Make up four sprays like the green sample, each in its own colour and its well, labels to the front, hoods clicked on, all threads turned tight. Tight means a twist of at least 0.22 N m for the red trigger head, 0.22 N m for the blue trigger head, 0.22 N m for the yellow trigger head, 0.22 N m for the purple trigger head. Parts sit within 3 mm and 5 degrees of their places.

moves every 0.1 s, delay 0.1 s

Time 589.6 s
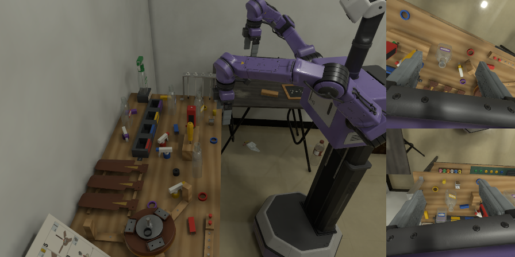C539 R564652579500600500513500401094e617638631 L523671480500600500513500401094e599611444

hold
R500497500 L500497500
R500490500e500490500 L500490500e500491500
R500481500e500481500 L500481500e500481500
R501473500e500473500 L500473500e500473500
R501470500e500471500 L501470500e500471500
R501473500e500473500 L501473500e500472500
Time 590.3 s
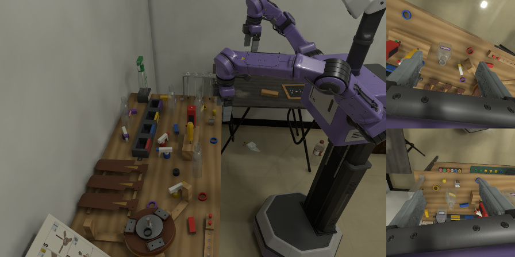C539 R564647579500600500513500401094e617633630 L523666480500600500513500401094e599607444

R500480500e500479501 L500480500e500478500
hold
hold
hold
R500499499
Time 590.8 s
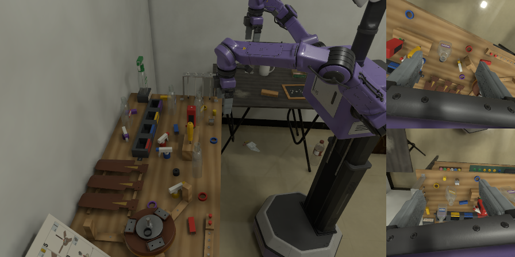C539 R564640579500600500513500401094e617625631 L523659480500600500513500401094e599598444

hold
hold
L503505482
L505512462
L507519442
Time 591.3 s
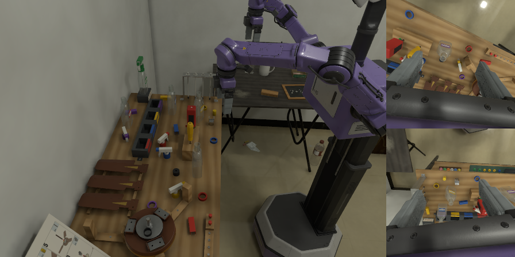C539 R564639579500600500513500401094e617625631 L523659479500600500513500401094e599598443

L509522430
L510524424e514497452
L511525424e514501451
L510525424
L510525426
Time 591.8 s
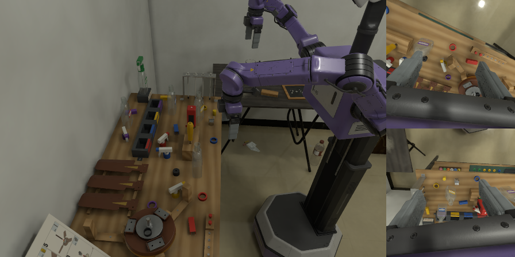C539 R564639579500600500513500401094e617625631 L526668451500600500513500401094e604596425

L509522433
L508518444
L505512464
hold
hold
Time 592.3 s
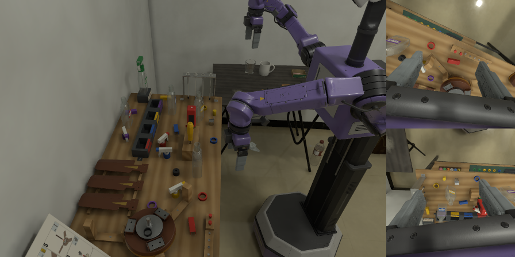C539 R564639579500600500513500401094e617625631 L529677425500600500513501401094e609598411

hold
hold
hold
B503500498
B512500492
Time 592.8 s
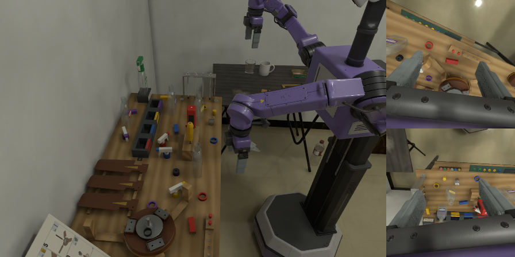C539 R564639579500600500513500401094e617625631 L529677424500600500513500401094e609599410

L499500500 B524500482
B537499473
R493503502 L494503501 B548499466
B556498461
B561498457
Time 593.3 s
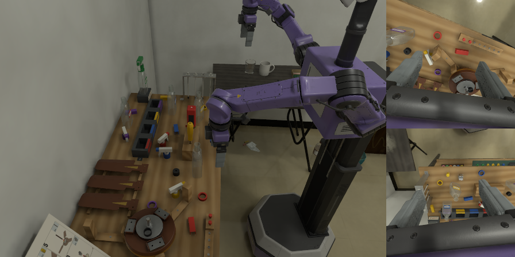C539 R556639584499600500506500400094e611625632 L509677432499600500506500400094e587599413

B563497455
B563497456
B560497458
B555498464
B546498469
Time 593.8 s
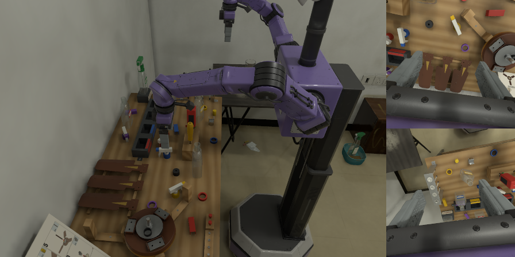C539 R536639600500600500489500401094e600625637 L465677457500600500489500401094e539599425

B536499475
R505498498 B524499484
R505498498 L505497498 B511500494
B502500505
B499500519
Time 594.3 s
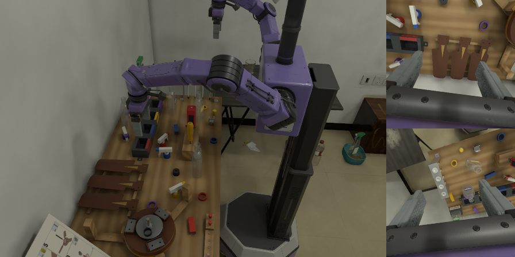C539 R526640608500600500481500402094e594625640 L444678472500600500481500402094e516599434

B499500535
R498500498 L499501498 B500500549
B500500560
R497500498 L499501498 B500500567
B500500570
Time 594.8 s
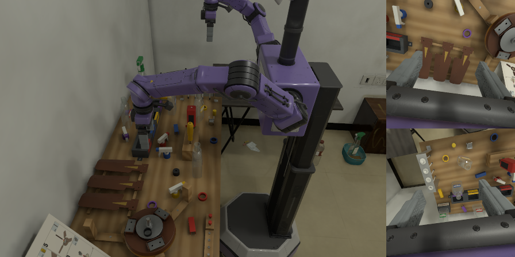C539 R514640597500600500495500400094e575625638 L452677450500600500495500400094e528599423

B500500569
L502499499 B500500563
B500500553
L499500501 B500500540
B500500525
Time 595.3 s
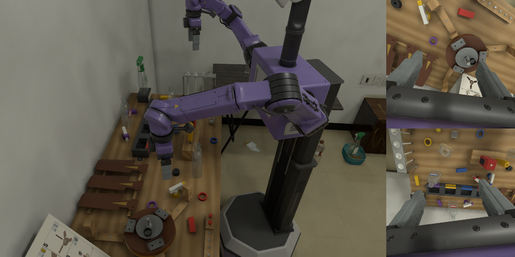C539 R495639573500600500520500402094e544624629 L470677416500600500520500402094e551598408

R501500502 L499499503
R502500503
hold
hold
hold
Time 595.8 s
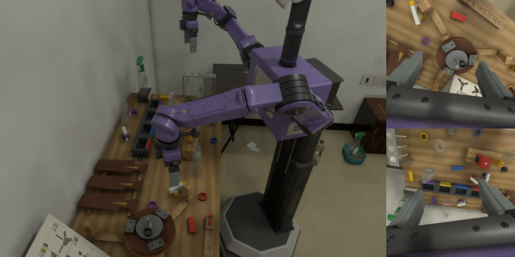C539 R492639570500600500524500403094e539625627 L474677411500600500524500403094e555599407

hold
hold
hold
hold
R493516509500503500500
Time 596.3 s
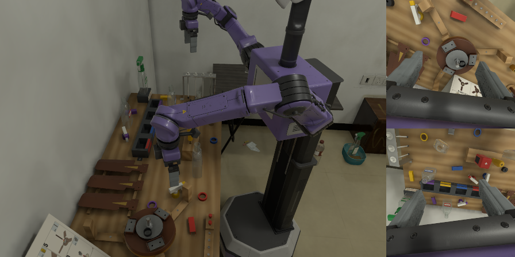C539 R492639570500600500524500403094e539625627 L474677411500600500524500403094e555599407

R485534517500506500500
R477552525500510500500
R472561531500512500500
R470566534500513500500
R470568534500513500500
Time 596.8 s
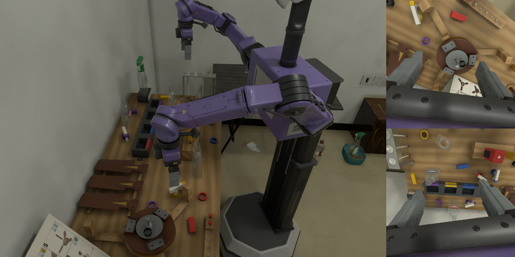C539 R486654577500600500514500401094e539636630 L474677411500600500524500403094e555599407

R471568534500513500500
R471568534500513501500
R470569534500513501500
R470568534501513501460
R472561531501511501460
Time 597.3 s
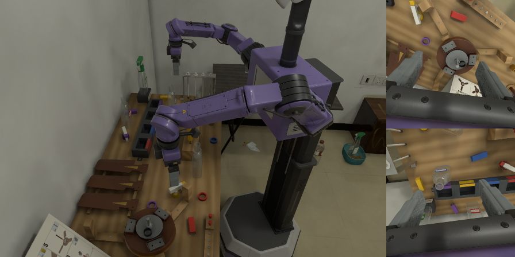C539 R473682591501600499495499400094e544649632 L474677411500600500524500403094e555598407

R477551526501509501478
R485532517500506501500
hold
R497504503
hold
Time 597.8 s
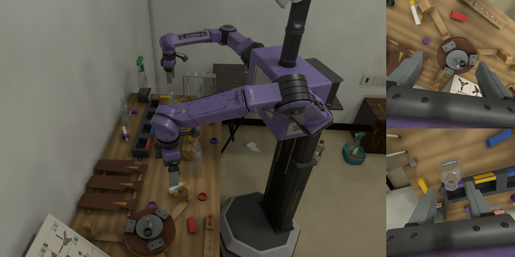C539 R465702601501600500483500401052e543650632 L474677411500600500524500403094e555598407

hold
hold
R499511499
R498523499
R499531499
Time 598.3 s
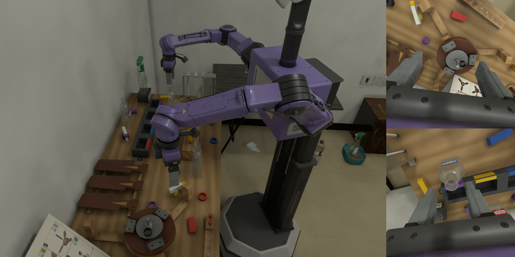C539 R465704601500600500483500402052e543650632 L474677411500600500524500403094e555599407

R499531499
R499528499
R500524500
R500516500
hold
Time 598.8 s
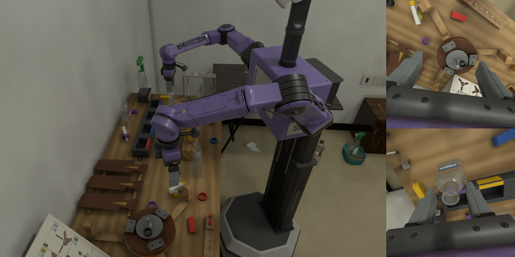C539 R464716601500600500483500402052e542649632 L474677411500600500524500403094e555598407

hold
hold
hold
R500500500500500500469
hold
hold
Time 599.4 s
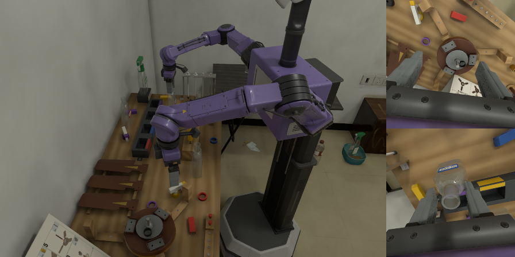C539 R464717601500600500483500401035e542649632 L474677411500600500524500403094e555599407

hold
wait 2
R500483499
R499467497
R493451489
R488447478
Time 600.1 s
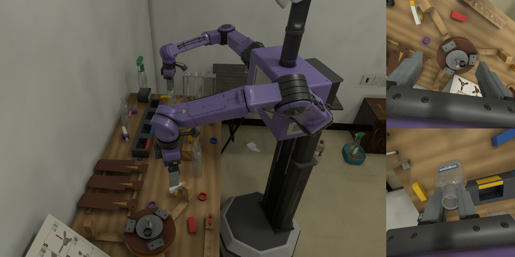C539 R464713601500600500483500401025e542649632 L474677411500600500524500403094e555599407

R479455463501499500500
R472469450501498500500
R467484442
R465495439500498500500e452461457
R464501438499498501500
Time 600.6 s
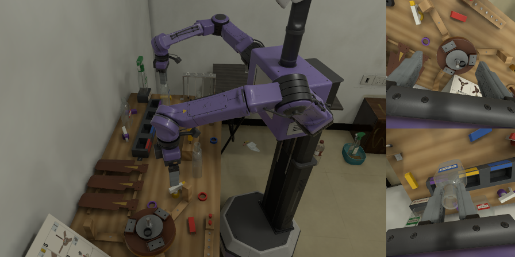C539 R455696586500600501484501401025e529632624 L474677411500600500524500403094e555598407

R464504437499498501500
R464505437499498501500
R465506438499498501500
R469506444499498501500e466502449
R474505454
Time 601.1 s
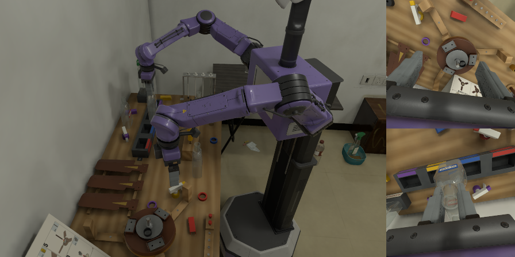C539 R440697560501600501487501401025e509623602 L474677411500600500524500403094e555599407

R484503471499499501500
R492501487
hold
hold
R500500500
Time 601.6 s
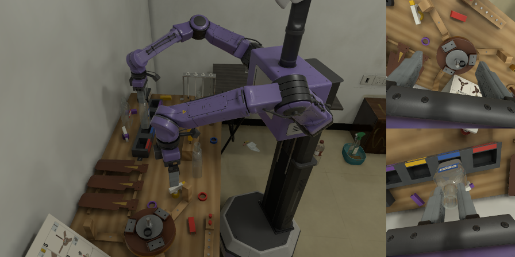C539 R433699548500600500488500401025e502624591 L474677411500600500524500403094e555599407

hold
R500505500501502500500
R500514500501505500500
R500521501500506500500
R500525501
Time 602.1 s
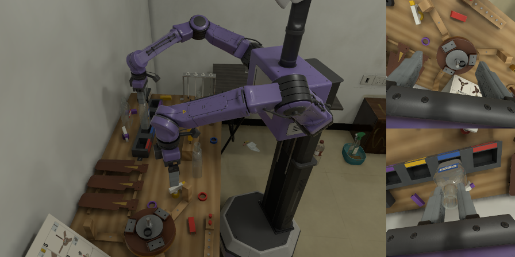C539 R433700548500600500486500401025e502624590 L474677411500600500524500403094e555599407

R500521500
hold
hold
hold
hold
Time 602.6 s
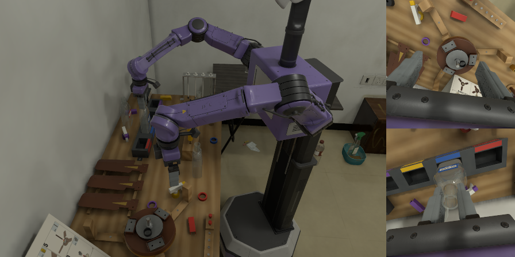C539 R432708548500600500483500402025e501627590 L474677411500600500524500403094e555599407

R500500501
R500502501
R500509501
R500517500
R500520500e496511499
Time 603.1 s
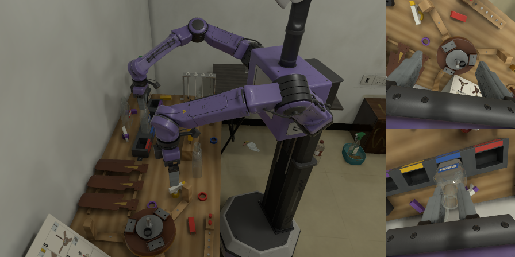C539 R433709548500600500483500402025e501627590 L474677411500600500524500403094e555599407

R500518500
R500513500
R500507500
hold
R500500500500500500527
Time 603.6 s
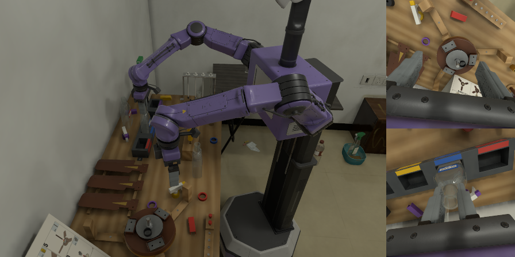C539 R432715548500600500483500402025e500630589 L474677411500600500524500403094e555598407

hold
R500500500
hold
hold
hold
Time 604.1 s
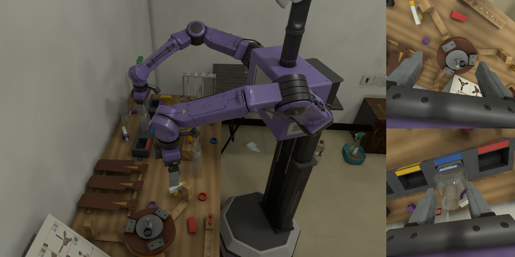C539 R432716548500600500483500402052e500630589 L474677411500600500524500403094e555598407

hold
Re500492494
Re499484486
Re500477480
Re501474475
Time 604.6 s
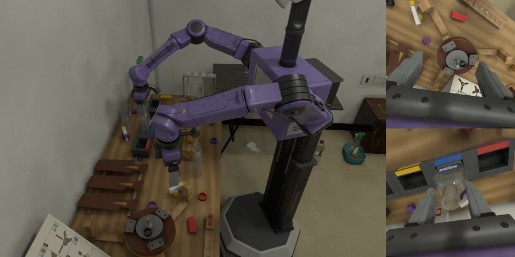C539 R433716548500600500483500401052e500628587 L474677411500600500524500403094e555599407

R501499500e501475472
Re502477470
R500499501e502480468
Re502483467
R499499501e502487473
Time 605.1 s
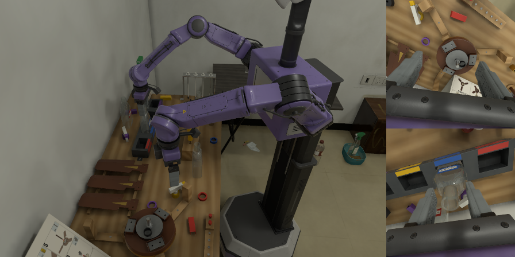C539 R433716548500600500483500401052e500618576 L474677411500600500524500403094e555599407

hold
hold
hold
hold
hold
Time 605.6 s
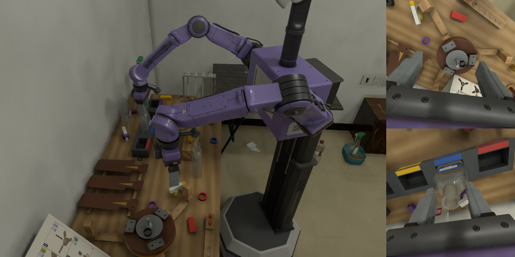C539 R433715548500600500483500401052e500615569 L474677411500600500524500403094e555598407

hold
R500482500
R502463498
R510447490500498500500
R522445480500496500500
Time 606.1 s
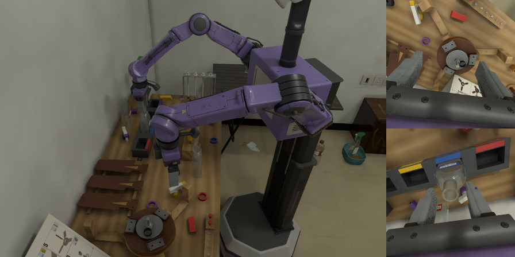C539 R432708548500600500483500401052e502612570 L474677411500600500524500403094e555598407

R536458466500493500500
R547475455500490499500
R553492448501488499500e521475485
R555502446501488499500
R556507446500488499500
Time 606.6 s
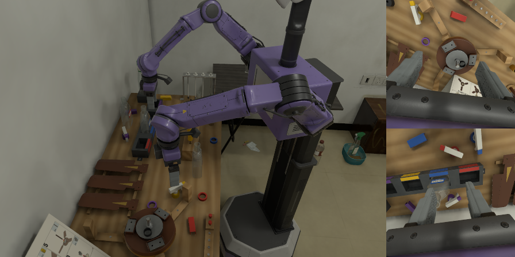C539 R449695531500600500495500400052e512598566 L474677411500600500524500403094e554598407

R556508446500488499500
R556507446500488500500
R556507446500487500500
R556508446500488500500
R556508446499488499500e513496471
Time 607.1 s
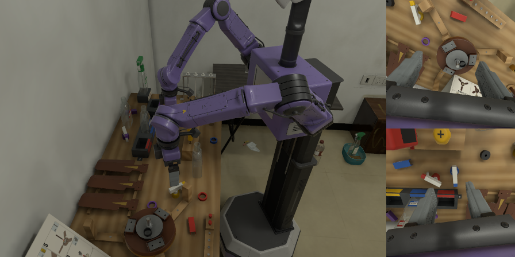C539 R472698508499600501513501401052e519592555 L474677411500600500524500403094e554599407

R556508446499488499500e512498470
R555507447499488499500e512501469
R549507452500489500500e513502470
R541506460500491500500e511503474
R526503474500494500500e507502484
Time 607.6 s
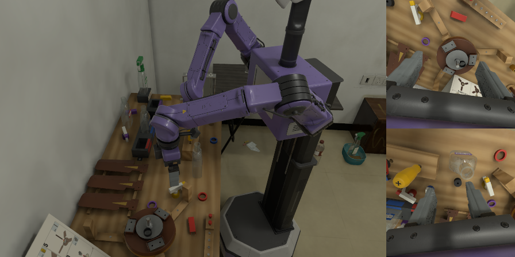C539 R494701486499600501530501404052e525590541 L474677411500600500524500403094e554598407

R513501488499497499500e503501493
Re500500499
hold
hold
hold
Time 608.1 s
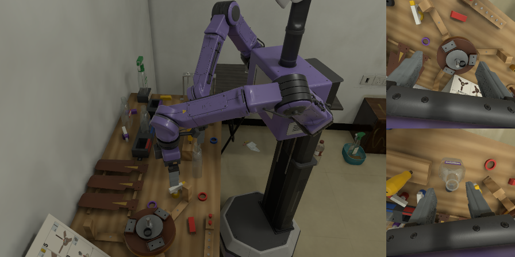C539 R498702481500600500533500406052e527591537 L474677411500600500524500403094e555598407

R499512498
R498524497
R498532498
R498532499
R499529499
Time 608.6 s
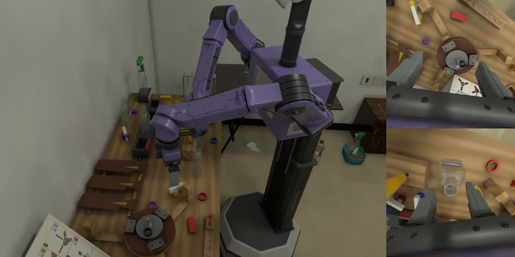C539 R498709480500600500533500406052e525594534 L474677411500600500524500403094e555598407

R500524500
R500516500
hold
hold
hold
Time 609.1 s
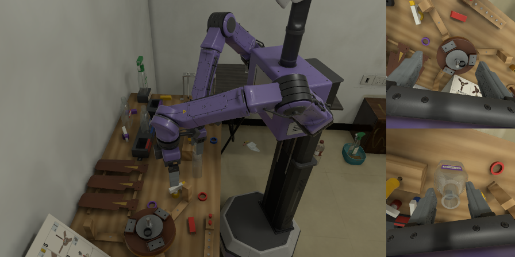C539 R498717480500600500533500406052e522599530 L474677411500600500524500403094e555598407

hold
R501500500500500500469
hold
hold
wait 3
R500481500
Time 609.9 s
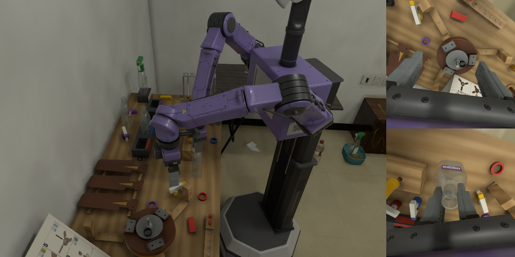C539 R498717480500600500533500406025e522599530 L474677411500600500524500403094e555598407

R500460500
R500439501e515472529
R500428502e517471534
R496422505e517473537
R491422509e517477537
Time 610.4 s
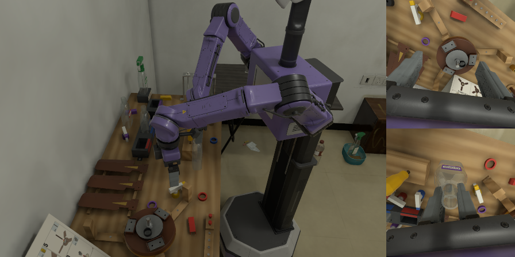C539 R498701480500600500533500406025e527591537 L474677411500600500524500403094e554598407

R482427519e513481539
R474434529e508486540
R464446541501501500500e502492541
R457459551501502500500
R453474559
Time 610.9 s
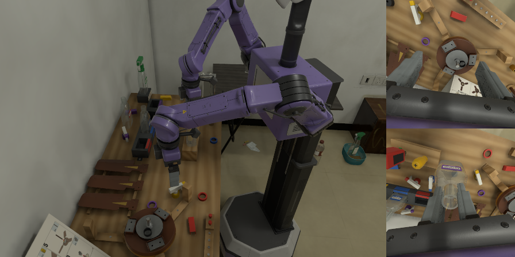C539 R490671489500600500533500406025e532583554 L474677411500600500524500403094e555598407

R452485563500502500500
R453495565500502500500
R454501567e488510538
R456506569501502500500e487512537
R458509570501502500500e488514536
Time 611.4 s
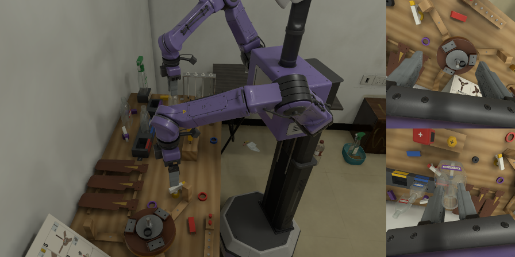C539 R471664514500600499531499405025e529585571 L474677411500600500524500403094e555599407

R461511572501502500500e490515535
R463511573501502500500e492516534
R466511574e493517533
R468511574500502500500e494518532
R471511575e495519531
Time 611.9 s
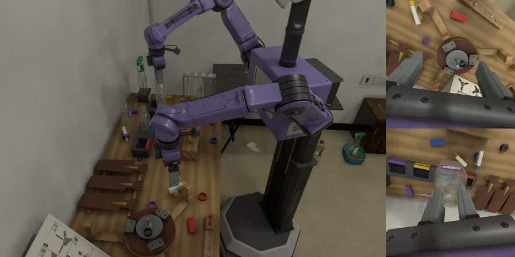C539 R455668545500600500528500404025e525591586 L474677411500600500524500403094e555599407

R473511576500502500500e496520530
R475512577501502501500e496521528
R477513577501502501500e496522526
R480519576501502500500e495524525
R483527574501502500500e493526523
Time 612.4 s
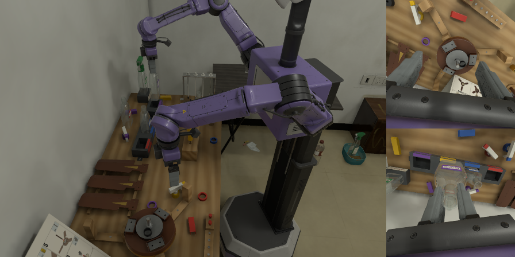C539 R444673576500600499526499403025e523600598 L474677411500600500524500403094e555599407

R486541566e491529521
R490552556e489531518
R494557538501501500500
R496553523
R498536511
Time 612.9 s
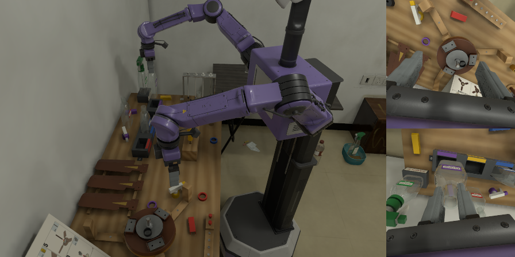C539 R439689602501600500524499403025e520612607 L474677412500600500524500403094e555599407

R500519504
hold
hold
hold
hold
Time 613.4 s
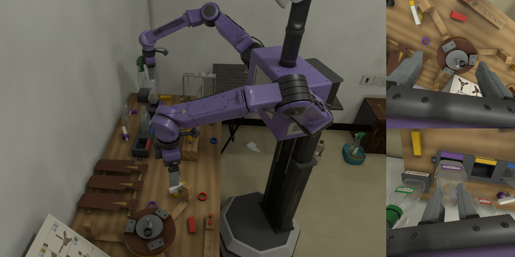C539 R439699605500600500523500403025e518615607 L474677411500600500524500403094e555599407

R500509500500502500500
R500518500500504500500
R500524500
R500523500
R500516500
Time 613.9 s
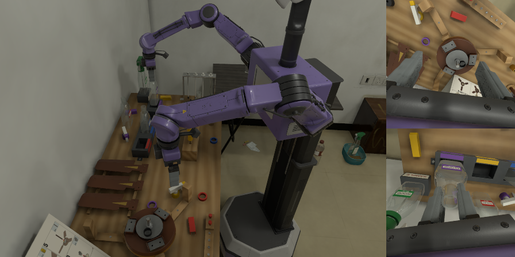C539 R439703605500600500520500402025e516617607 L474677411500600500524500403094e555599407

hold
hold
hold
hold
hold
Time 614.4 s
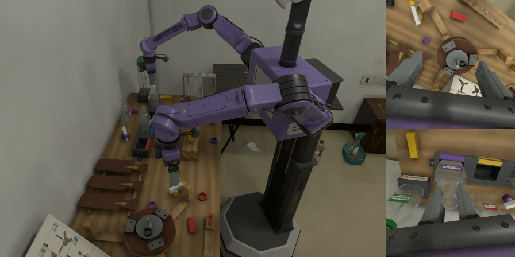C539 R439707605500600500520500402025e515618607 L474677411500600500524500403094e555599407

R500509500
R500517500
R501521501
R500518500
R500513500
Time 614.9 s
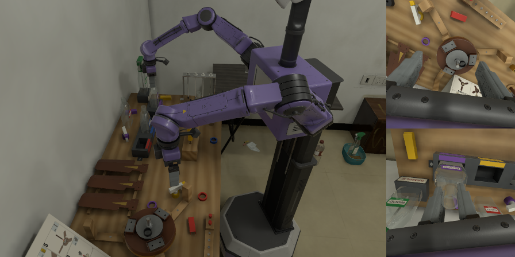C539 R439713605500600500520500402025e514620606 L474677411500600500524500403094e555599407

R500507500
hold
R501501500500500501527
hold
R500500500
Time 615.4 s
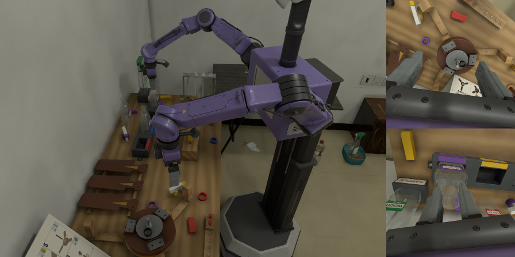C539 R439715605500600500520500402045e513621606 L474677411500600500524500403094e555599407

Re501503503
hold
hold
hold
hold
R501488500
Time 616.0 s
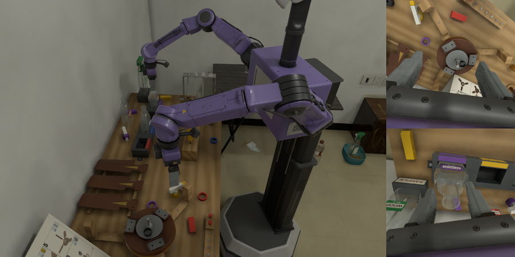C539 R439715605500600500520500402052e514622607 L474677411500600500524500403094e555599407

R501475500
R502460500
R504452499
R506454498
R508463497
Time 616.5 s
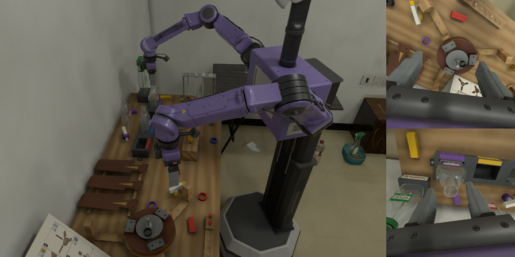C539 R439704605499600500520500402052e517617608 L474677411500600500524500403094e555599407

R506477498500500499500
R503489499
hold
hold
hold
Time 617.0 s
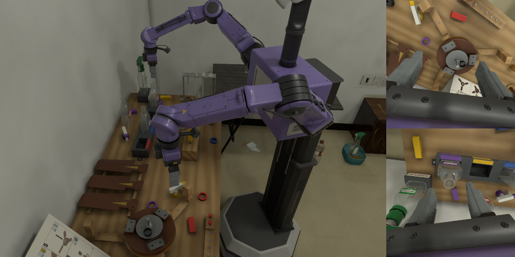C539 R441694605500600500520500402052e521612608 L474677411500600500524500403094e555599407

hold
B500500504
B500500516
B500500534
R500500497 L501501498 B500500550
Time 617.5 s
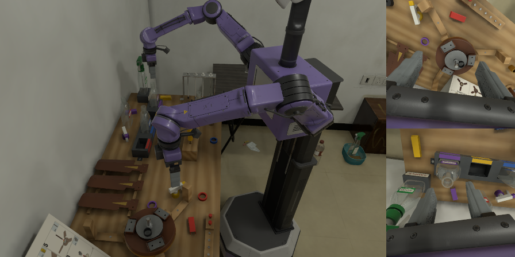C539 R439695602500600500522500402052e519612607 L476677410500600500525500403094e556599406

R500499496 L502501496 B500500560
R500499496 B500500566
R500499498 B500500566
B500500561
B500500551
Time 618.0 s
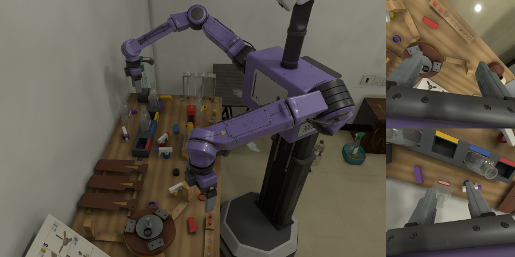C539 R422695564500600500543500410052e499612587 L501677384500600500546500411094e580599400

R500500502 B500500538
R500500502 L499499501 B500500520
R500500503
L498499502
hold
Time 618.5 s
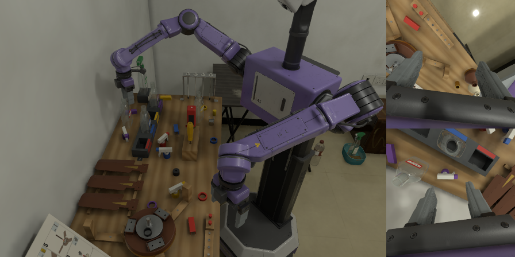C539 R417694543500600500553500415052e490612574 L516677374500600500556500417094e593599398

R500500501 L499500501
Re500503504
hold
hold
hold
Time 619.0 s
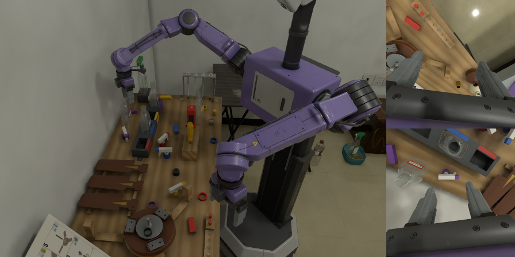C539 R417694544500600500553500415052e490613576 L515677374500600500556500417094e592599398

hold
hold
hold
R492504516500511500500
R482508534500523500500
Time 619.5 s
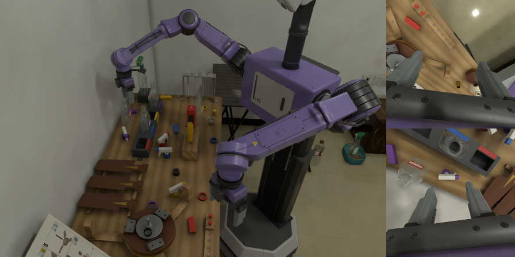C539 R417695544500600500553500415052e490613576 L515677374500600500556500417094e592599398

R472514554500536500500
R467516562500542500500
R469516561500540500500
R473512551500534500500
R483507533500522501500
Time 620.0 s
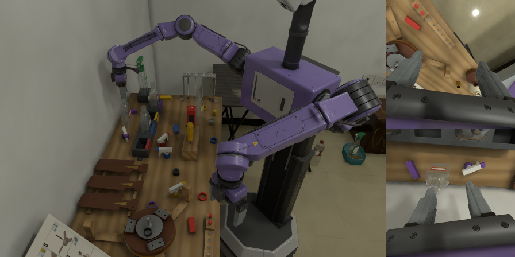C539 R407700564501600500509500400052e486619575 L515677375500600500556500417094e592599398

hold
R498500505501504501500
hold
hold
R499500500500500500500
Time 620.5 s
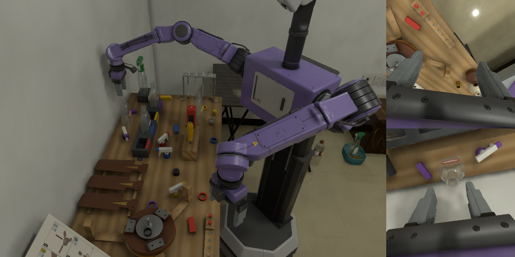C539 R403701572500600500489500401052e484624574 L515677374500600500556500417094e592599398

hold
R500500500
R501506499
R501518497
R501528496e496513500
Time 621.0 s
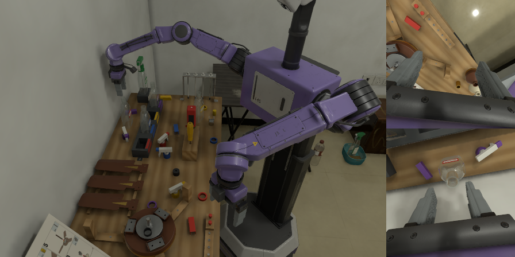C539 R403702572500600500489500401052e484624573 L515677374500600500556500417094e592599398

R500532497
R500531498
R500527500
R501521500
hold
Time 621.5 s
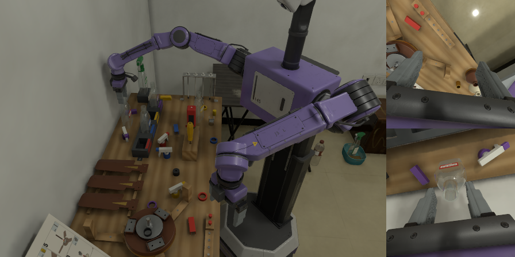C539 R403714571500600500490500401052e482630573 L515677375500600500556500417094e592599398

hold
R500501500
hold
hold
R500500500500500500469
hold
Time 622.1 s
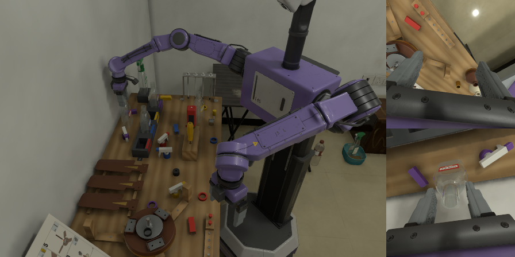C539 R403717571500600500490500401052e481631572 L515677374500600500556500417094e592599398

hold
hold
hold
R500499500500500500495
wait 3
R500481499
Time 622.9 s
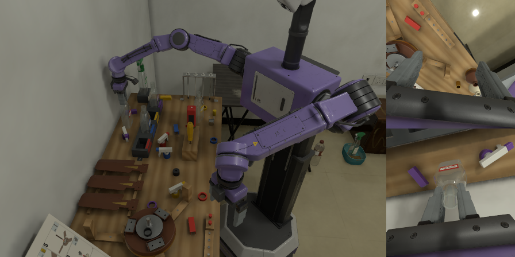C539 R403717571500600500489500401025e481631572 L515677374500600500556500417094e592599398

R501461498
R504441494
R508431488
R513427479
R517429470e519461501
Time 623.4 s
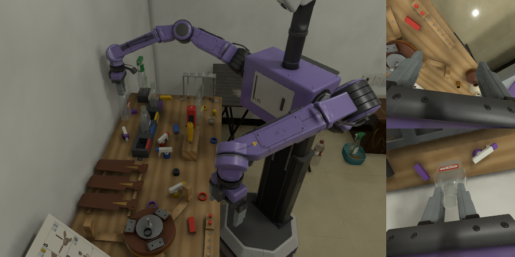C539 R404698569499600500489500401025e484622574 L515677375500600500556500417094e592599398

R522436460
R526444452
R530453445
R533461439500501499500
R535473435e517472483
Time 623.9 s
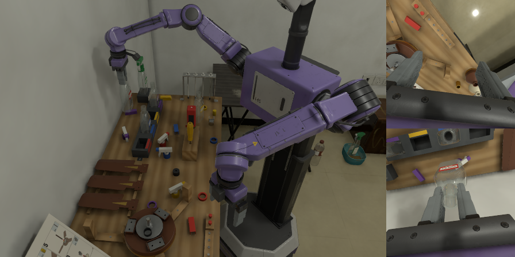C539 R413673550499600500489500401025e493606572 L515677375500600500556500417094e592599398

R536487433e514477482
R534511438
R529533445
R522555459
R515567472e486512486
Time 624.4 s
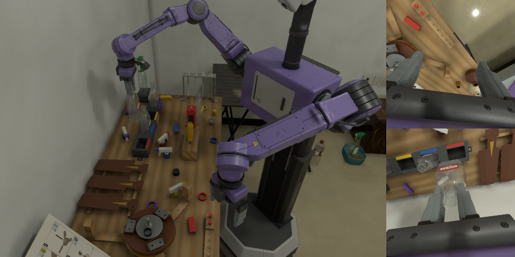C539 R426674525500600501489501401025e498597564 L515677374500600500556500417094e592598398

R509567485e483517491
R505559493
R502539497
hold
hold
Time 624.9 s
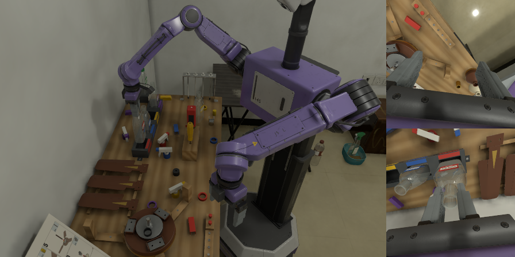C539 R429698519500600500489500401025e492602559 L515677375500600500556500417094e592598398

hold
hold
hold
R500510501
R500519501
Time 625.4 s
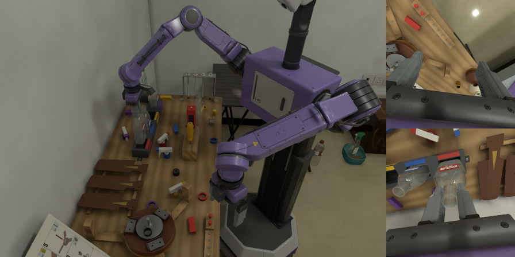C539 R429699519500600500489500401025e491603559 L515677374500600500556500417094e592598398

R501525501
R500523500
R500516500
hold
R501502500
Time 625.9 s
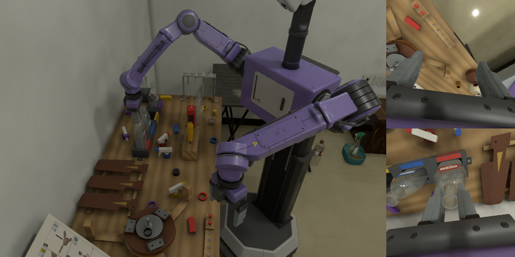C539 R429707519500600500489500401025e489606557 L515677374500600500556500417094e592598398

hold
hold
hold
R500509500
R500517500
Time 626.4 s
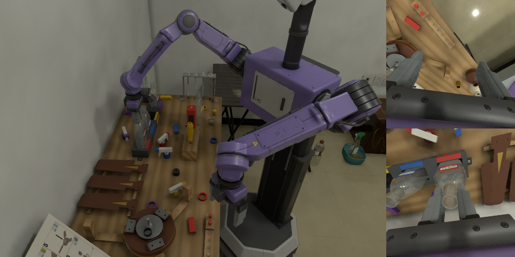C539 R429708519500600500489500401025e488606557 L515677374500600500556500417094e592598398

R500521500
R500519500
R500512500
R500507500
hold
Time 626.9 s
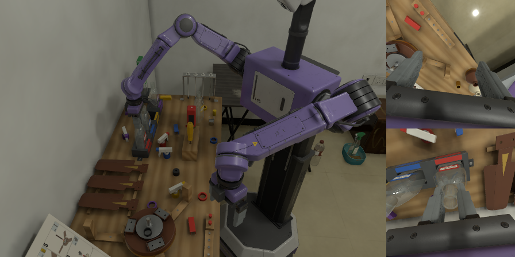C539 R429715519500600500489500401025e486609555 L515677374500600500556500417094e592598398

R500501500500500501527
hold
hold
hold
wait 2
R501481500e505493508
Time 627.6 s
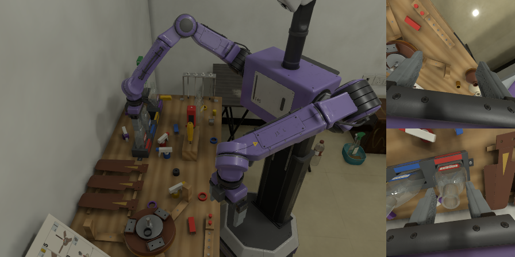C539 R429715519499600500489500401052e486609555 L515677374500600500556500417094e592598398

R503462498500498499500
R512447489500488499500
R525447477500475499506
R539463463500459498500
R549483452501447498500e506493498
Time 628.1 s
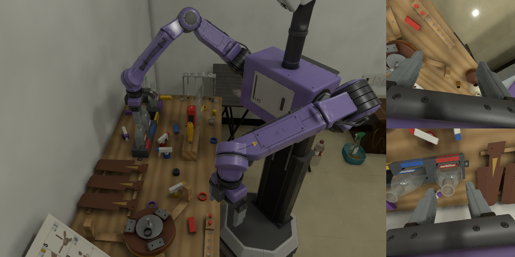C539 R432701516500600500500500400056e491603559 L515677375500600500556500417094e592598398

R555501447502441497500e498501491
R556510445502439497500e494506484
R556514445502438497500e492507477
R556515445502438498500e492509471
R557515445502438499500e492509466
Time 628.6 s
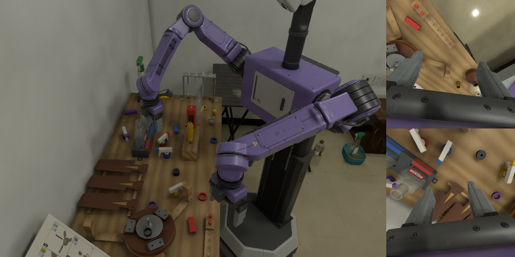C539 R454699494502600504574501433058e491602554 L515677374500600500556500417094e592599398

R557514445502438499500e494511461
R556514445502438499500e496512457
R555515445502439499500e498515453
R555518445502439500500e500518451
R554521446502440501500e502522449
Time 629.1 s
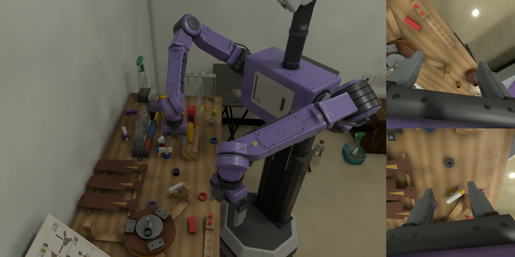C539 R477705471498600508598500517058e489607537 L515677374500600500556500417094e592599398

R552529448501443501500
R548538451501447501500
R539552459500457501500
R530562468500467501500e505546457
R518564481500479501500
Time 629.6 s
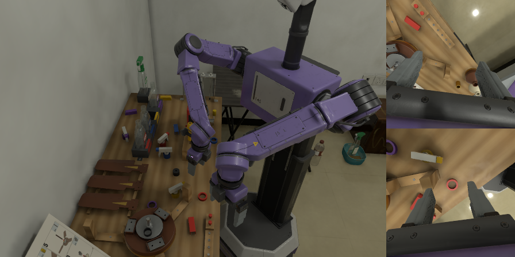C539 R498719449490599507555499583058e490618515 L515677374500600500556500417094e592599398

R509557490
R502538497499496500500
hold
hold
R499502500
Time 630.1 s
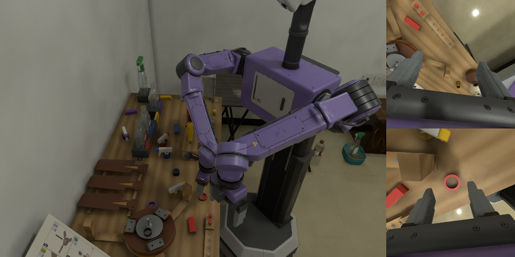C539 R502739444489599505538499592058e491632505 L515677374500600500556500417094e592598398

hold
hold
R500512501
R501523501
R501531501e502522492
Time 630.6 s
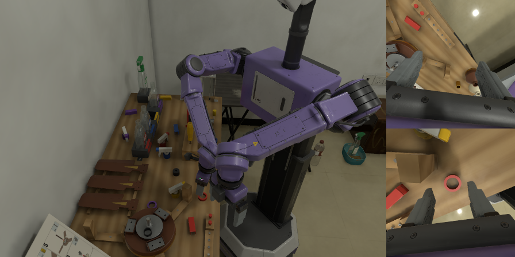C539 R502740444489599505539500592058e491633505 L515677374500600500556500417094e592598398

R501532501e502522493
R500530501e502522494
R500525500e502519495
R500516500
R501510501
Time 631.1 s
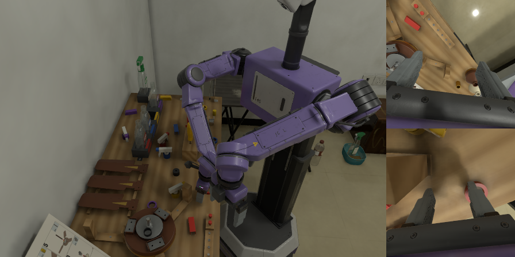C539 R502752444489599505539500592059e492641502 L515677374500600500556500417094e592599398

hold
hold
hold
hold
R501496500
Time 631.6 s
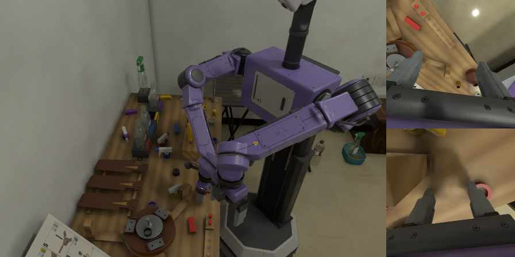C539 R502752444490599506539498592058e492642502 L515677375500600500556500417094e592598398

R502482502498502501500
R507468510497508498500
R514460519495515495500e488464524
R521468527495520492500
R522481528495520492500
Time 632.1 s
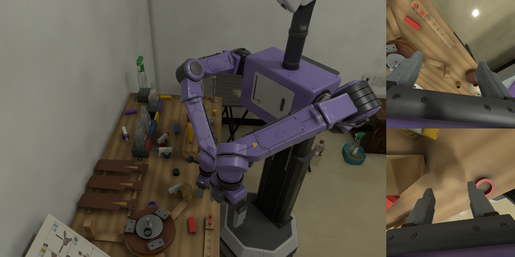C539 R505745447492600504545500589058e491634505 L515677374500600500556500417094e592599398

R515492520497515494500
hold
R503499503
hold
hold
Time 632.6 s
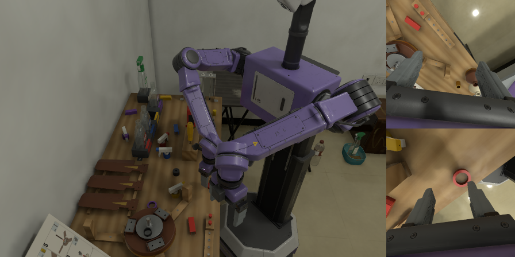C539 R510740454500600500562500579058e488628512 L515677374500600500556500417094e592599398

hold
hold
R505510507
R509520513
R511529515e500514494
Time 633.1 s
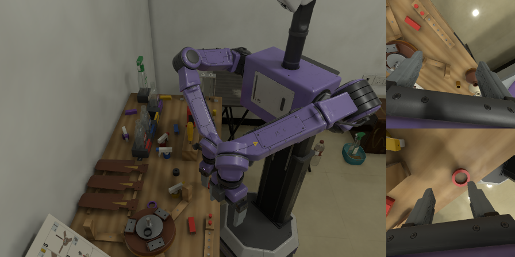C539 R511740454500600500562500579058e488628512 L515677374500600500556500417094e592599398

R508532512
R505532506
R501528503
R501519501
hold
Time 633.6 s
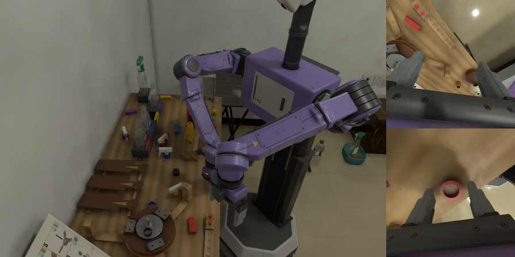C539 R514753459500600500562500579058e489635508 L515677375500600500556500417094e592599398

hold
hold
R500500500
hold
R500500500500500500460
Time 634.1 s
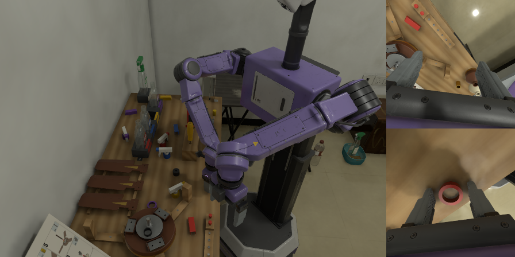C539 R514755459500600500562500579058e489637507 L515677374500600500556500417094e592599398

R500500500500500500460
R500500500500500500460
hold
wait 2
R499481501
R496461503499501500500e495473517
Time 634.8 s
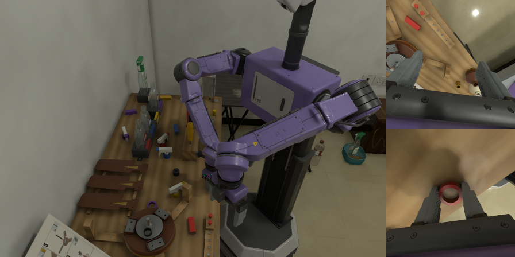C539 R514755459500600500562500579039e489637507 L515677374500600500556500417094e592599398

R486444510499505500500e490460533
R474440519500510500500e488458545
R460444529501514499500e487461556
R450452536501518499500e488468562
R443460540501520499500e491475564
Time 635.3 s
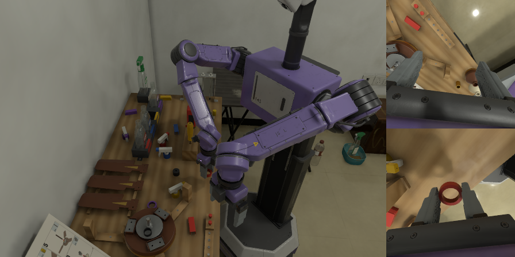C539 R507735464499600499568501573039e485622521 L515677374500600500556500417094e592599398

R441465542500521500500e494481565
R440468543501521500500e498486564
R440468543501522500500e501491561
R439468543501522500500
R439468543500522500500
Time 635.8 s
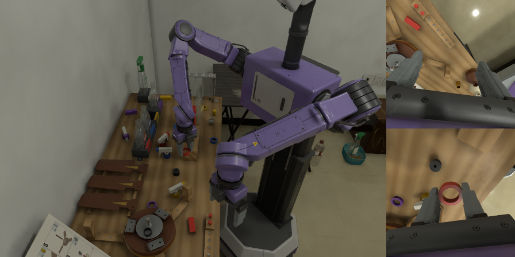C539 R482720481500600499587500550039e483614549 L515677374500600500556500417094e592599398

R438468543500522500500
R438469544501522500500e509501541
R438468544501522500500e508503535
R438469544501522500500e507503528
R438468543501522500500e506502521
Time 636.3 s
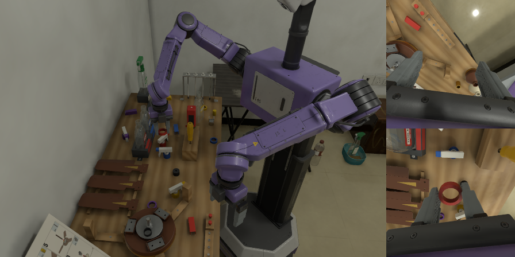C539 R457706499500600499598500520039e487613569 L515677374500600500556500417094e592599398

R439469543501521500500
R445472539501519500500
R454476532500516500500
R470484521500511500500
R485492511
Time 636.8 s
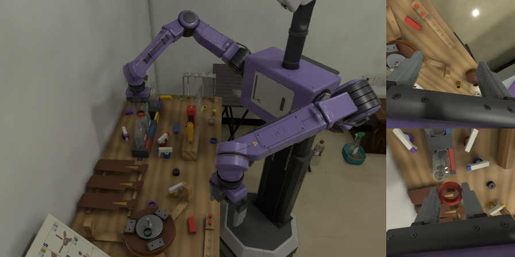C539 R433694516500600499600500491039e489614574 L515677375500600500556500417094e592598398

hold
hold
hold
R500508501495500501500
R500516502490500502500
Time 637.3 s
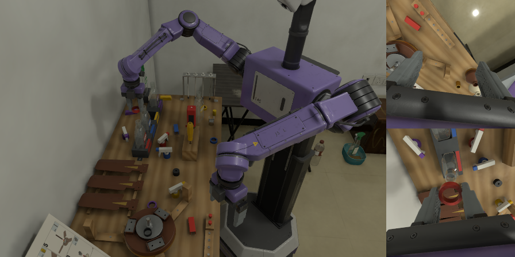C539 R429692519500600499599500486039e489614574 L515677374500600500556500417094e592598398

R500525503485500502500
R500528504482500502500
R500528504483500502500
R500525502486500502500
R500521501e503521516
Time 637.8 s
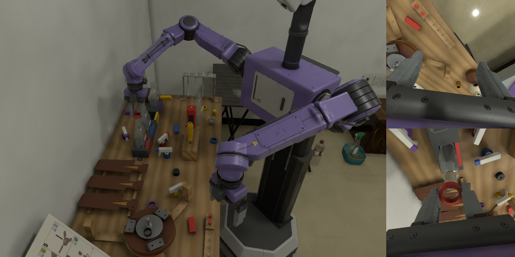C539 R429702521497598478599500486039e490623585 L515677375500600500556500417094e592598398

R501517499496500501500e500514507
R500511497499500500500
R500506495501500500500
R499503495505500499500
R500503496509500499500
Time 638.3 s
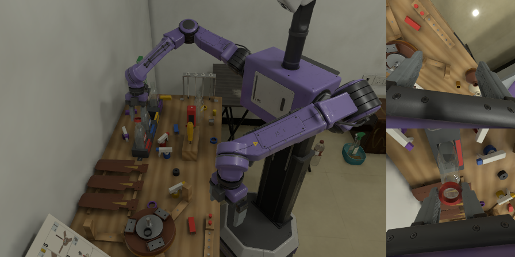C539 R429708520496596474599500486039e490628588 L515677374500600500556500417094e592599398

R499503497512500499500
R500502499515500499500
R500502500516500498500
R501502501516500498500
R500504501511500499500
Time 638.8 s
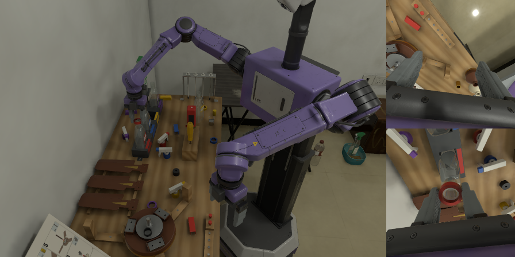C539 R429709519499600493599500486039e487621578 L515677374500600500556500417094e592599398

R500507502
R500511502502500500500
R500514502
R500515501
R500513500
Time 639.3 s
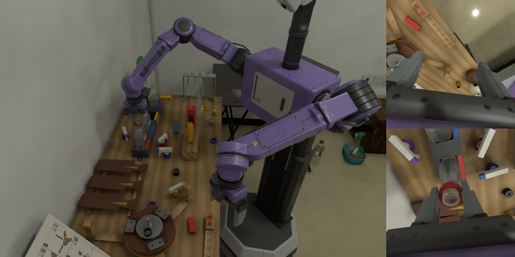C539 R429713520500600500599500486039e485620571 L515677375500600500556500417094e592599398

hold
hold
hold
hold
R500500500500500500519
R500500500
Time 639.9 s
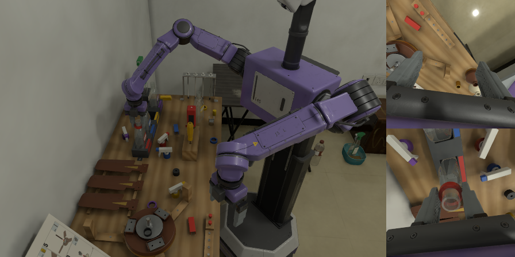C539 R429716520500600500599500486039e484621570 L515677374500600500556500417094e592599398

hold
hold
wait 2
R500487500
R501474500
R502458500e509487511
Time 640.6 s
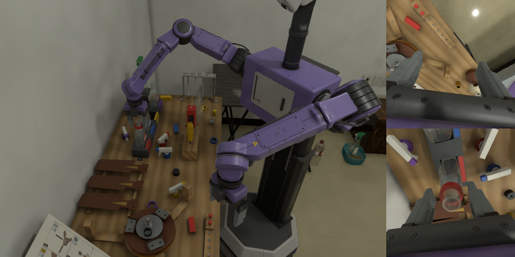C539 R429715520500600500599500486058e484621570 L515677374500600500556500417094e592599398

R504451501
R506452502
R508461502
R507476502
hold
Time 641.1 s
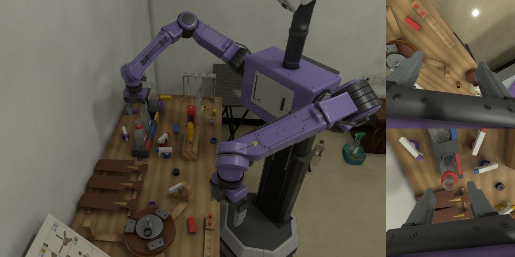C539 R431697520499600500599501486058e489615575 L515677375500600500556500417094e592598398

hold
R500500500
hold
hold
B500500498
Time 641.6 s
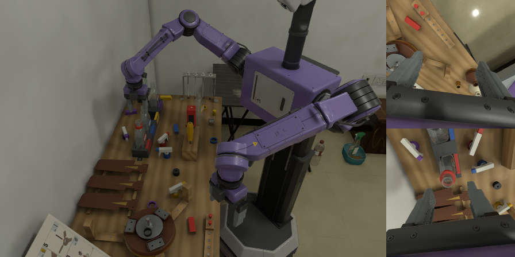C539 R432694520500600500599500486058e490613576 L515677374500600500556500417094e592598398

B500500492
B500500484
B500500475
R500500502 L499499502 B500500466
R500500502 B500500458
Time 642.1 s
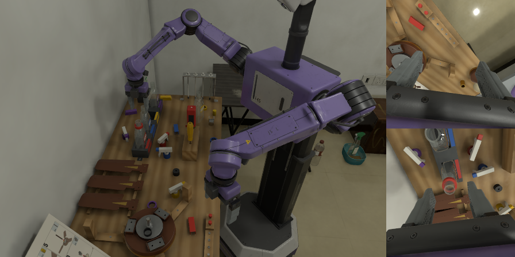C539 R433694527500600500598501482058e493613580 L510677378500600500553500415094e587598399

R500500502 L499500502 B500500452
L499500501 B500500446
R500500501 B500500439
B500500433
B500500428
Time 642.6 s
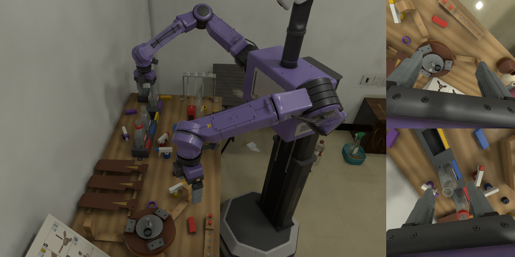C539 R439694558500600500593500464058e509613599 L486677397500600500536500407094e567599403

R501500502 B500500425
L500499501 B500500422
B500500419
B500500417
B500500417
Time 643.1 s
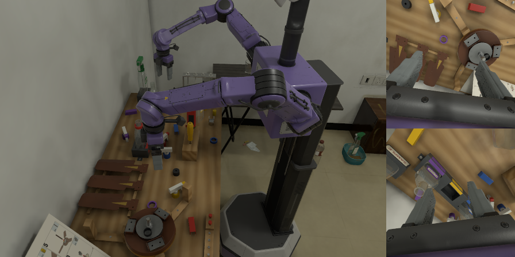C539 R460694601500600500579500439058e538614621 L459677433500600500508500400094e538599416

B500500418
L501500500 B500500419
B500500420
B500500423
B500500428
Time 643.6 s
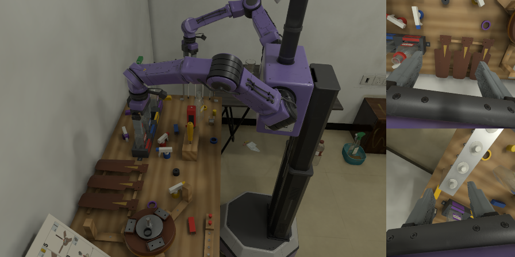C539 R496694638500600500557500418058e576614633 L444677479500600500477500403094e513599438

B500500433
B500500438
B500500444
R499500499 B500500451
L500500499 B500500458
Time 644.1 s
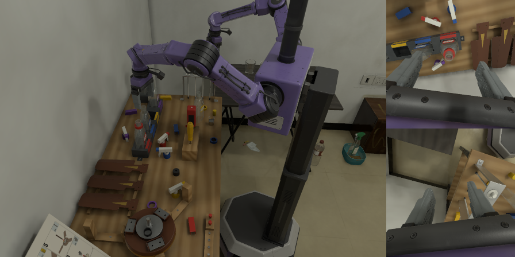C539 R531694659500600500535500406058e608614634 L441677518500600500454500411094e499599461

L500500498 B500500465
R499499499 B500500473
R499499499 B500500482
R498499499 L499500498 B500500491
hold
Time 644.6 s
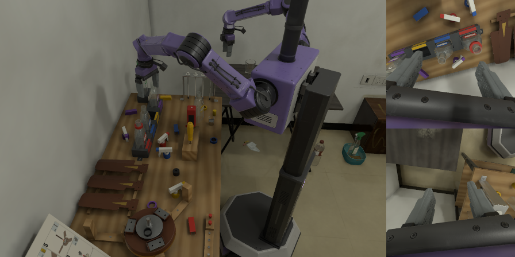C539 R550694666500600500523500403058e623614632 L444677536500600500443500418094e494598473

hold
hold
hold
hold
L512487500500503500500
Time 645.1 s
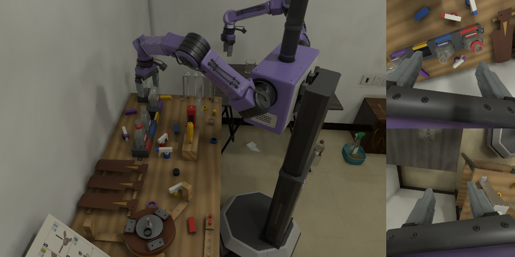C539 R550694666500600500523500403058e623613632 L444677536500600500443500418094e494598473

L525477500500508500500
L546482500500514500500
L564497500500519500500
L574511500500522500500e517485477
L577518500500523500500e514489480
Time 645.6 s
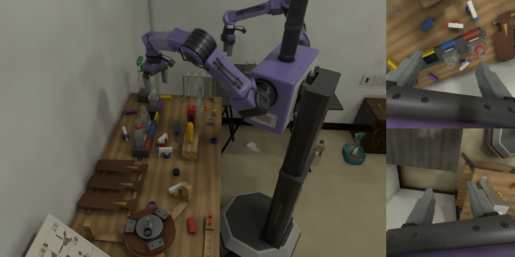C539 R550694666500600500523500403058e623613632 L456672536500600500432500426094e499593468

L577522500500524499500e511492485
L578523500500524499464e510493491
L578524499499524499500e509494497
L578526499500523499500e508494504
L575531500500522499500e505495513
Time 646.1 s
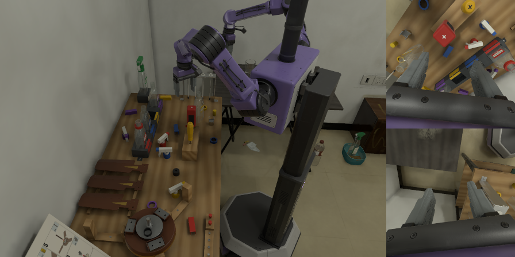C539 R550694666500600500523500403058e623613632 L489681536499600500411500454059e504589462

L570539500500521499500e503497524
L560550500500519499500e499501538
L550560500500516499500e498505550
L535569500500511499500e498512561
L522575500e500519570
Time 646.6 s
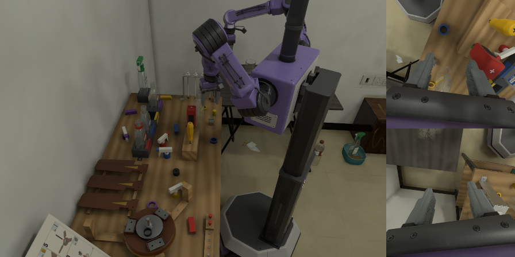C539 R550694666500600501523501403058e623613632 L516698535499600500402499481058e506587474

L511579500e503526575
L505579499e509532577
L502571499501501499500e515535571
L501560499e520533560
L501539500501501500500e516523540
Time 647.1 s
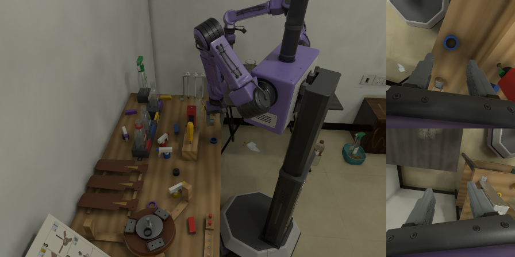C539 R550694666500600501523501403058e623613632 L522730535500600499401500486058e509598504

hold
hold
hold
hold
hold
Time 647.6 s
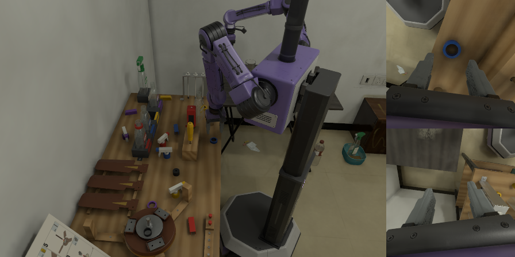C539 R550694666500600500523500403058e623613632 L522740535500600500401500487058e513604514

Le496501498
Le486504492
Le475508486
Le467512480
Le463516477
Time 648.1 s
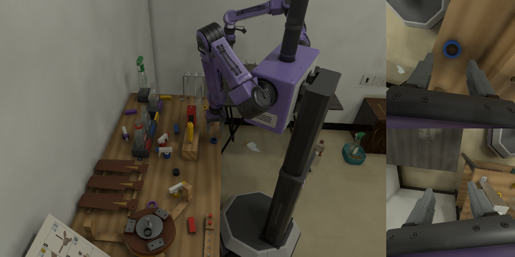C539 R550694666500600500523500403058e623613632 L522740535500600500401500487058e509605512

L499506499e467520482
L499517498e479523496
L499527497e490525509
L499531498
L499530499
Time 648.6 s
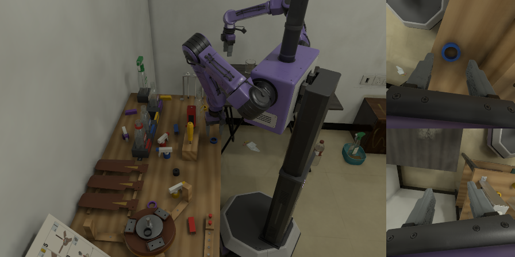C539 R550694666500600500523500403058e623613632 L522744535500600500401500487058e498613508

L499527499
L500522499
hold
hold
L500501500
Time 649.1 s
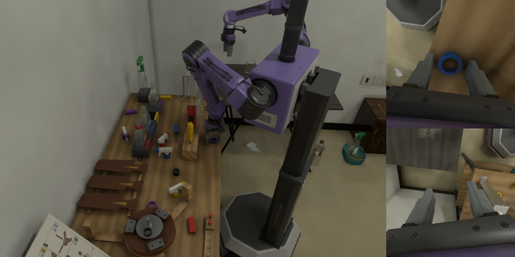C539 R550694666500600500523500403058e623613632 L522755534500600500401500487058e497622513

hold
hold
L500500500500500500460
L500500500500500500460
L500500500500500500460
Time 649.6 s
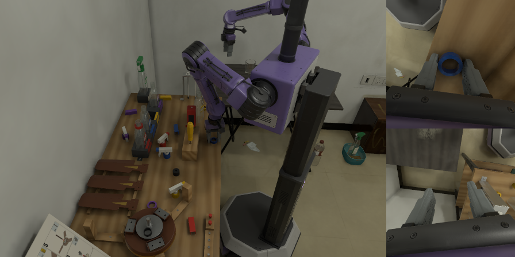C539 R550694666500600500523500403058e623613632 L522755534500600500401500487038e497623513

L500500500500500500490
L500500499500500500490
L500500499500500500490
hold
L500500500
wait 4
L500482500
L500463500e504467483
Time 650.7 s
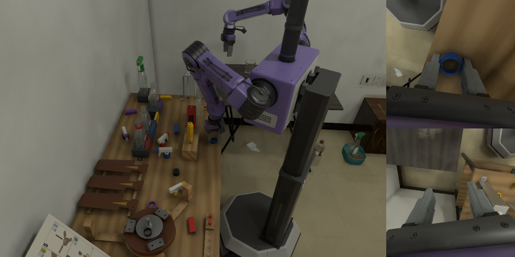C539 R550694666500600500523500403058e623613632 L522755534500600500401500487038e497623513

L500443500e503453468
L501432499e501450455
L501426499e499452444
L500424499e499458437
L496424498e499466432
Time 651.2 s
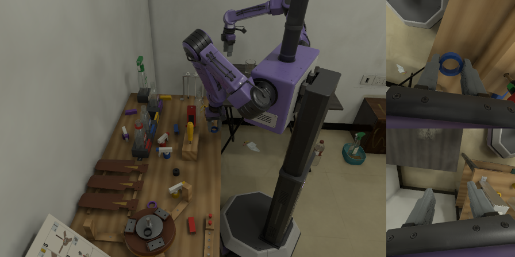C539 R550694666500600500523500403058e623613632 L521733534499600501401499487038e498605500

L490425496499501499500e500474429
L480429493499503499500e500484427
L469435490499504500500e499493429
L456444488499505500500
L444454488500506500500
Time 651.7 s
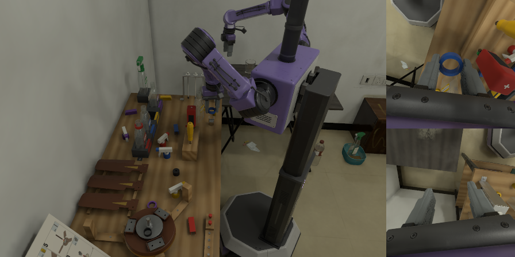C539 R550694666500600500523500403058e623614632 L515702533500600500401500489038e497594470

L435467489500507500500
L428478492499508500500
L425489496499508500500e485521485
L423496500499508500500e482523497
L422501506500508501500e480523507
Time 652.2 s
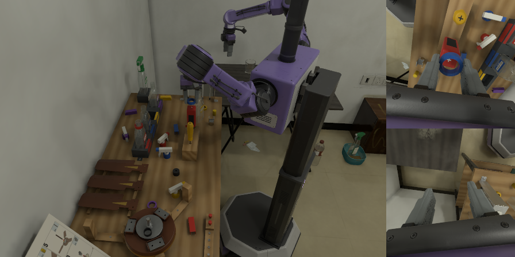C539 R550694666500600500523500403058e623613632 L489688530500600500400500499038e494600453

L422504511500509501500e480521518
L424506516500509501500e480521527
L426507521500508501500e481523535
L428507527500508501500e482525543
L430506531500508501500e484529549
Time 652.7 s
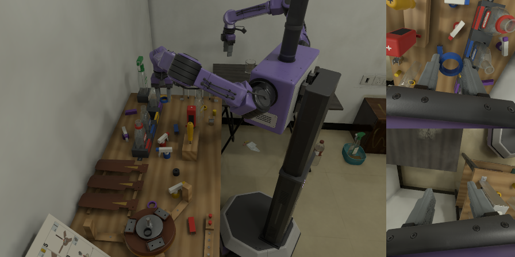C539 R550694666500600501523501403058e623613632 L458689535501600500401501512038e486609460

L439506531500507501500
L450506527500506501500
L469504518
L484502509
hold
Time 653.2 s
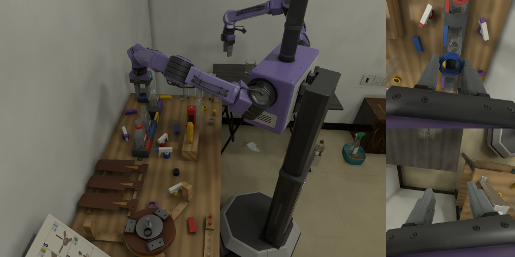C539 R550694666500600500523500403058e623613632 L434692547501600499402501521038e481620480

L499500500501500501500
hold
hold
hold
L500508500505500499500
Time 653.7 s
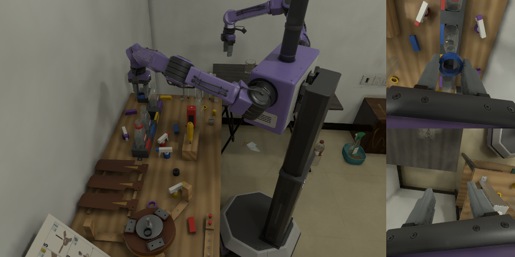C539 R550694666500600500523500403058e623613632 L433692548500600500402500521038e481621481

L499516499510500498500
L499525498515500497500
L498528497518500496500
L498528497517500496500
L499525498514500497500
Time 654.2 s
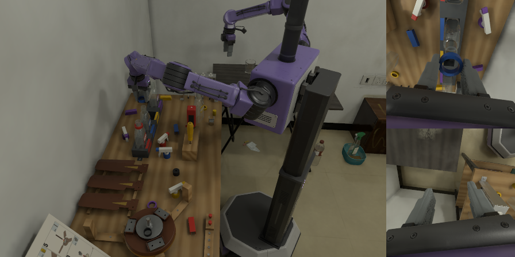C539 R550694666500600500523500403058e623613632 L433698548503599514402500521038e479624474

L500521499
L500517500504500500500
L501511503501500500500
L501506505499500500500
L501503505495500501500
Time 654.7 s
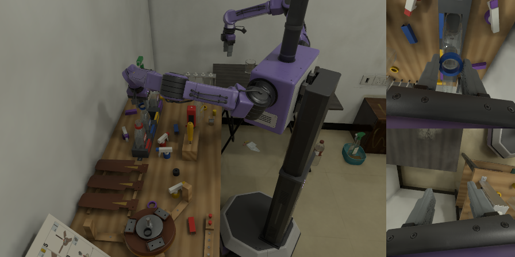C539 R550694666500600500523500403058e623613632 L432707547506596526402500522038e477630468

L501503504491500502500
L500503502488500503500e502498523
L500502501486500503500
L500502500484500503500
L500503499484500503500
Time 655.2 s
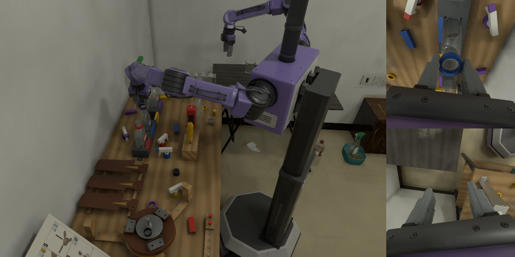C539 R550694666500600500523500403058e623614632 L432709549503599515402500522038e478629476

L500505499489500503500
L500507499494500502500
L500511498
L500514498
L500515499
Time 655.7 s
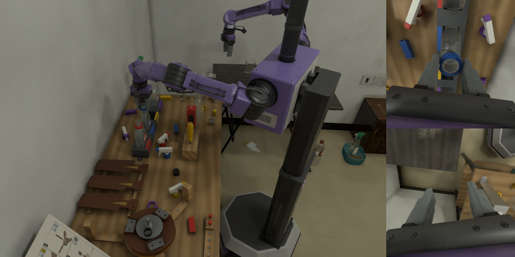C539 R550694666500600500523500403058e623614632 L433711549500600500402500522038e479629484

L500512500
L500508500
hold
L500501500
hold
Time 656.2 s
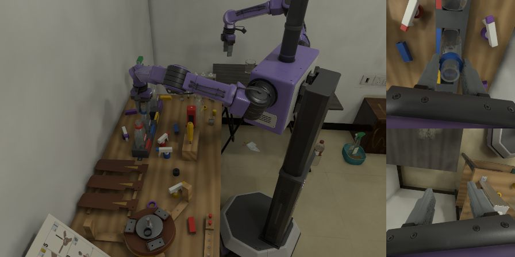C539 R550694666500600500523500403058e623614632 L432716548500600500402500522038e479631485

hold
L500500500500500500519
hold
hold
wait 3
L500482500
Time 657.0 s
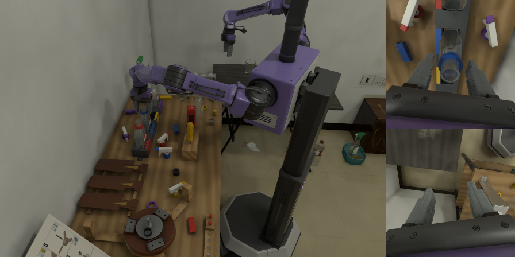C539 R550694666500600500523500403058e623614632 L432716548500600500402500522057e479632485

L501464498500499500500e502483491
L506448490500496500500e504471479
L514447477500491500500e505465466
L522463459500485500500e507465450
L528484444500480499500
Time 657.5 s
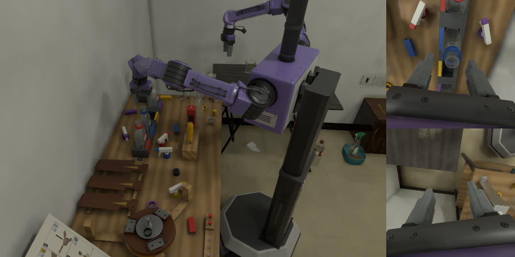C539 R550694666500600500523500403058e623613632 L434702546499600500402499518057e480623479

L531504435500477499500
L530515431500475499500
L528521430500474499500e515496436
L526522429499474499500e517503436
L523522429499474499500
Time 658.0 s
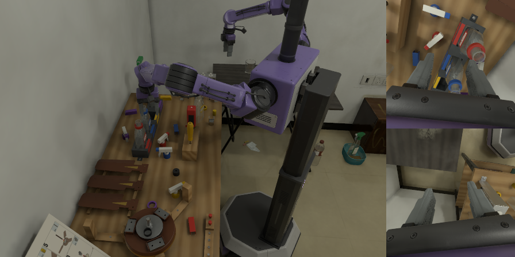C539 R550694666500600500523500403058e623613632 L445701520499600501401499485057e484614452

L520522428499474499500
L517523427500474499500
L514523427500474499500
L512523434500477499500e530503462
L509522439499478499500e525465497
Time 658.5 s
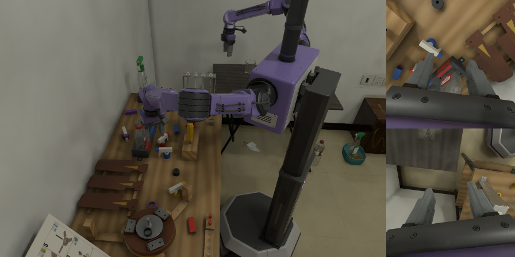C539 R550694666500600500523500403058e623613632 L452710489499600501414500450057e494621424

L505520437499478499500e519443522
L501518431498476500500e516447527
L497518428499475500500e510465523
L494520425499475500500e502480519
L492527427500476500500e491494517
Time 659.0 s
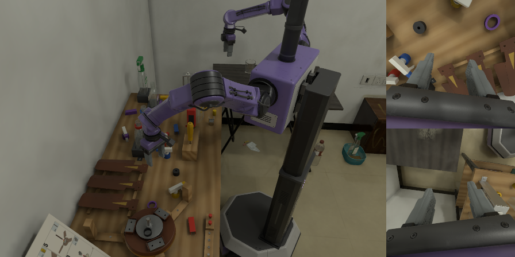C539 R550694667500600500523500403058e623613632 L454719462500600500435501424057e503605427

L490536433499478501500e481507516
L491543447499483501500e475520511
L494546465499489501500e475528504
L497538481499494500500e481526499
L500524492
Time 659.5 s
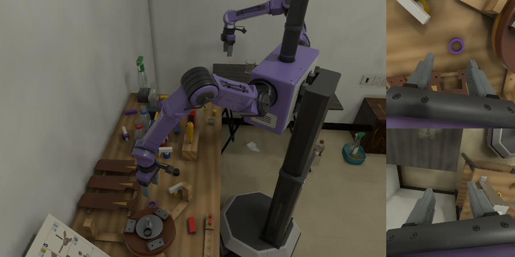C539 R550694666500600500523500403058e623614632 L450734437500600500460500408057e496609432

hold
hold
hold
hold
hold
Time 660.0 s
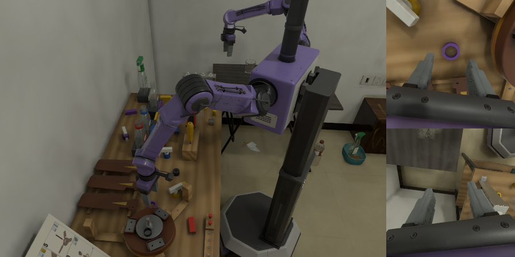C539 R550694666500600500523500403058e623613632 L449740434500600500462500408057e493613432

hold
L499512499
L498524499
L499532499
L498532500
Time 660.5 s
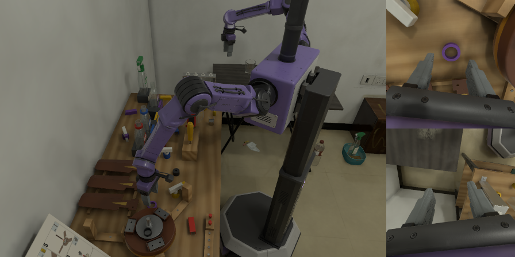C539 R550694666500600500523500403058e623613632 L449743434500600500462500408057e492616432

L499529500500500501500
L500524500
L500516500
hold
hold
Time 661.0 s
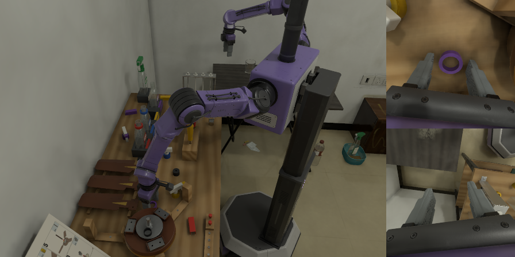C539 R550694666500600500523500403058e623613632 L449754434500600500462500408057e487625432

hold
hold
L500500500500500500460
L500500500500500500460
L500500500500500500460
L500500500500500500490
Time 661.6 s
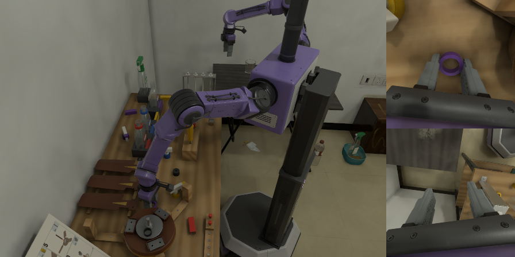C539 R550694666500600500523500403058e623613632 L449755434500600500462500408039e487626432

L500500500500500500490
L500500500500500500490
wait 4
L500482501
L497464503
L489447511
L481442520
L469445532e507473515
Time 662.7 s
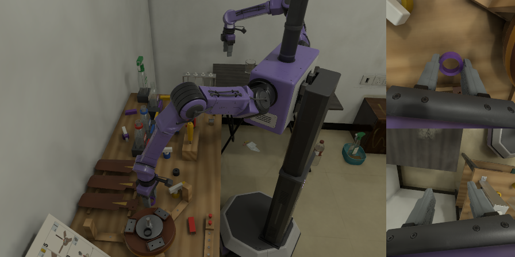C539 R550694666500600500523500403058e623613632 L447746435499600500462500408039e490618433

L461453540
L454461546
L452467548
L457473545
L465479538
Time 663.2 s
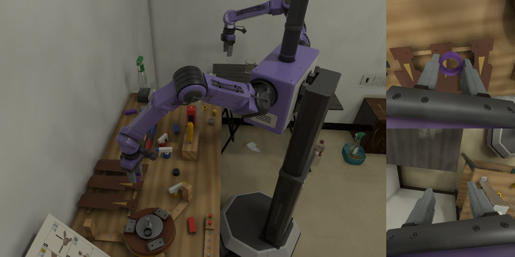C539 R550694666500600501523501403058e623613632 L432726452500600499462499408039e489611442

L478486524
L489493512
hold
hold
hold
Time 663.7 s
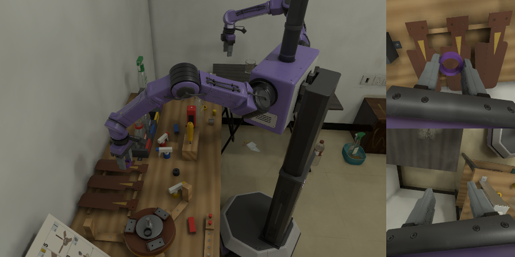C539 R550694666500600500523500403058e623613632 L422720462500600500462500408039e486612448

hold
B501500496
B504500483
B508500466
R501501502 L500500502 B512499450
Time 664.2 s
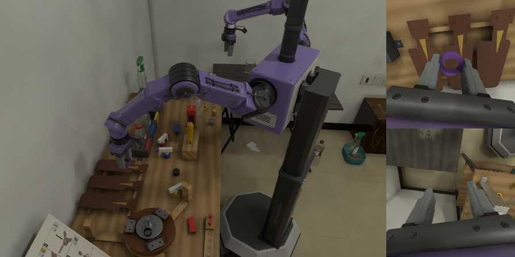C539 R552694667500600501521501402058e624613632 L421720465500600500460500408039e485612450

L500500504 B515499439
R502502503 L500500504 B516499434
B516499434
B515499439
B513499449
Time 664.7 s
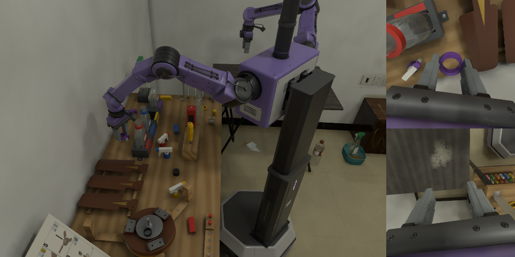C539 R583694679500600500499500400058e646614628 L410721511500600500441500419039e469613482

B509500463
R499499499 B505500480
L500500497501500500500
R498498498
hold
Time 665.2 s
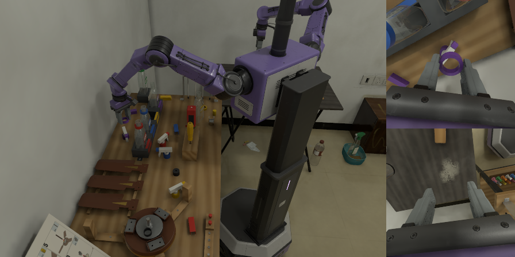C539 R601694682500600500487500401058e657614624 L409721536500600500432499427039e464612500

hold
hold
L500499501
hold
hold
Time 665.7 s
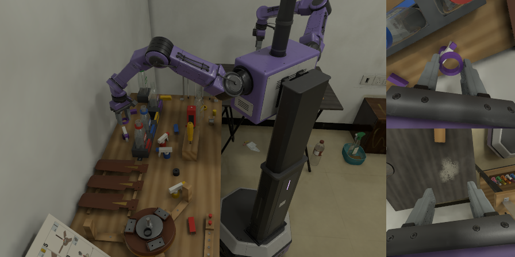C539 R600694682500600500487500401058e656613624 L409721535500600500432500427039e464612499

hold
hold
hold
L506494516
L513487531
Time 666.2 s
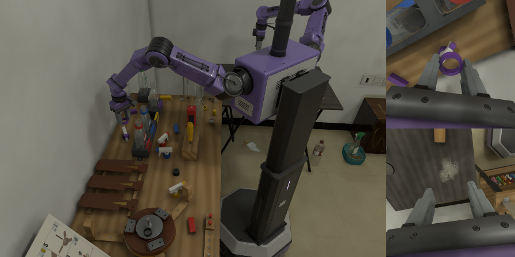C539 R600694682500600500487500401058e656613624 L409720535500600500432500427039e464612499

L520480549
L524475559
L527473564
L527473566
L527473566
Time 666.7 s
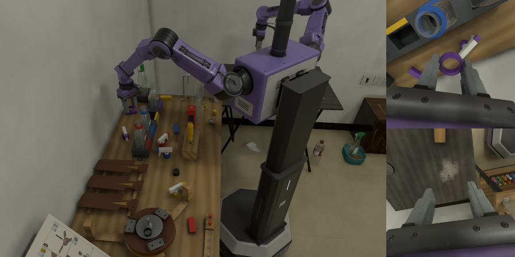C539 R600694682500600500487500401058e656613624 L417713554499600500432500427039e468607510

L527473566
L527473566
L527473566
L528474566
L527474564
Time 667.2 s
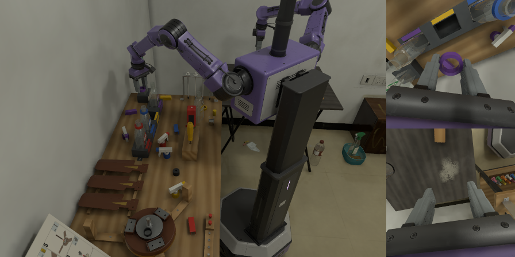C539 R600694682500600501487501401058e656613624 L428701582500600500432500427039e476605526

L524477557
L520481547
L513488530
L506494515
hold
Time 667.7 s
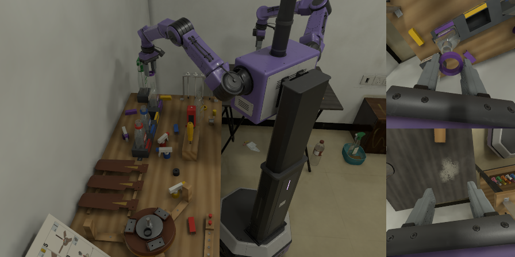C539 R600694682500600500487500401058e656613624 L439692604500600500432500427039e483609538

hold
hold
hold
L500507500503500504500e499494494
L500516500507500508500e503488492
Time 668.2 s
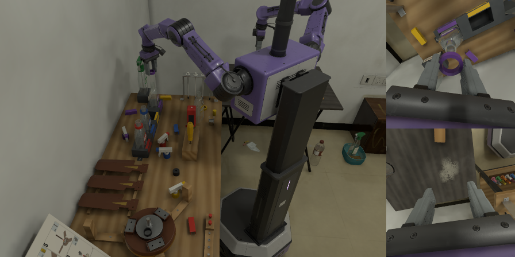C539 R600694682500600500487500401058e656613624 L439692605500600500432500427039e483609539

L501524499511500512500e506484491
L501527498512500513500
L502526498511500512500
L501524498509500510500
L500521499506500507500
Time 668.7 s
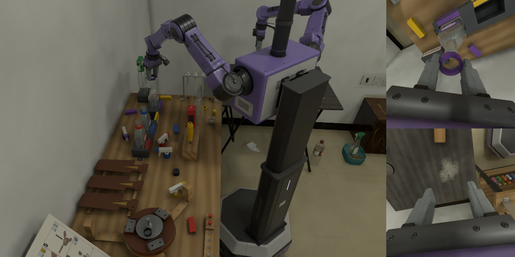C539 R600694681500600500487500401058e656614624 L439701605485598514432500427039e485604536

L500517500
L498512502501500501500
L496507503499500499500
L496504503497500496500
L497503502494500493500
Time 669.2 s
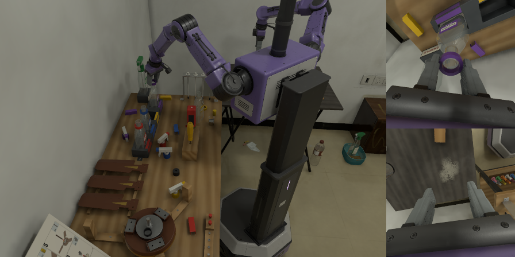C539 R600694682500600500487500401058e656613624 L439707605480596518432500427039e486605538

L498502501492500491500
L500503500490500489500
L500503500489500488500
L501503500490500488500
L501505499493500492500
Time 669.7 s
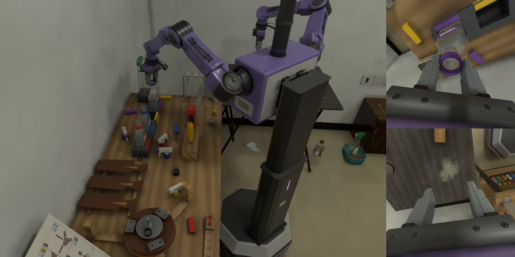C539 R600694682500600500487500401058e656614624 L438709606493600507432500427039e481613540

L501507499
L501511499
L501513499
L501514499
L500513500
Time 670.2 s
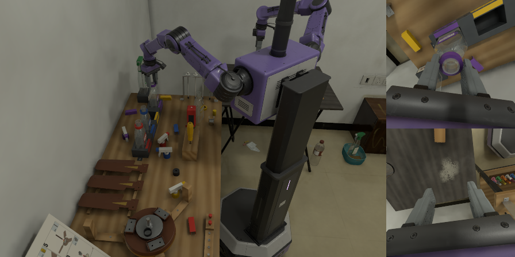C539 R600694682500600500487500401058e656614624 L438712606500600500432500427039e480619543

hold
L500504500
hold
hold
hold
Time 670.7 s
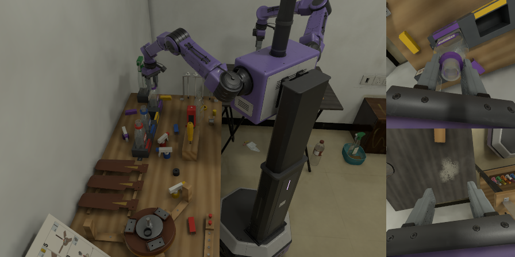C539 R600694682500600500487500401058e656614624 L439716605499600500432500427039e479621543

hold
L500500500500500499519
hold
hold
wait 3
L499481500
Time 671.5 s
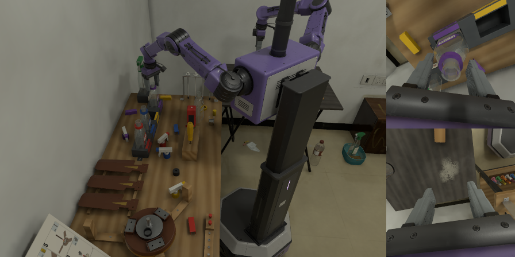C539 R600694682500600500487500401058e656614624 L439716606500600500432500427058e479621543

L502462499
L512446495500499500500
L528443490500497500500
L547457484500494500500
L562476479499492500494
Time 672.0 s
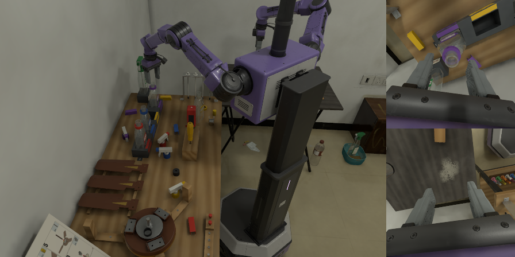C539 R600694682500600500487500401058e656614624 L442701604500600501433501426058e482611539

L571494475499491500500
L574505474499491500500e536462485
L575510473499491499500
L576511473500490499500
L576511472500490499500
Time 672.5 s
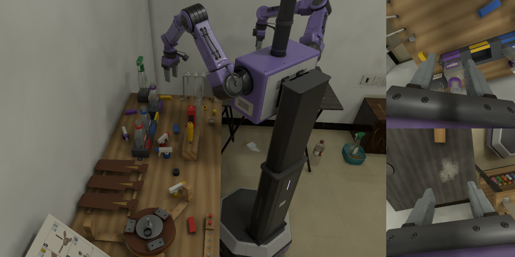C539 R600694682500600500487500401058e656613624 L470696595499600500442500418052e497592532

L575511473500490499500
L567510475499492499500
L556509479499493499500
L536506487
L518504493
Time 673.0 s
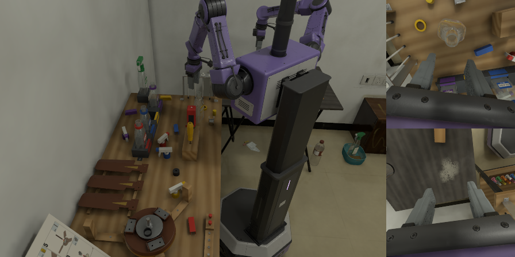C539 R600694682500600500487500401058e656613624 L499700584499600500453500412052e514584529

hold
hold
hold
hold
L500511500
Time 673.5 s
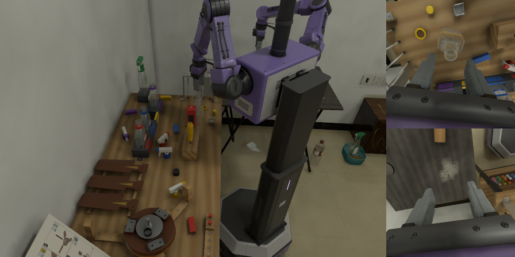C539 R600694682500600500487500401058e656613624 L503702582500600500455500411052e516583528

L500523500
L499532500
L499532500
L500529500
L500525499
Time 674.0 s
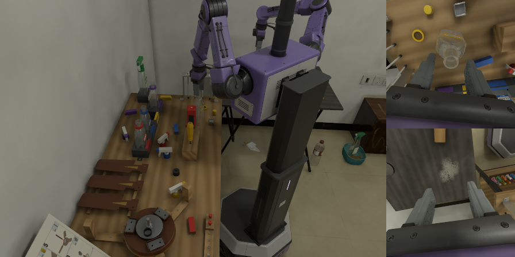C539 R600694682500600500487500401058e656613624 L503710582500600500455500411052e514587534

L501516499
hold
L500502500
hold
hold
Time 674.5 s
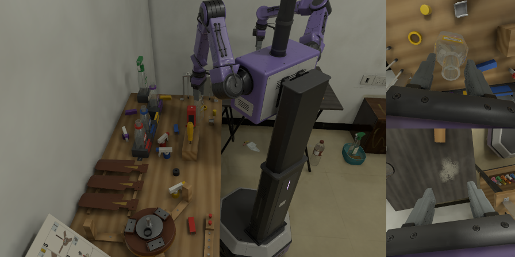C539 R600694682500600500487500401058e656613624 L503717582500600500455500411052e513590539

hold
L500500500500500500469
hold
hold
hold
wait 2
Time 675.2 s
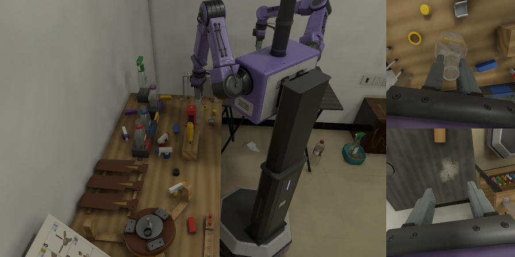C539 R600694682500600500487500401058e656613624 L503717582500600500455500411025e513590539

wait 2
L499482500
L496464499500499500500
L484449498500497500500
L470446496500495500500
L451457494500493500500
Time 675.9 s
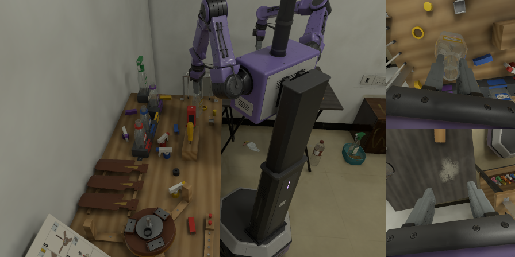C539 R600694682500600500487500401058e656613624 L500705582500600500456500410025e514586532

L437472493500490500500
L427487493500489500500e468506491
L424497493499488501500e464511497
L423503492499488501500e463516501
L423505492500488501500
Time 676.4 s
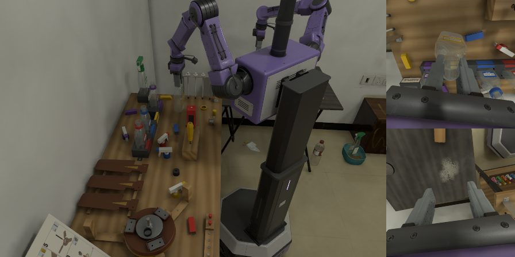C539 R600694682500600500487500401058e656613624 L473696580501600500470500405025e504584524

L423506492500489501500
L425506492500489501500
L432505493500490501500
L444504494500491501500
L464503496
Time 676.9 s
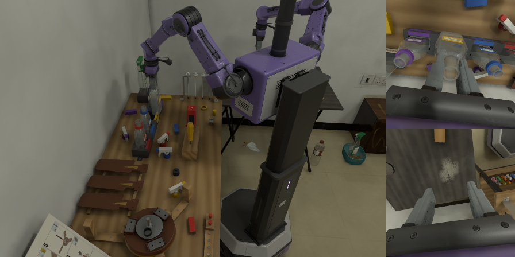C539 R600694682500600500487500401058e656613624 L442698577501600500486500401025e489593526

hold
hold
hold
hold
hold
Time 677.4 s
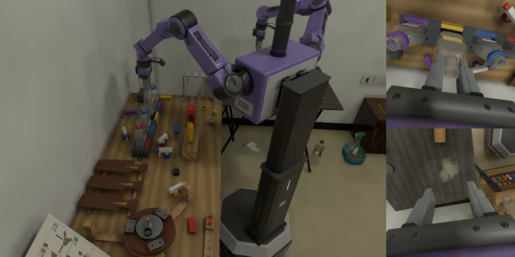C539 R600694682500600500487500401058e656613624 L436698576500600500489500401025e485597526

L500509501500499500500
L500518501
L500524501
L500523500
L500516500
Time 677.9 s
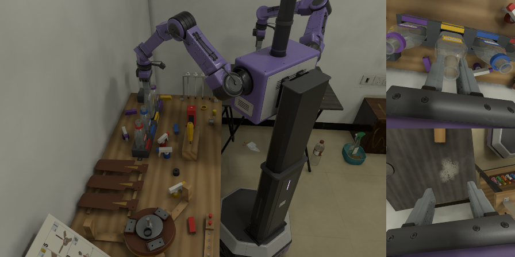C539 R600694682500600500487500401058e656613624 L436704577500600500490500400025e484599528

hold
hold
hold
hold
L500509500
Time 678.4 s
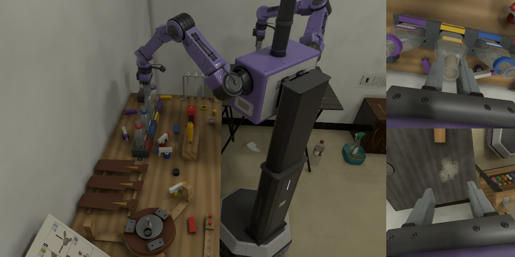C539 R600694682500600500487500401058e656613624 L436707577500600500490500400025e483601529

L500518500
L500522500
L500519500
L500512500
L500507500
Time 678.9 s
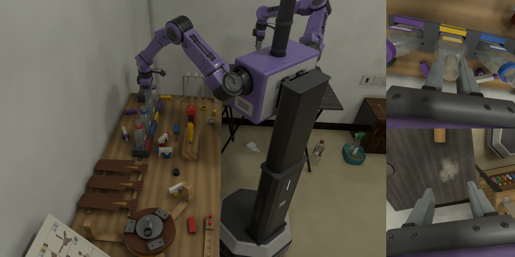C539 R600694682500600500487500401058e656613624 L436714577500600500490500400025e481604531

hold
L500501500500500500527
hold
hold
hold
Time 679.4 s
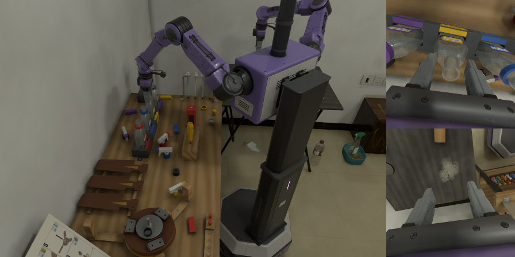C539 R600694682500600500487500401058e656613624 L436715577500600500490500400052e481605532

hold
hold
hold
hold
hold
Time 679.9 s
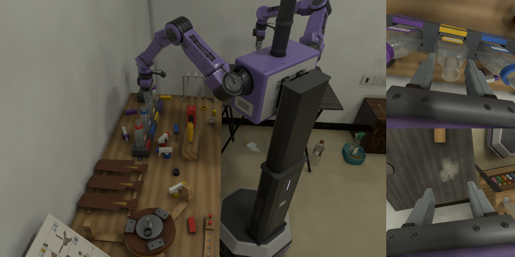C539 R600694682500600500487500401058e656613624 L436715577500600500490500400052e481605532

hold
L500497499
L501482499
L503465501500501500500
L514455506500507500500
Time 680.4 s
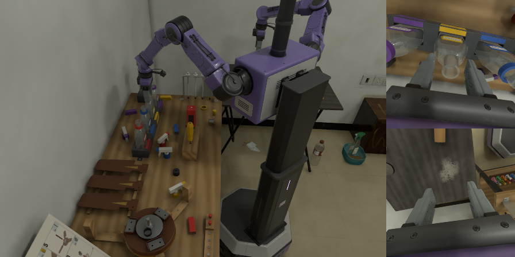C539 R600694682500600500487500401058e656613624 L436712577500600500490500400052e481604531

L529458512500515500500
L546480519500523500500
L556504524500528500506
L560524526500530499500e511501514
L561534527500531499500e508507519
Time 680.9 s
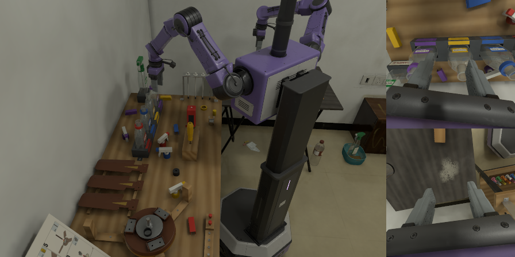C539 R600694681500600500487500401058e656613624 L451702583499600500464500407058e489595529

L561537526500531499500e508511523
L561538525500531500500e510514527
L562537526500531500500
L562537526500531500500
L562537526500531500500
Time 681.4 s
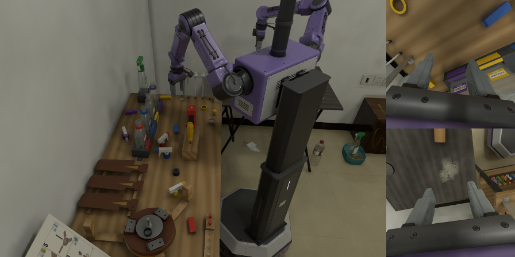C539 R600694682500600500487501401058e656613624 L477718594500600500426499432058e494600539

L561537526500531499500
L561537526501531499500
L560537525501530499500
L554533522501527500500
L545527519501522500500
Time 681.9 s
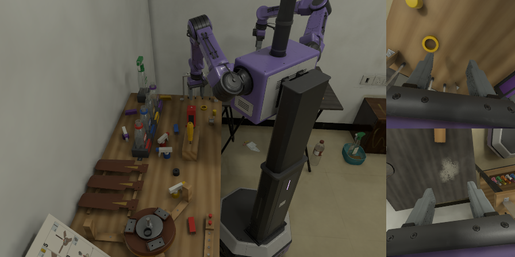C539 R600694682500600500487500401058e656613624 L503734604500600500404500471058e502610553

L529517512501514500500
hold
hold
L500500500
hold
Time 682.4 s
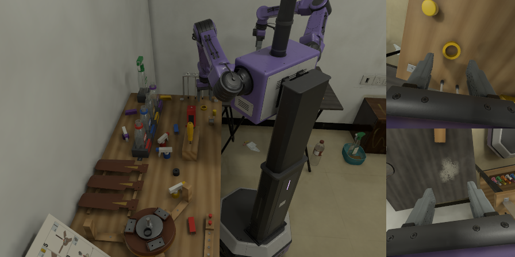C539 R600694682500600500487500401058e656613624 L513740608500600500401500487058e508617559

hold
L499512500
L498523500499500500500
L498532499
L498532500
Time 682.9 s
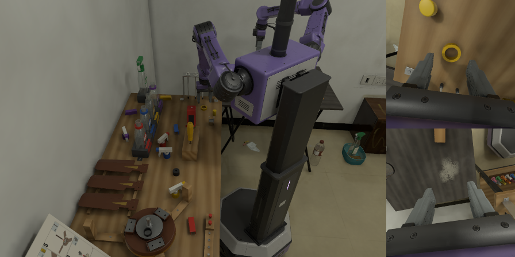C539 R600694682500600500487500401058e656613624 L512744608500600500401500487058e508619560

L499529500
L500525500
L500516500
L500508500
hold
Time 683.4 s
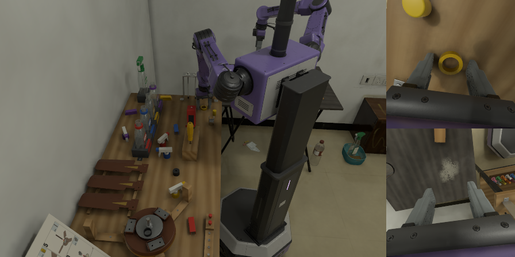C539 R600694682500600500487500401058e656613624 L512755608500600499401500487058e508629563

hold
hold
L500500500500500500460
L500500500500500500460
L500500500500500500460
L500500499500500500490
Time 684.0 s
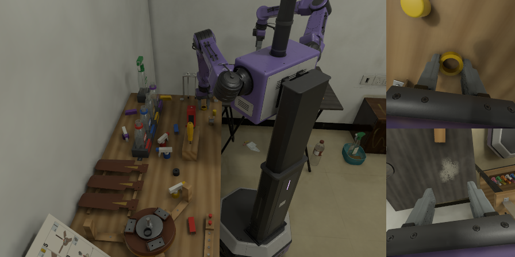C539 R600694682500600500487500401058e656613624 L512755608500600500401500487039e508629563

L500500499500500500490
L500500500500500500490
L500500500
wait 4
L499482499
L496463498500501500500
L486445494500502500500e485457479
L475439489500503499500
L462442483500505499500
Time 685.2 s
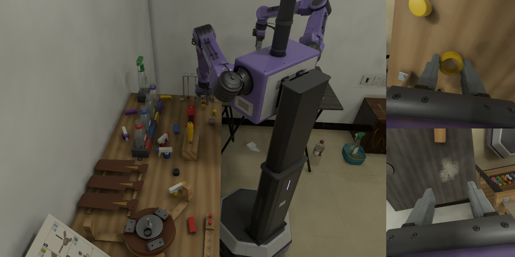C539 R600694682500600500487500401058e656613624 L511745608500600500401500488039e507621560

L451448478500507499500
L443456475499508500500
L439460473499508500500
L438462472499508500500
L438463472500508500500
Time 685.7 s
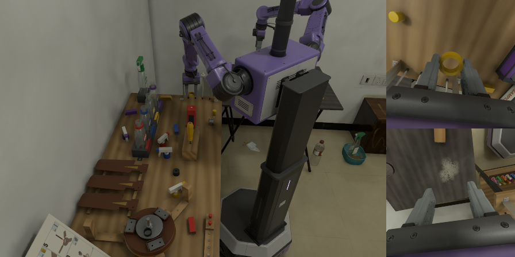C539 R600694682500600500487500401058e656613624 L490724599500600500400500497039e492606544

L437463472500508500500
L437464472500508500500
L437464472499508500500e475496455
L438464473499508501500e478499458
L438463473499508501500
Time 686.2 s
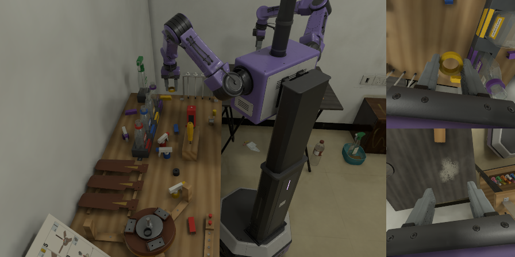C539 R600694682500600500487500401058e656613624 L464708588501600501400501509039e479601524

L439464473500508501500
L445467476500507500500
L454474480500506500500
L470483487499504500500
hold
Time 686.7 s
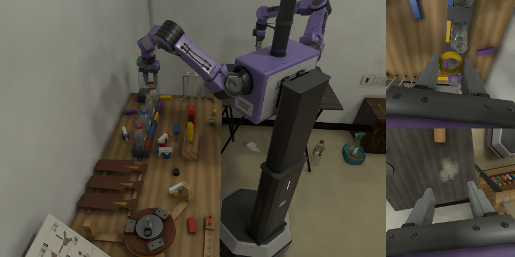C539 R600694681500600500487500401058e656613624 L440694578501600501402501520039e472602510

hold
hold
hold
hold
L500508499505500499500
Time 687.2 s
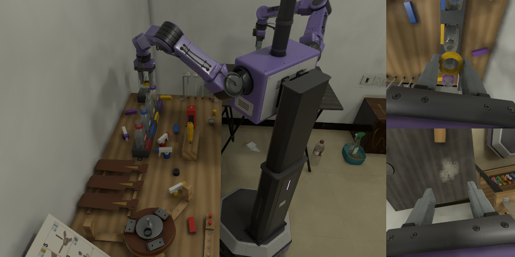C539 R600694682500600500487500401058e656613624 L436692577500600500402500522039e472602509

L500516499511500498500
L499524498516500497500
L499527498518500497500
L499527498517500497500
L500525499514500497500
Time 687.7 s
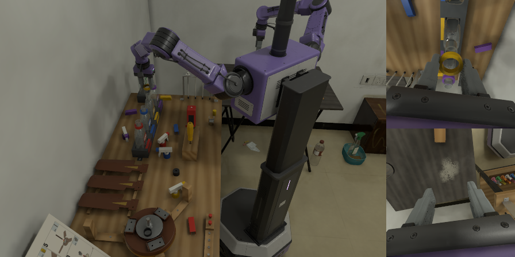C539 R600694682500600500487500401058e656613624 L436698576503599514402500522039e468606502

L500521500509500498500
L501517501
L501511503501500500500
L501507505498500501500
L501503505495500501500e501499515
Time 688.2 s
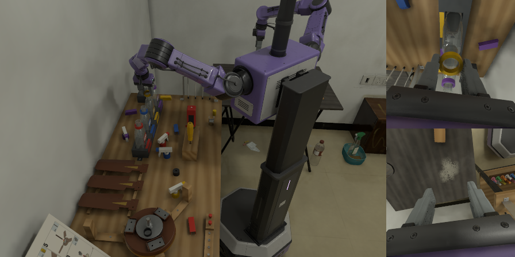C539 R600694682500600500487500401058e656613624 L436707576506596527402500522039e464612496

L501502504491500502500e503497521
L501502502488500503500e505495527
L500503501486500503500
L500503500484500503500
L500503500485500503500
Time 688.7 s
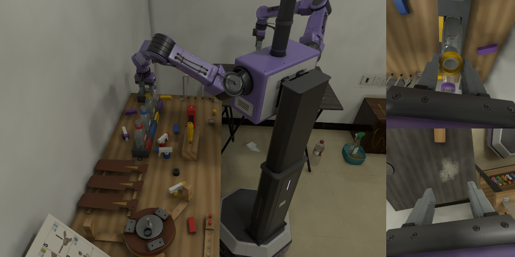C539 R600694682500600501487501401058e656613624 L436708578503599514402500522039e465610505

L500505499489500503500
L500507498
L500511498
L500514498
L500515499
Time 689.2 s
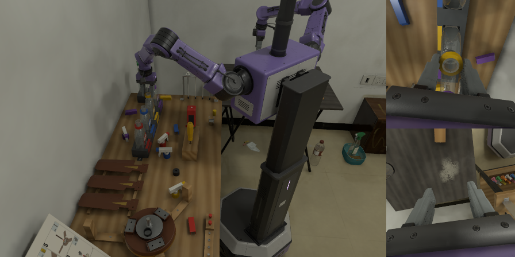C539 R600694682500600500487500401058e656613624 L436711577500600500402500522039e468610515

L499512500
L500508500
hold
hold
hold
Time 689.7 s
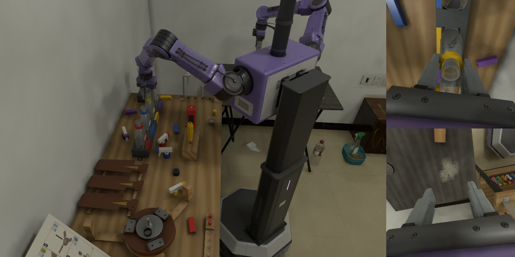C539 R600694682500600500487500401058e656613624 L436715577500600500402500522039e467612516

hold
hold
L500500500500500500519
hold
hold
hold
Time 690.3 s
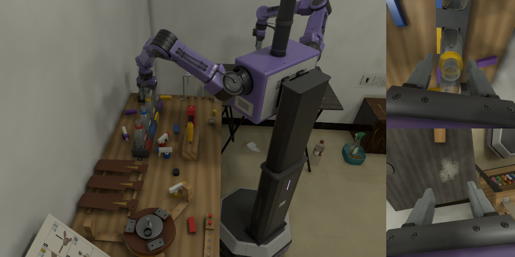C539 R600694682500600500487500401058e656613624 L436716577500600500402500522058e467612516

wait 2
L500482500
L501464501
L507447508500505500500
L517443517500510499500
L530454532500519500500
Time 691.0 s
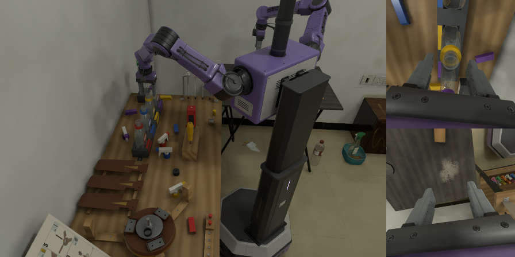C539 R600694682500600500487500401058e656613624 L436706578499600500403499523058e469608513

L540470545499526500472e511494520
L547488553499530500500
L550498557499532500500
L551504557500533499500
L552505556501533499500
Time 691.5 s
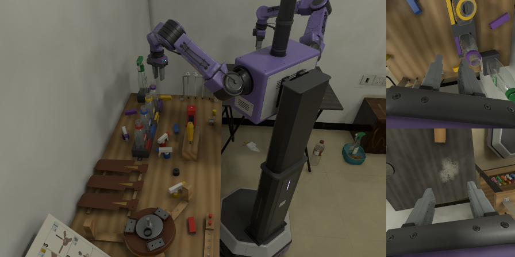C539 R600694682500600500487500401058e656613624 L452694595499600500417500556030e474605522

L552505556501533499500
L552505556501533500500
L552506557501533500500
L551506556501533500500
L546506551501529500500
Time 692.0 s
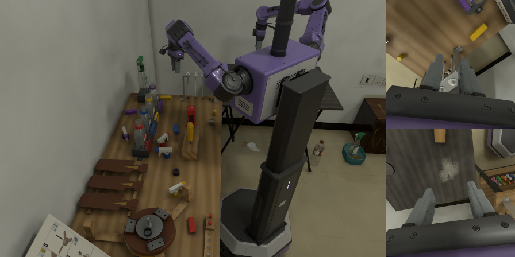C539 R600694682500600501487501401058e656613624 L475696619500600500453500588030e482612541

L538504542501524500500
L524503527501515500500
hold
hold
L500500500500501500500
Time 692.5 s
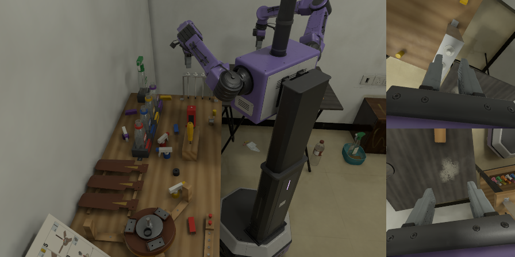C539 R600694682500600500487500401058e656613624 L489698634500600500482500598030e492621553

hold
hold
hold
L499513498e495507499
L498525495
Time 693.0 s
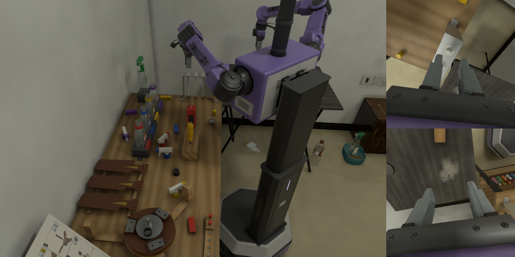C539 R600694682500600500487500401058e656613624 L490698634500600500483500599030e492621553

L498533495
L499530497
L500520499
L501510500
hold
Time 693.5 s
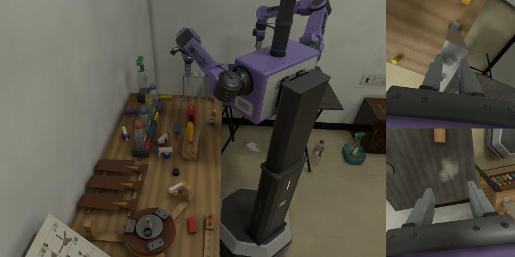C539 R600694682500600500487500401058e656613624 L489708633500600500483500599030e490626554

hold
hold
L499500500501500500478
L500500500
L500500500500500500500
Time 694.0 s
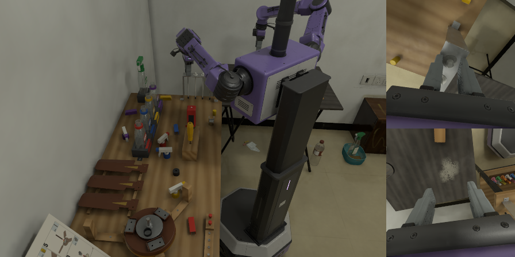C539 R600694682500600500487500401058e656613624 L489709633500600500483500599013e490626554

hold
hold
hold
L500480500
L500459500
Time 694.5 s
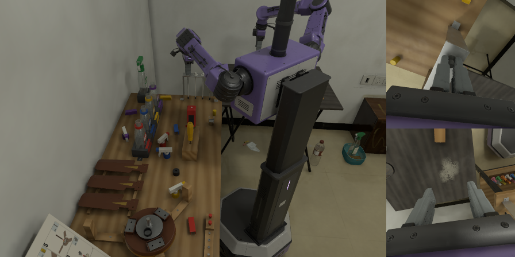C539 R600694682500600500487500401058e656613624 L489709633500600500483500599011e490626554

L500437500
L500427499
L500421499
L500419499
L498419497500499500500
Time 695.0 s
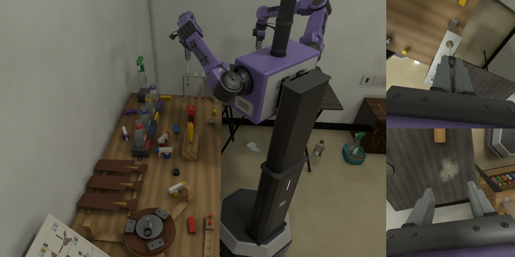C539 R600694682500600500487500401058e656613624 L489682633500600500483500599011e492616550

L494422493500496500500e508481492
L481436478500489500500
L466453462499481499500
L454474449499474499500
L447491442500470499500
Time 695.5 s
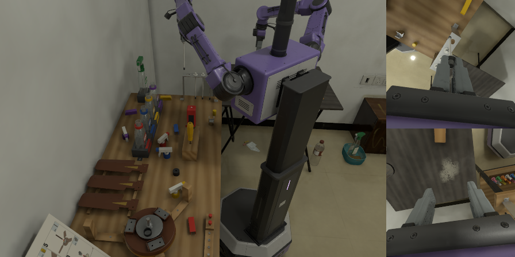C539 R600694682500600500487500401058e656613624 L482654626500600501469499595011e493605544

L445502439500469500500
L445507439499469500500
L446508439499468500500e477492449
L446508439499468500500
L446509439499468500500
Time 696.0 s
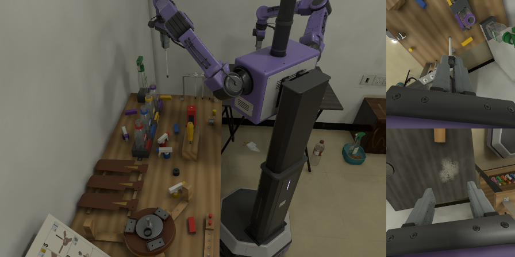C539 R600694682500600500487500401058e656613624 L459654601500600501431499572011e482597522

L446509440499469500500
L451508446499472500500
L459506455500477500500
L474504471500485500500
hold
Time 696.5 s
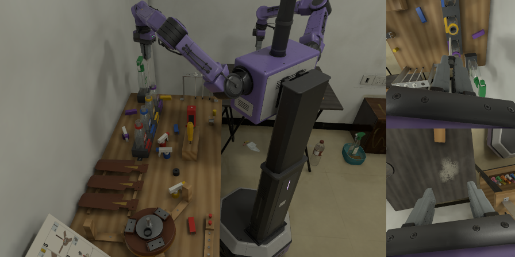C539 R600694681500600500487500401058e656613624 L438657579500600501408500539011e476597505

L496501495499497500500
hold
hold
hold
L499510498e495505497
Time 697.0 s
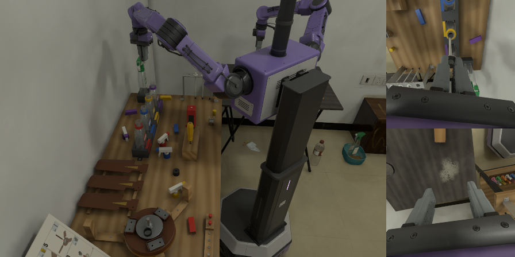C539 R600694682500600500487500401058e656613624 L436658577500600500406500535011e475597503

L499521497
L499532498
L499540499
L499550500
L500559500
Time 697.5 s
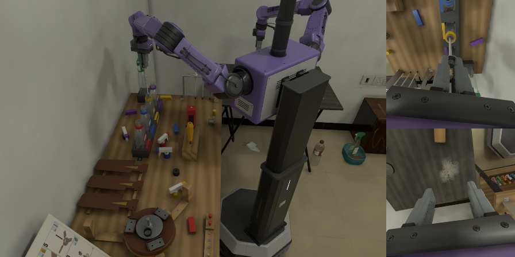C539 R600694682500600500487500401058e656613624 L435669576500600500406500535011e473600502

L500565500e486520504
L500566500e486521506
L500560500e487520507
L500551499e490517508
L501537499e493513506
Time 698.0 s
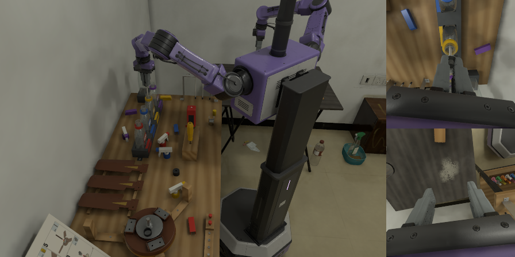C539 R600694682500600500487500401058e656613624 L435695576501600500406501535011e467608505

L501526500
L501518500
L500515500
hold
L500505500
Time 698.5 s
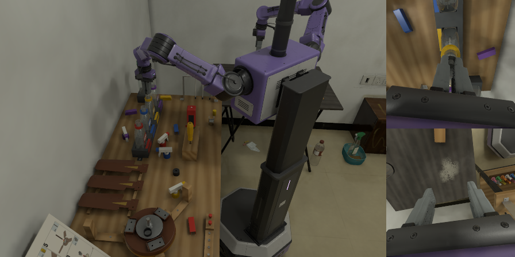C539 R600694682500600500487500401058e656613624 L435705576500600500406500535011e465612507

hold
hold
L500500500500500500519
hold
hold
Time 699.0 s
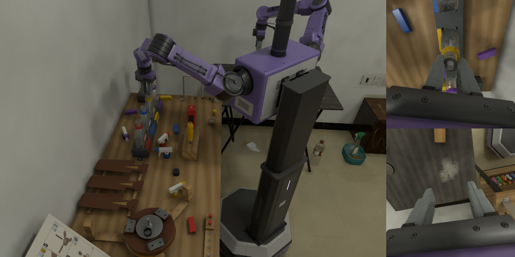C539 R600694682500600500487500401058e656613624 L435706576500600500406500535030e465612508

hold
hold
hold
hold
hold
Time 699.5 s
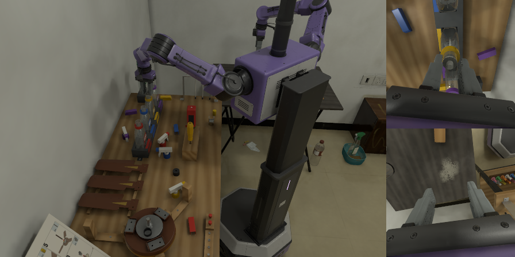C539 R600694682500600500487500401058e656613624 L435706576500600500406500535030e465612508

hold
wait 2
L502482501500499500500
L506465505500496500500
L519455517500487500500
L534459530500477500500
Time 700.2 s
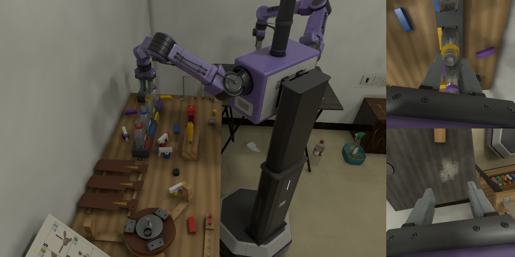C539 R600694682500600500487500401058e656613624 L436702577500600500406500533030e466610507

L547474542500468500500e527476533
L554489549500463500500e529481543
L557501552500460500500e532487549
L557506553500459500500e535492552
L557508552500459500500
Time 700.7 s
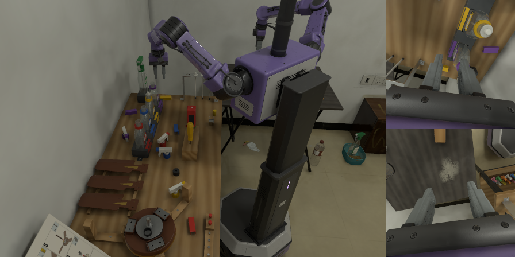C539 R600694682500600500487500401058e656613624 L454691593500600500400500490030e477600520

L558508552501459499500
L559508553501459499500
L559508553501459500500
L558508553501460500500
L557508552501460500500
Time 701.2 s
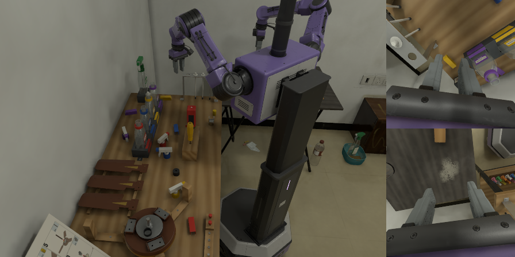C539 R600694682500600501487501401058e656613624 L479694615500600500424500435030e495601542

L551507547501464499500
L543506539501470499500e525524527
L527504525501481500500e512517516
Le504509507
L503500503
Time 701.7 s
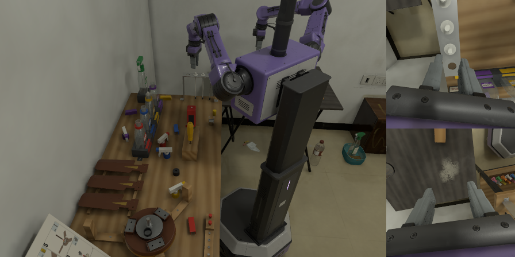C539 R600694682500600500487500401058e656613624 L500697633500600500463500407030e510610556

hold
hold
hold
hold
hold
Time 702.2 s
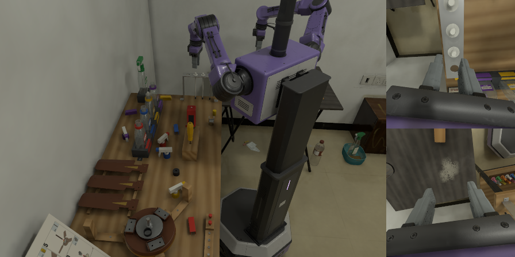C539 R600694682500600500487500401058e656613624 L501697633500600500465500406030e510611556

L498500500
hold
hold
hold
hold
L499513497
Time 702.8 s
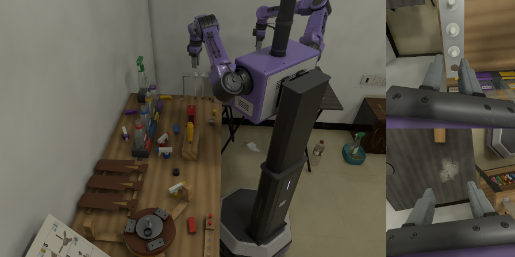C539 R600694682500600500487500401058e656613624 L500698634500600500465500406030e510611556

L498525494
L498532494
L499530497
L500520499e494510504
Le495506502
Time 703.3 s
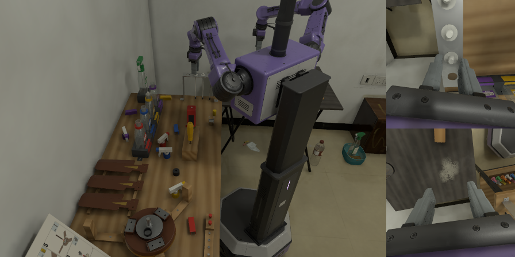C539 R600694682500600500487500401058e656613624 L500707632500600500465500406030e509614557

hold
hold
L500500499
hold
L500500500500500499478
hold
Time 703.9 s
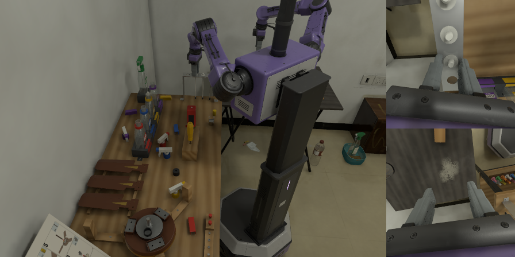C539 R600694682500600500487500401058e656613624 L500709632500600500465500406030e508615558

hold
hold
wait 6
L501482499
L501463499
L500443500
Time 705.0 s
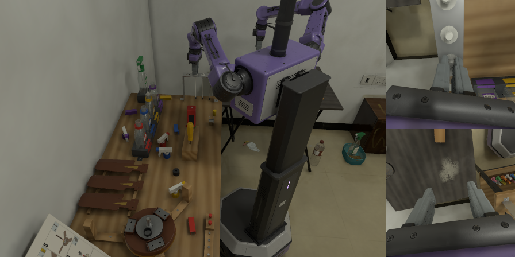C539 R600694682500600500487500401058e656613624 L500708632501600500465500406011e508615557

L500432500
L500426500
L500424499
L500424499499500500500
L498425496
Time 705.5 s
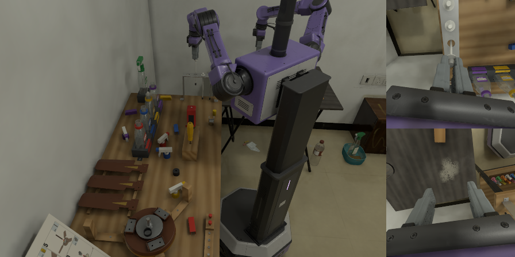C539 R600694682500600500487500401058e656613624 L500680632500600501465501406011e510604551

L489432485499501500500
L478444472500503500500
L466462457500505500500e481471460
L459480447500506500500
L455494441499507500500
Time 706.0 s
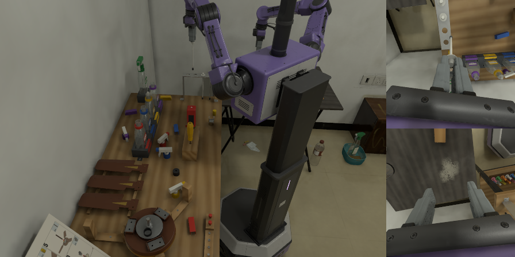C539 R600694682500600500487500401058e656613624 L494654625500600501463500407011e508594541

L454502439499507500500
L454505439499507500500
L454506439499507500500e474490448
L453506438499508500500
L453507438500508500500
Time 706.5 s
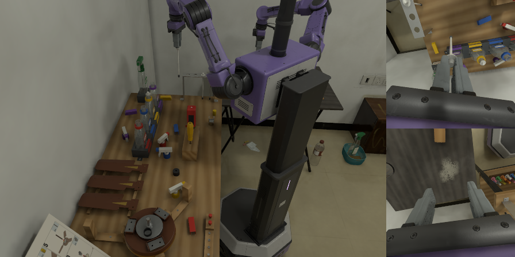C539 R600694682500600500487500401058e656613624 L474653600500600500454500411011e497586520

L453507438500507500500
L453507439499507500500e479506451
L453506439499507500500e480510453
L454506440499507500500e481513454
L456506442499507500500e484514457
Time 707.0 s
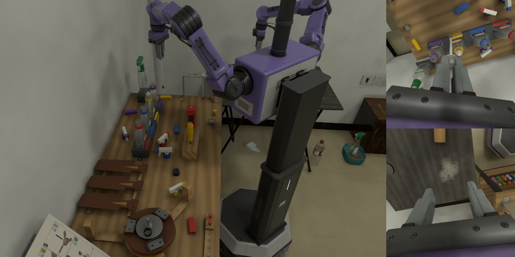C539 R600694682500600500487500401058e656613624 L454655575500600501444501417011e487586499

L458507445499507500500e473529452
L462506450499506500500e460549448
L465506455499505500500e457561450
L472505466e468552464
L482503480
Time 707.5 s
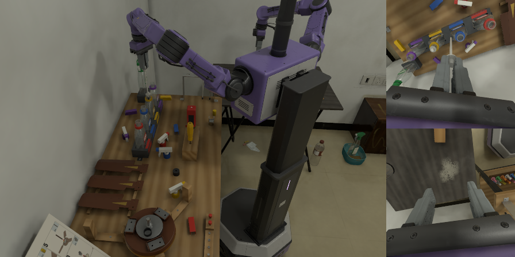C539 R600694682500600500487500401058e656613624 L437657553501600501436501423011e474601478

hold
L500500499499500501500
hold
hold
L499511500e494510498
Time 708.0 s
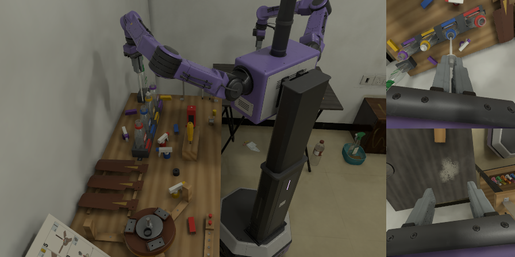C539 R600694682500600500487500401058e656613624 L433657548500600500436500423011e470608473

L499522501e489520496
L499533501e485531494
L499540501e484538493
L500550501e483545493
L500558500e486545492
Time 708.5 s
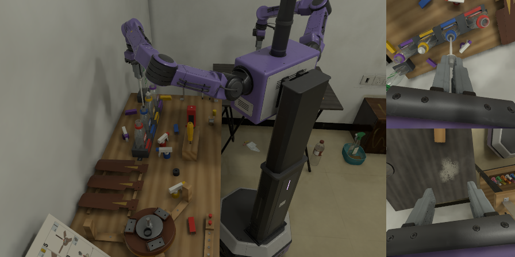C539 R600694682500600500487500401058e656613624 L432667548500600500436500424011e466617472

L500564499
L500566499
L500560499
L501551500
L501537500
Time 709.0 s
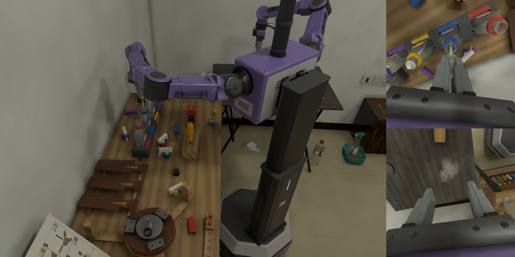C539 R600694681500600500487500401058e656614624 L432693548500600499436500423011e461631470

L501526500
L500519500
L500515500
L500510500
hold
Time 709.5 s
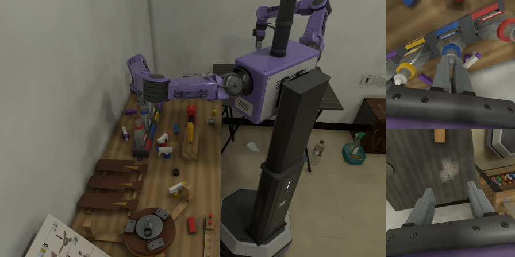C539 R600694682500600500487500401058e656614624 L432705548500600500436500423011e460633471

hold
hold
hold
L500501500500500500519
hold
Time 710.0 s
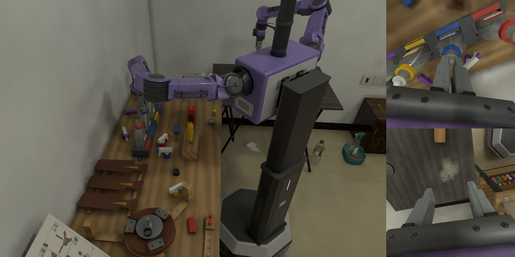C539 R600694682500600500487500401058e656614624 L433706548500600500436500423011e460633471

hold
hold
hold
hold
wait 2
Le502485504
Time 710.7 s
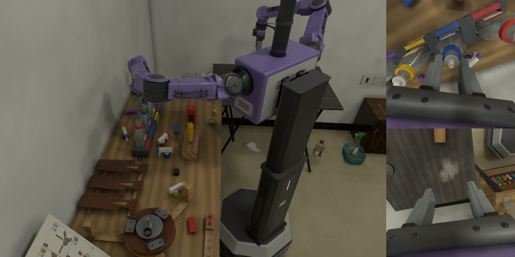C539 R600694682500600500487500401058e656614624 L433706548500600500436500423030e460633471

Le504471510
L500500500500501500500e507458516
Le509454521
Le512453525
L499499499e515453530
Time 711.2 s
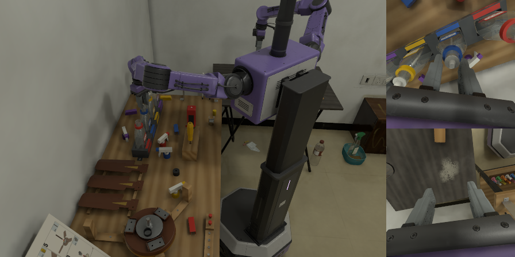C539 R600694682500600500487500401058e656613624 L433706549500600500435500424030e462622476

Le517456534
Le519459537
Le520464539
L500499500500499500500e520469540
Le520475538
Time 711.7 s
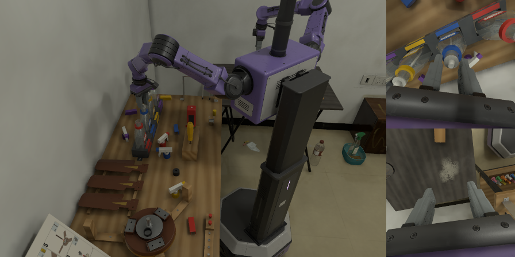C539 R600694682500600500487500401058e656613624 L433706548500600500435500424030e469604490

L499499500
Le508492515
hold
hold
hold
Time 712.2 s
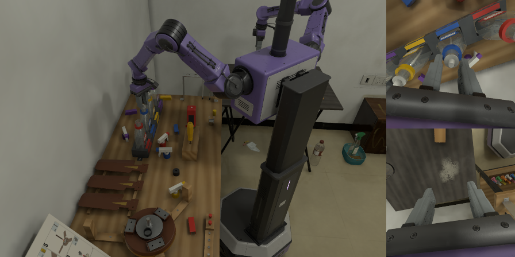C539 R600694682500600500487500401058e656613624 L432706549500600500436500424030e475597500

hold
L502481502
L506464506
L518454519
L532459533500499500500
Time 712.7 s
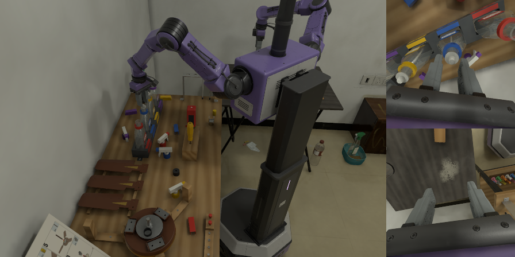C539 R600694682500600500487500401058e656613624 L433701549500600500435500424030e477595499

L543473547e522484522
L550488555500498500500e519489531
L553500558
L553505559
L554506558500498499500
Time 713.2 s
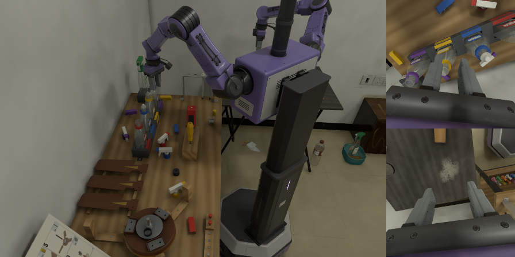C539 R600694682500600500487500401058e656613624 L450691567499600500437499423030e487588508

L554506558
L554506559501498500500
L554507560501498500500
L554507560e522513542
L554507559501499499500
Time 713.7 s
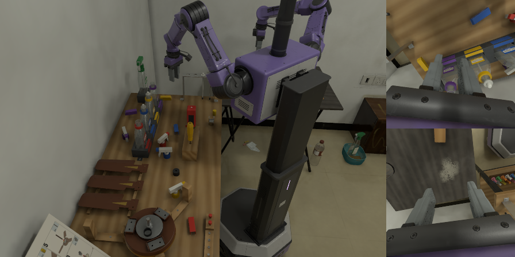C539 R600694682500600501487501401058e656613624 L473693591499600499439499421030e497589528

L554507559501498499500
L554506559
L554506559501498500500
L554506559
L549506553501499500500e517532533
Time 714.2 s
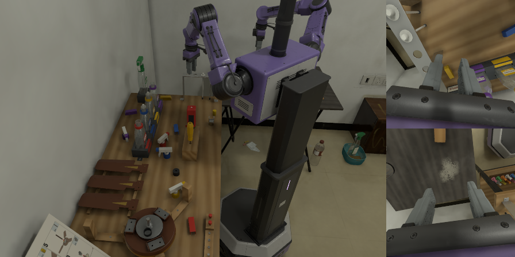C539 R600694682500600501487501401058e656613624 L496696616500600499441499419030e508598545

L540505544e507531526
L525503528501499499500e500522516
Le499512508
hold
L500499501
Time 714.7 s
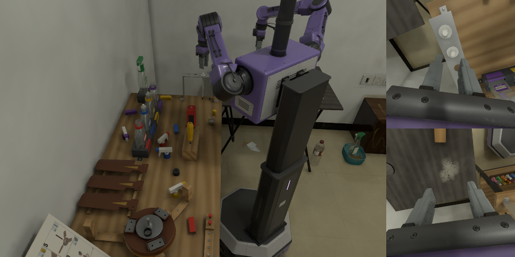C539 R600694682500600500487500401058e656613624 L512698632500600499442500419030e513608555

hold
hold
hold
hold
L499500500
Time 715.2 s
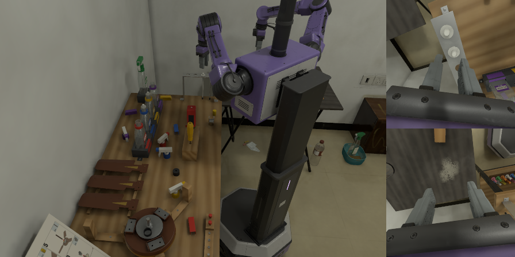C539 R600694682500600500487500401058e656613624 L512698632500600500442500419030e512609555

L499500500
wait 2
L498513497e492505501
L497525494e489509502
L497532494e490512504
L498530496e495512506
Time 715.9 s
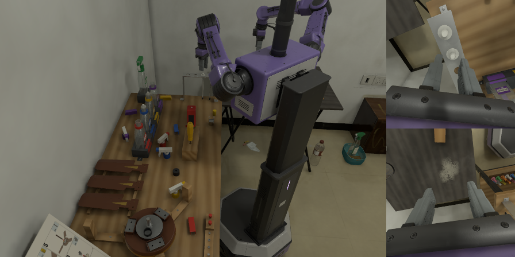C539 R600694682500600500487500401058e656613624 L511703631500600500442500419030e511610556

L499520499500500501500e498509505
hold
hold
hold
hold
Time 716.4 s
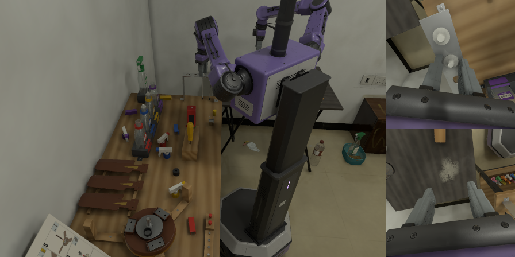C539 R600694682500600500487500401058e656613624 L511709631500600500442500419030e509613557

hold
L500500500500500500479
hold
hold
hold
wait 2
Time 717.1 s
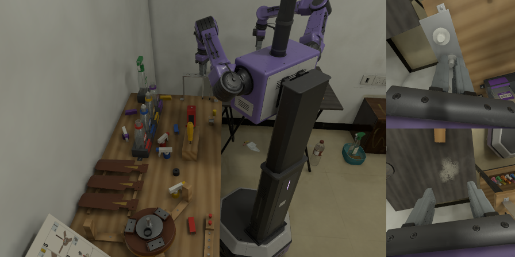C539 R600694682500600500487500401058e656613624 L511709631500600500442500419011e509613557

hold
hold
L500500499500500500497
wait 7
L500481499
L500460499
L500438500
L501427499
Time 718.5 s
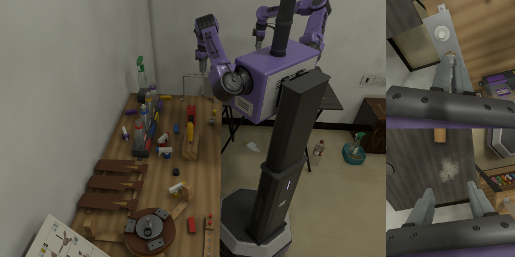C539 R600694682500600500487500401058e656613624 L511701631500600500442500419011e510611556

L501422499
L500420499
L497419499
L492422497500501500500e498486487
L474434491500504500500
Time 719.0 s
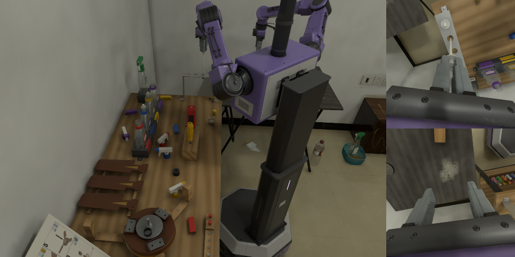C539 R600694682500600500487500401058e656613624 L511669630500600500442500419011e512599548

L455451483500506499500
L437473476499508499500
L428490473499510500500
L424501472499511500500
L425506472500511500500
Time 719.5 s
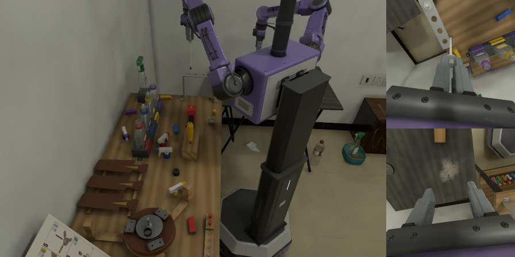C539 R600694682500600500487500401058e656613624 L489653623500600500434500425011e503596541

L425507471500510500500e462509481
L425508471500510501500e464513482
L424508471500510501500e466516486
L425508472500510501500e470519489
L433507475500509500500e474519493
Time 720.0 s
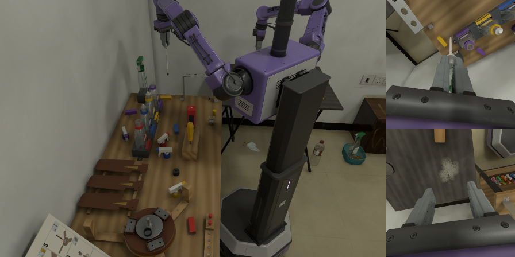C539 R600694682500600500487500401058e656614624 L457656612500600500423500436011e487600533

L445506479499508500500e480519497
L465503486e488513499
hold
L495500498500501501500
hold
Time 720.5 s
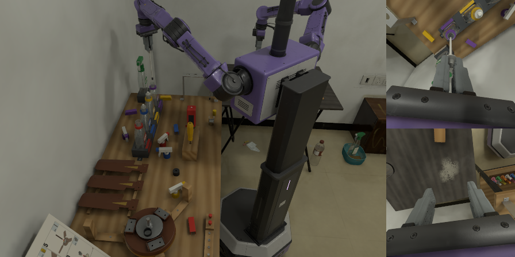C539 R600694682500600500487500401058e656613624 L439658605501600500418500443011e479607532

hold
hold
L499510501
L499521502
L499532502
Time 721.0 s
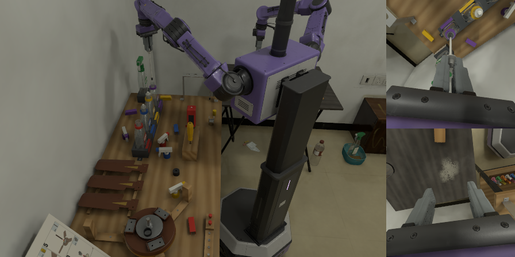C539 R600694682500600500487500401058e656613624 L439659605500600500418500443011e479607532

L499540501
L500550500
L500559499
L500565499
L500566500e489521504
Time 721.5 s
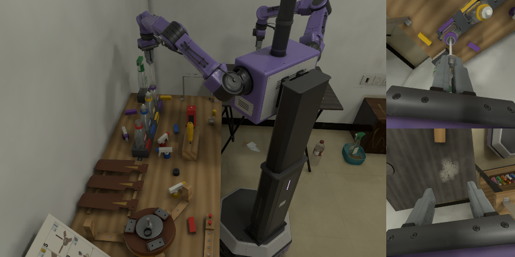C539 R600694682500600500487500401058e656613624 L439679606500600500418500443011e476610532

L500560500
L500551500
L500537499
L500526499
L501518500
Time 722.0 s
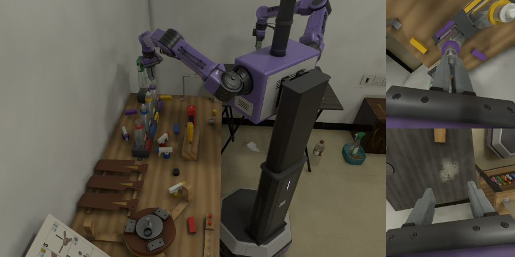C539 R600694682500600500487500401058e656613624 L438701606500600500418500443011e473618534

L501515500
L500510500
hold
hold
hold
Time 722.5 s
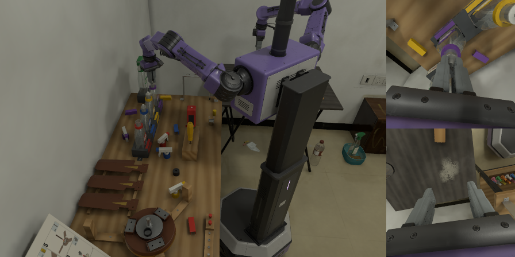C539 R600694682500600500487500401058e656613624 L438706606500600500418500443011e472621535

L500500500500500500519
hold
hold
hold
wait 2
L502482500
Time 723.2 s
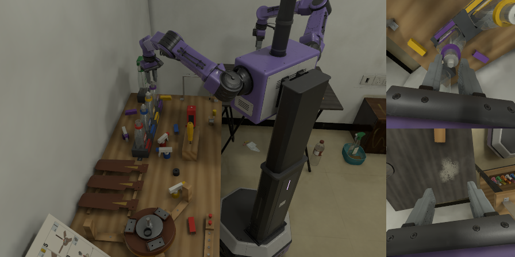C539 R600694682500600500487500401058e656613624 L438706606500600500418500443030e472621535

L507465502
L524455508500501500500
L544459513500503500500e516472497
L561474518500504500500e519474502
L571489521500504500500e522479508
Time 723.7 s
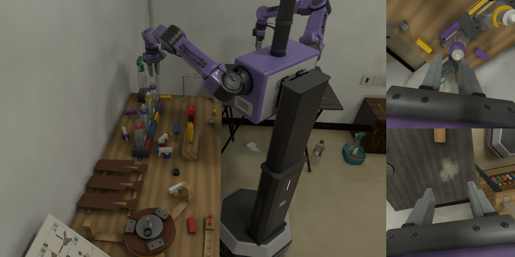C539 R600694681500600500487500401058e656613624 L445694608500600500417500444030e476613534

L574501522500504500500e524484514
L574506523500504500500e526489518
L574508522500505499500e527492520
L575507522500505499500e528495522
L576508522500505499500e530498524
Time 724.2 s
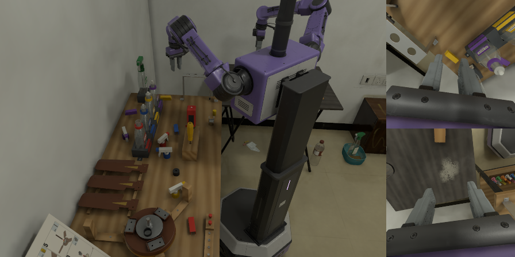C539 R600694682500600500487500401058e656613624 L476693617499600500414500450030e486606539

L576508523500504500500e532501525
L575509523500504500500
L573508522500504500500
L566507519500504499500
L555505516500504499500
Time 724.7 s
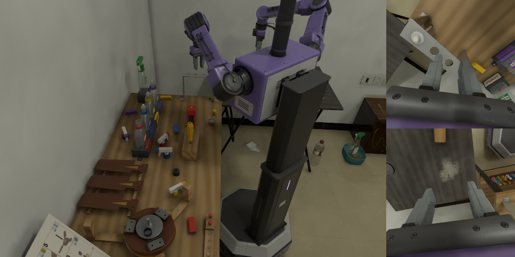C539 R600694682500600500487500401058e656613624 L507696626499600500411499455030e500607549

L535504510
L517502505
hold
hold
hold
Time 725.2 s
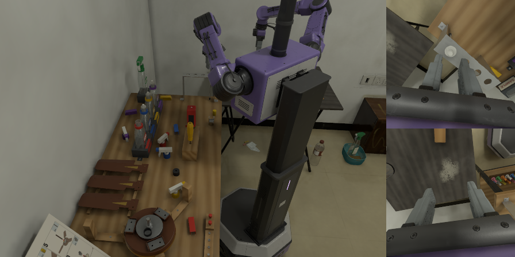C539 R600694682500600500487500401058e656613624 L522698630500600500409500458030e508609554

hold
L500513500
L500525500
L500532499
L500530499
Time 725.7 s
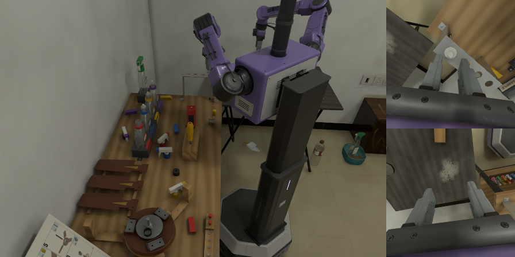C539 R600694682500600500487500401058e656613624 L522701630500600500409500458030e508610555

L500520500501500500500
hold
hold
hold
hold
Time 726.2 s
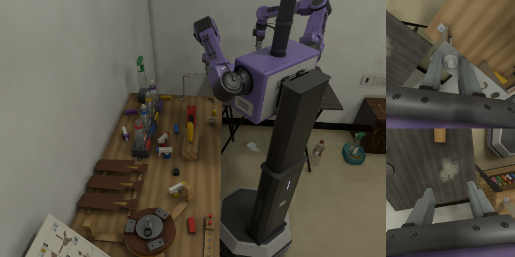C539 R600694682500600500487500401058e656613624 L522709630500600500409500458030e508614557

L500500500500500500478
hold
hold
hold
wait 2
R511500492 L500480500e497492494
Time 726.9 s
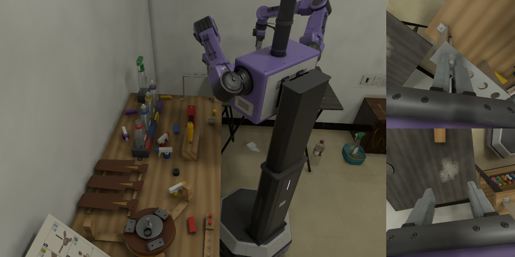C539 R600694682500600500487500401058e656613624 L522709630500600500409500458011e509614557

R523500485 L500460500e497483489
R530500479 L500438499e498474483
R529500479 L501427498e501472481
R520501485 L501420498e503473481
R510501492499500500500 L499419499e505476483
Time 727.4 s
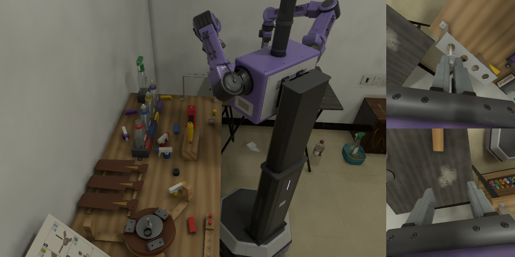C539 R609694675500600501487501401058e666615619 L523689630500600501409500458011e508606552

L496420499e505479484
L490423495e503481484
L475437484e491481478
L458454473
L450473468
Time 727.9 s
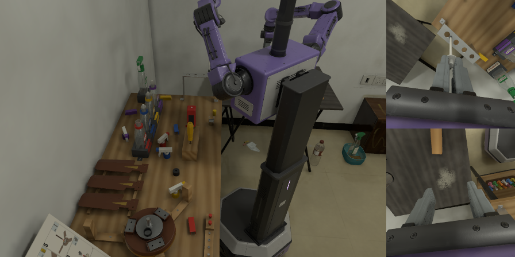C539 R611695674500600500487500401058e669616618 L518658627500600501409500458011e508597544

L452486470
L466495480
hold
hold
hold
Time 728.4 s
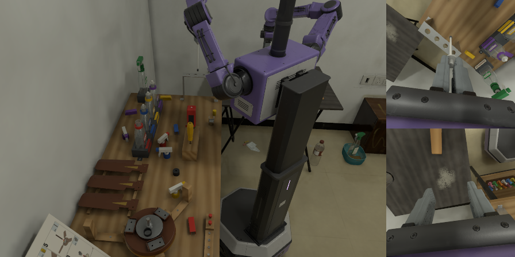C539 R610694674500600500487500401058e669616618 L502652618500600501409501458011e500592534

hold
hold
hold
L499500499
R499499500
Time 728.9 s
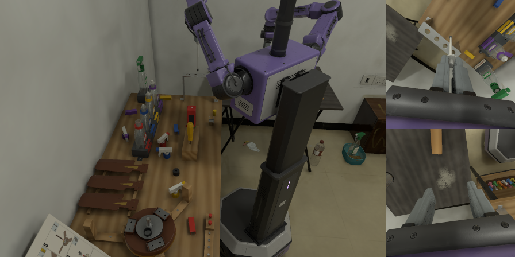C539 R611694674500600500487500401058e669616618 L503652618500600500409500458011e500592534

L499499500
hold
hold
hold
R500500499
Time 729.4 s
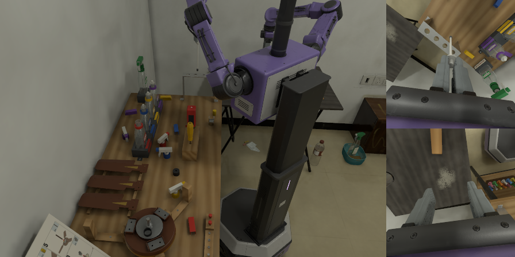C539 R610694674500600500487500401058e669616618 L502652618500600500409500458011e499592534

hold
B504500499
B517500496
L499501501 B532500492
B543499489
B546499488
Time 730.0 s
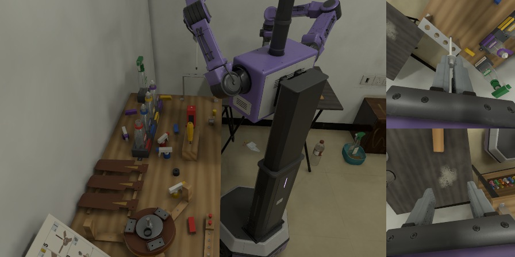C539 R609693678499600501486501401058e666616623 L500651622500600501409500459011e496592540

B540499490
B525500494
B509500500
B500500507
B498500517
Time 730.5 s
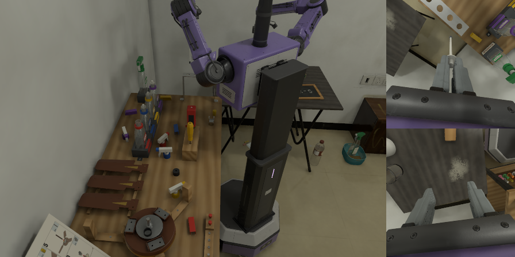C539 R602695695500600499483499401058e660616634 L492654644501600499408500462011e487592557

B499500527
R496502504 L496503503 B500500536
L493505506 B501500544
R496502503 B501500551
R499498497 B500500558
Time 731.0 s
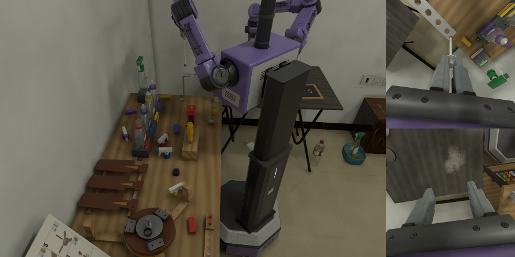C539 R586695695500600500494500400058e649616643 L482653632500600500412500452011e486592547

B499500564
L501498496 B499500570
B500500574
B500500578
R498501501 B500500580
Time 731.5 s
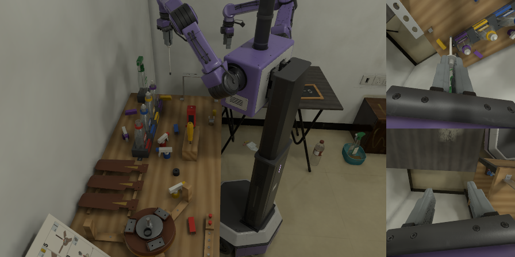C539 R547694692500600500518500402058e620616657 L462652605500600500427500432011e485592524

B500500582
B500500582
B500500581
B500500579
B500500576
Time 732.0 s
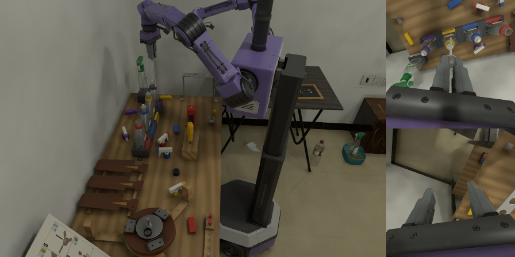C539 R501694676500600500547500412058e581616665 L446652567500600500451500413011e493592498

B500500572
B500500567
B500500561
B500500554
R501500501 B500500546
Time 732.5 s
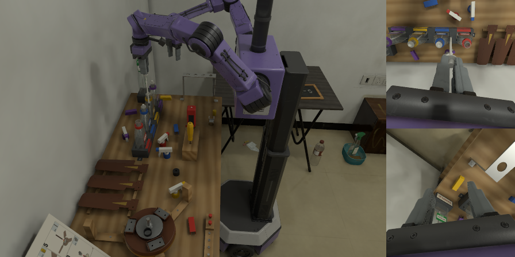C539 R466694652500600500569500427058e546616662 L442652532500600500475500403011e506592477

B500500538
R501500502 B500500530
L501500502 B500500521
R501500501 B500500512
R501500501 L500500502
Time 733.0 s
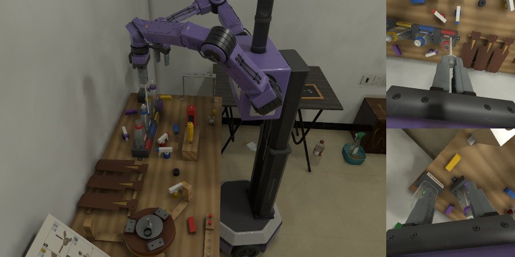C539 R452694636500600500578500437058e530616657 L444652515500600500488500401011e514592469

hold
hold
hold
hold
hold
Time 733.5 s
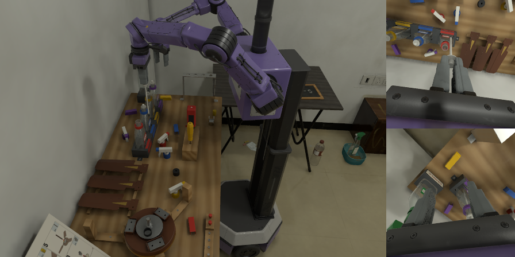C539 R451694636500600500578500438058e529616657 L444652514500600500489500401011e514592469

L485505505
L471511510
L461515514
L460515514
L472511510
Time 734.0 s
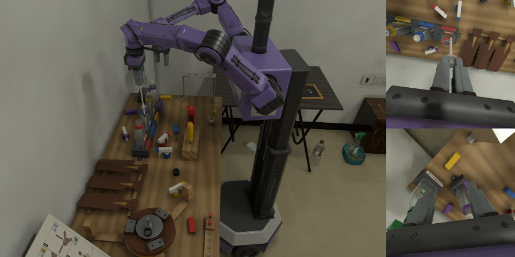C539 R451694635500600500578500438058e529616657 L437655517500600500489500401011e508598474

hold
L497501501
hold
hold
hold
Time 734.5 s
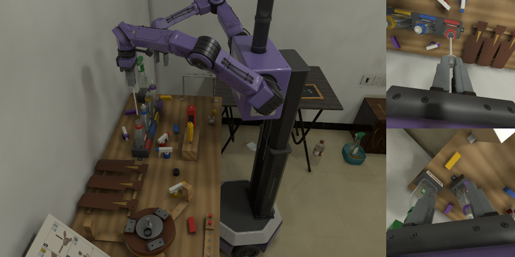C539 R451694635500600500578500438058e529616657 L430658519500600500489500401011e503604479

hold
hold
L499499500
hold
hold
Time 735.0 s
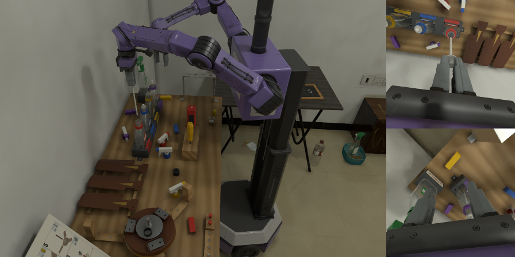C539 R451694636500600500578500438058e529616657 L429658519500600500489500401011e503604479

hold
L500511500
L500522500
L500533500
L500539499
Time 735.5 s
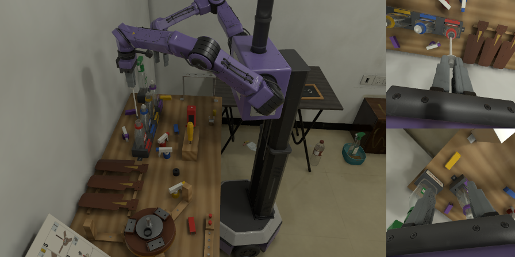C539 R451694636500600500578500438058e529616657 L429661520500600500489500401011e503605479

L500549500e492511494
L500558500
L500565500
L500566500
L500560500
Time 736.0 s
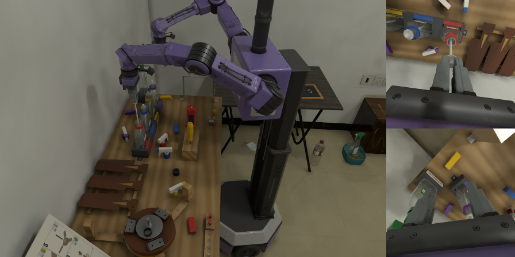C539 R451694636500600500578500438058e529616657 L429682520500600500489500401011e500609478

L501551500
L501537500
L501526500
L500519500
L500515500
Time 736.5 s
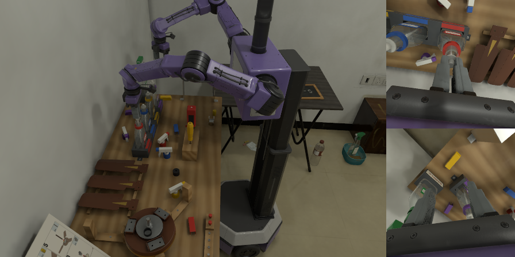C539 R451694636500600500578500438058e529616657 L429702520500600500489500401011e496617479

L500510500
hold
hold
hold
L500500500500500500519
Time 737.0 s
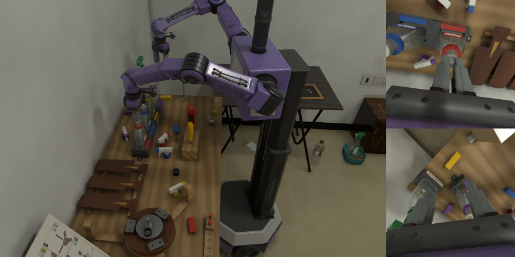C539 R451694636500600500578500438058e529616657 L429706520500600500489500401011e495618479

hold
hold
hold
hold
hold
hold
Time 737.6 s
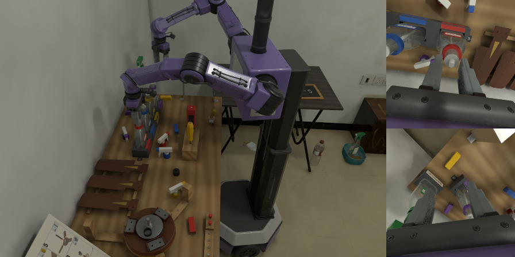C539 R451694636500600500578500438058e529616657 L429706520500600500489500401030e495618479

hold
L501500499
hold
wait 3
L503481498500498500500e504490494
L508467495500494500500
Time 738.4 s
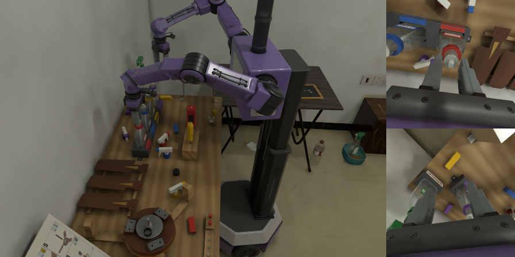C539 R451694636500600500578500438058e529616657 L429706519500600500489500401030e495618479

L523479487500482500500
L540508481500468500500
L550537487500456499500
L551552499500449499514
L543559518500449499500
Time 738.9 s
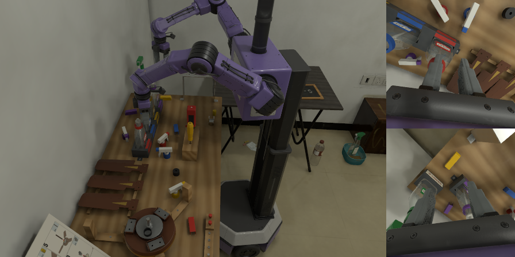C539 R451694635500600500578500438058e529616657 L442706515500600500527500404031e501607476

L534560531500453500500e497514542
L523554537500462500500e491525536
L516545535500471500500e489528525
L508529524500482500500e492521515
hold
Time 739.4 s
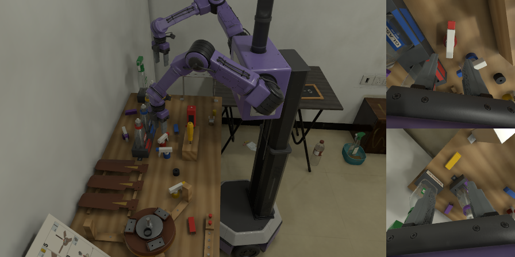C539 R451694636500600500578500438058e529616657 L454729527500600500576499435044e500612490

hold
hold
L501500501
hold
L500506500500499500500
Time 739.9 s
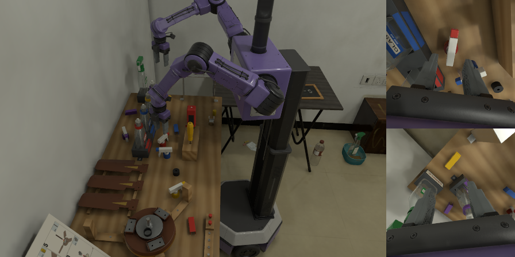C539 R451694636500600500578500438058e529616657 L455731529500600500579500439044e499615492

L500516498500497500500e493512497
L500524498500496500500e490519494
L500528498e489522493
L500527499500498501500e489523493
L500525499e490522492
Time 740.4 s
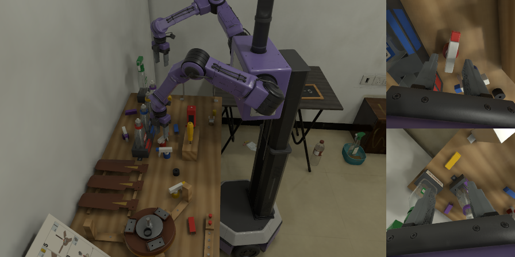C539 R451694636500600500578500438058e529616657 L455739528500600500581499442044e497620491

L500518500
L500511500
hold
hold
hold
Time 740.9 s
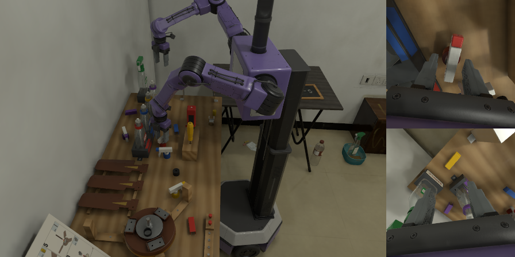C539 R451694636500600500578500438058e529616657 L455745528499600500582500443044e494627489

L501500500500500500460
L501500500500500500460
L500500500500500500460
hold
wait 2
L500481499501502500500
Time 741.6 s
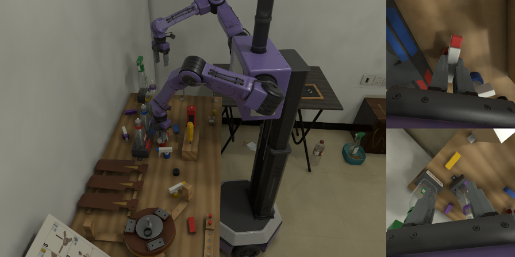C539 R451694636500600500578500438058e529616657 L455745528499600500582500443015e494627490

L499461498500507500500
L495442497500522500500
L492436495500539499500e507471466
L489439494500552499500e504481459
L487446492500559499500e502490459
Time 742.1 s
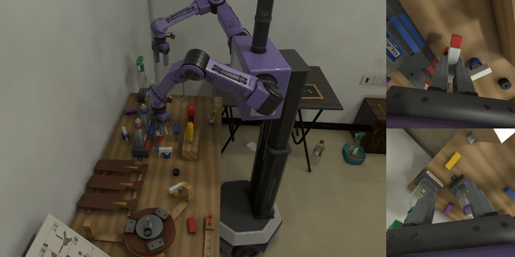C539 R451694636500600500578500438058e529616657 L454729528499600500568501427015e496617484

L486453491500562500500e501497463
L485458491500563500500e500502468
L486461492499563500500e499506472
L486463492499563500500e499508475
L486464492500563500500e499509478
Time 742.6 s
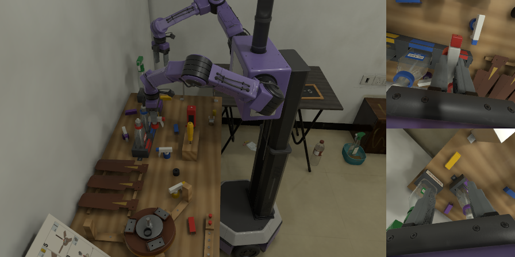C539 R451694636500600500578500438058e529616657 L448709525500600501486501401015e497615468

L486465492500563500500e499509481
L486465492500563500500e499509484
L486465492500562500500e498509488
L488468493500557500500e498508491
L490473494500549500500e499507493
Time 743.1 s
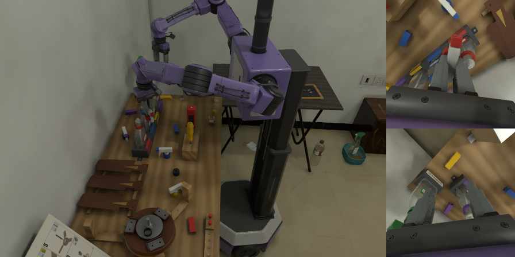C539 R451694635500600500578500438058e529616657 L442694521500600500412500452015e496619460

L493482496500532501500
L496491498500517501500
hold
hold
hold
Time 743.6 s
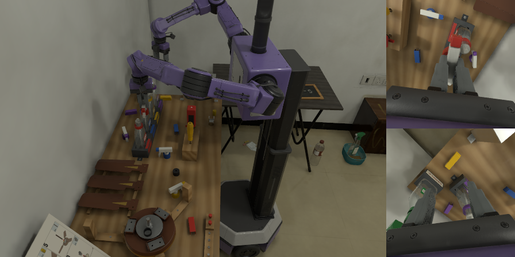C539 R451694636500600500578500438058e529616657 L439687520500600500400500495015e496620458

hold
L495503497503500500500
L489507495507500500500
L482510492512499500500
L478512490514499501500
L479513491513499501500
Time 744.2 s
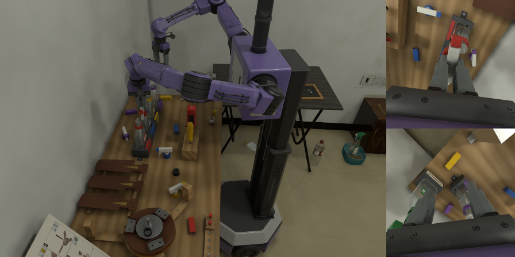C539 R451694636500600500578500438058e529616657 L436688519500600507400500495015e495623456

L484514493510500501500
L491514496506500501500
L496515499
L499513500
L500511500
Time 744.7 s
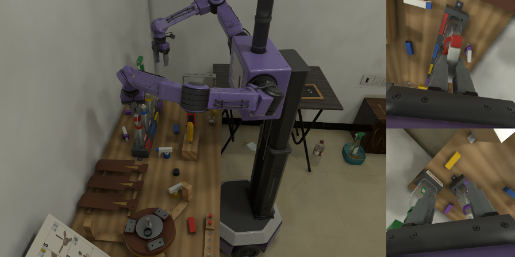C539 R451694635500600500578500438058e529616657 L430694516499598520400500495015e494630452

L500507502
L500504505
L500502507496500500500e496502511
L500502507491500499500
L500503507485500499500
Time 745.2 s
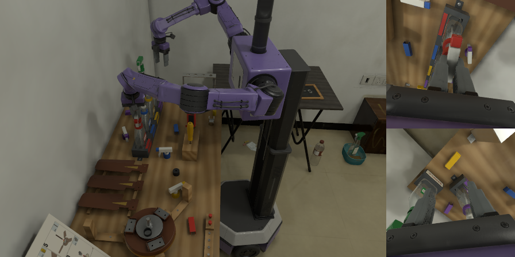C539 R451694635500600500578500438058e529616657 L429698517499598519400500495015e494631453

L499504506482500499500
L500505503486500500500
L500506501
hold
L500503498500500500500
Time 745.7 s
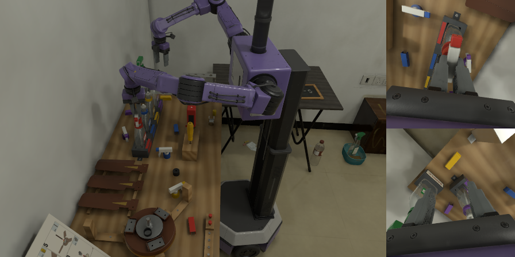C539 R451694636500600500578500438058e529616657 L429699520500600500400500495015e492630464

hold
hold
L500502500
hold
hold
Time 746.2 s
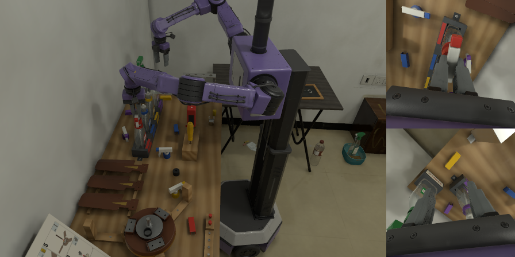C539 R451694636500600500578500438058e529616657 L429700519500600500400500495015e492630464

L500502499500512500500
L499502499500530500500
L499502499500548500500e496515496
L499502500500561500500
L499502500500564500500
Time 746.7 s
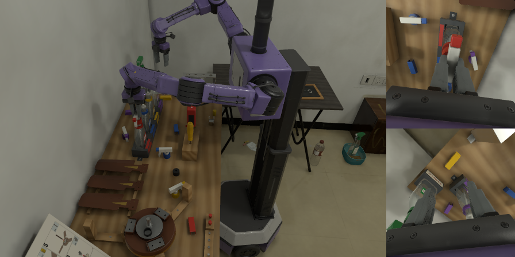C539 R451694636500600500578500438058e529616657 L429700519500600500402500522015e491632464

L499502500500561500500
L499502500500545500500e499513497
L500502500500526500519
hold
hold
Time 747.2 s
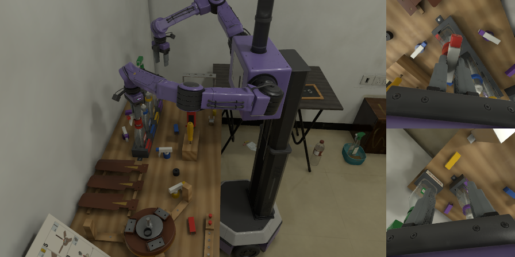C539 R451694636500600500578500438058e529616657 L429700519500600500443500582032e490637463

hold
L500499499
L500492500
L500482499
L511480491
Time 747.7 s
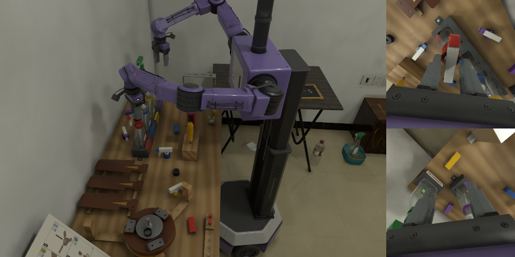C539 R451694636500600500578500438058e529616657 L429700519500600500446500584034e490637463

L526487479500500500466
L527499475
L517510480500499500500
L501514486500497500500
L489515490500495499500
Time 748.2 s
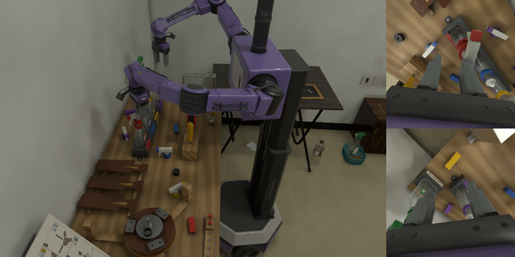C539 R451694635500600500578500438058e529616657 L436695513499600500445499584034e494633452

L473517493499491498500e492514517
L458513499499487498500e488516536
L456503515499484500500e487513553
L466499534499483500500e489512567
L488498548500482501500e493505556
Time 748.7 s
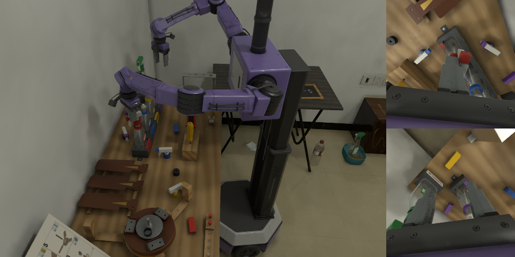C539 R451694635500600500578500438058e529616657 L424700512501600500435500576000e491637461

L509498552500482501500e498498535
L530499540500482501500e502489500
L546499521501482501500
L547500491500482501500
L541500468501482500500
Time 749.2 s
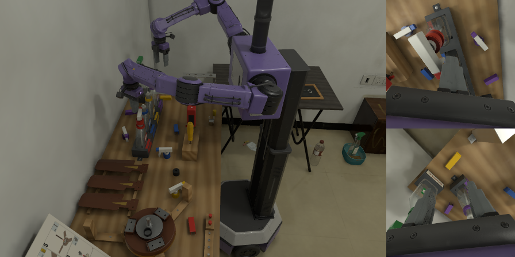C539 R451695636500600500578500438058e529616657 L429700529500600500417500556000e490636471

L521500455501482499500
L498500450500482499500
L474501461500482499500e501504491
L455500475499482499500e493513517
L452501502500483499500
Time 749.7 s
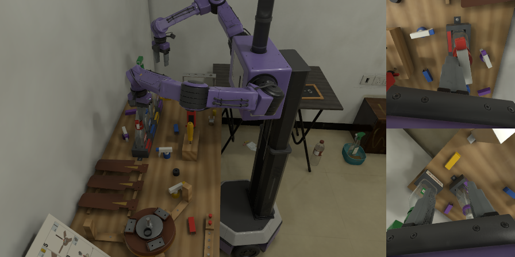C539 R451694636500600500578500438058e529616657 L435700513499600500405499533000e493630454

L457501526500483500500
L477500544500482501500
L501500552499482501500
L525500542499482501500
L543500527500483501500e504479484
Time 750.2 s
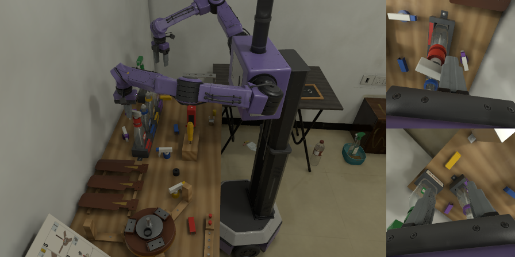C539 R451694636500600500578500438058e529616657 L421700522501600500400501507000e490636475

L548500499500483500500e507475461
L545501476501483500500
L528500458501482499500
L507500450501482499500
L481500456500482499500
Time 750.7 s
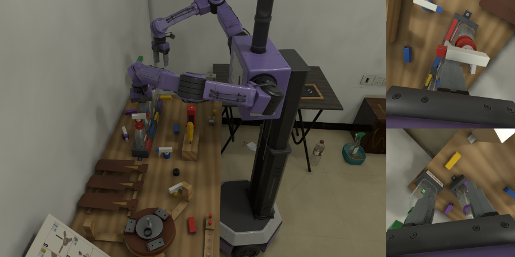C539 R451694636500600500578500438058e529616657 L437701522499600500402499482000e493626461

L460500470499482499500e495513507
L452501494499483499500
L454502518499483500500
L470501538500483501500
L492501550500482501500
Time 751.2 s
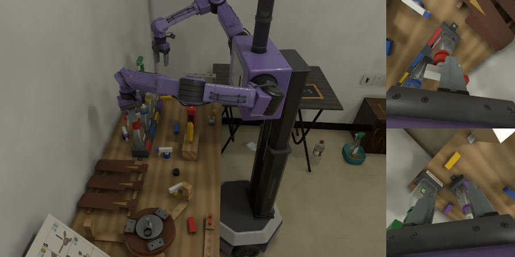C539 R451694635500600500578500438058e529616657 L424701513501600500410501457000e491631466

L518500547500482501500
L538499534500482501500e505479496
L548500511501483501500
L548500485501483500500
L537500471501485499500
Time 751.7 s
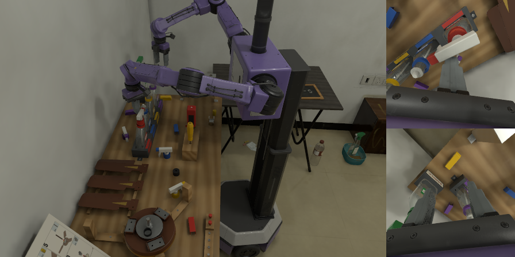C539 R451694636500600500578500438058e529616657 L430701529500600500424499435000e492628474

L523500468500488499500
L511493477500492499500
L503484487e505492488
L487482498
L467488504500500499540
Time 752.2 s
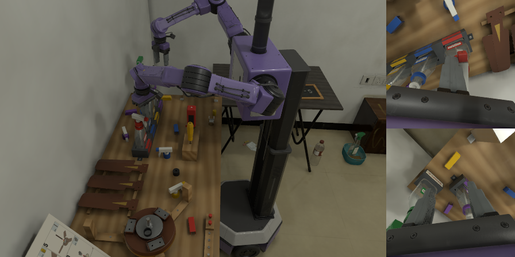C539 R451694635500600500578500438058e529616657 L440699518500600500436500424000e496619461

L465496505500500500540
L475500503500500500540
L489501501500500500511
hold
L501506500
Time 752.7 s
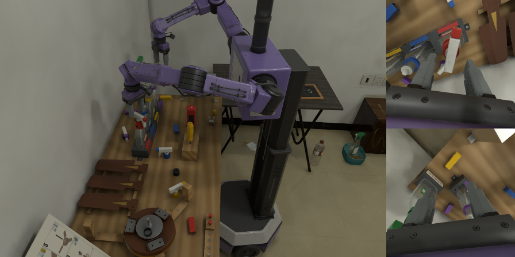C539 R451694636500600500578500438058e529616657 L429697520501600500436501423050e493623468

L501517500
L500519500
L499514500500501501460
L500506500500500501460
L501501500500500500461
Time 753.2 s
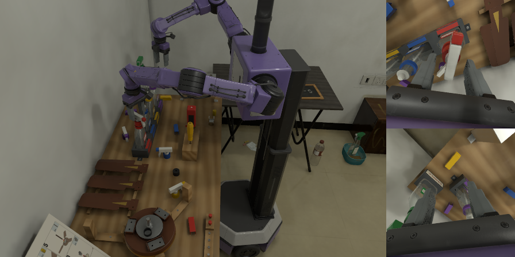C539 R451694636500600500578500438058e529616657 L429701520500600500436500424039e492626468

hold
hold
L500500500
hold
hold
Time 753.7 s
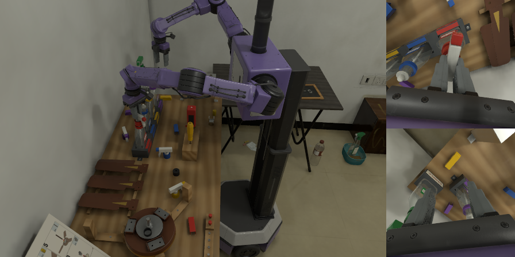C539 R451694636500600500578500438058e529616657 L429702520500600500436500424015e492626468

L500500500500522500500e498508496
L500500500500545500500
L500500499500562500500
L500500499500565500500e497515491
L500500499500556500500
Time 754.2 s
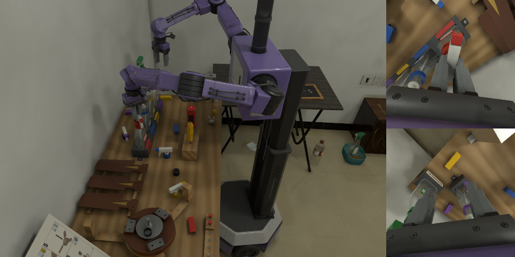C539 R451694636500600500578500438058e529616657 L429702520500600500411500455015e492629467

L500500499500545500500
L500500500500532501500
L500500500500522501500
hold
L500500500500507500500
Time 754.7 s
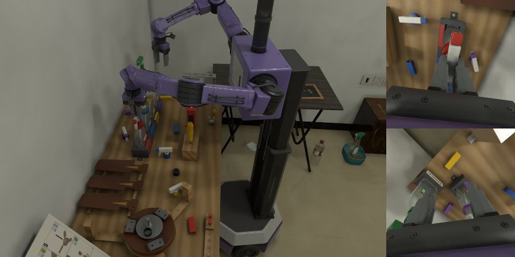C539 R451694636500600500578500438058e529616657 L430702520500600500401500515015e491632464

hold
hold
L500500500500502500500
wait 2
L499500500500496500500
L499500500500491500500e500502500
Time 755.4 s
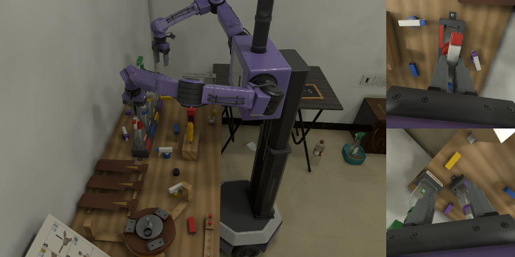C539 R451694636500600500578500438058e529616657 L430702520500600500402500520015e491632464

L500500500500491500500
L500499500500494500529
hold
hold
hold
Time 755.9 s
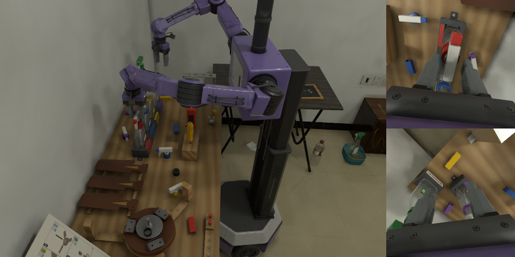C539 R451694636500600500578500438058e529616657 L429702520500600500401500511044e491633464

hold
hold
L500481499
L501463494
L505455477500499500500
L511463456500498500500e515478460
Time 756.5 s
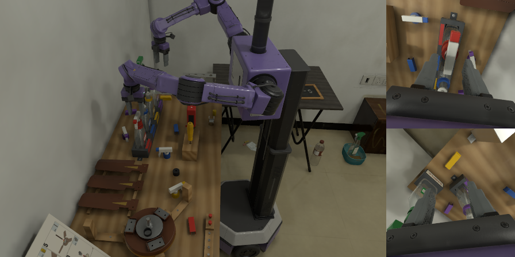C539 R451694636500600500578500438058e529616657 L429695519500600500401500511044e492630464

L516484438500496500500e520487444
L520504428500496500500e524496437
L523519425500496499500e527504437
L525524426500496499500e531509439
L528527428500496499500e535512442
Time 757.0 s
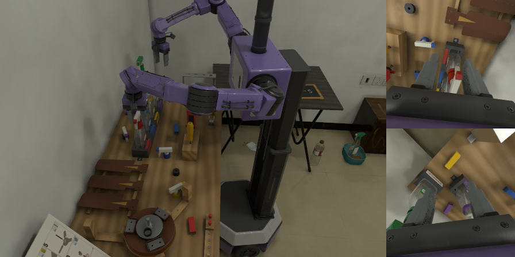C539 R451694635500600500578500438058e529616657 L436692492500600500400500506044e500625443

L531528429500496500500e539514445
L534528429500496500500e543514449
L536528431500496499500e546517453
L539527432500496499500e548519458
L540527434499496499500e553521461
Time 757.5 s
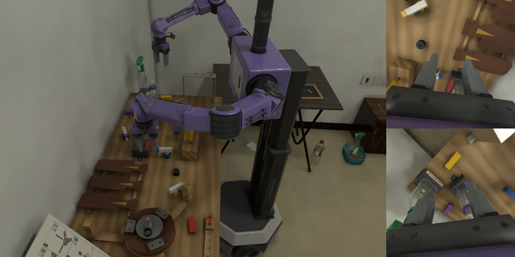C539 R451694635500600500578500438058e529616657 L449703462500600501400500500044e516630419

L543527436499496500500e557523465
L545527438499496500500e560524470
L547527439500496499500e562527475
L549527440500496499500
L551527442500496499500
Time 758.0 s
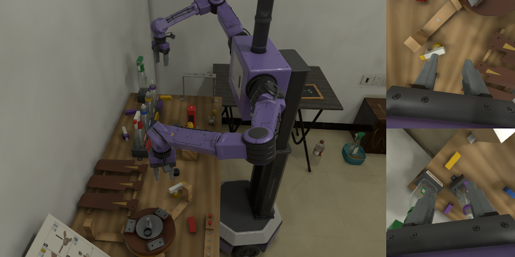C539 R451694636500600500578500438058e529616657 L467714435500600501400500494044e540640404

L553529445499496499500
L551536450499496500500
L547544457
L535549469500498500500
L523548480
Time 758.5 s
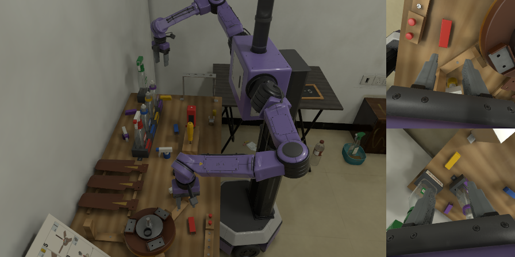C539 R451694635500600500578500438058e529616657 L487729413499600500401499489044e566651400

L511534490
L504518496
L501506499499500500500
hold
hold
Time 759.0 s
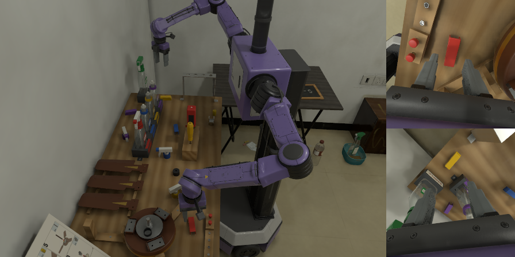C539 R451694636500600500578500438058e529616657 L491740409500600500401500488044e568653401

hold
L498511501
L498521501
L498529501
L499529501
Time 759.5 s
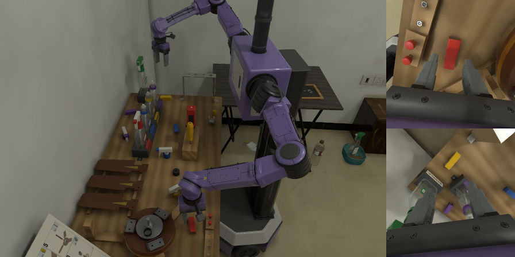C539 R451694636500600500578500438058e529616657 L491745410500600500401500488044e566652400

L500527500
L500523500
L501515500
L500507500
L500502500
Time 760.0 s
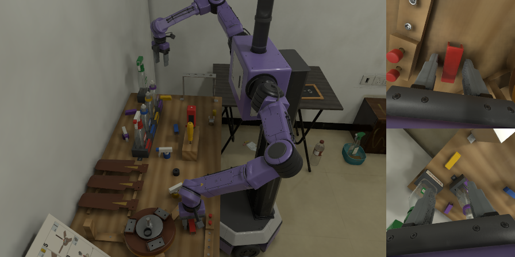C539 R451694635500600500578500438058e529616657 L491754410500600500401500488044e559651400

hold
hold
L500500500500501500460
L500500500500501500460
L500500500500500500460
hold
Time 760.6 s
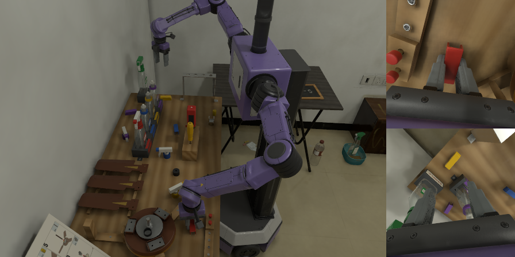C539 R451694635500600500578500438058e529616657 L491755410500600500401500489022e558651400

hold
hold
L499482501
L497464503
L488448511500501500500
L479443521
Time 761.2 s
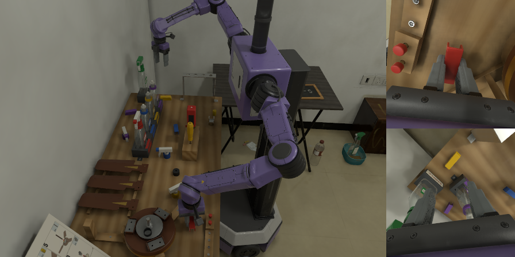C539 R451694635500600500578500438058e529616657 L490748410500600500401500488022e562651400

L468448533500503499500
L460456542500503499500
L456465549500504499500
L455470553500504500500
L456472556501504500500
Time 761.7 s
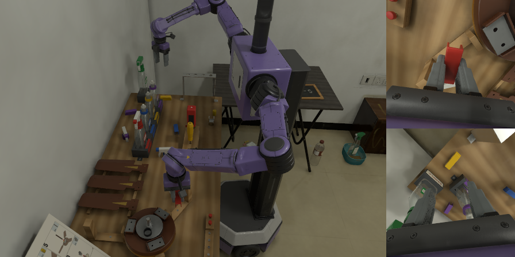C539 R451694635500600500578500438058e529616657 L476728426500600499400500492022e553647401

L458473558501503500500
L460473560501503501500e445478522
L463474561500504501500e448480526
L465474562500504501500e451482529
L467474563500504500500e453481533
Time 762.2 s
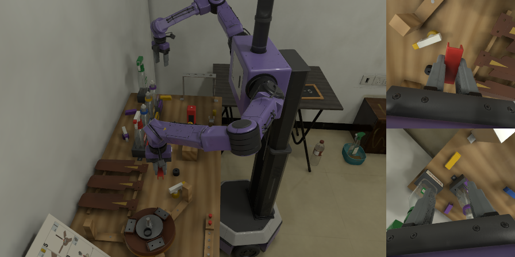C539 R451694635500600500578500438058e529616657 L459717451500600500400500498022e529637409

L469473565501504500500e455482537
L472473566501504500500e458483540
L475474567e461484543
L477474567500503501500e464486545
L479474568500504501500e467487548
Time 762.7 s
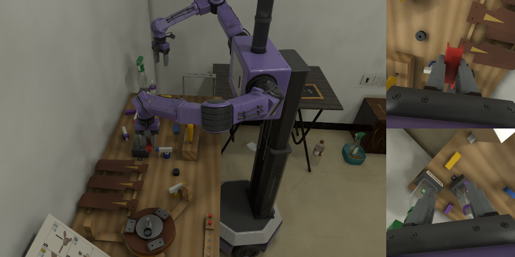C539 R451694636500600500578500438058e529616657 L447706479501600500400501503022e510629425

L482474569500504500500e471488550
L484473570501504500500e474490552
L487474569501504500500e478491552
L490477562e483493548
L493481551500503501500e488495541
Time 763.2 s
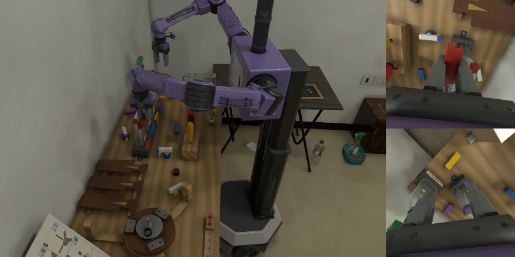C539 R451694636500600500578500438058e529616657 L440695508501600500400501509022e498624447

L496488532
L498494516
hold
hold
hold
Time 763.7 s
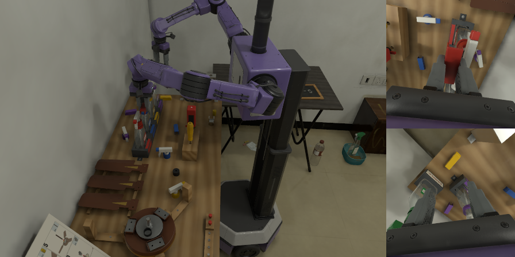C539 R451694636500600500578500438058e529616657 L439691519500600500401500511022e495623458

hold
L497500500503500503500
L493500501505501507500
L489501501508501512500
L488502501510501514500
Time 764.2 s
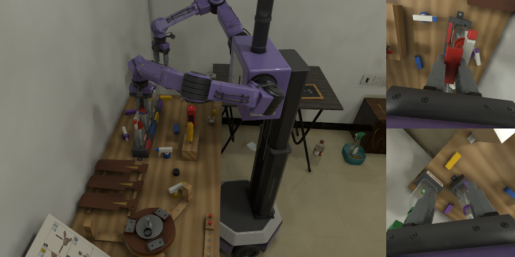C539 R451694636500600500578500438058e529616657 L437691519495600503401495511022e495623456

L487501501511501515500
L487501502511501515500
L489503502509501513500
L491506502507501511500
L495509501
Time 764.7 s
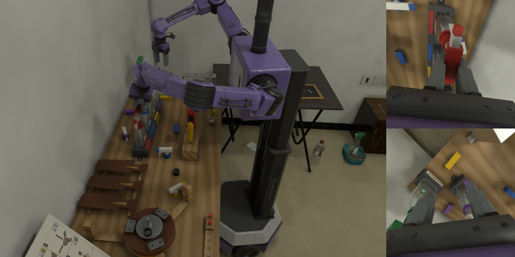C539 R451694636500600500578500438058e529616657 L432692520476595518404474510022e498624447

L497511500e499509495
L498509500501500501500
L497505500
L496502500
L495500500500500499500
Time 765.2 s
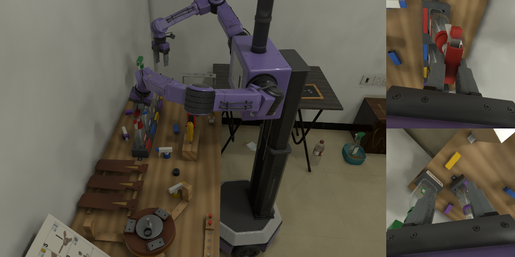C539 R451694636500600500578500438058e529616657 L430695520472594521405469510022e498627445

L496501500499500494500
L497502500499500487500
L498502500498500483500
L498502501498500482500
L499502501497500483500
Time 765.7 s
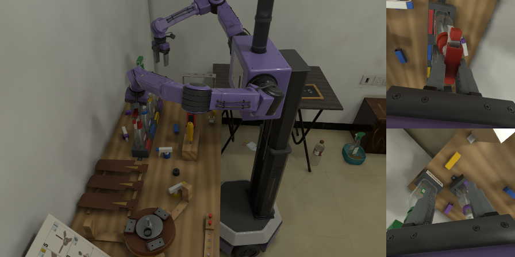C539 R451694635500600500578500438058e529616657 L429696520485597519402483510022e495629449

L501504501495500485500
L502504501492500491500
L502505501490500496500
L502505501488499500500
L501505500489499501500
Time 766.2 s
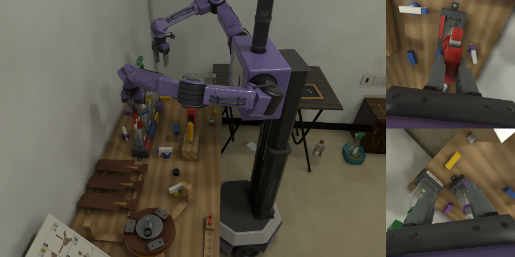C539 R451694636500600500578500438058e529616657 L429698521501600509401500510022e492631461

L501503500492500501500
hold
hold
hold
L500502497
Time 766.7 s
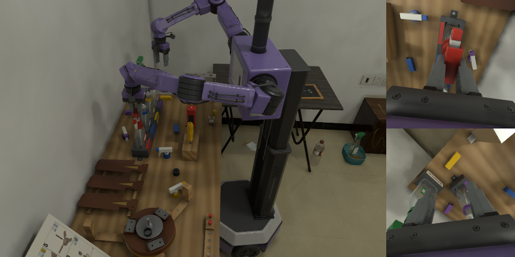C539 R451694636500600500578500438058e529616657 L429699521500600500401500510022e491630465

L500504496
L500509496
L500513498e498509498
L500515499
L500516499
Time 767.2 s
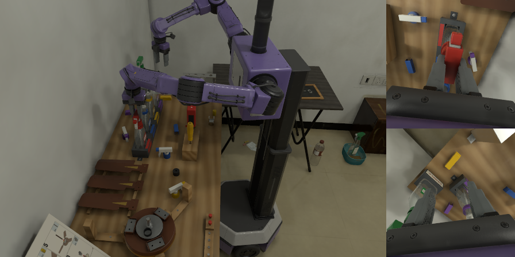C539 R451694636500600500578500438058e529616657 L429701520500600500401500510022e491631465

L500517499
hold
hold
L498515499
L499509499
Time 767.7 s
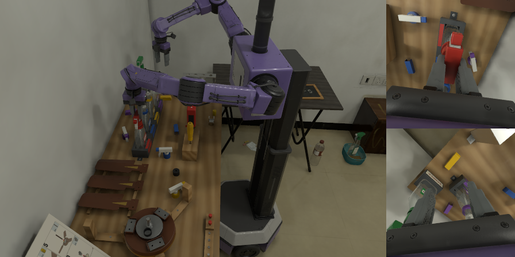C539 R452694636500600500578500438058e529616657 L430701520499600500401499510022e491632465

L499502499
L499497499
L499493500
hold
hold
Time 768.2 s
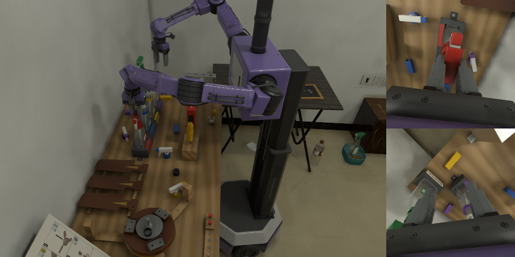C539 R451694636500600500578500438058e529616657 L429701519500600500401500510022e491631464

L501496500
hold
hold
hold
hold
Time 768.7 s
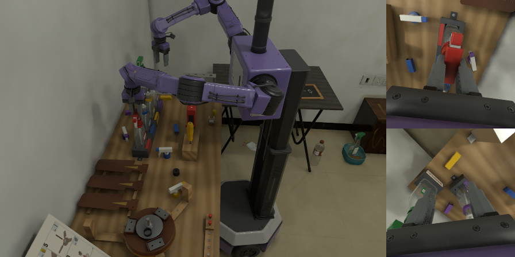C539 R451694636500600500578500438058e529616657 L429699520500600500401500510022e491630465

L501503500
L501507500
hold
L500504500500500500522
hold
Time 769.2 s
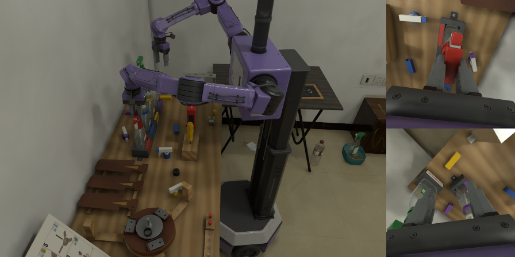C539 R451694636500600500578500438058e529616657 L429701520500600500401500510022e491631465

hold
hold
hold
hold
R501488488500502500500 L500482499
R503479475500505500500 L500464495e503486497
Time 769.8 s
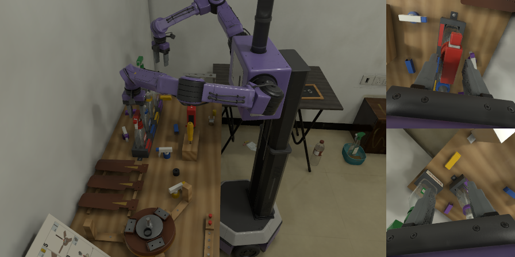C539 R451694635500600500578500438058e529616657 L429701520500600500401500510044e491631465

R505485454500510500500 L499452479e507480486
R508501438500513500500 L498455460e510482474
R508515428500515500500 L497471441e512489462
R507523425500516500500 L495490429e514497456
R507527425500516500500 L495505424e514505454
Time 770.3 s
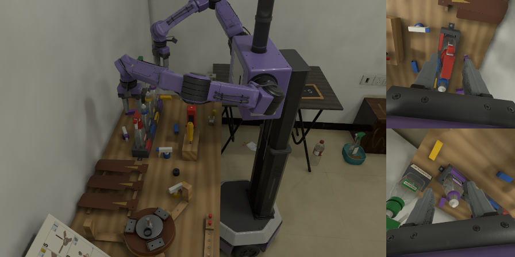C539 R453692614500600500567501426058e524607649 L428685506499600500401499510044e494624457

R507528425499516500500 L495511422e515509456
R508528425499516500500 L496513423e515511460
R509527425499516500486 L497514424e515511465
R508527424499516500500 L497513432e513511472
R508527424499516500500 L497511443e510510479
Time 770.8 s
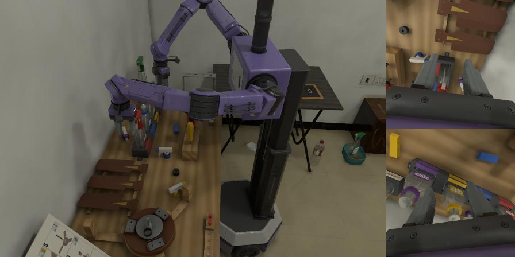C539 R455704582500600501548501412044e509601629 L426690474500600501401500510044e501627439

R507528424499516500500 L498506463e506507487
R507528425499516500500
R507528425499516501500
R508527425499516501500e485517433 L500500500
R508527424499516501500
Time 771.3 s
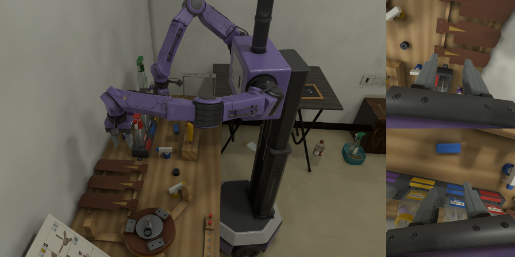C539 R458716551500600501527501404044e497602601 L425692462500600501401500510044e503630433

R508527424499516500500
R507527424499516500500
R507527425499515500500e497536443
R507524432499513501500e496539456
R506520443499511501500e495538470
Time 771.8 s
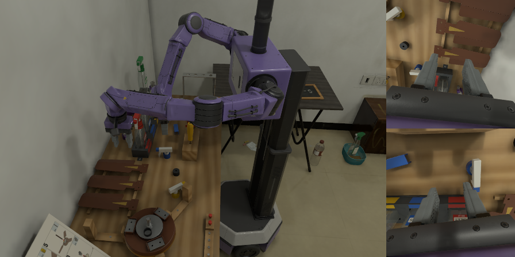C539 R460727519501600501504501400044e493614574 L425692462500600500401500510044e503630433

R504512463499508501500e496528483
R501506482e498514493
hold
hold
hold
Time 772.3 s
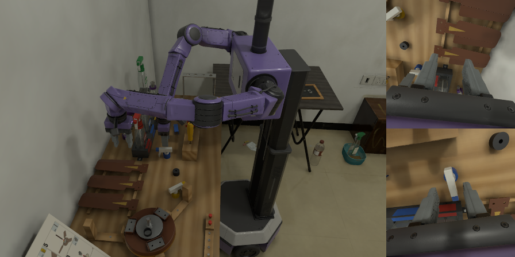C539 R462731507500600501495501400044e492624566 L425692462500600500401500510044e503630433

hold
hold
hold
R499500501
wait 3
R500511500500497500500e496510502
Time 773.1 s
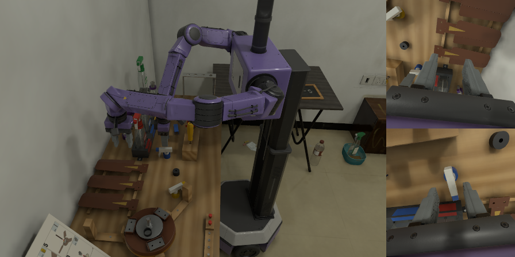C539 R461731507500600500495500400044e491624566 L425692462500600500401500510044e503630433

R500521500500495500500e492521502
R500528500500495500500e490527505
R500528500e491527506
R500526500500498500500e494524503
R500522500e495522503
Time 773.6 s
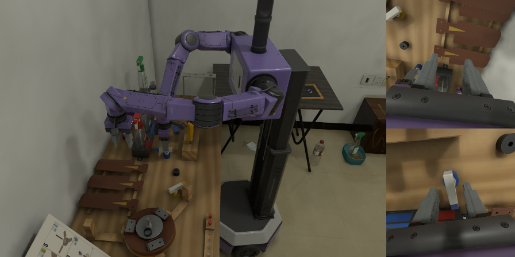C539 R461740507500600500500500400044e489632567 L425692462500600500401500510044e503630433

R500515500
hold
hold
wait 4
R501500500
hold
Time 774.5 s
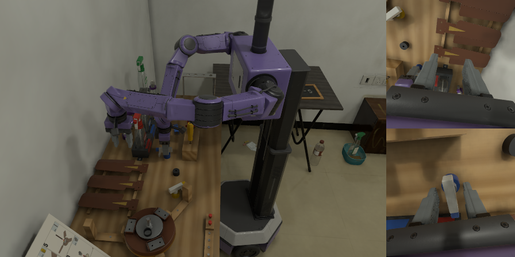C539 R461745507500600500501500400044e487638568 L425692462500600500401500510044e503630433

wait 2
R500499500500500500460
R500499500500500500460
R500499501500500500473
R501500501
hold
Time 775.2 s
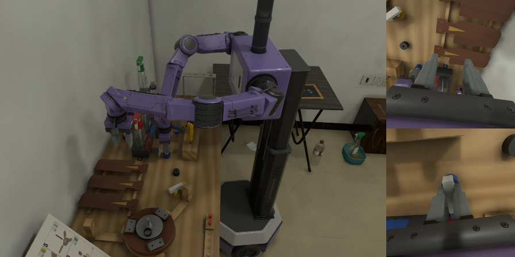C539 R461745507500600500501500400015e487638568 L425692462500600500401500510044e503630433

hold
R500500500
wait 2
R500483500
R499466502500498500500
R496448509500490500500
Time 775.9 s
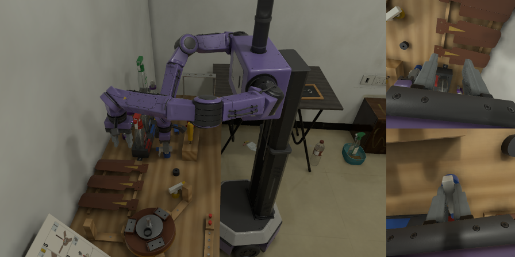C539 R461743507500600500501500400015e487637568 L425692462500600500401500510044e503630433

R493440517500481500500e498464532
R488438527500470500500e496468545
R483441536500461499500
R479445543500453499500
R477449547501448499500
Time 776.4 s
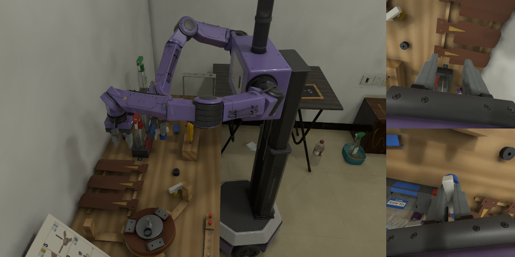C539 R457718517500600500537500407015e487623582 L425692462500600500401500510044e503630433

R476451549501445500500e500493558
R476452550501444500500e501499556
R476452550500444500500e504501554
R476454550501446500500e506502547
R479459545501452500500e507503539
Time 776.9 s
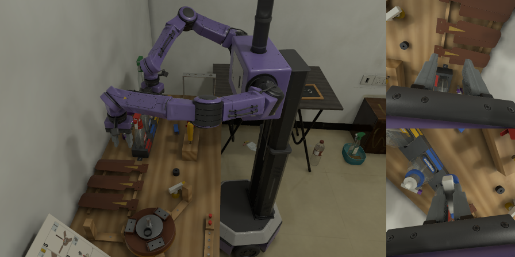C539 R447698537500600499592500461015e487619606 L425692462500600500401500510044e503630433

R482466537501460500500
R489478523501474500500
R494489511
R498497504500495500500
hold
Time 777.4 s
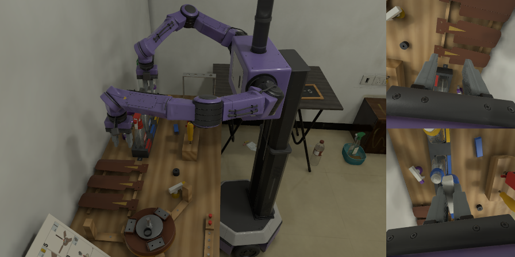C539 R442687549500600500600500504015e490620617 L425692462500600500401500510044e503630433

hold
hold
R494503501497500500500
R488506501493500499500
R481510502488500499500
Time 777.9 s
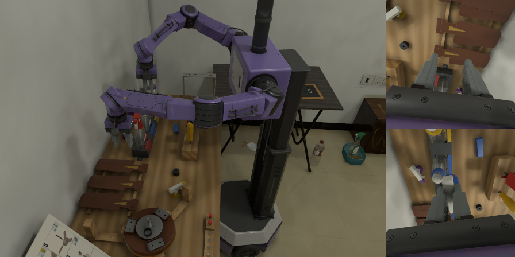C539 R441687549500600498600500505015e490620618 L425692462500600500401500510044e503630433

R478512504486500499500
R479513505487501499500
R483513504489500500500
R490514502
R496514500
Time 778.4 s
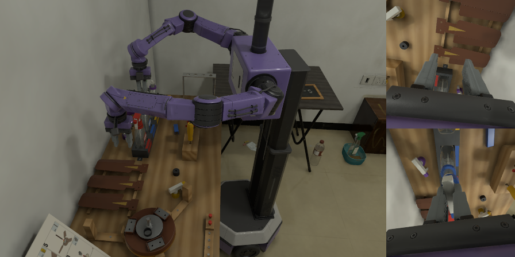C539 R433692551501598481600500505015e489628622 L425692462500600500401500510044e503630433

R500513499e498510502
R500511499
R500507497
R500504495
R501502494504500500500
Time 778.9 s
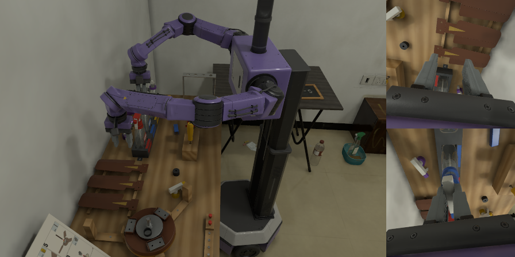C539 R432697550501598479600500505015e488632623 L425692462500600500401500510044e503630433

R501503494510500501500
R501503493515500501500
R500504494518501501500
R500505496514501501500
R500506499
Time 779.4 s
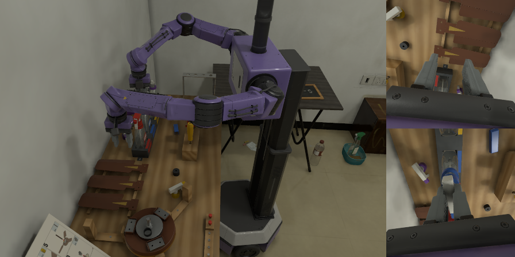C539 R432699548501600496600500505015e486629615 L425692462500600500401500510044e503630433

hold
R500503502
R500502502
hold
hold
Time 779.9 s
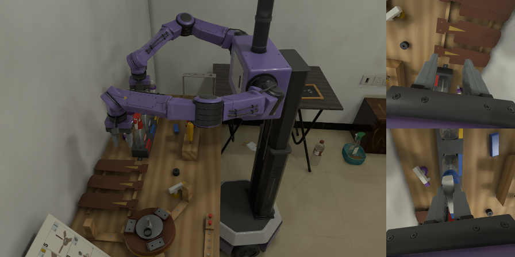C539 R433700548500600500600500504015e485628611 L425692462500600500401500510044e503630433

hold
R500502501500517500500
R500502501500535500500e501493496
R500502501500554500500
R500501501500563500500e503485492
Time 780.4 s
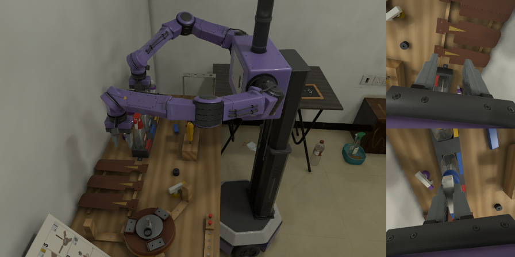C539 R433700548500600500598500481015e486627611 L425692462500600500401500510044e503630433

R500501501500564500500
R500501501500557500500
R499501501500539500500
R499501501500520499519
hold
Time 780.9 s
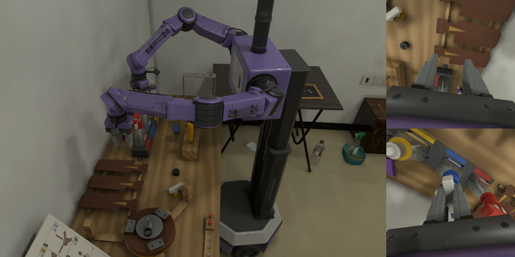C539 R432700548500600500557500418019e487620607 L425692462500600500401500510044e503630433

R500500500
hold
R501498500
R500489500e501498502
R503480498e503493502
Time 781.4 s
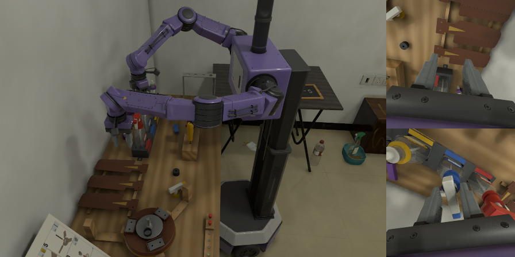C539 R432700548501600500554500416034e487620607 L425692462500600500401500510044e503630433

R515481487e505489499
R527490477500500500466e505487494
R525503476501499500500e501495490
R511512482500498500500
R496515488500497500500
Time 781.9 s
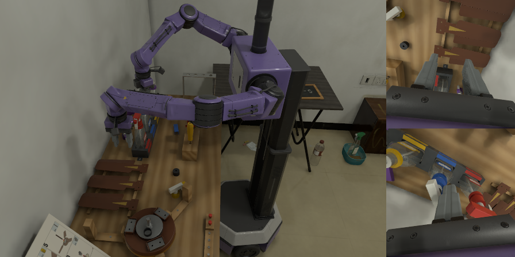C539 R439695541500600500555500416000e489616605 L425692462500600500401500510044e503630433

R483513492500495500500
R468507497500490500500
R458503506500486500500
R459501522500483500500
R470500538500483501500e497514519
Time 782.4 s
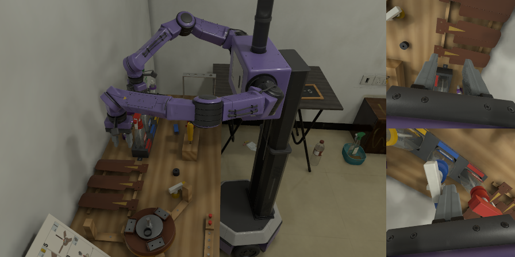C539 R429699540501600500565500424000e485623599 L425692462500600500401500510044e503630433

R493500548500483501500e503503540
R515500550500483501500
R537500534500482500500
R549500513500482500500
R547500484500482500500e507491514
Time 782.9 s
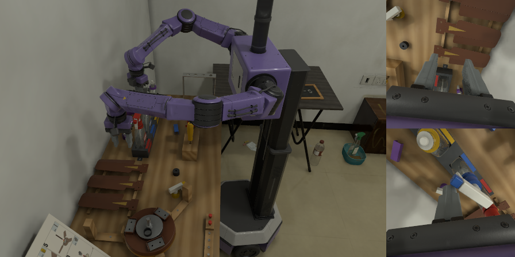C539 R431700557500600500582500443000e487624613 L424692462500600500401500510044e503630433

R536500463500482499500e499497491
R513500451500482499500e491505470
R490501452500482499500e487511457
R467501466500483500500e486520458
R453500483500482500500e488525465
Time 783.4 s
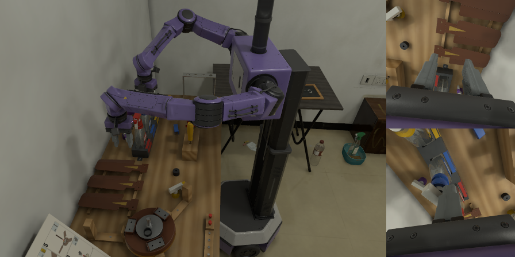C539 R438700542500600500594500466000e487623610 L425692462500600500401500510044e503630433

R453501510500482500500
R462501532499483500500
R484501548499483501500
R507501550500483501500
R531500538500482501500e513493552
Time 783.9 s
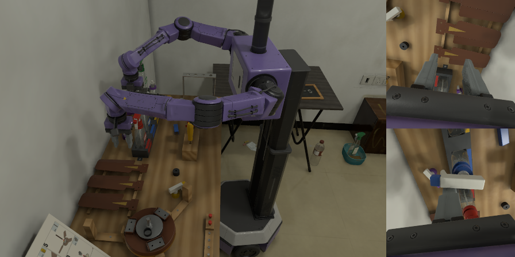C539 R424700549501600500600499491000e484631605 L425692461500600501401500510044e503630433

R546500520500482500500e514493544
R549500493500482500500e509494524
R541500471501482499500e501496499
R521499454501482499500e492501474
R498500450501483499500
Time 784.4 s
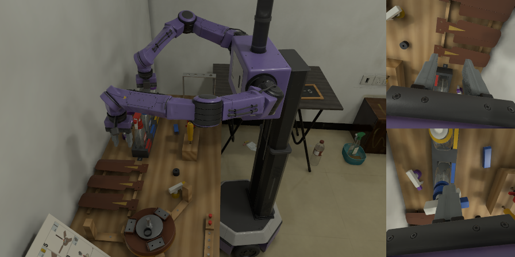C539 R440700551500600500598500518000e488628620 L425692462500600500401500510044e503630433

R473501459500483500500
R457501476499483500500
R452501503499482500500
R457500526499482501500e496518498
R476500544500483501500e501511524
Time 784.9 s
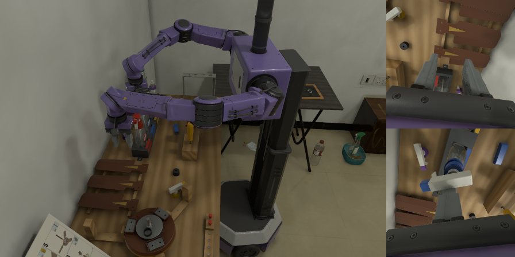C539 R428701540501600500591499542000e483633603 L425692461500600501401500510044e503630433

R499501551500483501500
R524501544500483501500
R542500528500482500500
R549500502500482500500e510495530
R547500480500483499500e503497508
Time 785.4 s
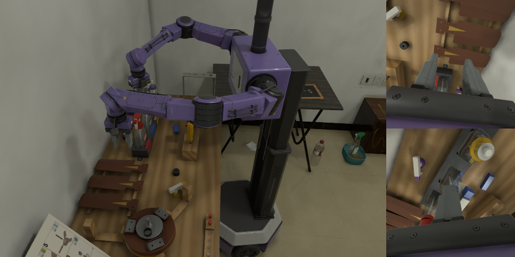C539 R432701557499600500577501564000e486634619 L425692462500600500401500510044e503630433

R533500469500486499500e498499493
R519499469501489499500e495499484
R507491480e497495487
R499483491e499492491
R481483500e498497491
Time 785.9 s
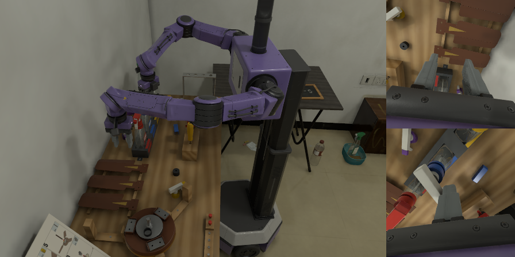C539 R443700547500600501565500576000e486633618 L425692461500600500401500510044e503630433

R465489505499500500540
R467497505499500500540
R479500503500500500540
R492501501500500500511
R499502500
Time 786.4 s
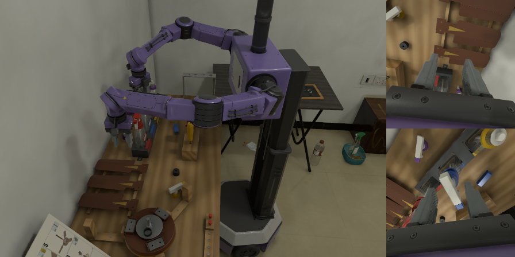C539 R432696548501600500565500576050e485633614 L424692462500600500401500510044e503630433

R501510500
R501519500
R500518500
R499511500500500500460
R500503500500500501460
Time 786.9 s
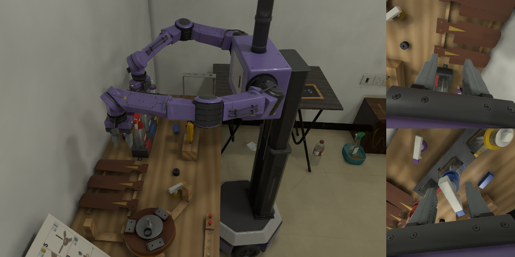C539 R432701548501600500565500576050e484635613 L425692462500600500401500510044e503630433

R501500500500500501460
R501499500500500500480
hold
hold
hold
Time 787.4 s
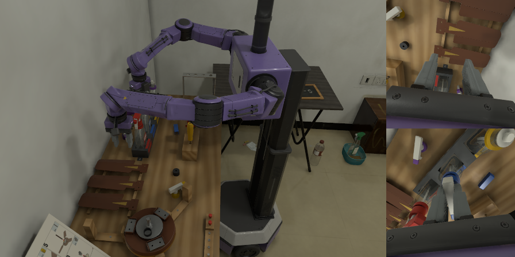C539 R432702548500600500565500576015e484635613 L425692462500600500401500510044e503630433

hold
R501500500500522500500e501497500
R501500501500545500500
R500500501500561500500e502486496
R500500500500565500500
R500500500500557500500
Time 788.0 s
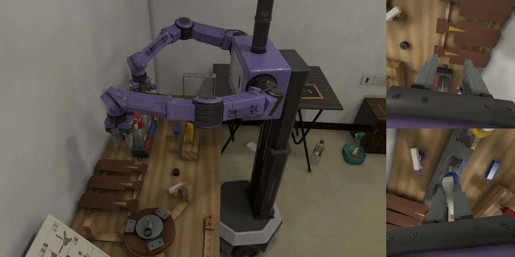C539 R433702548500600500589500545015e485633613 L425692462500600500401500510044e503630433

R500499500500545500500e502488496
R500499500500532500500
R500499500500522500500
hold
hold
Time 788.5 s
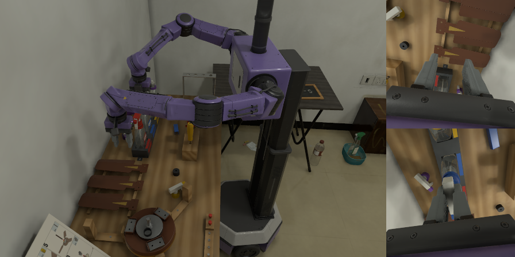C539 R433702548500600500599500484015e485628611 L425692462500600500401500510044e503630433

hold
hold
R500499500500497500500
R500499500500492500500
R500499500500491500500
R500500500500494500529
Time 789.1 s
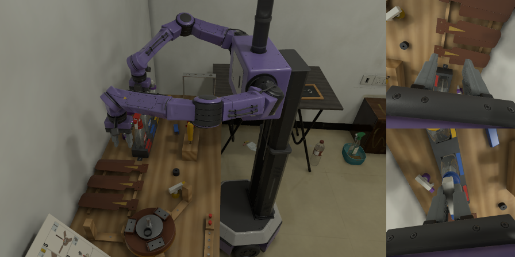C539 R433702548500600500599500484015e485628611 L425692462500600500401500510044e503630433

hold
hold
hold
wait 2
R501481500e502494502
R504465498500499500500e505486503
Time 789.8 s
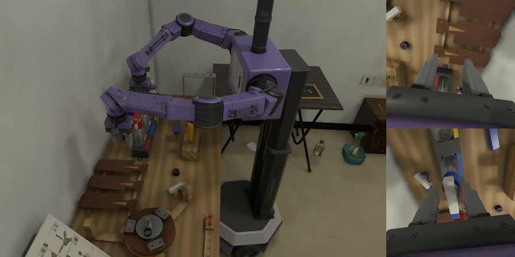C539 R433702548500600500599500489044e485628611 L425692462500600500401500510044e503630433

R520465490500497501500e507481504
R538481482500494500500e507483504
R553509482500492500500e505492508
R559531488500491500500e502502512
R559545501500491499500e502509519
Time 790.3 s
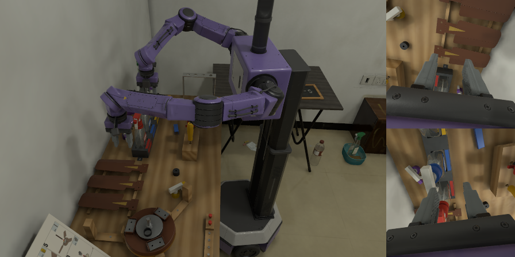C539 R445695543500600500600500496044e488622613 L425692462500600500401500510044e503630433

R556551514500490499500e502515524
R550554526500491499500e504518529
R543558533500491499500e505522532
R533562533500493500500e503529526
R525566530500495500500e501532519
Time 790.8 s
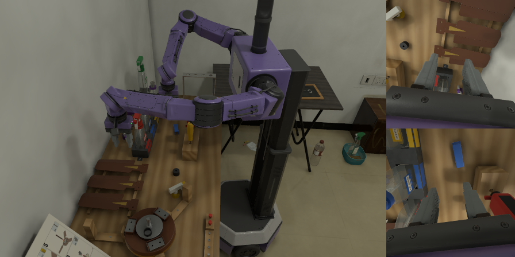C539 R466717550500600500600500509044e489628623 L425692462500600500401500510044e503630433

R516563522500497500500e498533509
R509555514e497529503
R504536506500499500500
hold
R500505500
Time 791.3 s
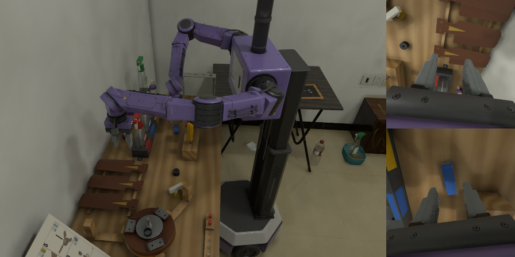C539 R472740557500600500599500513044e489641627 L425692462500600500401500510044e503630433

hold
hold
hold
R499511501
R498522501500501500500
R499529501
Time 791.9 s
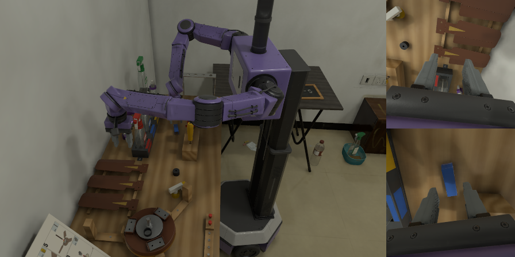C539 R472741557500600500599500513044e488642627 L425692462500600500401500510044e503630433

R499529501e497519494 Le500499500
R500527500
R500523500
R500515500
hold
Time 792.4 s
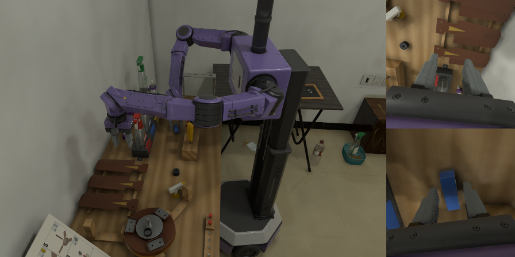C539 R471753558500600500599500512044e487649624 L425692462500600500401500510044e503630433

hold
hold
hold
R500500500500500500460
R500500500500500500460
R500500500500500500460
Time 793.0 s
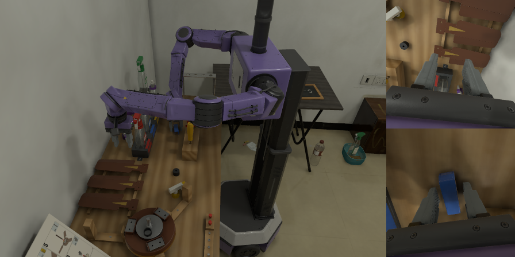C539 R471755558500600500599500512030e487650624 L425692462500600500401500510044e503630433

R500500500500500500478
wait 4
R499481500
R498461499500501500500e504479509
R492441497500502500500e506468512
R485432494500504499500e507463510
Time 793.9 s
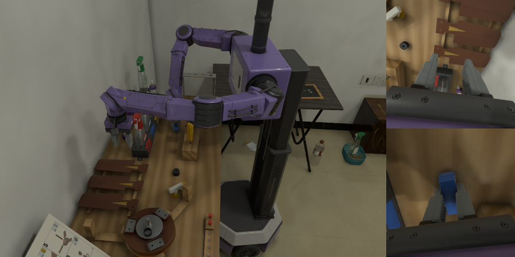C539 R471750558500600500599500512022e487646625 L425692462500600500401500510044e503630433

R476428491500505499500e505463501
R469429488500507499500e504465496
R463430486500508500500e502469490
R460432484500509500500e501471485
R459433484500509500500e500473481
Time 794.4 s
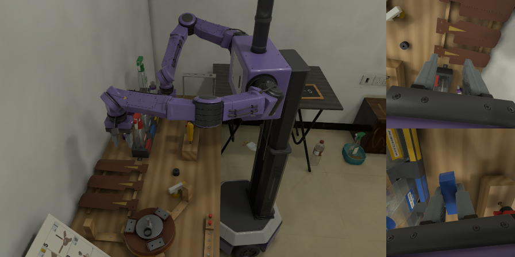C539 R461721554500600500600500504022e489632626 L425692462500600500401500510044e503630433

R459435484500509500500e499475477
R463441486500508500500e499479477
R470452488500507500500e499484479
R481469492
R491485496
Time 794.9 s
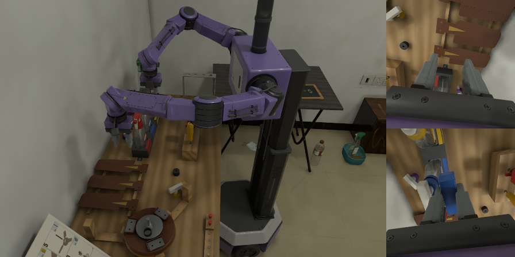C539 R444695548500600500600500491022e489622617 L425692462500600500401500510044e503630433

R497495499
hold
hold
hold
hold
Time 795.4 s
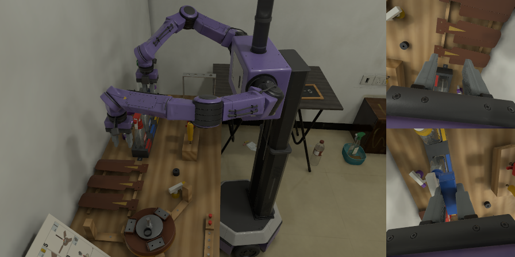C539 R442691547500600500599500490022e489621615 L425692462500600500401500510044e503630433

hold
R500501500
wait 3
R497500501502501504500
R493501501505502508500
R490501502508503512500
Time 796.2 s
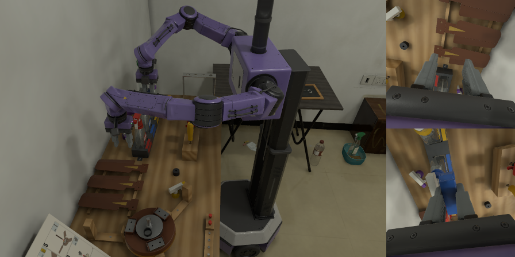C539 R442691547499600500599501489022e489621615 L425692462500600500401500510044e503630433

R488501502509503514500
R487500502510502515500
R487501502510502515500
R489503502509501513500
R491505502507501511500
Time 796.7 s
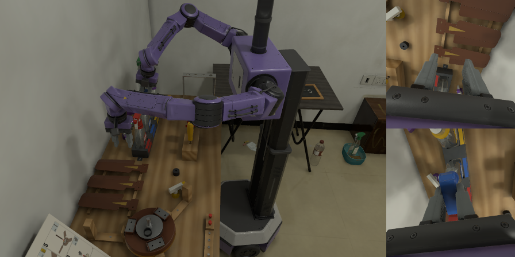C539 R437692548481597514597521487022e490616610 L425692462500600500401500510044e503630433

R494509502505500507500e497503493
R497512501
R498510500501500501500
R497506500
R496501500
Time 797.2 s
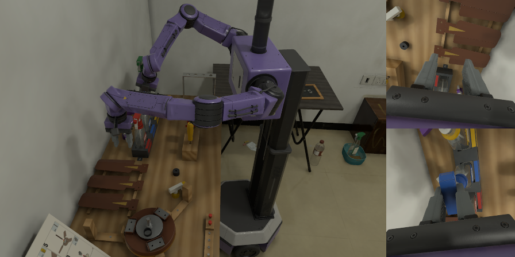C539 R434695549472594521594531489022e489617607 L425692462500600500401500510044e503630433

R496500500500500499500
R497500500499500493500
R497501500498500487500
R498502500498500483500
R498503501498500482500
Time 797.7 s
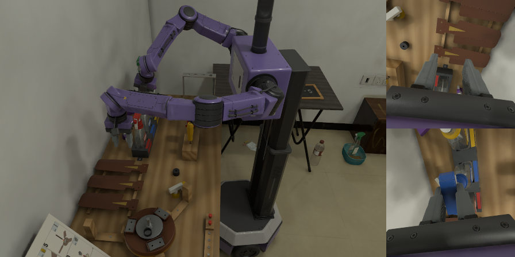C539 R433696549478595520596525488022e488619606 L425692462500600500401500510044e503630433

R499503501496500483500
R500503500494500485500
R501504500492500491500
R502505501490500496500
R502506501489500500500e501509524
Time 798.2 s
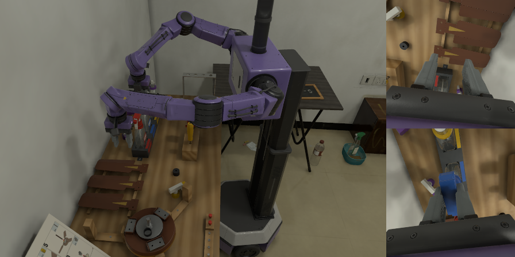C539 R432697549500599513599502488022e485624604 L425692462500600500401500510044e503630433

R502505501489500501500
R501504501492500501500
hold
hold
hold
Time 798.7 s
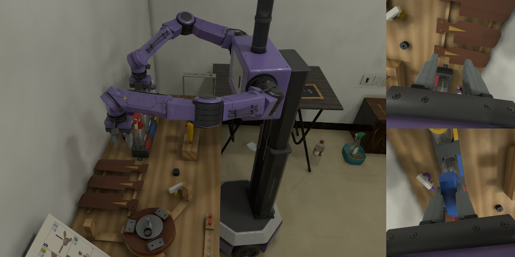C539 R433699549500600500599500487022e486627612 L425692462500600500401500510044e503630433

hold
hold
R500501498
R500504496
R500508496
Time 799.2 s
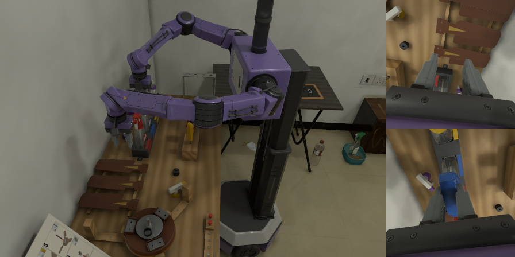C539 R433699549500600500599500487022e486627612 L425692462500600500401500510044e503630433

R500512497
R500514499
R500516500
R499516500
R499516500
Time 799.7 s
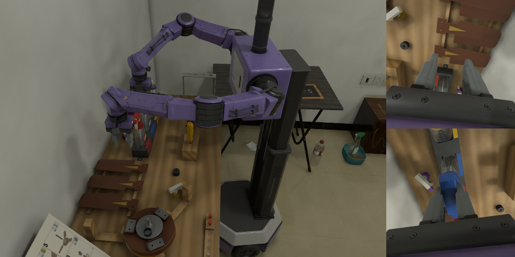C539 R433701548499600500599501487022e485628611 L425692462500600500401500510044e503630433

hold
R499515500
R499509500
R499503500
R499498500
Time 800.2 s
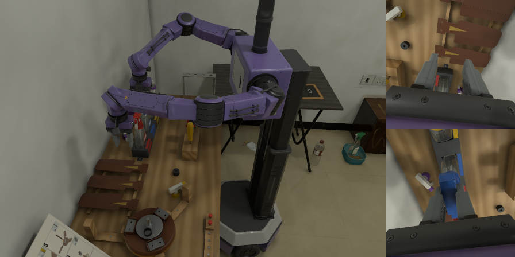C539 R433701548499600500599501487022e485628611 L425692462500600500401500510044e503630433

R499494500
R500493500
hold
hold
hold
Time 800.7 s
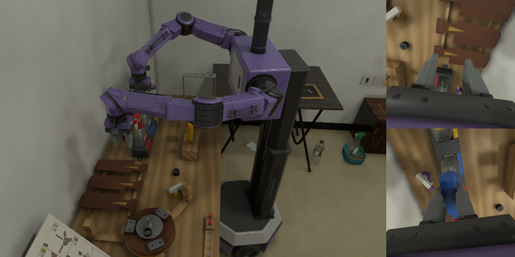C539 R433700548500600500599500487022e486626611 L425692462500600500401500510044e503630433

hold
hold
R500503500
R500506500e498507501
R501506500
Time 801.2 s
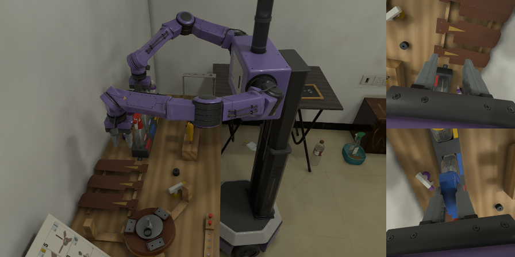C539 R433700548500600500599500487022e486626611 L425692462500600500401500510044e503630433

R500504500500500500522
hold
hold
hold
hold
hold
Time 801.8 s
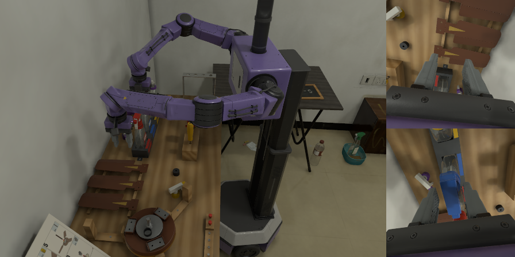C539 R433702548500600500599500487044e485628611 L425692462500600500401500510044e503630433

R500489500 L513510497500506500500
R501477501 L526520494500513500500
R502464501 L541532489500520500500
R505458501 L549538487500525500500
R507460501 L554542486500527500500e537520461
R508467502 L555543486500528499500e538523464
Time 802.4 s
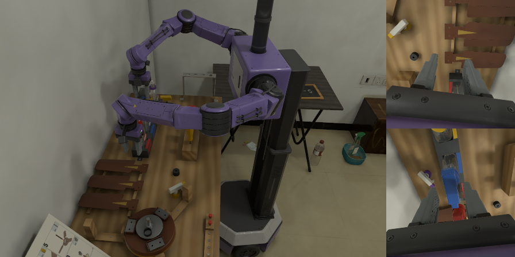C539 R433692548500600500599500487044e487623612 L436701459500600500404500529044e511633423

R505480503 L555543486500528499500
L555544486500528499500
L555544487500528500500
L554543487501527500480
L548537488501524500500
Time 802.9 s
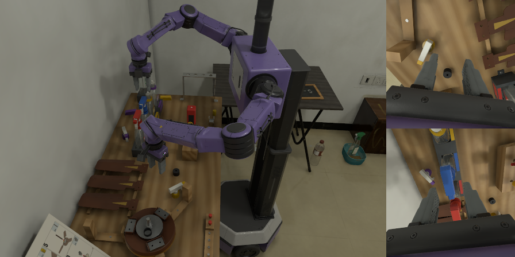C539 R435683549500600500599500487044e489619613 L459720452500600500424500565044e527642409

R501500500 L539530490500520500500
L524519494500513500500
L512510498
hold
hold
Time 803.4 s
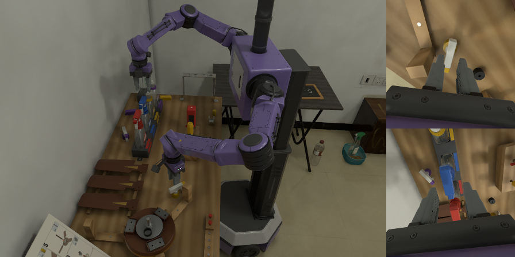C539 R435683549500600500599500487044e489618613 L473731448500600500444499583024e539646404

hold
hold
hold
hold
L500510500500501500500
L500521500500503500500
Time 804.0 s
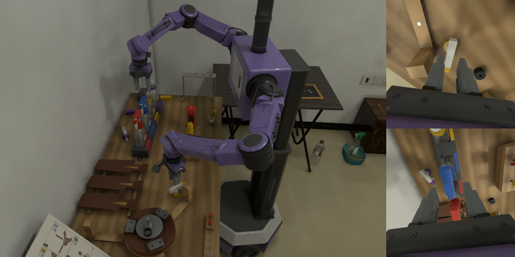C539 R435683549500600500599500487044e489618613 L474731448500600500444500583024e539646404

L500528500e491509504
L500528500e490509504
L500526500500501500500e491510504
L500522500
L501515501
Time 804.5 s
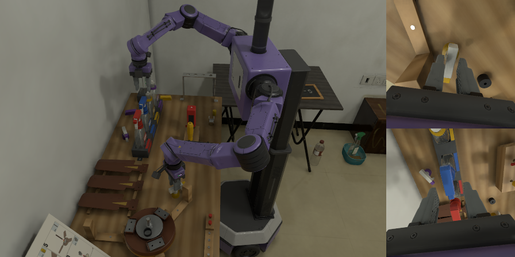C539 R435683549500600500599500487044e489619613 L473741448500600500446500584024e535649405

hold
L500502500
hold
hold
L500500500500500500476
hold
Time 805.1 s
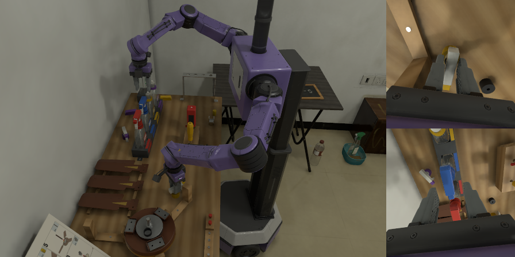C539 R435683549500600500599500487044e489619613 L473745448500600500447500585024e534650406

hold
hold
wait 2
L500482501
L499464504500498500500
L497447515500493500500
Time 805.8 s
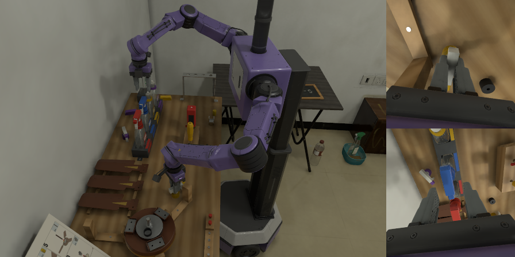C539 R435683549500600500599500487044e489619613 L474744448500600500447500585015e534650405

L495442528500487499500
L492446543499479499500
L490453555499474499500e467481515
L489461563500470500500
L488467566500469500500
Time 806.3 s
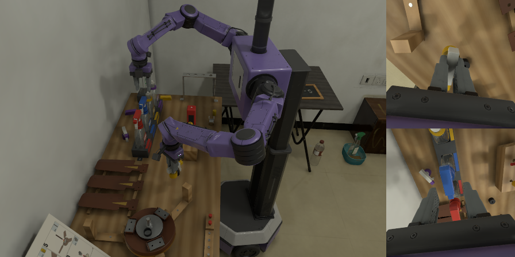C539 R435683549500600500599500487044e489619613 L471722461500600500430500571015e531643407

L490473560500471500500
L492478549500475500500
L495486532501484500500
hold
hold
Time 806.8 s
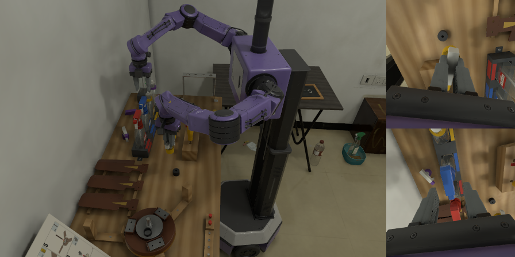C539 R435683549500600500599500487044e489618613 L468711484500600499408500540015e515634419

hold
hold
hold
B500500498
B500500492
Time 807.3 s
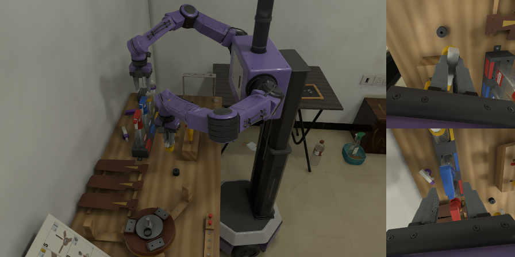C539 R435683549500600500599500487044e489618613 L467711485500600500407500538015e515633419

B500500482
B500500472
R500500502 L500499502 B500500463
B500500455
B500500447
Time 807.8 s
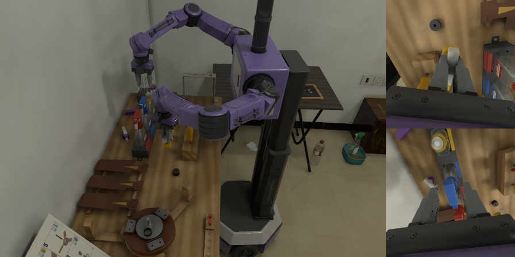C539 R437683560500600500598500480044e495618619 L464711493500600501411500545015e506633424

L500500501 B500500441
R501499501 L500500501 B500500435
B500500430
B500500425
B500500422
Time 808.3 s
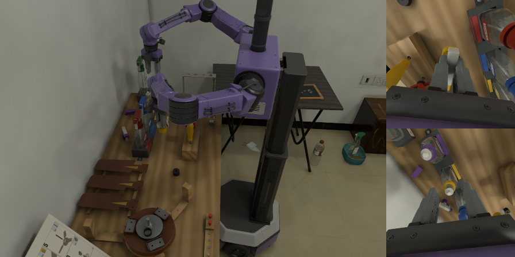C539 R446683591500600500591500458044e517618636 L457711520500600500423500564015e482633443

R501500501 B500500419
B500500418
B500500418
B500500420
B500500422
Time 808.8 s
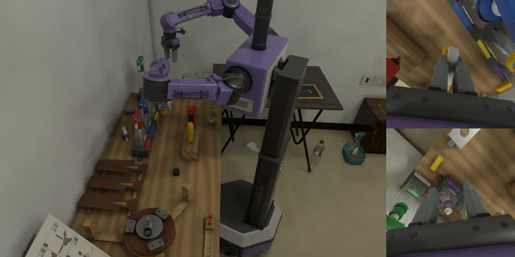C539 R469683627500600500574500433044e549618649 L458711556501600500446500584015e459633475

B500500426
B500500430
B500500435
B500500441
B500500449
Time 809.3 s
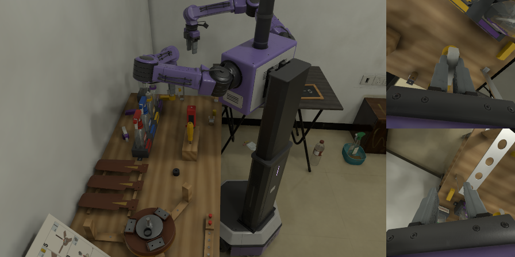C539 R498683653500600500553500415044e581618651 L468711588500600500471500596015e447633509

R499500499 B500500457
B500500465
L499500499 B500500473
B500500483
R498499499 L499500498 B500500492
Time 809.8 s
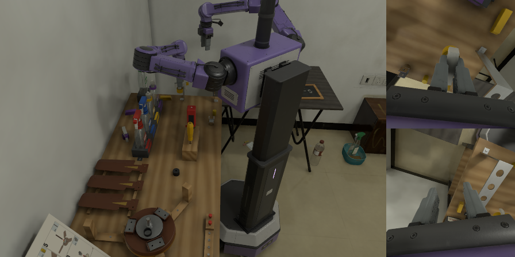C539 R517683664500600500539500408044e599618649 L478711603500600500486500599015e444633529

hold
hold
hold
hold
hold
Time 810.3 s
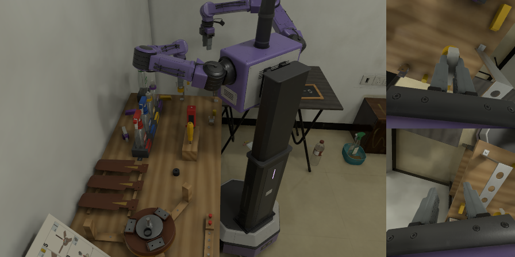C539 R518683664500600500538500407044e600618648 L478711604501600500488500599015e444633531

L496497497500484500500
L491494493500467500500
L486491489500451500500e500490485
L484489487500443500500e500489481
L484489486499439500500e500489480
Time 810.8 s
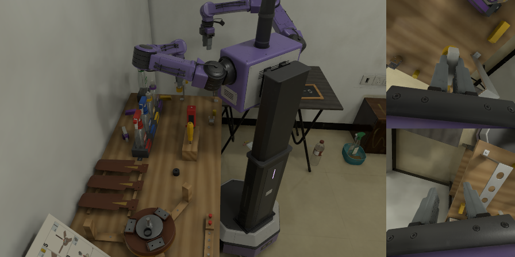C539 R518683664500600500538500407044e600618649 L476709603500600500459500591015e444631528

L484488486499437500500e501488480
L484488487499437500500e502488482
L483488487499437500500e502489481
L483489487499437500500e503489482
L483489486500437500500e503491481
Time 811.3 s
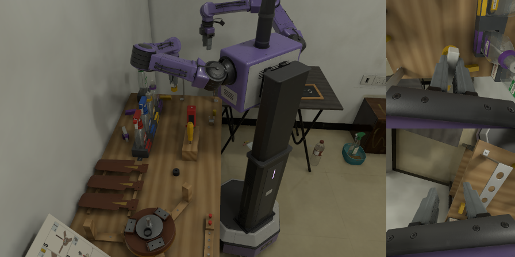C539 R518683664500600500538500407044e600618649 L469704597500600500403500523015e444626520

L483489487500437501500e504489482
L483488487500437500500e504490482
L483489487499437500500e504491483
L483489486499437500500e505491483
L484489486499437500500e505491484
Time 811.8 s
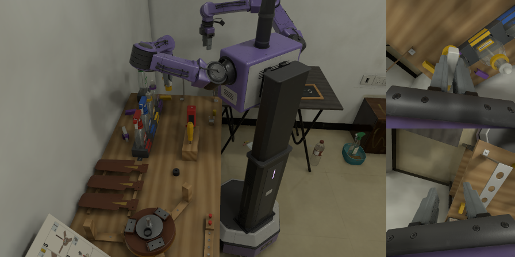C539 R518683664500600500538500407044e600618649 L461700592500600500423501436015e446622512

L483488486499437500500e506491484
L483488487500436500500e506491485
L483489487500437501500e507490485
L484489487500437501500e508489486
L484489486499437500500e508488487
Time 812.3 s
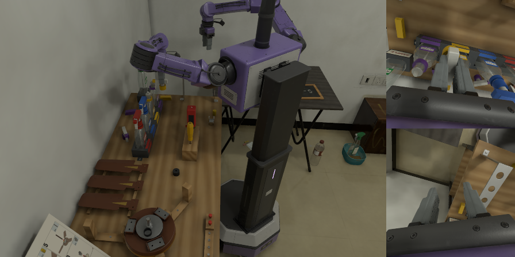C539 R518683664500600500538500407044e600618649 L454695586500600500505500400015e448619505

L483488486499437500500e509487488
L484488487499437500500e513478492
L485490488499439500500e530449507
L485490488499441500500e551423526
L484489488499444501500e565418540
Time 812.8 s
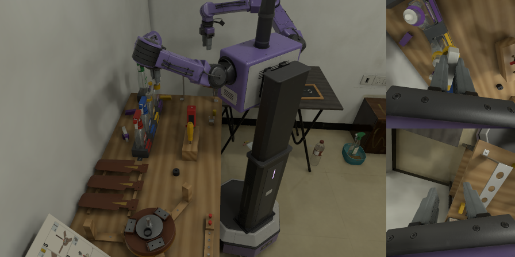C539 R518683664500600500538500407044e600618649 L447691580501600500582499443015e453610501

L484488489500449502500e566433546
L487490493501463502500e549458536
hold
L496498498
L498500498500498500500
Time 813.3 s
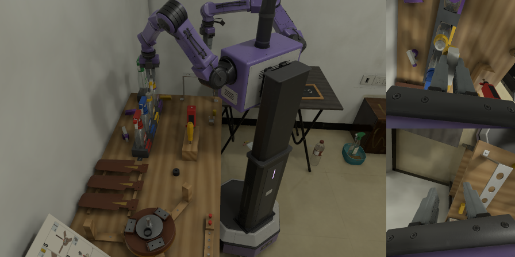C539 R518683664500600500538500407044e600618648 L442687577500600500600500504015e475585516

hold
L501500500
L500501501498500500500
L496504502495500500500
L490507504491500499500e497504530
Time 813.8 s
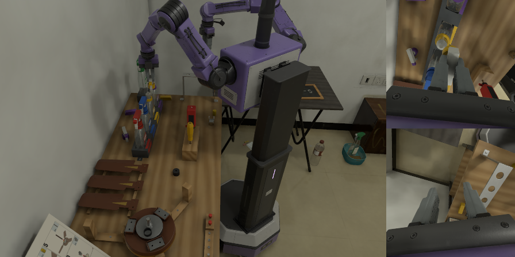C539 R518683664500600500538500407044e600618649 L441687576500600500600500506015e476585516

L486510506487500499500e496506542
L486512507486501499500e496509546
L488513507488501499500e496511541
L492514505491500500500e497510532
L496514502e499508523
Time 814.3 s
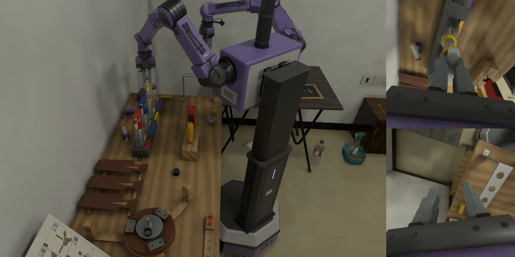C539 R518683664500600500538500407044e600618649 L436691579501599483600500505015e475588532

L498514500e501505516
L499513499e502504513
L500510499e503502510
L501506496e505499507
L501503494502500500500e506496502
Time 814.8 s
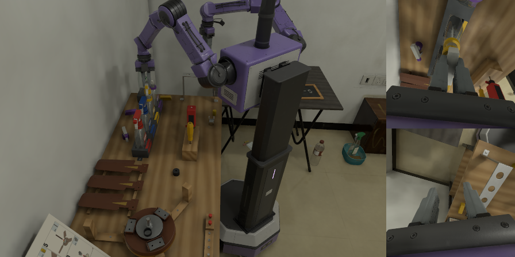C539 R518683664500600500538500407044e600618648 L435697579501598479600500506015e475590539

L501502493506500500500e507493496
L500502494511500501500e507491488
L501503494516500501500e506490480
L501504494517500501500e504491478
L500506496e503495488
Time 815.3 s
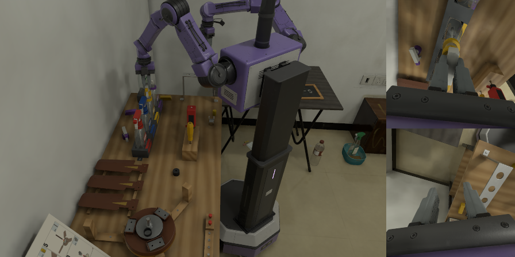C539 R518683664500600500538500407044e600618649 L435698577501599489600500506015e478587537

L500506499e501499499
L500505501e501501503
Le500500503
hold
hold
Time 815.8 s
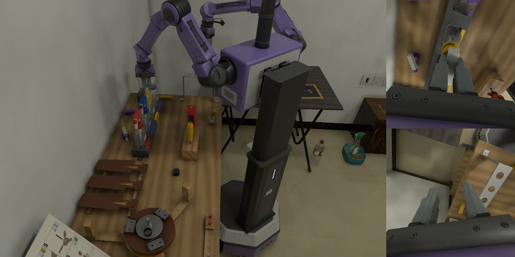C539 R518683664500600500538500407044e600618648 L436700576500600499600500506015e478586535

hold
hold
L500502501500518500500
L500502500500536500500
L499502500501554500500e481507475
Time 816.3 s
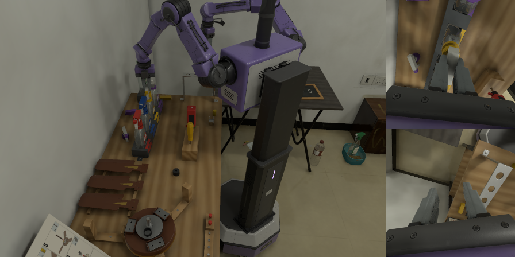C539 R518683664500600500538500407044e600618649 L436700576500600499600500502015e478586534

L499502500501563499500
L499501500500564499500e476512469
L500501500500557499500
L500501501500539499500
L500501500500521500519
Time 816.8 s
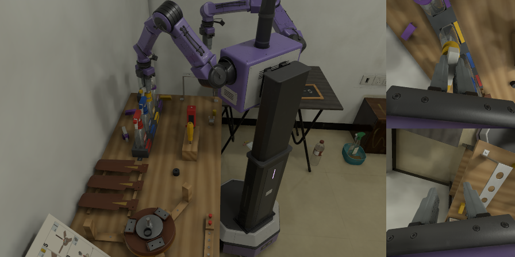C539 R518683664500600500538500407044e600618649 L435700576500600500569500428015e470589524

hold
L500501500
hold
L500498500
L500489500
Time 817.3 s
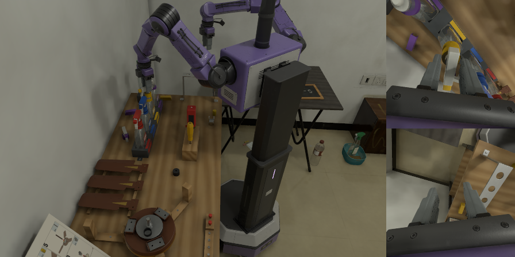C539 R518683664500600500538500407044e600618649 L435700576500600500555500416034e468591522

L503481498
L515482487e514489480
L528490476500500500466
L525503476
L511511482500501499500
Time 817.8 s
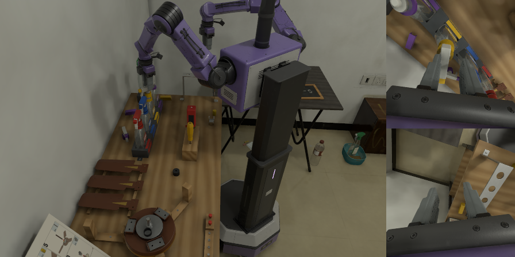C539 R518683664500600500538500407044e600618649 L439695573500600500555500416026e472587516

L495514488500502499500
L483513492500504499500
L468508497500507500500
L458504505500510500500e475520500
L459501521500511500500e473522511
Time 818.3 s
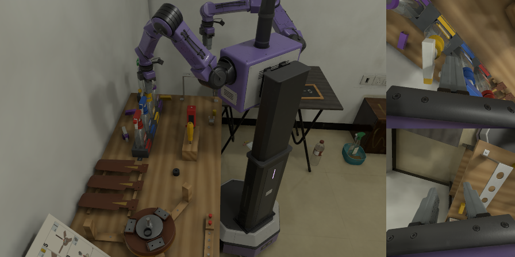C539 R518683664500600500538500407044e600618649 L437699567500600500551500414000e470589514

L470500537500512500500e476521523
L492500547500512501500e487513531
L515500548500512501500e497505530
L537500534500512501500e507495518
L549500513501512500500
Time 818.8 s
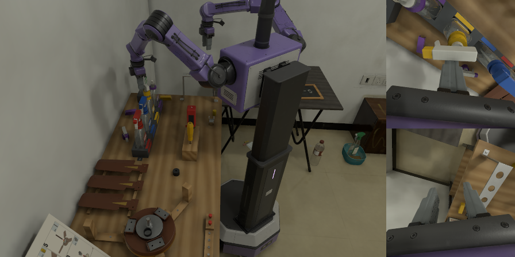C539 R517683664500600500538500407044e600618648 L428700581500600499535499407000e463596522

L547500485501512500500
L536499463501512500500
L512500451500512500500e507494457
L489500452500512499500
L466501464499512499500
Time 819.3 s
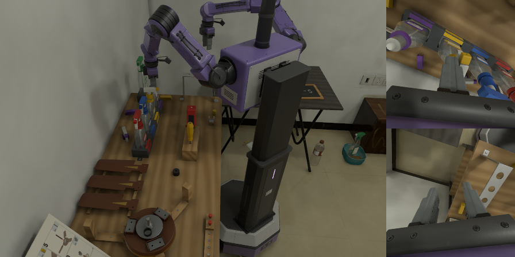C539 R518683664500600500538500407044e600618648 L444700576499600501518501402000e468591516

L453501483499512499500
L453502509499512500500e476522505
L462501531499511500500e476522522
L484501546500511501500
L507501549500512501500
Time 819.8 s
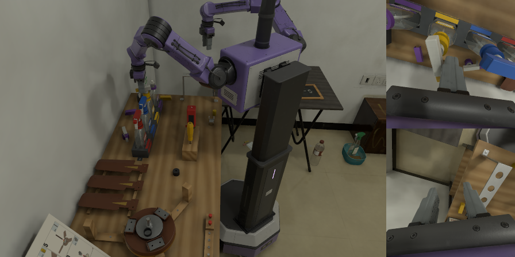C539 R518683664500600500538500407044e600618649 L428700572501600500501500400000e460598510

L531501538500512501500
L547500521501512500500e508491510
L549500494501512500500e511488487
L541499471501512500500e511489468
L520500455500512500500e508495456
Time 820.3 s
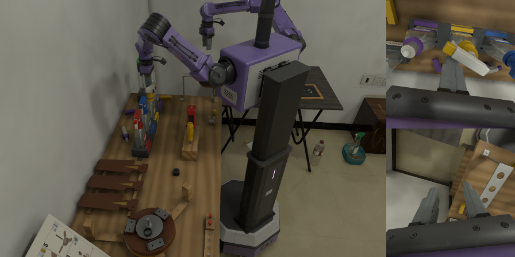C539 R518683665500600500538500407044e600618648 L439701585500600499483499401000e461597519

L498500450500512499500
L474501460500512499500
L457501475499512499500
L452501501499512500500e481522500
L457502523499512500500
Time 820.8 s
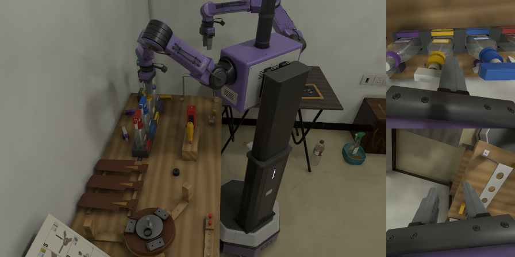C539 R518683664500600500538500407044e600618649 L437700568500600501466501406000e461599502

L475501542499512501500
L498501550500511501500
L524501543500512501500e497499532
L542500528501512500500
L550499503501512500500
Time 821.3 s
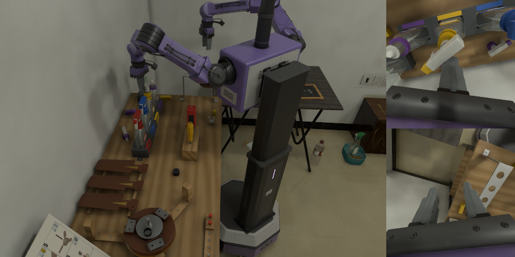C539 R517683664500600500538500408044e600618649 L429701582500600499450499413000e455604515

L546500481501511500500
L532500469500510500500e508494468
L518498469500507499500
L507490479500504499500
L499483491
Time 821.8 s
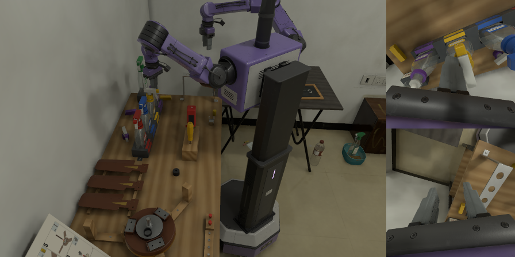C539 R518683664500600500538500407044e600618649 L445701577500600500437500422000e458601508

L481484500
L465490505499500500540e493508503
L467497505499500500540
L479500502500500500540
L492501500500500500520
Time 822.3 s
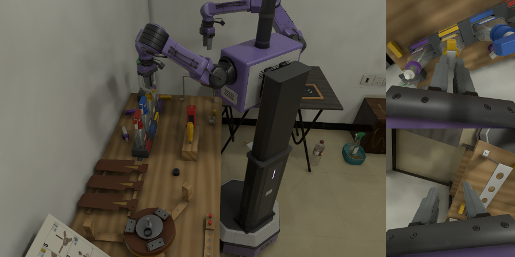C539 R518683664500600500538500407044e600618649 L437696576500600500436500423030e458602505

hold
L501499500
L501501500
L500510501
L500519500
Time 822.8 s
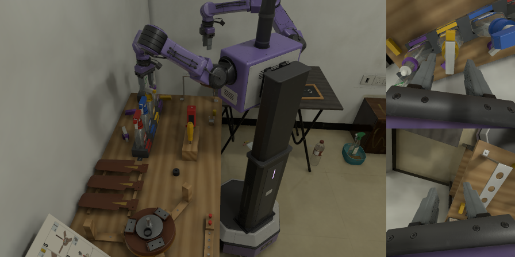C539 R518683664500600500538500407044e600618648 L436696576500600500436500423050e457603505

L500518500
L500511500500500500460
L500503500500500500460
L501500500500500500470
hold
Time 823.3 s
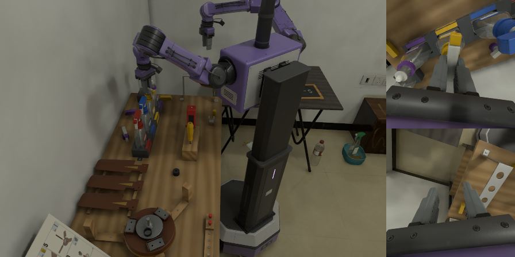C539 R518683664500600500538500407044e600618648 L435702576500600500436500423015e456604507

hold
hold
hold
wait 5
L501500500500522500500e494511491
L501500500500545500500
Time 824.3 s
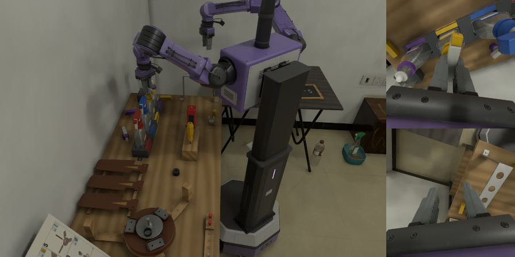C539 R518683664500600500538500407044e600618648 L435702576500600500435500424015e456604507

L500500500500562500500e486528481
L500500500500565500500
L500500500501556499500
L500500500500545500500
L500499500500532500500e495514492
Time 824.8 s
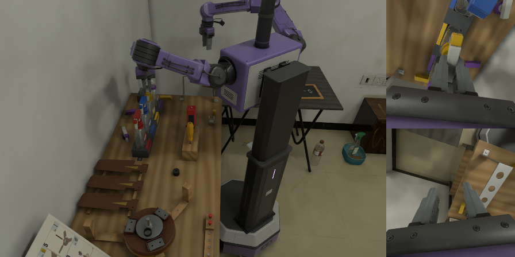C539 R518683664500600500538500407044e600618649 L436702576500600500400500495015e451614501

L500499500500522500500
hold
hold
L500500500500503500500
hold
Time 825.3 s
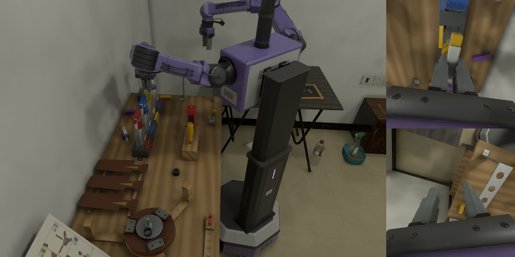C539 R518683664500600500538500407044e600618649 L436702576500600500402500519015e450617499

hold
L500500500500496500500
L500500500500491500500
L500500500500491500500
L500499500500494500529
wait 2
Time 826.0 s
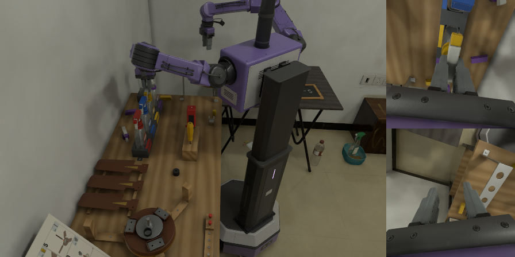C539 R518683664500600500538500407044e600618649 L435702577500600500401500511016e450616500

hold
hold
hold
L500482500
L497466499500499500500e507492492
L480463497500495500500e506493493
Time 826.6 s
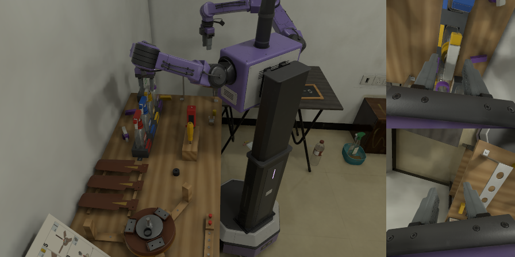C539 R518683664500600500538500407044e600618649 L435699577500600500400500510044e451616500

L462474493500490500500e502498498
L447499485500486500500e496507500
L442521478500483500500e493515499
L446537467500481500500e492523492
L454543457500480500500e494526484
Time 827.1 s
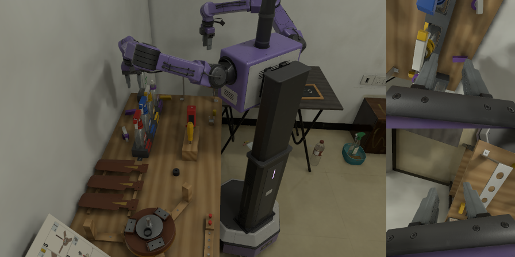C539 R518683664500600500538500407044e600618648 L418695572500600500400500493044e451616498

L466546449500481501500e498529474
L477548445500482501500e502521474
L487553448500485501500e503508485
L494558453499488500500e502494500
L498557466499492500500e498492512
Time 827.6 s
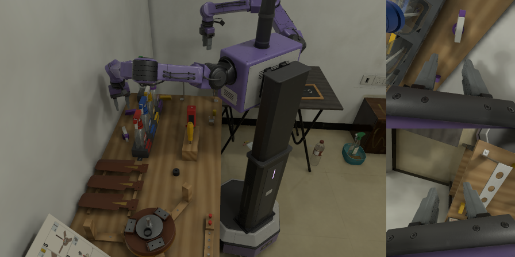C539 R518683664500600500538500407044e600618649 L405715551501600501405501467044e450625490

L499550478499495501500e494500515
L500533489500497501500e495504510
hold
hold
hold
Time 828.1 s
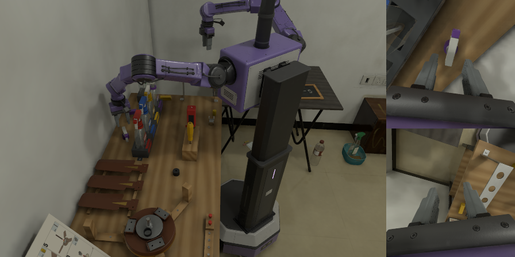C539 R518683664500600500538500407044e600619648 L405731544500600500408500461044e449625494

hold
L500500501
hold
hold
L499510501500502500500
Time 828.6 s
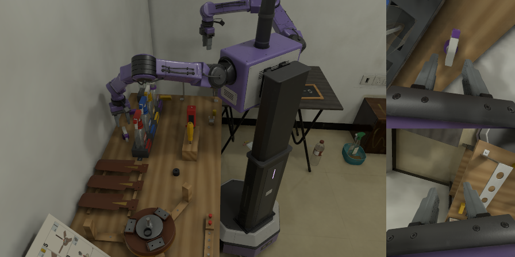C539 R518683664500600500538500407044e600618648 L405731544500600500408500461044e449625494

L499520503500504500500
L499528503500504500500
L499529502
L499526501500501500500e494519504
L500522500
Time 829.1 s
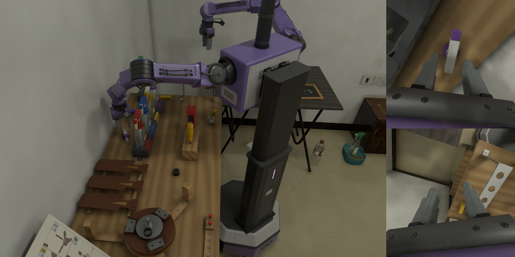C539 R518683664500600500538500407044e600618648 L404740545500600500406500465044e446631496

L501514500
hold
L500502500
hold
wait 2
L500500500500500500460
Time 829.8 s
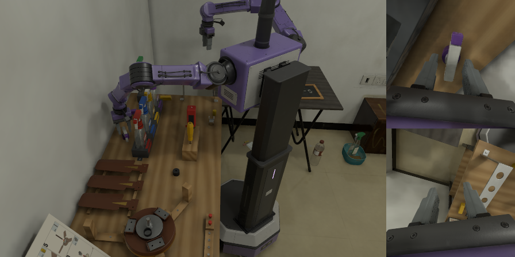C539 R518683664500600500538500407044e600618649 L404745545500600500406500465044e445635497

L500500500500500500460
L501500500500500500467
hold
hold
L500499500
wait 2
L500500500
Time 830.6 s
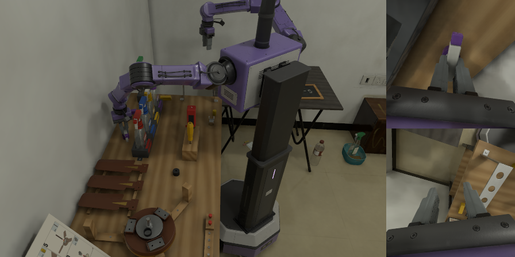C539 R518683664500600500538500407044e600618649 L404745544500600500406500465015e445634497

hold
L500497500
L500482500
L500463501
L501444501
L502431501e517446503
L503425504499501500500e522433517
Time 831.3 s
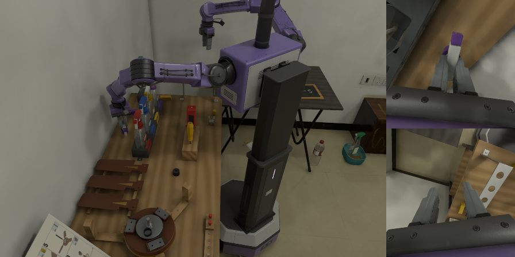C539 R518683664500600500538500407044e600618649 L404733545500600500406500465015e447629494

L505423509e527429528
L509426518499502499500e531434536
L513431528500504499500e532444537
L518440540500506499500
L523449551500507500500
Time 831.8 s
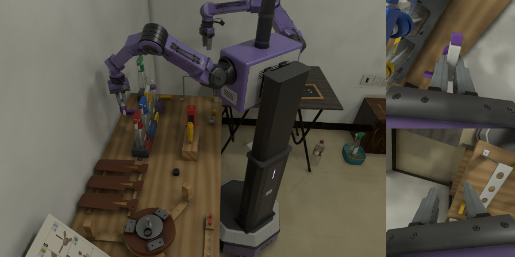C539 R518683664500600500538500407044e600618649 L407702551500600500405500468015e458602504

L528463559500508500500
L530474565500509500500
L532485568500510499500
L532491570501510499500
L533495570501510499500
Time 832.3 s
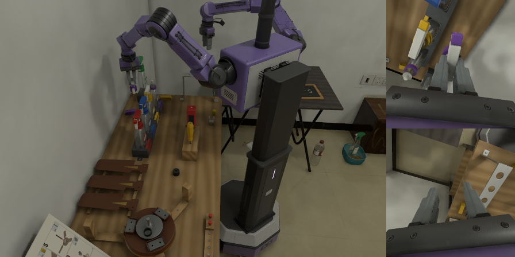C539 R518683664500600500538500407044e600618648 L420689577500600499402500481015e465593518

L532495569501510500500e503505541
L529496561501509500500
L524497551501507500500
L516499533
hold
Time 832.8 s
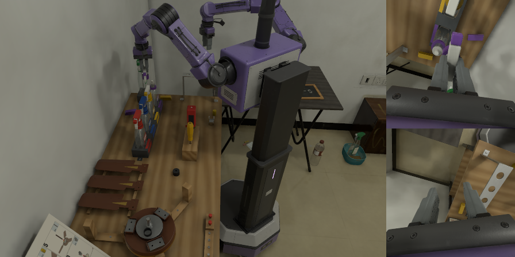C539 R518683664500600500538500407044e600618648 L432687602500600499400500493015e468594535

L502500505501501500500
hold
hold
hold
L503503499503500500500
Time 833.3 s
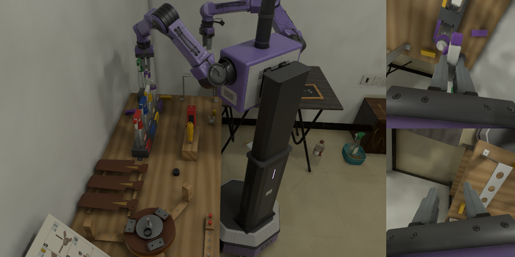C539 R518683664500600500538500407044e600618648 L433687605500600500400500494015e468595538

L507506498507500501500
L511509496512500501500
L514510495514500501500
L513511495513500501500
L511512497510500500500
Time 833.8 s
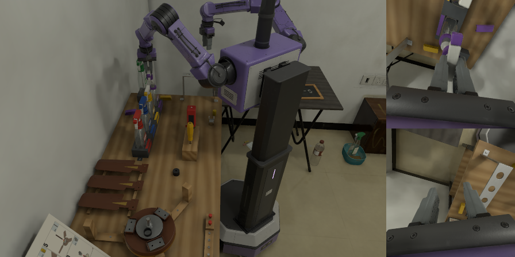C539 R518683664500600500538500407044e600618648 L437690604499599513400500494015e467593531

L507514498506500500500
L503515500
L501514500
L500512500
L500507502
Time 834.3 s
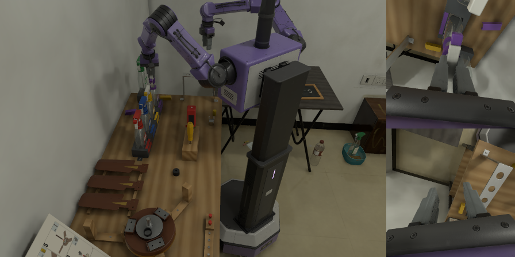C539 R518683664500600500538500407044e600618648 L439696603499598520400500495015e466594528

L500504505
L500502507496500500500
L500502507491500500500
L500503506485500499500
L500504506482500499500
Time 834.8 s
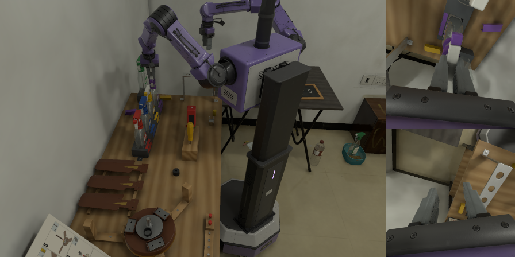C539 R518683664500600500538500407044e600618648 L439698605499599514400500495015e466595533

L500506504486500499500
L500507501
hold
hold
hold
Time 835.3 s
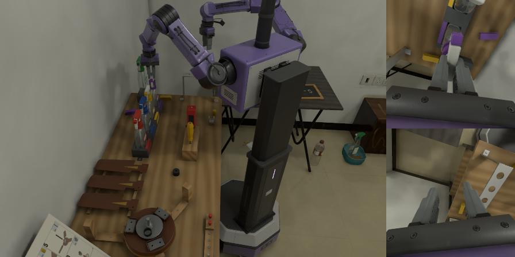C539 R518683664500600500538500407044e600618648 L439700606500600500400500494015e468598543

hold
L500502500
hold
L500502499500509500500
L500502499500526500500
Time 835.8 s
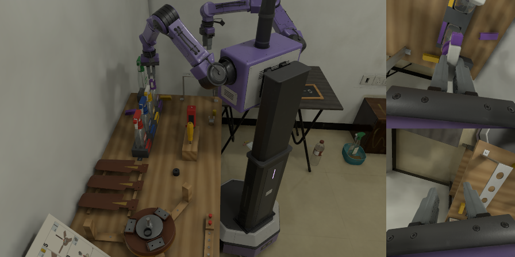C539 R518683664500600500538500407044e600618648 L439700606500600500400500495015e468598543

L500502499500545500500
L500502499500559500500e478514481
L500502499500564500500
L500501499500562500500
L500501499500549500500
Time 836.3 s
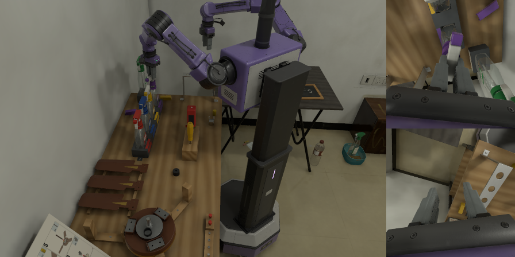C539 R518683664500600500538500407044e600618648 L439700606500600500420500560015e461601538

L500501500500530500500
L500501500500513500519
hold
hold
hold
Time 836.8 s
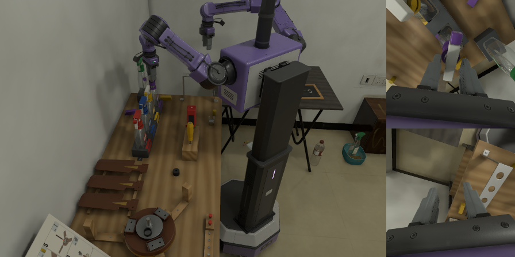C539 R518683664500600500538500407044e600618649 L439700606500600500445500584034e458605535

L500494500
L500484500
L508480493
L522485480
L526496474500500500466e504488474
L518508478500499500500
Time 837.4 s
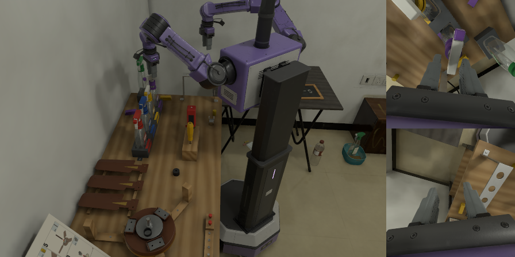C539 R518683664500600500538500407044e600618648 L441695604500600500445500584034e459601531

L502514485500498500500
L490514489500496499500
L476510494500492499500
L462505500499488500500
L457502513499485500500
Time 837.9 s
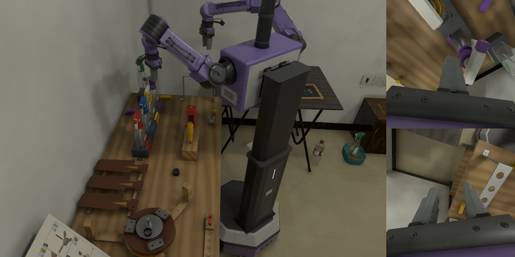C539 R518683664500600500538500407044e600618648 L442699597500600500441500581000e458602526

L462500530500483500500
L481500544500483500500
L504500551501482501500
L527501542500482501500
L545500525501482501500e519487520
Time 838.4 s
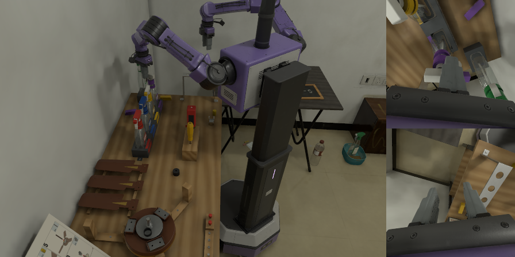C539 R518683664500600500538500407044e600618648 L430700608501600499424501565000e458607539

L549500498500483501500
L543499473501483500500
L524500456501482500500
L501500449500482499500
L478500457500482499500
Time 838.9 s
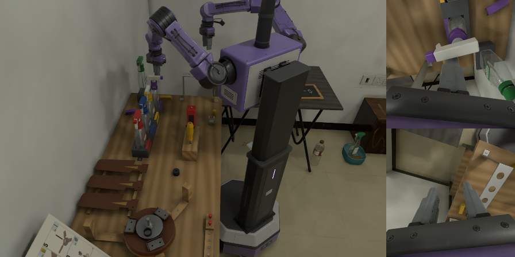C539 R518683664500600500538500407044e600618649 L447700608499600500410499543000e465598540

L458501473499483499500
L452501497499483500500
L455502521499483500500
L472501540499482501500
L495501550500482501500
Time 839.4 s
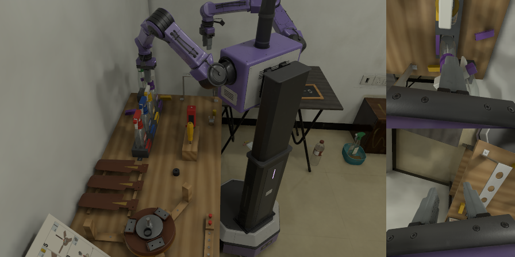C539 R518683664500600500538500407044e600618649 L433700599501600500402501519000e463599536

L520501546500482501500e513507536
L541500532501483500500
L549500507501483500500
L546500481501483500500
L531499461500482500500
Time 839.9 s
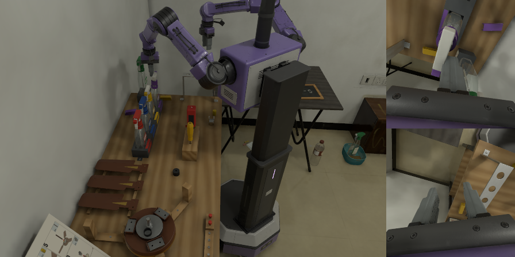C539 R518683664500600500538500407044e600618649 L440701614500600499400500493000e468601549

L510499449500482500500
L485500454500482500500
L463501466500483499500
L453501488499483499500
L452501513499483500500
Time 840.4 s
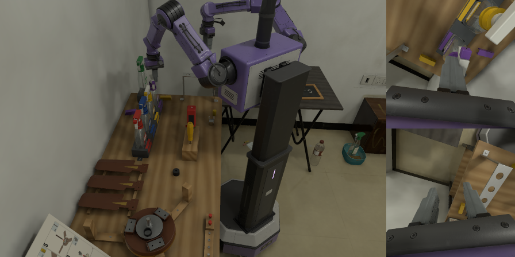C539 R518683664500600500538500407044e600618649 L442700598500600501406500467000e472593540

L464501535499482501500
L486501549500482501500
L512501548500482501500
L535500538501483501500
L548500516501483500500
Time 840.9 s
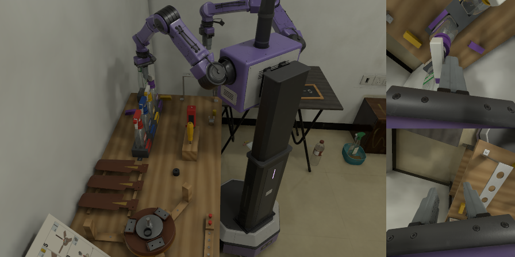C539 R517683664500600500538500407044e600618649 L431701610500600499417500444000e470601551

L549500490501482500500
L540499473500484500500
L525500468500487500500
L511494474500492499500
L503486485500496499500
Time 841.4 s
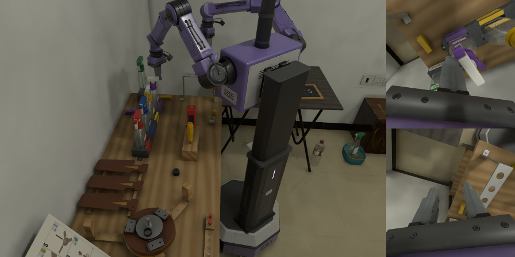C539 R518683664500600500538500407044e600618649 L448701608499600500433500426000e481593552

L489483495
L471487503e486506495
L464494505499500500540e480513500
L473499503499500500540
L486501501500500500540
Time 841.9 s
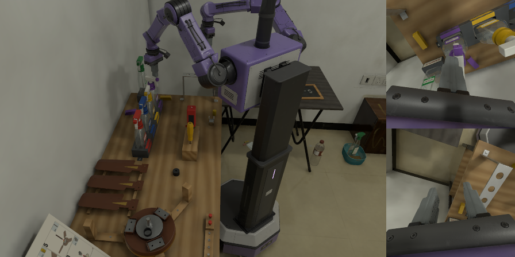C539 R518683664500600500538500407044e600618649 L442696605500600500436500423005e478592548

L496500500500500500514
hold
hold
L501505500
L500516500
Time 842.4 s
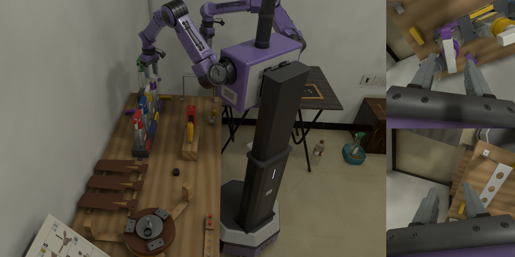C539 R518683664500600500538500407044e600618649 L439696606500600500436500423050e476593548

L500520500
L500515500
L500506500500500500460
L500501500500500501460
L500499500500500501461
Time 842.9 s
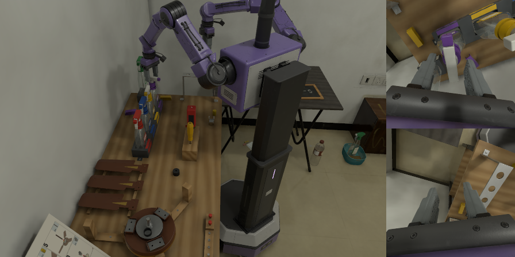C539 R518683664500600500538500407044e600618649 L439702606501600499436500423039e475596550

hold
L500500500
hold
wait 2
L500500500500522500500
L500500500500544499500
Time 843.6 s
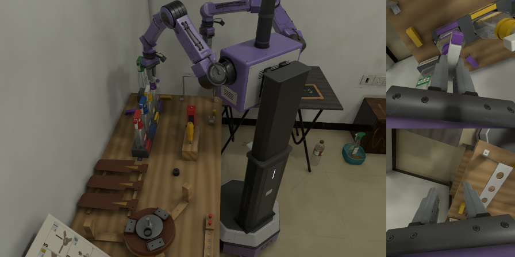C539 R518683664500600500538500407044e600618649 L439702606500600499436499423015e475596551

L500500500500561499500
L500500500501565499500
L500500499501557499500
L500500500501545500500
L500500500500531500500
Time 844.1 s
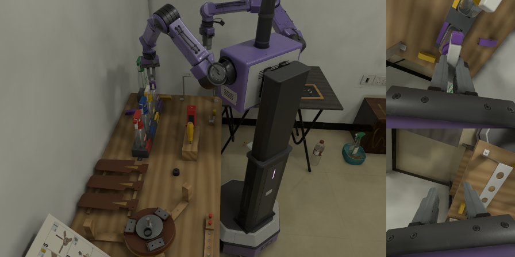C539 R518683664500600500538500407044e600618649 L439702606500600499401500489015e468598544

L500500500500521500500
L500500500500512500500
L500500500500507500500
hold
hold
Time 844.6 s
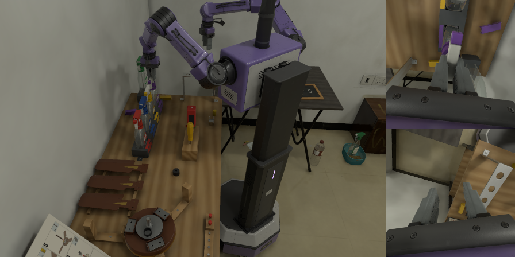C539 R518683664500600500538500407044e600618649 L439702606500600500402500518015e465600542

hold
L500500500500496500500
L500500500500491500500
L500500500500491500500
L500500500500494500529
hold
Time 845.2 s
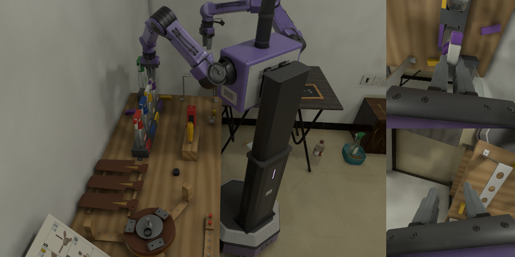C539 R518683664500600500538500407044e600618649 L439702606500600499401500512015e466599542

hold
hold
hold
hold
L500482500e501495491
L498466499500496500500
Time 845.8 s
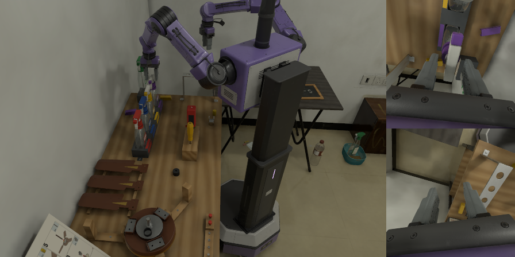C539 R518683664500600500538500407044e600618649 L439702606500600499401500510044e466599542

L488461497500481500500
L478470494500464500500
L469491492500451500500
L464509492500445500500
L462524492500442500500
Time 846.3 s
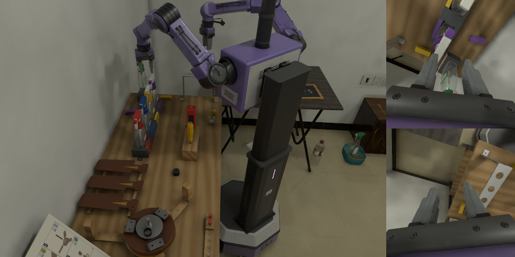C539 R518683664500600500538500407044e600618648 L431691604500600500405500469044e469595540

L462532491500441500500
L462539490500441501500
L463545490500441501500
L465554491500444501500
L467562492500449501500
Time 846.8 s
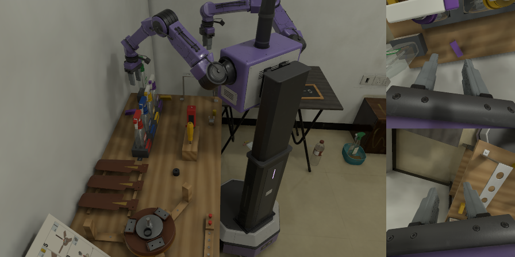C539 R518683664500600500538500407044e600618648 L415706600501600500462500408044e466604550

L473569493500459501500
L480571494500469501500
L488565496500480501500
L494554498501489501500
L498535499501495501500
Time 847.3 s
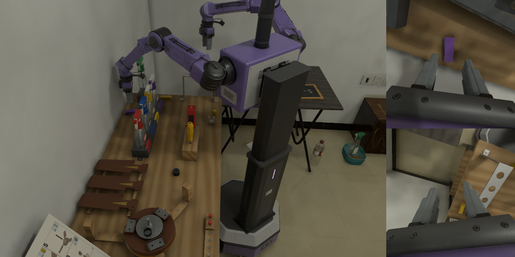C539 R518683664500600500538500407044e600618649 L406734598500600499512499401044e460625559

hold
hold
L500501500500500500500
hold
hold
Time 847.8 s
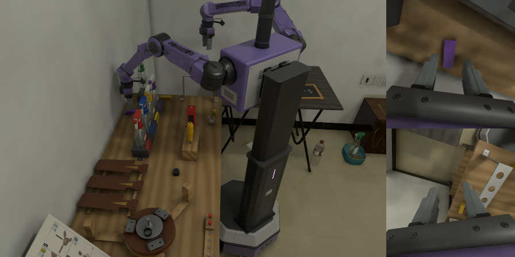C539 R518683664500600500538500407044e600618648 L405740598500600500515500401044e458632561

hold
L500511501500499500500
L499522502500497500500
L499529502
L499530502
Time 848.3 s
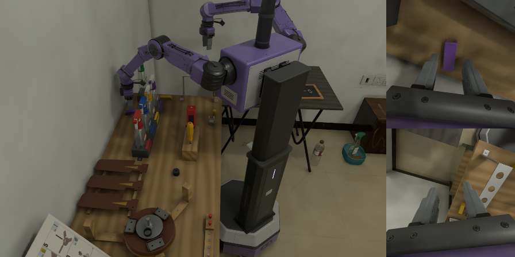C539 R518683664500600500538500407044e600618648 L405745598500600500517500401044e458635561

L500527501
L500524500
L500515499
hold
hold
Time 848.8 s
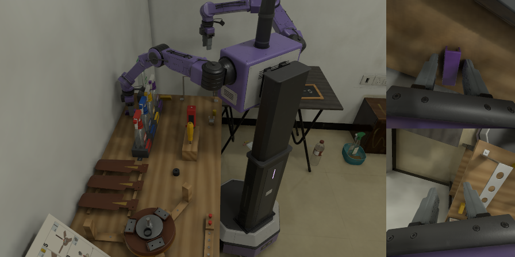C539 R518683664500600500538500407044e600618648 L405754599500600499518499402044e457645562

hold
hold
L500500501500500500460
L500500500500500500460
L501500500500500500470
hold
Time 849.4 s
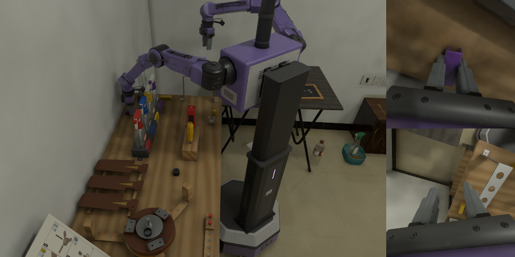C539 R518683664500600500538500407044e600618648 L405755599500600500518500402022e457646562

hold
L500500500
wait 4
L500481500
L500461500
L501440501500502500500
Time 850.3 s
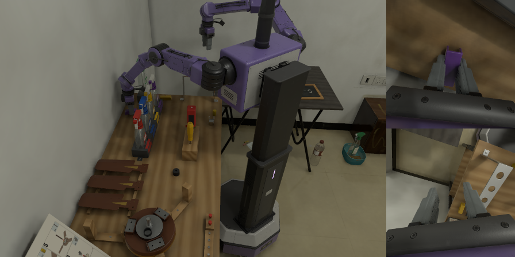C539 R518683664500600500538500407044e600618648 L405752599500600500518500402022e457644562

L504428500500505500500
L507422501500512500500
L511421502499520499500
L517424504499532499500e514445479
L523428505499543499500
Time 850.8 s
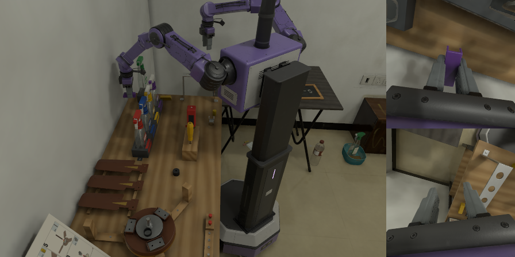C539 R518683664500600500538500407044e600618649 L407722599500600500502500400022e461620558

L529439506499553500500
L532451507499558500500
L533464507499562500500
L533472508500563499500
L533477508500563499500
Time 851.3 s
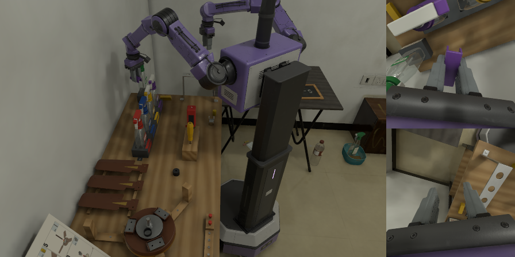C539 R518683664500600500538500407044e600618649 L420700602499600500431499428022e466602548

L532479507500561499500
L530482506500556500500e497492479
L526484506500548500500e496496482
L517490504500532500500
hold
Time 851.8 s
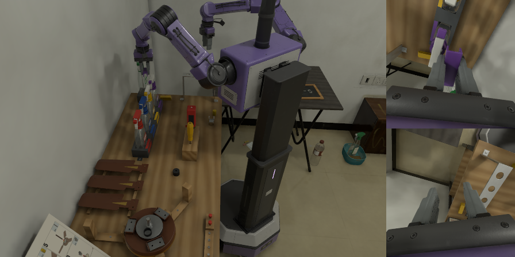C539 R518683664500600500538500407044e600618649 L432692605500600500400500502022e466597539

hold
L500500500
hold
L501499500500500500500
L501500500500500498500
L503500500502499494500
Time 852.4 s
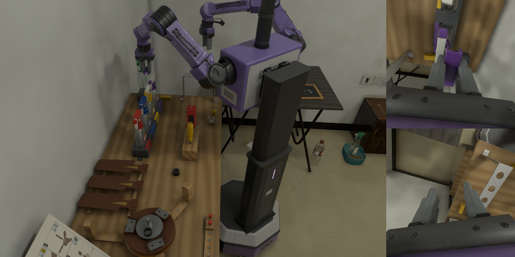C539 R518683664500600500538500407044e600618648 L433691605500600500401500510022e466597538

L504502500504499490500
L505502500506498486500
L506502500507498484500
L506502500508498483500
L506503500507499484500
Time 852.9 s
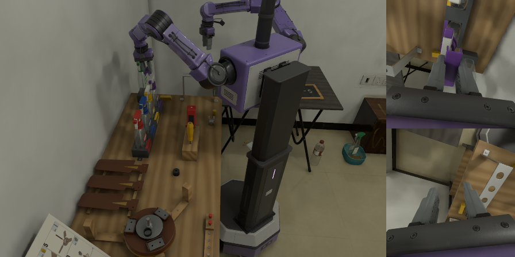C539 R518683664500600500538500407044e600619648 L435691605514599506401514509022e461601534

L505504500506500487500
L504507501504500490500
L503511500
L503511501
L503508500
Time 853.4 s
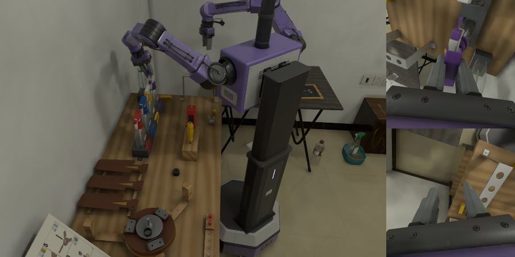C539 R518683664500600500538500407044e600619648 L437694605532594513405531510022e455607530

L504503500
L505500499
L504500499501500504500
L503501499502500510500
L503501499502500515500
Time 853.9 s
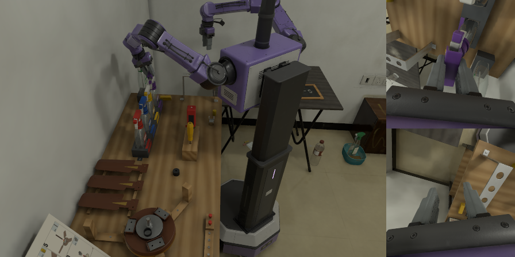C539 R518683664500600500538500407044e600619648 L438696605532594513405530510022e455607530

L503501500502500518500
L502501500500500518500
L501503500498500517500
L499503500495500514500
L498505500492500509500
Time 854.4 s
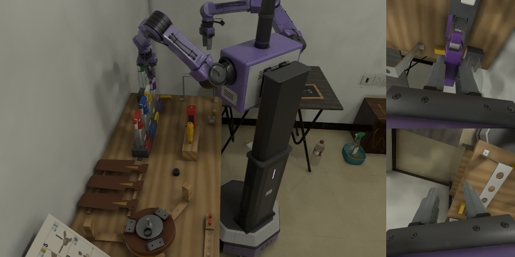C539 R518683664500600500538500407044e600619648 L439697605509598515401507510022e462599530

L498505501490500504500
L498505501489500502500
L499505501491500501500
hold
L501501500
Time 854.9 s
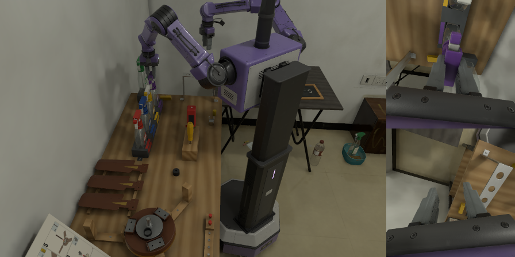C539 R518683664500600500538500407044e600618648 L438699605500600502400500510022e467597540

L501499500499500500500
hold
L500500500
hold
L500502498
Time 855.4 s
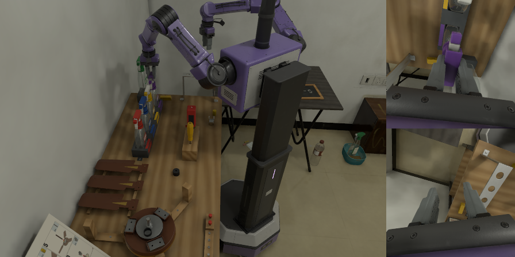C539 R518683664500600500538500407044e600618648 L439699605500600500400500510022e467598541

L500504496
L500508495
L500512497
L500515499
L500515500
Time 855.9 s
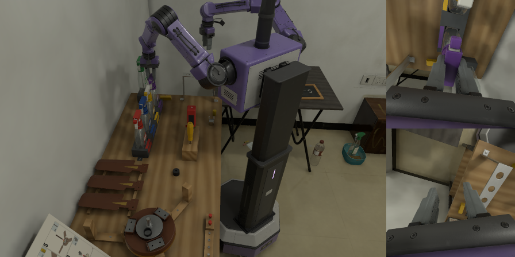C539 R518683664500600500538500407044e600619648 L438701604500600500400500510022e466598541

L500516499
hold
hold
L498514499
L499508499
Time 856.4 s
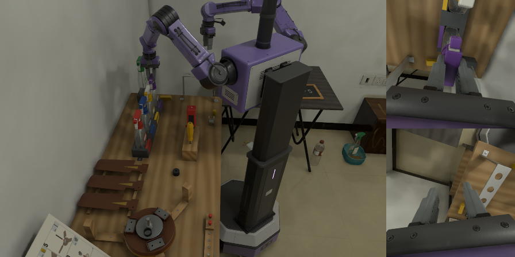C539 R519683664500600500538501407044e600618649 L439701604499600500401499510022e466598542

L499502499
L499497500
L499493500
L500492500
hold
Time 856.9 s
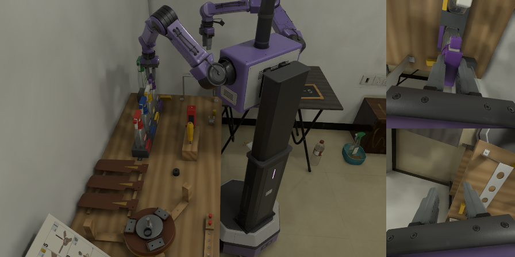C539 R518683664500600500538500407044e600619648 L438701604500600500400500510022e467598541

hold
hold
hold
hold
hold
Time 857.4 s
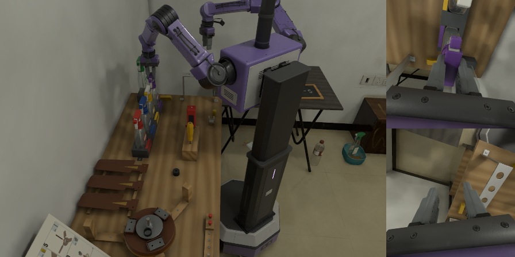C539 R518683664500600500538500407044e600618648 L438700604500600500400500510022e467597541

hold
L501503500
L500506500
L500507500e495504500
L500504500500500500522
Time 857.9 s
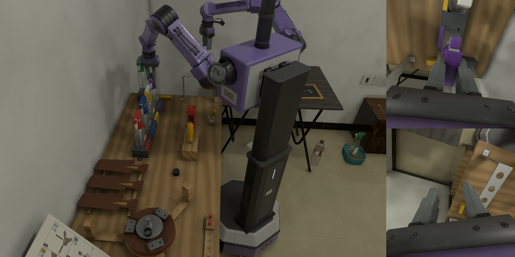C539 R518683664500600500538500407044e600618648 L438701604500600500400500510022e467598541

hold
hold
hold
hold
hold
L500481500500501500500
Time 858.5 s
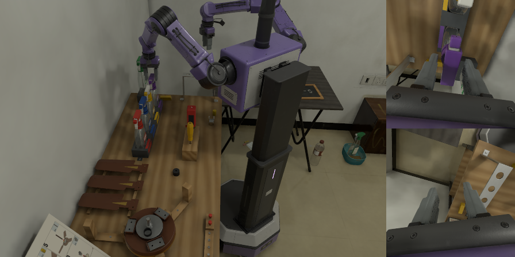C539 R518683664500600500538500407044e600618649 L439701604500600500400500510044e466598541

L501464503500505500500
L507462514499521500500
L514476526497539501500
L519500537496552502500
L520522543495559503500
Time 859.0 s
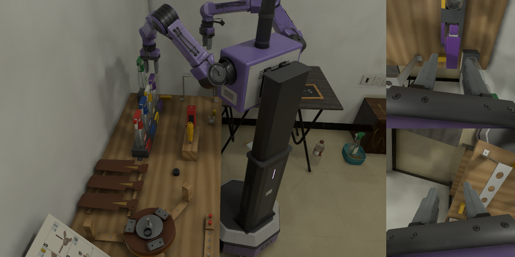C539 R518683664500600500538500407044e600618649 L440691608500600499404500530044e467596540

L520540545496561503500
L521551544497561503500
L520559540498557504500
L518566536499551504500
L515572529500540503500e497550533
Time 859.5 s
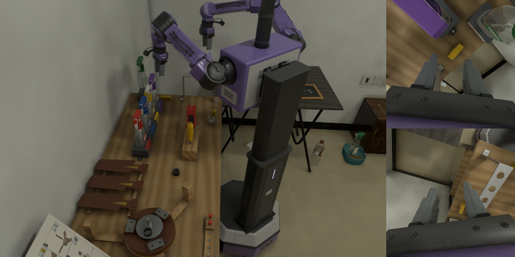C539 R518683664500600500538500407044e600618649 L449706626492600496461501592044e465610556

L511575522501530502500
L507570514501519501500
L503560508501511501500
L502539503
L501519501501502501500
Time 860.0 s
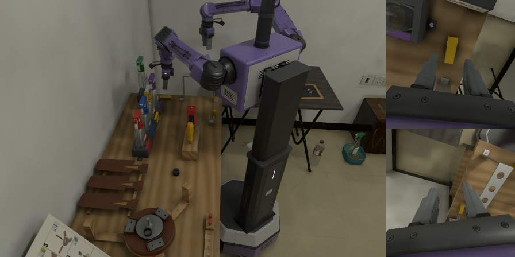C539 R518683664500600500538500407044e600618649 L454735635489599499503501600044e465630568

hold
hold
hold
hold
hold
L500511499501498500500
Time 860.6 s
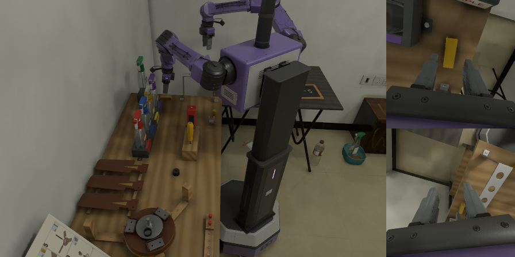C539 R518683664500600500538500407044e600618649 L454740635488599500505501600044e466633569

L500522499501496500500
L500530498
L500530499
L500527500500499500500
L500523500
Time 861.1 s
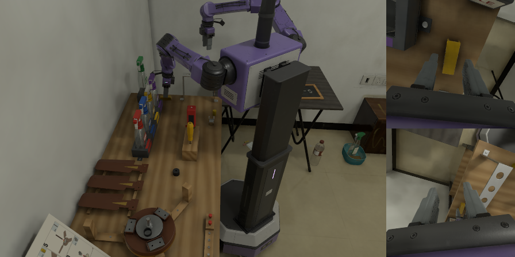C539 R518683664500600500538500407044e600618649 L454748634488599500501500600044e467639571

L500516500
hold
hold
hold
hold
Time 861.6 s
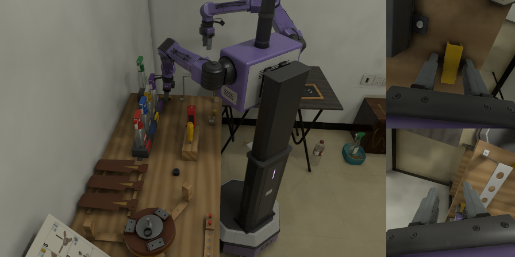C539 R518683664500600500538500407044e600618649 L454754635488599500500500600044e468644572

L500500500500500500460
L500500500500500500460
L500500500500500500460
L500500499500500500490
L500500499500500500490
L500500500500500500490
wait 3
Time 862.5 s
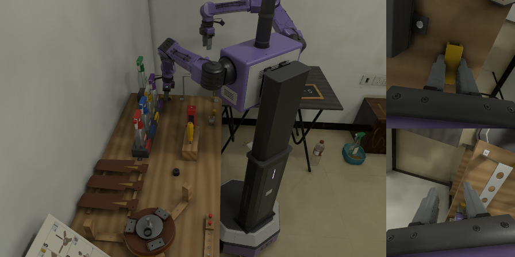C539 R518683664500600500538500407044e600618649 L454754635488599500500500600022e468644572

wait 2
L500480500
L500459500e493470490
L500437500
L501426498
L501420496500499500500
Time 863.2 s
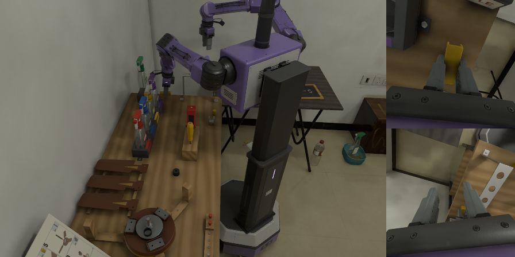C539 R518683664500600500538500407044e600618649 L454744635488599500501500600022e466636570

L502419493499496500500
L503420485499492499500
L504423476499486499500e502449465
L505430462499478499500e504449458
L504440448499469500500e507450453
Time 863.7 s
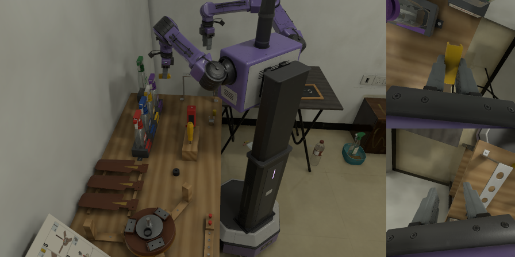C539 R518683664500600500538500407044e600618649 L454711631488599500493499600022e466613559

L500455435499460500500
L493468426499453499500
L483481423499447499500
L472490424499445499500
L461496429499445499500
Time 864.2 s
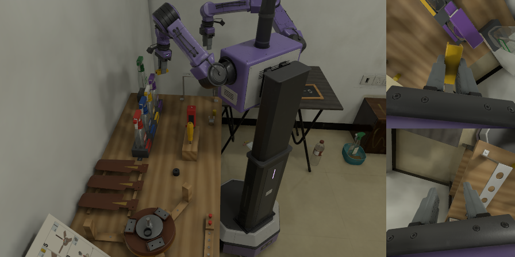C539 R518683664500600500538500407044e600618649 L452692605490599494440499580022e469594537

L453498436499447499500
L451498447499453500500e497499478
L455499459499462500500
L469499475499475500500
L484500487
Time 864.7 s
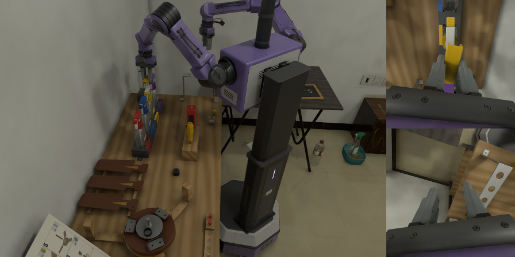C539 R518683664500600500538500407044e600618649 L434690580498599489402500521022e469590524

hold
L499500499
hold
hold
hold
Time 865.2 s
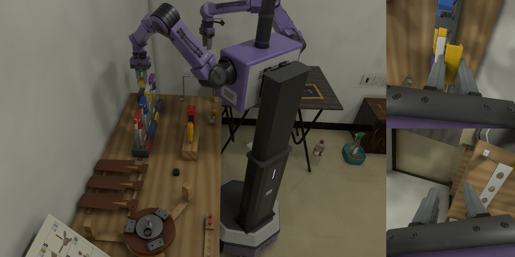C539 R518683664500600500538500407044e600618648 L430690577499599488401500510022e468591524

hold
hold
L500500500
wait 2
L501500500501499496500
L503501500503499492500
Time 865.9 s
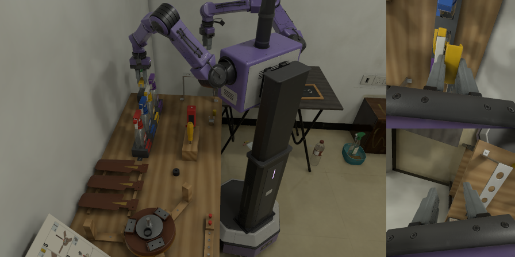C539 R518683664500600500538500407044e600618648 L430691577499599488401500510022e468591524

L505502500505498488500
L507502500507498485500
L507502500508498484500
L507502500508499483500
L506504500507499485500
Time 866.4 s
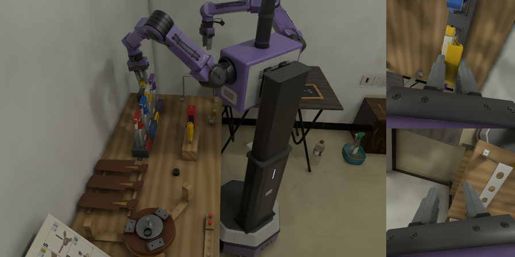C539 R518683664500600500538500407044e600618648 L432691577518598496402519509022e463595519

L505505501505500488500
L503509501503500493500
L502511501
L503510500
L504505500
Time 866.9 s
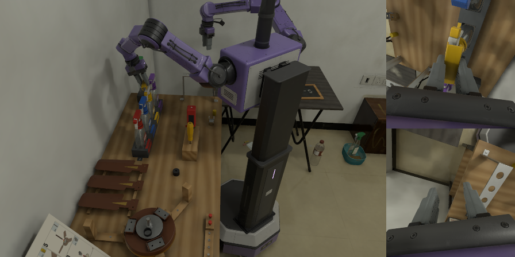C539 R518683664500600500538500407044e600618648 L434695577531595502405531510022e457601515

L505501499
L505500499500500501500
L504500499501500507500
L503501500501500513500
L503501500502500517500
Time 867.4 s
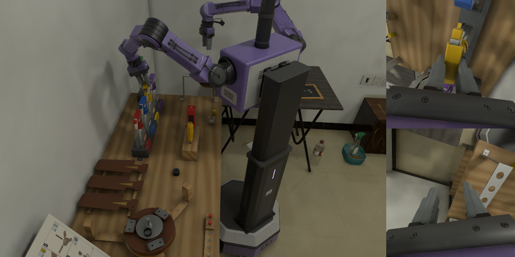C539 R518683664500600500538500407044e600618648 L435696577527596502404527510022e458601515

L503501500501500518500
L502502500500500517500
L500504500497500516500
L499505500494501511500
L498505501491500506500e506495524
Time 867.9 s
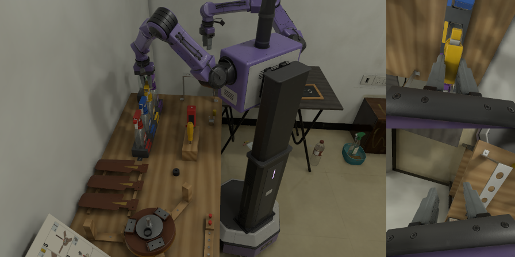C539 R518683664500600500538500407044e600618649 L436697577503600502401503510022e466592516

L498505501489500502500
L499505501489500501500
L499504500492500501500
hold
hold
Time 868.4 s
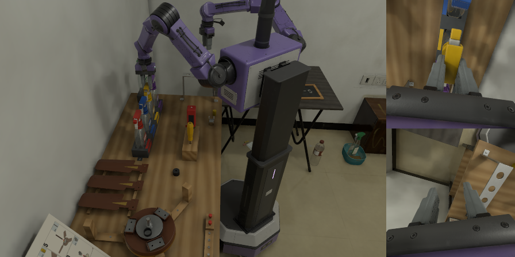C539 R518683664500600500538500407044e600618649 L435699578499599488401500510022e468591527

hold
L500500500
hold
L500501499
L500503497
L500506496
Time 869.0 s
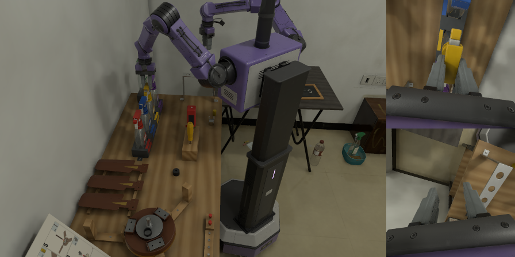C539 R518683664500600500538500407044e600618649 L435699577499599488401500510022e468591528

L500510497
L500513498
L500515499
L500517499
hold
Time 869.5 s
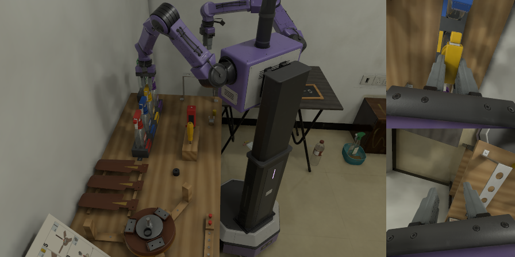C539 R518683664500600500538500407044e600618649 L436701577498599488401500510022e468592528

hold
hold
L498512499
L499505499
L499500499
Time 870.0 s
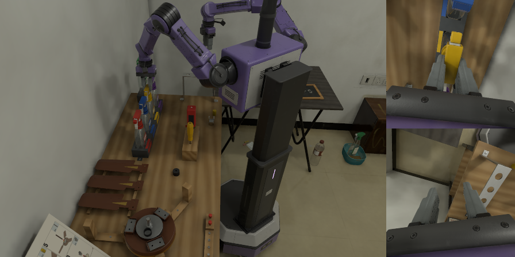C539 R519683664500600500538500407044e600618649 L436701577498599488401499510022e468592529

L499495500
L499493500
hold
L501495500
hold
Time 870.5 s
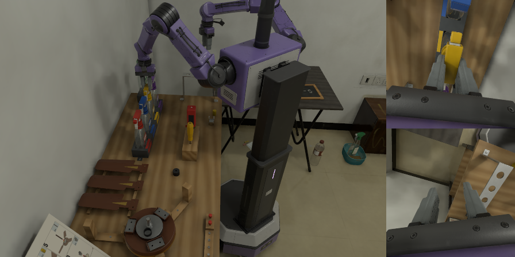C539 R518683664500600500538500407044e600618648 L435700577499599488400500510022e468591527

hold
hold
hold
hold
L501503499
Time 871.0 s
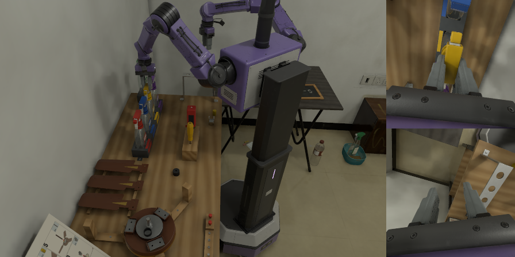C539 R518683664500600500538500407044e600618649 L435699577499599488401500510022e469591527

L501506500
L500506500
L500504500500500500522
hold
hold
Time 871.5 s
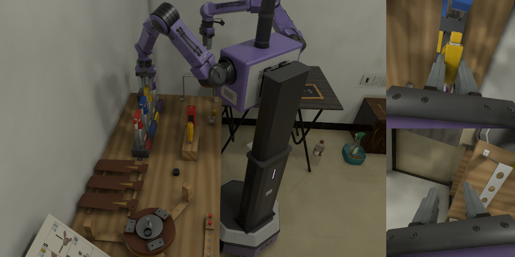C539 R518683664500600500538500407044e600618649 L435701577499599488401500510030e468592528

hold
hold
hold
hold
R500500500500500500540 L500497500
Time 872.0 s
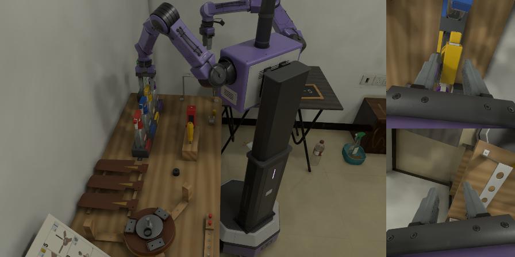C539 R518683664500600500538500407044e600618649 L435701576499599488401500510044e468592528

R500500500500500500540 L500484500
R500500500500500500539 L503468502
L513457509501500500500e517485485
L526455517502500500540
L541468527503500499540
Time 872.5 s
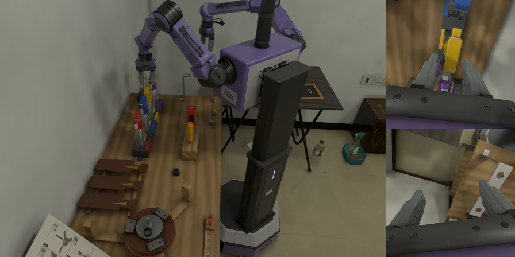C539 R518683664500600500538500407094e600618649 L437691578499599489400500510044e471589525

R501500500 L551486534504500499540
L557502538504500499511
L558510539504500499500
L559514539505500499500
L558515538505500499500
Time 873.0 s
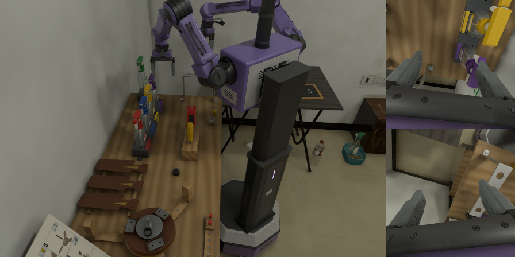C539 R518683664500600500538500407094e600618649 L459687592499600494400500510094e480584529

L552513534505500499500
L543511528
L527507518503500499500
L513504509
hold
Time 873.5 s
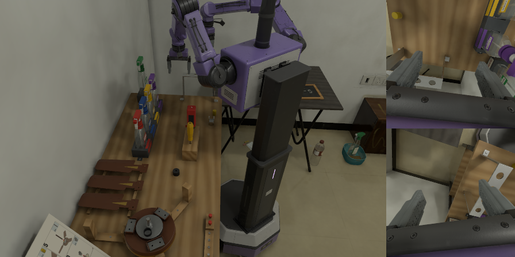C539 R518683664500600500538500407094e600618649 L478691604500600499400500510094e487583540

hold
hold
hold
hold
hold
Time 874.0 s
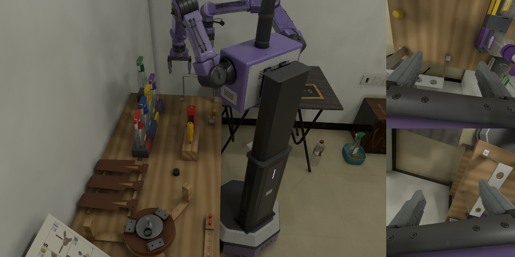C539 R518683664500600500538500407094e600618649 L478692604500600500400500510094e487583540

R501499500 L500500500
hold
hold
hold
hold
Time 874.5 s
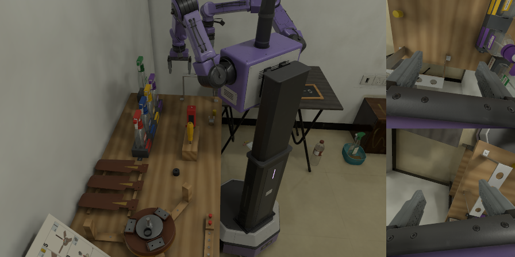C539 R518683664500600500538500407094e600618649 L478692604500600500400500510094e487583540

hold
hold
R500500500
hold
hold
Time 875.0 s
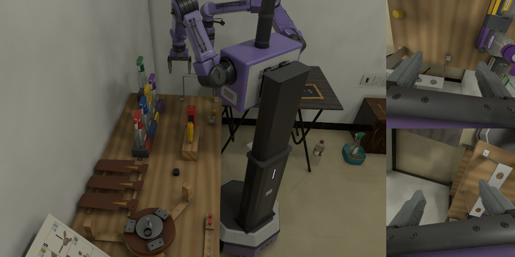C539 R518683664500600500538500407094e600618649 L478692604500600500400500510094e487583540

done
